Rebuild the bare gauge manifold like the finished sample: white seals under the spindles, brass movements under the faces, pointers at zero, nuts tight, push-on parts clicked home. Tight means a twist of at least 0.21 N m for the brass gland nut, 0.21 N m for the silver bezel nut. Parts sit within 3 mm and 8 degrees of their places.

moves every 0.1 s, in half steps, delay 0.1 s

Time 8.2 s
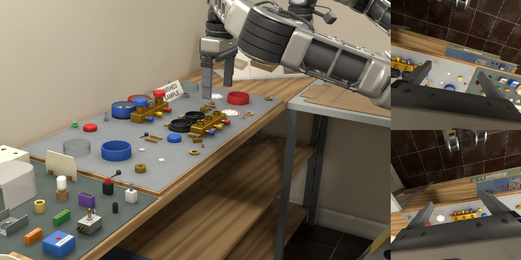C521 R573581592500600500455500411110e628537638 L518584538500600500455500411110e533537468

hold
B502500497
B506500489
B511500478
B517499466
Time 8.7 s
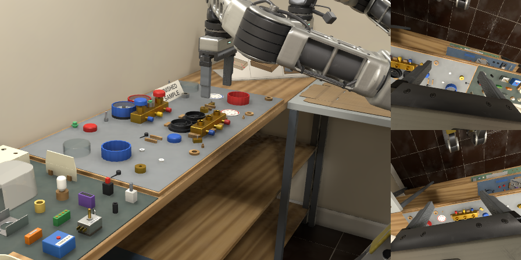C521 R574581595500600500452500412110e630537639 L516584543500600500452500412110e529537472

R500500503 L500500503 B523499456
B528499447
B531499439
L499500502 B534498432
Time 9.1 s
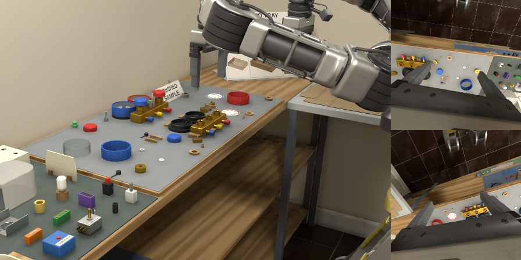C521 R577581611500600500439500421110e640537645 L512584567500600500439500421110e514537496

R502500501 L500500503 B537497426
B540497423
B541497421
B540497420
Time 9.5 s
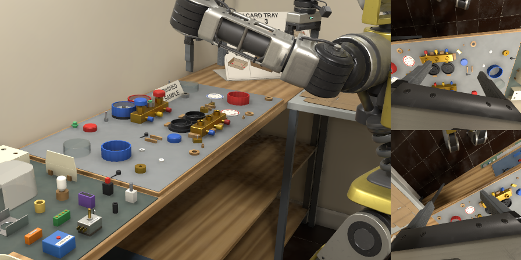C521 R586581632500600500423500436110e655537651 L513584605500600500423500436110e499537535

B539497421
B538497425
B536497430
B533498435
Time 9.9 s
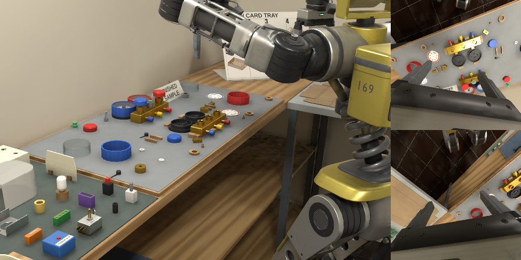C521 R600581650500600500410500456110e671537653 L522584640500600500410500456110e493537575

B529499442
B525499451
R498500499 B520499461
L500500497 B514500472
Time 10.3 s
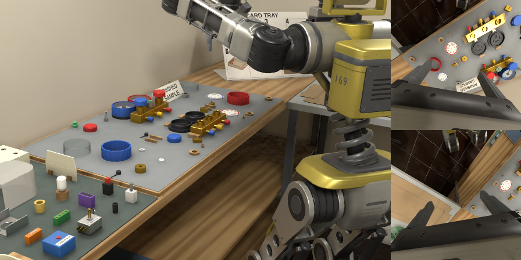C521 R611581660500600500405500470110e682537653 L533584662500600500405500470110e494537603

B509500483
R497498497 L497498497
R498500499
L498500499
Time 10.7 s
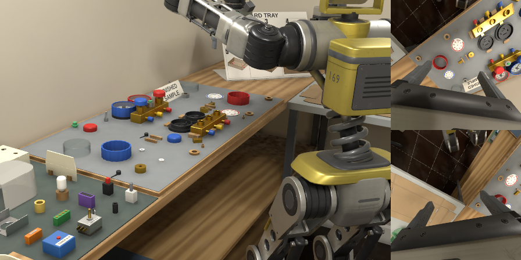C521 R613581662500600500404500473110e684537653 L535584666500600500404500473110e494537608

hold
hold
L497502500500500500460
L487504494500496500460
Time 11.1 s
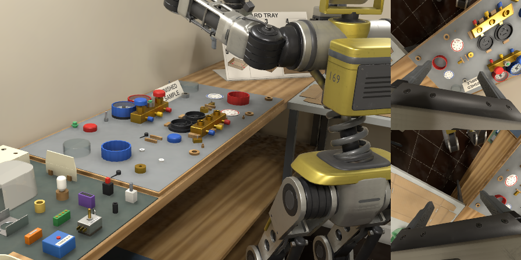C521 R613581662500600500404500473110e684537653 L535584666500600500404500472101e494538607

L467510486502488501460
L438520474504478501460
L412528466506470502460
L392534457506464502460
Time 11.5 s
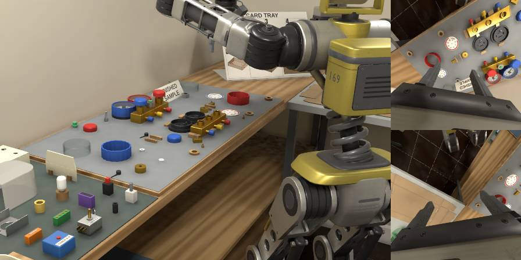C521 R613581662500600500404500473110e684537653 L523588661499600503409500458070e486540599

L386536452506460502460
L385536451505460504471e455524416
L383536452505460507500e464524418
L383536452505460507500e472526422
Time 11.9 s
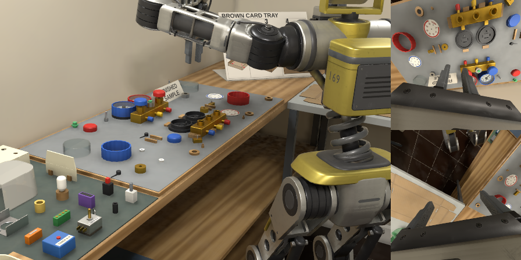C521 R613581662500600500404500473110e684537653 L498596651494600506425500434023e475546580

L385536451505458507500e477528424
L383536452505460507500e484528429
L382536451503460505500e488528436
L382536451503460505500e492526447
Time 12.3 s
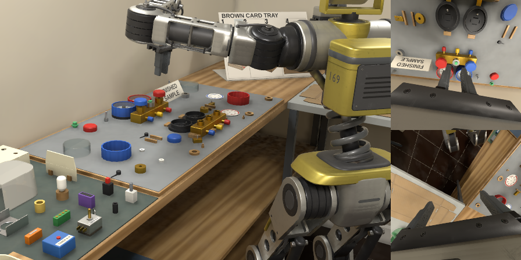C521 R613581662500600500404500473110e684537653 L472604641488599507449500414023e472553565

L383536450504460508500e496520455
L383536450504462508500e498518462
L383536452502464507500e500514472
L385536451501472506500e500510482
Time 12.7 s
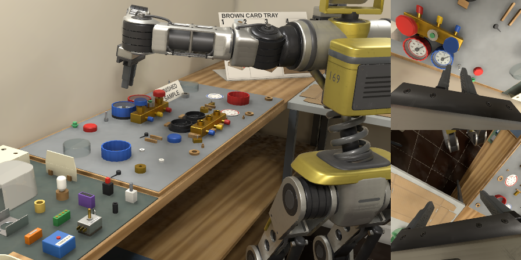C521 R613581662500600500404500473110e684537653 L447612630482598505475500403023e471557556

L385534451501480506500
L386536452500490503500
L392538455
L416546467
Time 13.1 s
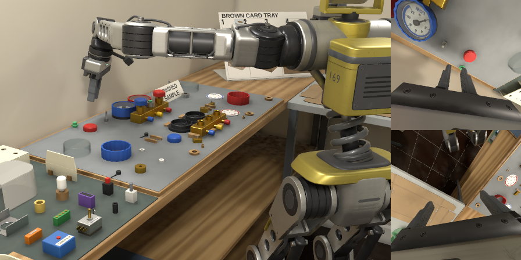C521 R613581662500600500404500473110e684537653 L423620619480598503485500401023e471558556

L446552481
L475546492
L493536499
L500518503
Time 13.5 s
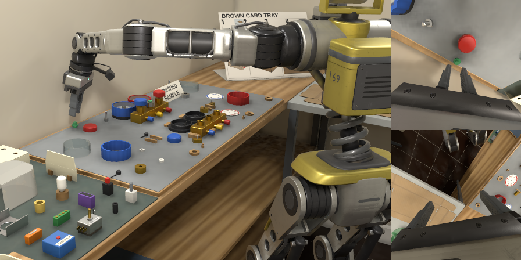C521 R613581662500600500404500473110e684537653 L415629616480598503484500401023e471560560

hold
L502500501
hold
hold
L500514497500498500500
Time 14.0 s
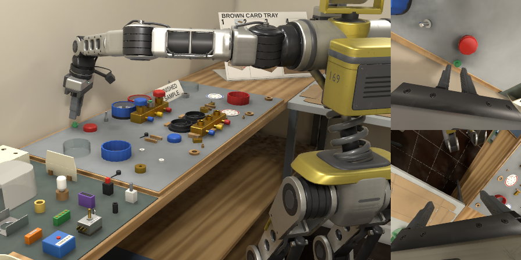C521 R613581662500600500404500473110e684537653 L415630616480598503484500401023e471561560

L501526496
L501528496
L500520500502500501500
L500512500
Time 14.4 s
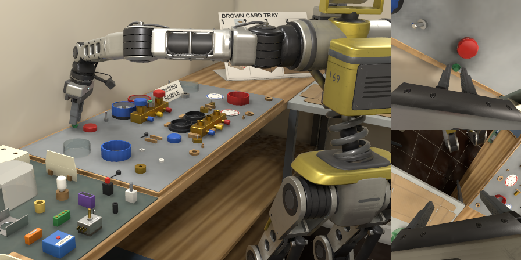C521 R613581662500600500404500473110e684537653 L415635616479598503485500401023e471562560

hold
hold
hold
L500500500500500500477
hold
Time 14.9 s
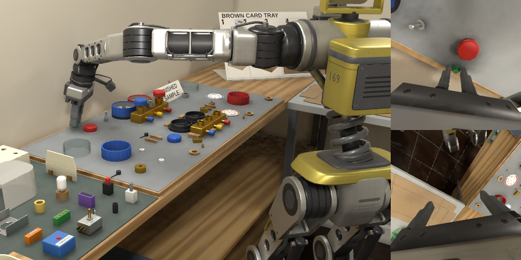C521 R613581662500600500404500473110e684537653 L416636616479598504485500401021e471562560

hold
hold
hold
hold
L500484500
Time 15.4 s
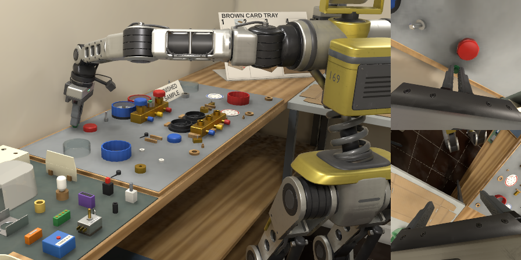C521 R613581662500600500404500473110e684537653 L416636616479598504485500401012e471562560

L507468501
L534464503
L569472505
L599480507500496500500
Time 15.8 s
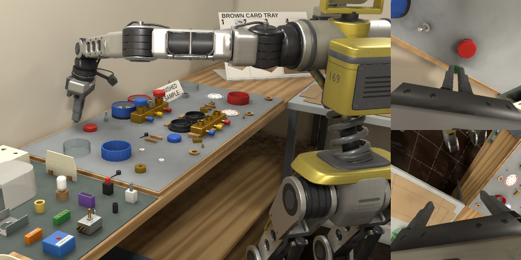C521 R613581662500600500404500473110e684537653 L421630616479598504485500401012e471561554

L620486509498492499500
L631490508498486499500
L631490508500480500500
L633490506501478498500
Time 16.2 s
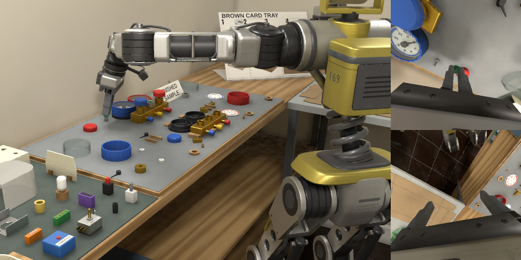C521 R613581662500600500404500473110e684537653 L446627618478598502493500400012e472561547

L633490506500476497500
L633490506500476497500
Re500502500 L634492508498476499500e494486545
L634490508498476499500
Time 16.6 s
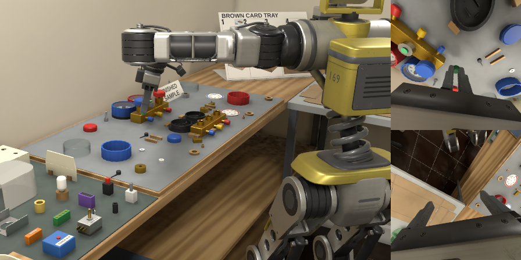C521 R613581662500600500404500473110e684537653 L474624619478598499510501401012e471560552

L631488508498474499500
L630492507498476499500
L624492507498478499500
L606494507500480497500e514484587
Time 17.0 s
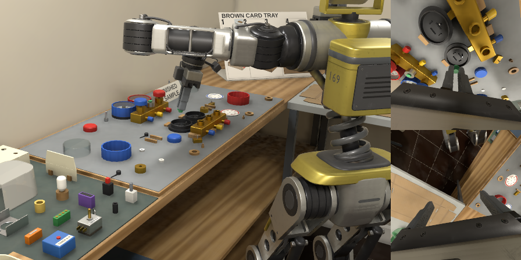C521 R613581662500600500404500473110e684537653 L502622621478597495527501404012e472556569

L580498504500484497500e518486572
L547508503
L520518501500496500500
L506516499
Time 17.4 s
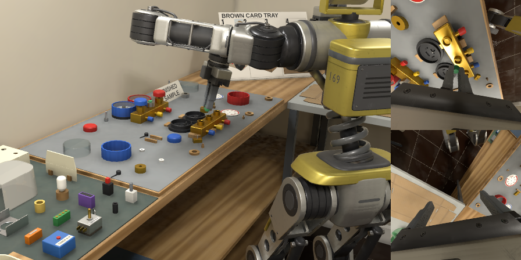C521 R613581662500600500404500473110e684537653 L517622622480598493536501407012e474555580

L503506500
hold
hold
hold
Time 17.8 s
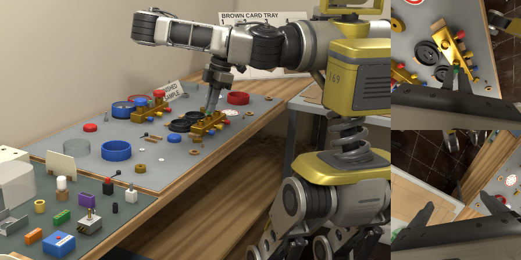C521 R613581662500600500404500473110e684537653 L517624621480598493537501407012e474555580

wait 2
L500504500500500497500
L500510500500502497500
L498516499
L498518499
L500514500
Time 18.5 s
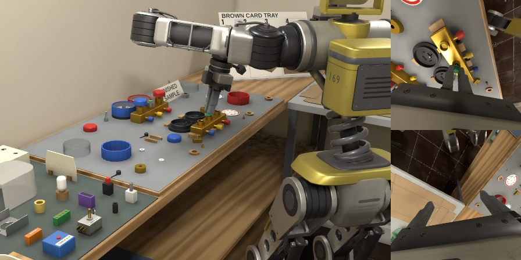C521 R613581662500600500404500473110e684537653 L517626621481598493536500407012e474556580

hold
hold
L497492500
L497480500
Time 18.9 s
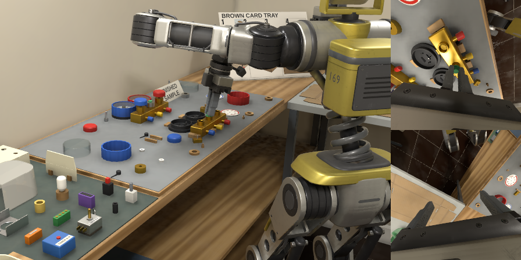C521 R613581662500600500404500473110e684537653 L517627621481598493536500407012e474557580

L498482499
L500492500
hold
hold
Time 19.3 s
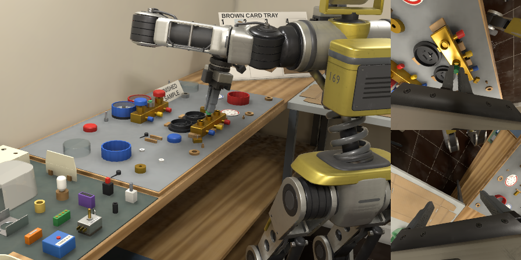C521 R613581662500600500404500473110e684537653 L517624621481598493536500407012e474556580

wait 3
L501502498
L501506498
L500514500
L500520500
L500514500
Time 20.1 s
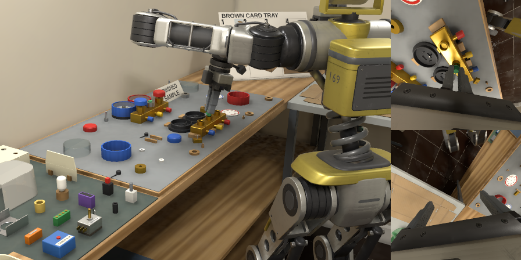C521 R613581662500600500404500473110e684537653 L517626621481598493536500407012e474557580

hold
hold
L498504499499498502517
hold
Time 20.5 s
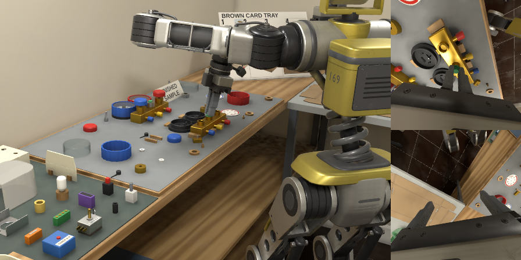C521 R613581662500600500404500473110e684537653 L517627621480598493536500407012e474557580

hold
hold
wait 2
L498484499
L494468495501500498500
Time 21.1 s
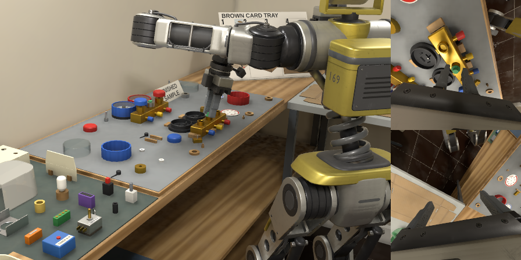C521 R613581662500600500404500473110e684537653 L517627621480598492537500407029e474557580

L476470475503500497500
L453484453502500494500
L430494431502500491500
L416498417503500490496
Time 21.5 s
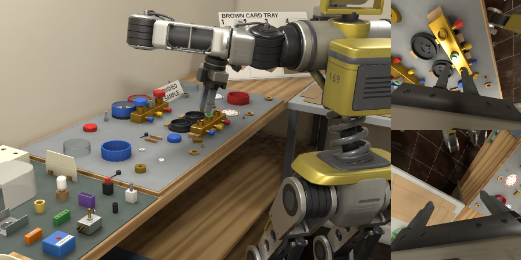C521 R613581662500600500404500473110e684537653 L510622614483598494537500407029e471558560

L409500409503500490500
L409500406503500490500
L408502408503500490500e567540345
L409502409503500490500e574538374
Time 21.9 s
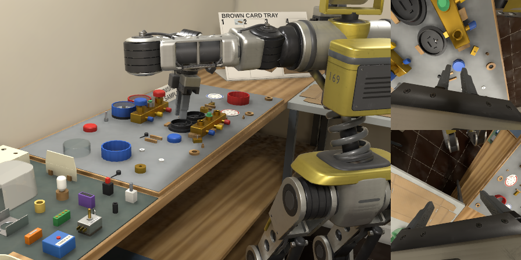C521 R613581662500600500404500473110e684537653 L491622595492600497537500407025e480566523

L413504414503500490500e569530404
L419510419502500491500e558516431
L442532441e536510463
L466554466500500497500
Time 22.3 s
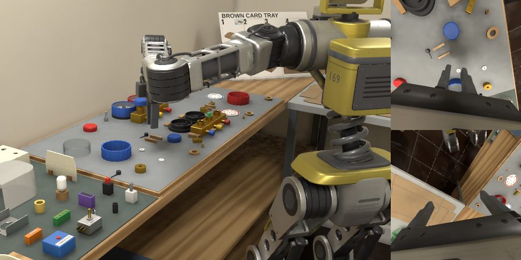C521 R613581662500600500404500473110e684537653 L473624577499600500537500407025e493571507

L483552486
L494536495
L500518500
hold
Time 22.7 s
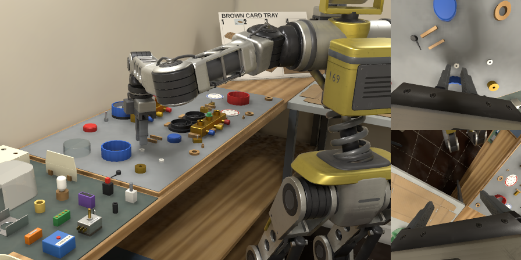C521 R613581662500600500404500473110e684537653 L470633574500600500536500407025e493570506

hold
hold
hold
L501510498
L501520498502500501496
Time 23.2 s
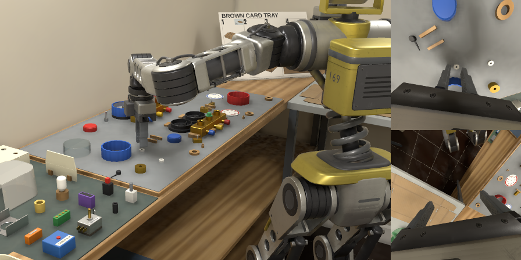C521 R613581662500600500404500473110e684537653 L470634574500600500536500407025e493570506

L501522498
L500518500
hold
hold
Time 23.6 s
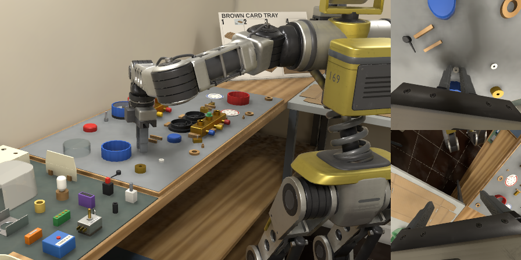C521 R613581662500600500404500473110e684537653 L470638574499600500536500407021e493570507

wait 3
L500500500500500500497
hold
L500500500500500500497
L500500500500500500497
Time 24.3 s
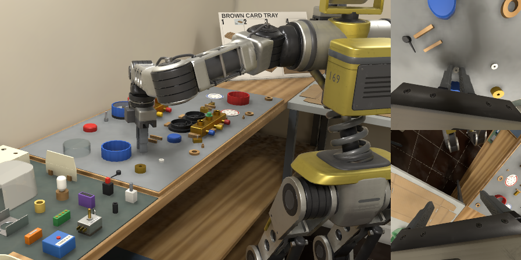C521 R613581662500600500404500473110e684537653 L470638574499600500536500407016e493570506

L500500500500500500497
L500500500500500500497
hold
L500500500500500500497
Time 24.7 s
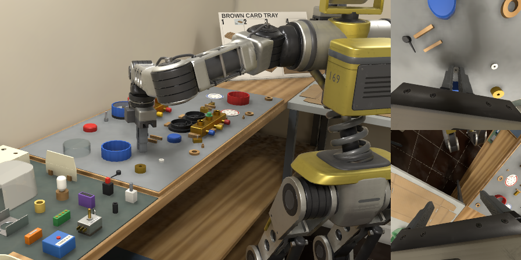C521 R613581662500600500404500473110e684537653 L470638574499600500536500407013e493570506

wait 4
L502486501500500500494e503508500
L508472506500500500494
L525468529500496500494
L547474552500492500500
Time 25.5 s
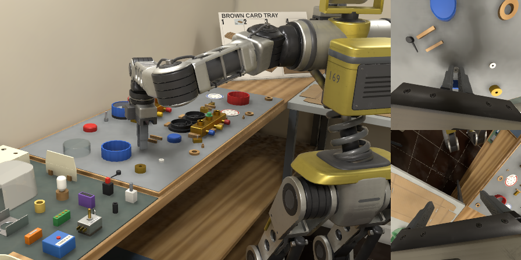C521 R613581662500600500404500473110e684537653 L471634575499600500537501407012e492571507

L567476576500488500500e452494554
L579476589500484500500e440490575
L584474593501484498500e436478595
L584476593501484498500e439470611
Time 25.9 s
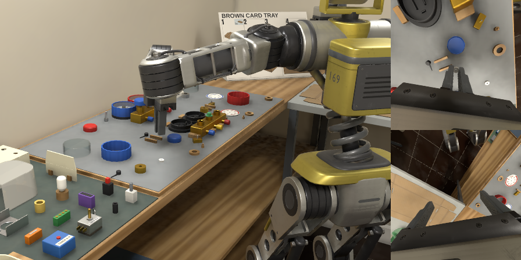C521 R613581662500600500404500473110e684537653 L484629589499600500544501410012e484569517

L585476594501484498500
L585476594500484500500
L585474594500484500500
L584474593501484498500
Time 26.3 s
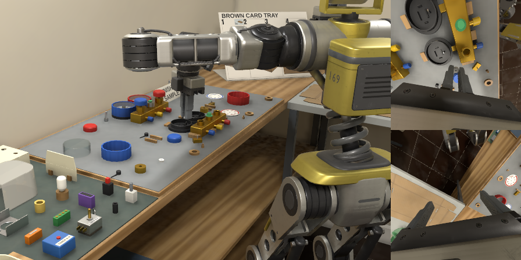C521 R613581662500600500404500473110e684537653 L502624609499600500554501416012e472561545

L579476589501484498500
L571482580501486498500e520464620
L555502562501490498500e523476592
L536522541503494500500
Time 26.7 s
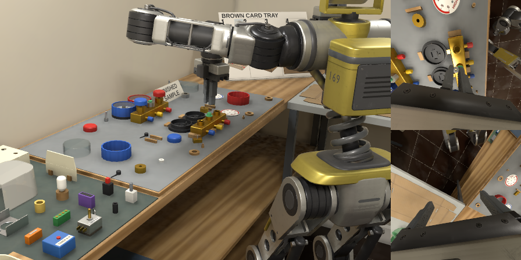C521 R613581662500600500404500473110e684537653 L521619630499600500564500423012e474551579

L517532520501496498500
L505530507
L499518502
hold
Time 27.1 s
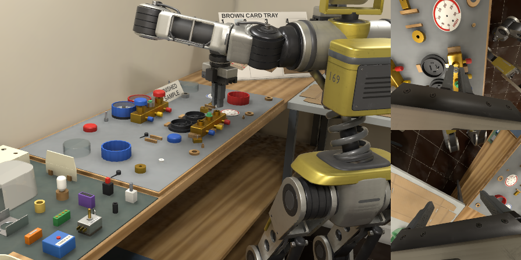C521 R613581662500600500404500473110e684537653 L524625634500600500566500425012e476552584

hold
hold
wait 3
L498506499
L498512499
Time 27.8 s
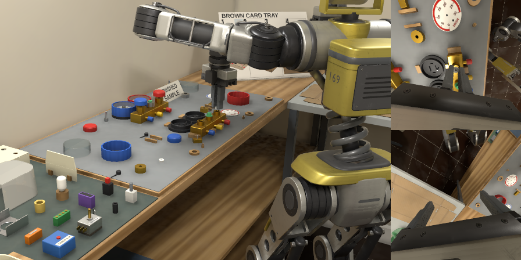C521 R613581662500600500404500473110e684537653 L524626634500600500566500425012e476553584

L498512499
L500510500
L500506500
hold
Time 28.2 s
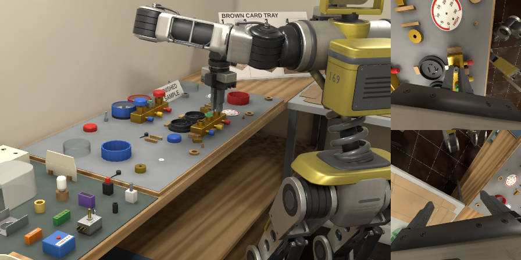C521 R613581662500600500404500473110e684537653 L524628634500600500566500425012e476553584

hold
hold
L500500500502500501510
L500500500502500501507
hold
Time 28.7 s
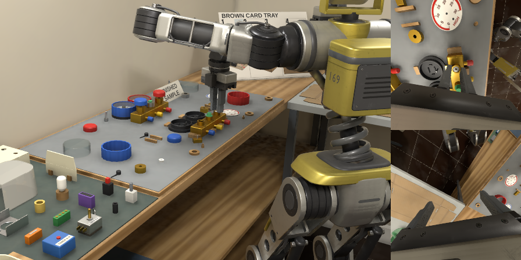C521 R613581662500600500404500473110e684537653 L524628634499600501566501425019e476553584

hold
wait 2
L500488500
L500470500
L500444500
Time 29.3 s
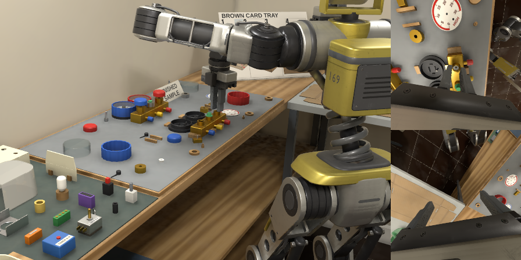C521 R613581662500600500404500473110e684537653 L524626634499600501566501425019e475553584

L500424500498500499500
L500420500e502466488
L500430500
L500450500
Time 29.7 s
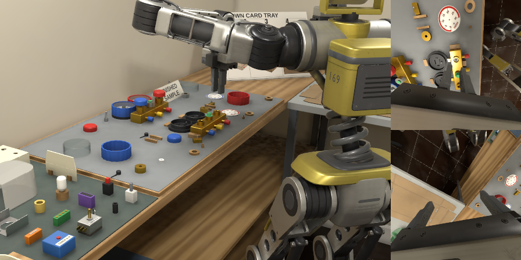C521 R613581662500600500404500473110e684537653 L524609634500600501566501425019e475546580

L500470500
L500486500
hold
L500500500
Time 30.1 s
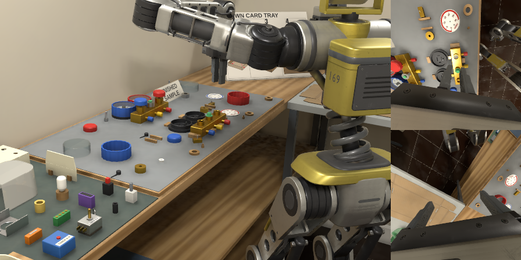C521 R613581662500600500404500473110e684537653 L524605634500600500566500425019e476545580

hold
B500500501
B500500506
B500500516
B500500528
R497500500 L498500499 B500500539
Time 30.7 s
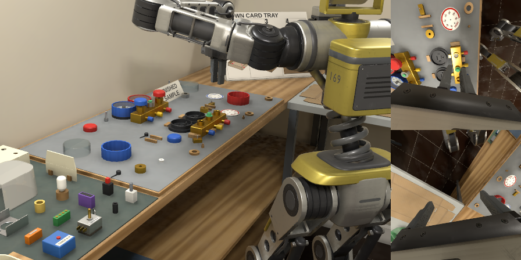C521 R610581662500600500405500470110e680537656 L522605631500600500568500427019e475545574

B500500549
L498500499 B500500558
B500500565
R498500499 B500500571
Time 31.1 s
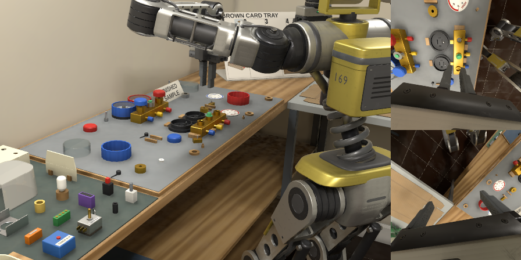C521 R594581663500600500411500455110e663537668 L512605618500600500579500438019e475545553

B500500576
L500500497 B500500578
B500500579
L500500500 B500500578
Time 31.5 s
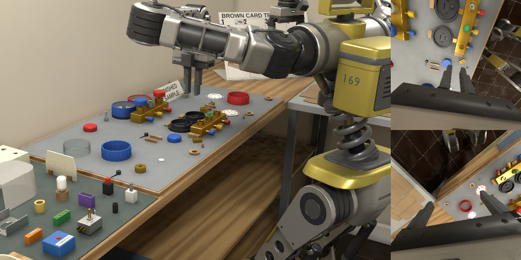C521 R571581658500600500423500436110e636537679 L502605595500600500591500458019e480545523

B500500575
B500500571
B500500565
B500500557
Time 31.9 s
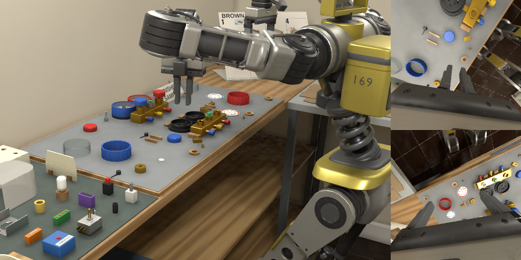C521 R551581649500600500439500421110e610537683 L497605572500600500598500479019e491545498

B500500548
R502500501 B500500538
L500500503 B500500527
B500500515
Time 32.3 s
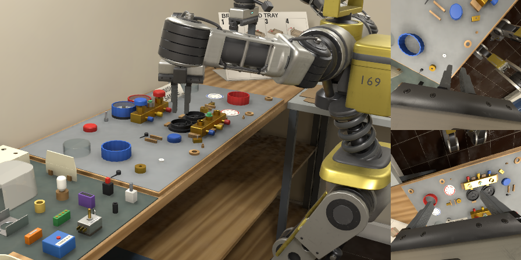C521 R540581642500600500450500414110e598537684 L496605559500600500600500491019e498545487

R502500501 L500500503
hold
hold
hold
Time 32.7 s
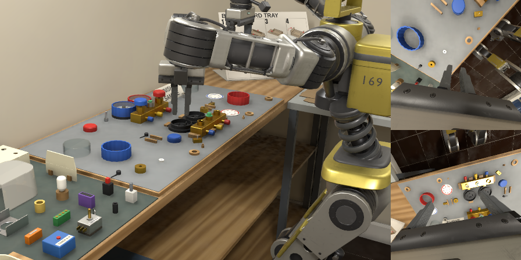C521 R539581640500600500452500412110e595537684 L496605557500600500600500494019e500545485

R497510513500504500466 L506510515500496500517
R494522532500508500500 L510520535500492500500
R489544561500512500500 L520538563500484500500
R483560582500518500500 L528552588500478500500
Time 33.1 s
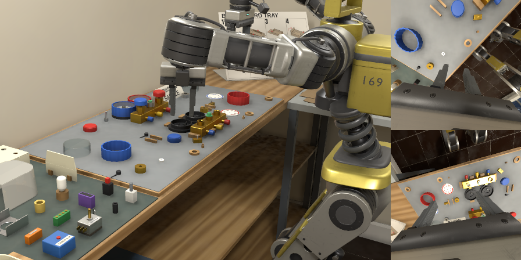C521 R538584645500600500448500414076e598541685 L498608562500600500600500498036e497545493

R481570598500522500500 L534562603500474500500
R481574604500524500500 L535564608500472500500e475514624
R480576606500524500500 L533560598501474498500e487516616
R480576606502524501500 L527550583503480500500
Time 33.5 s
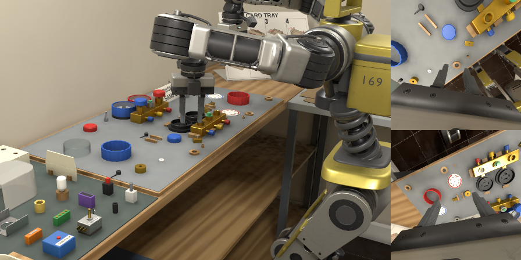C521 R534600666501600499435500424076e602549689 L505621583500600499598500517036e491548518

R478576604502524501500 L516540552502488501500
R478576604502524501500 L506530524502494501500
R478576604502524501500e481524497 L501516506
R478574601502524501500
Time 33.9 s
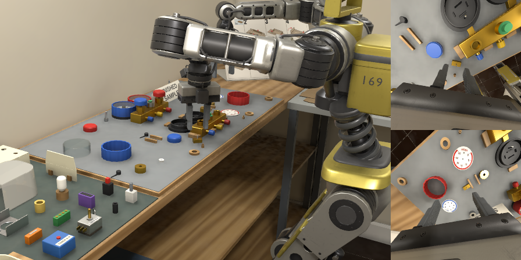C521 R529616688500600499422500437076e600556689 L508629593500600500597500525036e491552527

R481568586502520501500 L500500500
R486564564502514501500
R492550535502508501500
R495536512
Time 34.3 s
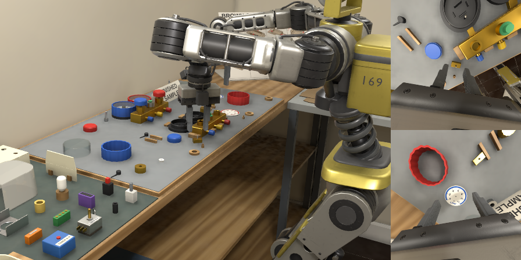C521 R526631705500600500415500448076e595562687 L508629593500600500597500525036e491552527

R496518499
hold
hold
hold
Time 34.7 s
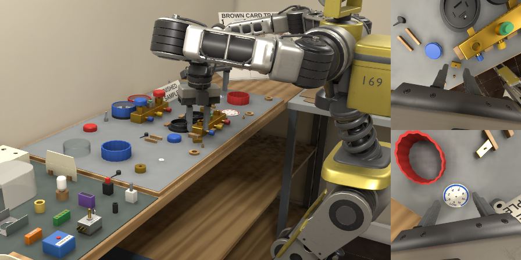C521 R526634706500600500415500448076e594563687 L508629593500600500597500525036e491552527

hold
L500520500
L501538498500498500500
L501538498
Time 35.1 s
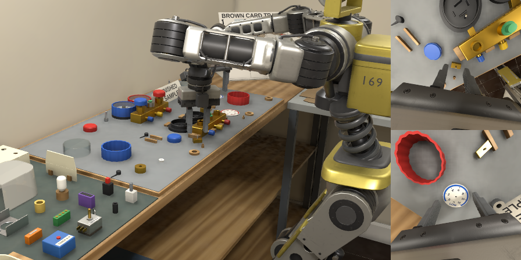C521 R526634706500600500415500448076e594563687 L508633593500600500597500526036e491554527

L500528500
L500514500
hold
L500500500
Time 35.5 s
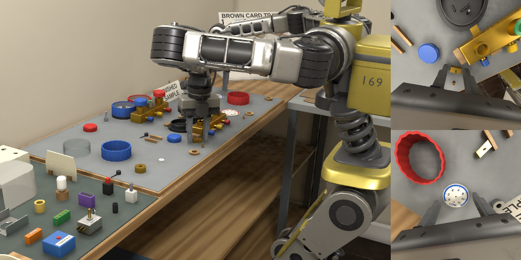C521 R526634706500600500415500448076e594563687 L508637593500600500597500526036e491556528

hold
L500500500500500500464
hold
hold
hold
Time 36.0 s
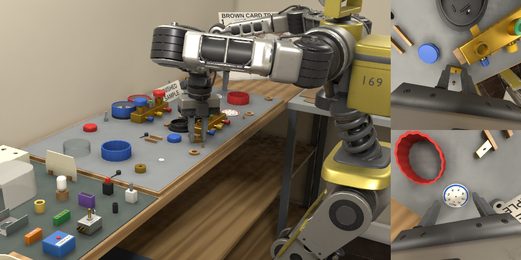C521 R526634706500600500415500448076e594563687 L508637593500600500597500526025e491556528

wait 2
L500484500
L499464502500498500500
L494444513500490500500
L487434528500478500500
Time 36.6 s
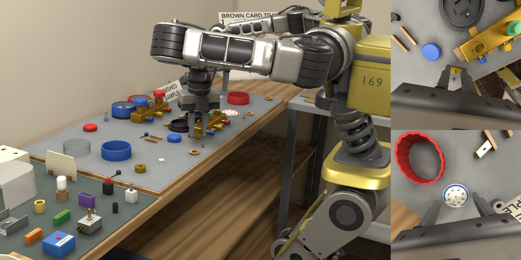C521 R526634705500600500415500448076e594563687 L508630594500600500596500529025e491553527

L474452556500454500500
L465478580498432499500
L460494592498424499500
L463500589502426501500
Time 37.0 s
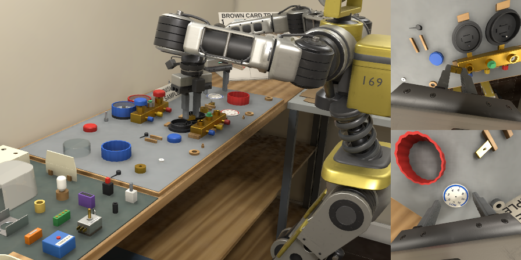C521 R526634706500600500415500448076e594563687 L501623609501600499574500567025e493551540

L471512569502440501500e522506565
L478522549502458501500e517512548
L487528525502478501500
L495528509
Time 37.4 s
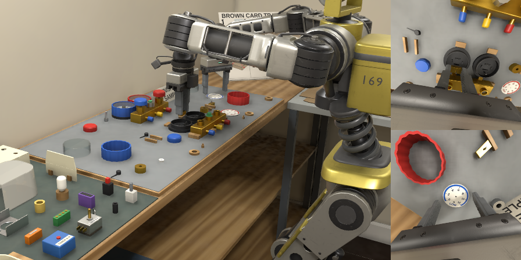C521 R526634706500600500415500448076e594563687 L496627620501600500548500588025e497554550

L499518502
hold
hold
hold
hold
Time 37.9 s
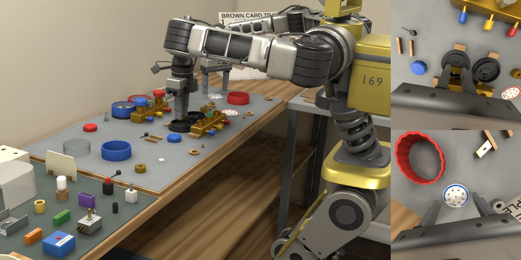C521 R526634706500600500415500448076e594563687 L496629620500600500548500588025e497555551

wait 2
R500510500 L501502498
R500522500 L501504498499500502500
R501524498 L500512500
R500516500 L500520500
R500508500 L500524500
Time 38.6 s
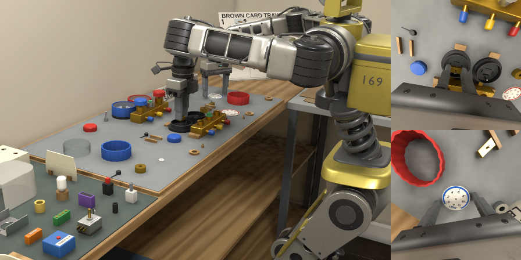C521 R526638705500600500415500448076e593565687 L496631620500600500548501588025e497557551

L500522500
L500514500
hold
hold
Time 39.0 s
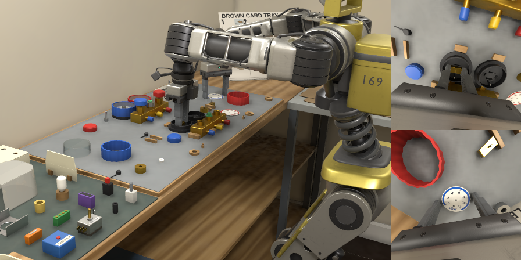C521 R526638705500600500415500448076e593565687 L496635620500600500548500588025e497558552

R500502500500500500476 L500500500500500500510
L500500500500500500506
hold
hold
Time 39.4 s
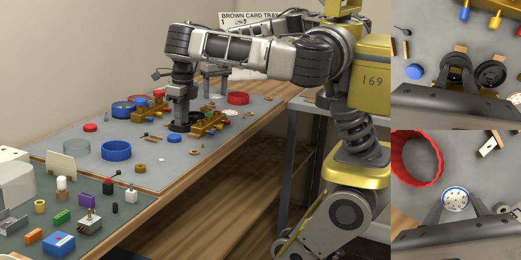C521 R526638705500600500415500448064e593565687 L496635620500600500548500588031e497558552

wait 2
R501482498 L500480497
R498464493500506500500 L498462490500504500500
R489456473500520500500 L492464462500518500500
R479464444500538500500 L486478429500534500500
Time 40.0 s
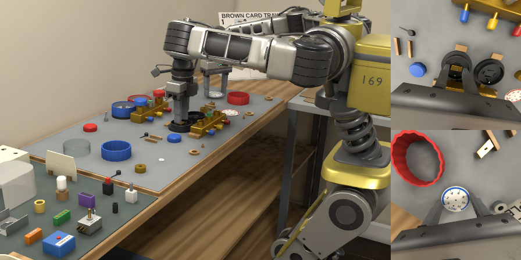C521 R526634704500600500413500451064e594562687 L496630619499600500551500586031e496555547

R466476409500562500500 L479490394500550500500
R458486385500580500500 L475496370500562500493
R456492372498590499500 L473500360498568499500
R454494368500592500500e445488475 L471502359498568499500e497500422
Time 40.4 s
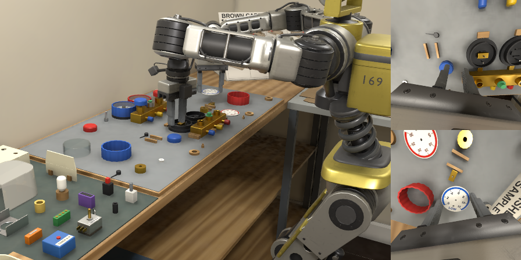C521 R518629684500600501400500498064e588560685 L491628595499600500580501560024e490552522

R454494368500594500500e439486467 L473500363498568499500e512494367
R457494368499594502500e434490461 L475500367501564498500e522506367
R455492366499594502500 L481506388501552498500
R454492368500592500500 L486514420500540500500
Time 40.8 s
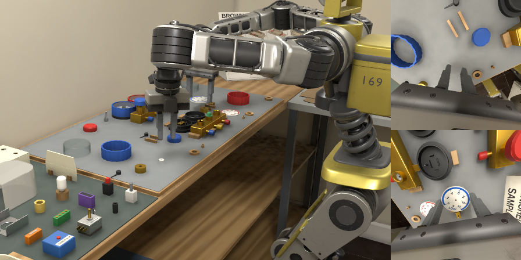C521 R508628655500600500421500562064e573558676 L486628566500600501599500517024e494552495

R456494375500590500500 L492524457497522500500
R458494382499584502500 L496532483497508500500
R466496404499570502500 L498522496
R475500427500554500500
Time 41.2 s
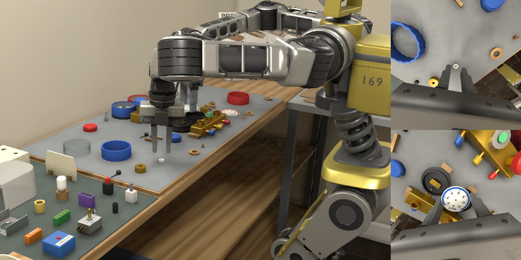C521 R499626629500600500473500596064e559558663 L484633558500600500600500502024e496555491

R486510457500532500500
R493518481500514500500
R498514496
hold
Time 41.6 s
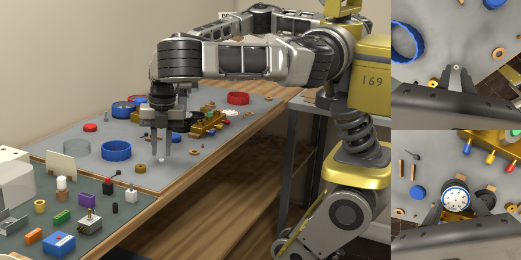C521 R496629621501600500494500600064e556559658 L484633558500600500600501502024e496555491

hold
hold
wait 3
R498506499499500502500 L501512498
R498512499 L501522498501500498496
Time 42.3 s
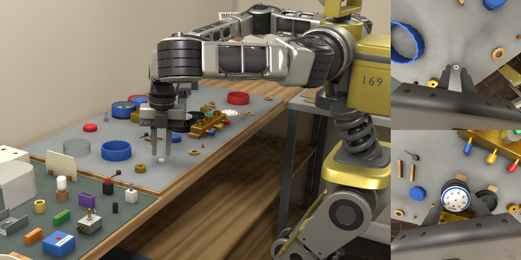C521 R496629621500600500494500600064e556560658 L484633558499600500600501502024e496555491

R501516498 L501522498
R500514500 L500516500
R500514500 L500510500
R500514500
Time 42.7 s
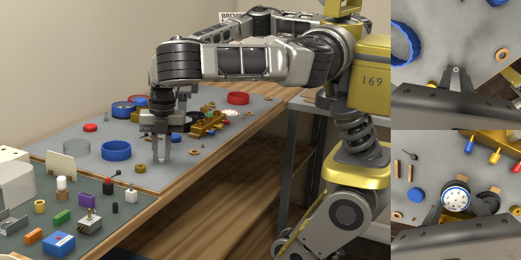C521 R496632620500600500494500600064e556561658 L484638558500600500600500502020e496557491

R500510500
hold
hold
R500502500500500500510 L500500500500500500497
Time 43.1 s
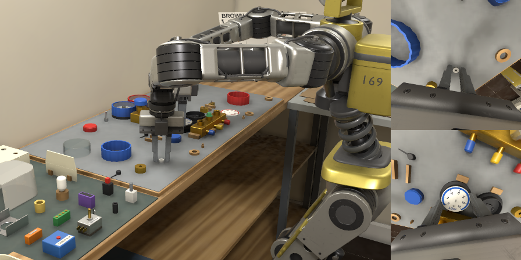C521 R496633620500600500494500600064e556562658 L484638558500600500600500502020e496557491

R500502500500500500509
hold
L500500500500500500497
hold
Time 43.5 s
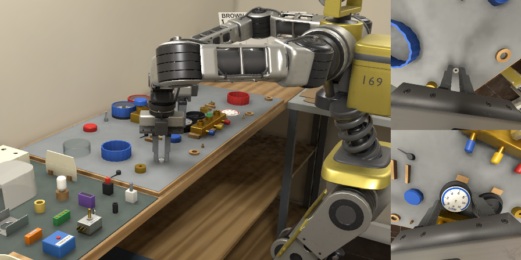C521 R496634620500600500494500600073e556562658 L484638558500600501600500502014e496557491

L500500500500500500497
hold
L500500500500500500497
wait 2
R500480500 L500500500500500500490
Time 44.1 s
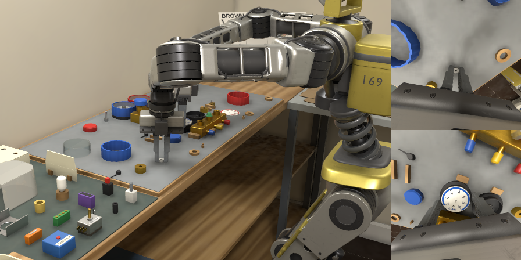C521 R496634620500600500494500600073e556562658 L484638558500600501600500502013e496557491

R500456503 L502498501
R499430517500504503500 L502488504
R501418540500508503500 L507476514500502500500
R503438581499516504500 L521474541500506500500
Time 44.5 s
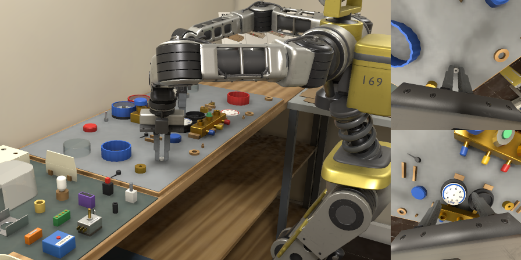C521 R496620624498600500497500600073e559555661 L485635559500600501600500502012e495556491

R503470615499522507466e550478555 L535476571500508500500e480482561
R504492636499526510500 L547476594498508499500e477480587
R503496640501528511500 L552474606500510500500e480484606
R503500640502528510500 L556474611500510500500
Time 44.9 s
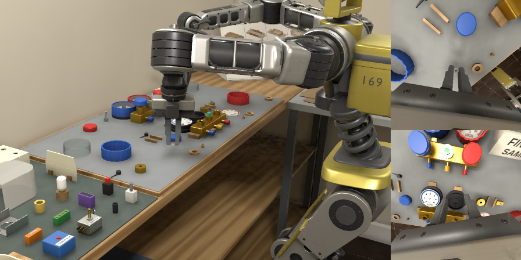C521 R497616651491600501515501599039e570552673 L494630577500600500600500495012e491552509

R503502640502528510500 L557474613501510498500
R503502643505530509500 L555474609501510498500
R504500642505528509500 L553474602502510501500
R505504634505526509500 L543480583502510501500
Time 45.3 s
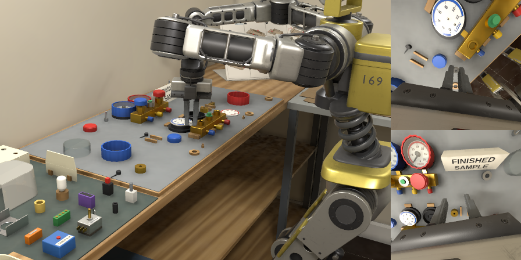C521 R498616678486599505533500594039e576554678 L505625598501600500599499489012e491551527

R504516623504524508500 L533490561
R501544587503518505500 L517506535501504498500
R500566550503510505500 L506516515
R499564520503504503500 L500514503
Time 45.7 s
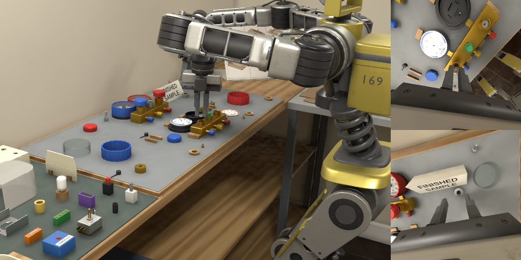C521 R499625702482598509548501588039e578560680 L511625609501600500599499484012e494552541

R499544504
R497520497
R498506499
hold
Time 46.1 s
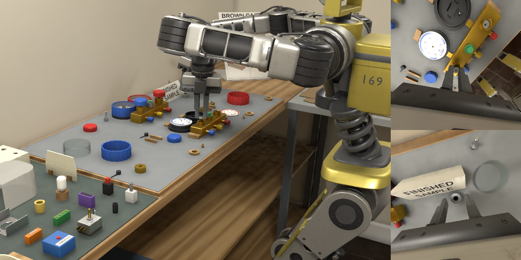C521 R498631702481598510548500588039e577563679 L511625609501600501599499484012e494552541

hold
hold
R501516498 L500506500
R500532497498500499500 L500512500500498503500
R500534497 L500514500
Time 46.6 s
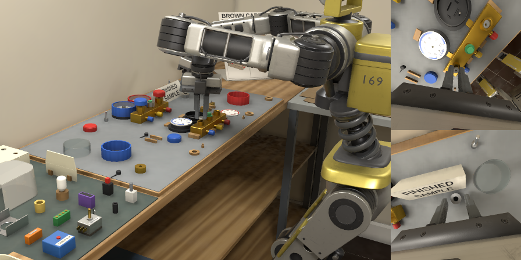C521 R499634702482598510548500588039e577565678 L511627609500600501599500485012e494553541

R498524499 L500508500500500500500
R500514500 L500504500e502496504
hold
R500500500
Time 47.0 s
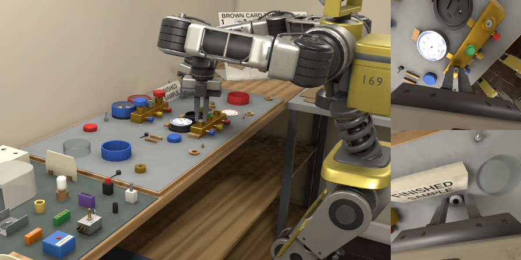C521 R498637702482598510548500588039e576567678 L511628609500600501599500485012e494553542

hold
R500498500500500500461 L500500500500500500510
L500500500500500500506
R500500500
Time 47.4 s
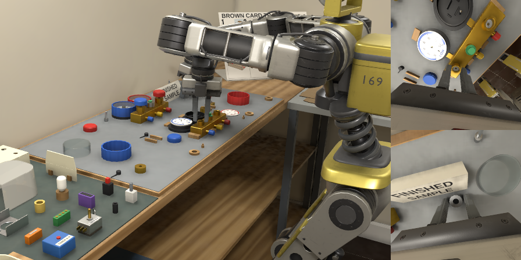C521 R498637702482598510548500588028e576567678 L511628609500600501599500485022e494553542

hold
hold
hold
R500482500 L495490496
R500460497500498500500 L490480487500502500500
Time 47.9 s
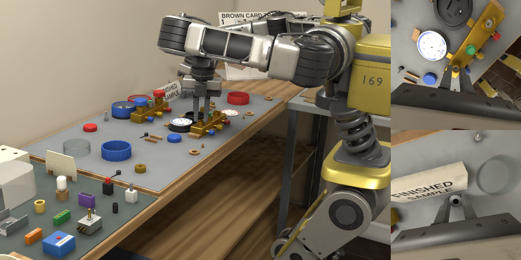C521 R498636702482598510548500588028e576566678 L510627609500600501599500485018e494552541

R502432488500488500500 L472482461500506500500
R506420471500474500500 L451492433500508500500
R510436441500448500500 L435498409500512500500
R516468412500420500500 L427500397500514500504
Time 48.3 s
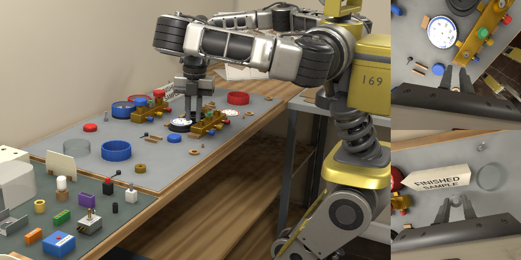C521 R499622695480598506529500596028e581559682 L501625596500600501598500479018e491551527

R523490394498404499500 L423502392499514502500
R525498388498398499500e521494509 L422500391499514502500
R525500386498394499500 L422500391498514499500
R526500384498394499500 L421500392498514499500e521502409
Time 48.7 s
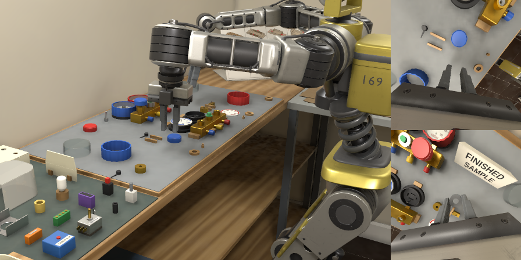C521 R505620672481598491456500590028e586558684 L484625573500600501595500469022e492552503

R529502384498394499500 L422500394499514502500e526500415
R529502387498394499500 L422500394499514502500e528508422
R528500388498394499500 L424500395499514502500e527510436
R527500390500396500500 L430504400498514499500e525508448
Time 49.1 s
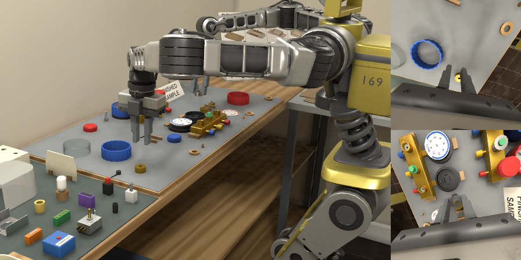C521 R511620647494598481405500532028e582559682 L468625550500600500591501459022e498553486

R529500394500398500500 L445516423500510500500
R528500401498404499500 L461530447499508502500
R522502420498420499500 L481534473
R517502439500440500500 L494532492
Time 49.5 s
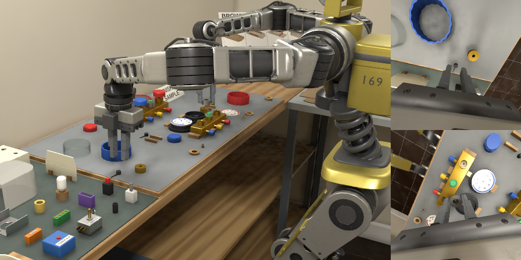C521 R516620626508598481407501464028e573560676 L459630537500600500589500454022e500556481

R509510464500464500500 L500518500
R503520484500484500500
R501516496
L499500502
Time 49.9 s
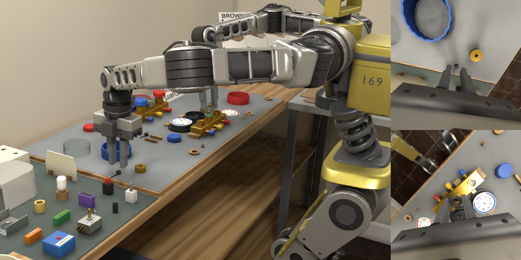C521 R518623621511598483414501448028e569561673 L459632537499600500589500454022e500557482

R500500500500500500500
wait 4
R500502500
R499504502
R499510502
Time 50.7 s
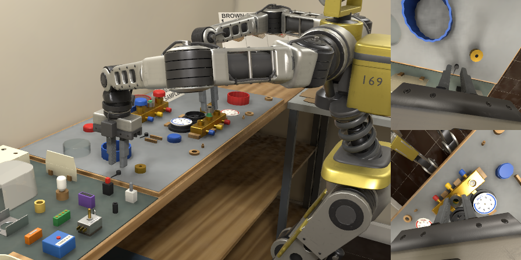C521 R518624621511598483414501448028e569562673 L459632537499600500589501454022e500557482

R500514500
R500516500
R500514500
R500510500
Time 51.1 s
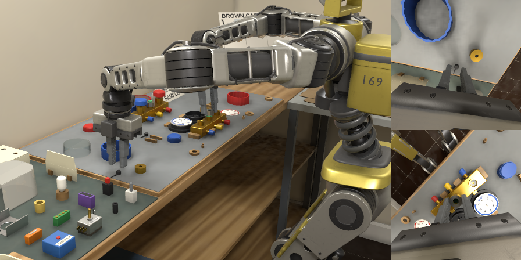C521 R518626621511598483414501448028e569563673 L459632537499600500589501454022e500557482

L500500500
hold
hold
hold
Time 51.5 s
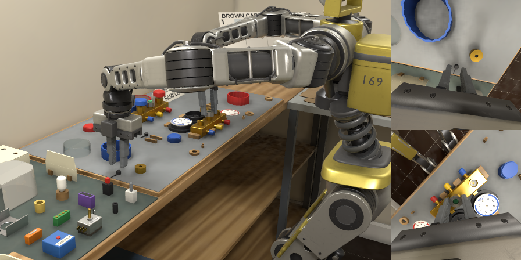C521 R518627621511598483414500448028e569563673 L459632537499600500589501454022e500557482

hold
R501504498
R503504500
R502506501
R500508500498500499500
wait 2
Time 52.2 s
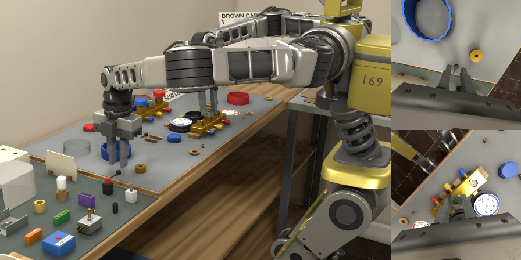C521 R518627621511598482414500448028e569564673 L459632537499600500589501454022e500557482

hold
R502506501
R502502501
hold
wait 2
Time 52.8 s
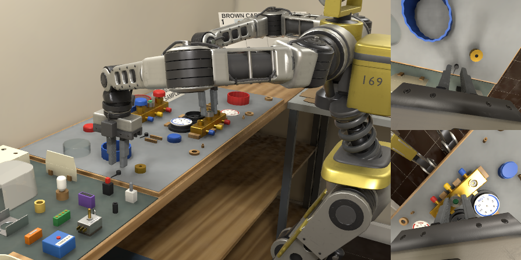C521 R517627621511598482414500448028e569564673 L459632537499600500589501454022e500557482

R500502500
hold
R501502498
hold
R503504500
R503506500
R503508500
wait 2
R503498500
R503486500
R501478498
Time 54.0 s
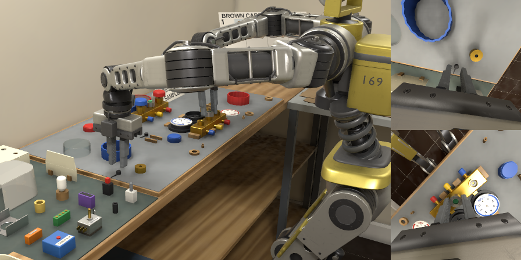C521 R518627621511598482414500448028e570563673 L459633537499600500589500454022e500557482

R500478500
R500486500
hold
hold
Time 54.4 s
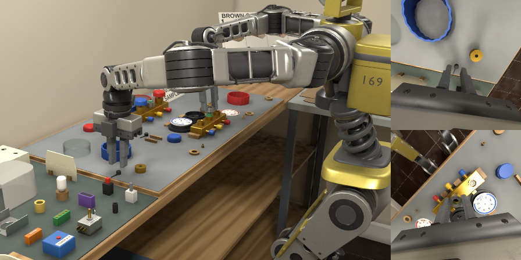C521 R518623621511598482414500448028e570562673 L459632537499600500589501454022e500557482

hold
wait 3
R499500502505500504500
R499498502512500507500
R500496500514500509500e497482497
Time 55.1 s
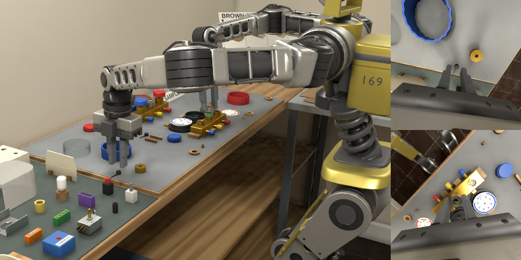C521 R518623622509599486414500448028e570561673 L459632537499600500589501454022e500557482

R498498499512500507500
hold
R500500500
hold
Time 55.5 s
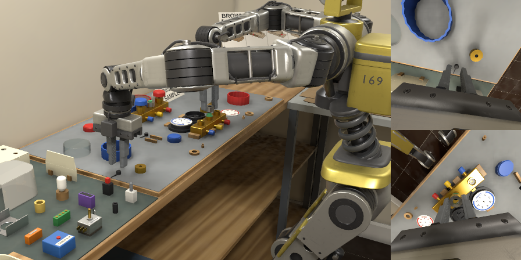C521 R518623621505600492414500448028e569559673 L459632537499600500589501454022e500557482

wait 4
R500506500
R500510500501500498500
R500514500
R500514500
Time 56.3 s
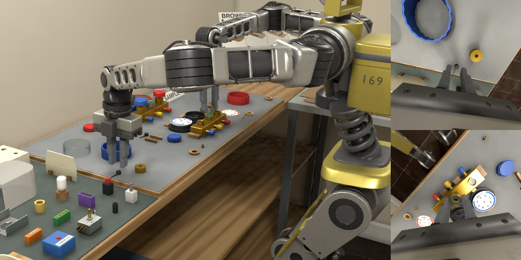C521 R518624622506600492414501448028e569559672 L459632537499600500589501454022e500556482

R500516500
R500516500
hold
hold
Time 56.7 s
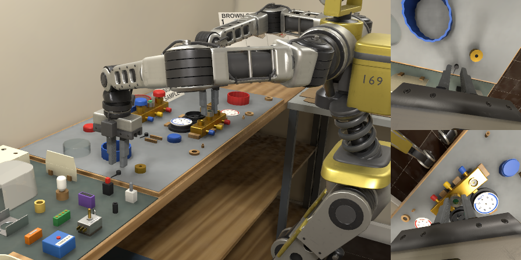C521 R517627622506600492414501448028e568561672 L459632537499600500589501454022e500556482

R500504500
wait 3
R501504498
hold
R502506501
R500508500
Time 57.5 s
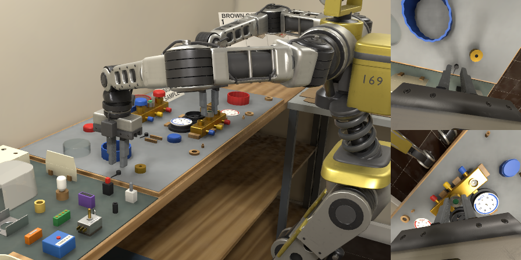C521 R518627621506600492414501448028e568561672 L459632537499600500589501454022e500557482

hold
hold
hold
R500502500500500500510
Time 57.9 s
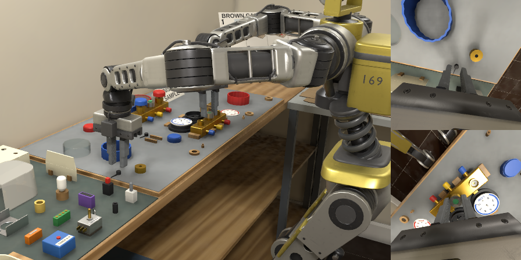C521 R517628621506600492414501448028e568561672 L459632537499600500589501454022e500557482

R500502500500500500508
hold
hold
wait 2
R500500503502456501500
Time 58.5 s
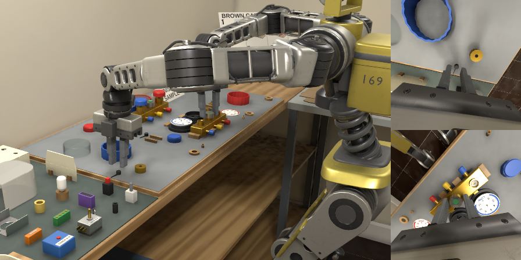C521 R518628621506600492414501448036e568561672 L459632537499600500589501454022e500556482

R500498503505412504500
R500498500503396505500
R500498500503396505500e494490495
R500500500502394507500
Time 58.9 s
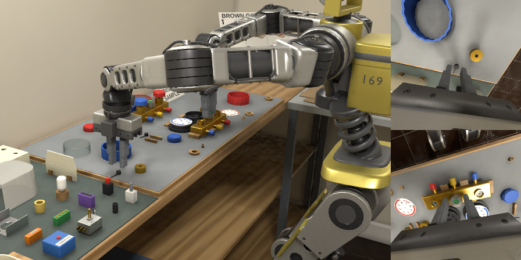C521 R518628622505600499468501405036e567561671 L459632537499600500589501454022e500556482

R500498500499394507500
R500498500498396506500
R498498499498402506500
R500500497499438504500
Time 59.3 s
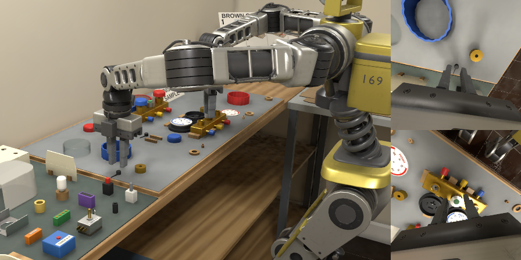C521 R517628622500600500543500410036e568560672 L459632537499600500589501454022e500556482

R500500500500478503465
hold
hold
hold
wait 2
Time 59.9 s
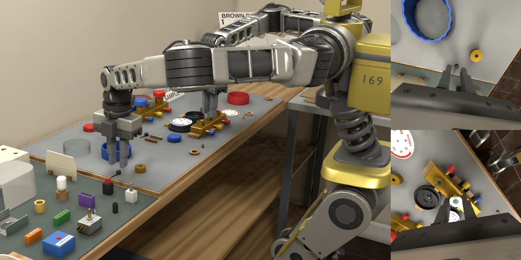C521 R517628621499600500551501414028e568560672 L459632537499600500589501454022e500556482

R500502500500548500500
R500502500500598500500e497498497
R500504500500618500500
R500504500500618500500
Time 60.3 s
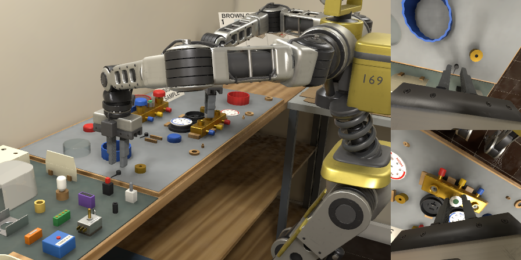C521 R517628621499600501497501400028e568560672 L459632537499600500589501454022e500556482

R500504500498618499500
R500504500498620499500e500500500 Le501500498
R500504500500620500500
R500504500500618500500
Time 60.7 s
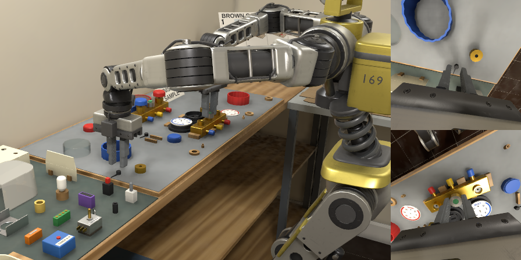C521 R517628621500600500421500439028e568560672 L459632537499600500589501454022e500556482

R500504500500618500500
R500504500500620500500
R500504500500620500500
R500504500500620500500e500498503
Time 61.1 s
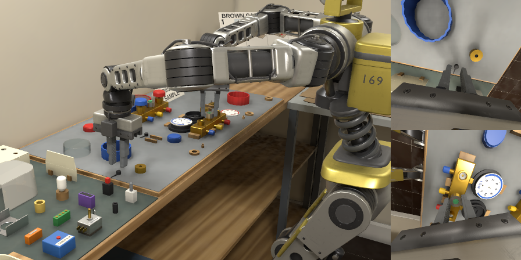C521 R517628621500600500402500522028e568561672 L459632537499600500589501454022e500556482

R500504500500618500500
R500504500500618500500
R500504500500620500500
R500504500500620500500
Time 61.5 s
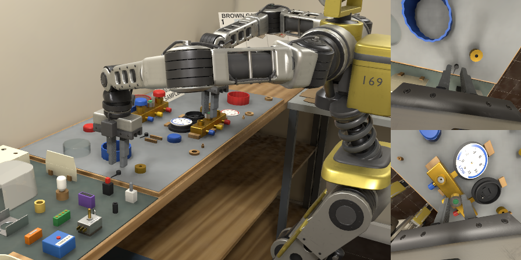C521 R517628621500600500455500589028e568561672 L459632537499600500589501454022e500557482

R500504500500618500500
R500504500500618500500e498500499
R500504500500620500500
R500504500500620500500
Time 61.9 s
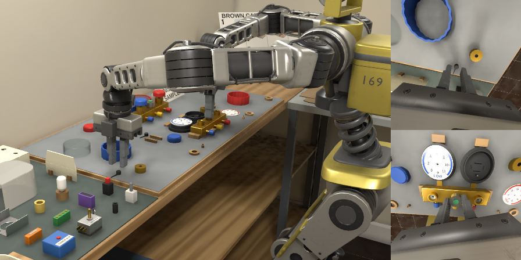C521 R517628621500600500541500591028e568561672 L459632537499600500589501454022e500557482

R500504500500618500500
R500504500500618500500
R500504500500620500500e498500499
R500504500500620500500
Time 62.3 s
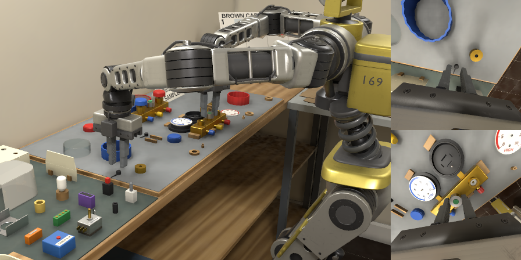C521 R517628621500600500596500527028e568562672 L459632537499600500589501454022e500557482

R500504500500618500500
R500504500500610500510
R500502500500570500509
R499500502500526500500
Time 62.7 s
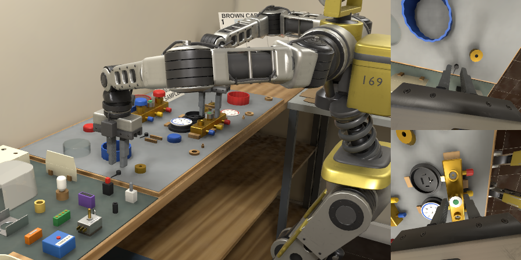C521 R518628621500600500589500455037e568562672 L459632537499600500589501454022e500557482

hold
R500500500
hold
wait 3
R500500500500454500500
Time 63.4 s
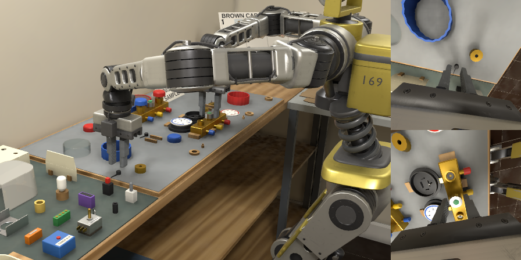C521 R517628622500600500589500454037e568562672 L459632537499600500589501454022e500557482

R500500500500408500500e498494499
R500500500500390500500
R500500500500388500500
R500500500500388500500
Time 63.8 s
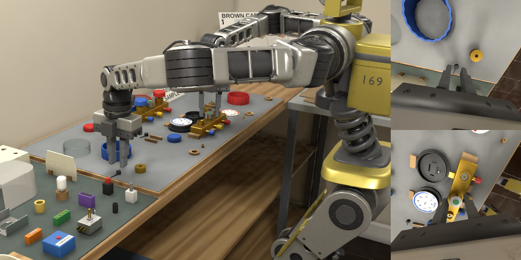C521 R517628621500600500599500516037e568562672 L459632537499600500589501454022e500557482

R500500500500388500500
R500500500500388500500
R500500500500388500500
R500500500500388500500e497490500
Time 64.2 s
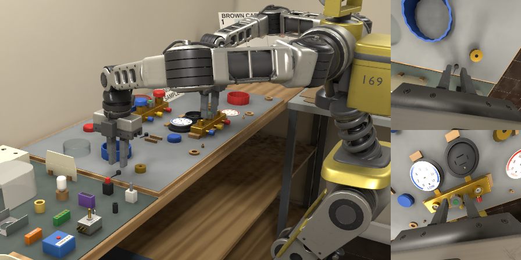C521 R517628621500600500546500589037e568562672 L459632537499600500589501454022e500557482

R500500500500388500500
R500500500500388500500
R500500500500388500500
R500500500500388500500
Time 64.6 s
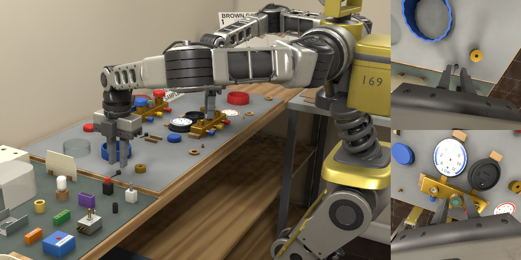C521 R517628622500600500465500594037e568561672 L459632537499600500589501454022e500557482

R500500500500388500500
R500500500500388500500
R500500500500388500500
R500500500500388500500
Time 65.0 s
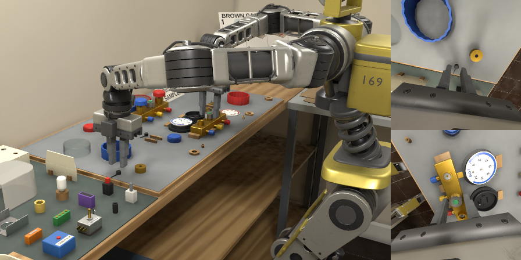C521 R517628621500600500407500537037e568561672 L459632537499600500589501454022e500557482

R500500500500388500500
R500500500500388500500
R500500500501388498500
R500500500501388498500e497494500
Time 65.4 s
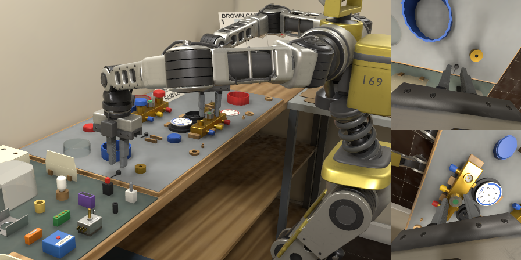C521 R517628621500600501410500456037e568561672 L459632537499600500589501454022e500557482

R500498500500388500500
R500498500500388500500
R500500500500388500500
R500500500500388500500
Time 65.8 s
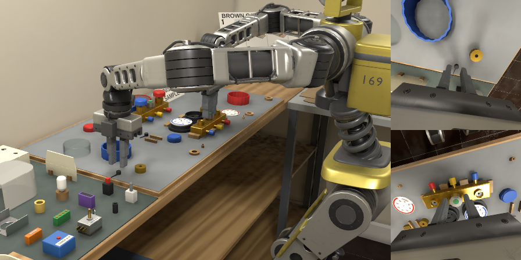C521 R517628621500600501472500404037e568560672 L459632537499600500589501454022e500557482

R500500500500390500500
R500500500500390500500
R500500500501396498500
R500500500501434498500
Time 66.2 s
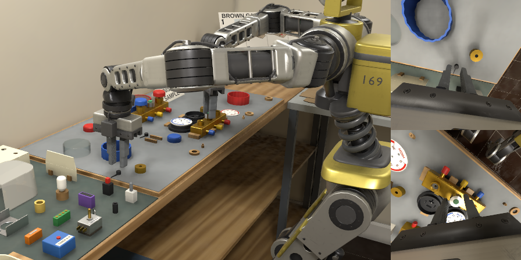C521 R517628622499600500549501413037e568561672 L459632537499600500589501454022e500557482

R500500500500474500464
hold
hold
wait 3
R500500500500548500500e497494500
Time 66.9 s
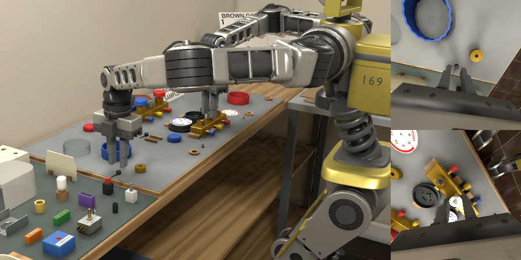C521 R517628621499600500559501419028e568561672 L459632537499600500589501454022e500557482

R500500500500594500500
R500500500500610500500
R500500500500612500500
R500500500500612500500
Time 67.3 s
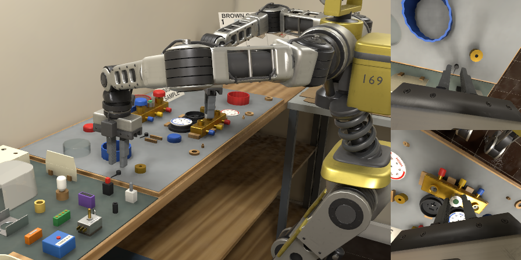C521 R517628621500600501499501400028e568561672 L459632537499600500589501454022e500556482

R500500500500612500500e500496500 Le501500498
R500500500500612500500
R500500500500612500500
R500500500500612500500
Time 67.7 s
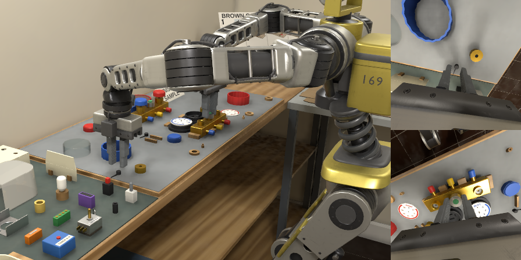C521 R517628621500600501425501434028e568560671 L459632537499600500589501454022e500556482

R500500500500612500500
R500500500500612500500
R500500500500612500500e499498502
R500500500500612500500
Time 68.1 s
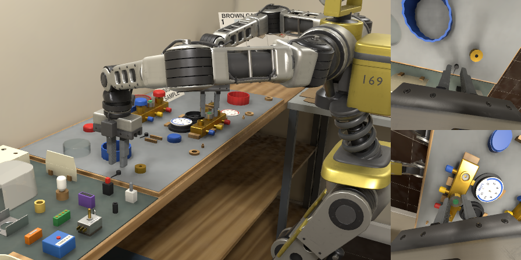C521 R517628621501600500401501511028e568561672 L459632537499600500589501454022e500556482

R500500500500612500500
R500500500500614500500
R500500500500614500500
R500500500500612500500
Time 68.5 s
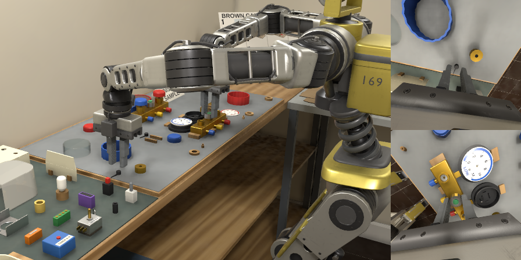C521 R517628621501600500441501581028e568561672 L459632537499600500589501454022e500557482

R500500500500612500500e499494502
R500500500500612500500
R500500500500612500500
R500500500500612500500
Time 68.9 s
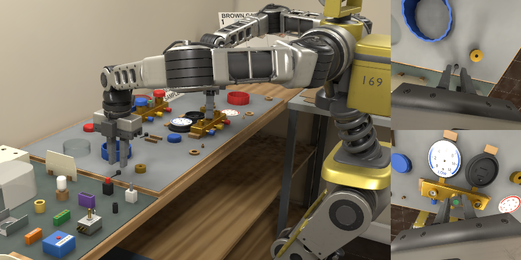C521 R517628621500600499520501598028e568561672 L459632537499600500589501454022e500557482

R500500500500612500500
R500500500500612500500
R500500500500612500500
R500500500500612500500
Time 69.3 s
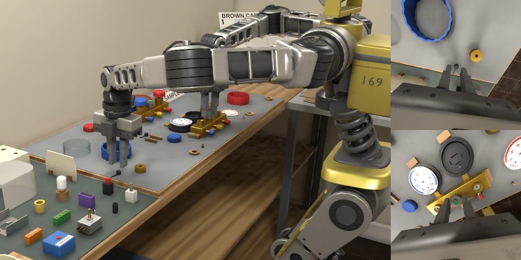C521 R517628621500600500586501551028e568562672 L459632537499600500589501454022e500557482

R500500500500612500500e498496499
R500500500500612500500
R500500500500606500510
R500500500500566500508
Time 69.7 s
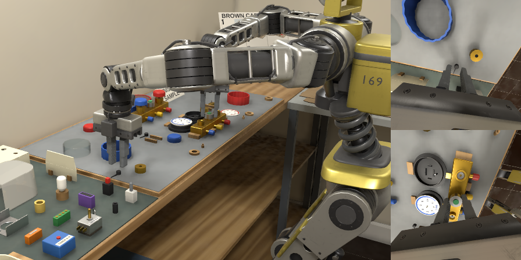C521 R517628621499600500596501471028e568562672 L459632537499600500589501454022e500556482

R500500500500524500500
hold
hold
hold
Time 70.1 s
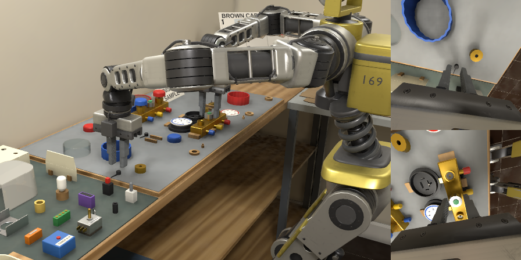C521 R517628621499600500588501453036e568562672 L459632537499600500589501454022e500556482

R500500500500454500500 L501512498
R500500500500408500500 L503524497501500498496
R500500500500388500500 L501526496
R500500500500388500500 L501520498
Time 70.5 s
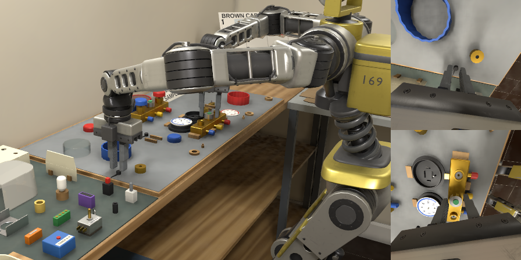C521 R517628621499600500600501505036e568562672 L459636537500600500589500454018e500558482

R500500500500388500500 L500510500
R500500500500388500500e497494497
R500500500500388500500 L500500500
R500500500500388500500
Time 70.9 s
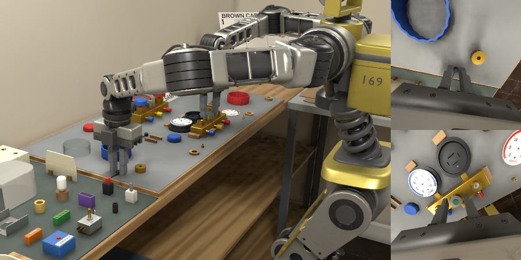C521 R517628621500600500564501577036e568561672 L459638537500600500589500454018e500558482

R500500500500388500500
R500500500500388500500
R500500500500388500500
R500500500500386500500
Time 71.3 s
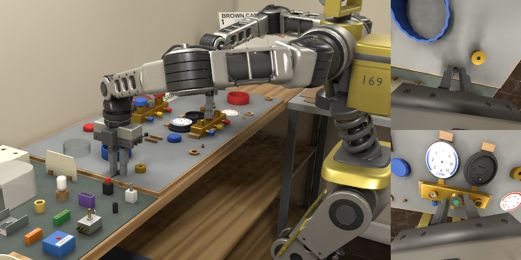C521 R517628621500600500486500599036e568562672 L459638537500600501589500454018e500558482

R500500500500386500500
R500500500500388500500e497492500
R500500500500388500500
R500500500500388500500
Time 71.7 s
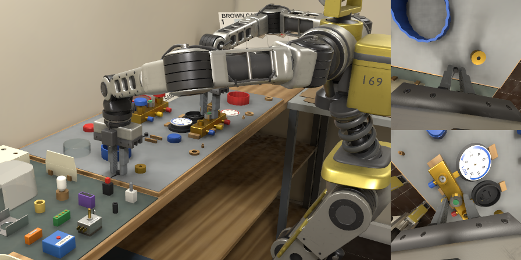C521 R517628621500600500417500556036e568561672 L459638537500600500589500454018e500558482

R500500500500388500500
R500500500500388500500
R500500500500388500500
R500500500500388500500
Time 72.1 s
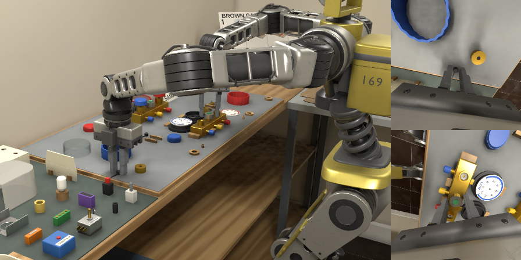C521 R517628621500600500403500476036e568561672 L459638537500600501589500454018e500558482

R499500502500388500500
R499500502500388500500
R500500500500388500500e499494502
R500500500500388500500
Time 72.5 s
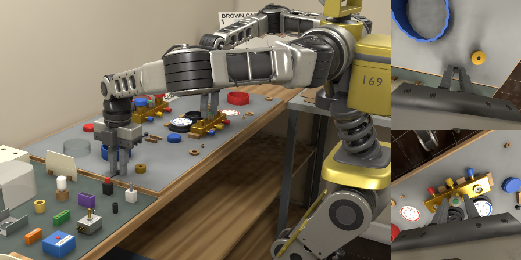C521 R517628622500600500453500412036e568561672 L459637537500600501589500454018e500558482

R500500500500388500500
R500500500500388500500
R500500500500388500500
R500500500500394500500
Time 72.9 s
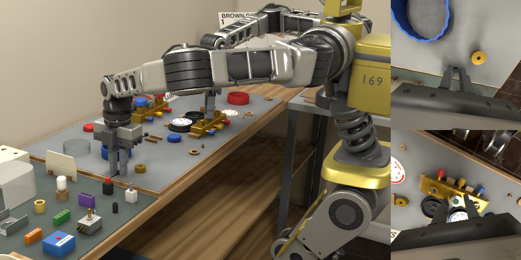C521 R517628622499600500533500406036e568560672 L459638537500600500589500454018e500558482

R500500500500434500500
R500500500500476500464
hold
hold
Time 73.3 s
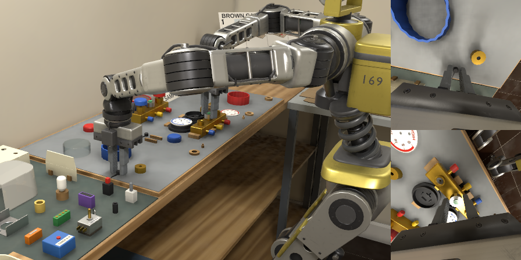C521 R517628621499600500560500420028e568561672 L459638537500600501589500454018e500558482

hold
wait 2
L500500500500500500497
hold
L500500500500500500497
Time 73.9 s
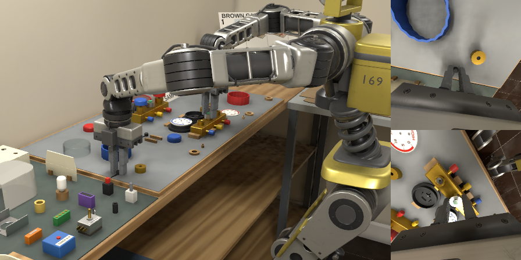C521 R517628621499600500559500420028e568561672 L459638537500600501589500454015e500558482

hold
L500500500498500499497
hold
L500500500500500500500
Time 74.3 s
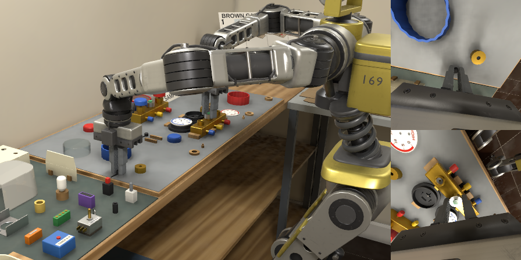C521 R517628621499600500559500420028e568561672 L459637537501600500589499454011e500558483

hold
hold
hold
R500500500501546498500 L500482503500498500494
R500500500501592498500e497494497 L505464512500496500494e501494498
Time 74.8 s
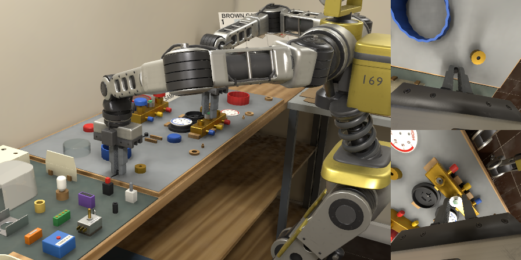C521 R517628621500600500556500417028e568561672 L459637537500600500589500454012e500558482

R500500500500610500500 L517456542500488500494e494482513
R500500500502612501500 L532458574500478500500
R500500500502612501500 L543456601500470500500
R500500500500612500500 L550456615500464500500
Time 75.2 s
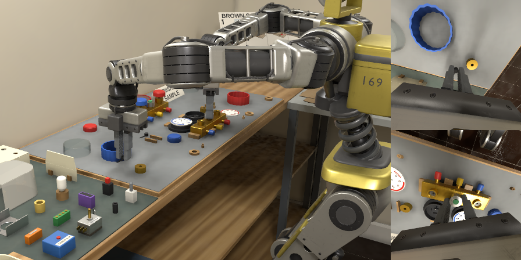C521 R517628621500600500479500402028e568560672 L464628548500600500594500465011e497554489

R500500500500612500500 L554454620500462500500
R500500500500614500500 L555456619501464498500e477470590
R500500500500614500500 L548460608501468498500
R500500500500612500500 L540466590500472500500
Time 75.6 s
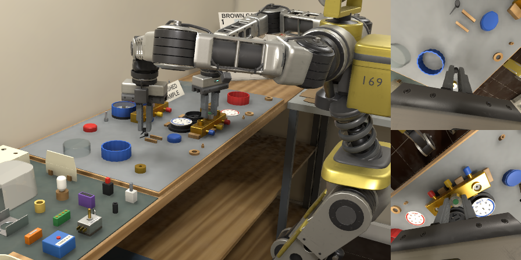C521 R517628621500600500413500450028e568561672 L475618573500600500600500491011e492548507

R500500500500612500500e499498502 L528476563502480501500
R500500500500612500500 L518486538502488501500
R500500500500612500500 L506494518501494498500
R500500500500612500500 L501498506
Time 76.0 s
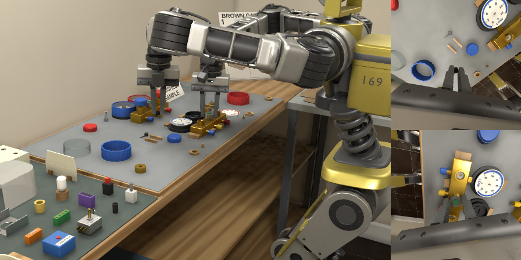C521 R517628621500600500405500530028e568561672 L481614585500600500600500504011e491546515

R500500500500612500500
R500500500500614500500e499496502
R500500500500614500500
R500500500500612500500
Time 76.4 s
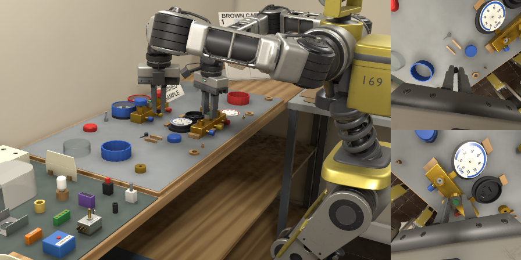C521 R517628621500600500459500591028e568561672 L481614586500600501600500504011e491546515

R500500500500612500500
R500500500500612500500
R500500500500612500500
R500500500500612500500
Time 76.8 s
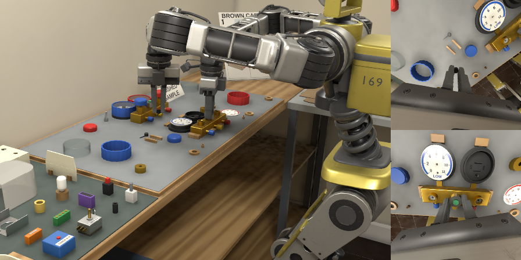C521 R517628621500600500540500592028e568562672 L481614586500600501600500504011e491546515

R500500500500612500500e498498499
R500500500500612500500
R500500500500614500500
R500500500500614500500
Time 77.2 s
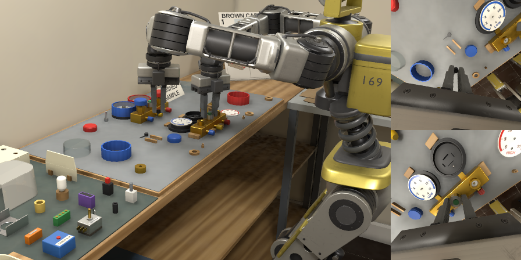C521 R517629621500600500595500533028e568562672 L481614586500600501600500504011e491546515

R500500500500612500500
R500500500500604500510e498498499
R500500500500566500508
R500500500500524500500
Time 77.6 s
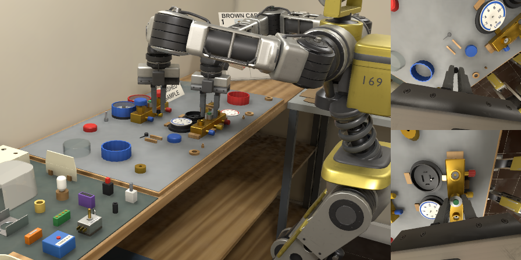C521 R517629621500600500590500457038e568562672 L481614586500600501600500504011e491546515

R500500500500504500500
hold
hold
R500500500500452500500
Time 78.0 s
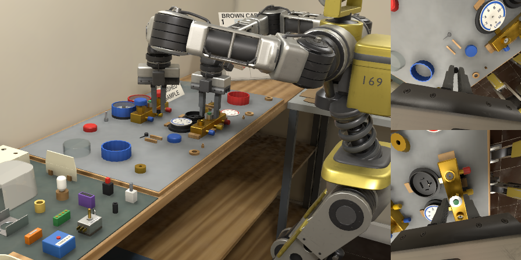C521 R517629621500600500588500453036e568562672 L481614586500600501600500504011e491546515

R500500500500406500500
R500500500500388500500
R500500500500388500500
R500500500500386500500
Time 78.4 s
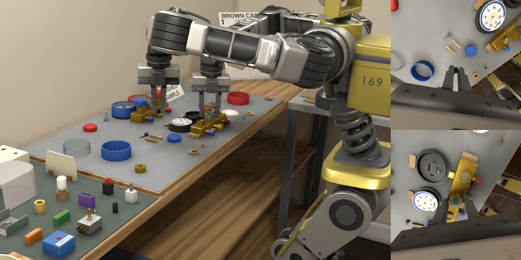C521 R517629621500600500597500526036e568562672 L481614586500600501600500504011e491546515

R500500500500386500500
R500500500500386500500e497494497
R500500500500388500500
R500500500500388500500
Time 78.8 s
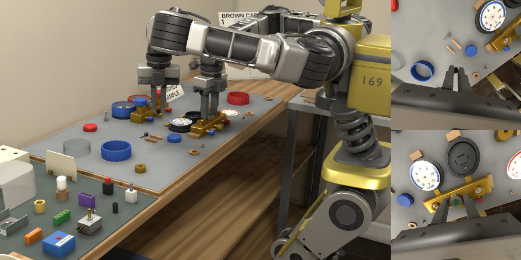C521 R517628621500600500545500589036e568561672 L481614586500600501600500504011e491546515

R500500500500386500500
R500500500500386500500
R500500500500386500500
R500500500500386500500
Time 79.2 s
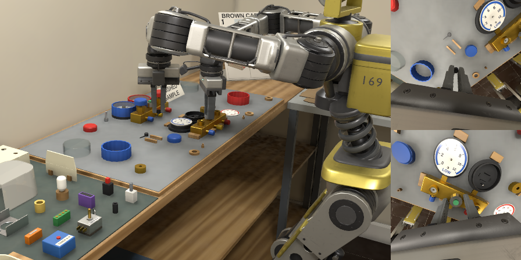C521 R517628621500600500463500593036e568562672 L481614586500600501600500504011e491546515

R500500500500388500500e497492500
R500500500500388500500
R500500500500386500500
R500500500500386500500
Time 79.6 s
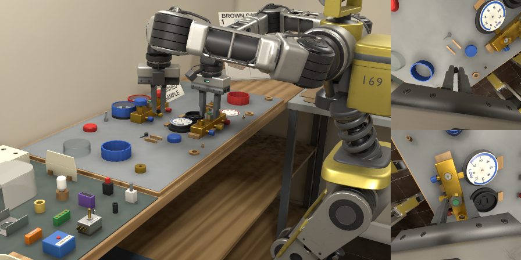C521 R517629621500600500406500534036e568561672 L481614586500600501600500504011e491546515

R500500500500394500500
R500500500500434500500
R500500500500476500464
hold
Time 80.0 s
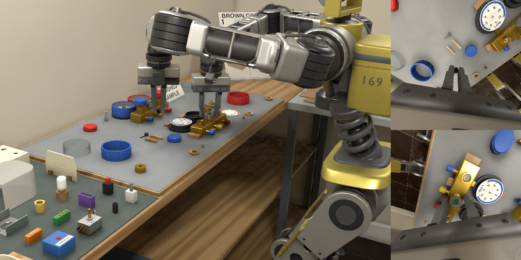C521 R517629621500600500401500484028e568561672 L481614586500600501600500504011e491546515

hold
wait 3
R500500500500550500500
R500500500500598500500
R500500500500618500500e499498502
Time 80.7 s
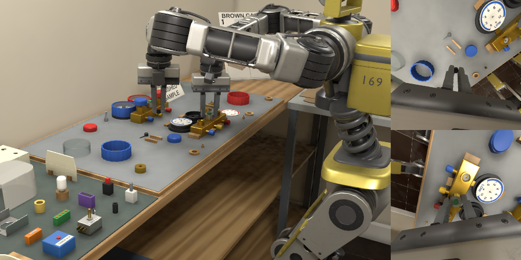C521 R517629621500600500400500509028e568561672 L481614586500600501600500504011e491546515

R500500500500620500500
R500500500500620500500
R500500500500620500500
R500500500500620500500
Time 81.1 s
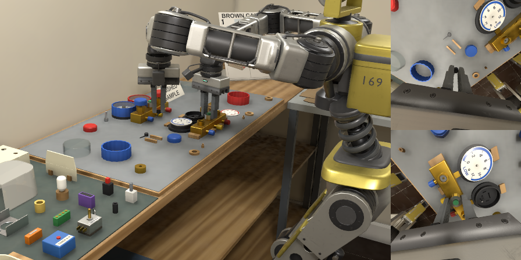C521 R517629621500600500444500583028e568561672 L481614586500600501600500504011e491546515

R500500500500620500500e500500500
R500500500500620500500
R500500500500620500500
R500500500500620500500
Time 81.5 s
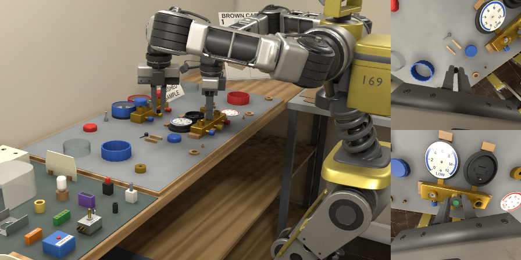C521 R517629621500600500529500596028e568562672 L481614586500600501600500504011e491546515

R500500500500612500500e500498500
R500500500500570500500
R500500500500528500500
R500500500500508500500
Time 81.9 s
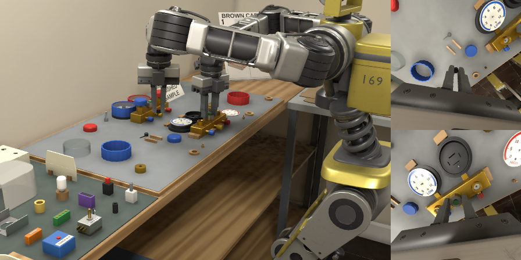C521 R517629621500600500579500561028e568562672 L481614586500600500600500504011e491546515

hold
R500500500500510500500
R500500500500548500500
R500500500500582500500
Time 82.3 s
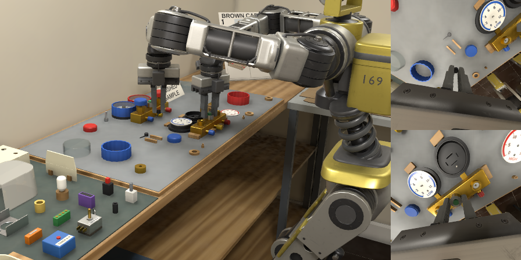C521 R517629621500600500584500555028e568562672 L481614586500600500600500504011e491546515

R500500500500564500500
R500500500500526500500
hold
hold
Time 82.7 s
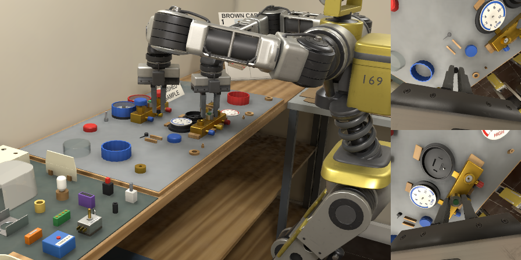C521 R517629621500600500597500523028e568562672 L481614586500600501600500504011e491546515

R499500502500504500510
R499500502500502500508
R500500500500502500500
hold
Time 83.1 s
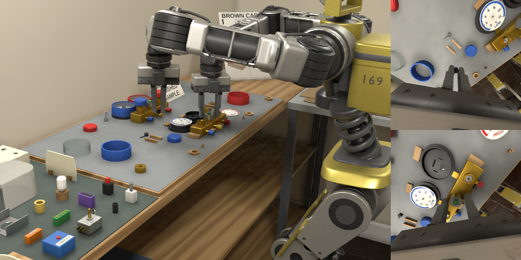C521 R517629622500600500598500522036e568562672 L481614586500600501600500504011e491546515

hold
hold
R500484503
R501468508500496500500 L502500501500498500500
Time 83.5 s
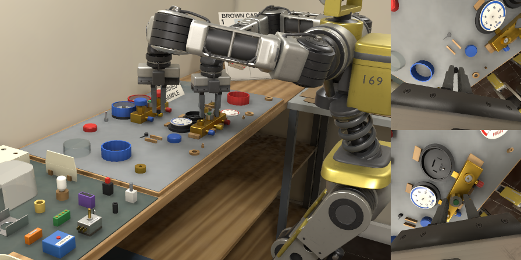C521 R517628622500600500598500521036e568562672 L481614586500600501600500504011e491546515

R503466534500488500500 L507504514500494500500
R504478564500478500500 L516510534500490500500
R506490599500466500500 L527520564500482500500
R508496621500458500477 L538528589502474501500
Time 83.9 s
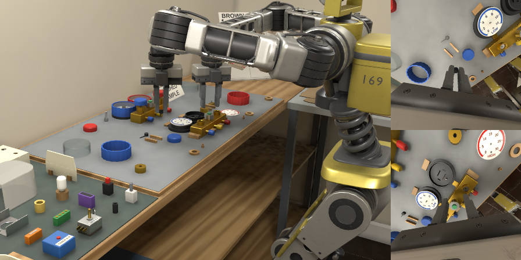C521 R518622634500600500593500537036e576559678 L484616593500600501599499512011e491547522

R511500634500456500500 L546534604500468500500
R511500634500454500500 L548534608500468500500
R510500628500454500500 L543532595502472501500
R508502619500458500500e541494516 L532528574502476501500
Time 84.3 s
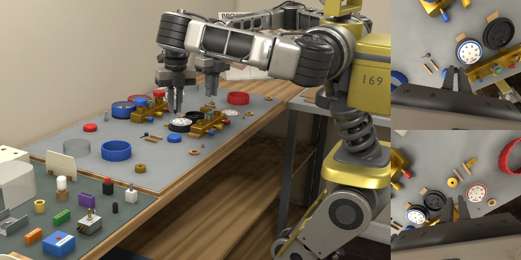C521 R521622663500600499576501565013e589560685 L494623615500600500594500534011e495551544

R507514594502466501500 L520526542502486501500e517512545
R505524566502476501500 L509524518
R503530534501486498500 L501514506502498501500
R501530511
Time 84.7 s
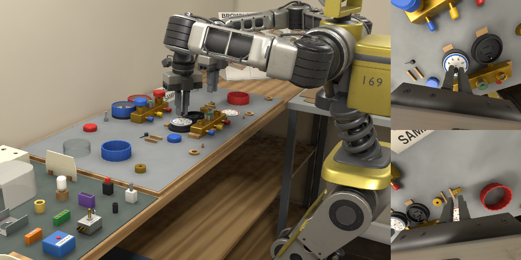C521 R522626678500600499563501577013e593560687 L496628620500600501592500540011e497553550

R500520500 L498500499
hold
R498500499
hold
hold
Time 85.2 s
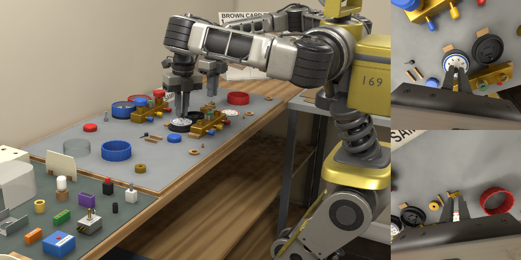C521 R522629678500600499562500578013e592562687 L496628620499600501591500541011e497554550

hold
R500514500502502501500 L500506500498500499500
R500528497 L499512502
R500530497 L499518502
R500522500 L500516500500502500500
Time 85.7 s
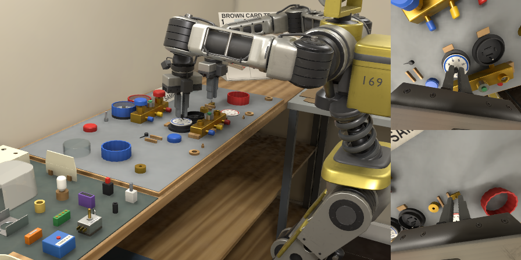C521 R522633678500600500563500578013e592564686 L496630621500600500591500541011e497555551

R500514500 L501510498
hold
hold
hold
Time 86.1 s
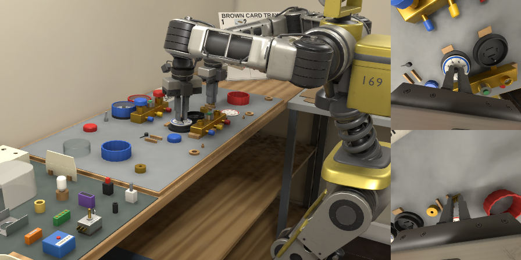C521 R522635678500600500563500578013e592564686 L496631620500600500592500540011e497556551

L500506500
L500512500
L500516500
L500520500
L500520500
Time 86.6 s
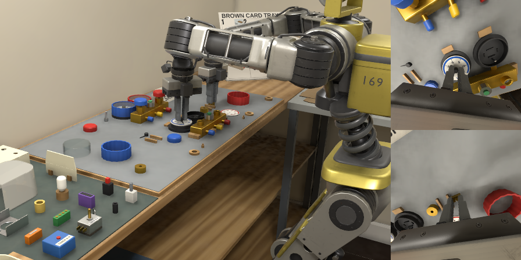C521 R522635678500600500563500578013e592564686 L496632621500600501592500540011e497556551

hold
L500510500
L500504500
L500502500
L500500500
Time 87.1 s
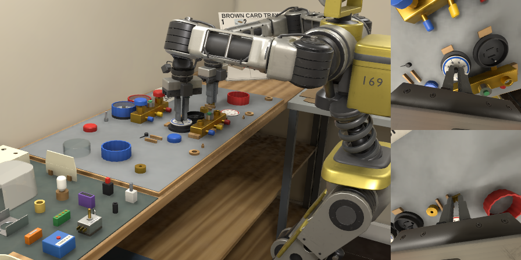C521 R522635678500600500563500578013e592564686 L496632621500600500592500540011e497556551

hold
hold
R500500500500500500488 L500500500500500500510
L500500500500500500508
R500500500
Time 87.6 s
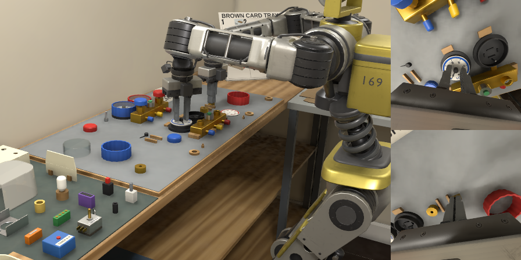C521 R522635678500600500563500578002e592564686 L496632621500600500592500540019e497556551

hold
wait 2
R500480500 L498484499
R500458497 L495468496500498500500
R493438484 L477462484502492501500
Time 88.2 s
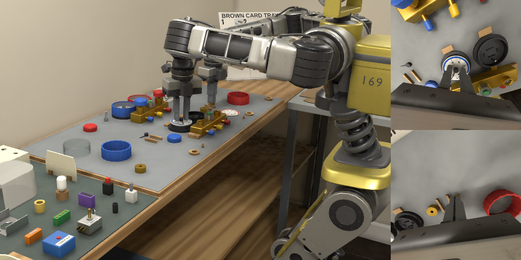C521 R522632678500600500563500578002e592563687 L496629620500600500592500540019e497554550

R485436462 L456472466504484501500
R470454423 L425484446506474502500
R457476389500502500500 L405496429507468504540
R451488374 L396500421506464505540
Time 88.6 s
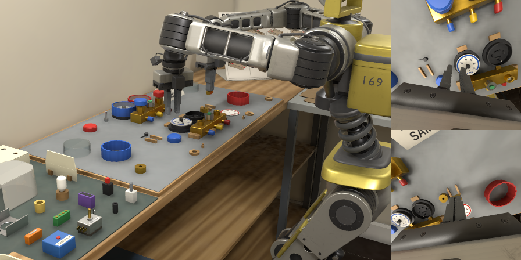C521 R517621666500600500563500578002e585559683 L484624612498600503585500553019e493552538

R453492378500502500500 L395500420506464505540
R464510402 L395500420506464505524
R474530431 L395502420506464508500
R487538466 L393502422506464508500e497500453
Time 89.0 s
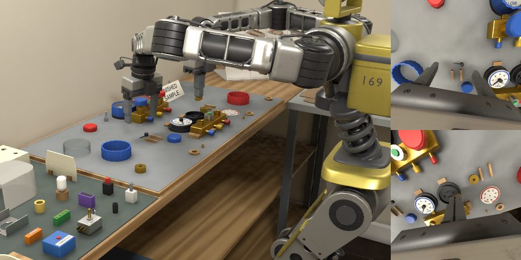C521 R508622643500600501564500577002e571560675 L461624594493599507567499574082e490553523

R496534489 L393500422505464507500
R500522500 L398498423504464508500
L404500425504466508500
L417502437502472507500
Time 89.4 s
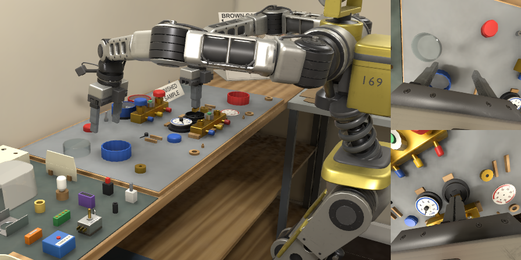C521 R507628640500600500564500577002e570563674 L439624578485599508545500589082e490555517

L436502452501478506500
L462508474502488504500
L483516489500494503500
L494514495
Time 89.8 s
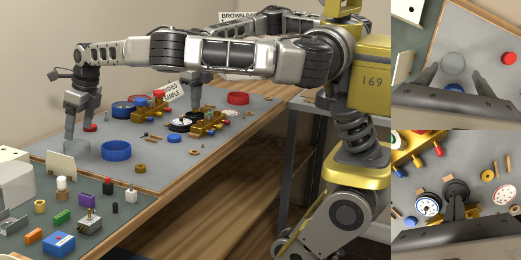C521 R507628640500600500564500577002e570562674 L427626569481598507533499594082e490557518

hold
hold
hold
hold
R500502500 L501518498
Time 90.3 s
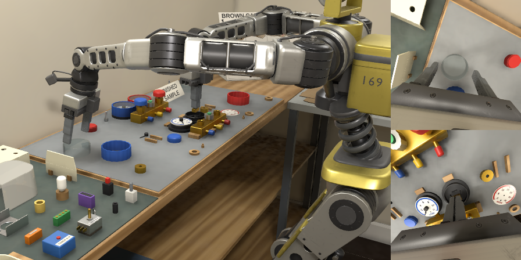C521 R507628640500600500564500577002e570562674 L427627568481598507532500595082e490558518

R500506500500498500500 L501536498502502501500
R498516499 L501540498
R498522499 L501528498
R500522500 L500516500
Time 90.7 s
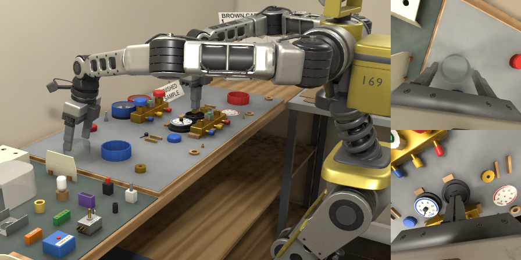C521 R507629640500600500563500577002e570563674 L427633568480598507533500594082e490561518

R502520501
R500514500
hold
hold
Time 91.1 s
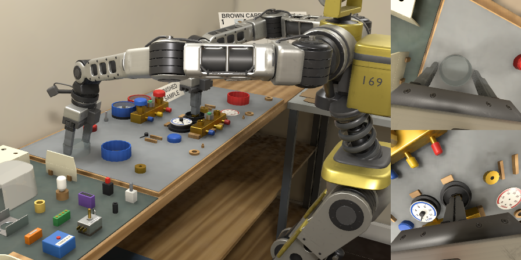C521 R507633640500600500563500577002e570565673 L427635568480598507533500594082e490562518

hold
R500502500500500500517 L500500500500500500476
hold
hold
hold
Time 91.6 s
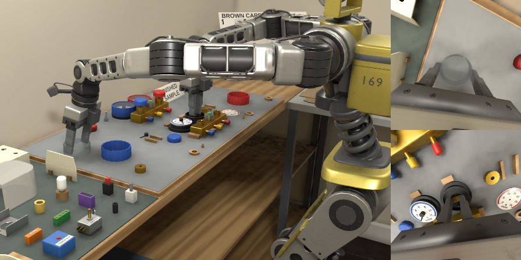C521 R507633640500600500563500577019e570565673 L427635568480598507533500594071e490562518

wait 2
R500484500e503486503 L500482500
R505466504e503474505 L503462503500498500500
R521458515 L521450515500494500500
R542464527 L544452531500490500500e501460493
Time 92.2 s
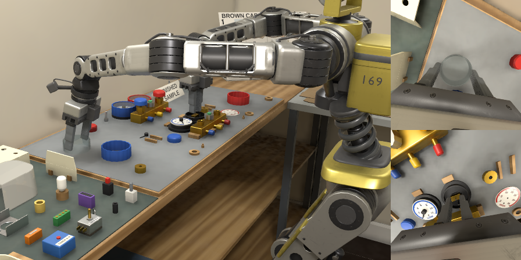C521 R508629641499600500563500577019e572561675 L428630569480598507532499595071e490558516

R570476548 L569464555500486500500
R591492563500500500540 L592486571500480500500
R597502568498498499540 L605498580498478499500
R589506561498498499540 L607496581498478499500
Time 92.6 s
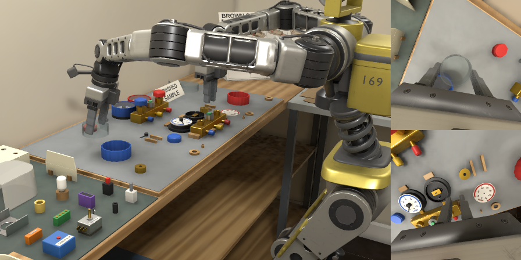C521 R524625651499600500563500577037e590559686 L444624581479598505520500598071e491551519

R567524545501500498524 L605498580501476498500
R541542529 L605498580501476498500
R520542514 L605498580501476498500e512484573
R506532505 L605496580500476500500e519482581
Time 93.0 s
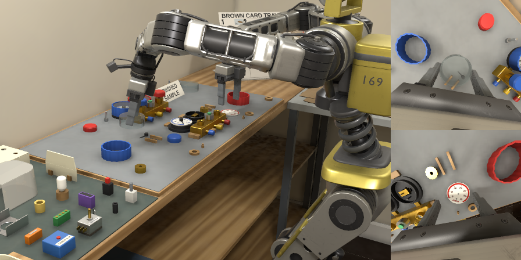C521 R536631660500600500563500578076e601562689 L467623598479598501503499600071e492547532

R500516500 L604496579500476500500
L601498576501478498500
R500500500 L585500563501482498500
L566502549500486500500
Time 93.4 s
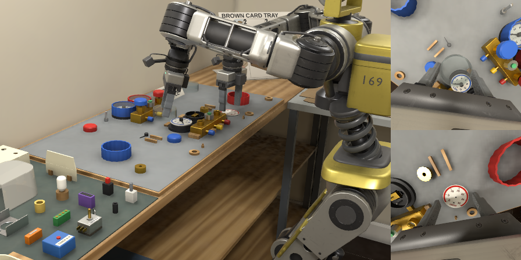C521 R536634660500600500563500578076e601563689 L489622615479598498486499599071e498546549

L538510529500492500500
L517518514
L503514503
L500506500
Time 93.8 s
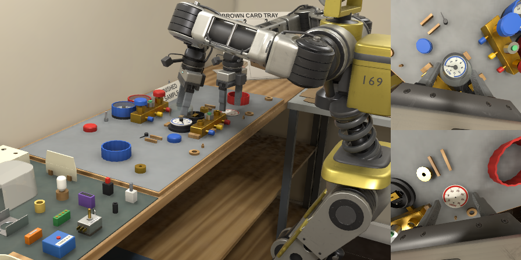C521 R536634660500600501563500578076e601563689 L496625620479598497481499598071e500548554

hold
L500500500
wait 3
R501512498498498499500 L500502500500498500500
R501522498 L500506500
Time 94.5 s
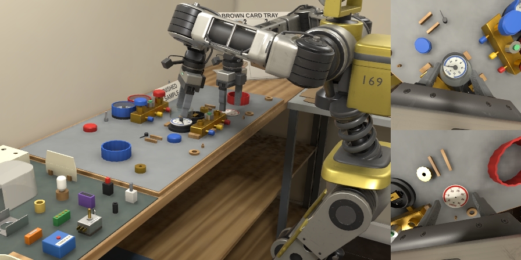C521 R536634660500600500563500578076e601563689 L496625620479598497481499598071e500548554

R501524498 L500514500500498500500
R498518499 L500518500
L500520500
R500502500 L499520502
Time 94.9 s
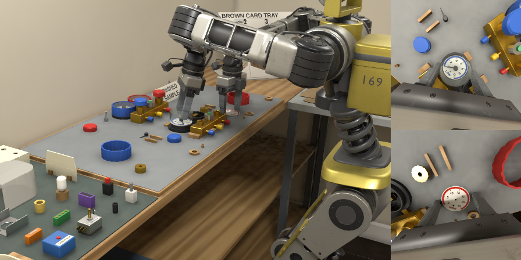C521 R536638660500600500563500578076e600565689 L496628620479598496480499598071e500550555

L500520503
L500520500
L500512500
hold
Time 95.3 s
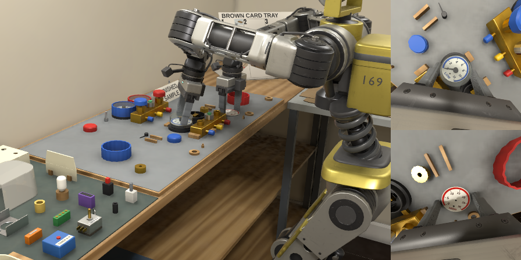C521 R537638660500600500562500578076e600565689 L496632620479598496480499598071e500552556

L500502500
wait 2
L500508500
L497516500
L497522500
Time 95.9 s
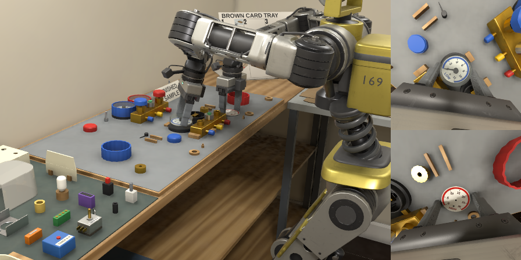C521 R537638660500600500562500578076e600565689 L496632620478598496480499598071e500552556

L497526500
hold
hold
L497514500
L499506502
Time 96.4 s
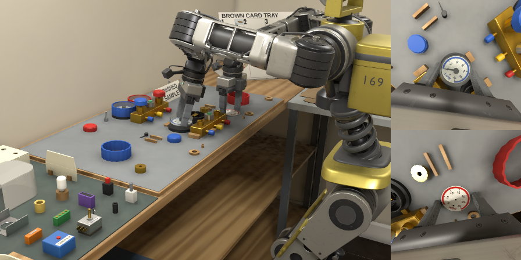C521 R537638660500600500562500578076e600565689 L496633620478598496480499598071e500552556

L499500502
L499496502
hold
hold
R500500500500500500476 L499496502500500500510
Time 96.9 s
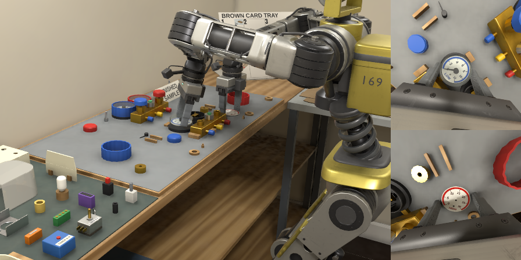C521 R537638660500600500562500578076e600565689 L496633620479598496480499598071e500552556

L499496502500500500508
hold
hold
hold
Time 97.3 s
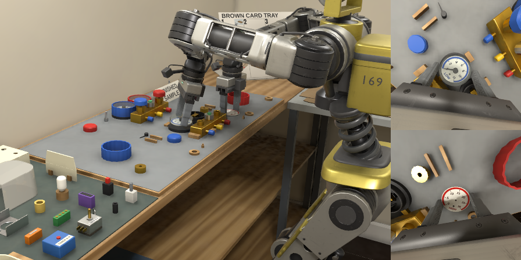C521 R537638660500600500562500578064e600565689 L496632621479598496480499598079e500552556

hold
R500484500 L501484498
R495464496500496500500 L498466496
R474450484500484500500 L485456480500500497500
R452450468500468500500 L471460460501500496500
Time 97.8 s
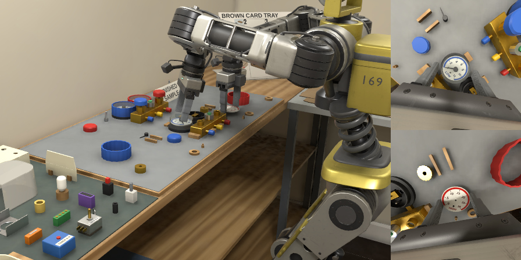C521 R535632659500600500558500581064e598562689 L495626619479598496480500598079e499549553

R424454450500448500500 L447476432502500491500
R407460436500434500500 L432496412502500488511e469492406
R406464435500434500500 L424504400502500488500
R417474444500442500500 L423504399502500488500
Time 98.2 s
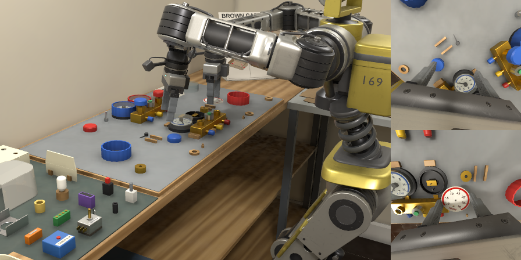C521 R517623646501600500519500598064e579559680 L481624602486599498480499598090e493546534

R440500460500456500500 L424504398502500488500
R462528474500472500500 L421506398501500490500
R482538487499486502500 L424506400501500490500
R495534496 L429504404501500490500
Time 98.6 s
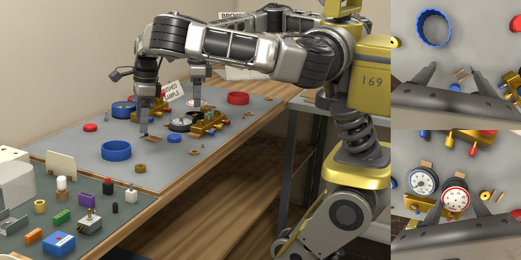C521 R507625640501600500496500600064e570561674 L467624582494600499480500598090e491549519

R500520500 L437502419502500491500
L452504436501500493500
L471512463
L487516484
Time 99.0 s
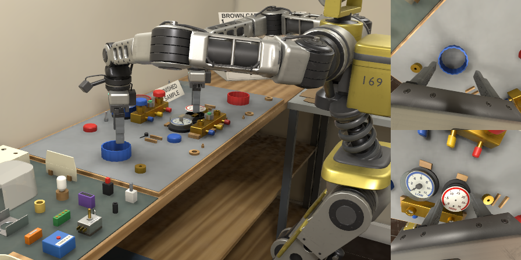C521 R507629640501600500495500600064e570563673 L454626566500600500480500598090e491553507

L495512496
hold
hold
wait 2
R499506502 L501516498e499498504
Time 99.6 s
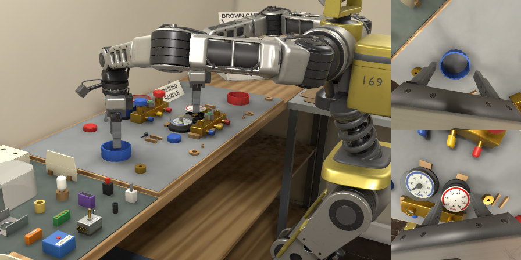C521 R507629640501600500495500600064e570563673 L454627565500600500480500598090e491553507

R499512502502500501500 L503532497501500498500
R500514500 L501534498
R500514500 L501526498
R500514500 L500514500
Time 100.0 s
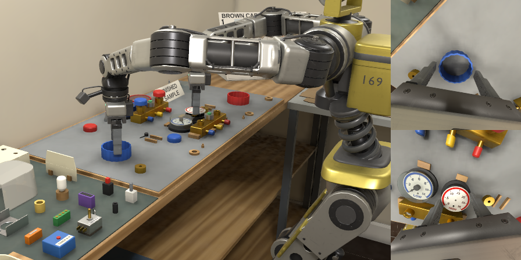C521 R507631640500600500495500600064e570564673 L454633565501600500480500598090e491555507

R500514500
R500510500
hold
hold
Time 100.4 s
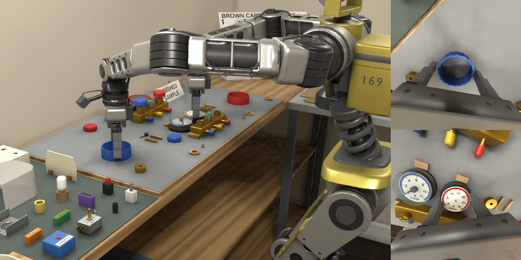C521 R507633640500600500495500600064e570565673 L454634565500600500480500598090e491556507

R500502500500500500510 L500500500500500500476
R500502500500500500509
R500500500
hold
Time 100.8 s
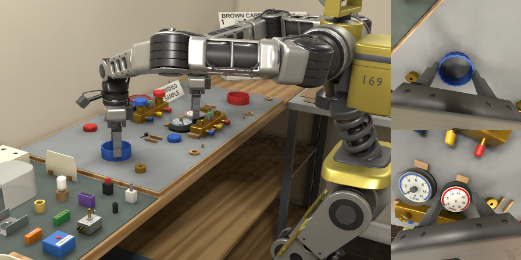C521 R507633640500600500495500600073e570565673 L454634565500600501480500598079e491556507

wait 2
R502482501 L503486505
R503464505500494500500 L510476513
R513452521500474500500 L527474536
R522452542500450500500 L547478562
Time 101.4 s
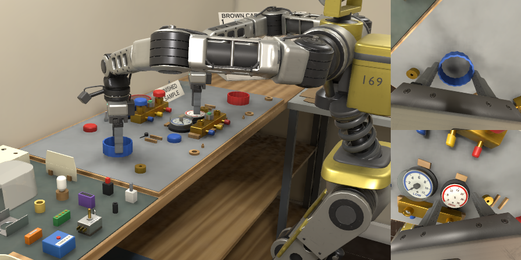C521 R508627642500600500487500599073e572562675 L457631568500600501480499598079e491554509

R536452563500424500500 L563476584
R545454577500406500500e565474541 L574476595
R549454582500398500500e567476538 L577476601
R549456582501396498500e567482532 L576476602
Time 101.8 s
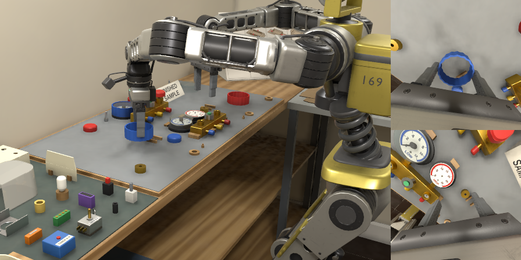C521 R517617657499600500430499571073e585557683 L472626588500600500480500598079e491551521

R546456582500396500500e564486527 L575476601
R546458580498400499500e560484521 L574476598
R541462570500412497500e554490516 L573476594
R532470558501428498500e541492510 L568480588
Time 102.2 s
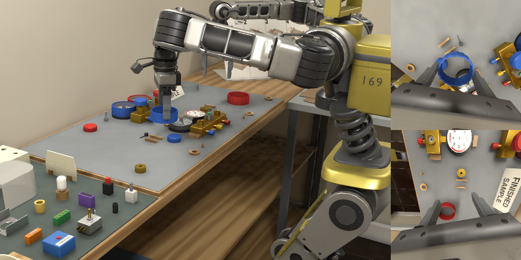C521 R527608674500600500400500507073e598554688 L488620609500600500480500598079e494548539

R522480539500450500500e530496507 L553494570
R514486524500468500500 L537508549
R507494511 L518520525
R500498503501496498500 L506524508
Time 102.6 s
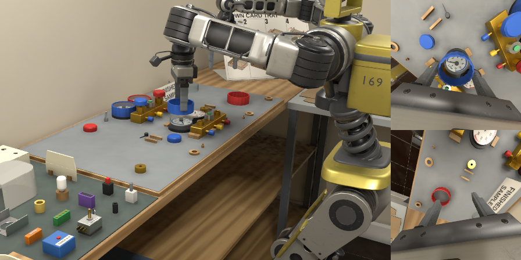C521 R530605680499600500402499481073e602553689 L496621621500600500480500598079e498549550

L500516500
R500500500500500500500 L500506500
hold
hold
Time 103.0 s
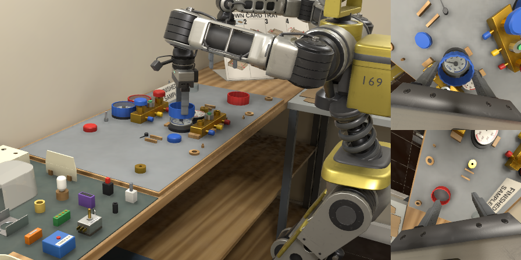C521 R530605680500600500402500480073e602553689 L496623621500600501480500598079e498550550

hold
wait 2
L500506500
L498512499
L500518497
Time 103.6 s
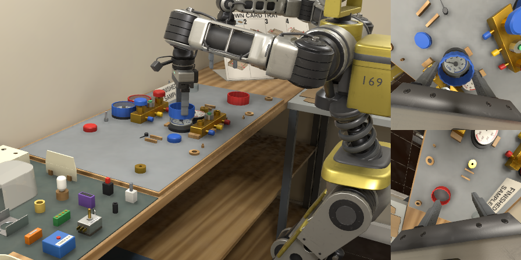C521 R530605680500600500402500480073e602553689 L496625621500600500480500598079e497551551

L500522500500502500500
L500524500
L500524500500500500500
L500524500
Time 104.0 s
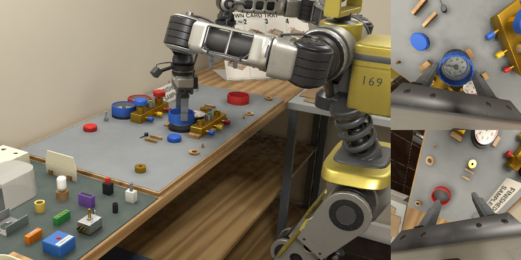C521 R530605680500600500402500480073e602553689 L496630620500600500481500598079e497554551

L500522500
hold
L500504500
hold
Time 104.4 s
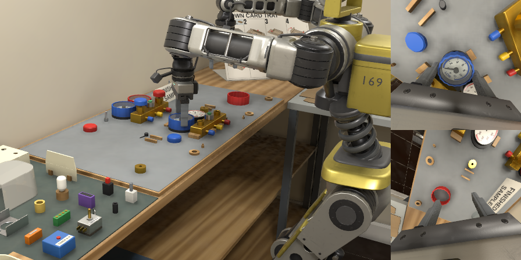C521 R530605680500600500402500480073e602553689 L496632620500600500481500598079e497555551

hold
L500502500500500500510
L500502500500500500508
hold
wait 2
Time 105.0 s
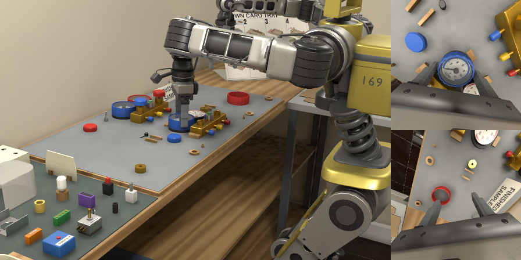C521 R530605680500600500402500480073e602553689 L496633620500600500481500598087e497556551

hold
L500484500
L500462500
L500432500
L500408500
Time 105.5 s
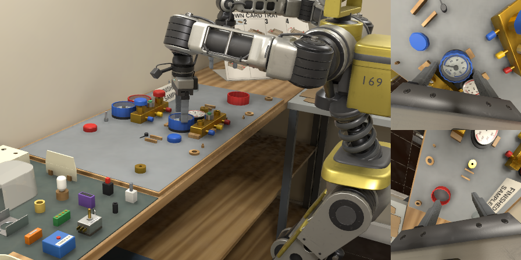C521 R530605680500600500402500480073e602553689 L496625620500600501481500598087e497551550

L500404500
L500414500e508452494
L500438500
L500462500
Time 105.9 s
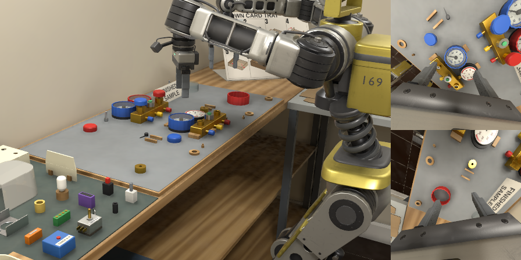C521 R530604680500600500402500480073e602553689 L496607620500600501481500598087e499542549

L500484500
hold
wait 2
B500500502
B500500510
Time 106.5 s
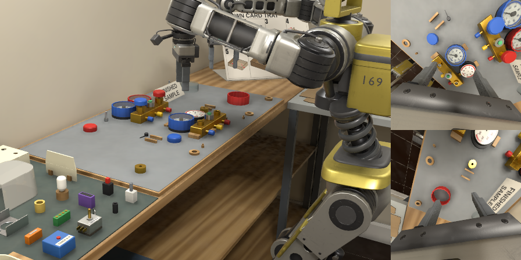C521 R530605680500600500402500480073e602553689 L496605620500600500481500598087e499541548

B500500522
R497500497 B500500534
L500500497 B500500544
L500500497 B500500554
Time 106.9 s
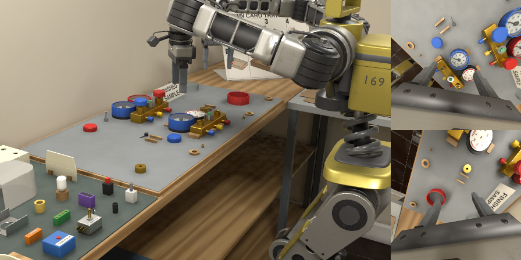C521 R521605674500600500404500473073e590553688 L492605612500600500473500596087e501541539

L498500499 B500500562
R500500497 L498500499 B500500568
B500500573
B500500577
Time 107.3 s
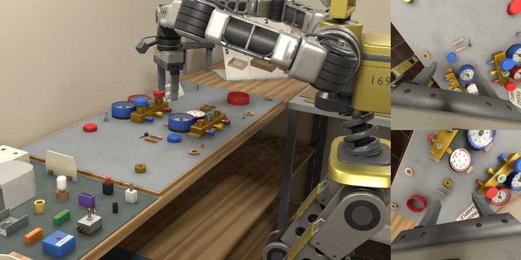C521 R501605657500600500411500455073e565553683 L485605590500600501455500590087e507541519

B500500579
B500500579
B500500577
B500500573
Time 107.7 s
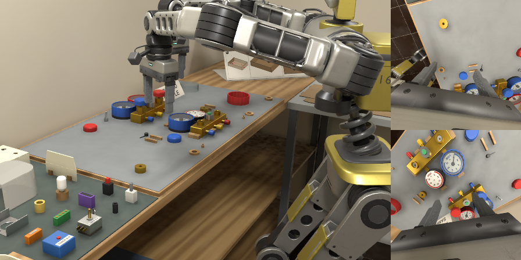C521 R482605630500600500424500436073e537553671 L481605562500600501436500577087e520541498

B500500567
L500500500 B500500560
B500500552
B500500542
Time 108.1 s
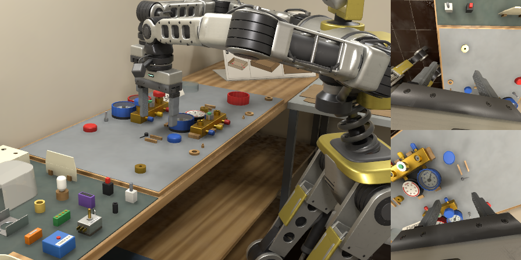C521 R471605605500600500438500422073e518553657 L484605538500600501422500563087e533541483

R499500502 B500500531
R500500503 L500500503 B500500520
B500500509
R500500503
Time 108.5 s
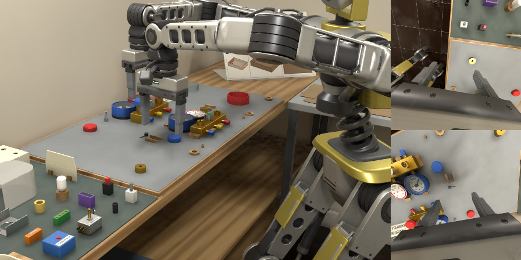C521 R468605594500600500444500417073e512553651 L486605528500600501417500556087e539541479

L499500502
hold
hold
hold
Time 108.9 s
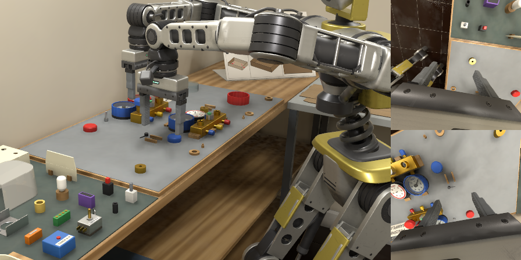C521 R468605595500600500444500417073e512553652 L486605529500600501417500556087e538541480

R502502520502502501460
R504506545502506501460
R508510584502510504460
R511514615503514505474
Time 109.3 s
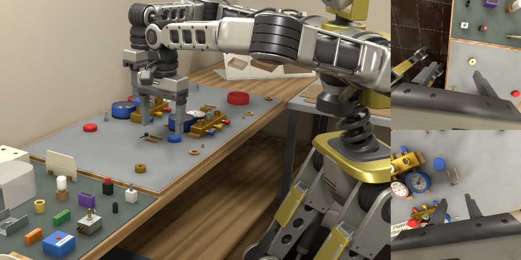C521 R469606604498600501441500419033e517554658 L486605528500600501417500556087e538541480

R514516634505516507500
R514516639506518505500
R514516642506518505500
R514516642508518506500
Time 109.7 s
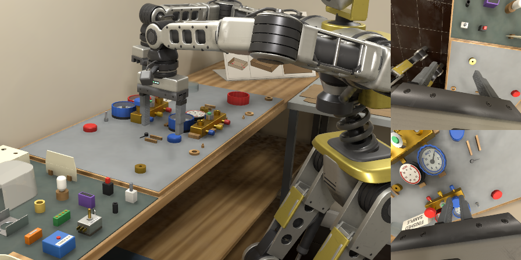C521 R472609634494600505431499427017e533558674 L486605529500600501417500556087e538541479

R516516643508518506500
R516516643508518506500
R514518642506518505500
R514518642507518504500
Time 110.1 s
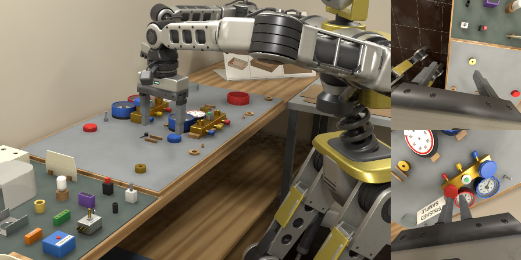C521 R475613665491599511422499437017e549560682 L486605529500600501417500556087e538541479

R516516641509516505500
R516516641509516505500
R514516642505512504500
R514516642503508503500
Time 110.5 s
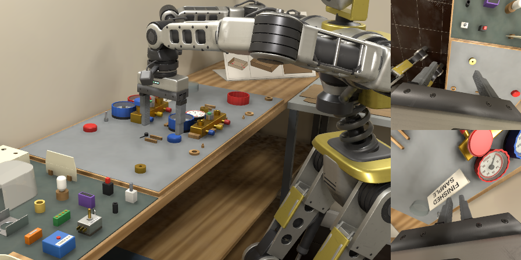C521 R478617696490598516416500446017e556561684 L486605529500600501417500556087e538541479

R514516639
R515516632
R510520613
R508524587
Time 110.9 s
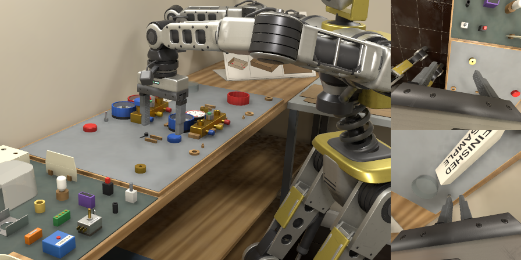C521 R482620724489598517415500448017e553561683 L486605529500600501417500556087e538541479

R503526549
R499528520
R497520503
R498508499502502501500
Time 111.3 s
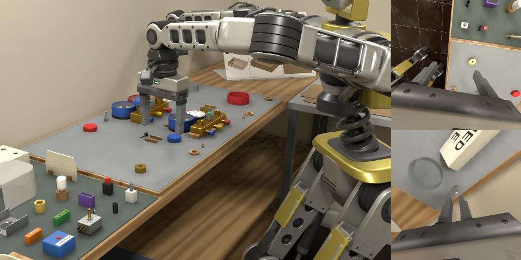C521 R483625731489598517415500448017e548562681 L486605529500600501417500556087e538541480

hold
R498500499
hold
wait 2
R498520499
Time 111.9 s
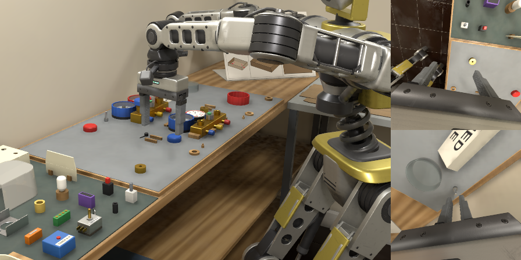C521 R482626730489598518414500448017e548562682 L486605529500600501417500556087e538541480

R498538499501498498500
R498540499
R498528499
R500514500
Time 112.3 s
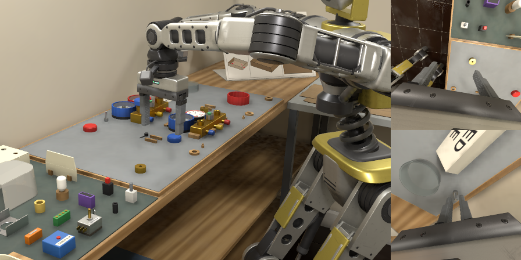C521 R482632730490598518415501448017e546563681 L486605529500600501417500556087e538541480

R500504500
hold
hold
R500500500500500500483
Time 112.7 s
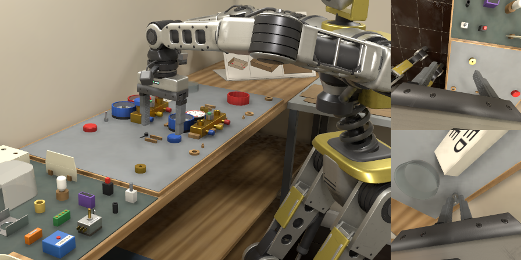C521 R482634730489598518415501448017e546563681 L486605529500600501417500556087e538541480

hold
hold
hold
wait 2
R500482500
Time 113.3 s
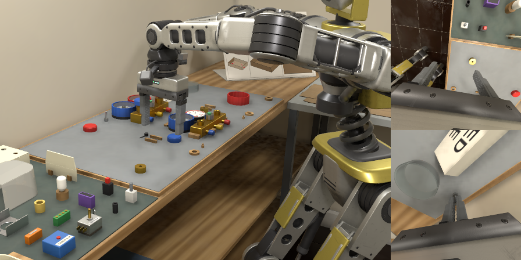C521 R482634730489598518415501448006e546563681 L486605529500600501417500556087e538541480

R501462498
R504436493
R507420482
R519436456498502499500
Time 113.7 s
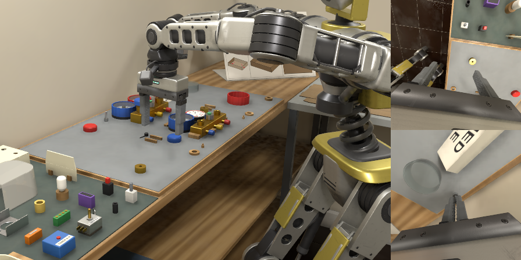C521 R482624729489598518415500448006e551561683 L486605529500600501417500556087e538541480

R532464428498504499500
R544486404500518500500
R551496386498536499500e569498514
R555502377498552499500e555502506
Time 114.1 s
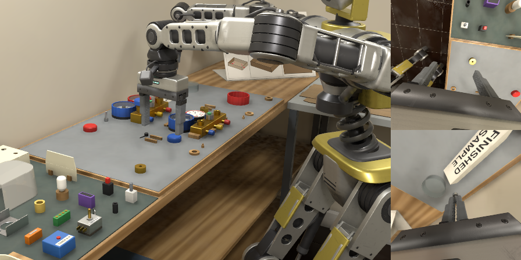C521 R490616713491598520410500456006e567560686 L486605529500600501417500556087e538541480

R554504376498562499500e539502504
R557504375498568499500e522502502
R557502375498570499500
R558502374498572499500
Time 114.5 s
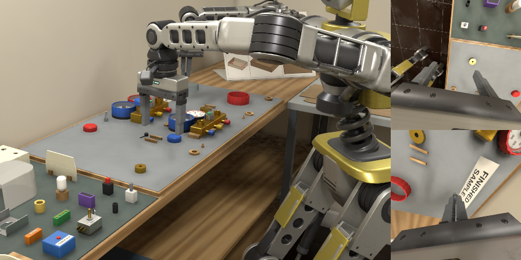C521 R501616686500598522400500500006e572560686 L486605529500600501417500556087e538541480

R558502374497572497500
R556502373496570499500
R556504373498570499500
R554504376498568499500
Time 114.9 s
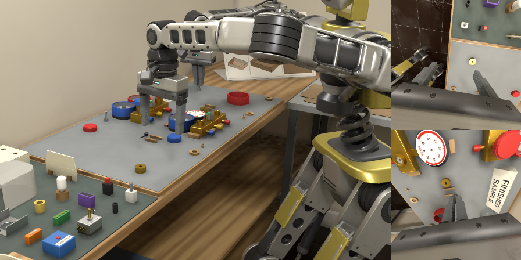C521 R513616660510598518413500550006e569559686 L486605529500600501417500556087e538541480

R550502383497564497500
R544506404497554497500
R533512426497540497500
R520520454498524499500
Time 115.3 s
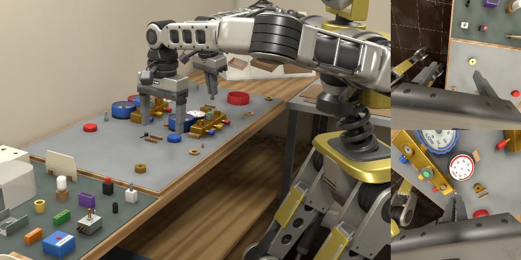C521 R523617638517598512442500581006e560560685 L486605529500600501417500556087e538541480

R509526479498510499500
R504520495
hold
hold
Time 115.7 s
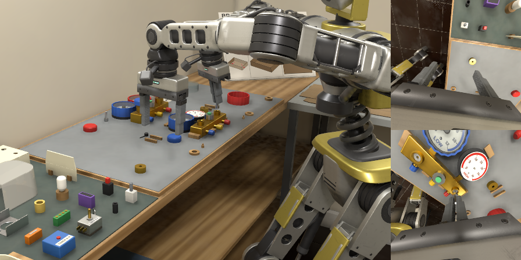C521 R524621634518598510448501585006e559560685 L486605529500600501417500556087e538541480

hold
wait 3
R500506500501502498500
R500512500503502500500
R500518500
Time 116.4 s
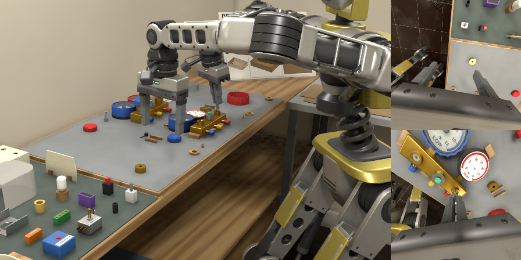C521 R524622634519598511448501586006e558560685 L486605529500600501417500556087e538541480

R500518500
R500512500
hold
hold
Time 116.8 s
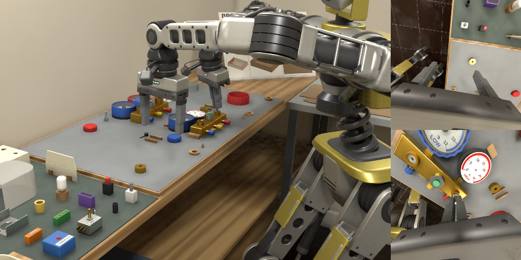C521 R524625634518598511448500586006e558560684 L486605529500600501417500556087e538541480

R500500500
R500500500500500500512
hold
hold
hold
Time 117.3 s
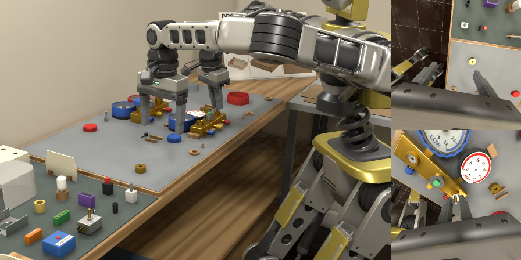C521 R524625634518598511448500586018e558560684 L486605529500600501417500556087e538541480

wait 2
R499482502
R492464501
R467458499499496502500
R434464497497492503500
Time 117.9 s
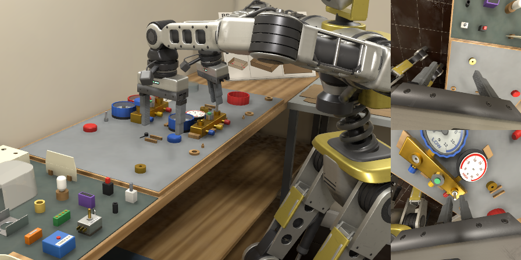C521 R522619634518598511447500585018e557560684 L486605529500600501417500556087e538541480

R400478498496488505500
R372492498496486507500
R362500497495484509500e420502465 Le501500498
R359502497495484509500e421498460
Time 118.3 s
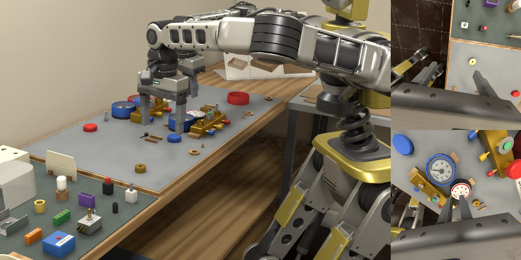C521 R497616633513599509439501579018e541561679 L486605529500600501417500556087e538541480

R356500498494484511500e423496454
R358500496494484511500
R359500497494484511500
R360500496494484508500
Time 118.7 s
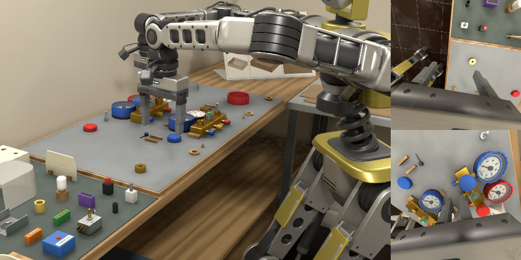C521 R466616632506600505430501572018e525561667 L486605529500600501417500556087e538541480

R369502498494484508500
R382504498495486509500
R406522500496490507500
R433544499498492506500
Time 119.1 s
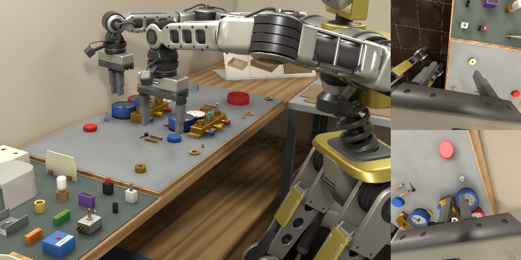C521 R444616632502600501424501565018e513562654 L486605529500600501417500556087e538541480

R463552501
R484544500
R496528502
hold
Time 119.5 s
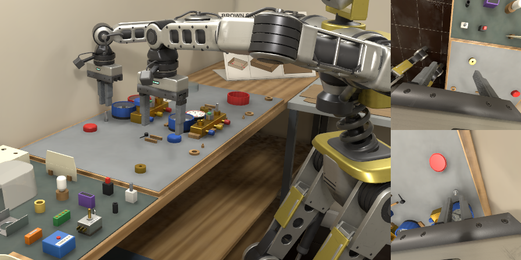C521 R437626632501600500423500563018e507566643 L486605529500600501417500556087e538541480

hold
hold
hold
R500518500
R498534499499498502500
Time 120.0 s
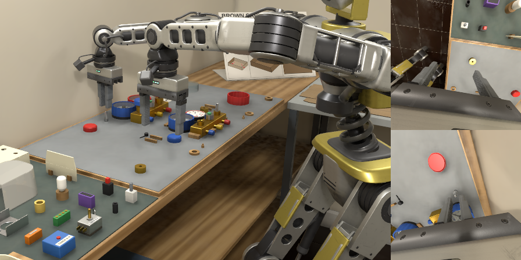C521 R437627632500600500423500563018e508567643 L486605529500600501417500556087e538541480

R500538497
R501528498
R500514500
hold
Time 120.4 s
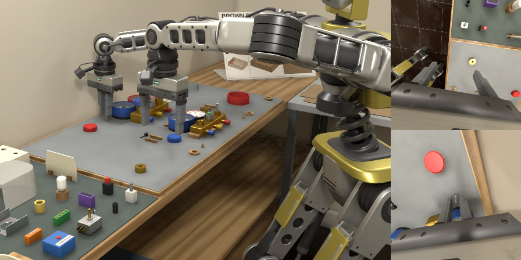C521 R437633631500600500422500563018e508569643 L486605529500600501417500556087e538541480

R500500500
hold
R500500500500500500483
hold
hold
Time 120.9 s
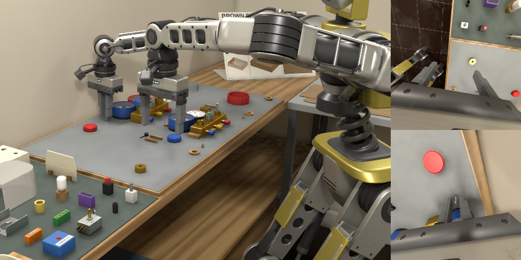C521 R437634631500600500422500562006e508569643 L486605529500600501417500556087e538541480

hold
hold
hold
R500482500
R503458500
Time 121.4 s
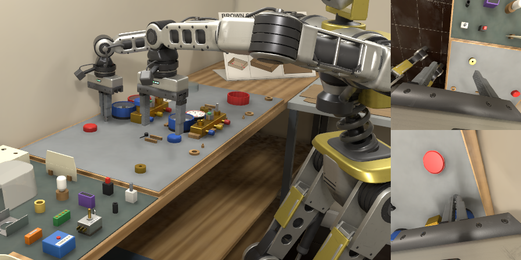C521 R437632631500600500422500562006e508569643 L486605529500600501417500556087e538541480

R510424498500504500500
R521404494500510500500
R548416486500520500500
R578444479501530498500
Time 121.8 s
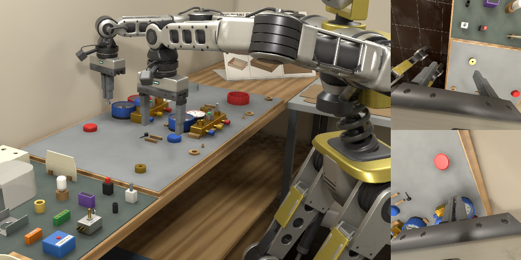C521 R442615630499600500427499568006e512562651 L486605528500600501417500556087e538541480

R601472472500540497500e552486575
R615492465498548499500
R626502461498552499500
R631504461498552499500
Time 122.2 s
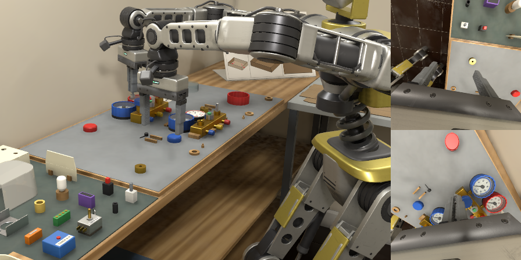C521 R466611623498600501453499588006e524560666 L486605529500600501417500556087e538540480

R633504459498554499500
R633504459500554497500
R629504461498554496500
R624504463500552497500
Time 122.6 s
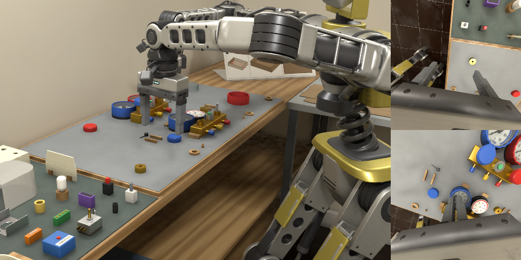C521 R493612615499600501491499600006e534560674 L486605529500600501417500556087e538540479

R604516469500542497500
R574534476498530499500
R543542486498518499500
R518540494
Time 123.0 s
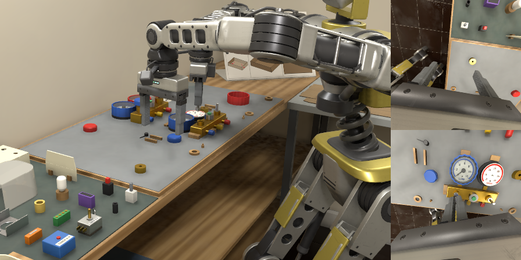C521 R510618610499600501515499599006e537562676 L486605529500600501417500556087e538540479

R504526498
R500512500
hold
hold
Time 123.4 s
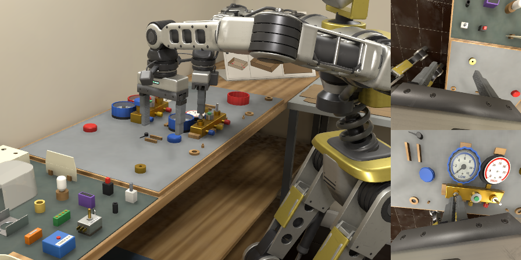C521 R511621609499600501515499599006e537562676 L486605529500600501417500556087e538540479

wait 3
R500504500498500499500
R500510500
R500518500
R500520500
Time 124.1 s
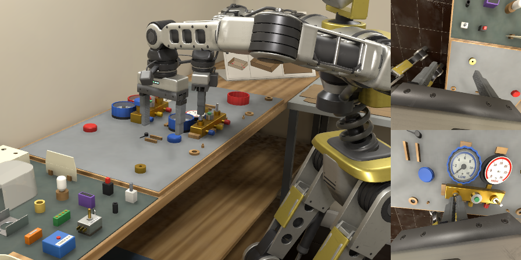C521 R511623609500600500515500599006e537563676 L486605529500600501417500556087e538540479

R500512500
hold
hold
hold
R500500500500500500512
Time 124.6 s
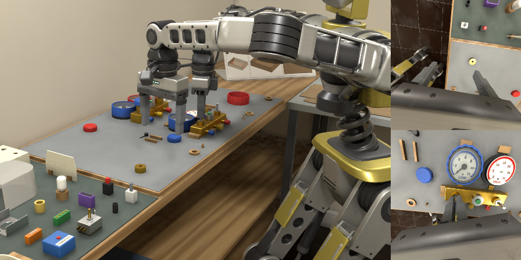C521 R511625609500600500515500599006e537563676 L486605529500600501417500556087e538540479

hold
hold
hold
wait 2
R498482499
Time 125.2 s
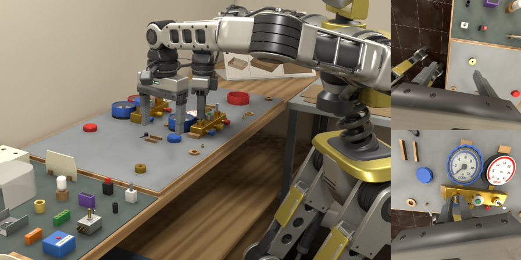C521 R511625609500600500515500599018e537563676 L486605529500600501417500556087e538540479

R491462498
R464460493
R432470488500502500500e461490475 Le502500501
R398484482
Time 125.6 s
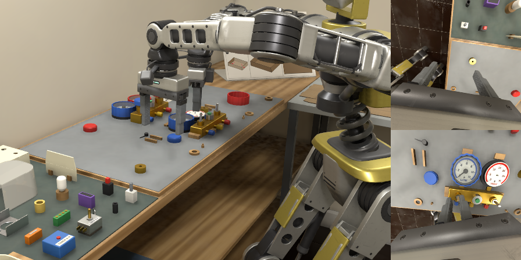C521 R503618608500600500515500599018e533562674 L486605529500600501417500556087e538540480

R375494479500504500505
R372508479
R382524480500502500500
R415550487
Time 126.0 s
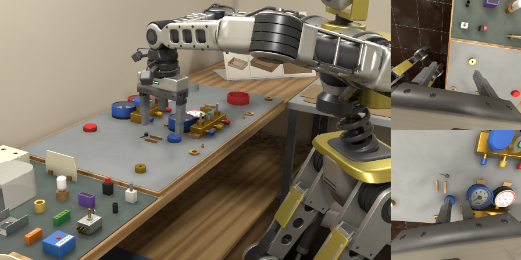C521 R477619604501600500517500598023e519563662 L486605529500600501417500556087e538540480

R454572493
R483568499
R494548501
R500524500e500500500
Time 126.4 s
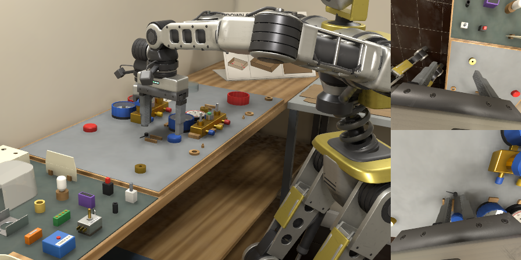C521 R471631603501600500518500598023e516567658 L486605529500600501417500556087e539540480

hold
hold
hold
hold
R501492498500516500500
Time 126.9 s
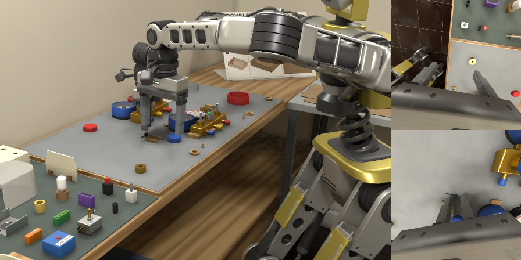C521 R471632603500600500518500598023e516566658 L486605529500600501417500556087e538540480

R501488498500530500500
R500498497500528500500
R501510498500520500500
R501510498
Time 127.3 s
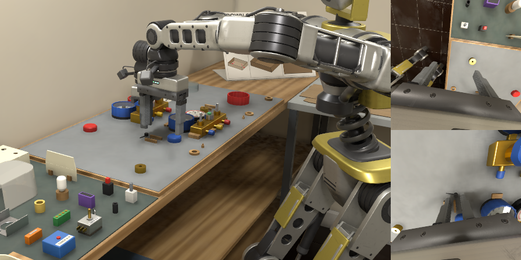C521 R471632602500600500534500594023e516567658 L486605529500600501417500556087e538540480

R500504500500504500500
hold
hold
hold
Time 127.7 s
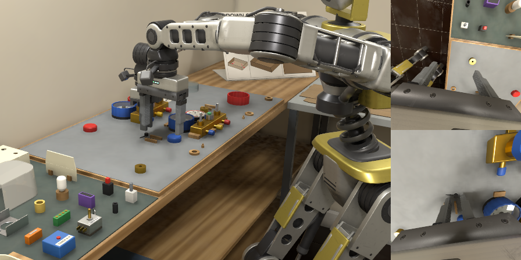C521 R471632602500600500538500593023e516567657 L486605529500600501417500556087e538540480

R500492500500484500500
R500488500500470500500
R499496502500470500500
R499508502500480500500
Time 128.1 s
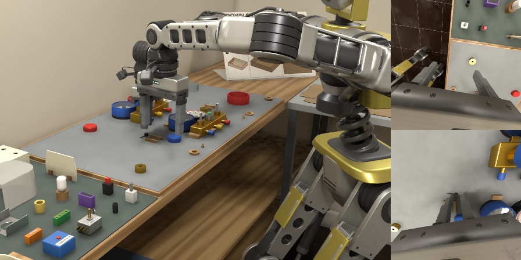C521 R471631602500600500522500598023e516566658 L486605529500600501417500556087e538540480

R500510500502490501500
hold
hold
hold
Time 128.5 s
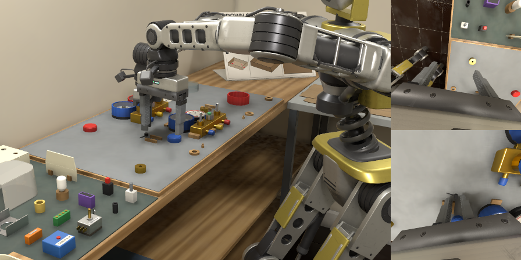C521 R471632602500600500518500598023e516567657 L486605529500600501417500556087e538540480

hold
R500498500498508499500
R500494500498520499500
R500492500500544500500
R500490500500564500500
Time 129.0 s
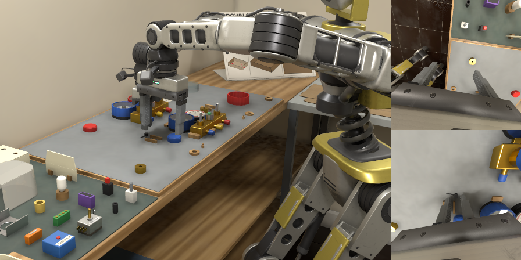C521 R471631602500600500534500594023e516567658 L486605529500600501417500556087e538540480

R500492500500566500500
R500498500500554500500
R500508500500534500500
R500514500500514500500
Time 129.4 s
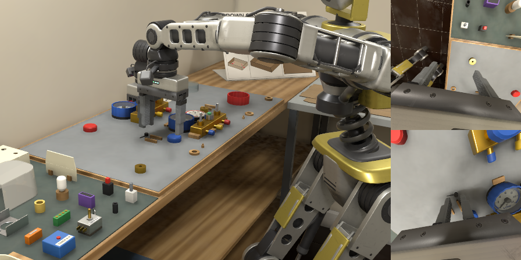C521 R471631602500600500567500574023e516567658 L486605529500600501417500556087e538540480

R500512500500504500500
hold
hold
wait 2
R500496500500492500500
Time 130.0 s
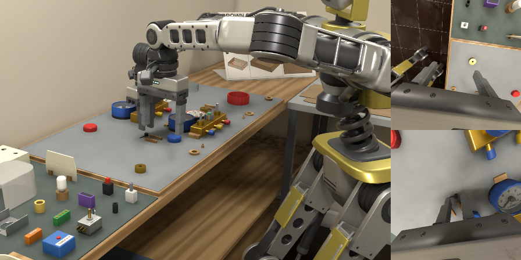C521 R471632602500600500569500573023e516568658 L486605529500600501417500556087e538540480

R500492500500480500500
R500490500500456500500
R500492500500438500500e497490497
R500494500500436500500
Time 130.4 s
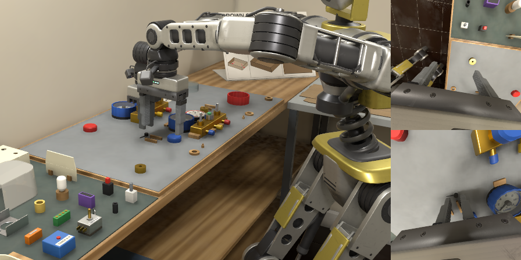C521 R471631602500600500550500586023e516567658 L486605529500600501417500556087e538540480

R500498500500446500500
R500506500500466500500
R500514500500486500500
R500512500500496500500
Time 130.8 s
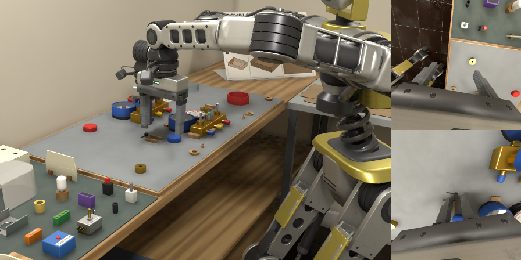C521 R471631602500600500519500598023e516567658 L486605529500600501417500556087e538540480

hold
hold
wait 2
R500512500
R500524500500500500496
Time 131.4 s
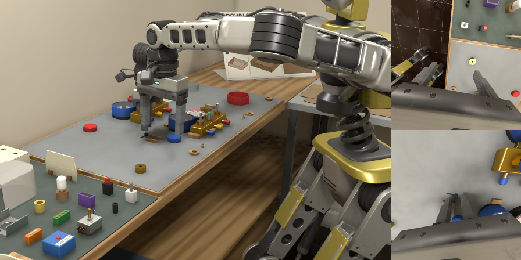C521 R471633602500600500518500598023e516567657 L486605529500600501417500556087e538540480

R500526500
R500520500
hold
hold
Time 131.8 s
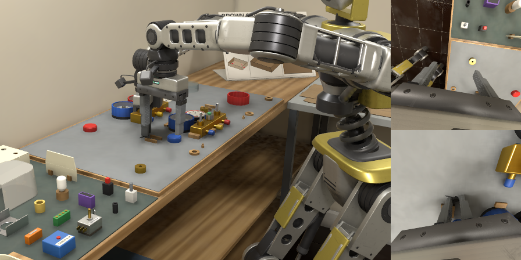C521 R471637602500600500518500598019e516569657 L486605529500600501417500556087e538540480

R499500502
hold
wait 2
R500500500500500500497
hold
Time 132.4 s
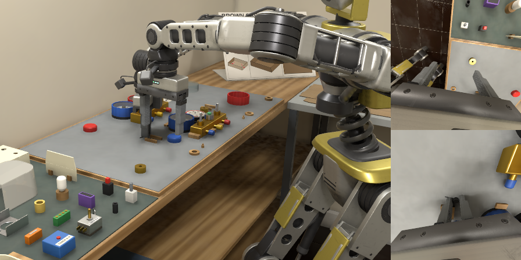C521 R471638602500600500518500598019e516569657 L486605529500600501417500556087e538540480

R500500500500500500497
hold
R500500500500500500497
hold
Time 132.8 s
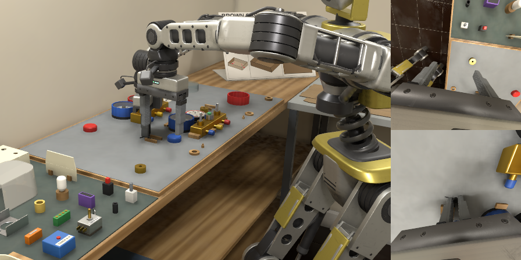C521 R471638602500600500518500598011e516569657 L486605529500600501417500556087e538540480

hold
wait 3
R500482500500500500494
R503464503500498500494
R513446513500490500495
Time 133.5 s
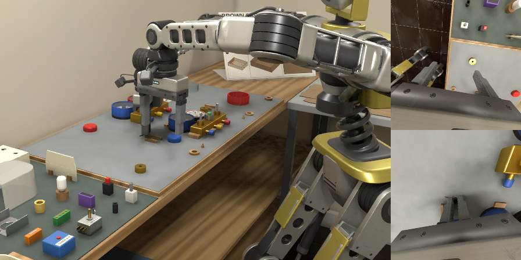C521 R471634603500600500518500598011e516567658 L486605529500600501417500556087e538540480

R527440527500478500500
R550456552500460500500
R572482576501444498500
R585498589501434498500
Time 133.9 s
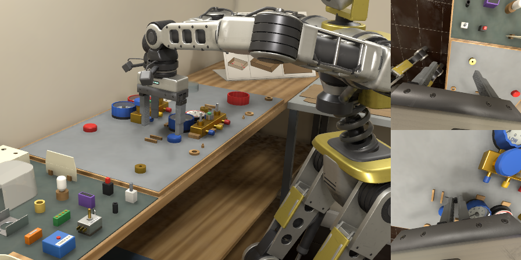C521 R481625613499600500490500600011e527564669 L486605529500600501417500556087e538540480

R589502593501430498500
R589502590500432497500
R583500585500436497500
R568502572500446500500
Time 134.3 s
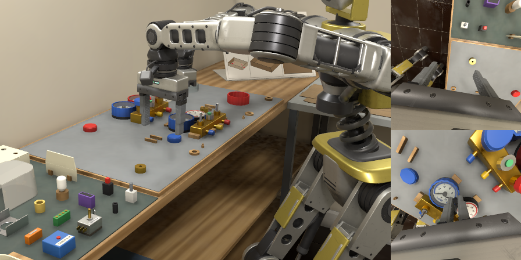C521 R500625632500600500444500583011e551561682 L486605529500600501417500556087e538540480

R550504552500460500500
R530512530501476498500
R513520513
R503516505
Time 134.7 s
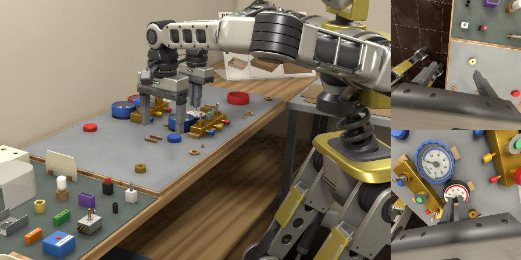C521 R507627640500600500428500570011e561559685 L486605529500600501417500556087e538540480

R502506501500500500500
R500500500
hold
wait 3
R500506500498498499500
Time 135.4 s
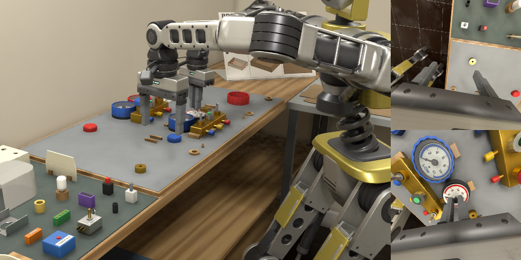C521 R507628640500600500428500570011e561559685 L486605529500600501417500556087e538540480

R500512500498496499500
R500516500
R500516500500498500500
R500510500
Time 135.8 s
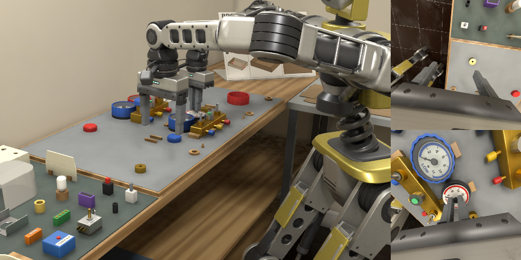C521 R507631640500600500427501568011e561559685 L486605529500600501417500556087e538540480

R500504500
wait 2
R500506500
R500512500
R500516500
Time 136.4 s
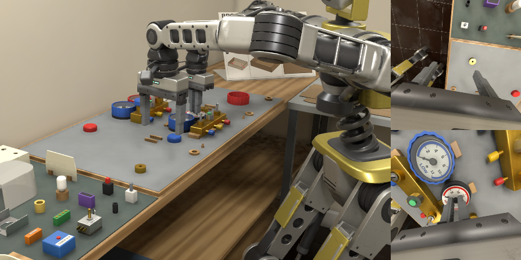C521 R507632640500600500427500568011e560559685 L486605528500600501417500556087e538540480

R500520500
R500520500
R500518500
R500510500
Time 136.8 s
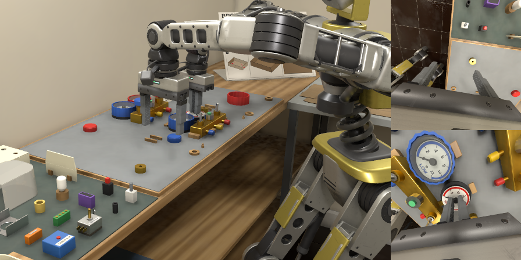C521 R507632640500600500427500568011e560559685 L486605528500600501417499556087e538540480

R500502500
R500500500
hold
hold
hold
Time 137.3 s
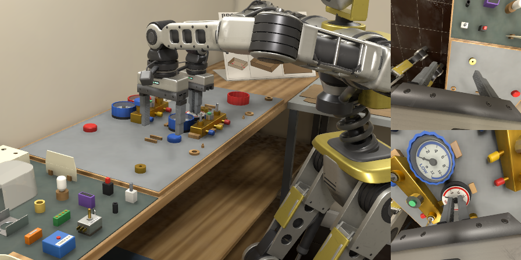C521 R507632640500600500427501568011e560559685 L486605529500600501417500556087e538540480

R500500500500500500510
R500500500500500500508
hold
hold
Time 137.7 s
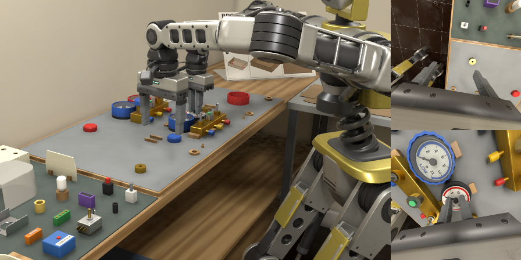C521 R507632640500600500427501568019e560559685 L486605529500600501417500556087e538540480

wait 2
R500482503e506504502
R499466510e515504504
R499464536500498500500e529502506
R496470567500494500500
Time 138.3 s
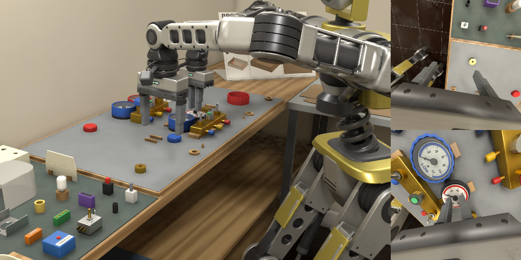C521 R507627641500600500427500568019e564560686 L486605529500600501417500556087e538540480

R494480601500492500500
R493488621500490500540
R494490633500488500540
R492490634500488500540e530504502
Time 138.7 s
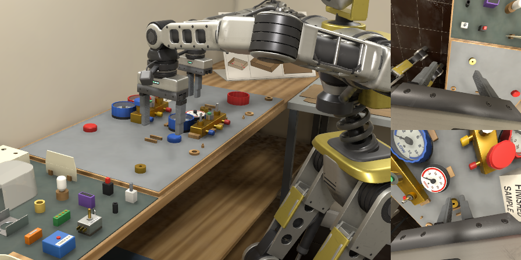C521 R505623664500600499422501563040e574558686 L486605529500600501417500556087e538540480

R494492635503488500527
R492492634503488500500
R492490634502488501500
R491490633500488500500
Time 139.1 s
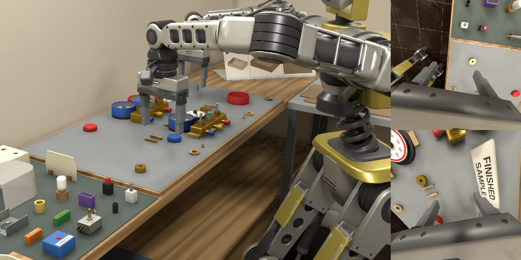C521 R504621693500600499417501556082e575558686 L486605529500600501417500556087e538540480

R491492630501490498500e457508498
R491496620503490500500e450512497
R494514591502492501500
R494534560502494501500
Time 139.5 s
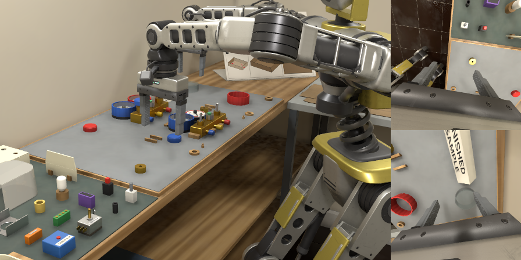C521 R503620720500600499413501550082e565560686 L486605529500600501417500556087e538540480

R496540530503496500500
R497534510
R499520502
hold
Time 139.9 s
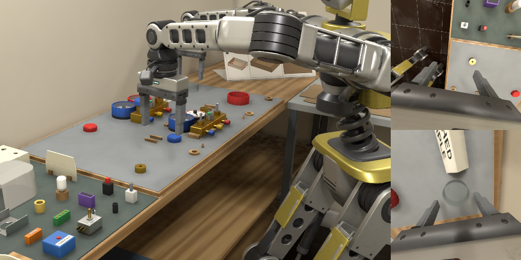C521 R502627726500600500412501548082e561561685 L486605529500600501417500556087e538540480

hold
hold
hold
R498516499
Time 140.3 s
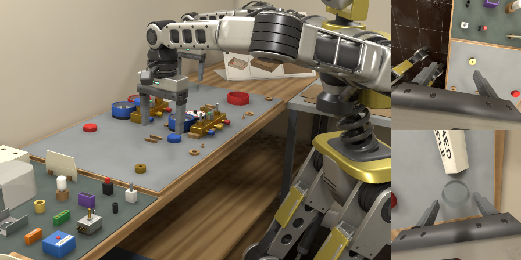C521 R502628725500600500412500548082e561561685 L486605529500600501417500556087e538540480

R498532496
R500536497502500501500
R500528500
hold
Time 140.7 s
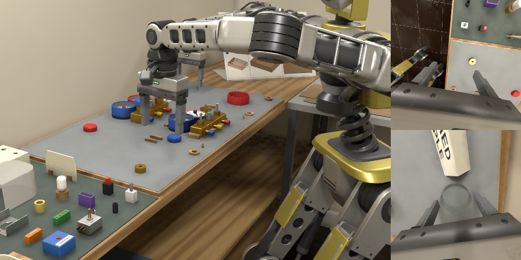C521 R502634725500600500412500548082e559561685 L486605529500600501417500556087e538540480

hold
R500500500
hold
R500500500500500500476
hold
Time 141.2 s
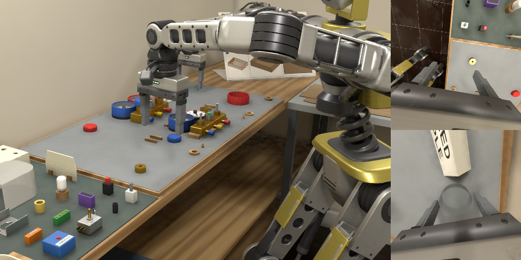C521 R502635725500600500412499548080e559561685 L486605529500600501417500556087e538540480

hold
hold
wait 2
R500482500
R500460500
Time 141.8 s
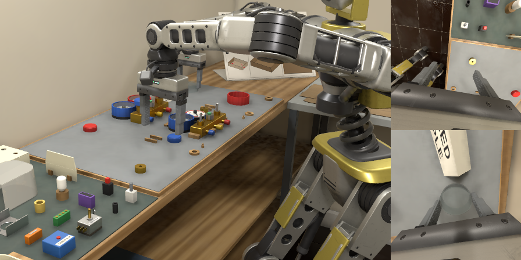C521 R502633725500600500412500548071e560561685 L486605529500600501417500556087e538540480

R500428500
R500404497
R501410483498494499500
R502432463498488499500
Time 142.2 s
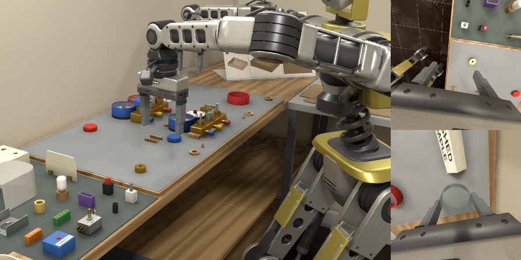C521 R502616724499600500412499547071e564559686 L486605529500600501417500556087e538540480

R503462427500474500500e542502506
R506486396500462500500e552508507
R510498376500456500500
R509500367498454499500
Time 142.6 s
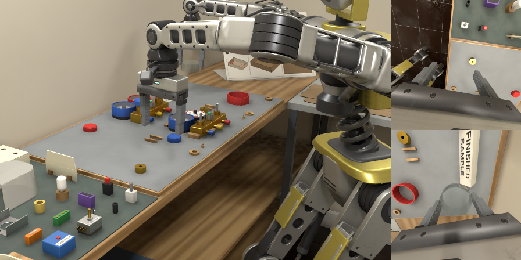C521 R503611704499600501403499523071e574560686 L486605529500600501417500556087e538540480

R509502364498452499500
R507502363498452499500
R509502364497452500500e497502500
R509502364497454500500e482508500
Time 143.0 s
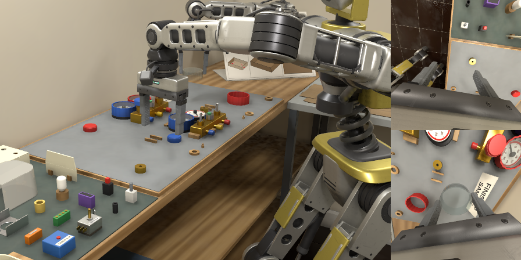C521 R505611675499600501401499488071e577559686 L486605529500600501417500556087e538540480

R506502365498454499500e466506500
R506502367498454499500e452502499
R508508384498458499500e449502496
R506520409498466499500
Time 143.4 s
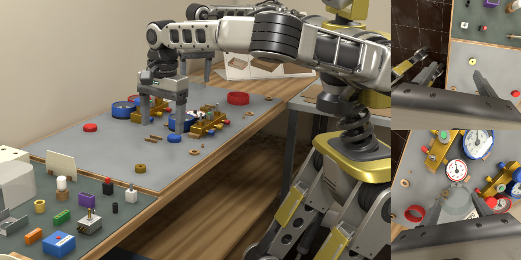C521 R507611648499600501410499457071e568560686 L486605529500600501417500556087e538540480

R503546443497480497500
R502566473498492499500
R502560491
R500540497499498502500
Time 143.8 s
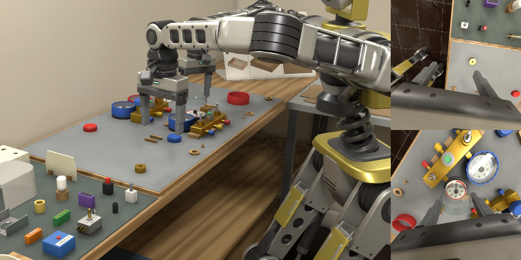C521 R507622640500600501414500449071e563560685 L486605529500600501417500556087e538540480

R500518500
R500506500
hold
hold
hold
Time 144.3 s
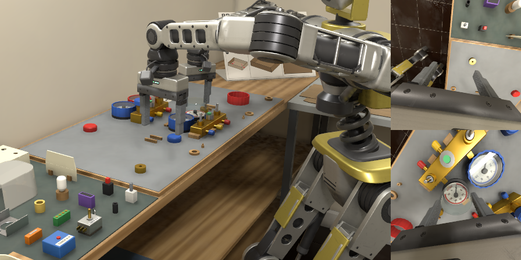C521 R507625640499600500415499448071e563560685 L486605529500600501417500556087e538540480

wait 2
R500502500
R500506500
R500514500
R500518500
R500520500
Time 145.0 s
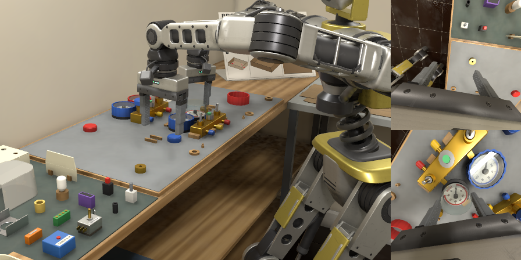C521 R507627640499600500415499448071e562560685 L486605529500600501417500556087e538540480

R500520500
R500520500
R500520500
hold
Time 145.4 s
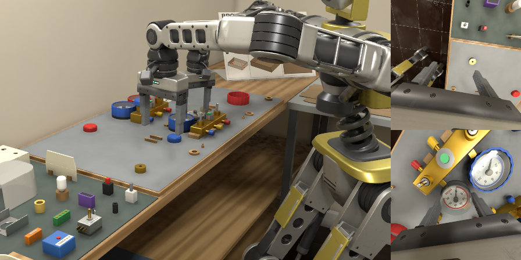C521 R507632640499600500414499448071e561560685 L486605529500600501417500556087e538540480

R500504500
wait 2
R500508500
R500516500
R500522500
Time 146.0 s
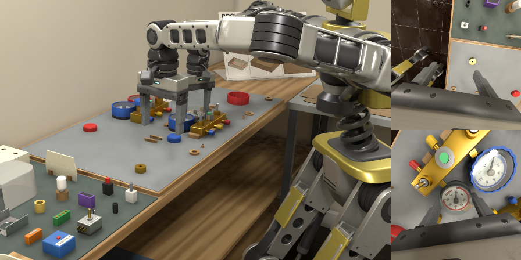C521 R507632640499600500414499448071e561560685 L486605528500600501417499556087e538540480

R500526500
R500524500498500499500
hold
R500512500
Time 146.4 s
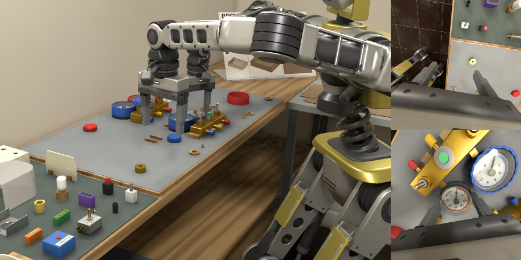C521 R507633640499600500414499449071e561560685 L486605528500600501417499556087e538540480

R500502500
R500496500
R498492499
hold
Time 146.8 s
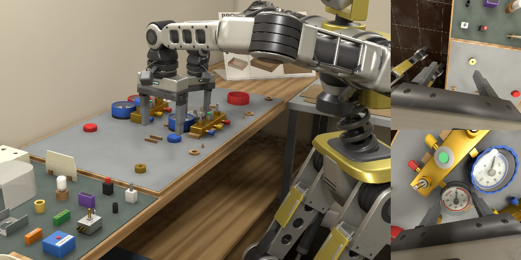C521 R507633640499600500414499448071e561560685 L486605529500600501417500556087e538540480

hold
R500492500
hold
hold
R500494500501500498510
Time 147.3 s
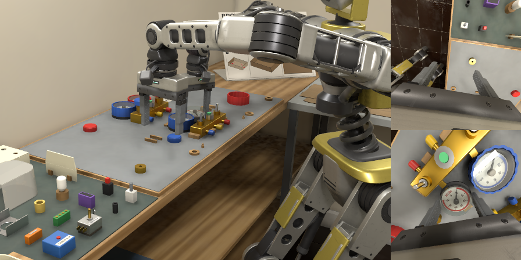C521 R507633640499600500415499448071e561560685 L486605529500600501417500556087e538540480

R500494500501500498508
hold
hold
hold
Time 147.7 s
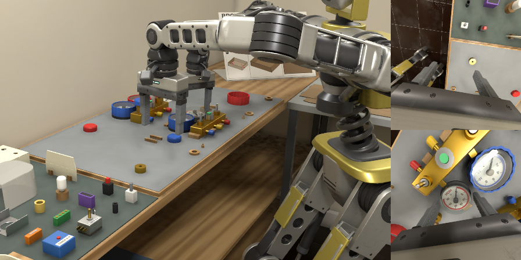C521 R507632640499600500414500448079e561560685 L486605529500600501417500556087e538540480

hold
hold
R502486501
R500466500
R500434500
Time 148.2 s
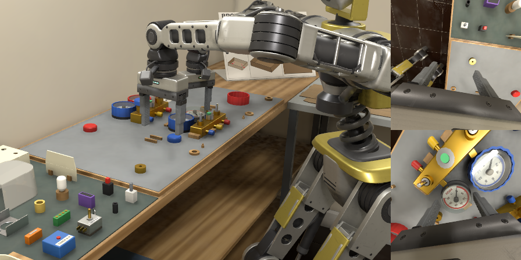C521 R507628640500600500415500448079e561559685 L486605529500600501417500556087e538540480

R500410500
R500406500
R501416498e496506502
R501440498e496508499
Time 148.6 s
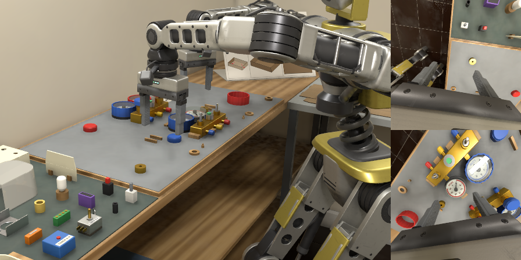C521 R507610640499600500415500448079e563559685 L486605529500600501417500556087e538540480

R500464500
R500484500
R500494500498500499500
hold
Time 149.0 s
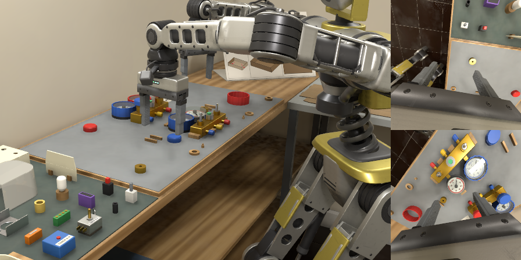C521 R507605640500600500415500448079e562560685 L486605529500600501417500556087e539541480

hold
B500500499
B500500495
B500500487
B500500477
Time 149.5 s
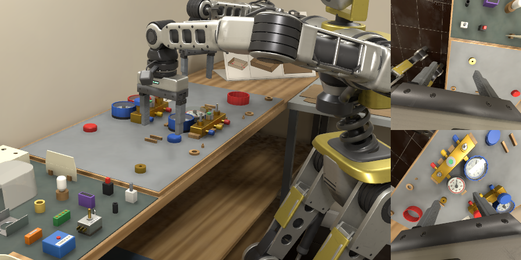C521 R508605641500600500414500449079e564560686 L486605530500600501418500557087e537541481

R500500503 B500500468
L500500503 B500500459
R502500501 B500500451
B500500443
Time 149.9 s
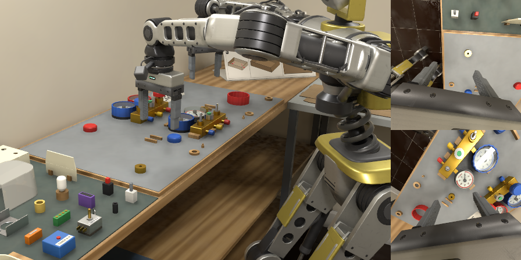C521 R517605650500600500409500458079e580560690 L483605542500600501424500565087e528541489

B500500437
L499500502 B500500431
R502500501500502500500 B500500426
B500500422
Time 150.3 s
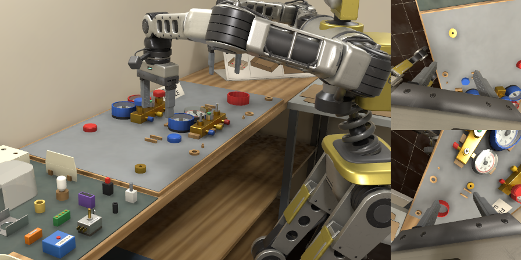C521 R536605665500600500403500477079e606560692 L481605566500600501438500579087e515541506

B500500420
B500500419
B500500418
B500500419
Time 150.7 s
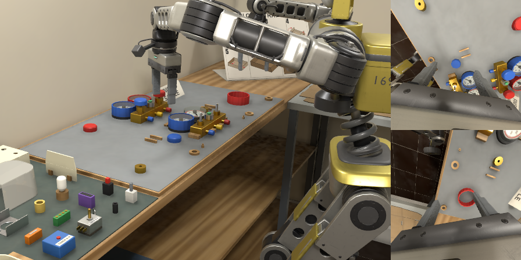C521 R563605678500600500400500502079e638560687 L486605595500600500459500591087e504541529

B500500421
B500500424
B500500428
B500500433
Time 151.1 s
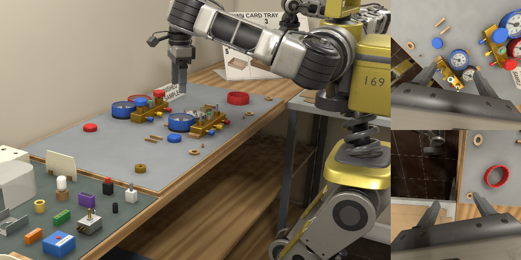C521 R591605684500600500403500525079e665560675 L497605621500600500481500598087e499541552

B500500439
B500500446
R497500500 B500500454
B500500462
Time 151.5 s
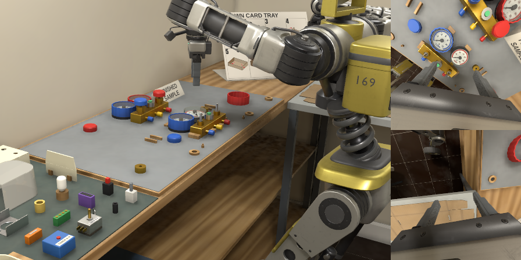C521 R613605684500600500409500542079e683560663 L509605639500600500499500600087e499541570

L498500499 B500500471
B500500481
L498500499 B500500490
R497500500 L498500499
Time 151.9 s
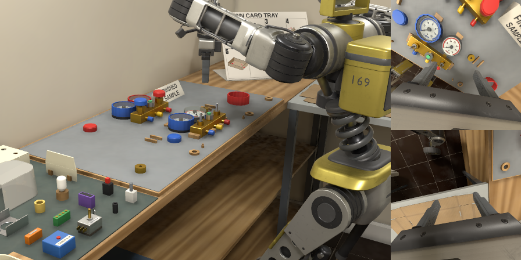C521 R622605683500600500413500549079e689560658 L515605646500600500507500600087e499541576

hold
R500500500500498500500
hold
hold
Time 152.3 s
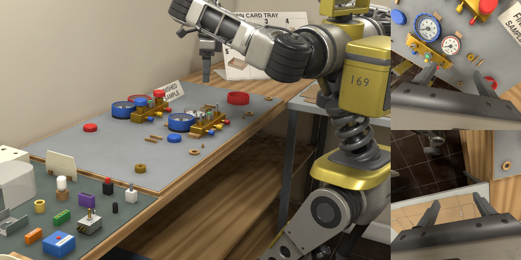C521 R622605683500600500412500548079e689560658 L515605646500600500507500600087e499541576

hold
R483504496500498500460 L482502493500502500465
R462508492500496500500 L462506484500504503500
R428514487500494500500 L428514471501506506500
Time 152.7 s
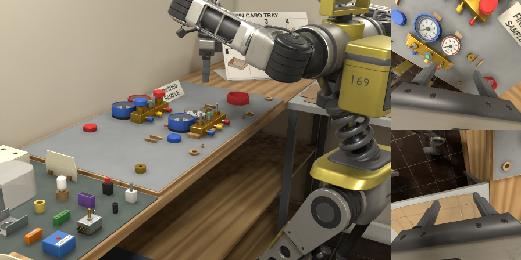C521 R620605683499600500412500547055e687560661 L513605645500600500508500600072e498541574

R399520481500492500500 L401518462499508507500
R380524476500488500500 L382520454501510508500
R373526475500488500500 L376520452501510508500
R372526472500488500500 L375520450501510508500
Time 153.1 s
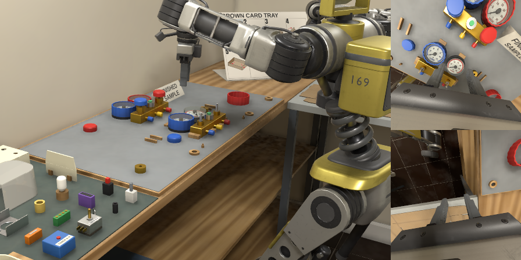C521 R598610679500600500409500541039e666562677 L491609636495600501514500599052e490544563

R373526475500488500500e368508549 L375522450502510510500
R373526475502488501500 L375522450502510510500
R371524473502488501500 L375520450502512510500
R373526475499488502500 L375520450502512510500
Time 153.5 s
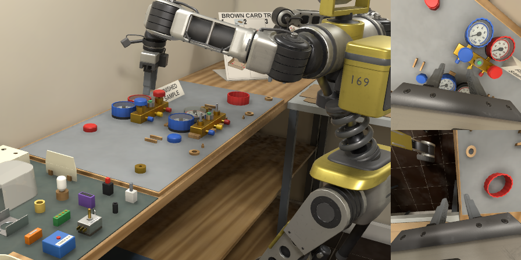C521 R570615673501600500405500533039e637564685 L464613626489599503522500598052e485548554

R371526476500488503500 L375520450502510510500
R373526475502488501500 L378520453501510508500
R373524475502488501500 L388526456501510508500
R373524478502488501500 L418544468502508507500
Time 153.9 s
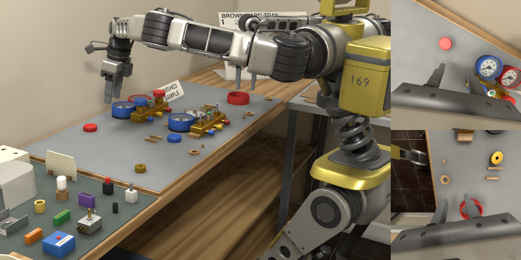C521 R546620668501600500403501525039e616567683 L440617617484599505529500596052e483553551

R377526479502488501500 L450560482
R399526481499490502500 L478554495500502503500
R424528489500492503500 L494538501
R457528495 L500518500
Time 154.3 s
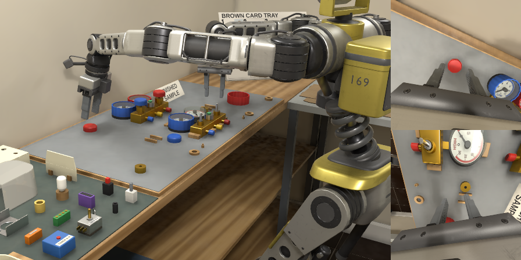C521 R519626662501600499401501517039e588570671 L428629612481598506532500595052e484562554

R484528500 L500506500
R497518503
hold
R500500503500500500500
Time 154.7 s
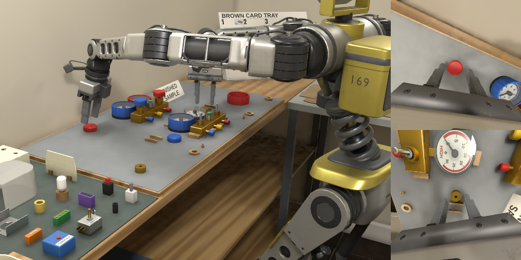C521 R515631662500600500401500515039e587572669 L428630612480598506532500595052e484562554

hold
hold
R500500500
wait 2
R501514498
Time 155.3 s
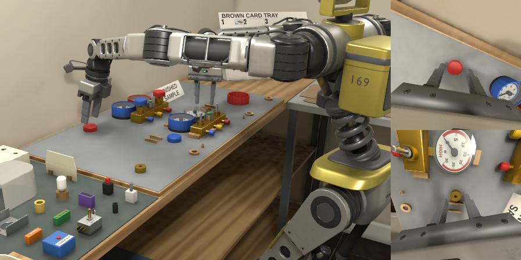C521 R515631662500600500401500515039e587572669 L428630612480598506532500595052e484562554

R500528497
R501530498
R500522500
R500512500
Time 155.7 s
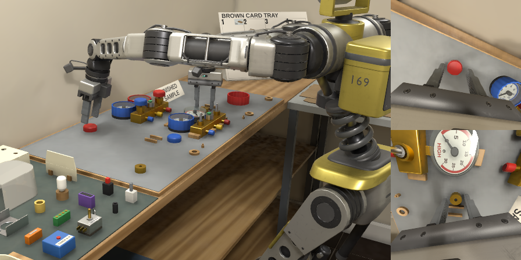C521 R515636661500600500401500515039e586574668 L428630612480598506532500595052e484562554

hold
hold
R500500500500500500461
hold
hold
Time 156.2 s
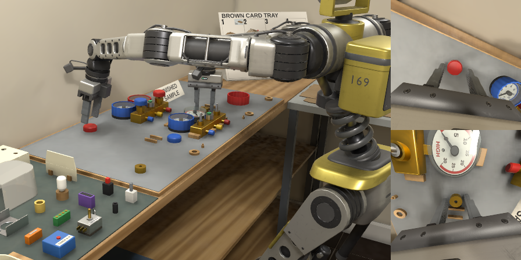C521 R515637661500600500401500515028e586574668 L428630612480598506532500595052e484562554

hold
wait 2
R500484500
R501464496500496500500
R508444475500486500500
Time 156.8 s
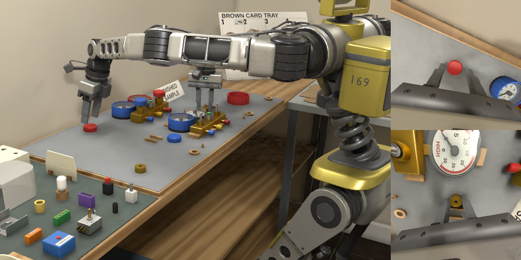C521 R515635661500600500401500515028e587573669 L428630612480598506532500595052e484562554

R517434452500474500500
R525430427500462500500
R529432409498452499500
R529442412498452499500
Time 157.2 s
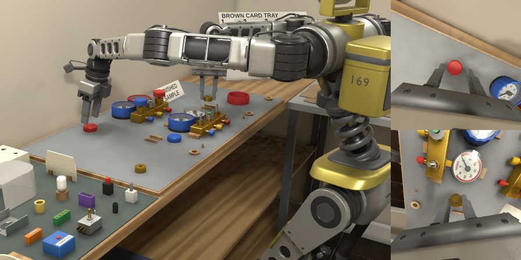C521 R519621649499600500400499493028e588566671 L428630612480598506532500595052e484562554

R524456424498460499500
R518484444500472500500
R512512463500480500500
R505526481
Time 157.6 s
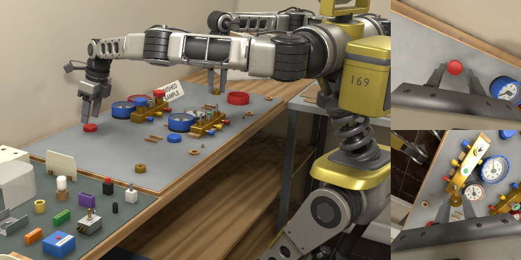C521 R524614635499600500406500467028e587564670 L428630612480598506532500595052e484562554

R501526493498496499500
R500518500
hold
R500500500
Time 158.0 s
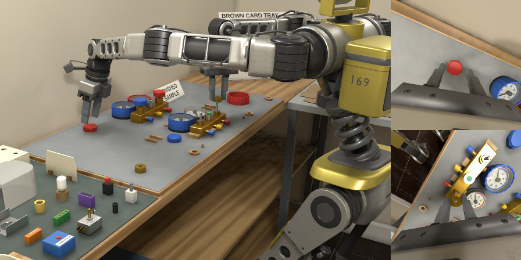C521 R524619633500600500407500463028e587566670 L428630612480598506532500595052e484562554

hold
hold
R500500500
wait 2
R499502502
R499506502503502500500
R499514502
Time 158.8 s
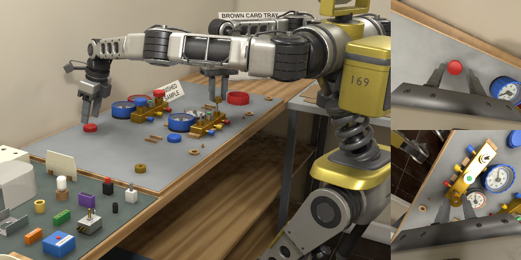C521 R524619634500600500407500464028e586567670 L428630612480598506532500595052e484562554

R500520500
R500522500
R500522500
R500524500
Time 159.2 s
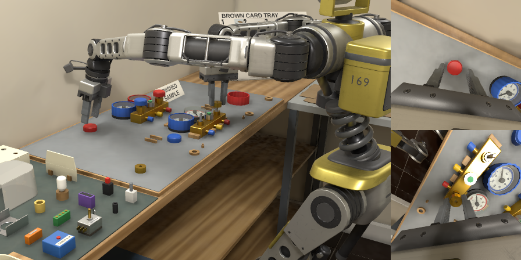C521 R524624634500600501407501464028e586569669 L428630612480598506532500595052e484562554

R500522500500494500500
R500514500500464500500
R500504500500430500500
R499500502500414500500
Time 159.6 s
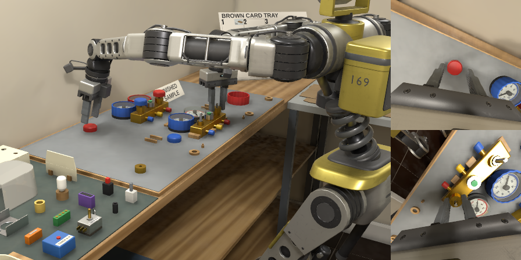C521 R524627634500600501419501441028e586570669 L428630612480598506532500595052e484562554

R499500502500414500500
R498500499500414500500
R500500497500412500500
R501500498500412500500
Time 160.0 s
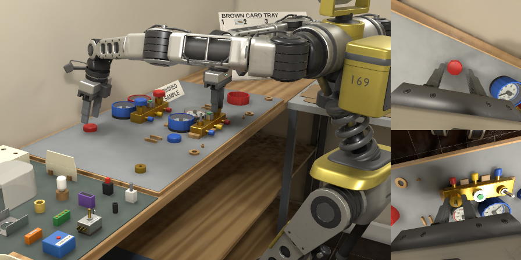C521 R524627633500600501471501404028e586569669 L428630612480598506532500595052e484562554

R500500500500418500500
R500502500500448500500
hold
R500502500
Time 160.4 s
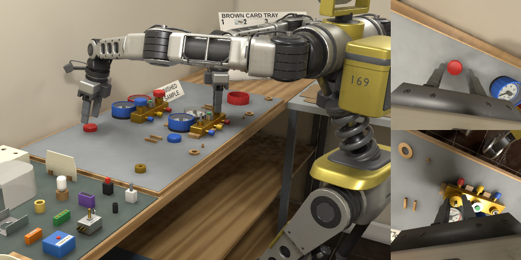C521 R524628634499600500510500401028e587568670 L428630612480598506532500595052e484562554

R500500500500500500500
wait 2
R500502500500548500500
R500502500500594500500
R500502500500614500500
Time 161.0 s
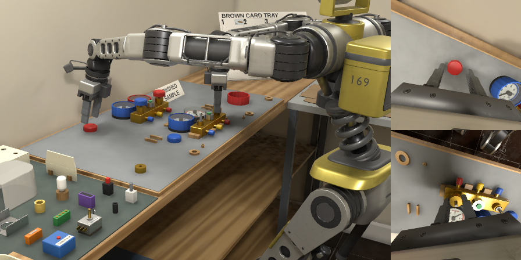C521 R524628634500600501477501403028e586569669 L428630612480598506532500595052e484562554

R500502500500616500500
R500502500500616500500
R500502500500614500500
R500502500500614500500
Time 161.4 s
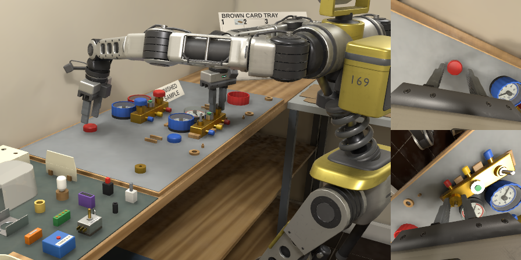C521 R524628633500600501411501453028e586570669 L428630612480598506532500595052e484562554

R500502500500616500500
R500502500500616500500
R500502500500616500500
R500502500500616500500
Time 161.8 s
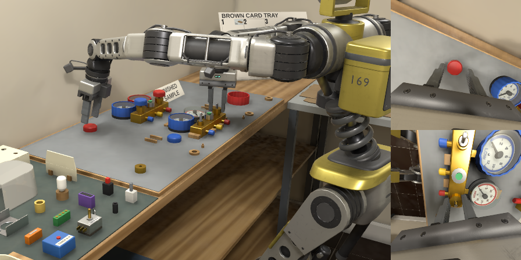C521 R524628633501600500407501537028e586572669 L428630612480598506532500595052e484562554

R500502500500616500500
R500502500500616500500
R500502500500614500500
R500502500500614500500
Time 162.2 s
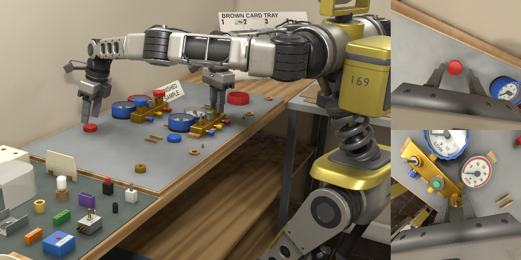C521 R524628634501600500466501594028e587574669 L428630612480598506532500595052e484562554

R500502500500616500500
R500502500500616500500
R500502500500616500500
R500502500500616500500
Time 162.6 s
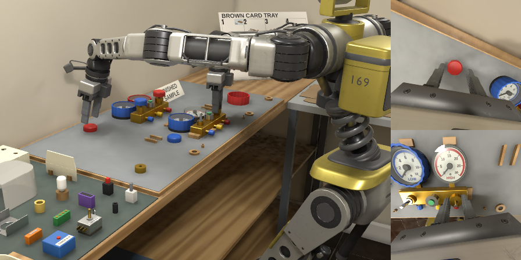C521 R524628634500600499549501587028e587576668 L428630612480598506532500595052e484562554

R500502500500616500500
R500502500500614500500
R500502500500614500500
R500502500500616500500
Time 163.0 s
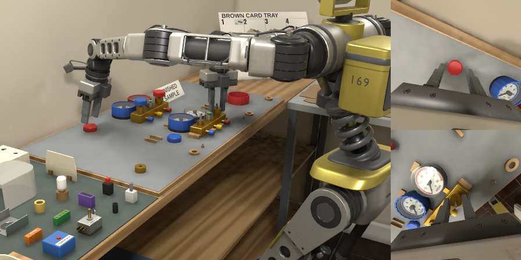C521 R524628634499600499598501520028e588579668 L428630612480598506532500595052e484562554

R500502500500616500500
R498502499500616500500
R498502499500608500510
R500502500500568500509
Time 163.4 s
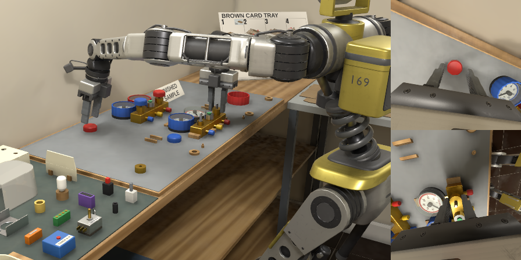C521 R524628634499600500580501440033e588582667 L428630612480598506532500595052e484562554

R500502500
hold
R500500500500500500500
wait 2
R500500500500450500500
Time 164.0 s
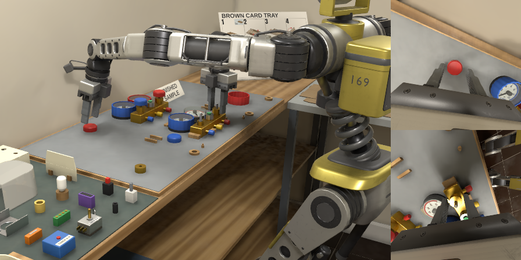C521 R524628634499600500573500432037e588583667 L428630612480598506532500595052e484562554

R500500500500400500500
R500498500500382500500
R500500500500382500500
R500500500500380500500
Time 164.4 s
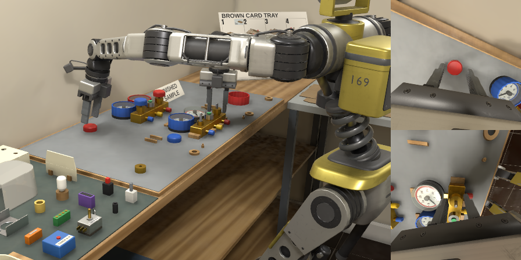C521 R524628633500600500600500505037e587580668 L428630612480598506532500595052e484562554

R500500500500380500500
R500498500500380500500
R500500500500380500500
R500500500500380500500
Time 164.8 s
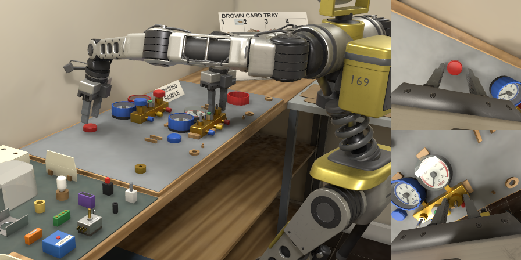C521 R524628633500600500559500581037e587576668 L428630612480598506532500595052e484562554

R500500500500380500500
R499500502500380500500
R500500500500382500500
R500500500500382500500
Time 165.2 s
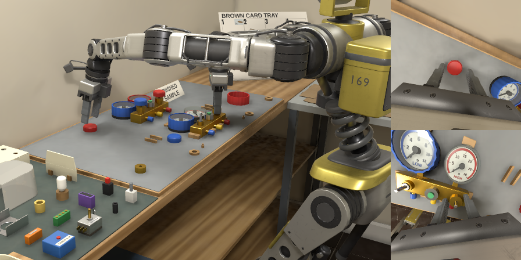C521 R524628633500600500475500597037e587574669 L428630612480598506532500595052e484562554

R500500500500380500500
R500498500500380500500
R500498500500380500500
R502500501500380500500
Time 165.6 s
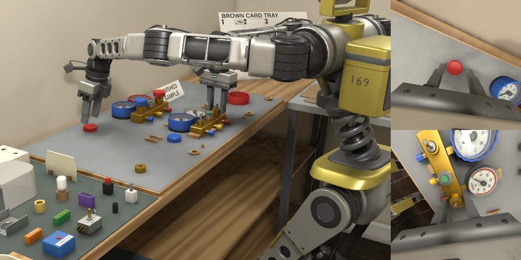C521 R524628633500600501409500541037e586571669 L428630612480598506532500595052e484562554

R500500500500380500500
R500500500500380500500
R500500500500380500500
R500500500501380498500
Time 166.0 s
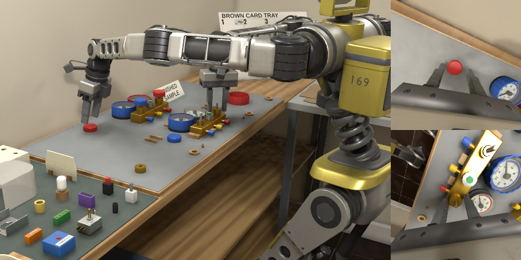C521 R524628634499600501411500455037e587569669 L428630612480598506532500595052e484562554

R498500499501380498500
R498500499498380499500
R500500500498382499500
R502500501500382500500
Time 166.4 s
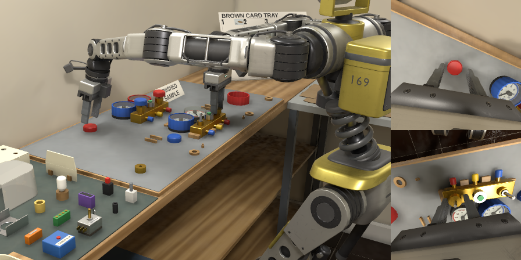C521 R524628633500600500478500402037e586568669 L428630612480598506532500595052e484562554

R500500500500388500500
R500500500500428500500
R500500500500474500464
hold
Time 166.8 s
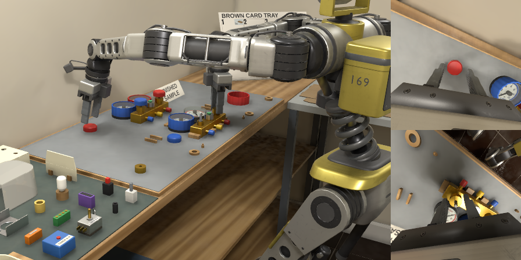C521 R524628633500600500532500405028e586567669 L428630612480598506532500595052e484562554

hold
hold
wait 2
R500500500500550500500
R500500500500598500500
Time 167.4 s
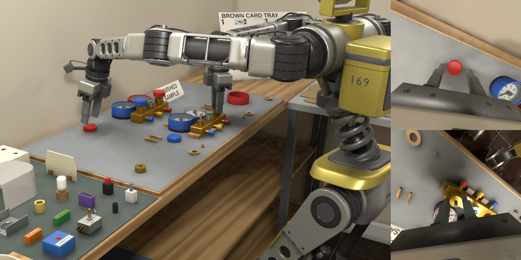C521 R524628634500600500518500402028e586567669 L428630612480598506532500595052e484562554

R500500500500618500500
R500500500500620500500
R500500500500620500500
R500500500500620500500
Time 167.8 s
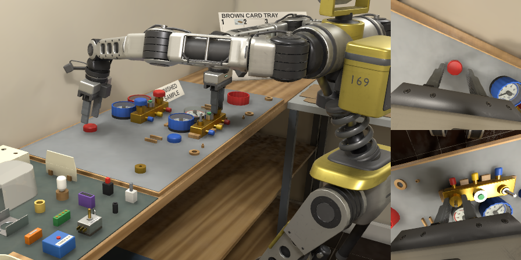C521 R524628634500600500436500424028e586569669 L428630612480598506532500595052e484562554

R500500500500620500500
R500500500500620500500
R500500500500620500500
R500500500500620500500
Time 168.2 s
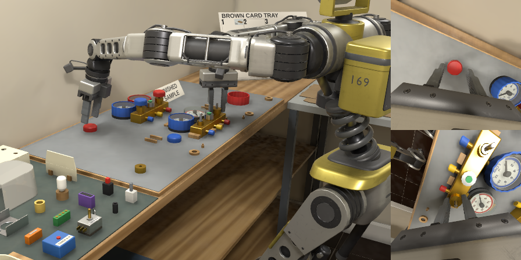C521 R524628634500600500400500502028e586570669 L428630612480598506532500595052e484562554

R500500500500620500500
R500500500500620500500e500516497
R500500500500620500500
R500500500500620500500
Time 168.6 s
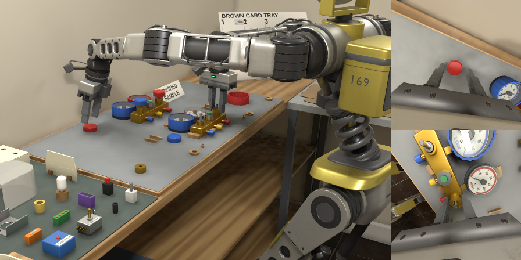C521 R524628634500600500438500579028e587573669 L428630612480598506532500595052e484562554

R500500500500620500500
R500500500500620500500
R498500499500620500500
R498500499500620500500
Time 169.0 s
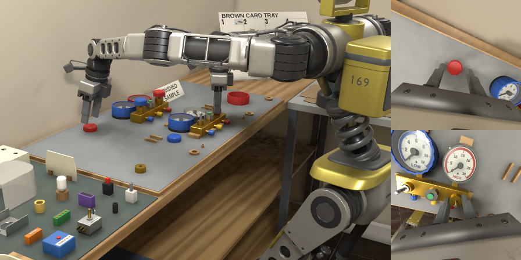C521 R524628634500600500522500597028e587575669 L428630612480598506532500595052e484562554

R500500500500620500500
R500500500500620500500
R500500500500620500500
R500500500500620500500
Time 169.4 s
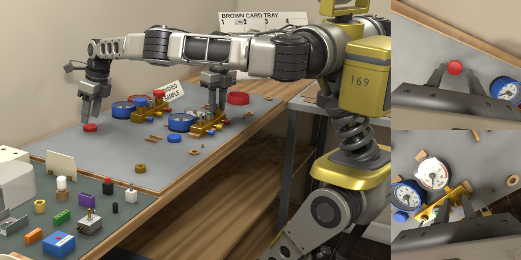C521 R524628633500600500590500544028e587578668 L428630612480598506532500595052e484562554

R500500500500620500500
R500500500500620500500
R500500500500620500500
R500500500500612500510
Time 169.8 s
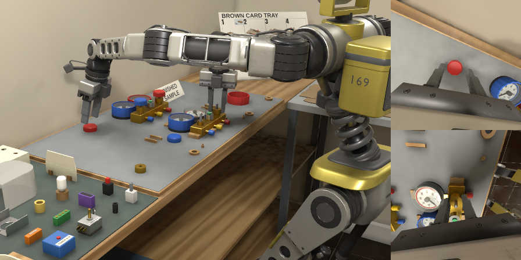C521 R524628633500600500595500468028e587581667 L428630612480598506532500595052e484562554

R500500500500570500508
R500498500500526500500
hold
hold
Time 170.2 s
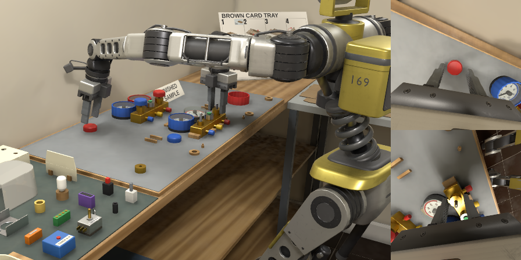C521 R524628634500600500573500432036e588583667 L428630612480598506532500595052e484562554

hold
R500502500500450500500 L501518498
R500502500500400500500 L501534498502500501500
R500500500500382500500 L501536498
R500498500500382500500 L500526497
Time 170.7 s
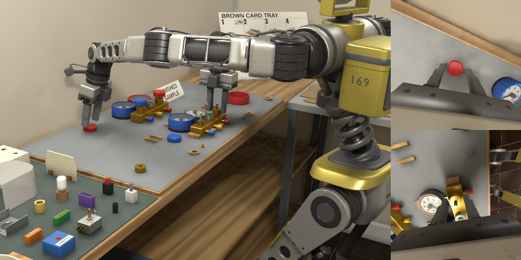C521 R524628633500600500596500472036e587580667 L428635611480598507532500595052e484565554

R500500500500380500500 L500514500
R499500502500380500500
R502500501500380500500
R500500500500380500500
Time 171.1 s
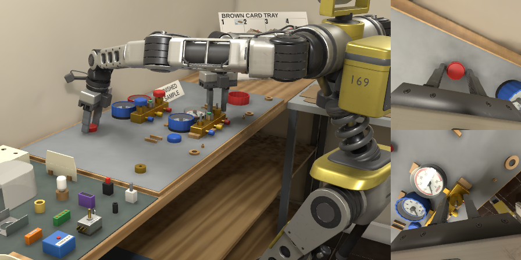C521 R524628633500600500582500557036e587577668 L428638611480598507532500595052e484566554

R500500500500380500500
R500500500500380500500
R500500500500380500500
R500500500500380500500
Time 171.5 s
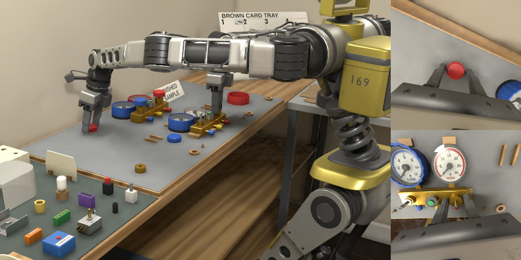C521 R524628634500600500508500600036e587574669 L428637611480598507532500595052e484566554

R500500500500380500500
R500500500498380499500
R500498500498380499500
R500500500500380500500
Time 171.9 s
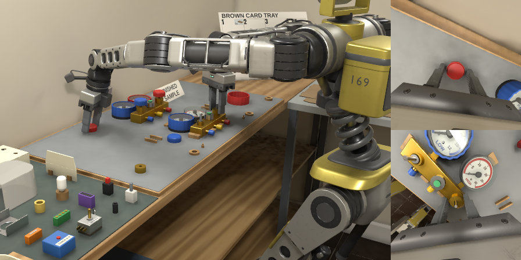C521 R524628633501600500427500569036e586572669 L428637611480598507532500595052e484566554

R500500500500380500500
R500500500500380500500
R500500500500380500500
R500500500500380500500
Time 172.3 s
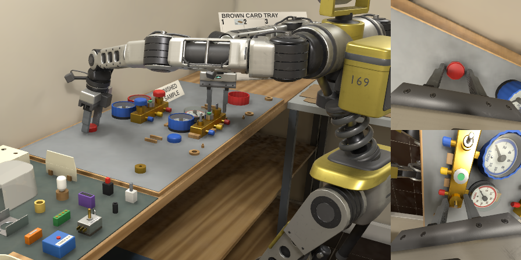C521 R524628633500600501400500498036e586570669 L428637611480598507532500595052e484566554

R500500500498380499500
R500500500498380499500
R500500500500380500500
R500500500500380500500
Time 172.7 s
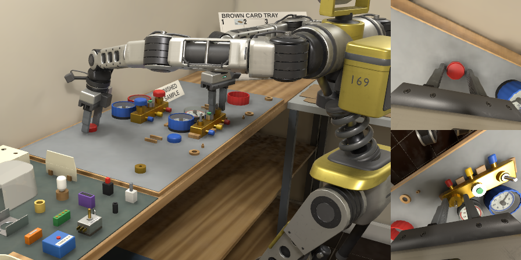C521 R524628634500600500448500414036e586568669 L428637611480598507532500595052e484566554

R500500500500380500500
R500500500500388500500
R500500500500430500500
R500500500500474500464
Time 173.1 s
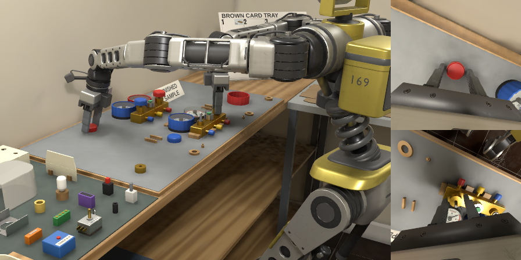C521 R524628634500600500528500404036e586567670 L428637611480598507532500595052e484566554

hold
hold
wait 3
L500500500500500500476
hold
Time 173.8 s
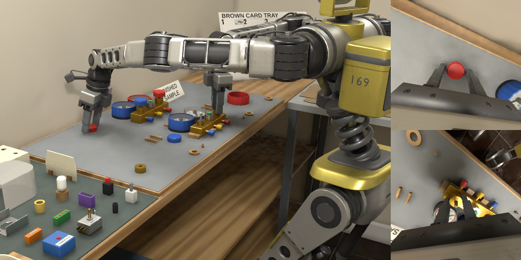C521 R524628634500600500532500405028e586567670 L428637611480598507532500595052e484566554

hold
hold
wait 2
R500500500500550500500 L507484501
R500500500500600500500 L520466504
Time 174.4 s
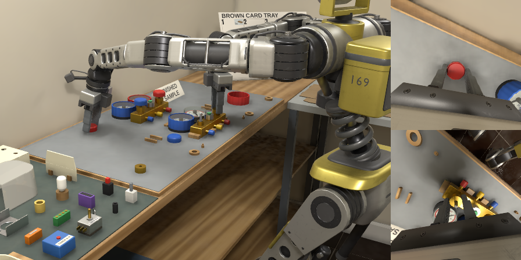C521 R524628634500600500528500404028e586567670 L428637611480598507532500595041e484565553

R500500500500616500500e498504499 L552450512e492448470
R500500500500614500500 L586442519
R500500500500616500500 L607434524
R500500500500620500500 L614430525
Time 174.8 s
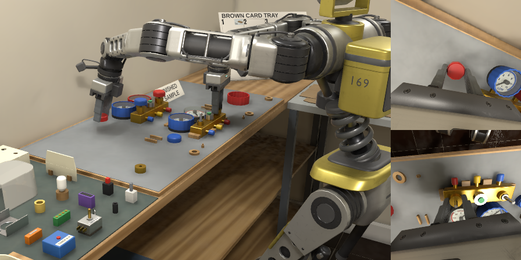C521 R524628634500600500447500415028e586568669 L441626615479598507532500595041e482553546

R500500500500620500500 L603436523
R500500500500620500500e501514498 L583448519
R500500500500620500500 L555472512
R500500500500620500500 L530492507
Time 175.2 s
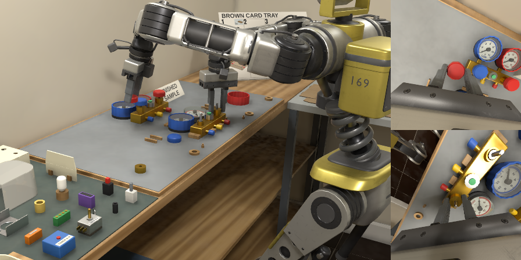C521 R524628634500600500401500488028e586571669 L462614619479598507532500595041e483545545

R500500500500620500500
R500500500500620500500 L503502503
R500500500500620500500
R500500500500620500500
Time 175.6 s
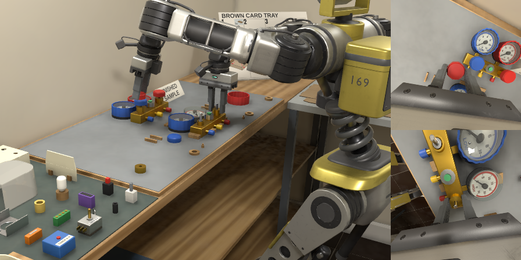C521 R524628634500600500428500570028e587573669 L464614620480598507532500595041e484545546

R500500500500620500500
R500500500500620500500
R500500500500620500500
R500500500500622500500
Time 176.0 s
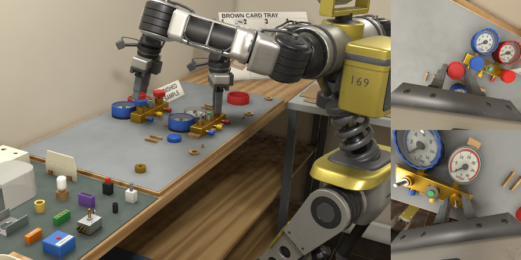C521 R524629634500600500509500600028e587575669 L464614620480598507532500595041e484545546

R500500500500622500500
R500500500500620500500
R500500500500620500500
R500500500500620500500
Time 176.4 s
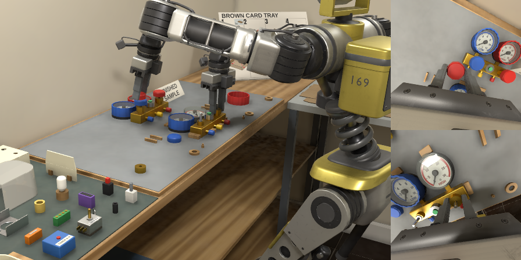C521 R524629634500600500583500555028e587578668 L464614620480598507532500595041e484545546

R500500500500620500500
R500500500500620500500
R500500500500620500500
R500500500500614500510
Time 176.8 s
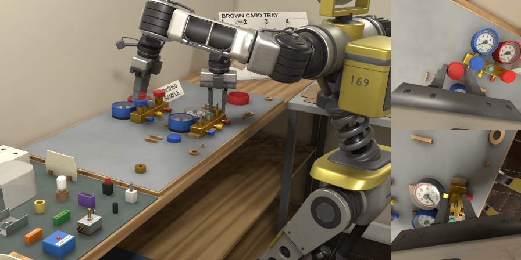C521 R524629634500600500595500470028e587581667 L464614620480598507532500595041e484545546

R500500500500576500508
R500500500500530500500
hold
hold
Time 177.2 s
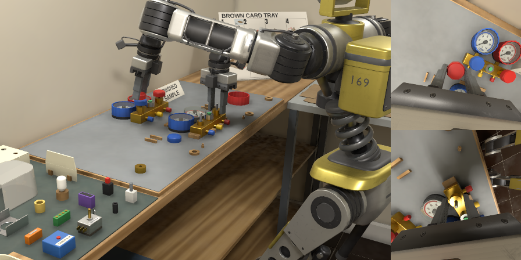C521 R524629634500600500573500431036e587582667 L464614620480598507532500595041e484545546

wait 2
R500500500500454500500
R500500500500408500500
R500500500500390500500
R500500500500388500500
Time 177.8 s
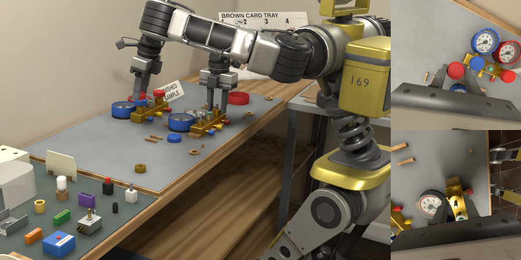C521 R524629633500600500595500468036e587580668 L464614620480598507532500595041e484545546

R500500500500388500500
R500498500500388500500
R500500500500388500500
R500500500500388500500
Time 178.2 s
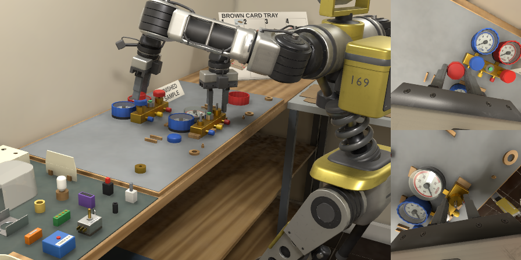C521 R524629633500600500587500549036e587577668 L464614620480598507532500595041e484545546

R500500500500390500500
R500500500500390500500
R500500500500388500500
R500500500500388500500
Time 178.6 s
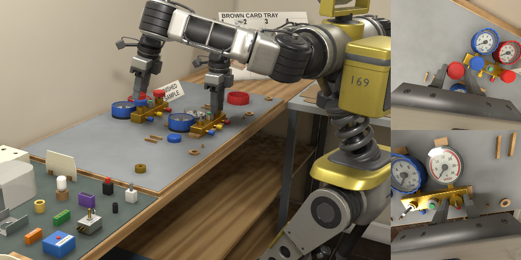C521 R524629633500600500523500597036e587574669 L464614620480598507532500595041e484545546

R500500500498388499500
R500500500500388500500
R500498500500388500500
R500500500500388500500
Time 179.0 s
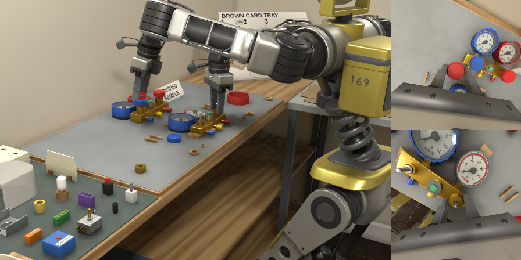C521 R524629633500600500444500583036e587572669 L464614620480598507532500595041e484545546

R500500500500388500500
R500500500500388500500
R499500502500390500500
R500500500500396500500
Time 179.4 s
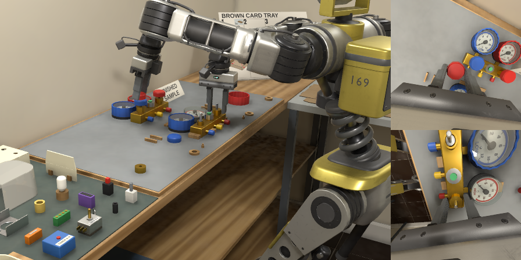C521 R524629633500600501401500514036e586570669 L464614620480598507532500595041e484545546

R500500500500434500500
R500500500500476500464
hold
hold
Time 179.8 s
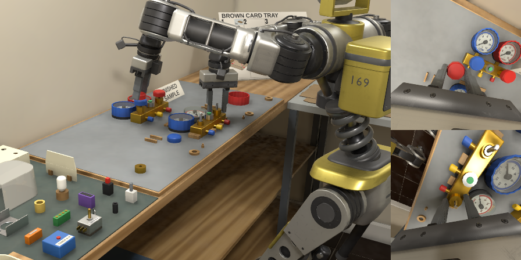C521 R524629634500600501403500475028e586570669 L464614620480598507532500595041e484545546

hold
hold
hold
R500500500500548500500
R500500500500598500500
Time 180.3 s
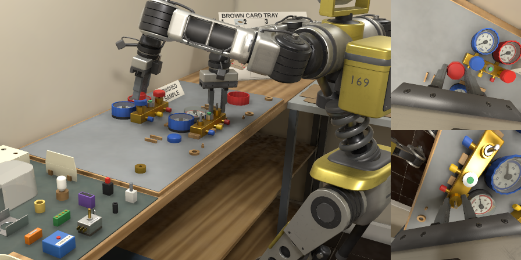C521 R524629634500600501401500488028e586570669 L464614620480598507532500595041e484545546

R500500500500616500500
R500500500500618500500
R500500500500618500500
R500500500500618500500
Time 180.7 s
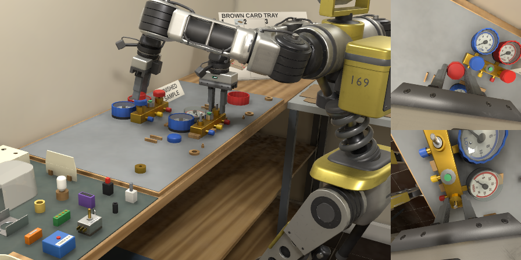C521 R524629634500600500427500568028e586572669 L464614620480598507532500595041e484545546

R500500500500618500500
R500500500500618500500
R500500500500618500500e503520497
R500500500500618500500
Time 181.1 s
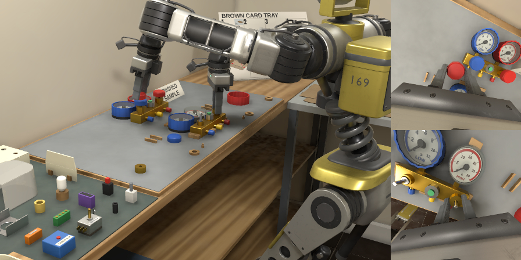C521 R524629634501600500506500600028e587575669 L464614620480598507532500595041e484545546

R500500500500618500500
R500500500500618500500
R500500500500620500500
R500500500500614500500
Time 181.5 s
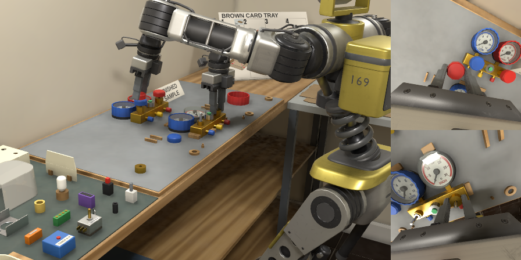C521 R524629633500600499579500561029e587578668 L464614620480598507532500595041e484545546

R500500500500574500500
hold
hold
hold
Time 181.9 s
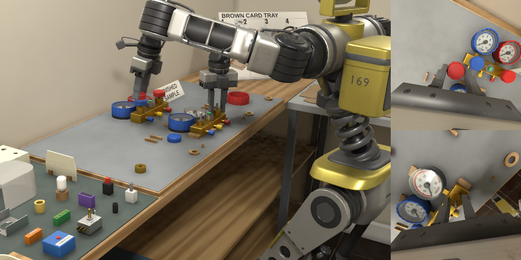C521 R524629634500600499595500532028e587579668 L464614620480598507532500595041e484545546

R500500500500538500500
R500500500500574500500
R500500500500590500500
R500500500500586500500
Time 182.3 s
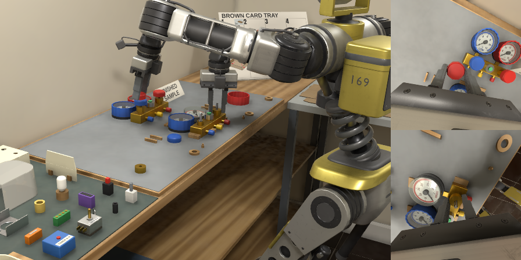C521 R524629633500600499600500491029e588580667 L464614620480598507532500595041e484545546

R500500500500554500500
R500500500500520500500
hold
hold
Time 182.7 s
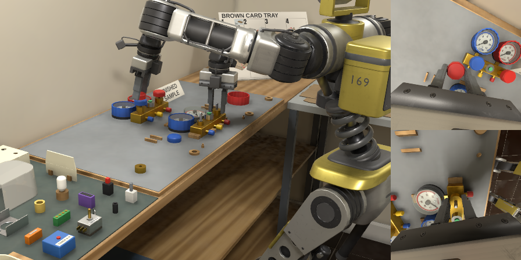C521 R524629633500600499595500468028e588581667 L464614620480598507532500595041e484545546

R500500500500502500510
R500500500500502500509
hold
hold
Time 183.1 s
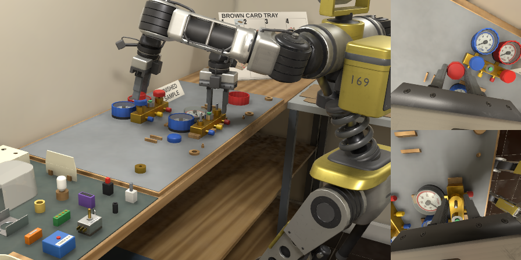C521 R524629633500600499594500467037e588581667 L464614620480598507532500595041e484545546

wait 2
R500484500
R500466503
R507452519501494498500
R516450540503486500500 L503500500
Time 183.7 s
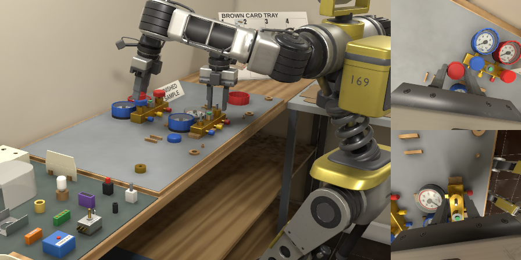C521 R524624634500600499595500467037e588578668 L464614620480598507532500595041e484545546

R528464573503474500500 L520500504
R539486600504466498540 L544500510
R546498616507460498540 L581502521500500500500
R546502619508458499540 L615502528
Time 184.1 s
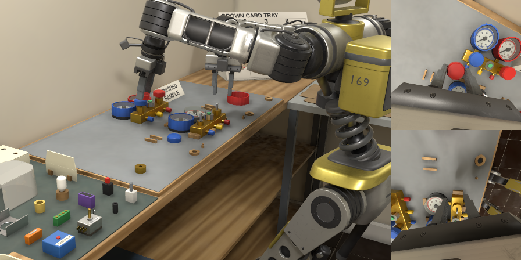C521 R531618651500600502599500488054e599574677 L470614621480598507532500595041e484544548

R548500621507458501520 L633502530
R546500619506458499500 L639504533
R543500614506460499500 L639504533e534484572
R538506602506464502500 L635504532
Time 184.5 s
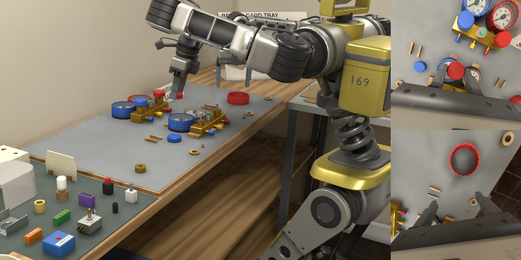C521 R541618677499600507598500519090e614571682 L499615628479598507532500595041e489540560

R530522577504472501500 L618504528
R517540548503482500500 L594506521
R506542521 L557514513
R502532507502498501500 L526520506
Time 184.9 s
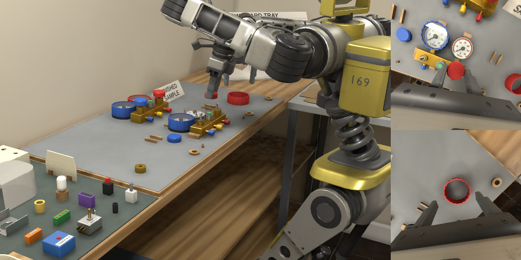C521 R546624691497600509593500536090e620573683 L522616633480598507532500595041e497540572

R500518500 L507516501
hold
hold
hold
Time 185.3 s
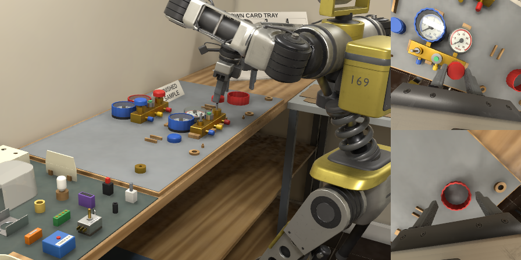C521 R546627692496599509593500536090e621574683 L524618633480598507532500595041e497541573

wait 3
R500518500 L499504502
R501534498 L497510503
R501536498 L499516502
R500524500 L498516499
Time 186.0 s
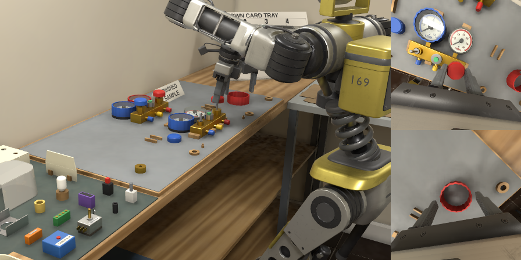C521 R546632691496599509593500536090e621576683 L524620634480598507532500595041e497542574

R500514500501500498500 L498516499
L499516502
hold
L500502500
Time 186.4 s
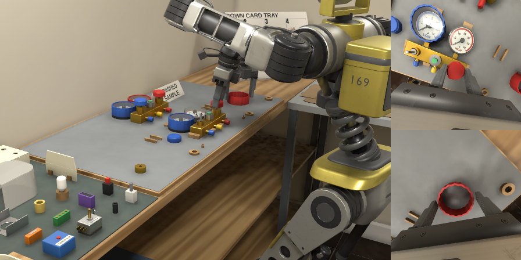C521 R546634691497599510593499536090e620577683 L524623634480598507532500595041e497544574

hold
hold
L499508502
L499516502
L499520502
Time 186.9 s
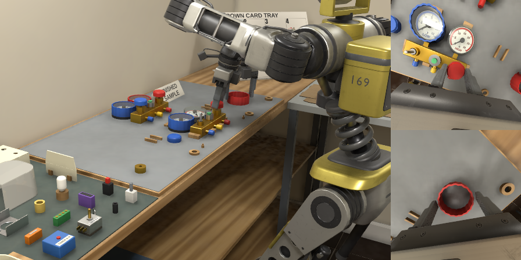C521 R546634691497599510593500536090e620577683 L524623634480598507532500595041e497544574

L497526500
hold
hold
L499514502
L499504502
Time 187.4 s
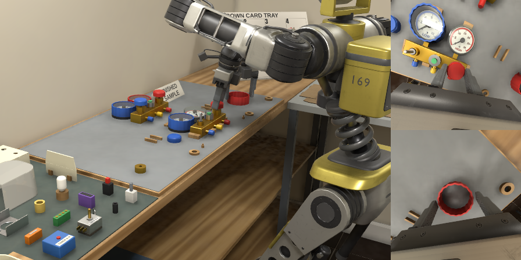C521 R547634691497599510593500536090e620577682 L524624634479598507532500595041e497544574

L499498502
L499494502
hold
hold
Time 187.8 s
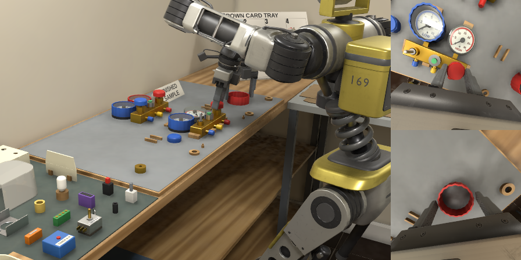C521 R546634691497599510593500536090e620577683 L524624634480598507532500595041e497544574

R500500500500500500476 L500494500500500500510
L500494500500500500508
hold
hold
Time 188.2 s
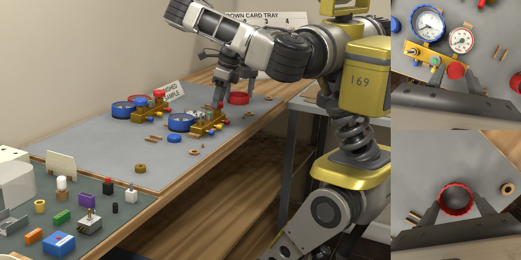C521 R546634691497599510593500536079e620577683 L524623634480598507532500595049e497544574

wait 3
R497488495500496500500 L500482500
R490474487500490500500 L498464496
R471464463500472500500 L488456477
R450464438500452500500 L473460451500500497500e477470447
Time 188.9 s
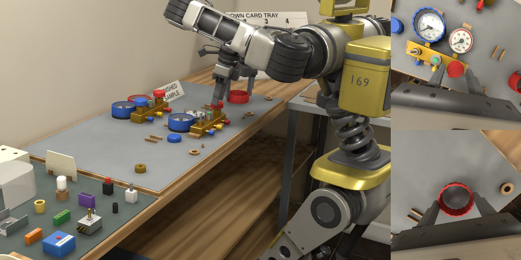C521 R545630689496599510591500541079e618576682 L523618633480598507532500595049e495540571

R433458415500434500500 L453474422499500494500
R426454402500424500500 L441490399498500493490
R419450397500420500500 L436500387496500492500
R419452397500420500500 L435502384495500493500
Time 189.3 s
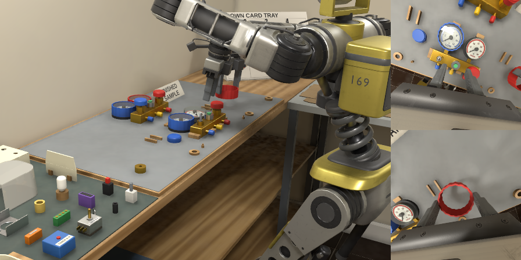C521 R530621671492599507559499581079e603572679 L513613615484598507532499595039e486538548

R422452396500420500500 L435502384495500493500e479512360
R425454399500422500500 L435502384495500493500e491520355
R435470412500432500500 L435500384496500492500e505530353
R445492428499444502500 L434500383496500492500e521538356
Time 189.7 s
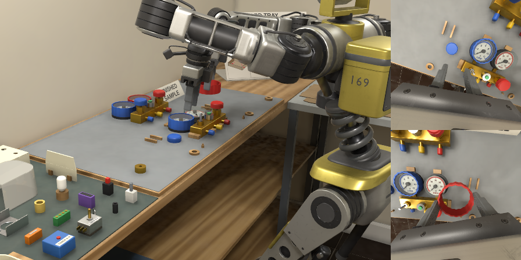C521 R514611649490600501505499600079e585566669 L499613590489599504532499595039e484543517

R463532454499464502500 L434502385495500493500e533548363
R482562475500480500500 L434502385495500493500e544554378
R492562491 L433500384495500493500
R498540499 L434504385497500495500
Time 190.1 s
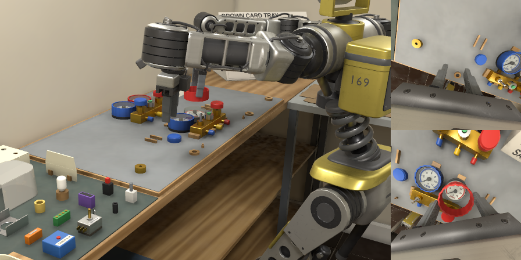C521 R507619640490600499481499598079e580571664 L485614565495600503532499595039e493554489

R500520500 L440518393497500495500
L448536410497500495500
L465562439495500496500
R502500501 L480576468
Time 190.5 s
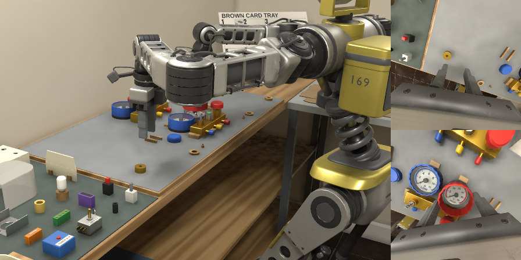C521 R507623640490599499481499598079e580572664 L473619545500600502532499595039e502563477

L492564488
L497542497
L500520500
hold
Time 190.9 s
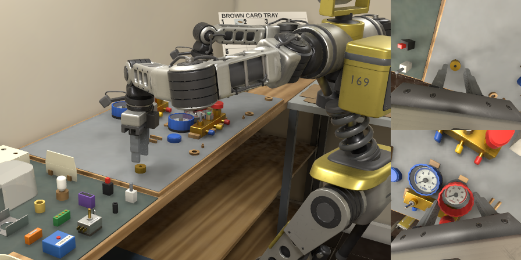C521 R507623640490600499481499598079e581572664 L472631542500600500532500595039e502563478

hold
hold
hold
R500504500499498502500 L500514500
R499510502 L501528498
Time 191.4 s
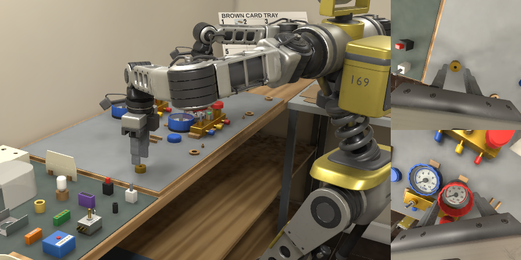C521 R507623640490599498480500598079e581572664 L472632542500600500532500595039e502563478

R499518502 L501530496
R498522499 L500522497
R500524497 L500512500
R500524500
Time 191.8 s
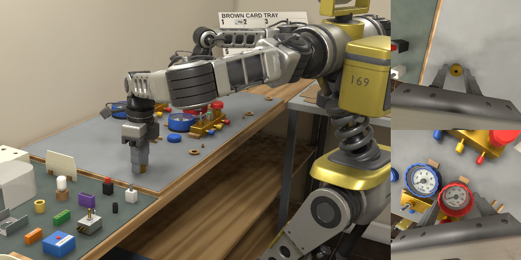C521 R507628640490599498480500598079e581574664 L472637542500600500532500595039e501563479

R500524500
R500522500
R500514500
hold
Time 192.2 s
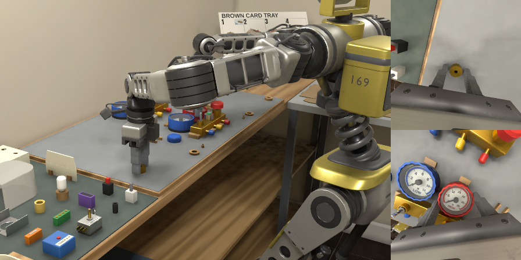C521 R507632640489599498480500598079e581576663 L472637542500600500532500595039e501563479

hold
R500500500500500500510 L500500500500498500461
R500500500500500500509
L500500500500500500500
hold
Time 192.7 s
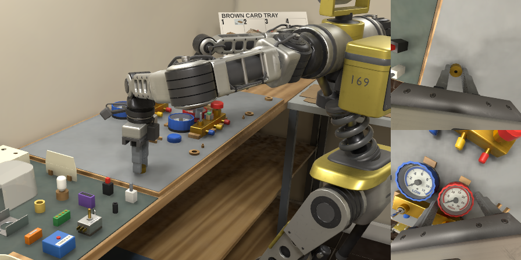C521 R507632640490599498480500598087e581576663 L472637542500600500531500595028e501563479

hold
hold
R500482500 L503488505
R502460504 L509474518
R509432518500504500500 L526468547
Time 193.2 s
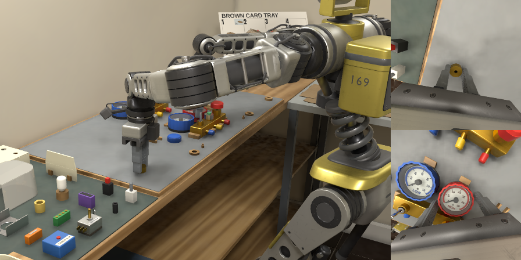C521 R507629640490599498480500598088e581574664 L472635543500600500532500595028e501563479

R518416538501510498500 L544470578
R532426571499520494500 L557472600
R546446601499528492523 L563468612
R553460617499530492500 L566466617
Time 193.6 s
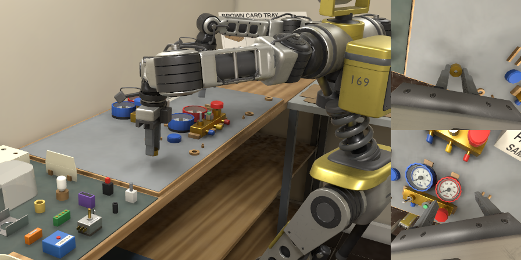C521 R512614651492600499491500600088e587567670 L482629560500600500532500595028e490557493

R556464617499530492500 L567466616
R549470603499528492500 L566468615
R541474586501524493500 L565468616e475464630
R528482560499516494500 L564468613e489462632
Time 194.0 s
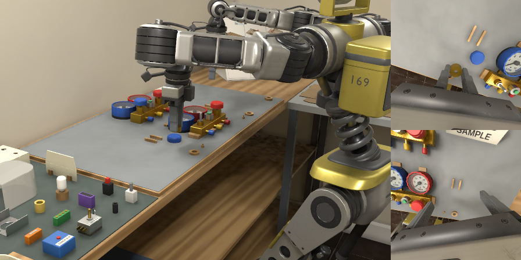C521 R523607674498600500512501599110e596563676 L497622585500600500532501595028e482549520

R518488538500510497500 L561468608e501470623
R509496518 L551476589e508482600
L537488568e511488574
L521506538e507500542
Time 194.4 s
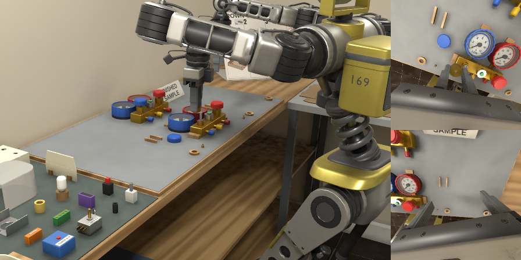C521 R527604682499600500519500598110e598562677 L509616606500600500532501595028e483544543

L506520515
L500518503
hold
hold
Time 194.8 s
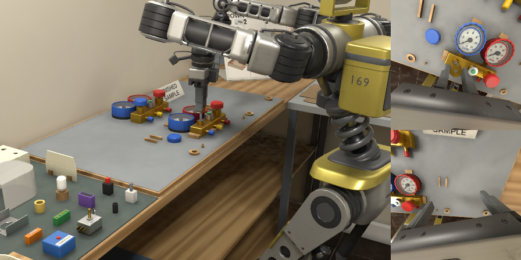C521 R526605682499600500518500598110e598562677 L510619610500600500532500595028e483546545

hold
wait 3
L501502498
L501506498
L501512498
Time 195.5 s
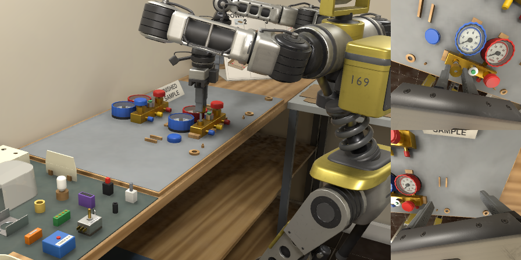C521 R526605682499600500518500598110e598562677 L511620609500600500532500595028e483546545

L500520500
L500524500500502500500
L500524500
L500522500
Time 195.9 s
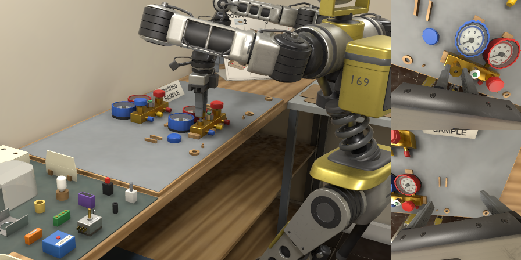C521 R526605682499600500518500598110e598562677 L511624609500600500533500595028e483548546

L500520500500494500500
L500512500500466500500
L502504501500436500500
L499500502500424500500
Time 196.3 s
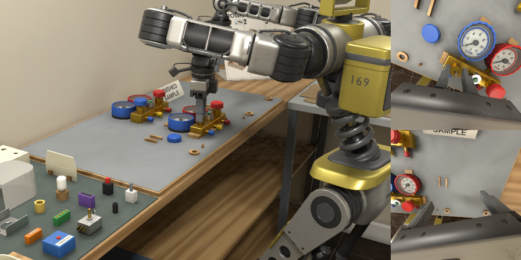C521 R526605682499600500518500598110e598562677 L511627609500600500509500600028e483550547

L497500500500422500500e502492501
L498500499500420500500
L501500498500420500500
L503500500500420500500
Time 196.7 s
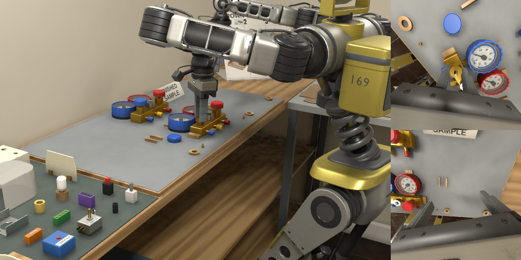C521 R526605682499600500518500598110e598562677 L510627609500600500458500591028e483549547

L503500500500426500500
L502502501500454500500
L500504500500482500500
L500504500
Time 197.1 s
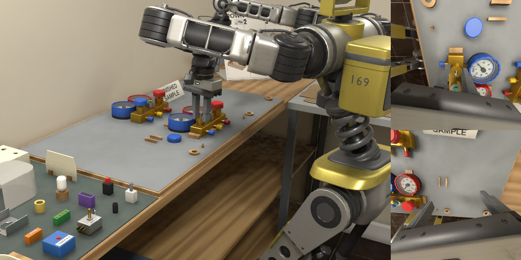C521 R526605682499600500518500598110e598562677 L511628609500600500424500565028e483549547

hold
hold
L500502500500546500500
L500502500500594500500e500500500
L500502500500612500500
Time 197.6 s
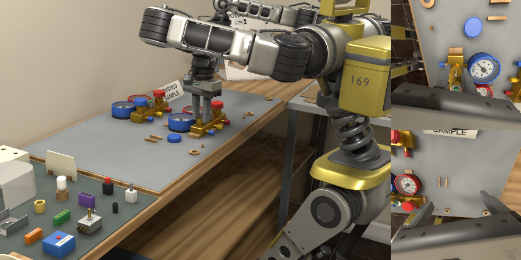C521 R526605682499600500518500598110e598561677 L511628609500600500440500580028e483549547

L500502500500612500500
R500500500 L500502500500612500500
L500502500500612500500e500502500
L500502500500612500500
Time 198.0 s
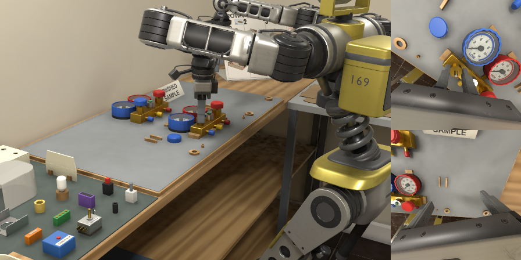C521 R526605682499600500518500598110e598562677 L511628609500600500519500598028e483550547

L500502500500614500500
L500502500500614500500
L500502500500612500500e500500500
L500502500500612500500
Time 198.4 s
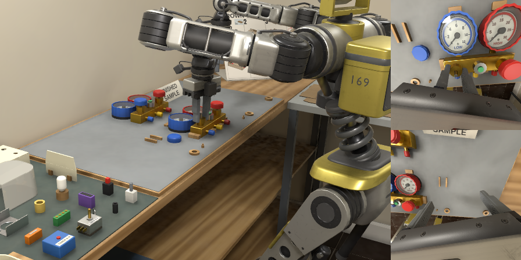C521 R526605682499600500518500598110e598562677 L511628610500600500586500551028e483551547

L500502500500612500500
L500502500500612500500
L500502500500614500500e500500500
L500502500500614500500
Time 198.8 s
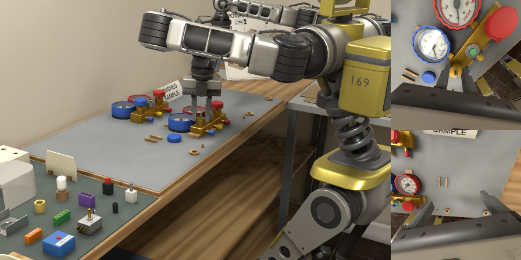C521 R526605682499600500518500598110e598562677 L511628610500600500596500471028e483551547

L500502500500612500500
L500502500500612500500
L500502500500612500500e500498500
L500502500500612500500
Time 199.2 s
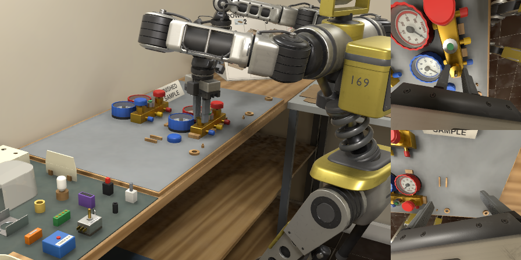C521 R526605682499600500518500598110e598562677 L511628609500600500542500409028e482552547

L500502500500614500500
L500502500500614500500
L500502500500612500500
L500502500500612500500e500500500
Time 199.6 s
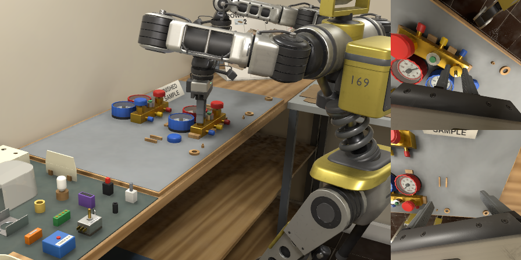C521 R526605682499600500518500598110e598562677 L511628609500600500461500408028e482553546

L500502500500612500500
L500502500500612500500
L500502500500612500500
L500502500500614500500e500500500
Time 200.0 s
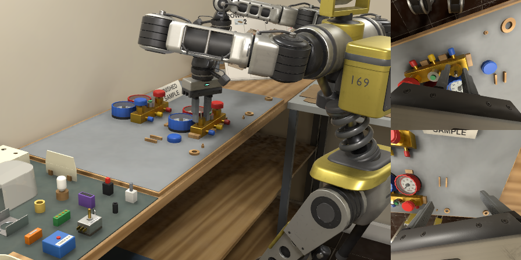C521 R526605682499600500518500598110e598562677 L511628609500600500406500467028e482553546

L500502500500606500510
L500502500500566500509
hold
hold
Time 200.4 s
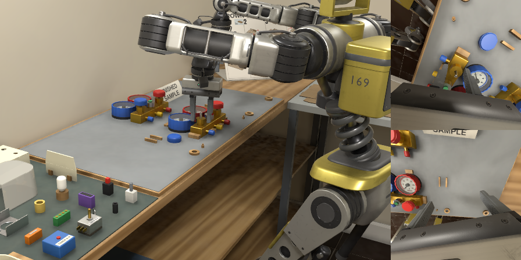C521 R526605682499600500518500598110e598562677 L511628609500600500404500526037e482553546

L499500502500500500500
hold
L500500500
hold
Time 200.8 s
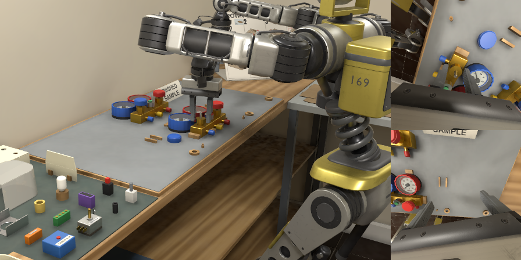C521 R526605682499600500518500598110e598562677 L511628610500600500404500527037e482553546

hold
L500500500500454500500
L500500500500408500500
L500500500500388500500e502496504
L500500500500388500500
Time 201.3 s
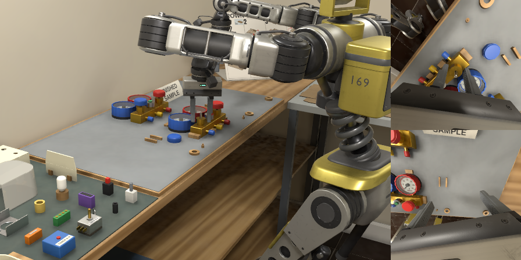C521 R526604682499600500518500598110e598562677 L511628609500600500404500473037e482553546

L500500500500388500500
L500500500500388500500e500498500
L500500500500388500500
L500500500500388500500
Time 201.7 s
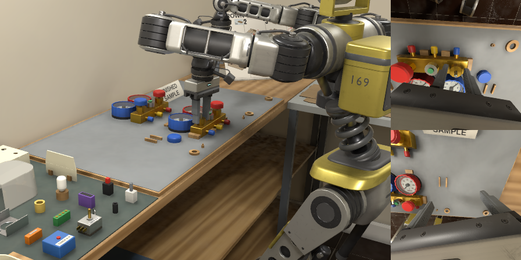C521 R526605682499600500518500598110e598561677 L511628610500600500455500411037e482553547

L500500500500388500500e500496500
L500498500500388500500
L500498500500388500500
L500500500500388500500e502494501
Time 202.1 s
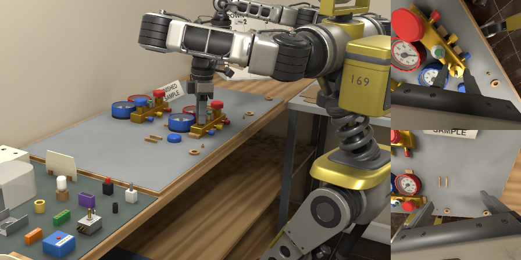C521 R526605682499600500518500598110e598561677 L511628609500600500535500406037e482552547

L500500500500388500500
L502500501500388500500
L500500500500388500500
L500500500500388500500e500496500
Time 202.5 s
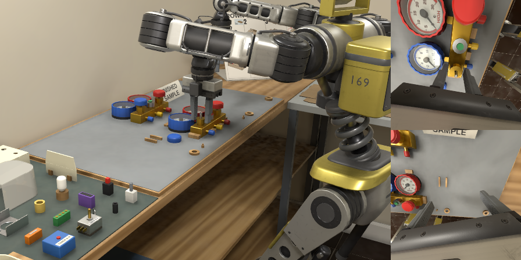C521 R526605682499600500518500598110e598562677 L511628610500600500593500463037e483552547

L500500500500388500500
L500500500500388500500
L500500500500388500500e502494501
L500500500500388500500
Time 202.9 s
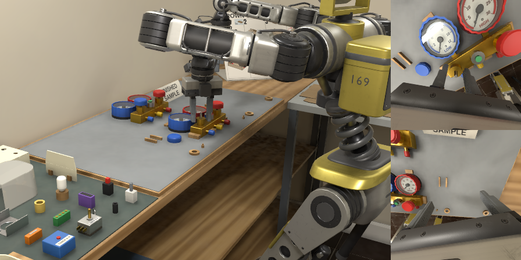C521 R526605682499600500518500598110e598562677 L511628610501600500590499544037e483551547

L500500500500388500500
L500500500500388500500
L500500500500388500500e502494501
L500500500500388500500
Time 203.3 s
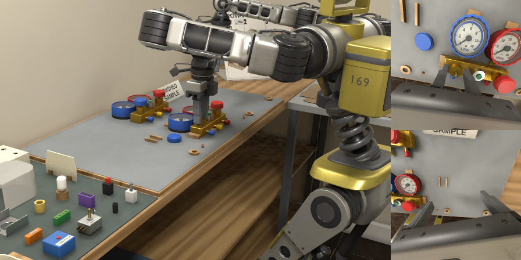C521 R526605682499600500518500598110e598562677 L511628609500600500528499596037e483550547

L500498500500388500500
L500498500499386502500
L500500500500386500500e502494504
L500500500500396500500
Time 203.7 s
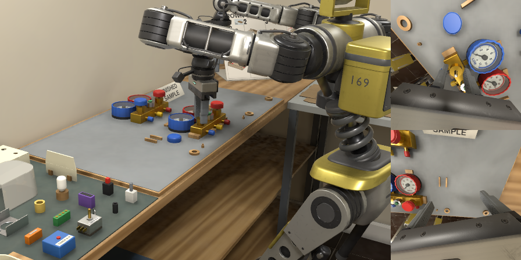C521 R526604682499600500518500598110e598562677 L511628610500600500447499585037e483549547

L498500499500434500500
L500500500500476500464
hold
hold
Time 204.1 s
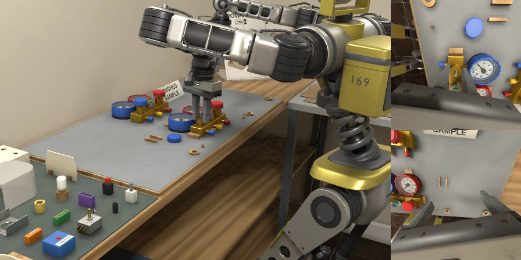C521 R526605682499600500518500598110e598561677 L511628609500600500425499566028e483549547

hold
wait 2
L500500500500546500500
L500500500500592500500
L500500500500610500500e500502500
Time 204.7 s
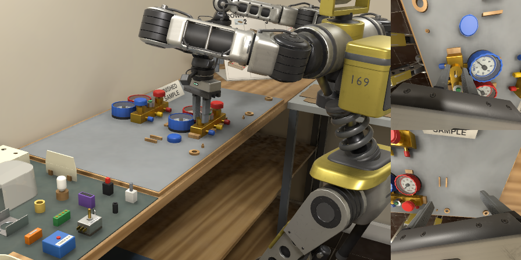C521 R526605682499600500518500598110e598562677 L511628609500600500450499587028e483550547

L500500500500612500500
L500500500500614500500
L500500500500612500500
L500500500500612500500e502500504
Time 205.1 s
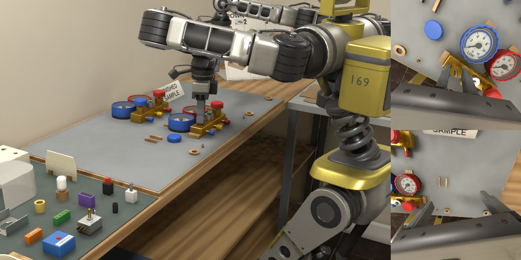C521 R526605682499600500518500598110e598561677 L511628610500600501531500595028e483551547

L500500500500612500500
L500500500500612500500
L500500500500612500500
L500500500500612500500e500498500
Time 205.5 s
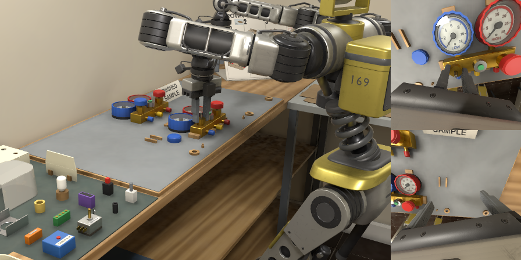C521 R526605682499600500518500598110e598562677 L511628610500600500591500541028e483551547

L500500500500612500500
L500500500500614500500
L500500500500614500500
L498500499500612500500
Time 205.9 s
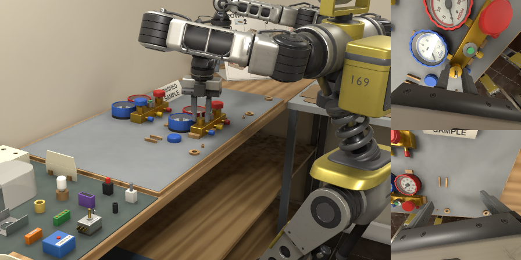C521 R526605682499600500518500598110e598562677 L511628610500600500592500460028e483552547

L498500499500612500500e500500500
L498500499500612500500
L498500499500612500500
L498500499500612500500
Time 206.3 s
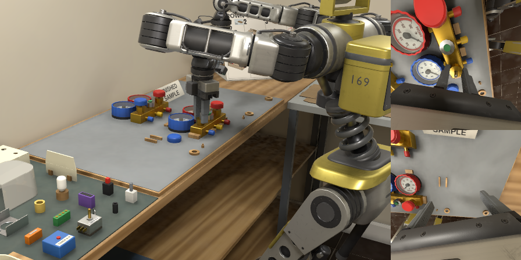C521 R526605682499600500518500598110e598561677 L511628610500600500532499405028e482552547

L498500499500612500500e500500500
L498500499500612500500
L497500500500612500500
L499500502500612500500e500498500
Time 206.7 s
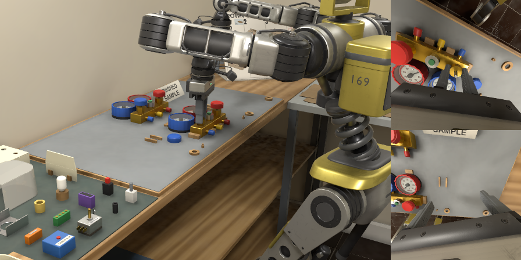C521 R526605682499600500518500598110e598561677 L511628609500600499452499412028e482553547

L499500502500612500500
L499500502500614500500
L499500502500614500500
L499500502501612498500e500498497
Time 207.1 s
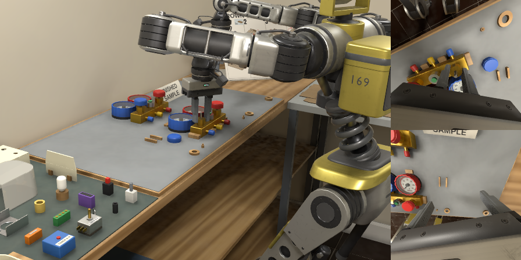C521 R526605682499600500518500598110e598562677 L511628609500600499403500477028e482553547

L499500502501604498510
L499500502500566500509
L500500500500524500500
hold
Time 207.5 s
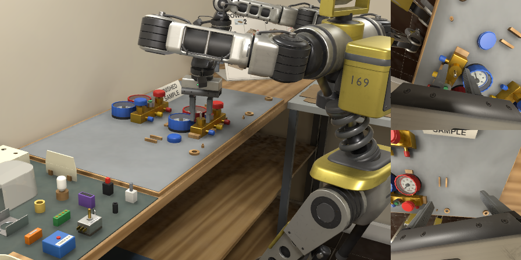C521 R526605682499600500518500598110e598562677 L511628610500600500404500527037e482553546

hold
hold
L500500500500454500500
L500500500500408500500
L500500500500390500500e500496500
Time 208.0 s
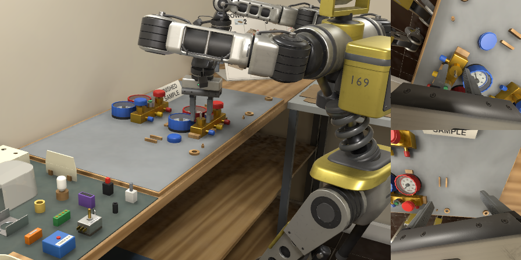C521 R526605682499600500518500598110e598562677 L511628610500600500400500504037e482553546

L500500500500388500500
L500500500500388500500
L500502500500388500500e500498500
L500500500500388500500
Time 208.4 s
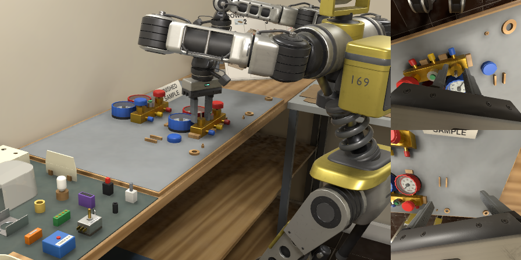C521 R526605682499600500518500598110e598562677 L511628610500600500429500429037e482553547

L500500500500388500500
L500500500500388500500e500498500
L500500500500386500500
L500500500500388500500e502492501
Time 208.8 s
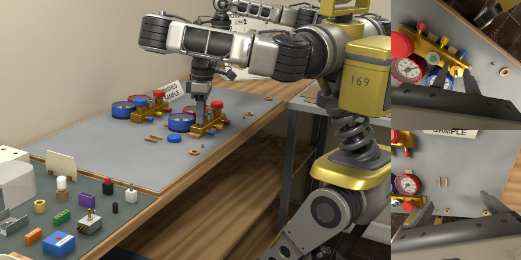C521 R526604682499600500518500598110e598561677 L510628609500600500505500400037e482552547

L500500500500388500500
L502500501500388500500
L502500501500388500500
L500500500500388500500
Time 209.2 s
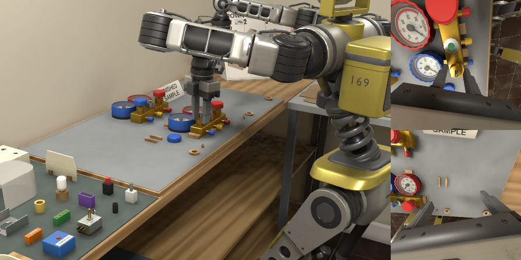C521 R526605682499600500518500598110e598562677 L511628610500600500577500436037e483552547

L500500500500388500500e500492497
L501500498500388500500
L500500500500388500500
L500500500500388500500
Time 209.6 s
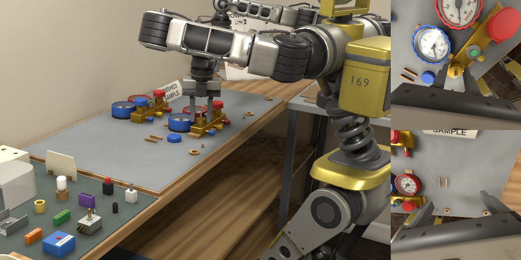C521 R526605682499600500518500598110e598562677 L511628609501600500599499514037e483551547

L500500500500388500500
L500500500499388502500e500492500
L498500499499388502500
L499500502500388500500
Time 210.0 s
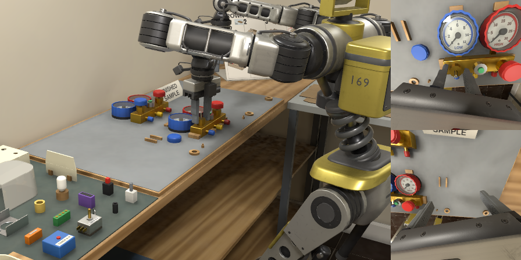C521 R526604682499600500518500598110e598562677 L511628609500600500556500583037e483550547

L500500500500388500500e502492501
L500500500500388500500
L502500501500388500500
L500500500500388500500
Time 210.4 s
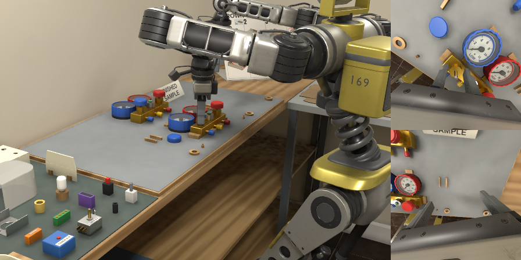C521 R526605682499600500518500598110e598562677 L511628610500600500477500597037e483550547

L500500500500394500500
L500500500500434500500
L500500500500476500464
hold
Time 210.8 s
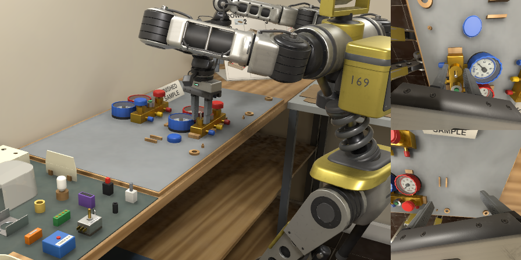C521 R526605682499600500518500598110e598562677 L511628610500600500425500567037e483550547

hold
hold
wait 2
L500500500500546500500e500498500
L500500500500592500500
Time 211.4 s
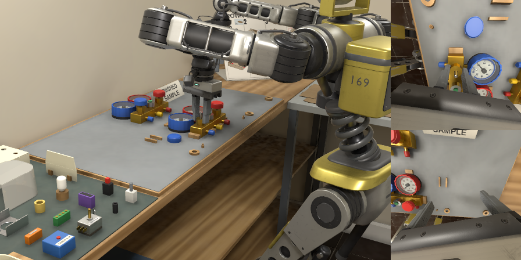C521 R526605682499600500518500598110e598562677 L511628610500600500427500569028e483550547

L500500500500610500500
L500500500500612500500e500500500
L500500500500612500500
L500500500500612500500
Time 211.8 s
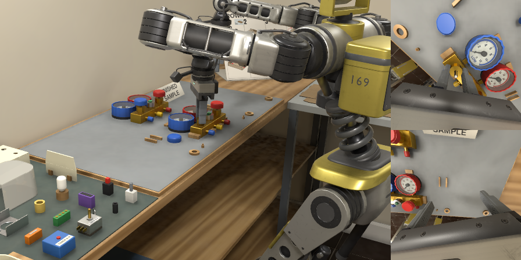C521 R526605682499600500518500598110e598561677 L511628610500600500500500600028e483550547

L500500500500612500500
L500500500500612500500
L500500500500612500500e500500500
L500500500500614500500
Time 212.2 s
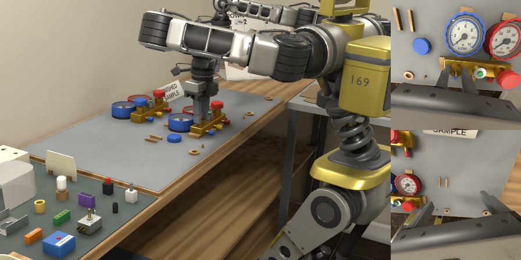C521 R526605682499600500518500598110e598562677 L511628609500600500574500567028e483551547

L500500500500614500500
L500500500500612500500e500500500
L500500500500612500500
L500500500500612500500
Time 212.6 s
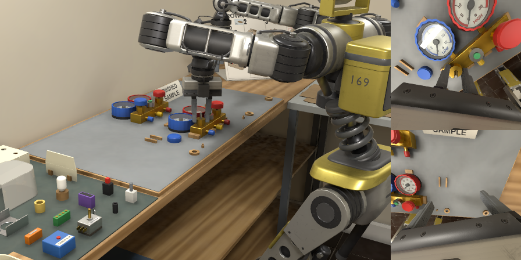C521 R526605682499600500518500598110e598562677 L511628609500600500600500490028e483551547

L500500500500612500500
L500500500500612500500e500498500
L500500500500612500500
L500500500500612500500
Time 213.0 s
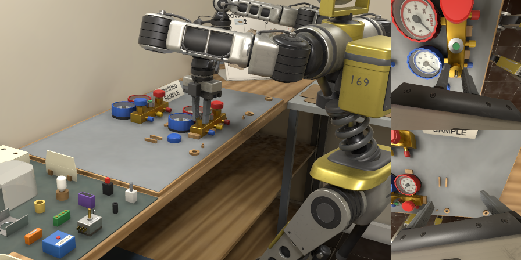C521 R526605682499600500518500598110e598562677 L511629609500600500560500420028e483552547

L500500500500612500500
L500500500500612500500e500498500
L500500500500612500500
L500500500500614500500
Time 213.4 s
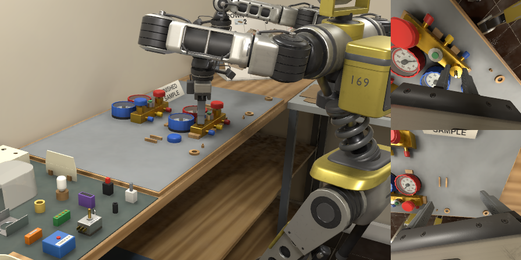C521 R526604682499600500518500598110e598562677 L511629610500600500481500402028e482552547

L500500500500614500500
L500500500500612500500e500500500
L500500500500612500500
L500500500500612500500
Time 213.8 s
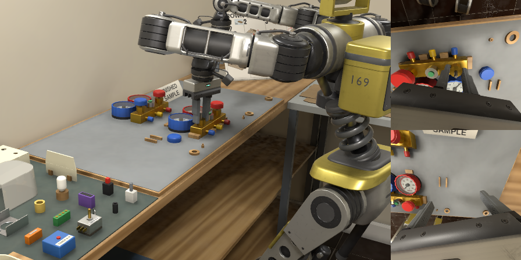C521 R526605682499600500518500598110e598561677 L511629610500600500415500448028e482553547

L500500500500612500500
L500500500500604500510e500500500
L500500500500566500508
L500500500500524500500
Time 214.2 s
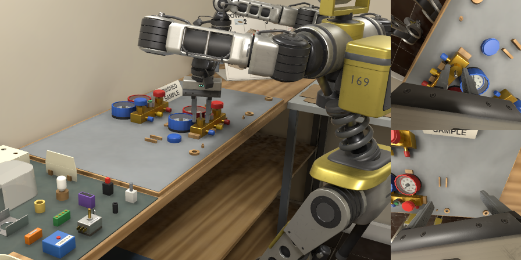C521 R526604682499600500518500598110e598561677 L511629610500600500402500522037e482553546

hold
hold
hold
L500500500500456500500
L500500500500410500500e500498500
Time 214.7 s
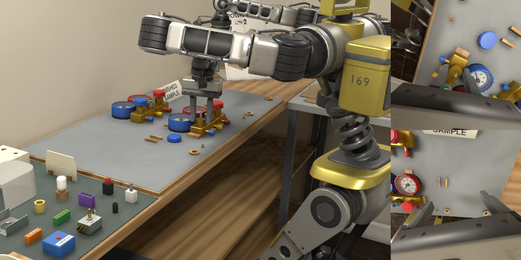C521 R526605682499600500518500598110e598561677 L511629610500600500403500523036e482553546

L500500500500392500500
L500500500500390500500
L500500500500390500500e500496500
L500500500500390500500
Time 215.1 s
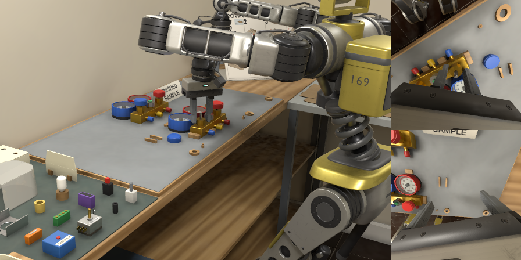C521 R526605682499600500518500598110e598561677 L511629610499600500415500447036e482553547

L500500500500390500500
L500500500501390498500e502498501
L500500500501390498500
L500498500500390500500
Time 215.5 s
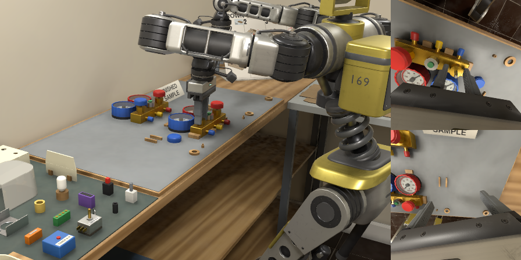C521 R526605682499600500518500598110e598562677 L511629609500600500481500402036e482553547

L500500500500390500500e500498500
L500500500500390500500
L500500500500390500500
L500500500500390500500e502494501
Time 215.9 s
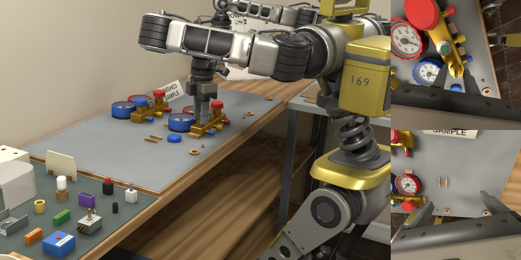C521 R526604682499600500518500598110e598561677 L511629609500600500559500419036e482552547

L500500500500392500500
L502500501500392500500
L500500500500390500500
L500500500500398500500e500494500
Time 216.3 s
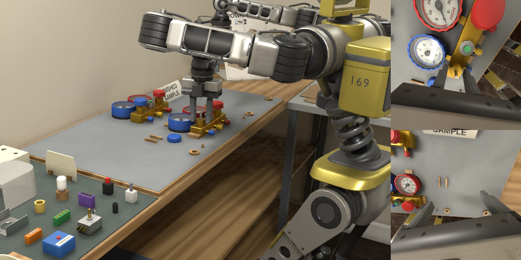C521 R526605682499600500518500598110e598562677 L511629610500600500599500487036e483552547

L500500500500436500500
L500500500500476500464
hold
hold
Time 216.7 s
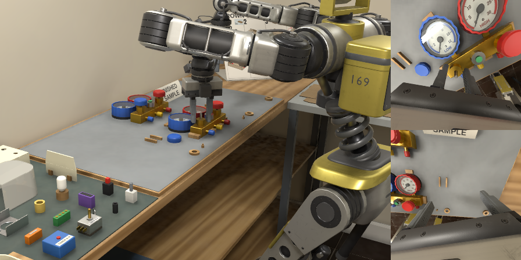C521 R526605682499600500518500598110e598561677 L511629610500600500597500526028e483551547

hold
hold
hold
L500500500500548500500
L500500500500594500500
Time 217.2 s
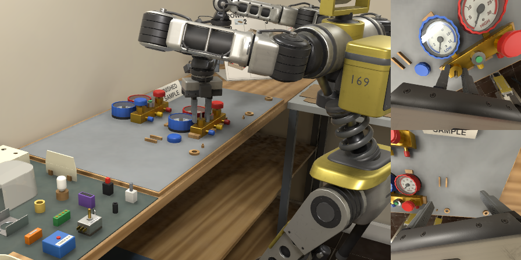C521 R526605682499600500518500598110e598561677 L511629610500600500599500513028e483551547

L500500500500612500500
L500500500500614500500e500498500
L500500500500616500500
L500500500500616500500
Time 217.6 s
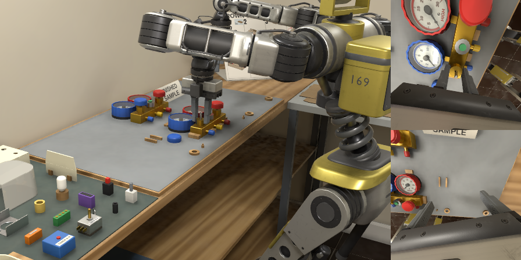C521 R526605682499600500518500598110e598561677 L511629610500600500582500443028e482552547

L500500500500614500500
L500500500500614500500e500500500
L500500500500616500500
L500500500500616500500
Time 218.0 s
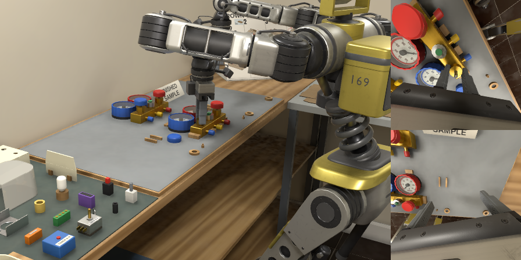C521 R526605682499600500518500598110e598562677 L511629609500600500500500400028e482552547

L500500500500616500500
L500500500500608500500e500498500
L500500500500568500500
L500500500500526500500
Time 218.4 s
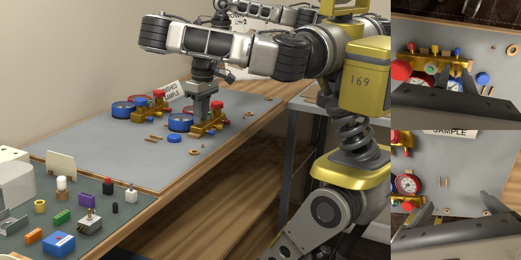C521 R526604682499600500518500598110e598561677 L511629609500600500436500423028e482553547

hold
hold
L500500500500504500510
L500500500500504500508
hold
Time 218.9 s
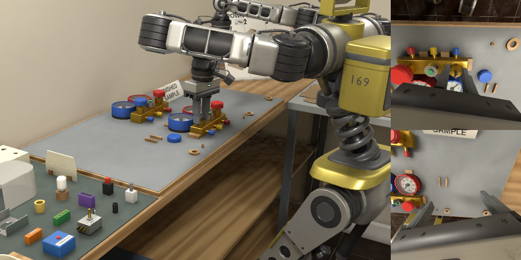C521 R526605682499600500518500598110e598561677 L511629609500600500434500425033e482553547

hold
hold
hold
L500484500
L498464499
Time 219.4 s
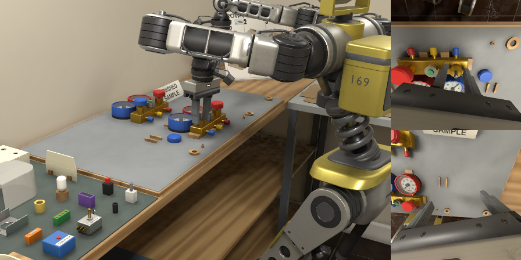C521 R526605682499600500518500598110e598561677 L511629609500600500433500425036e482552547

L491448492500502500500
L477444484500504500500
L450460463500508500500
L428486446500512500517
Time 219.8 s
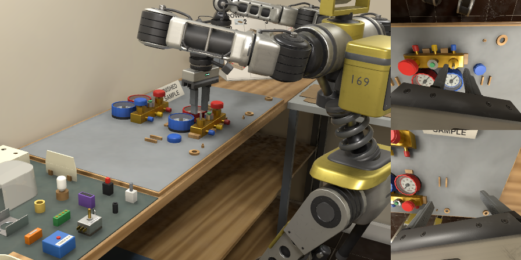C521 R526605682499600500518500598110e598561677 L507618607500600500432500427036e482548539

L425506443498514499500e496504424
L436520452498512499500
L461544472500508500500
L483566486
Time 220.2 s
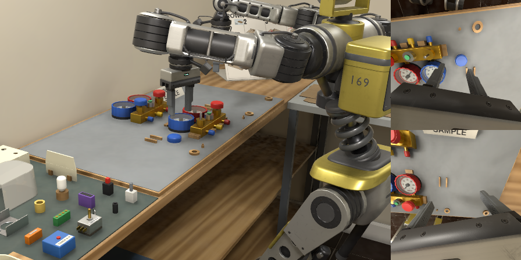C521 R526605682499600500518500598110e598562677 L493620596500600500425500433053e481551526

L495558496
L500538500
L500518500
L500506500
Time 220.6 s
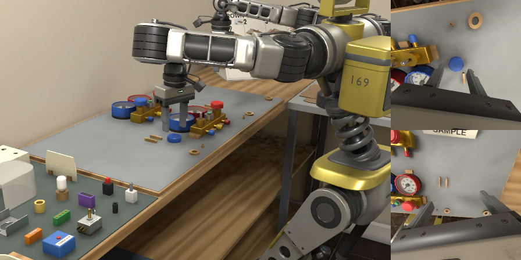C521 R526605682499600500518500598110e598562677 L492631595500600500425500434053e480555527

hold
hold
hold
L500514500
L501530498
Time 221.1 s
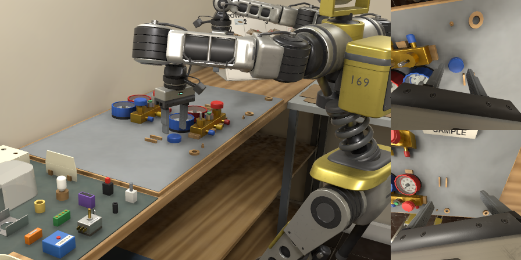C521 R526605682499600500518500598110e598562677 L491631595500600500425500434053e480555527

L501534498
L501526498
L500514500
L498506499499500502500
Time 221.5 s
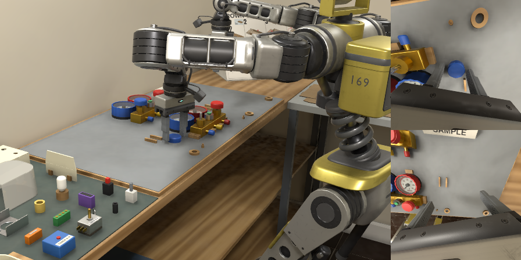C521 R526605682499600500518500598110e598562677 L492637595500600500425500434053e480558528

hold
hold
L500498500500500500476
hold
hold
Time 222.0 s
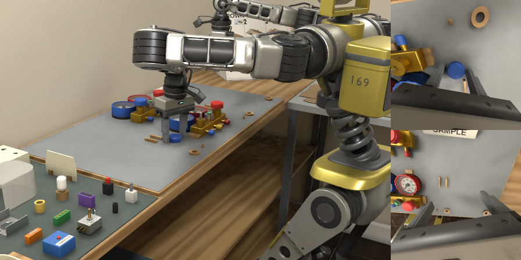C521 R526605682499600500518500598110e598562677 L492638595500600499425499434053e480558528

hold
hold
hold
hold
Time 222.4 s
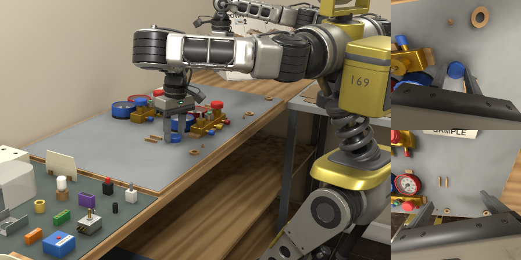C521 R526605682499600500518500598110e598562677 L492638595500600500425499434040e480558528

hold
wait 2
L502484501
L506462505
L523436519
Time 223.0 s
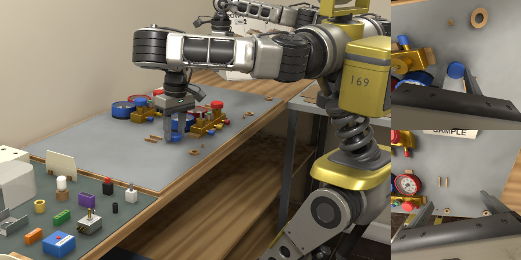C521 R526605682499600500518500598110e598562677 L492634595500600500425499434040e480556528

L543418533e504458532
L557410545e507448548
L563414547
L556432542
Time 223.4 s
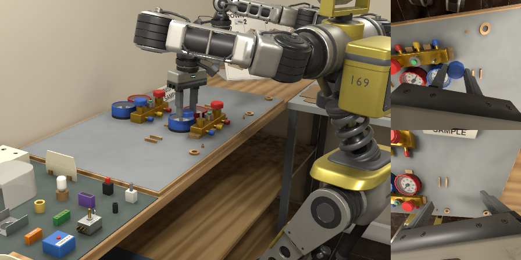C521 R526604682499600500518500598110e598562677 L503616604499600500425499434040e482547537

L546458536
L531500526
L518536513
L506544505
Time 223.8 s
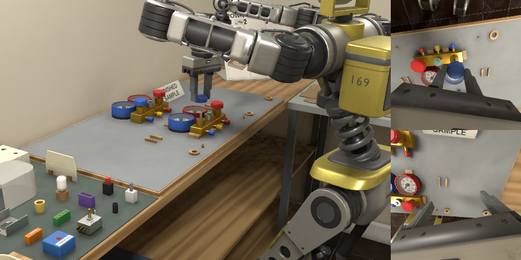C521 R526605682499600500518500598110e598562677 L510614609499600499425499434040e483546544

L503534503
L500518500
hold
hold
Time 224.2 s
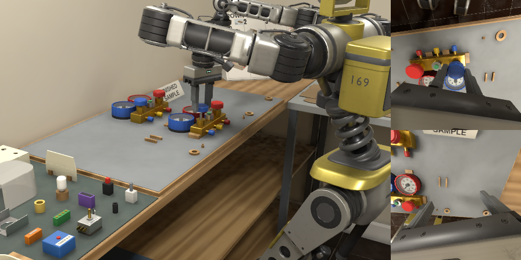C521 R526605682499600500518500598110e598562677 L511619609500600500425499434040e483548545

L500500500
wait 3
L500506500
L500510500
L500514500
L499514502
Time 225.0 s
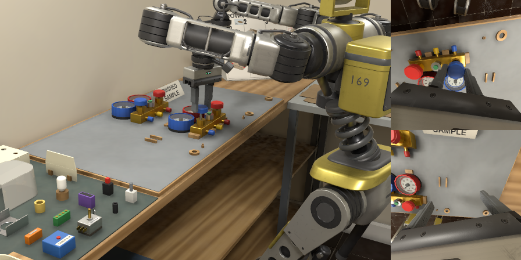C521 R526605682499600500518500598110e598562677 L511620609500600500425499434040e483549545

L499516502
L500516500
hold
hold
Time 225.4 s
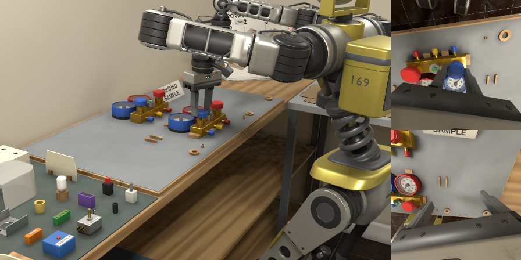C521 R526605682499600500518500598110e598562677 L511623610500600500425499434040e482551546

hold
L500508500
L500514500
L500520500
L500524500
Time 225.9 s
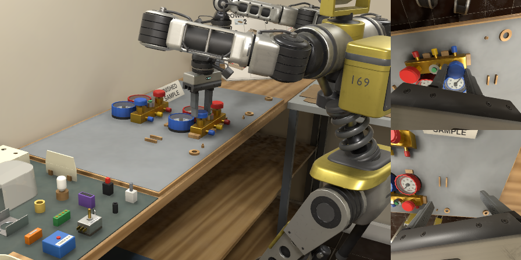C521 R527604681499600500518500598110e598562677 L511623610499600500425499434040e482551546

L500524500
hold
L500514500
L500506500
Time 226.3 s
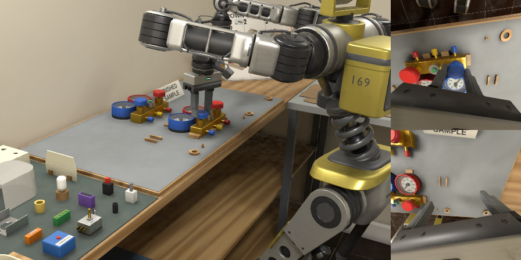C521 R527605681499600500518500598110e598562677 L511624610499600500425499434040e482551546

L500500500
L500496500
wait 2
L500494500500500500510
L500494500500500500509
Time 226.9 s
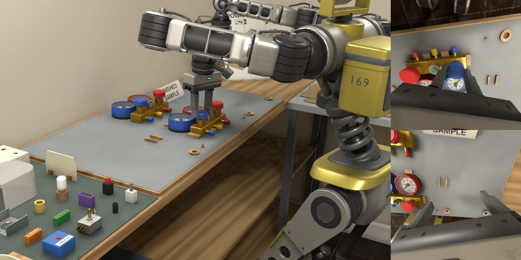C521 R526605682499600500518500598110e598562677 L511624610499600500425499434040e482551546

hold
hold
L500502500
L500502500
hold
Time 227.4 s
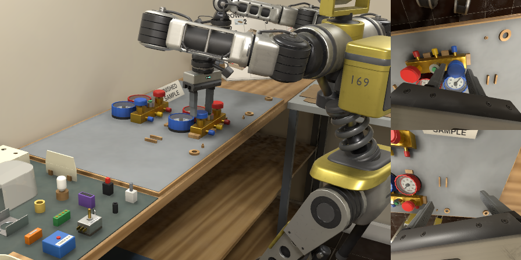C521 R526605682499600500518500598110e598562677 L511623610499600500425499434049e482551546

hold
L500486500
L498468496e502480494
L491454480500494500500e499474470
L480450458500488500500e496474445
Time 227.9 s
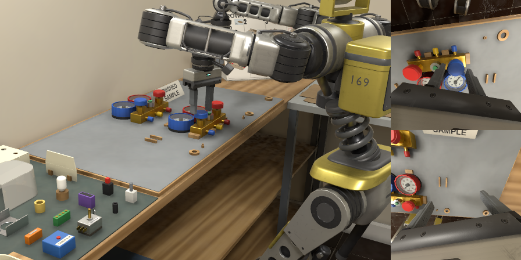C521 R526604682499600500518500598110e598561677 L510618609499600500425499434049e482547543

L468456429500480500500
L457468405500474500540
L452474395500470500540
L452476395498470499540
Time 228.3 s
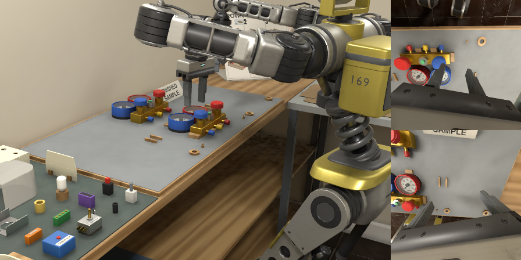C521 R526605682499600500518500598110e598562677 L503610592499600500437500423067e482546520

L459478409498474499528
L466482425498480499500
L477488447500486500500
L486494467499492502500
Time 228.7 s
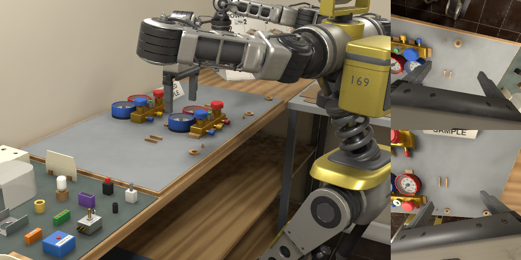C521 R526605682499600500518500598110e598562677 L495605574500600501451501413110e487550501

L493498486497496500500
hold
hold
L500500500
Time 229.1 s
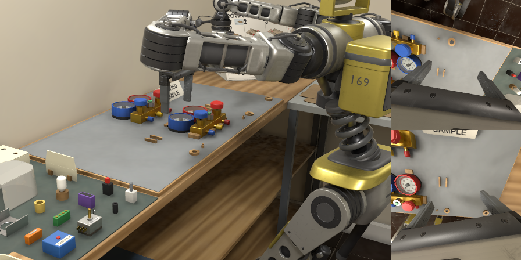C521 R526605682499600500518500598110e598562677 L493605571500600500454500411110e488551500

hold
hold
L500500500
hold
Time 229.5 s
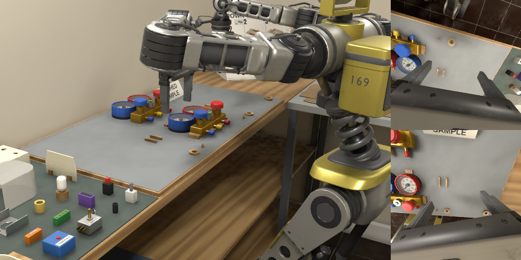C521 R526605682499600500518500598110e598562677 L493605571500600500454500411110e488551500

hold
hold
hold
hold
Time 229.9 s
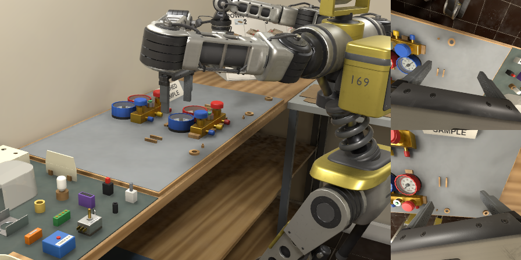C521 R526605682499600500518500598110e598562677 L493605571500600500454500411110e488551500

done
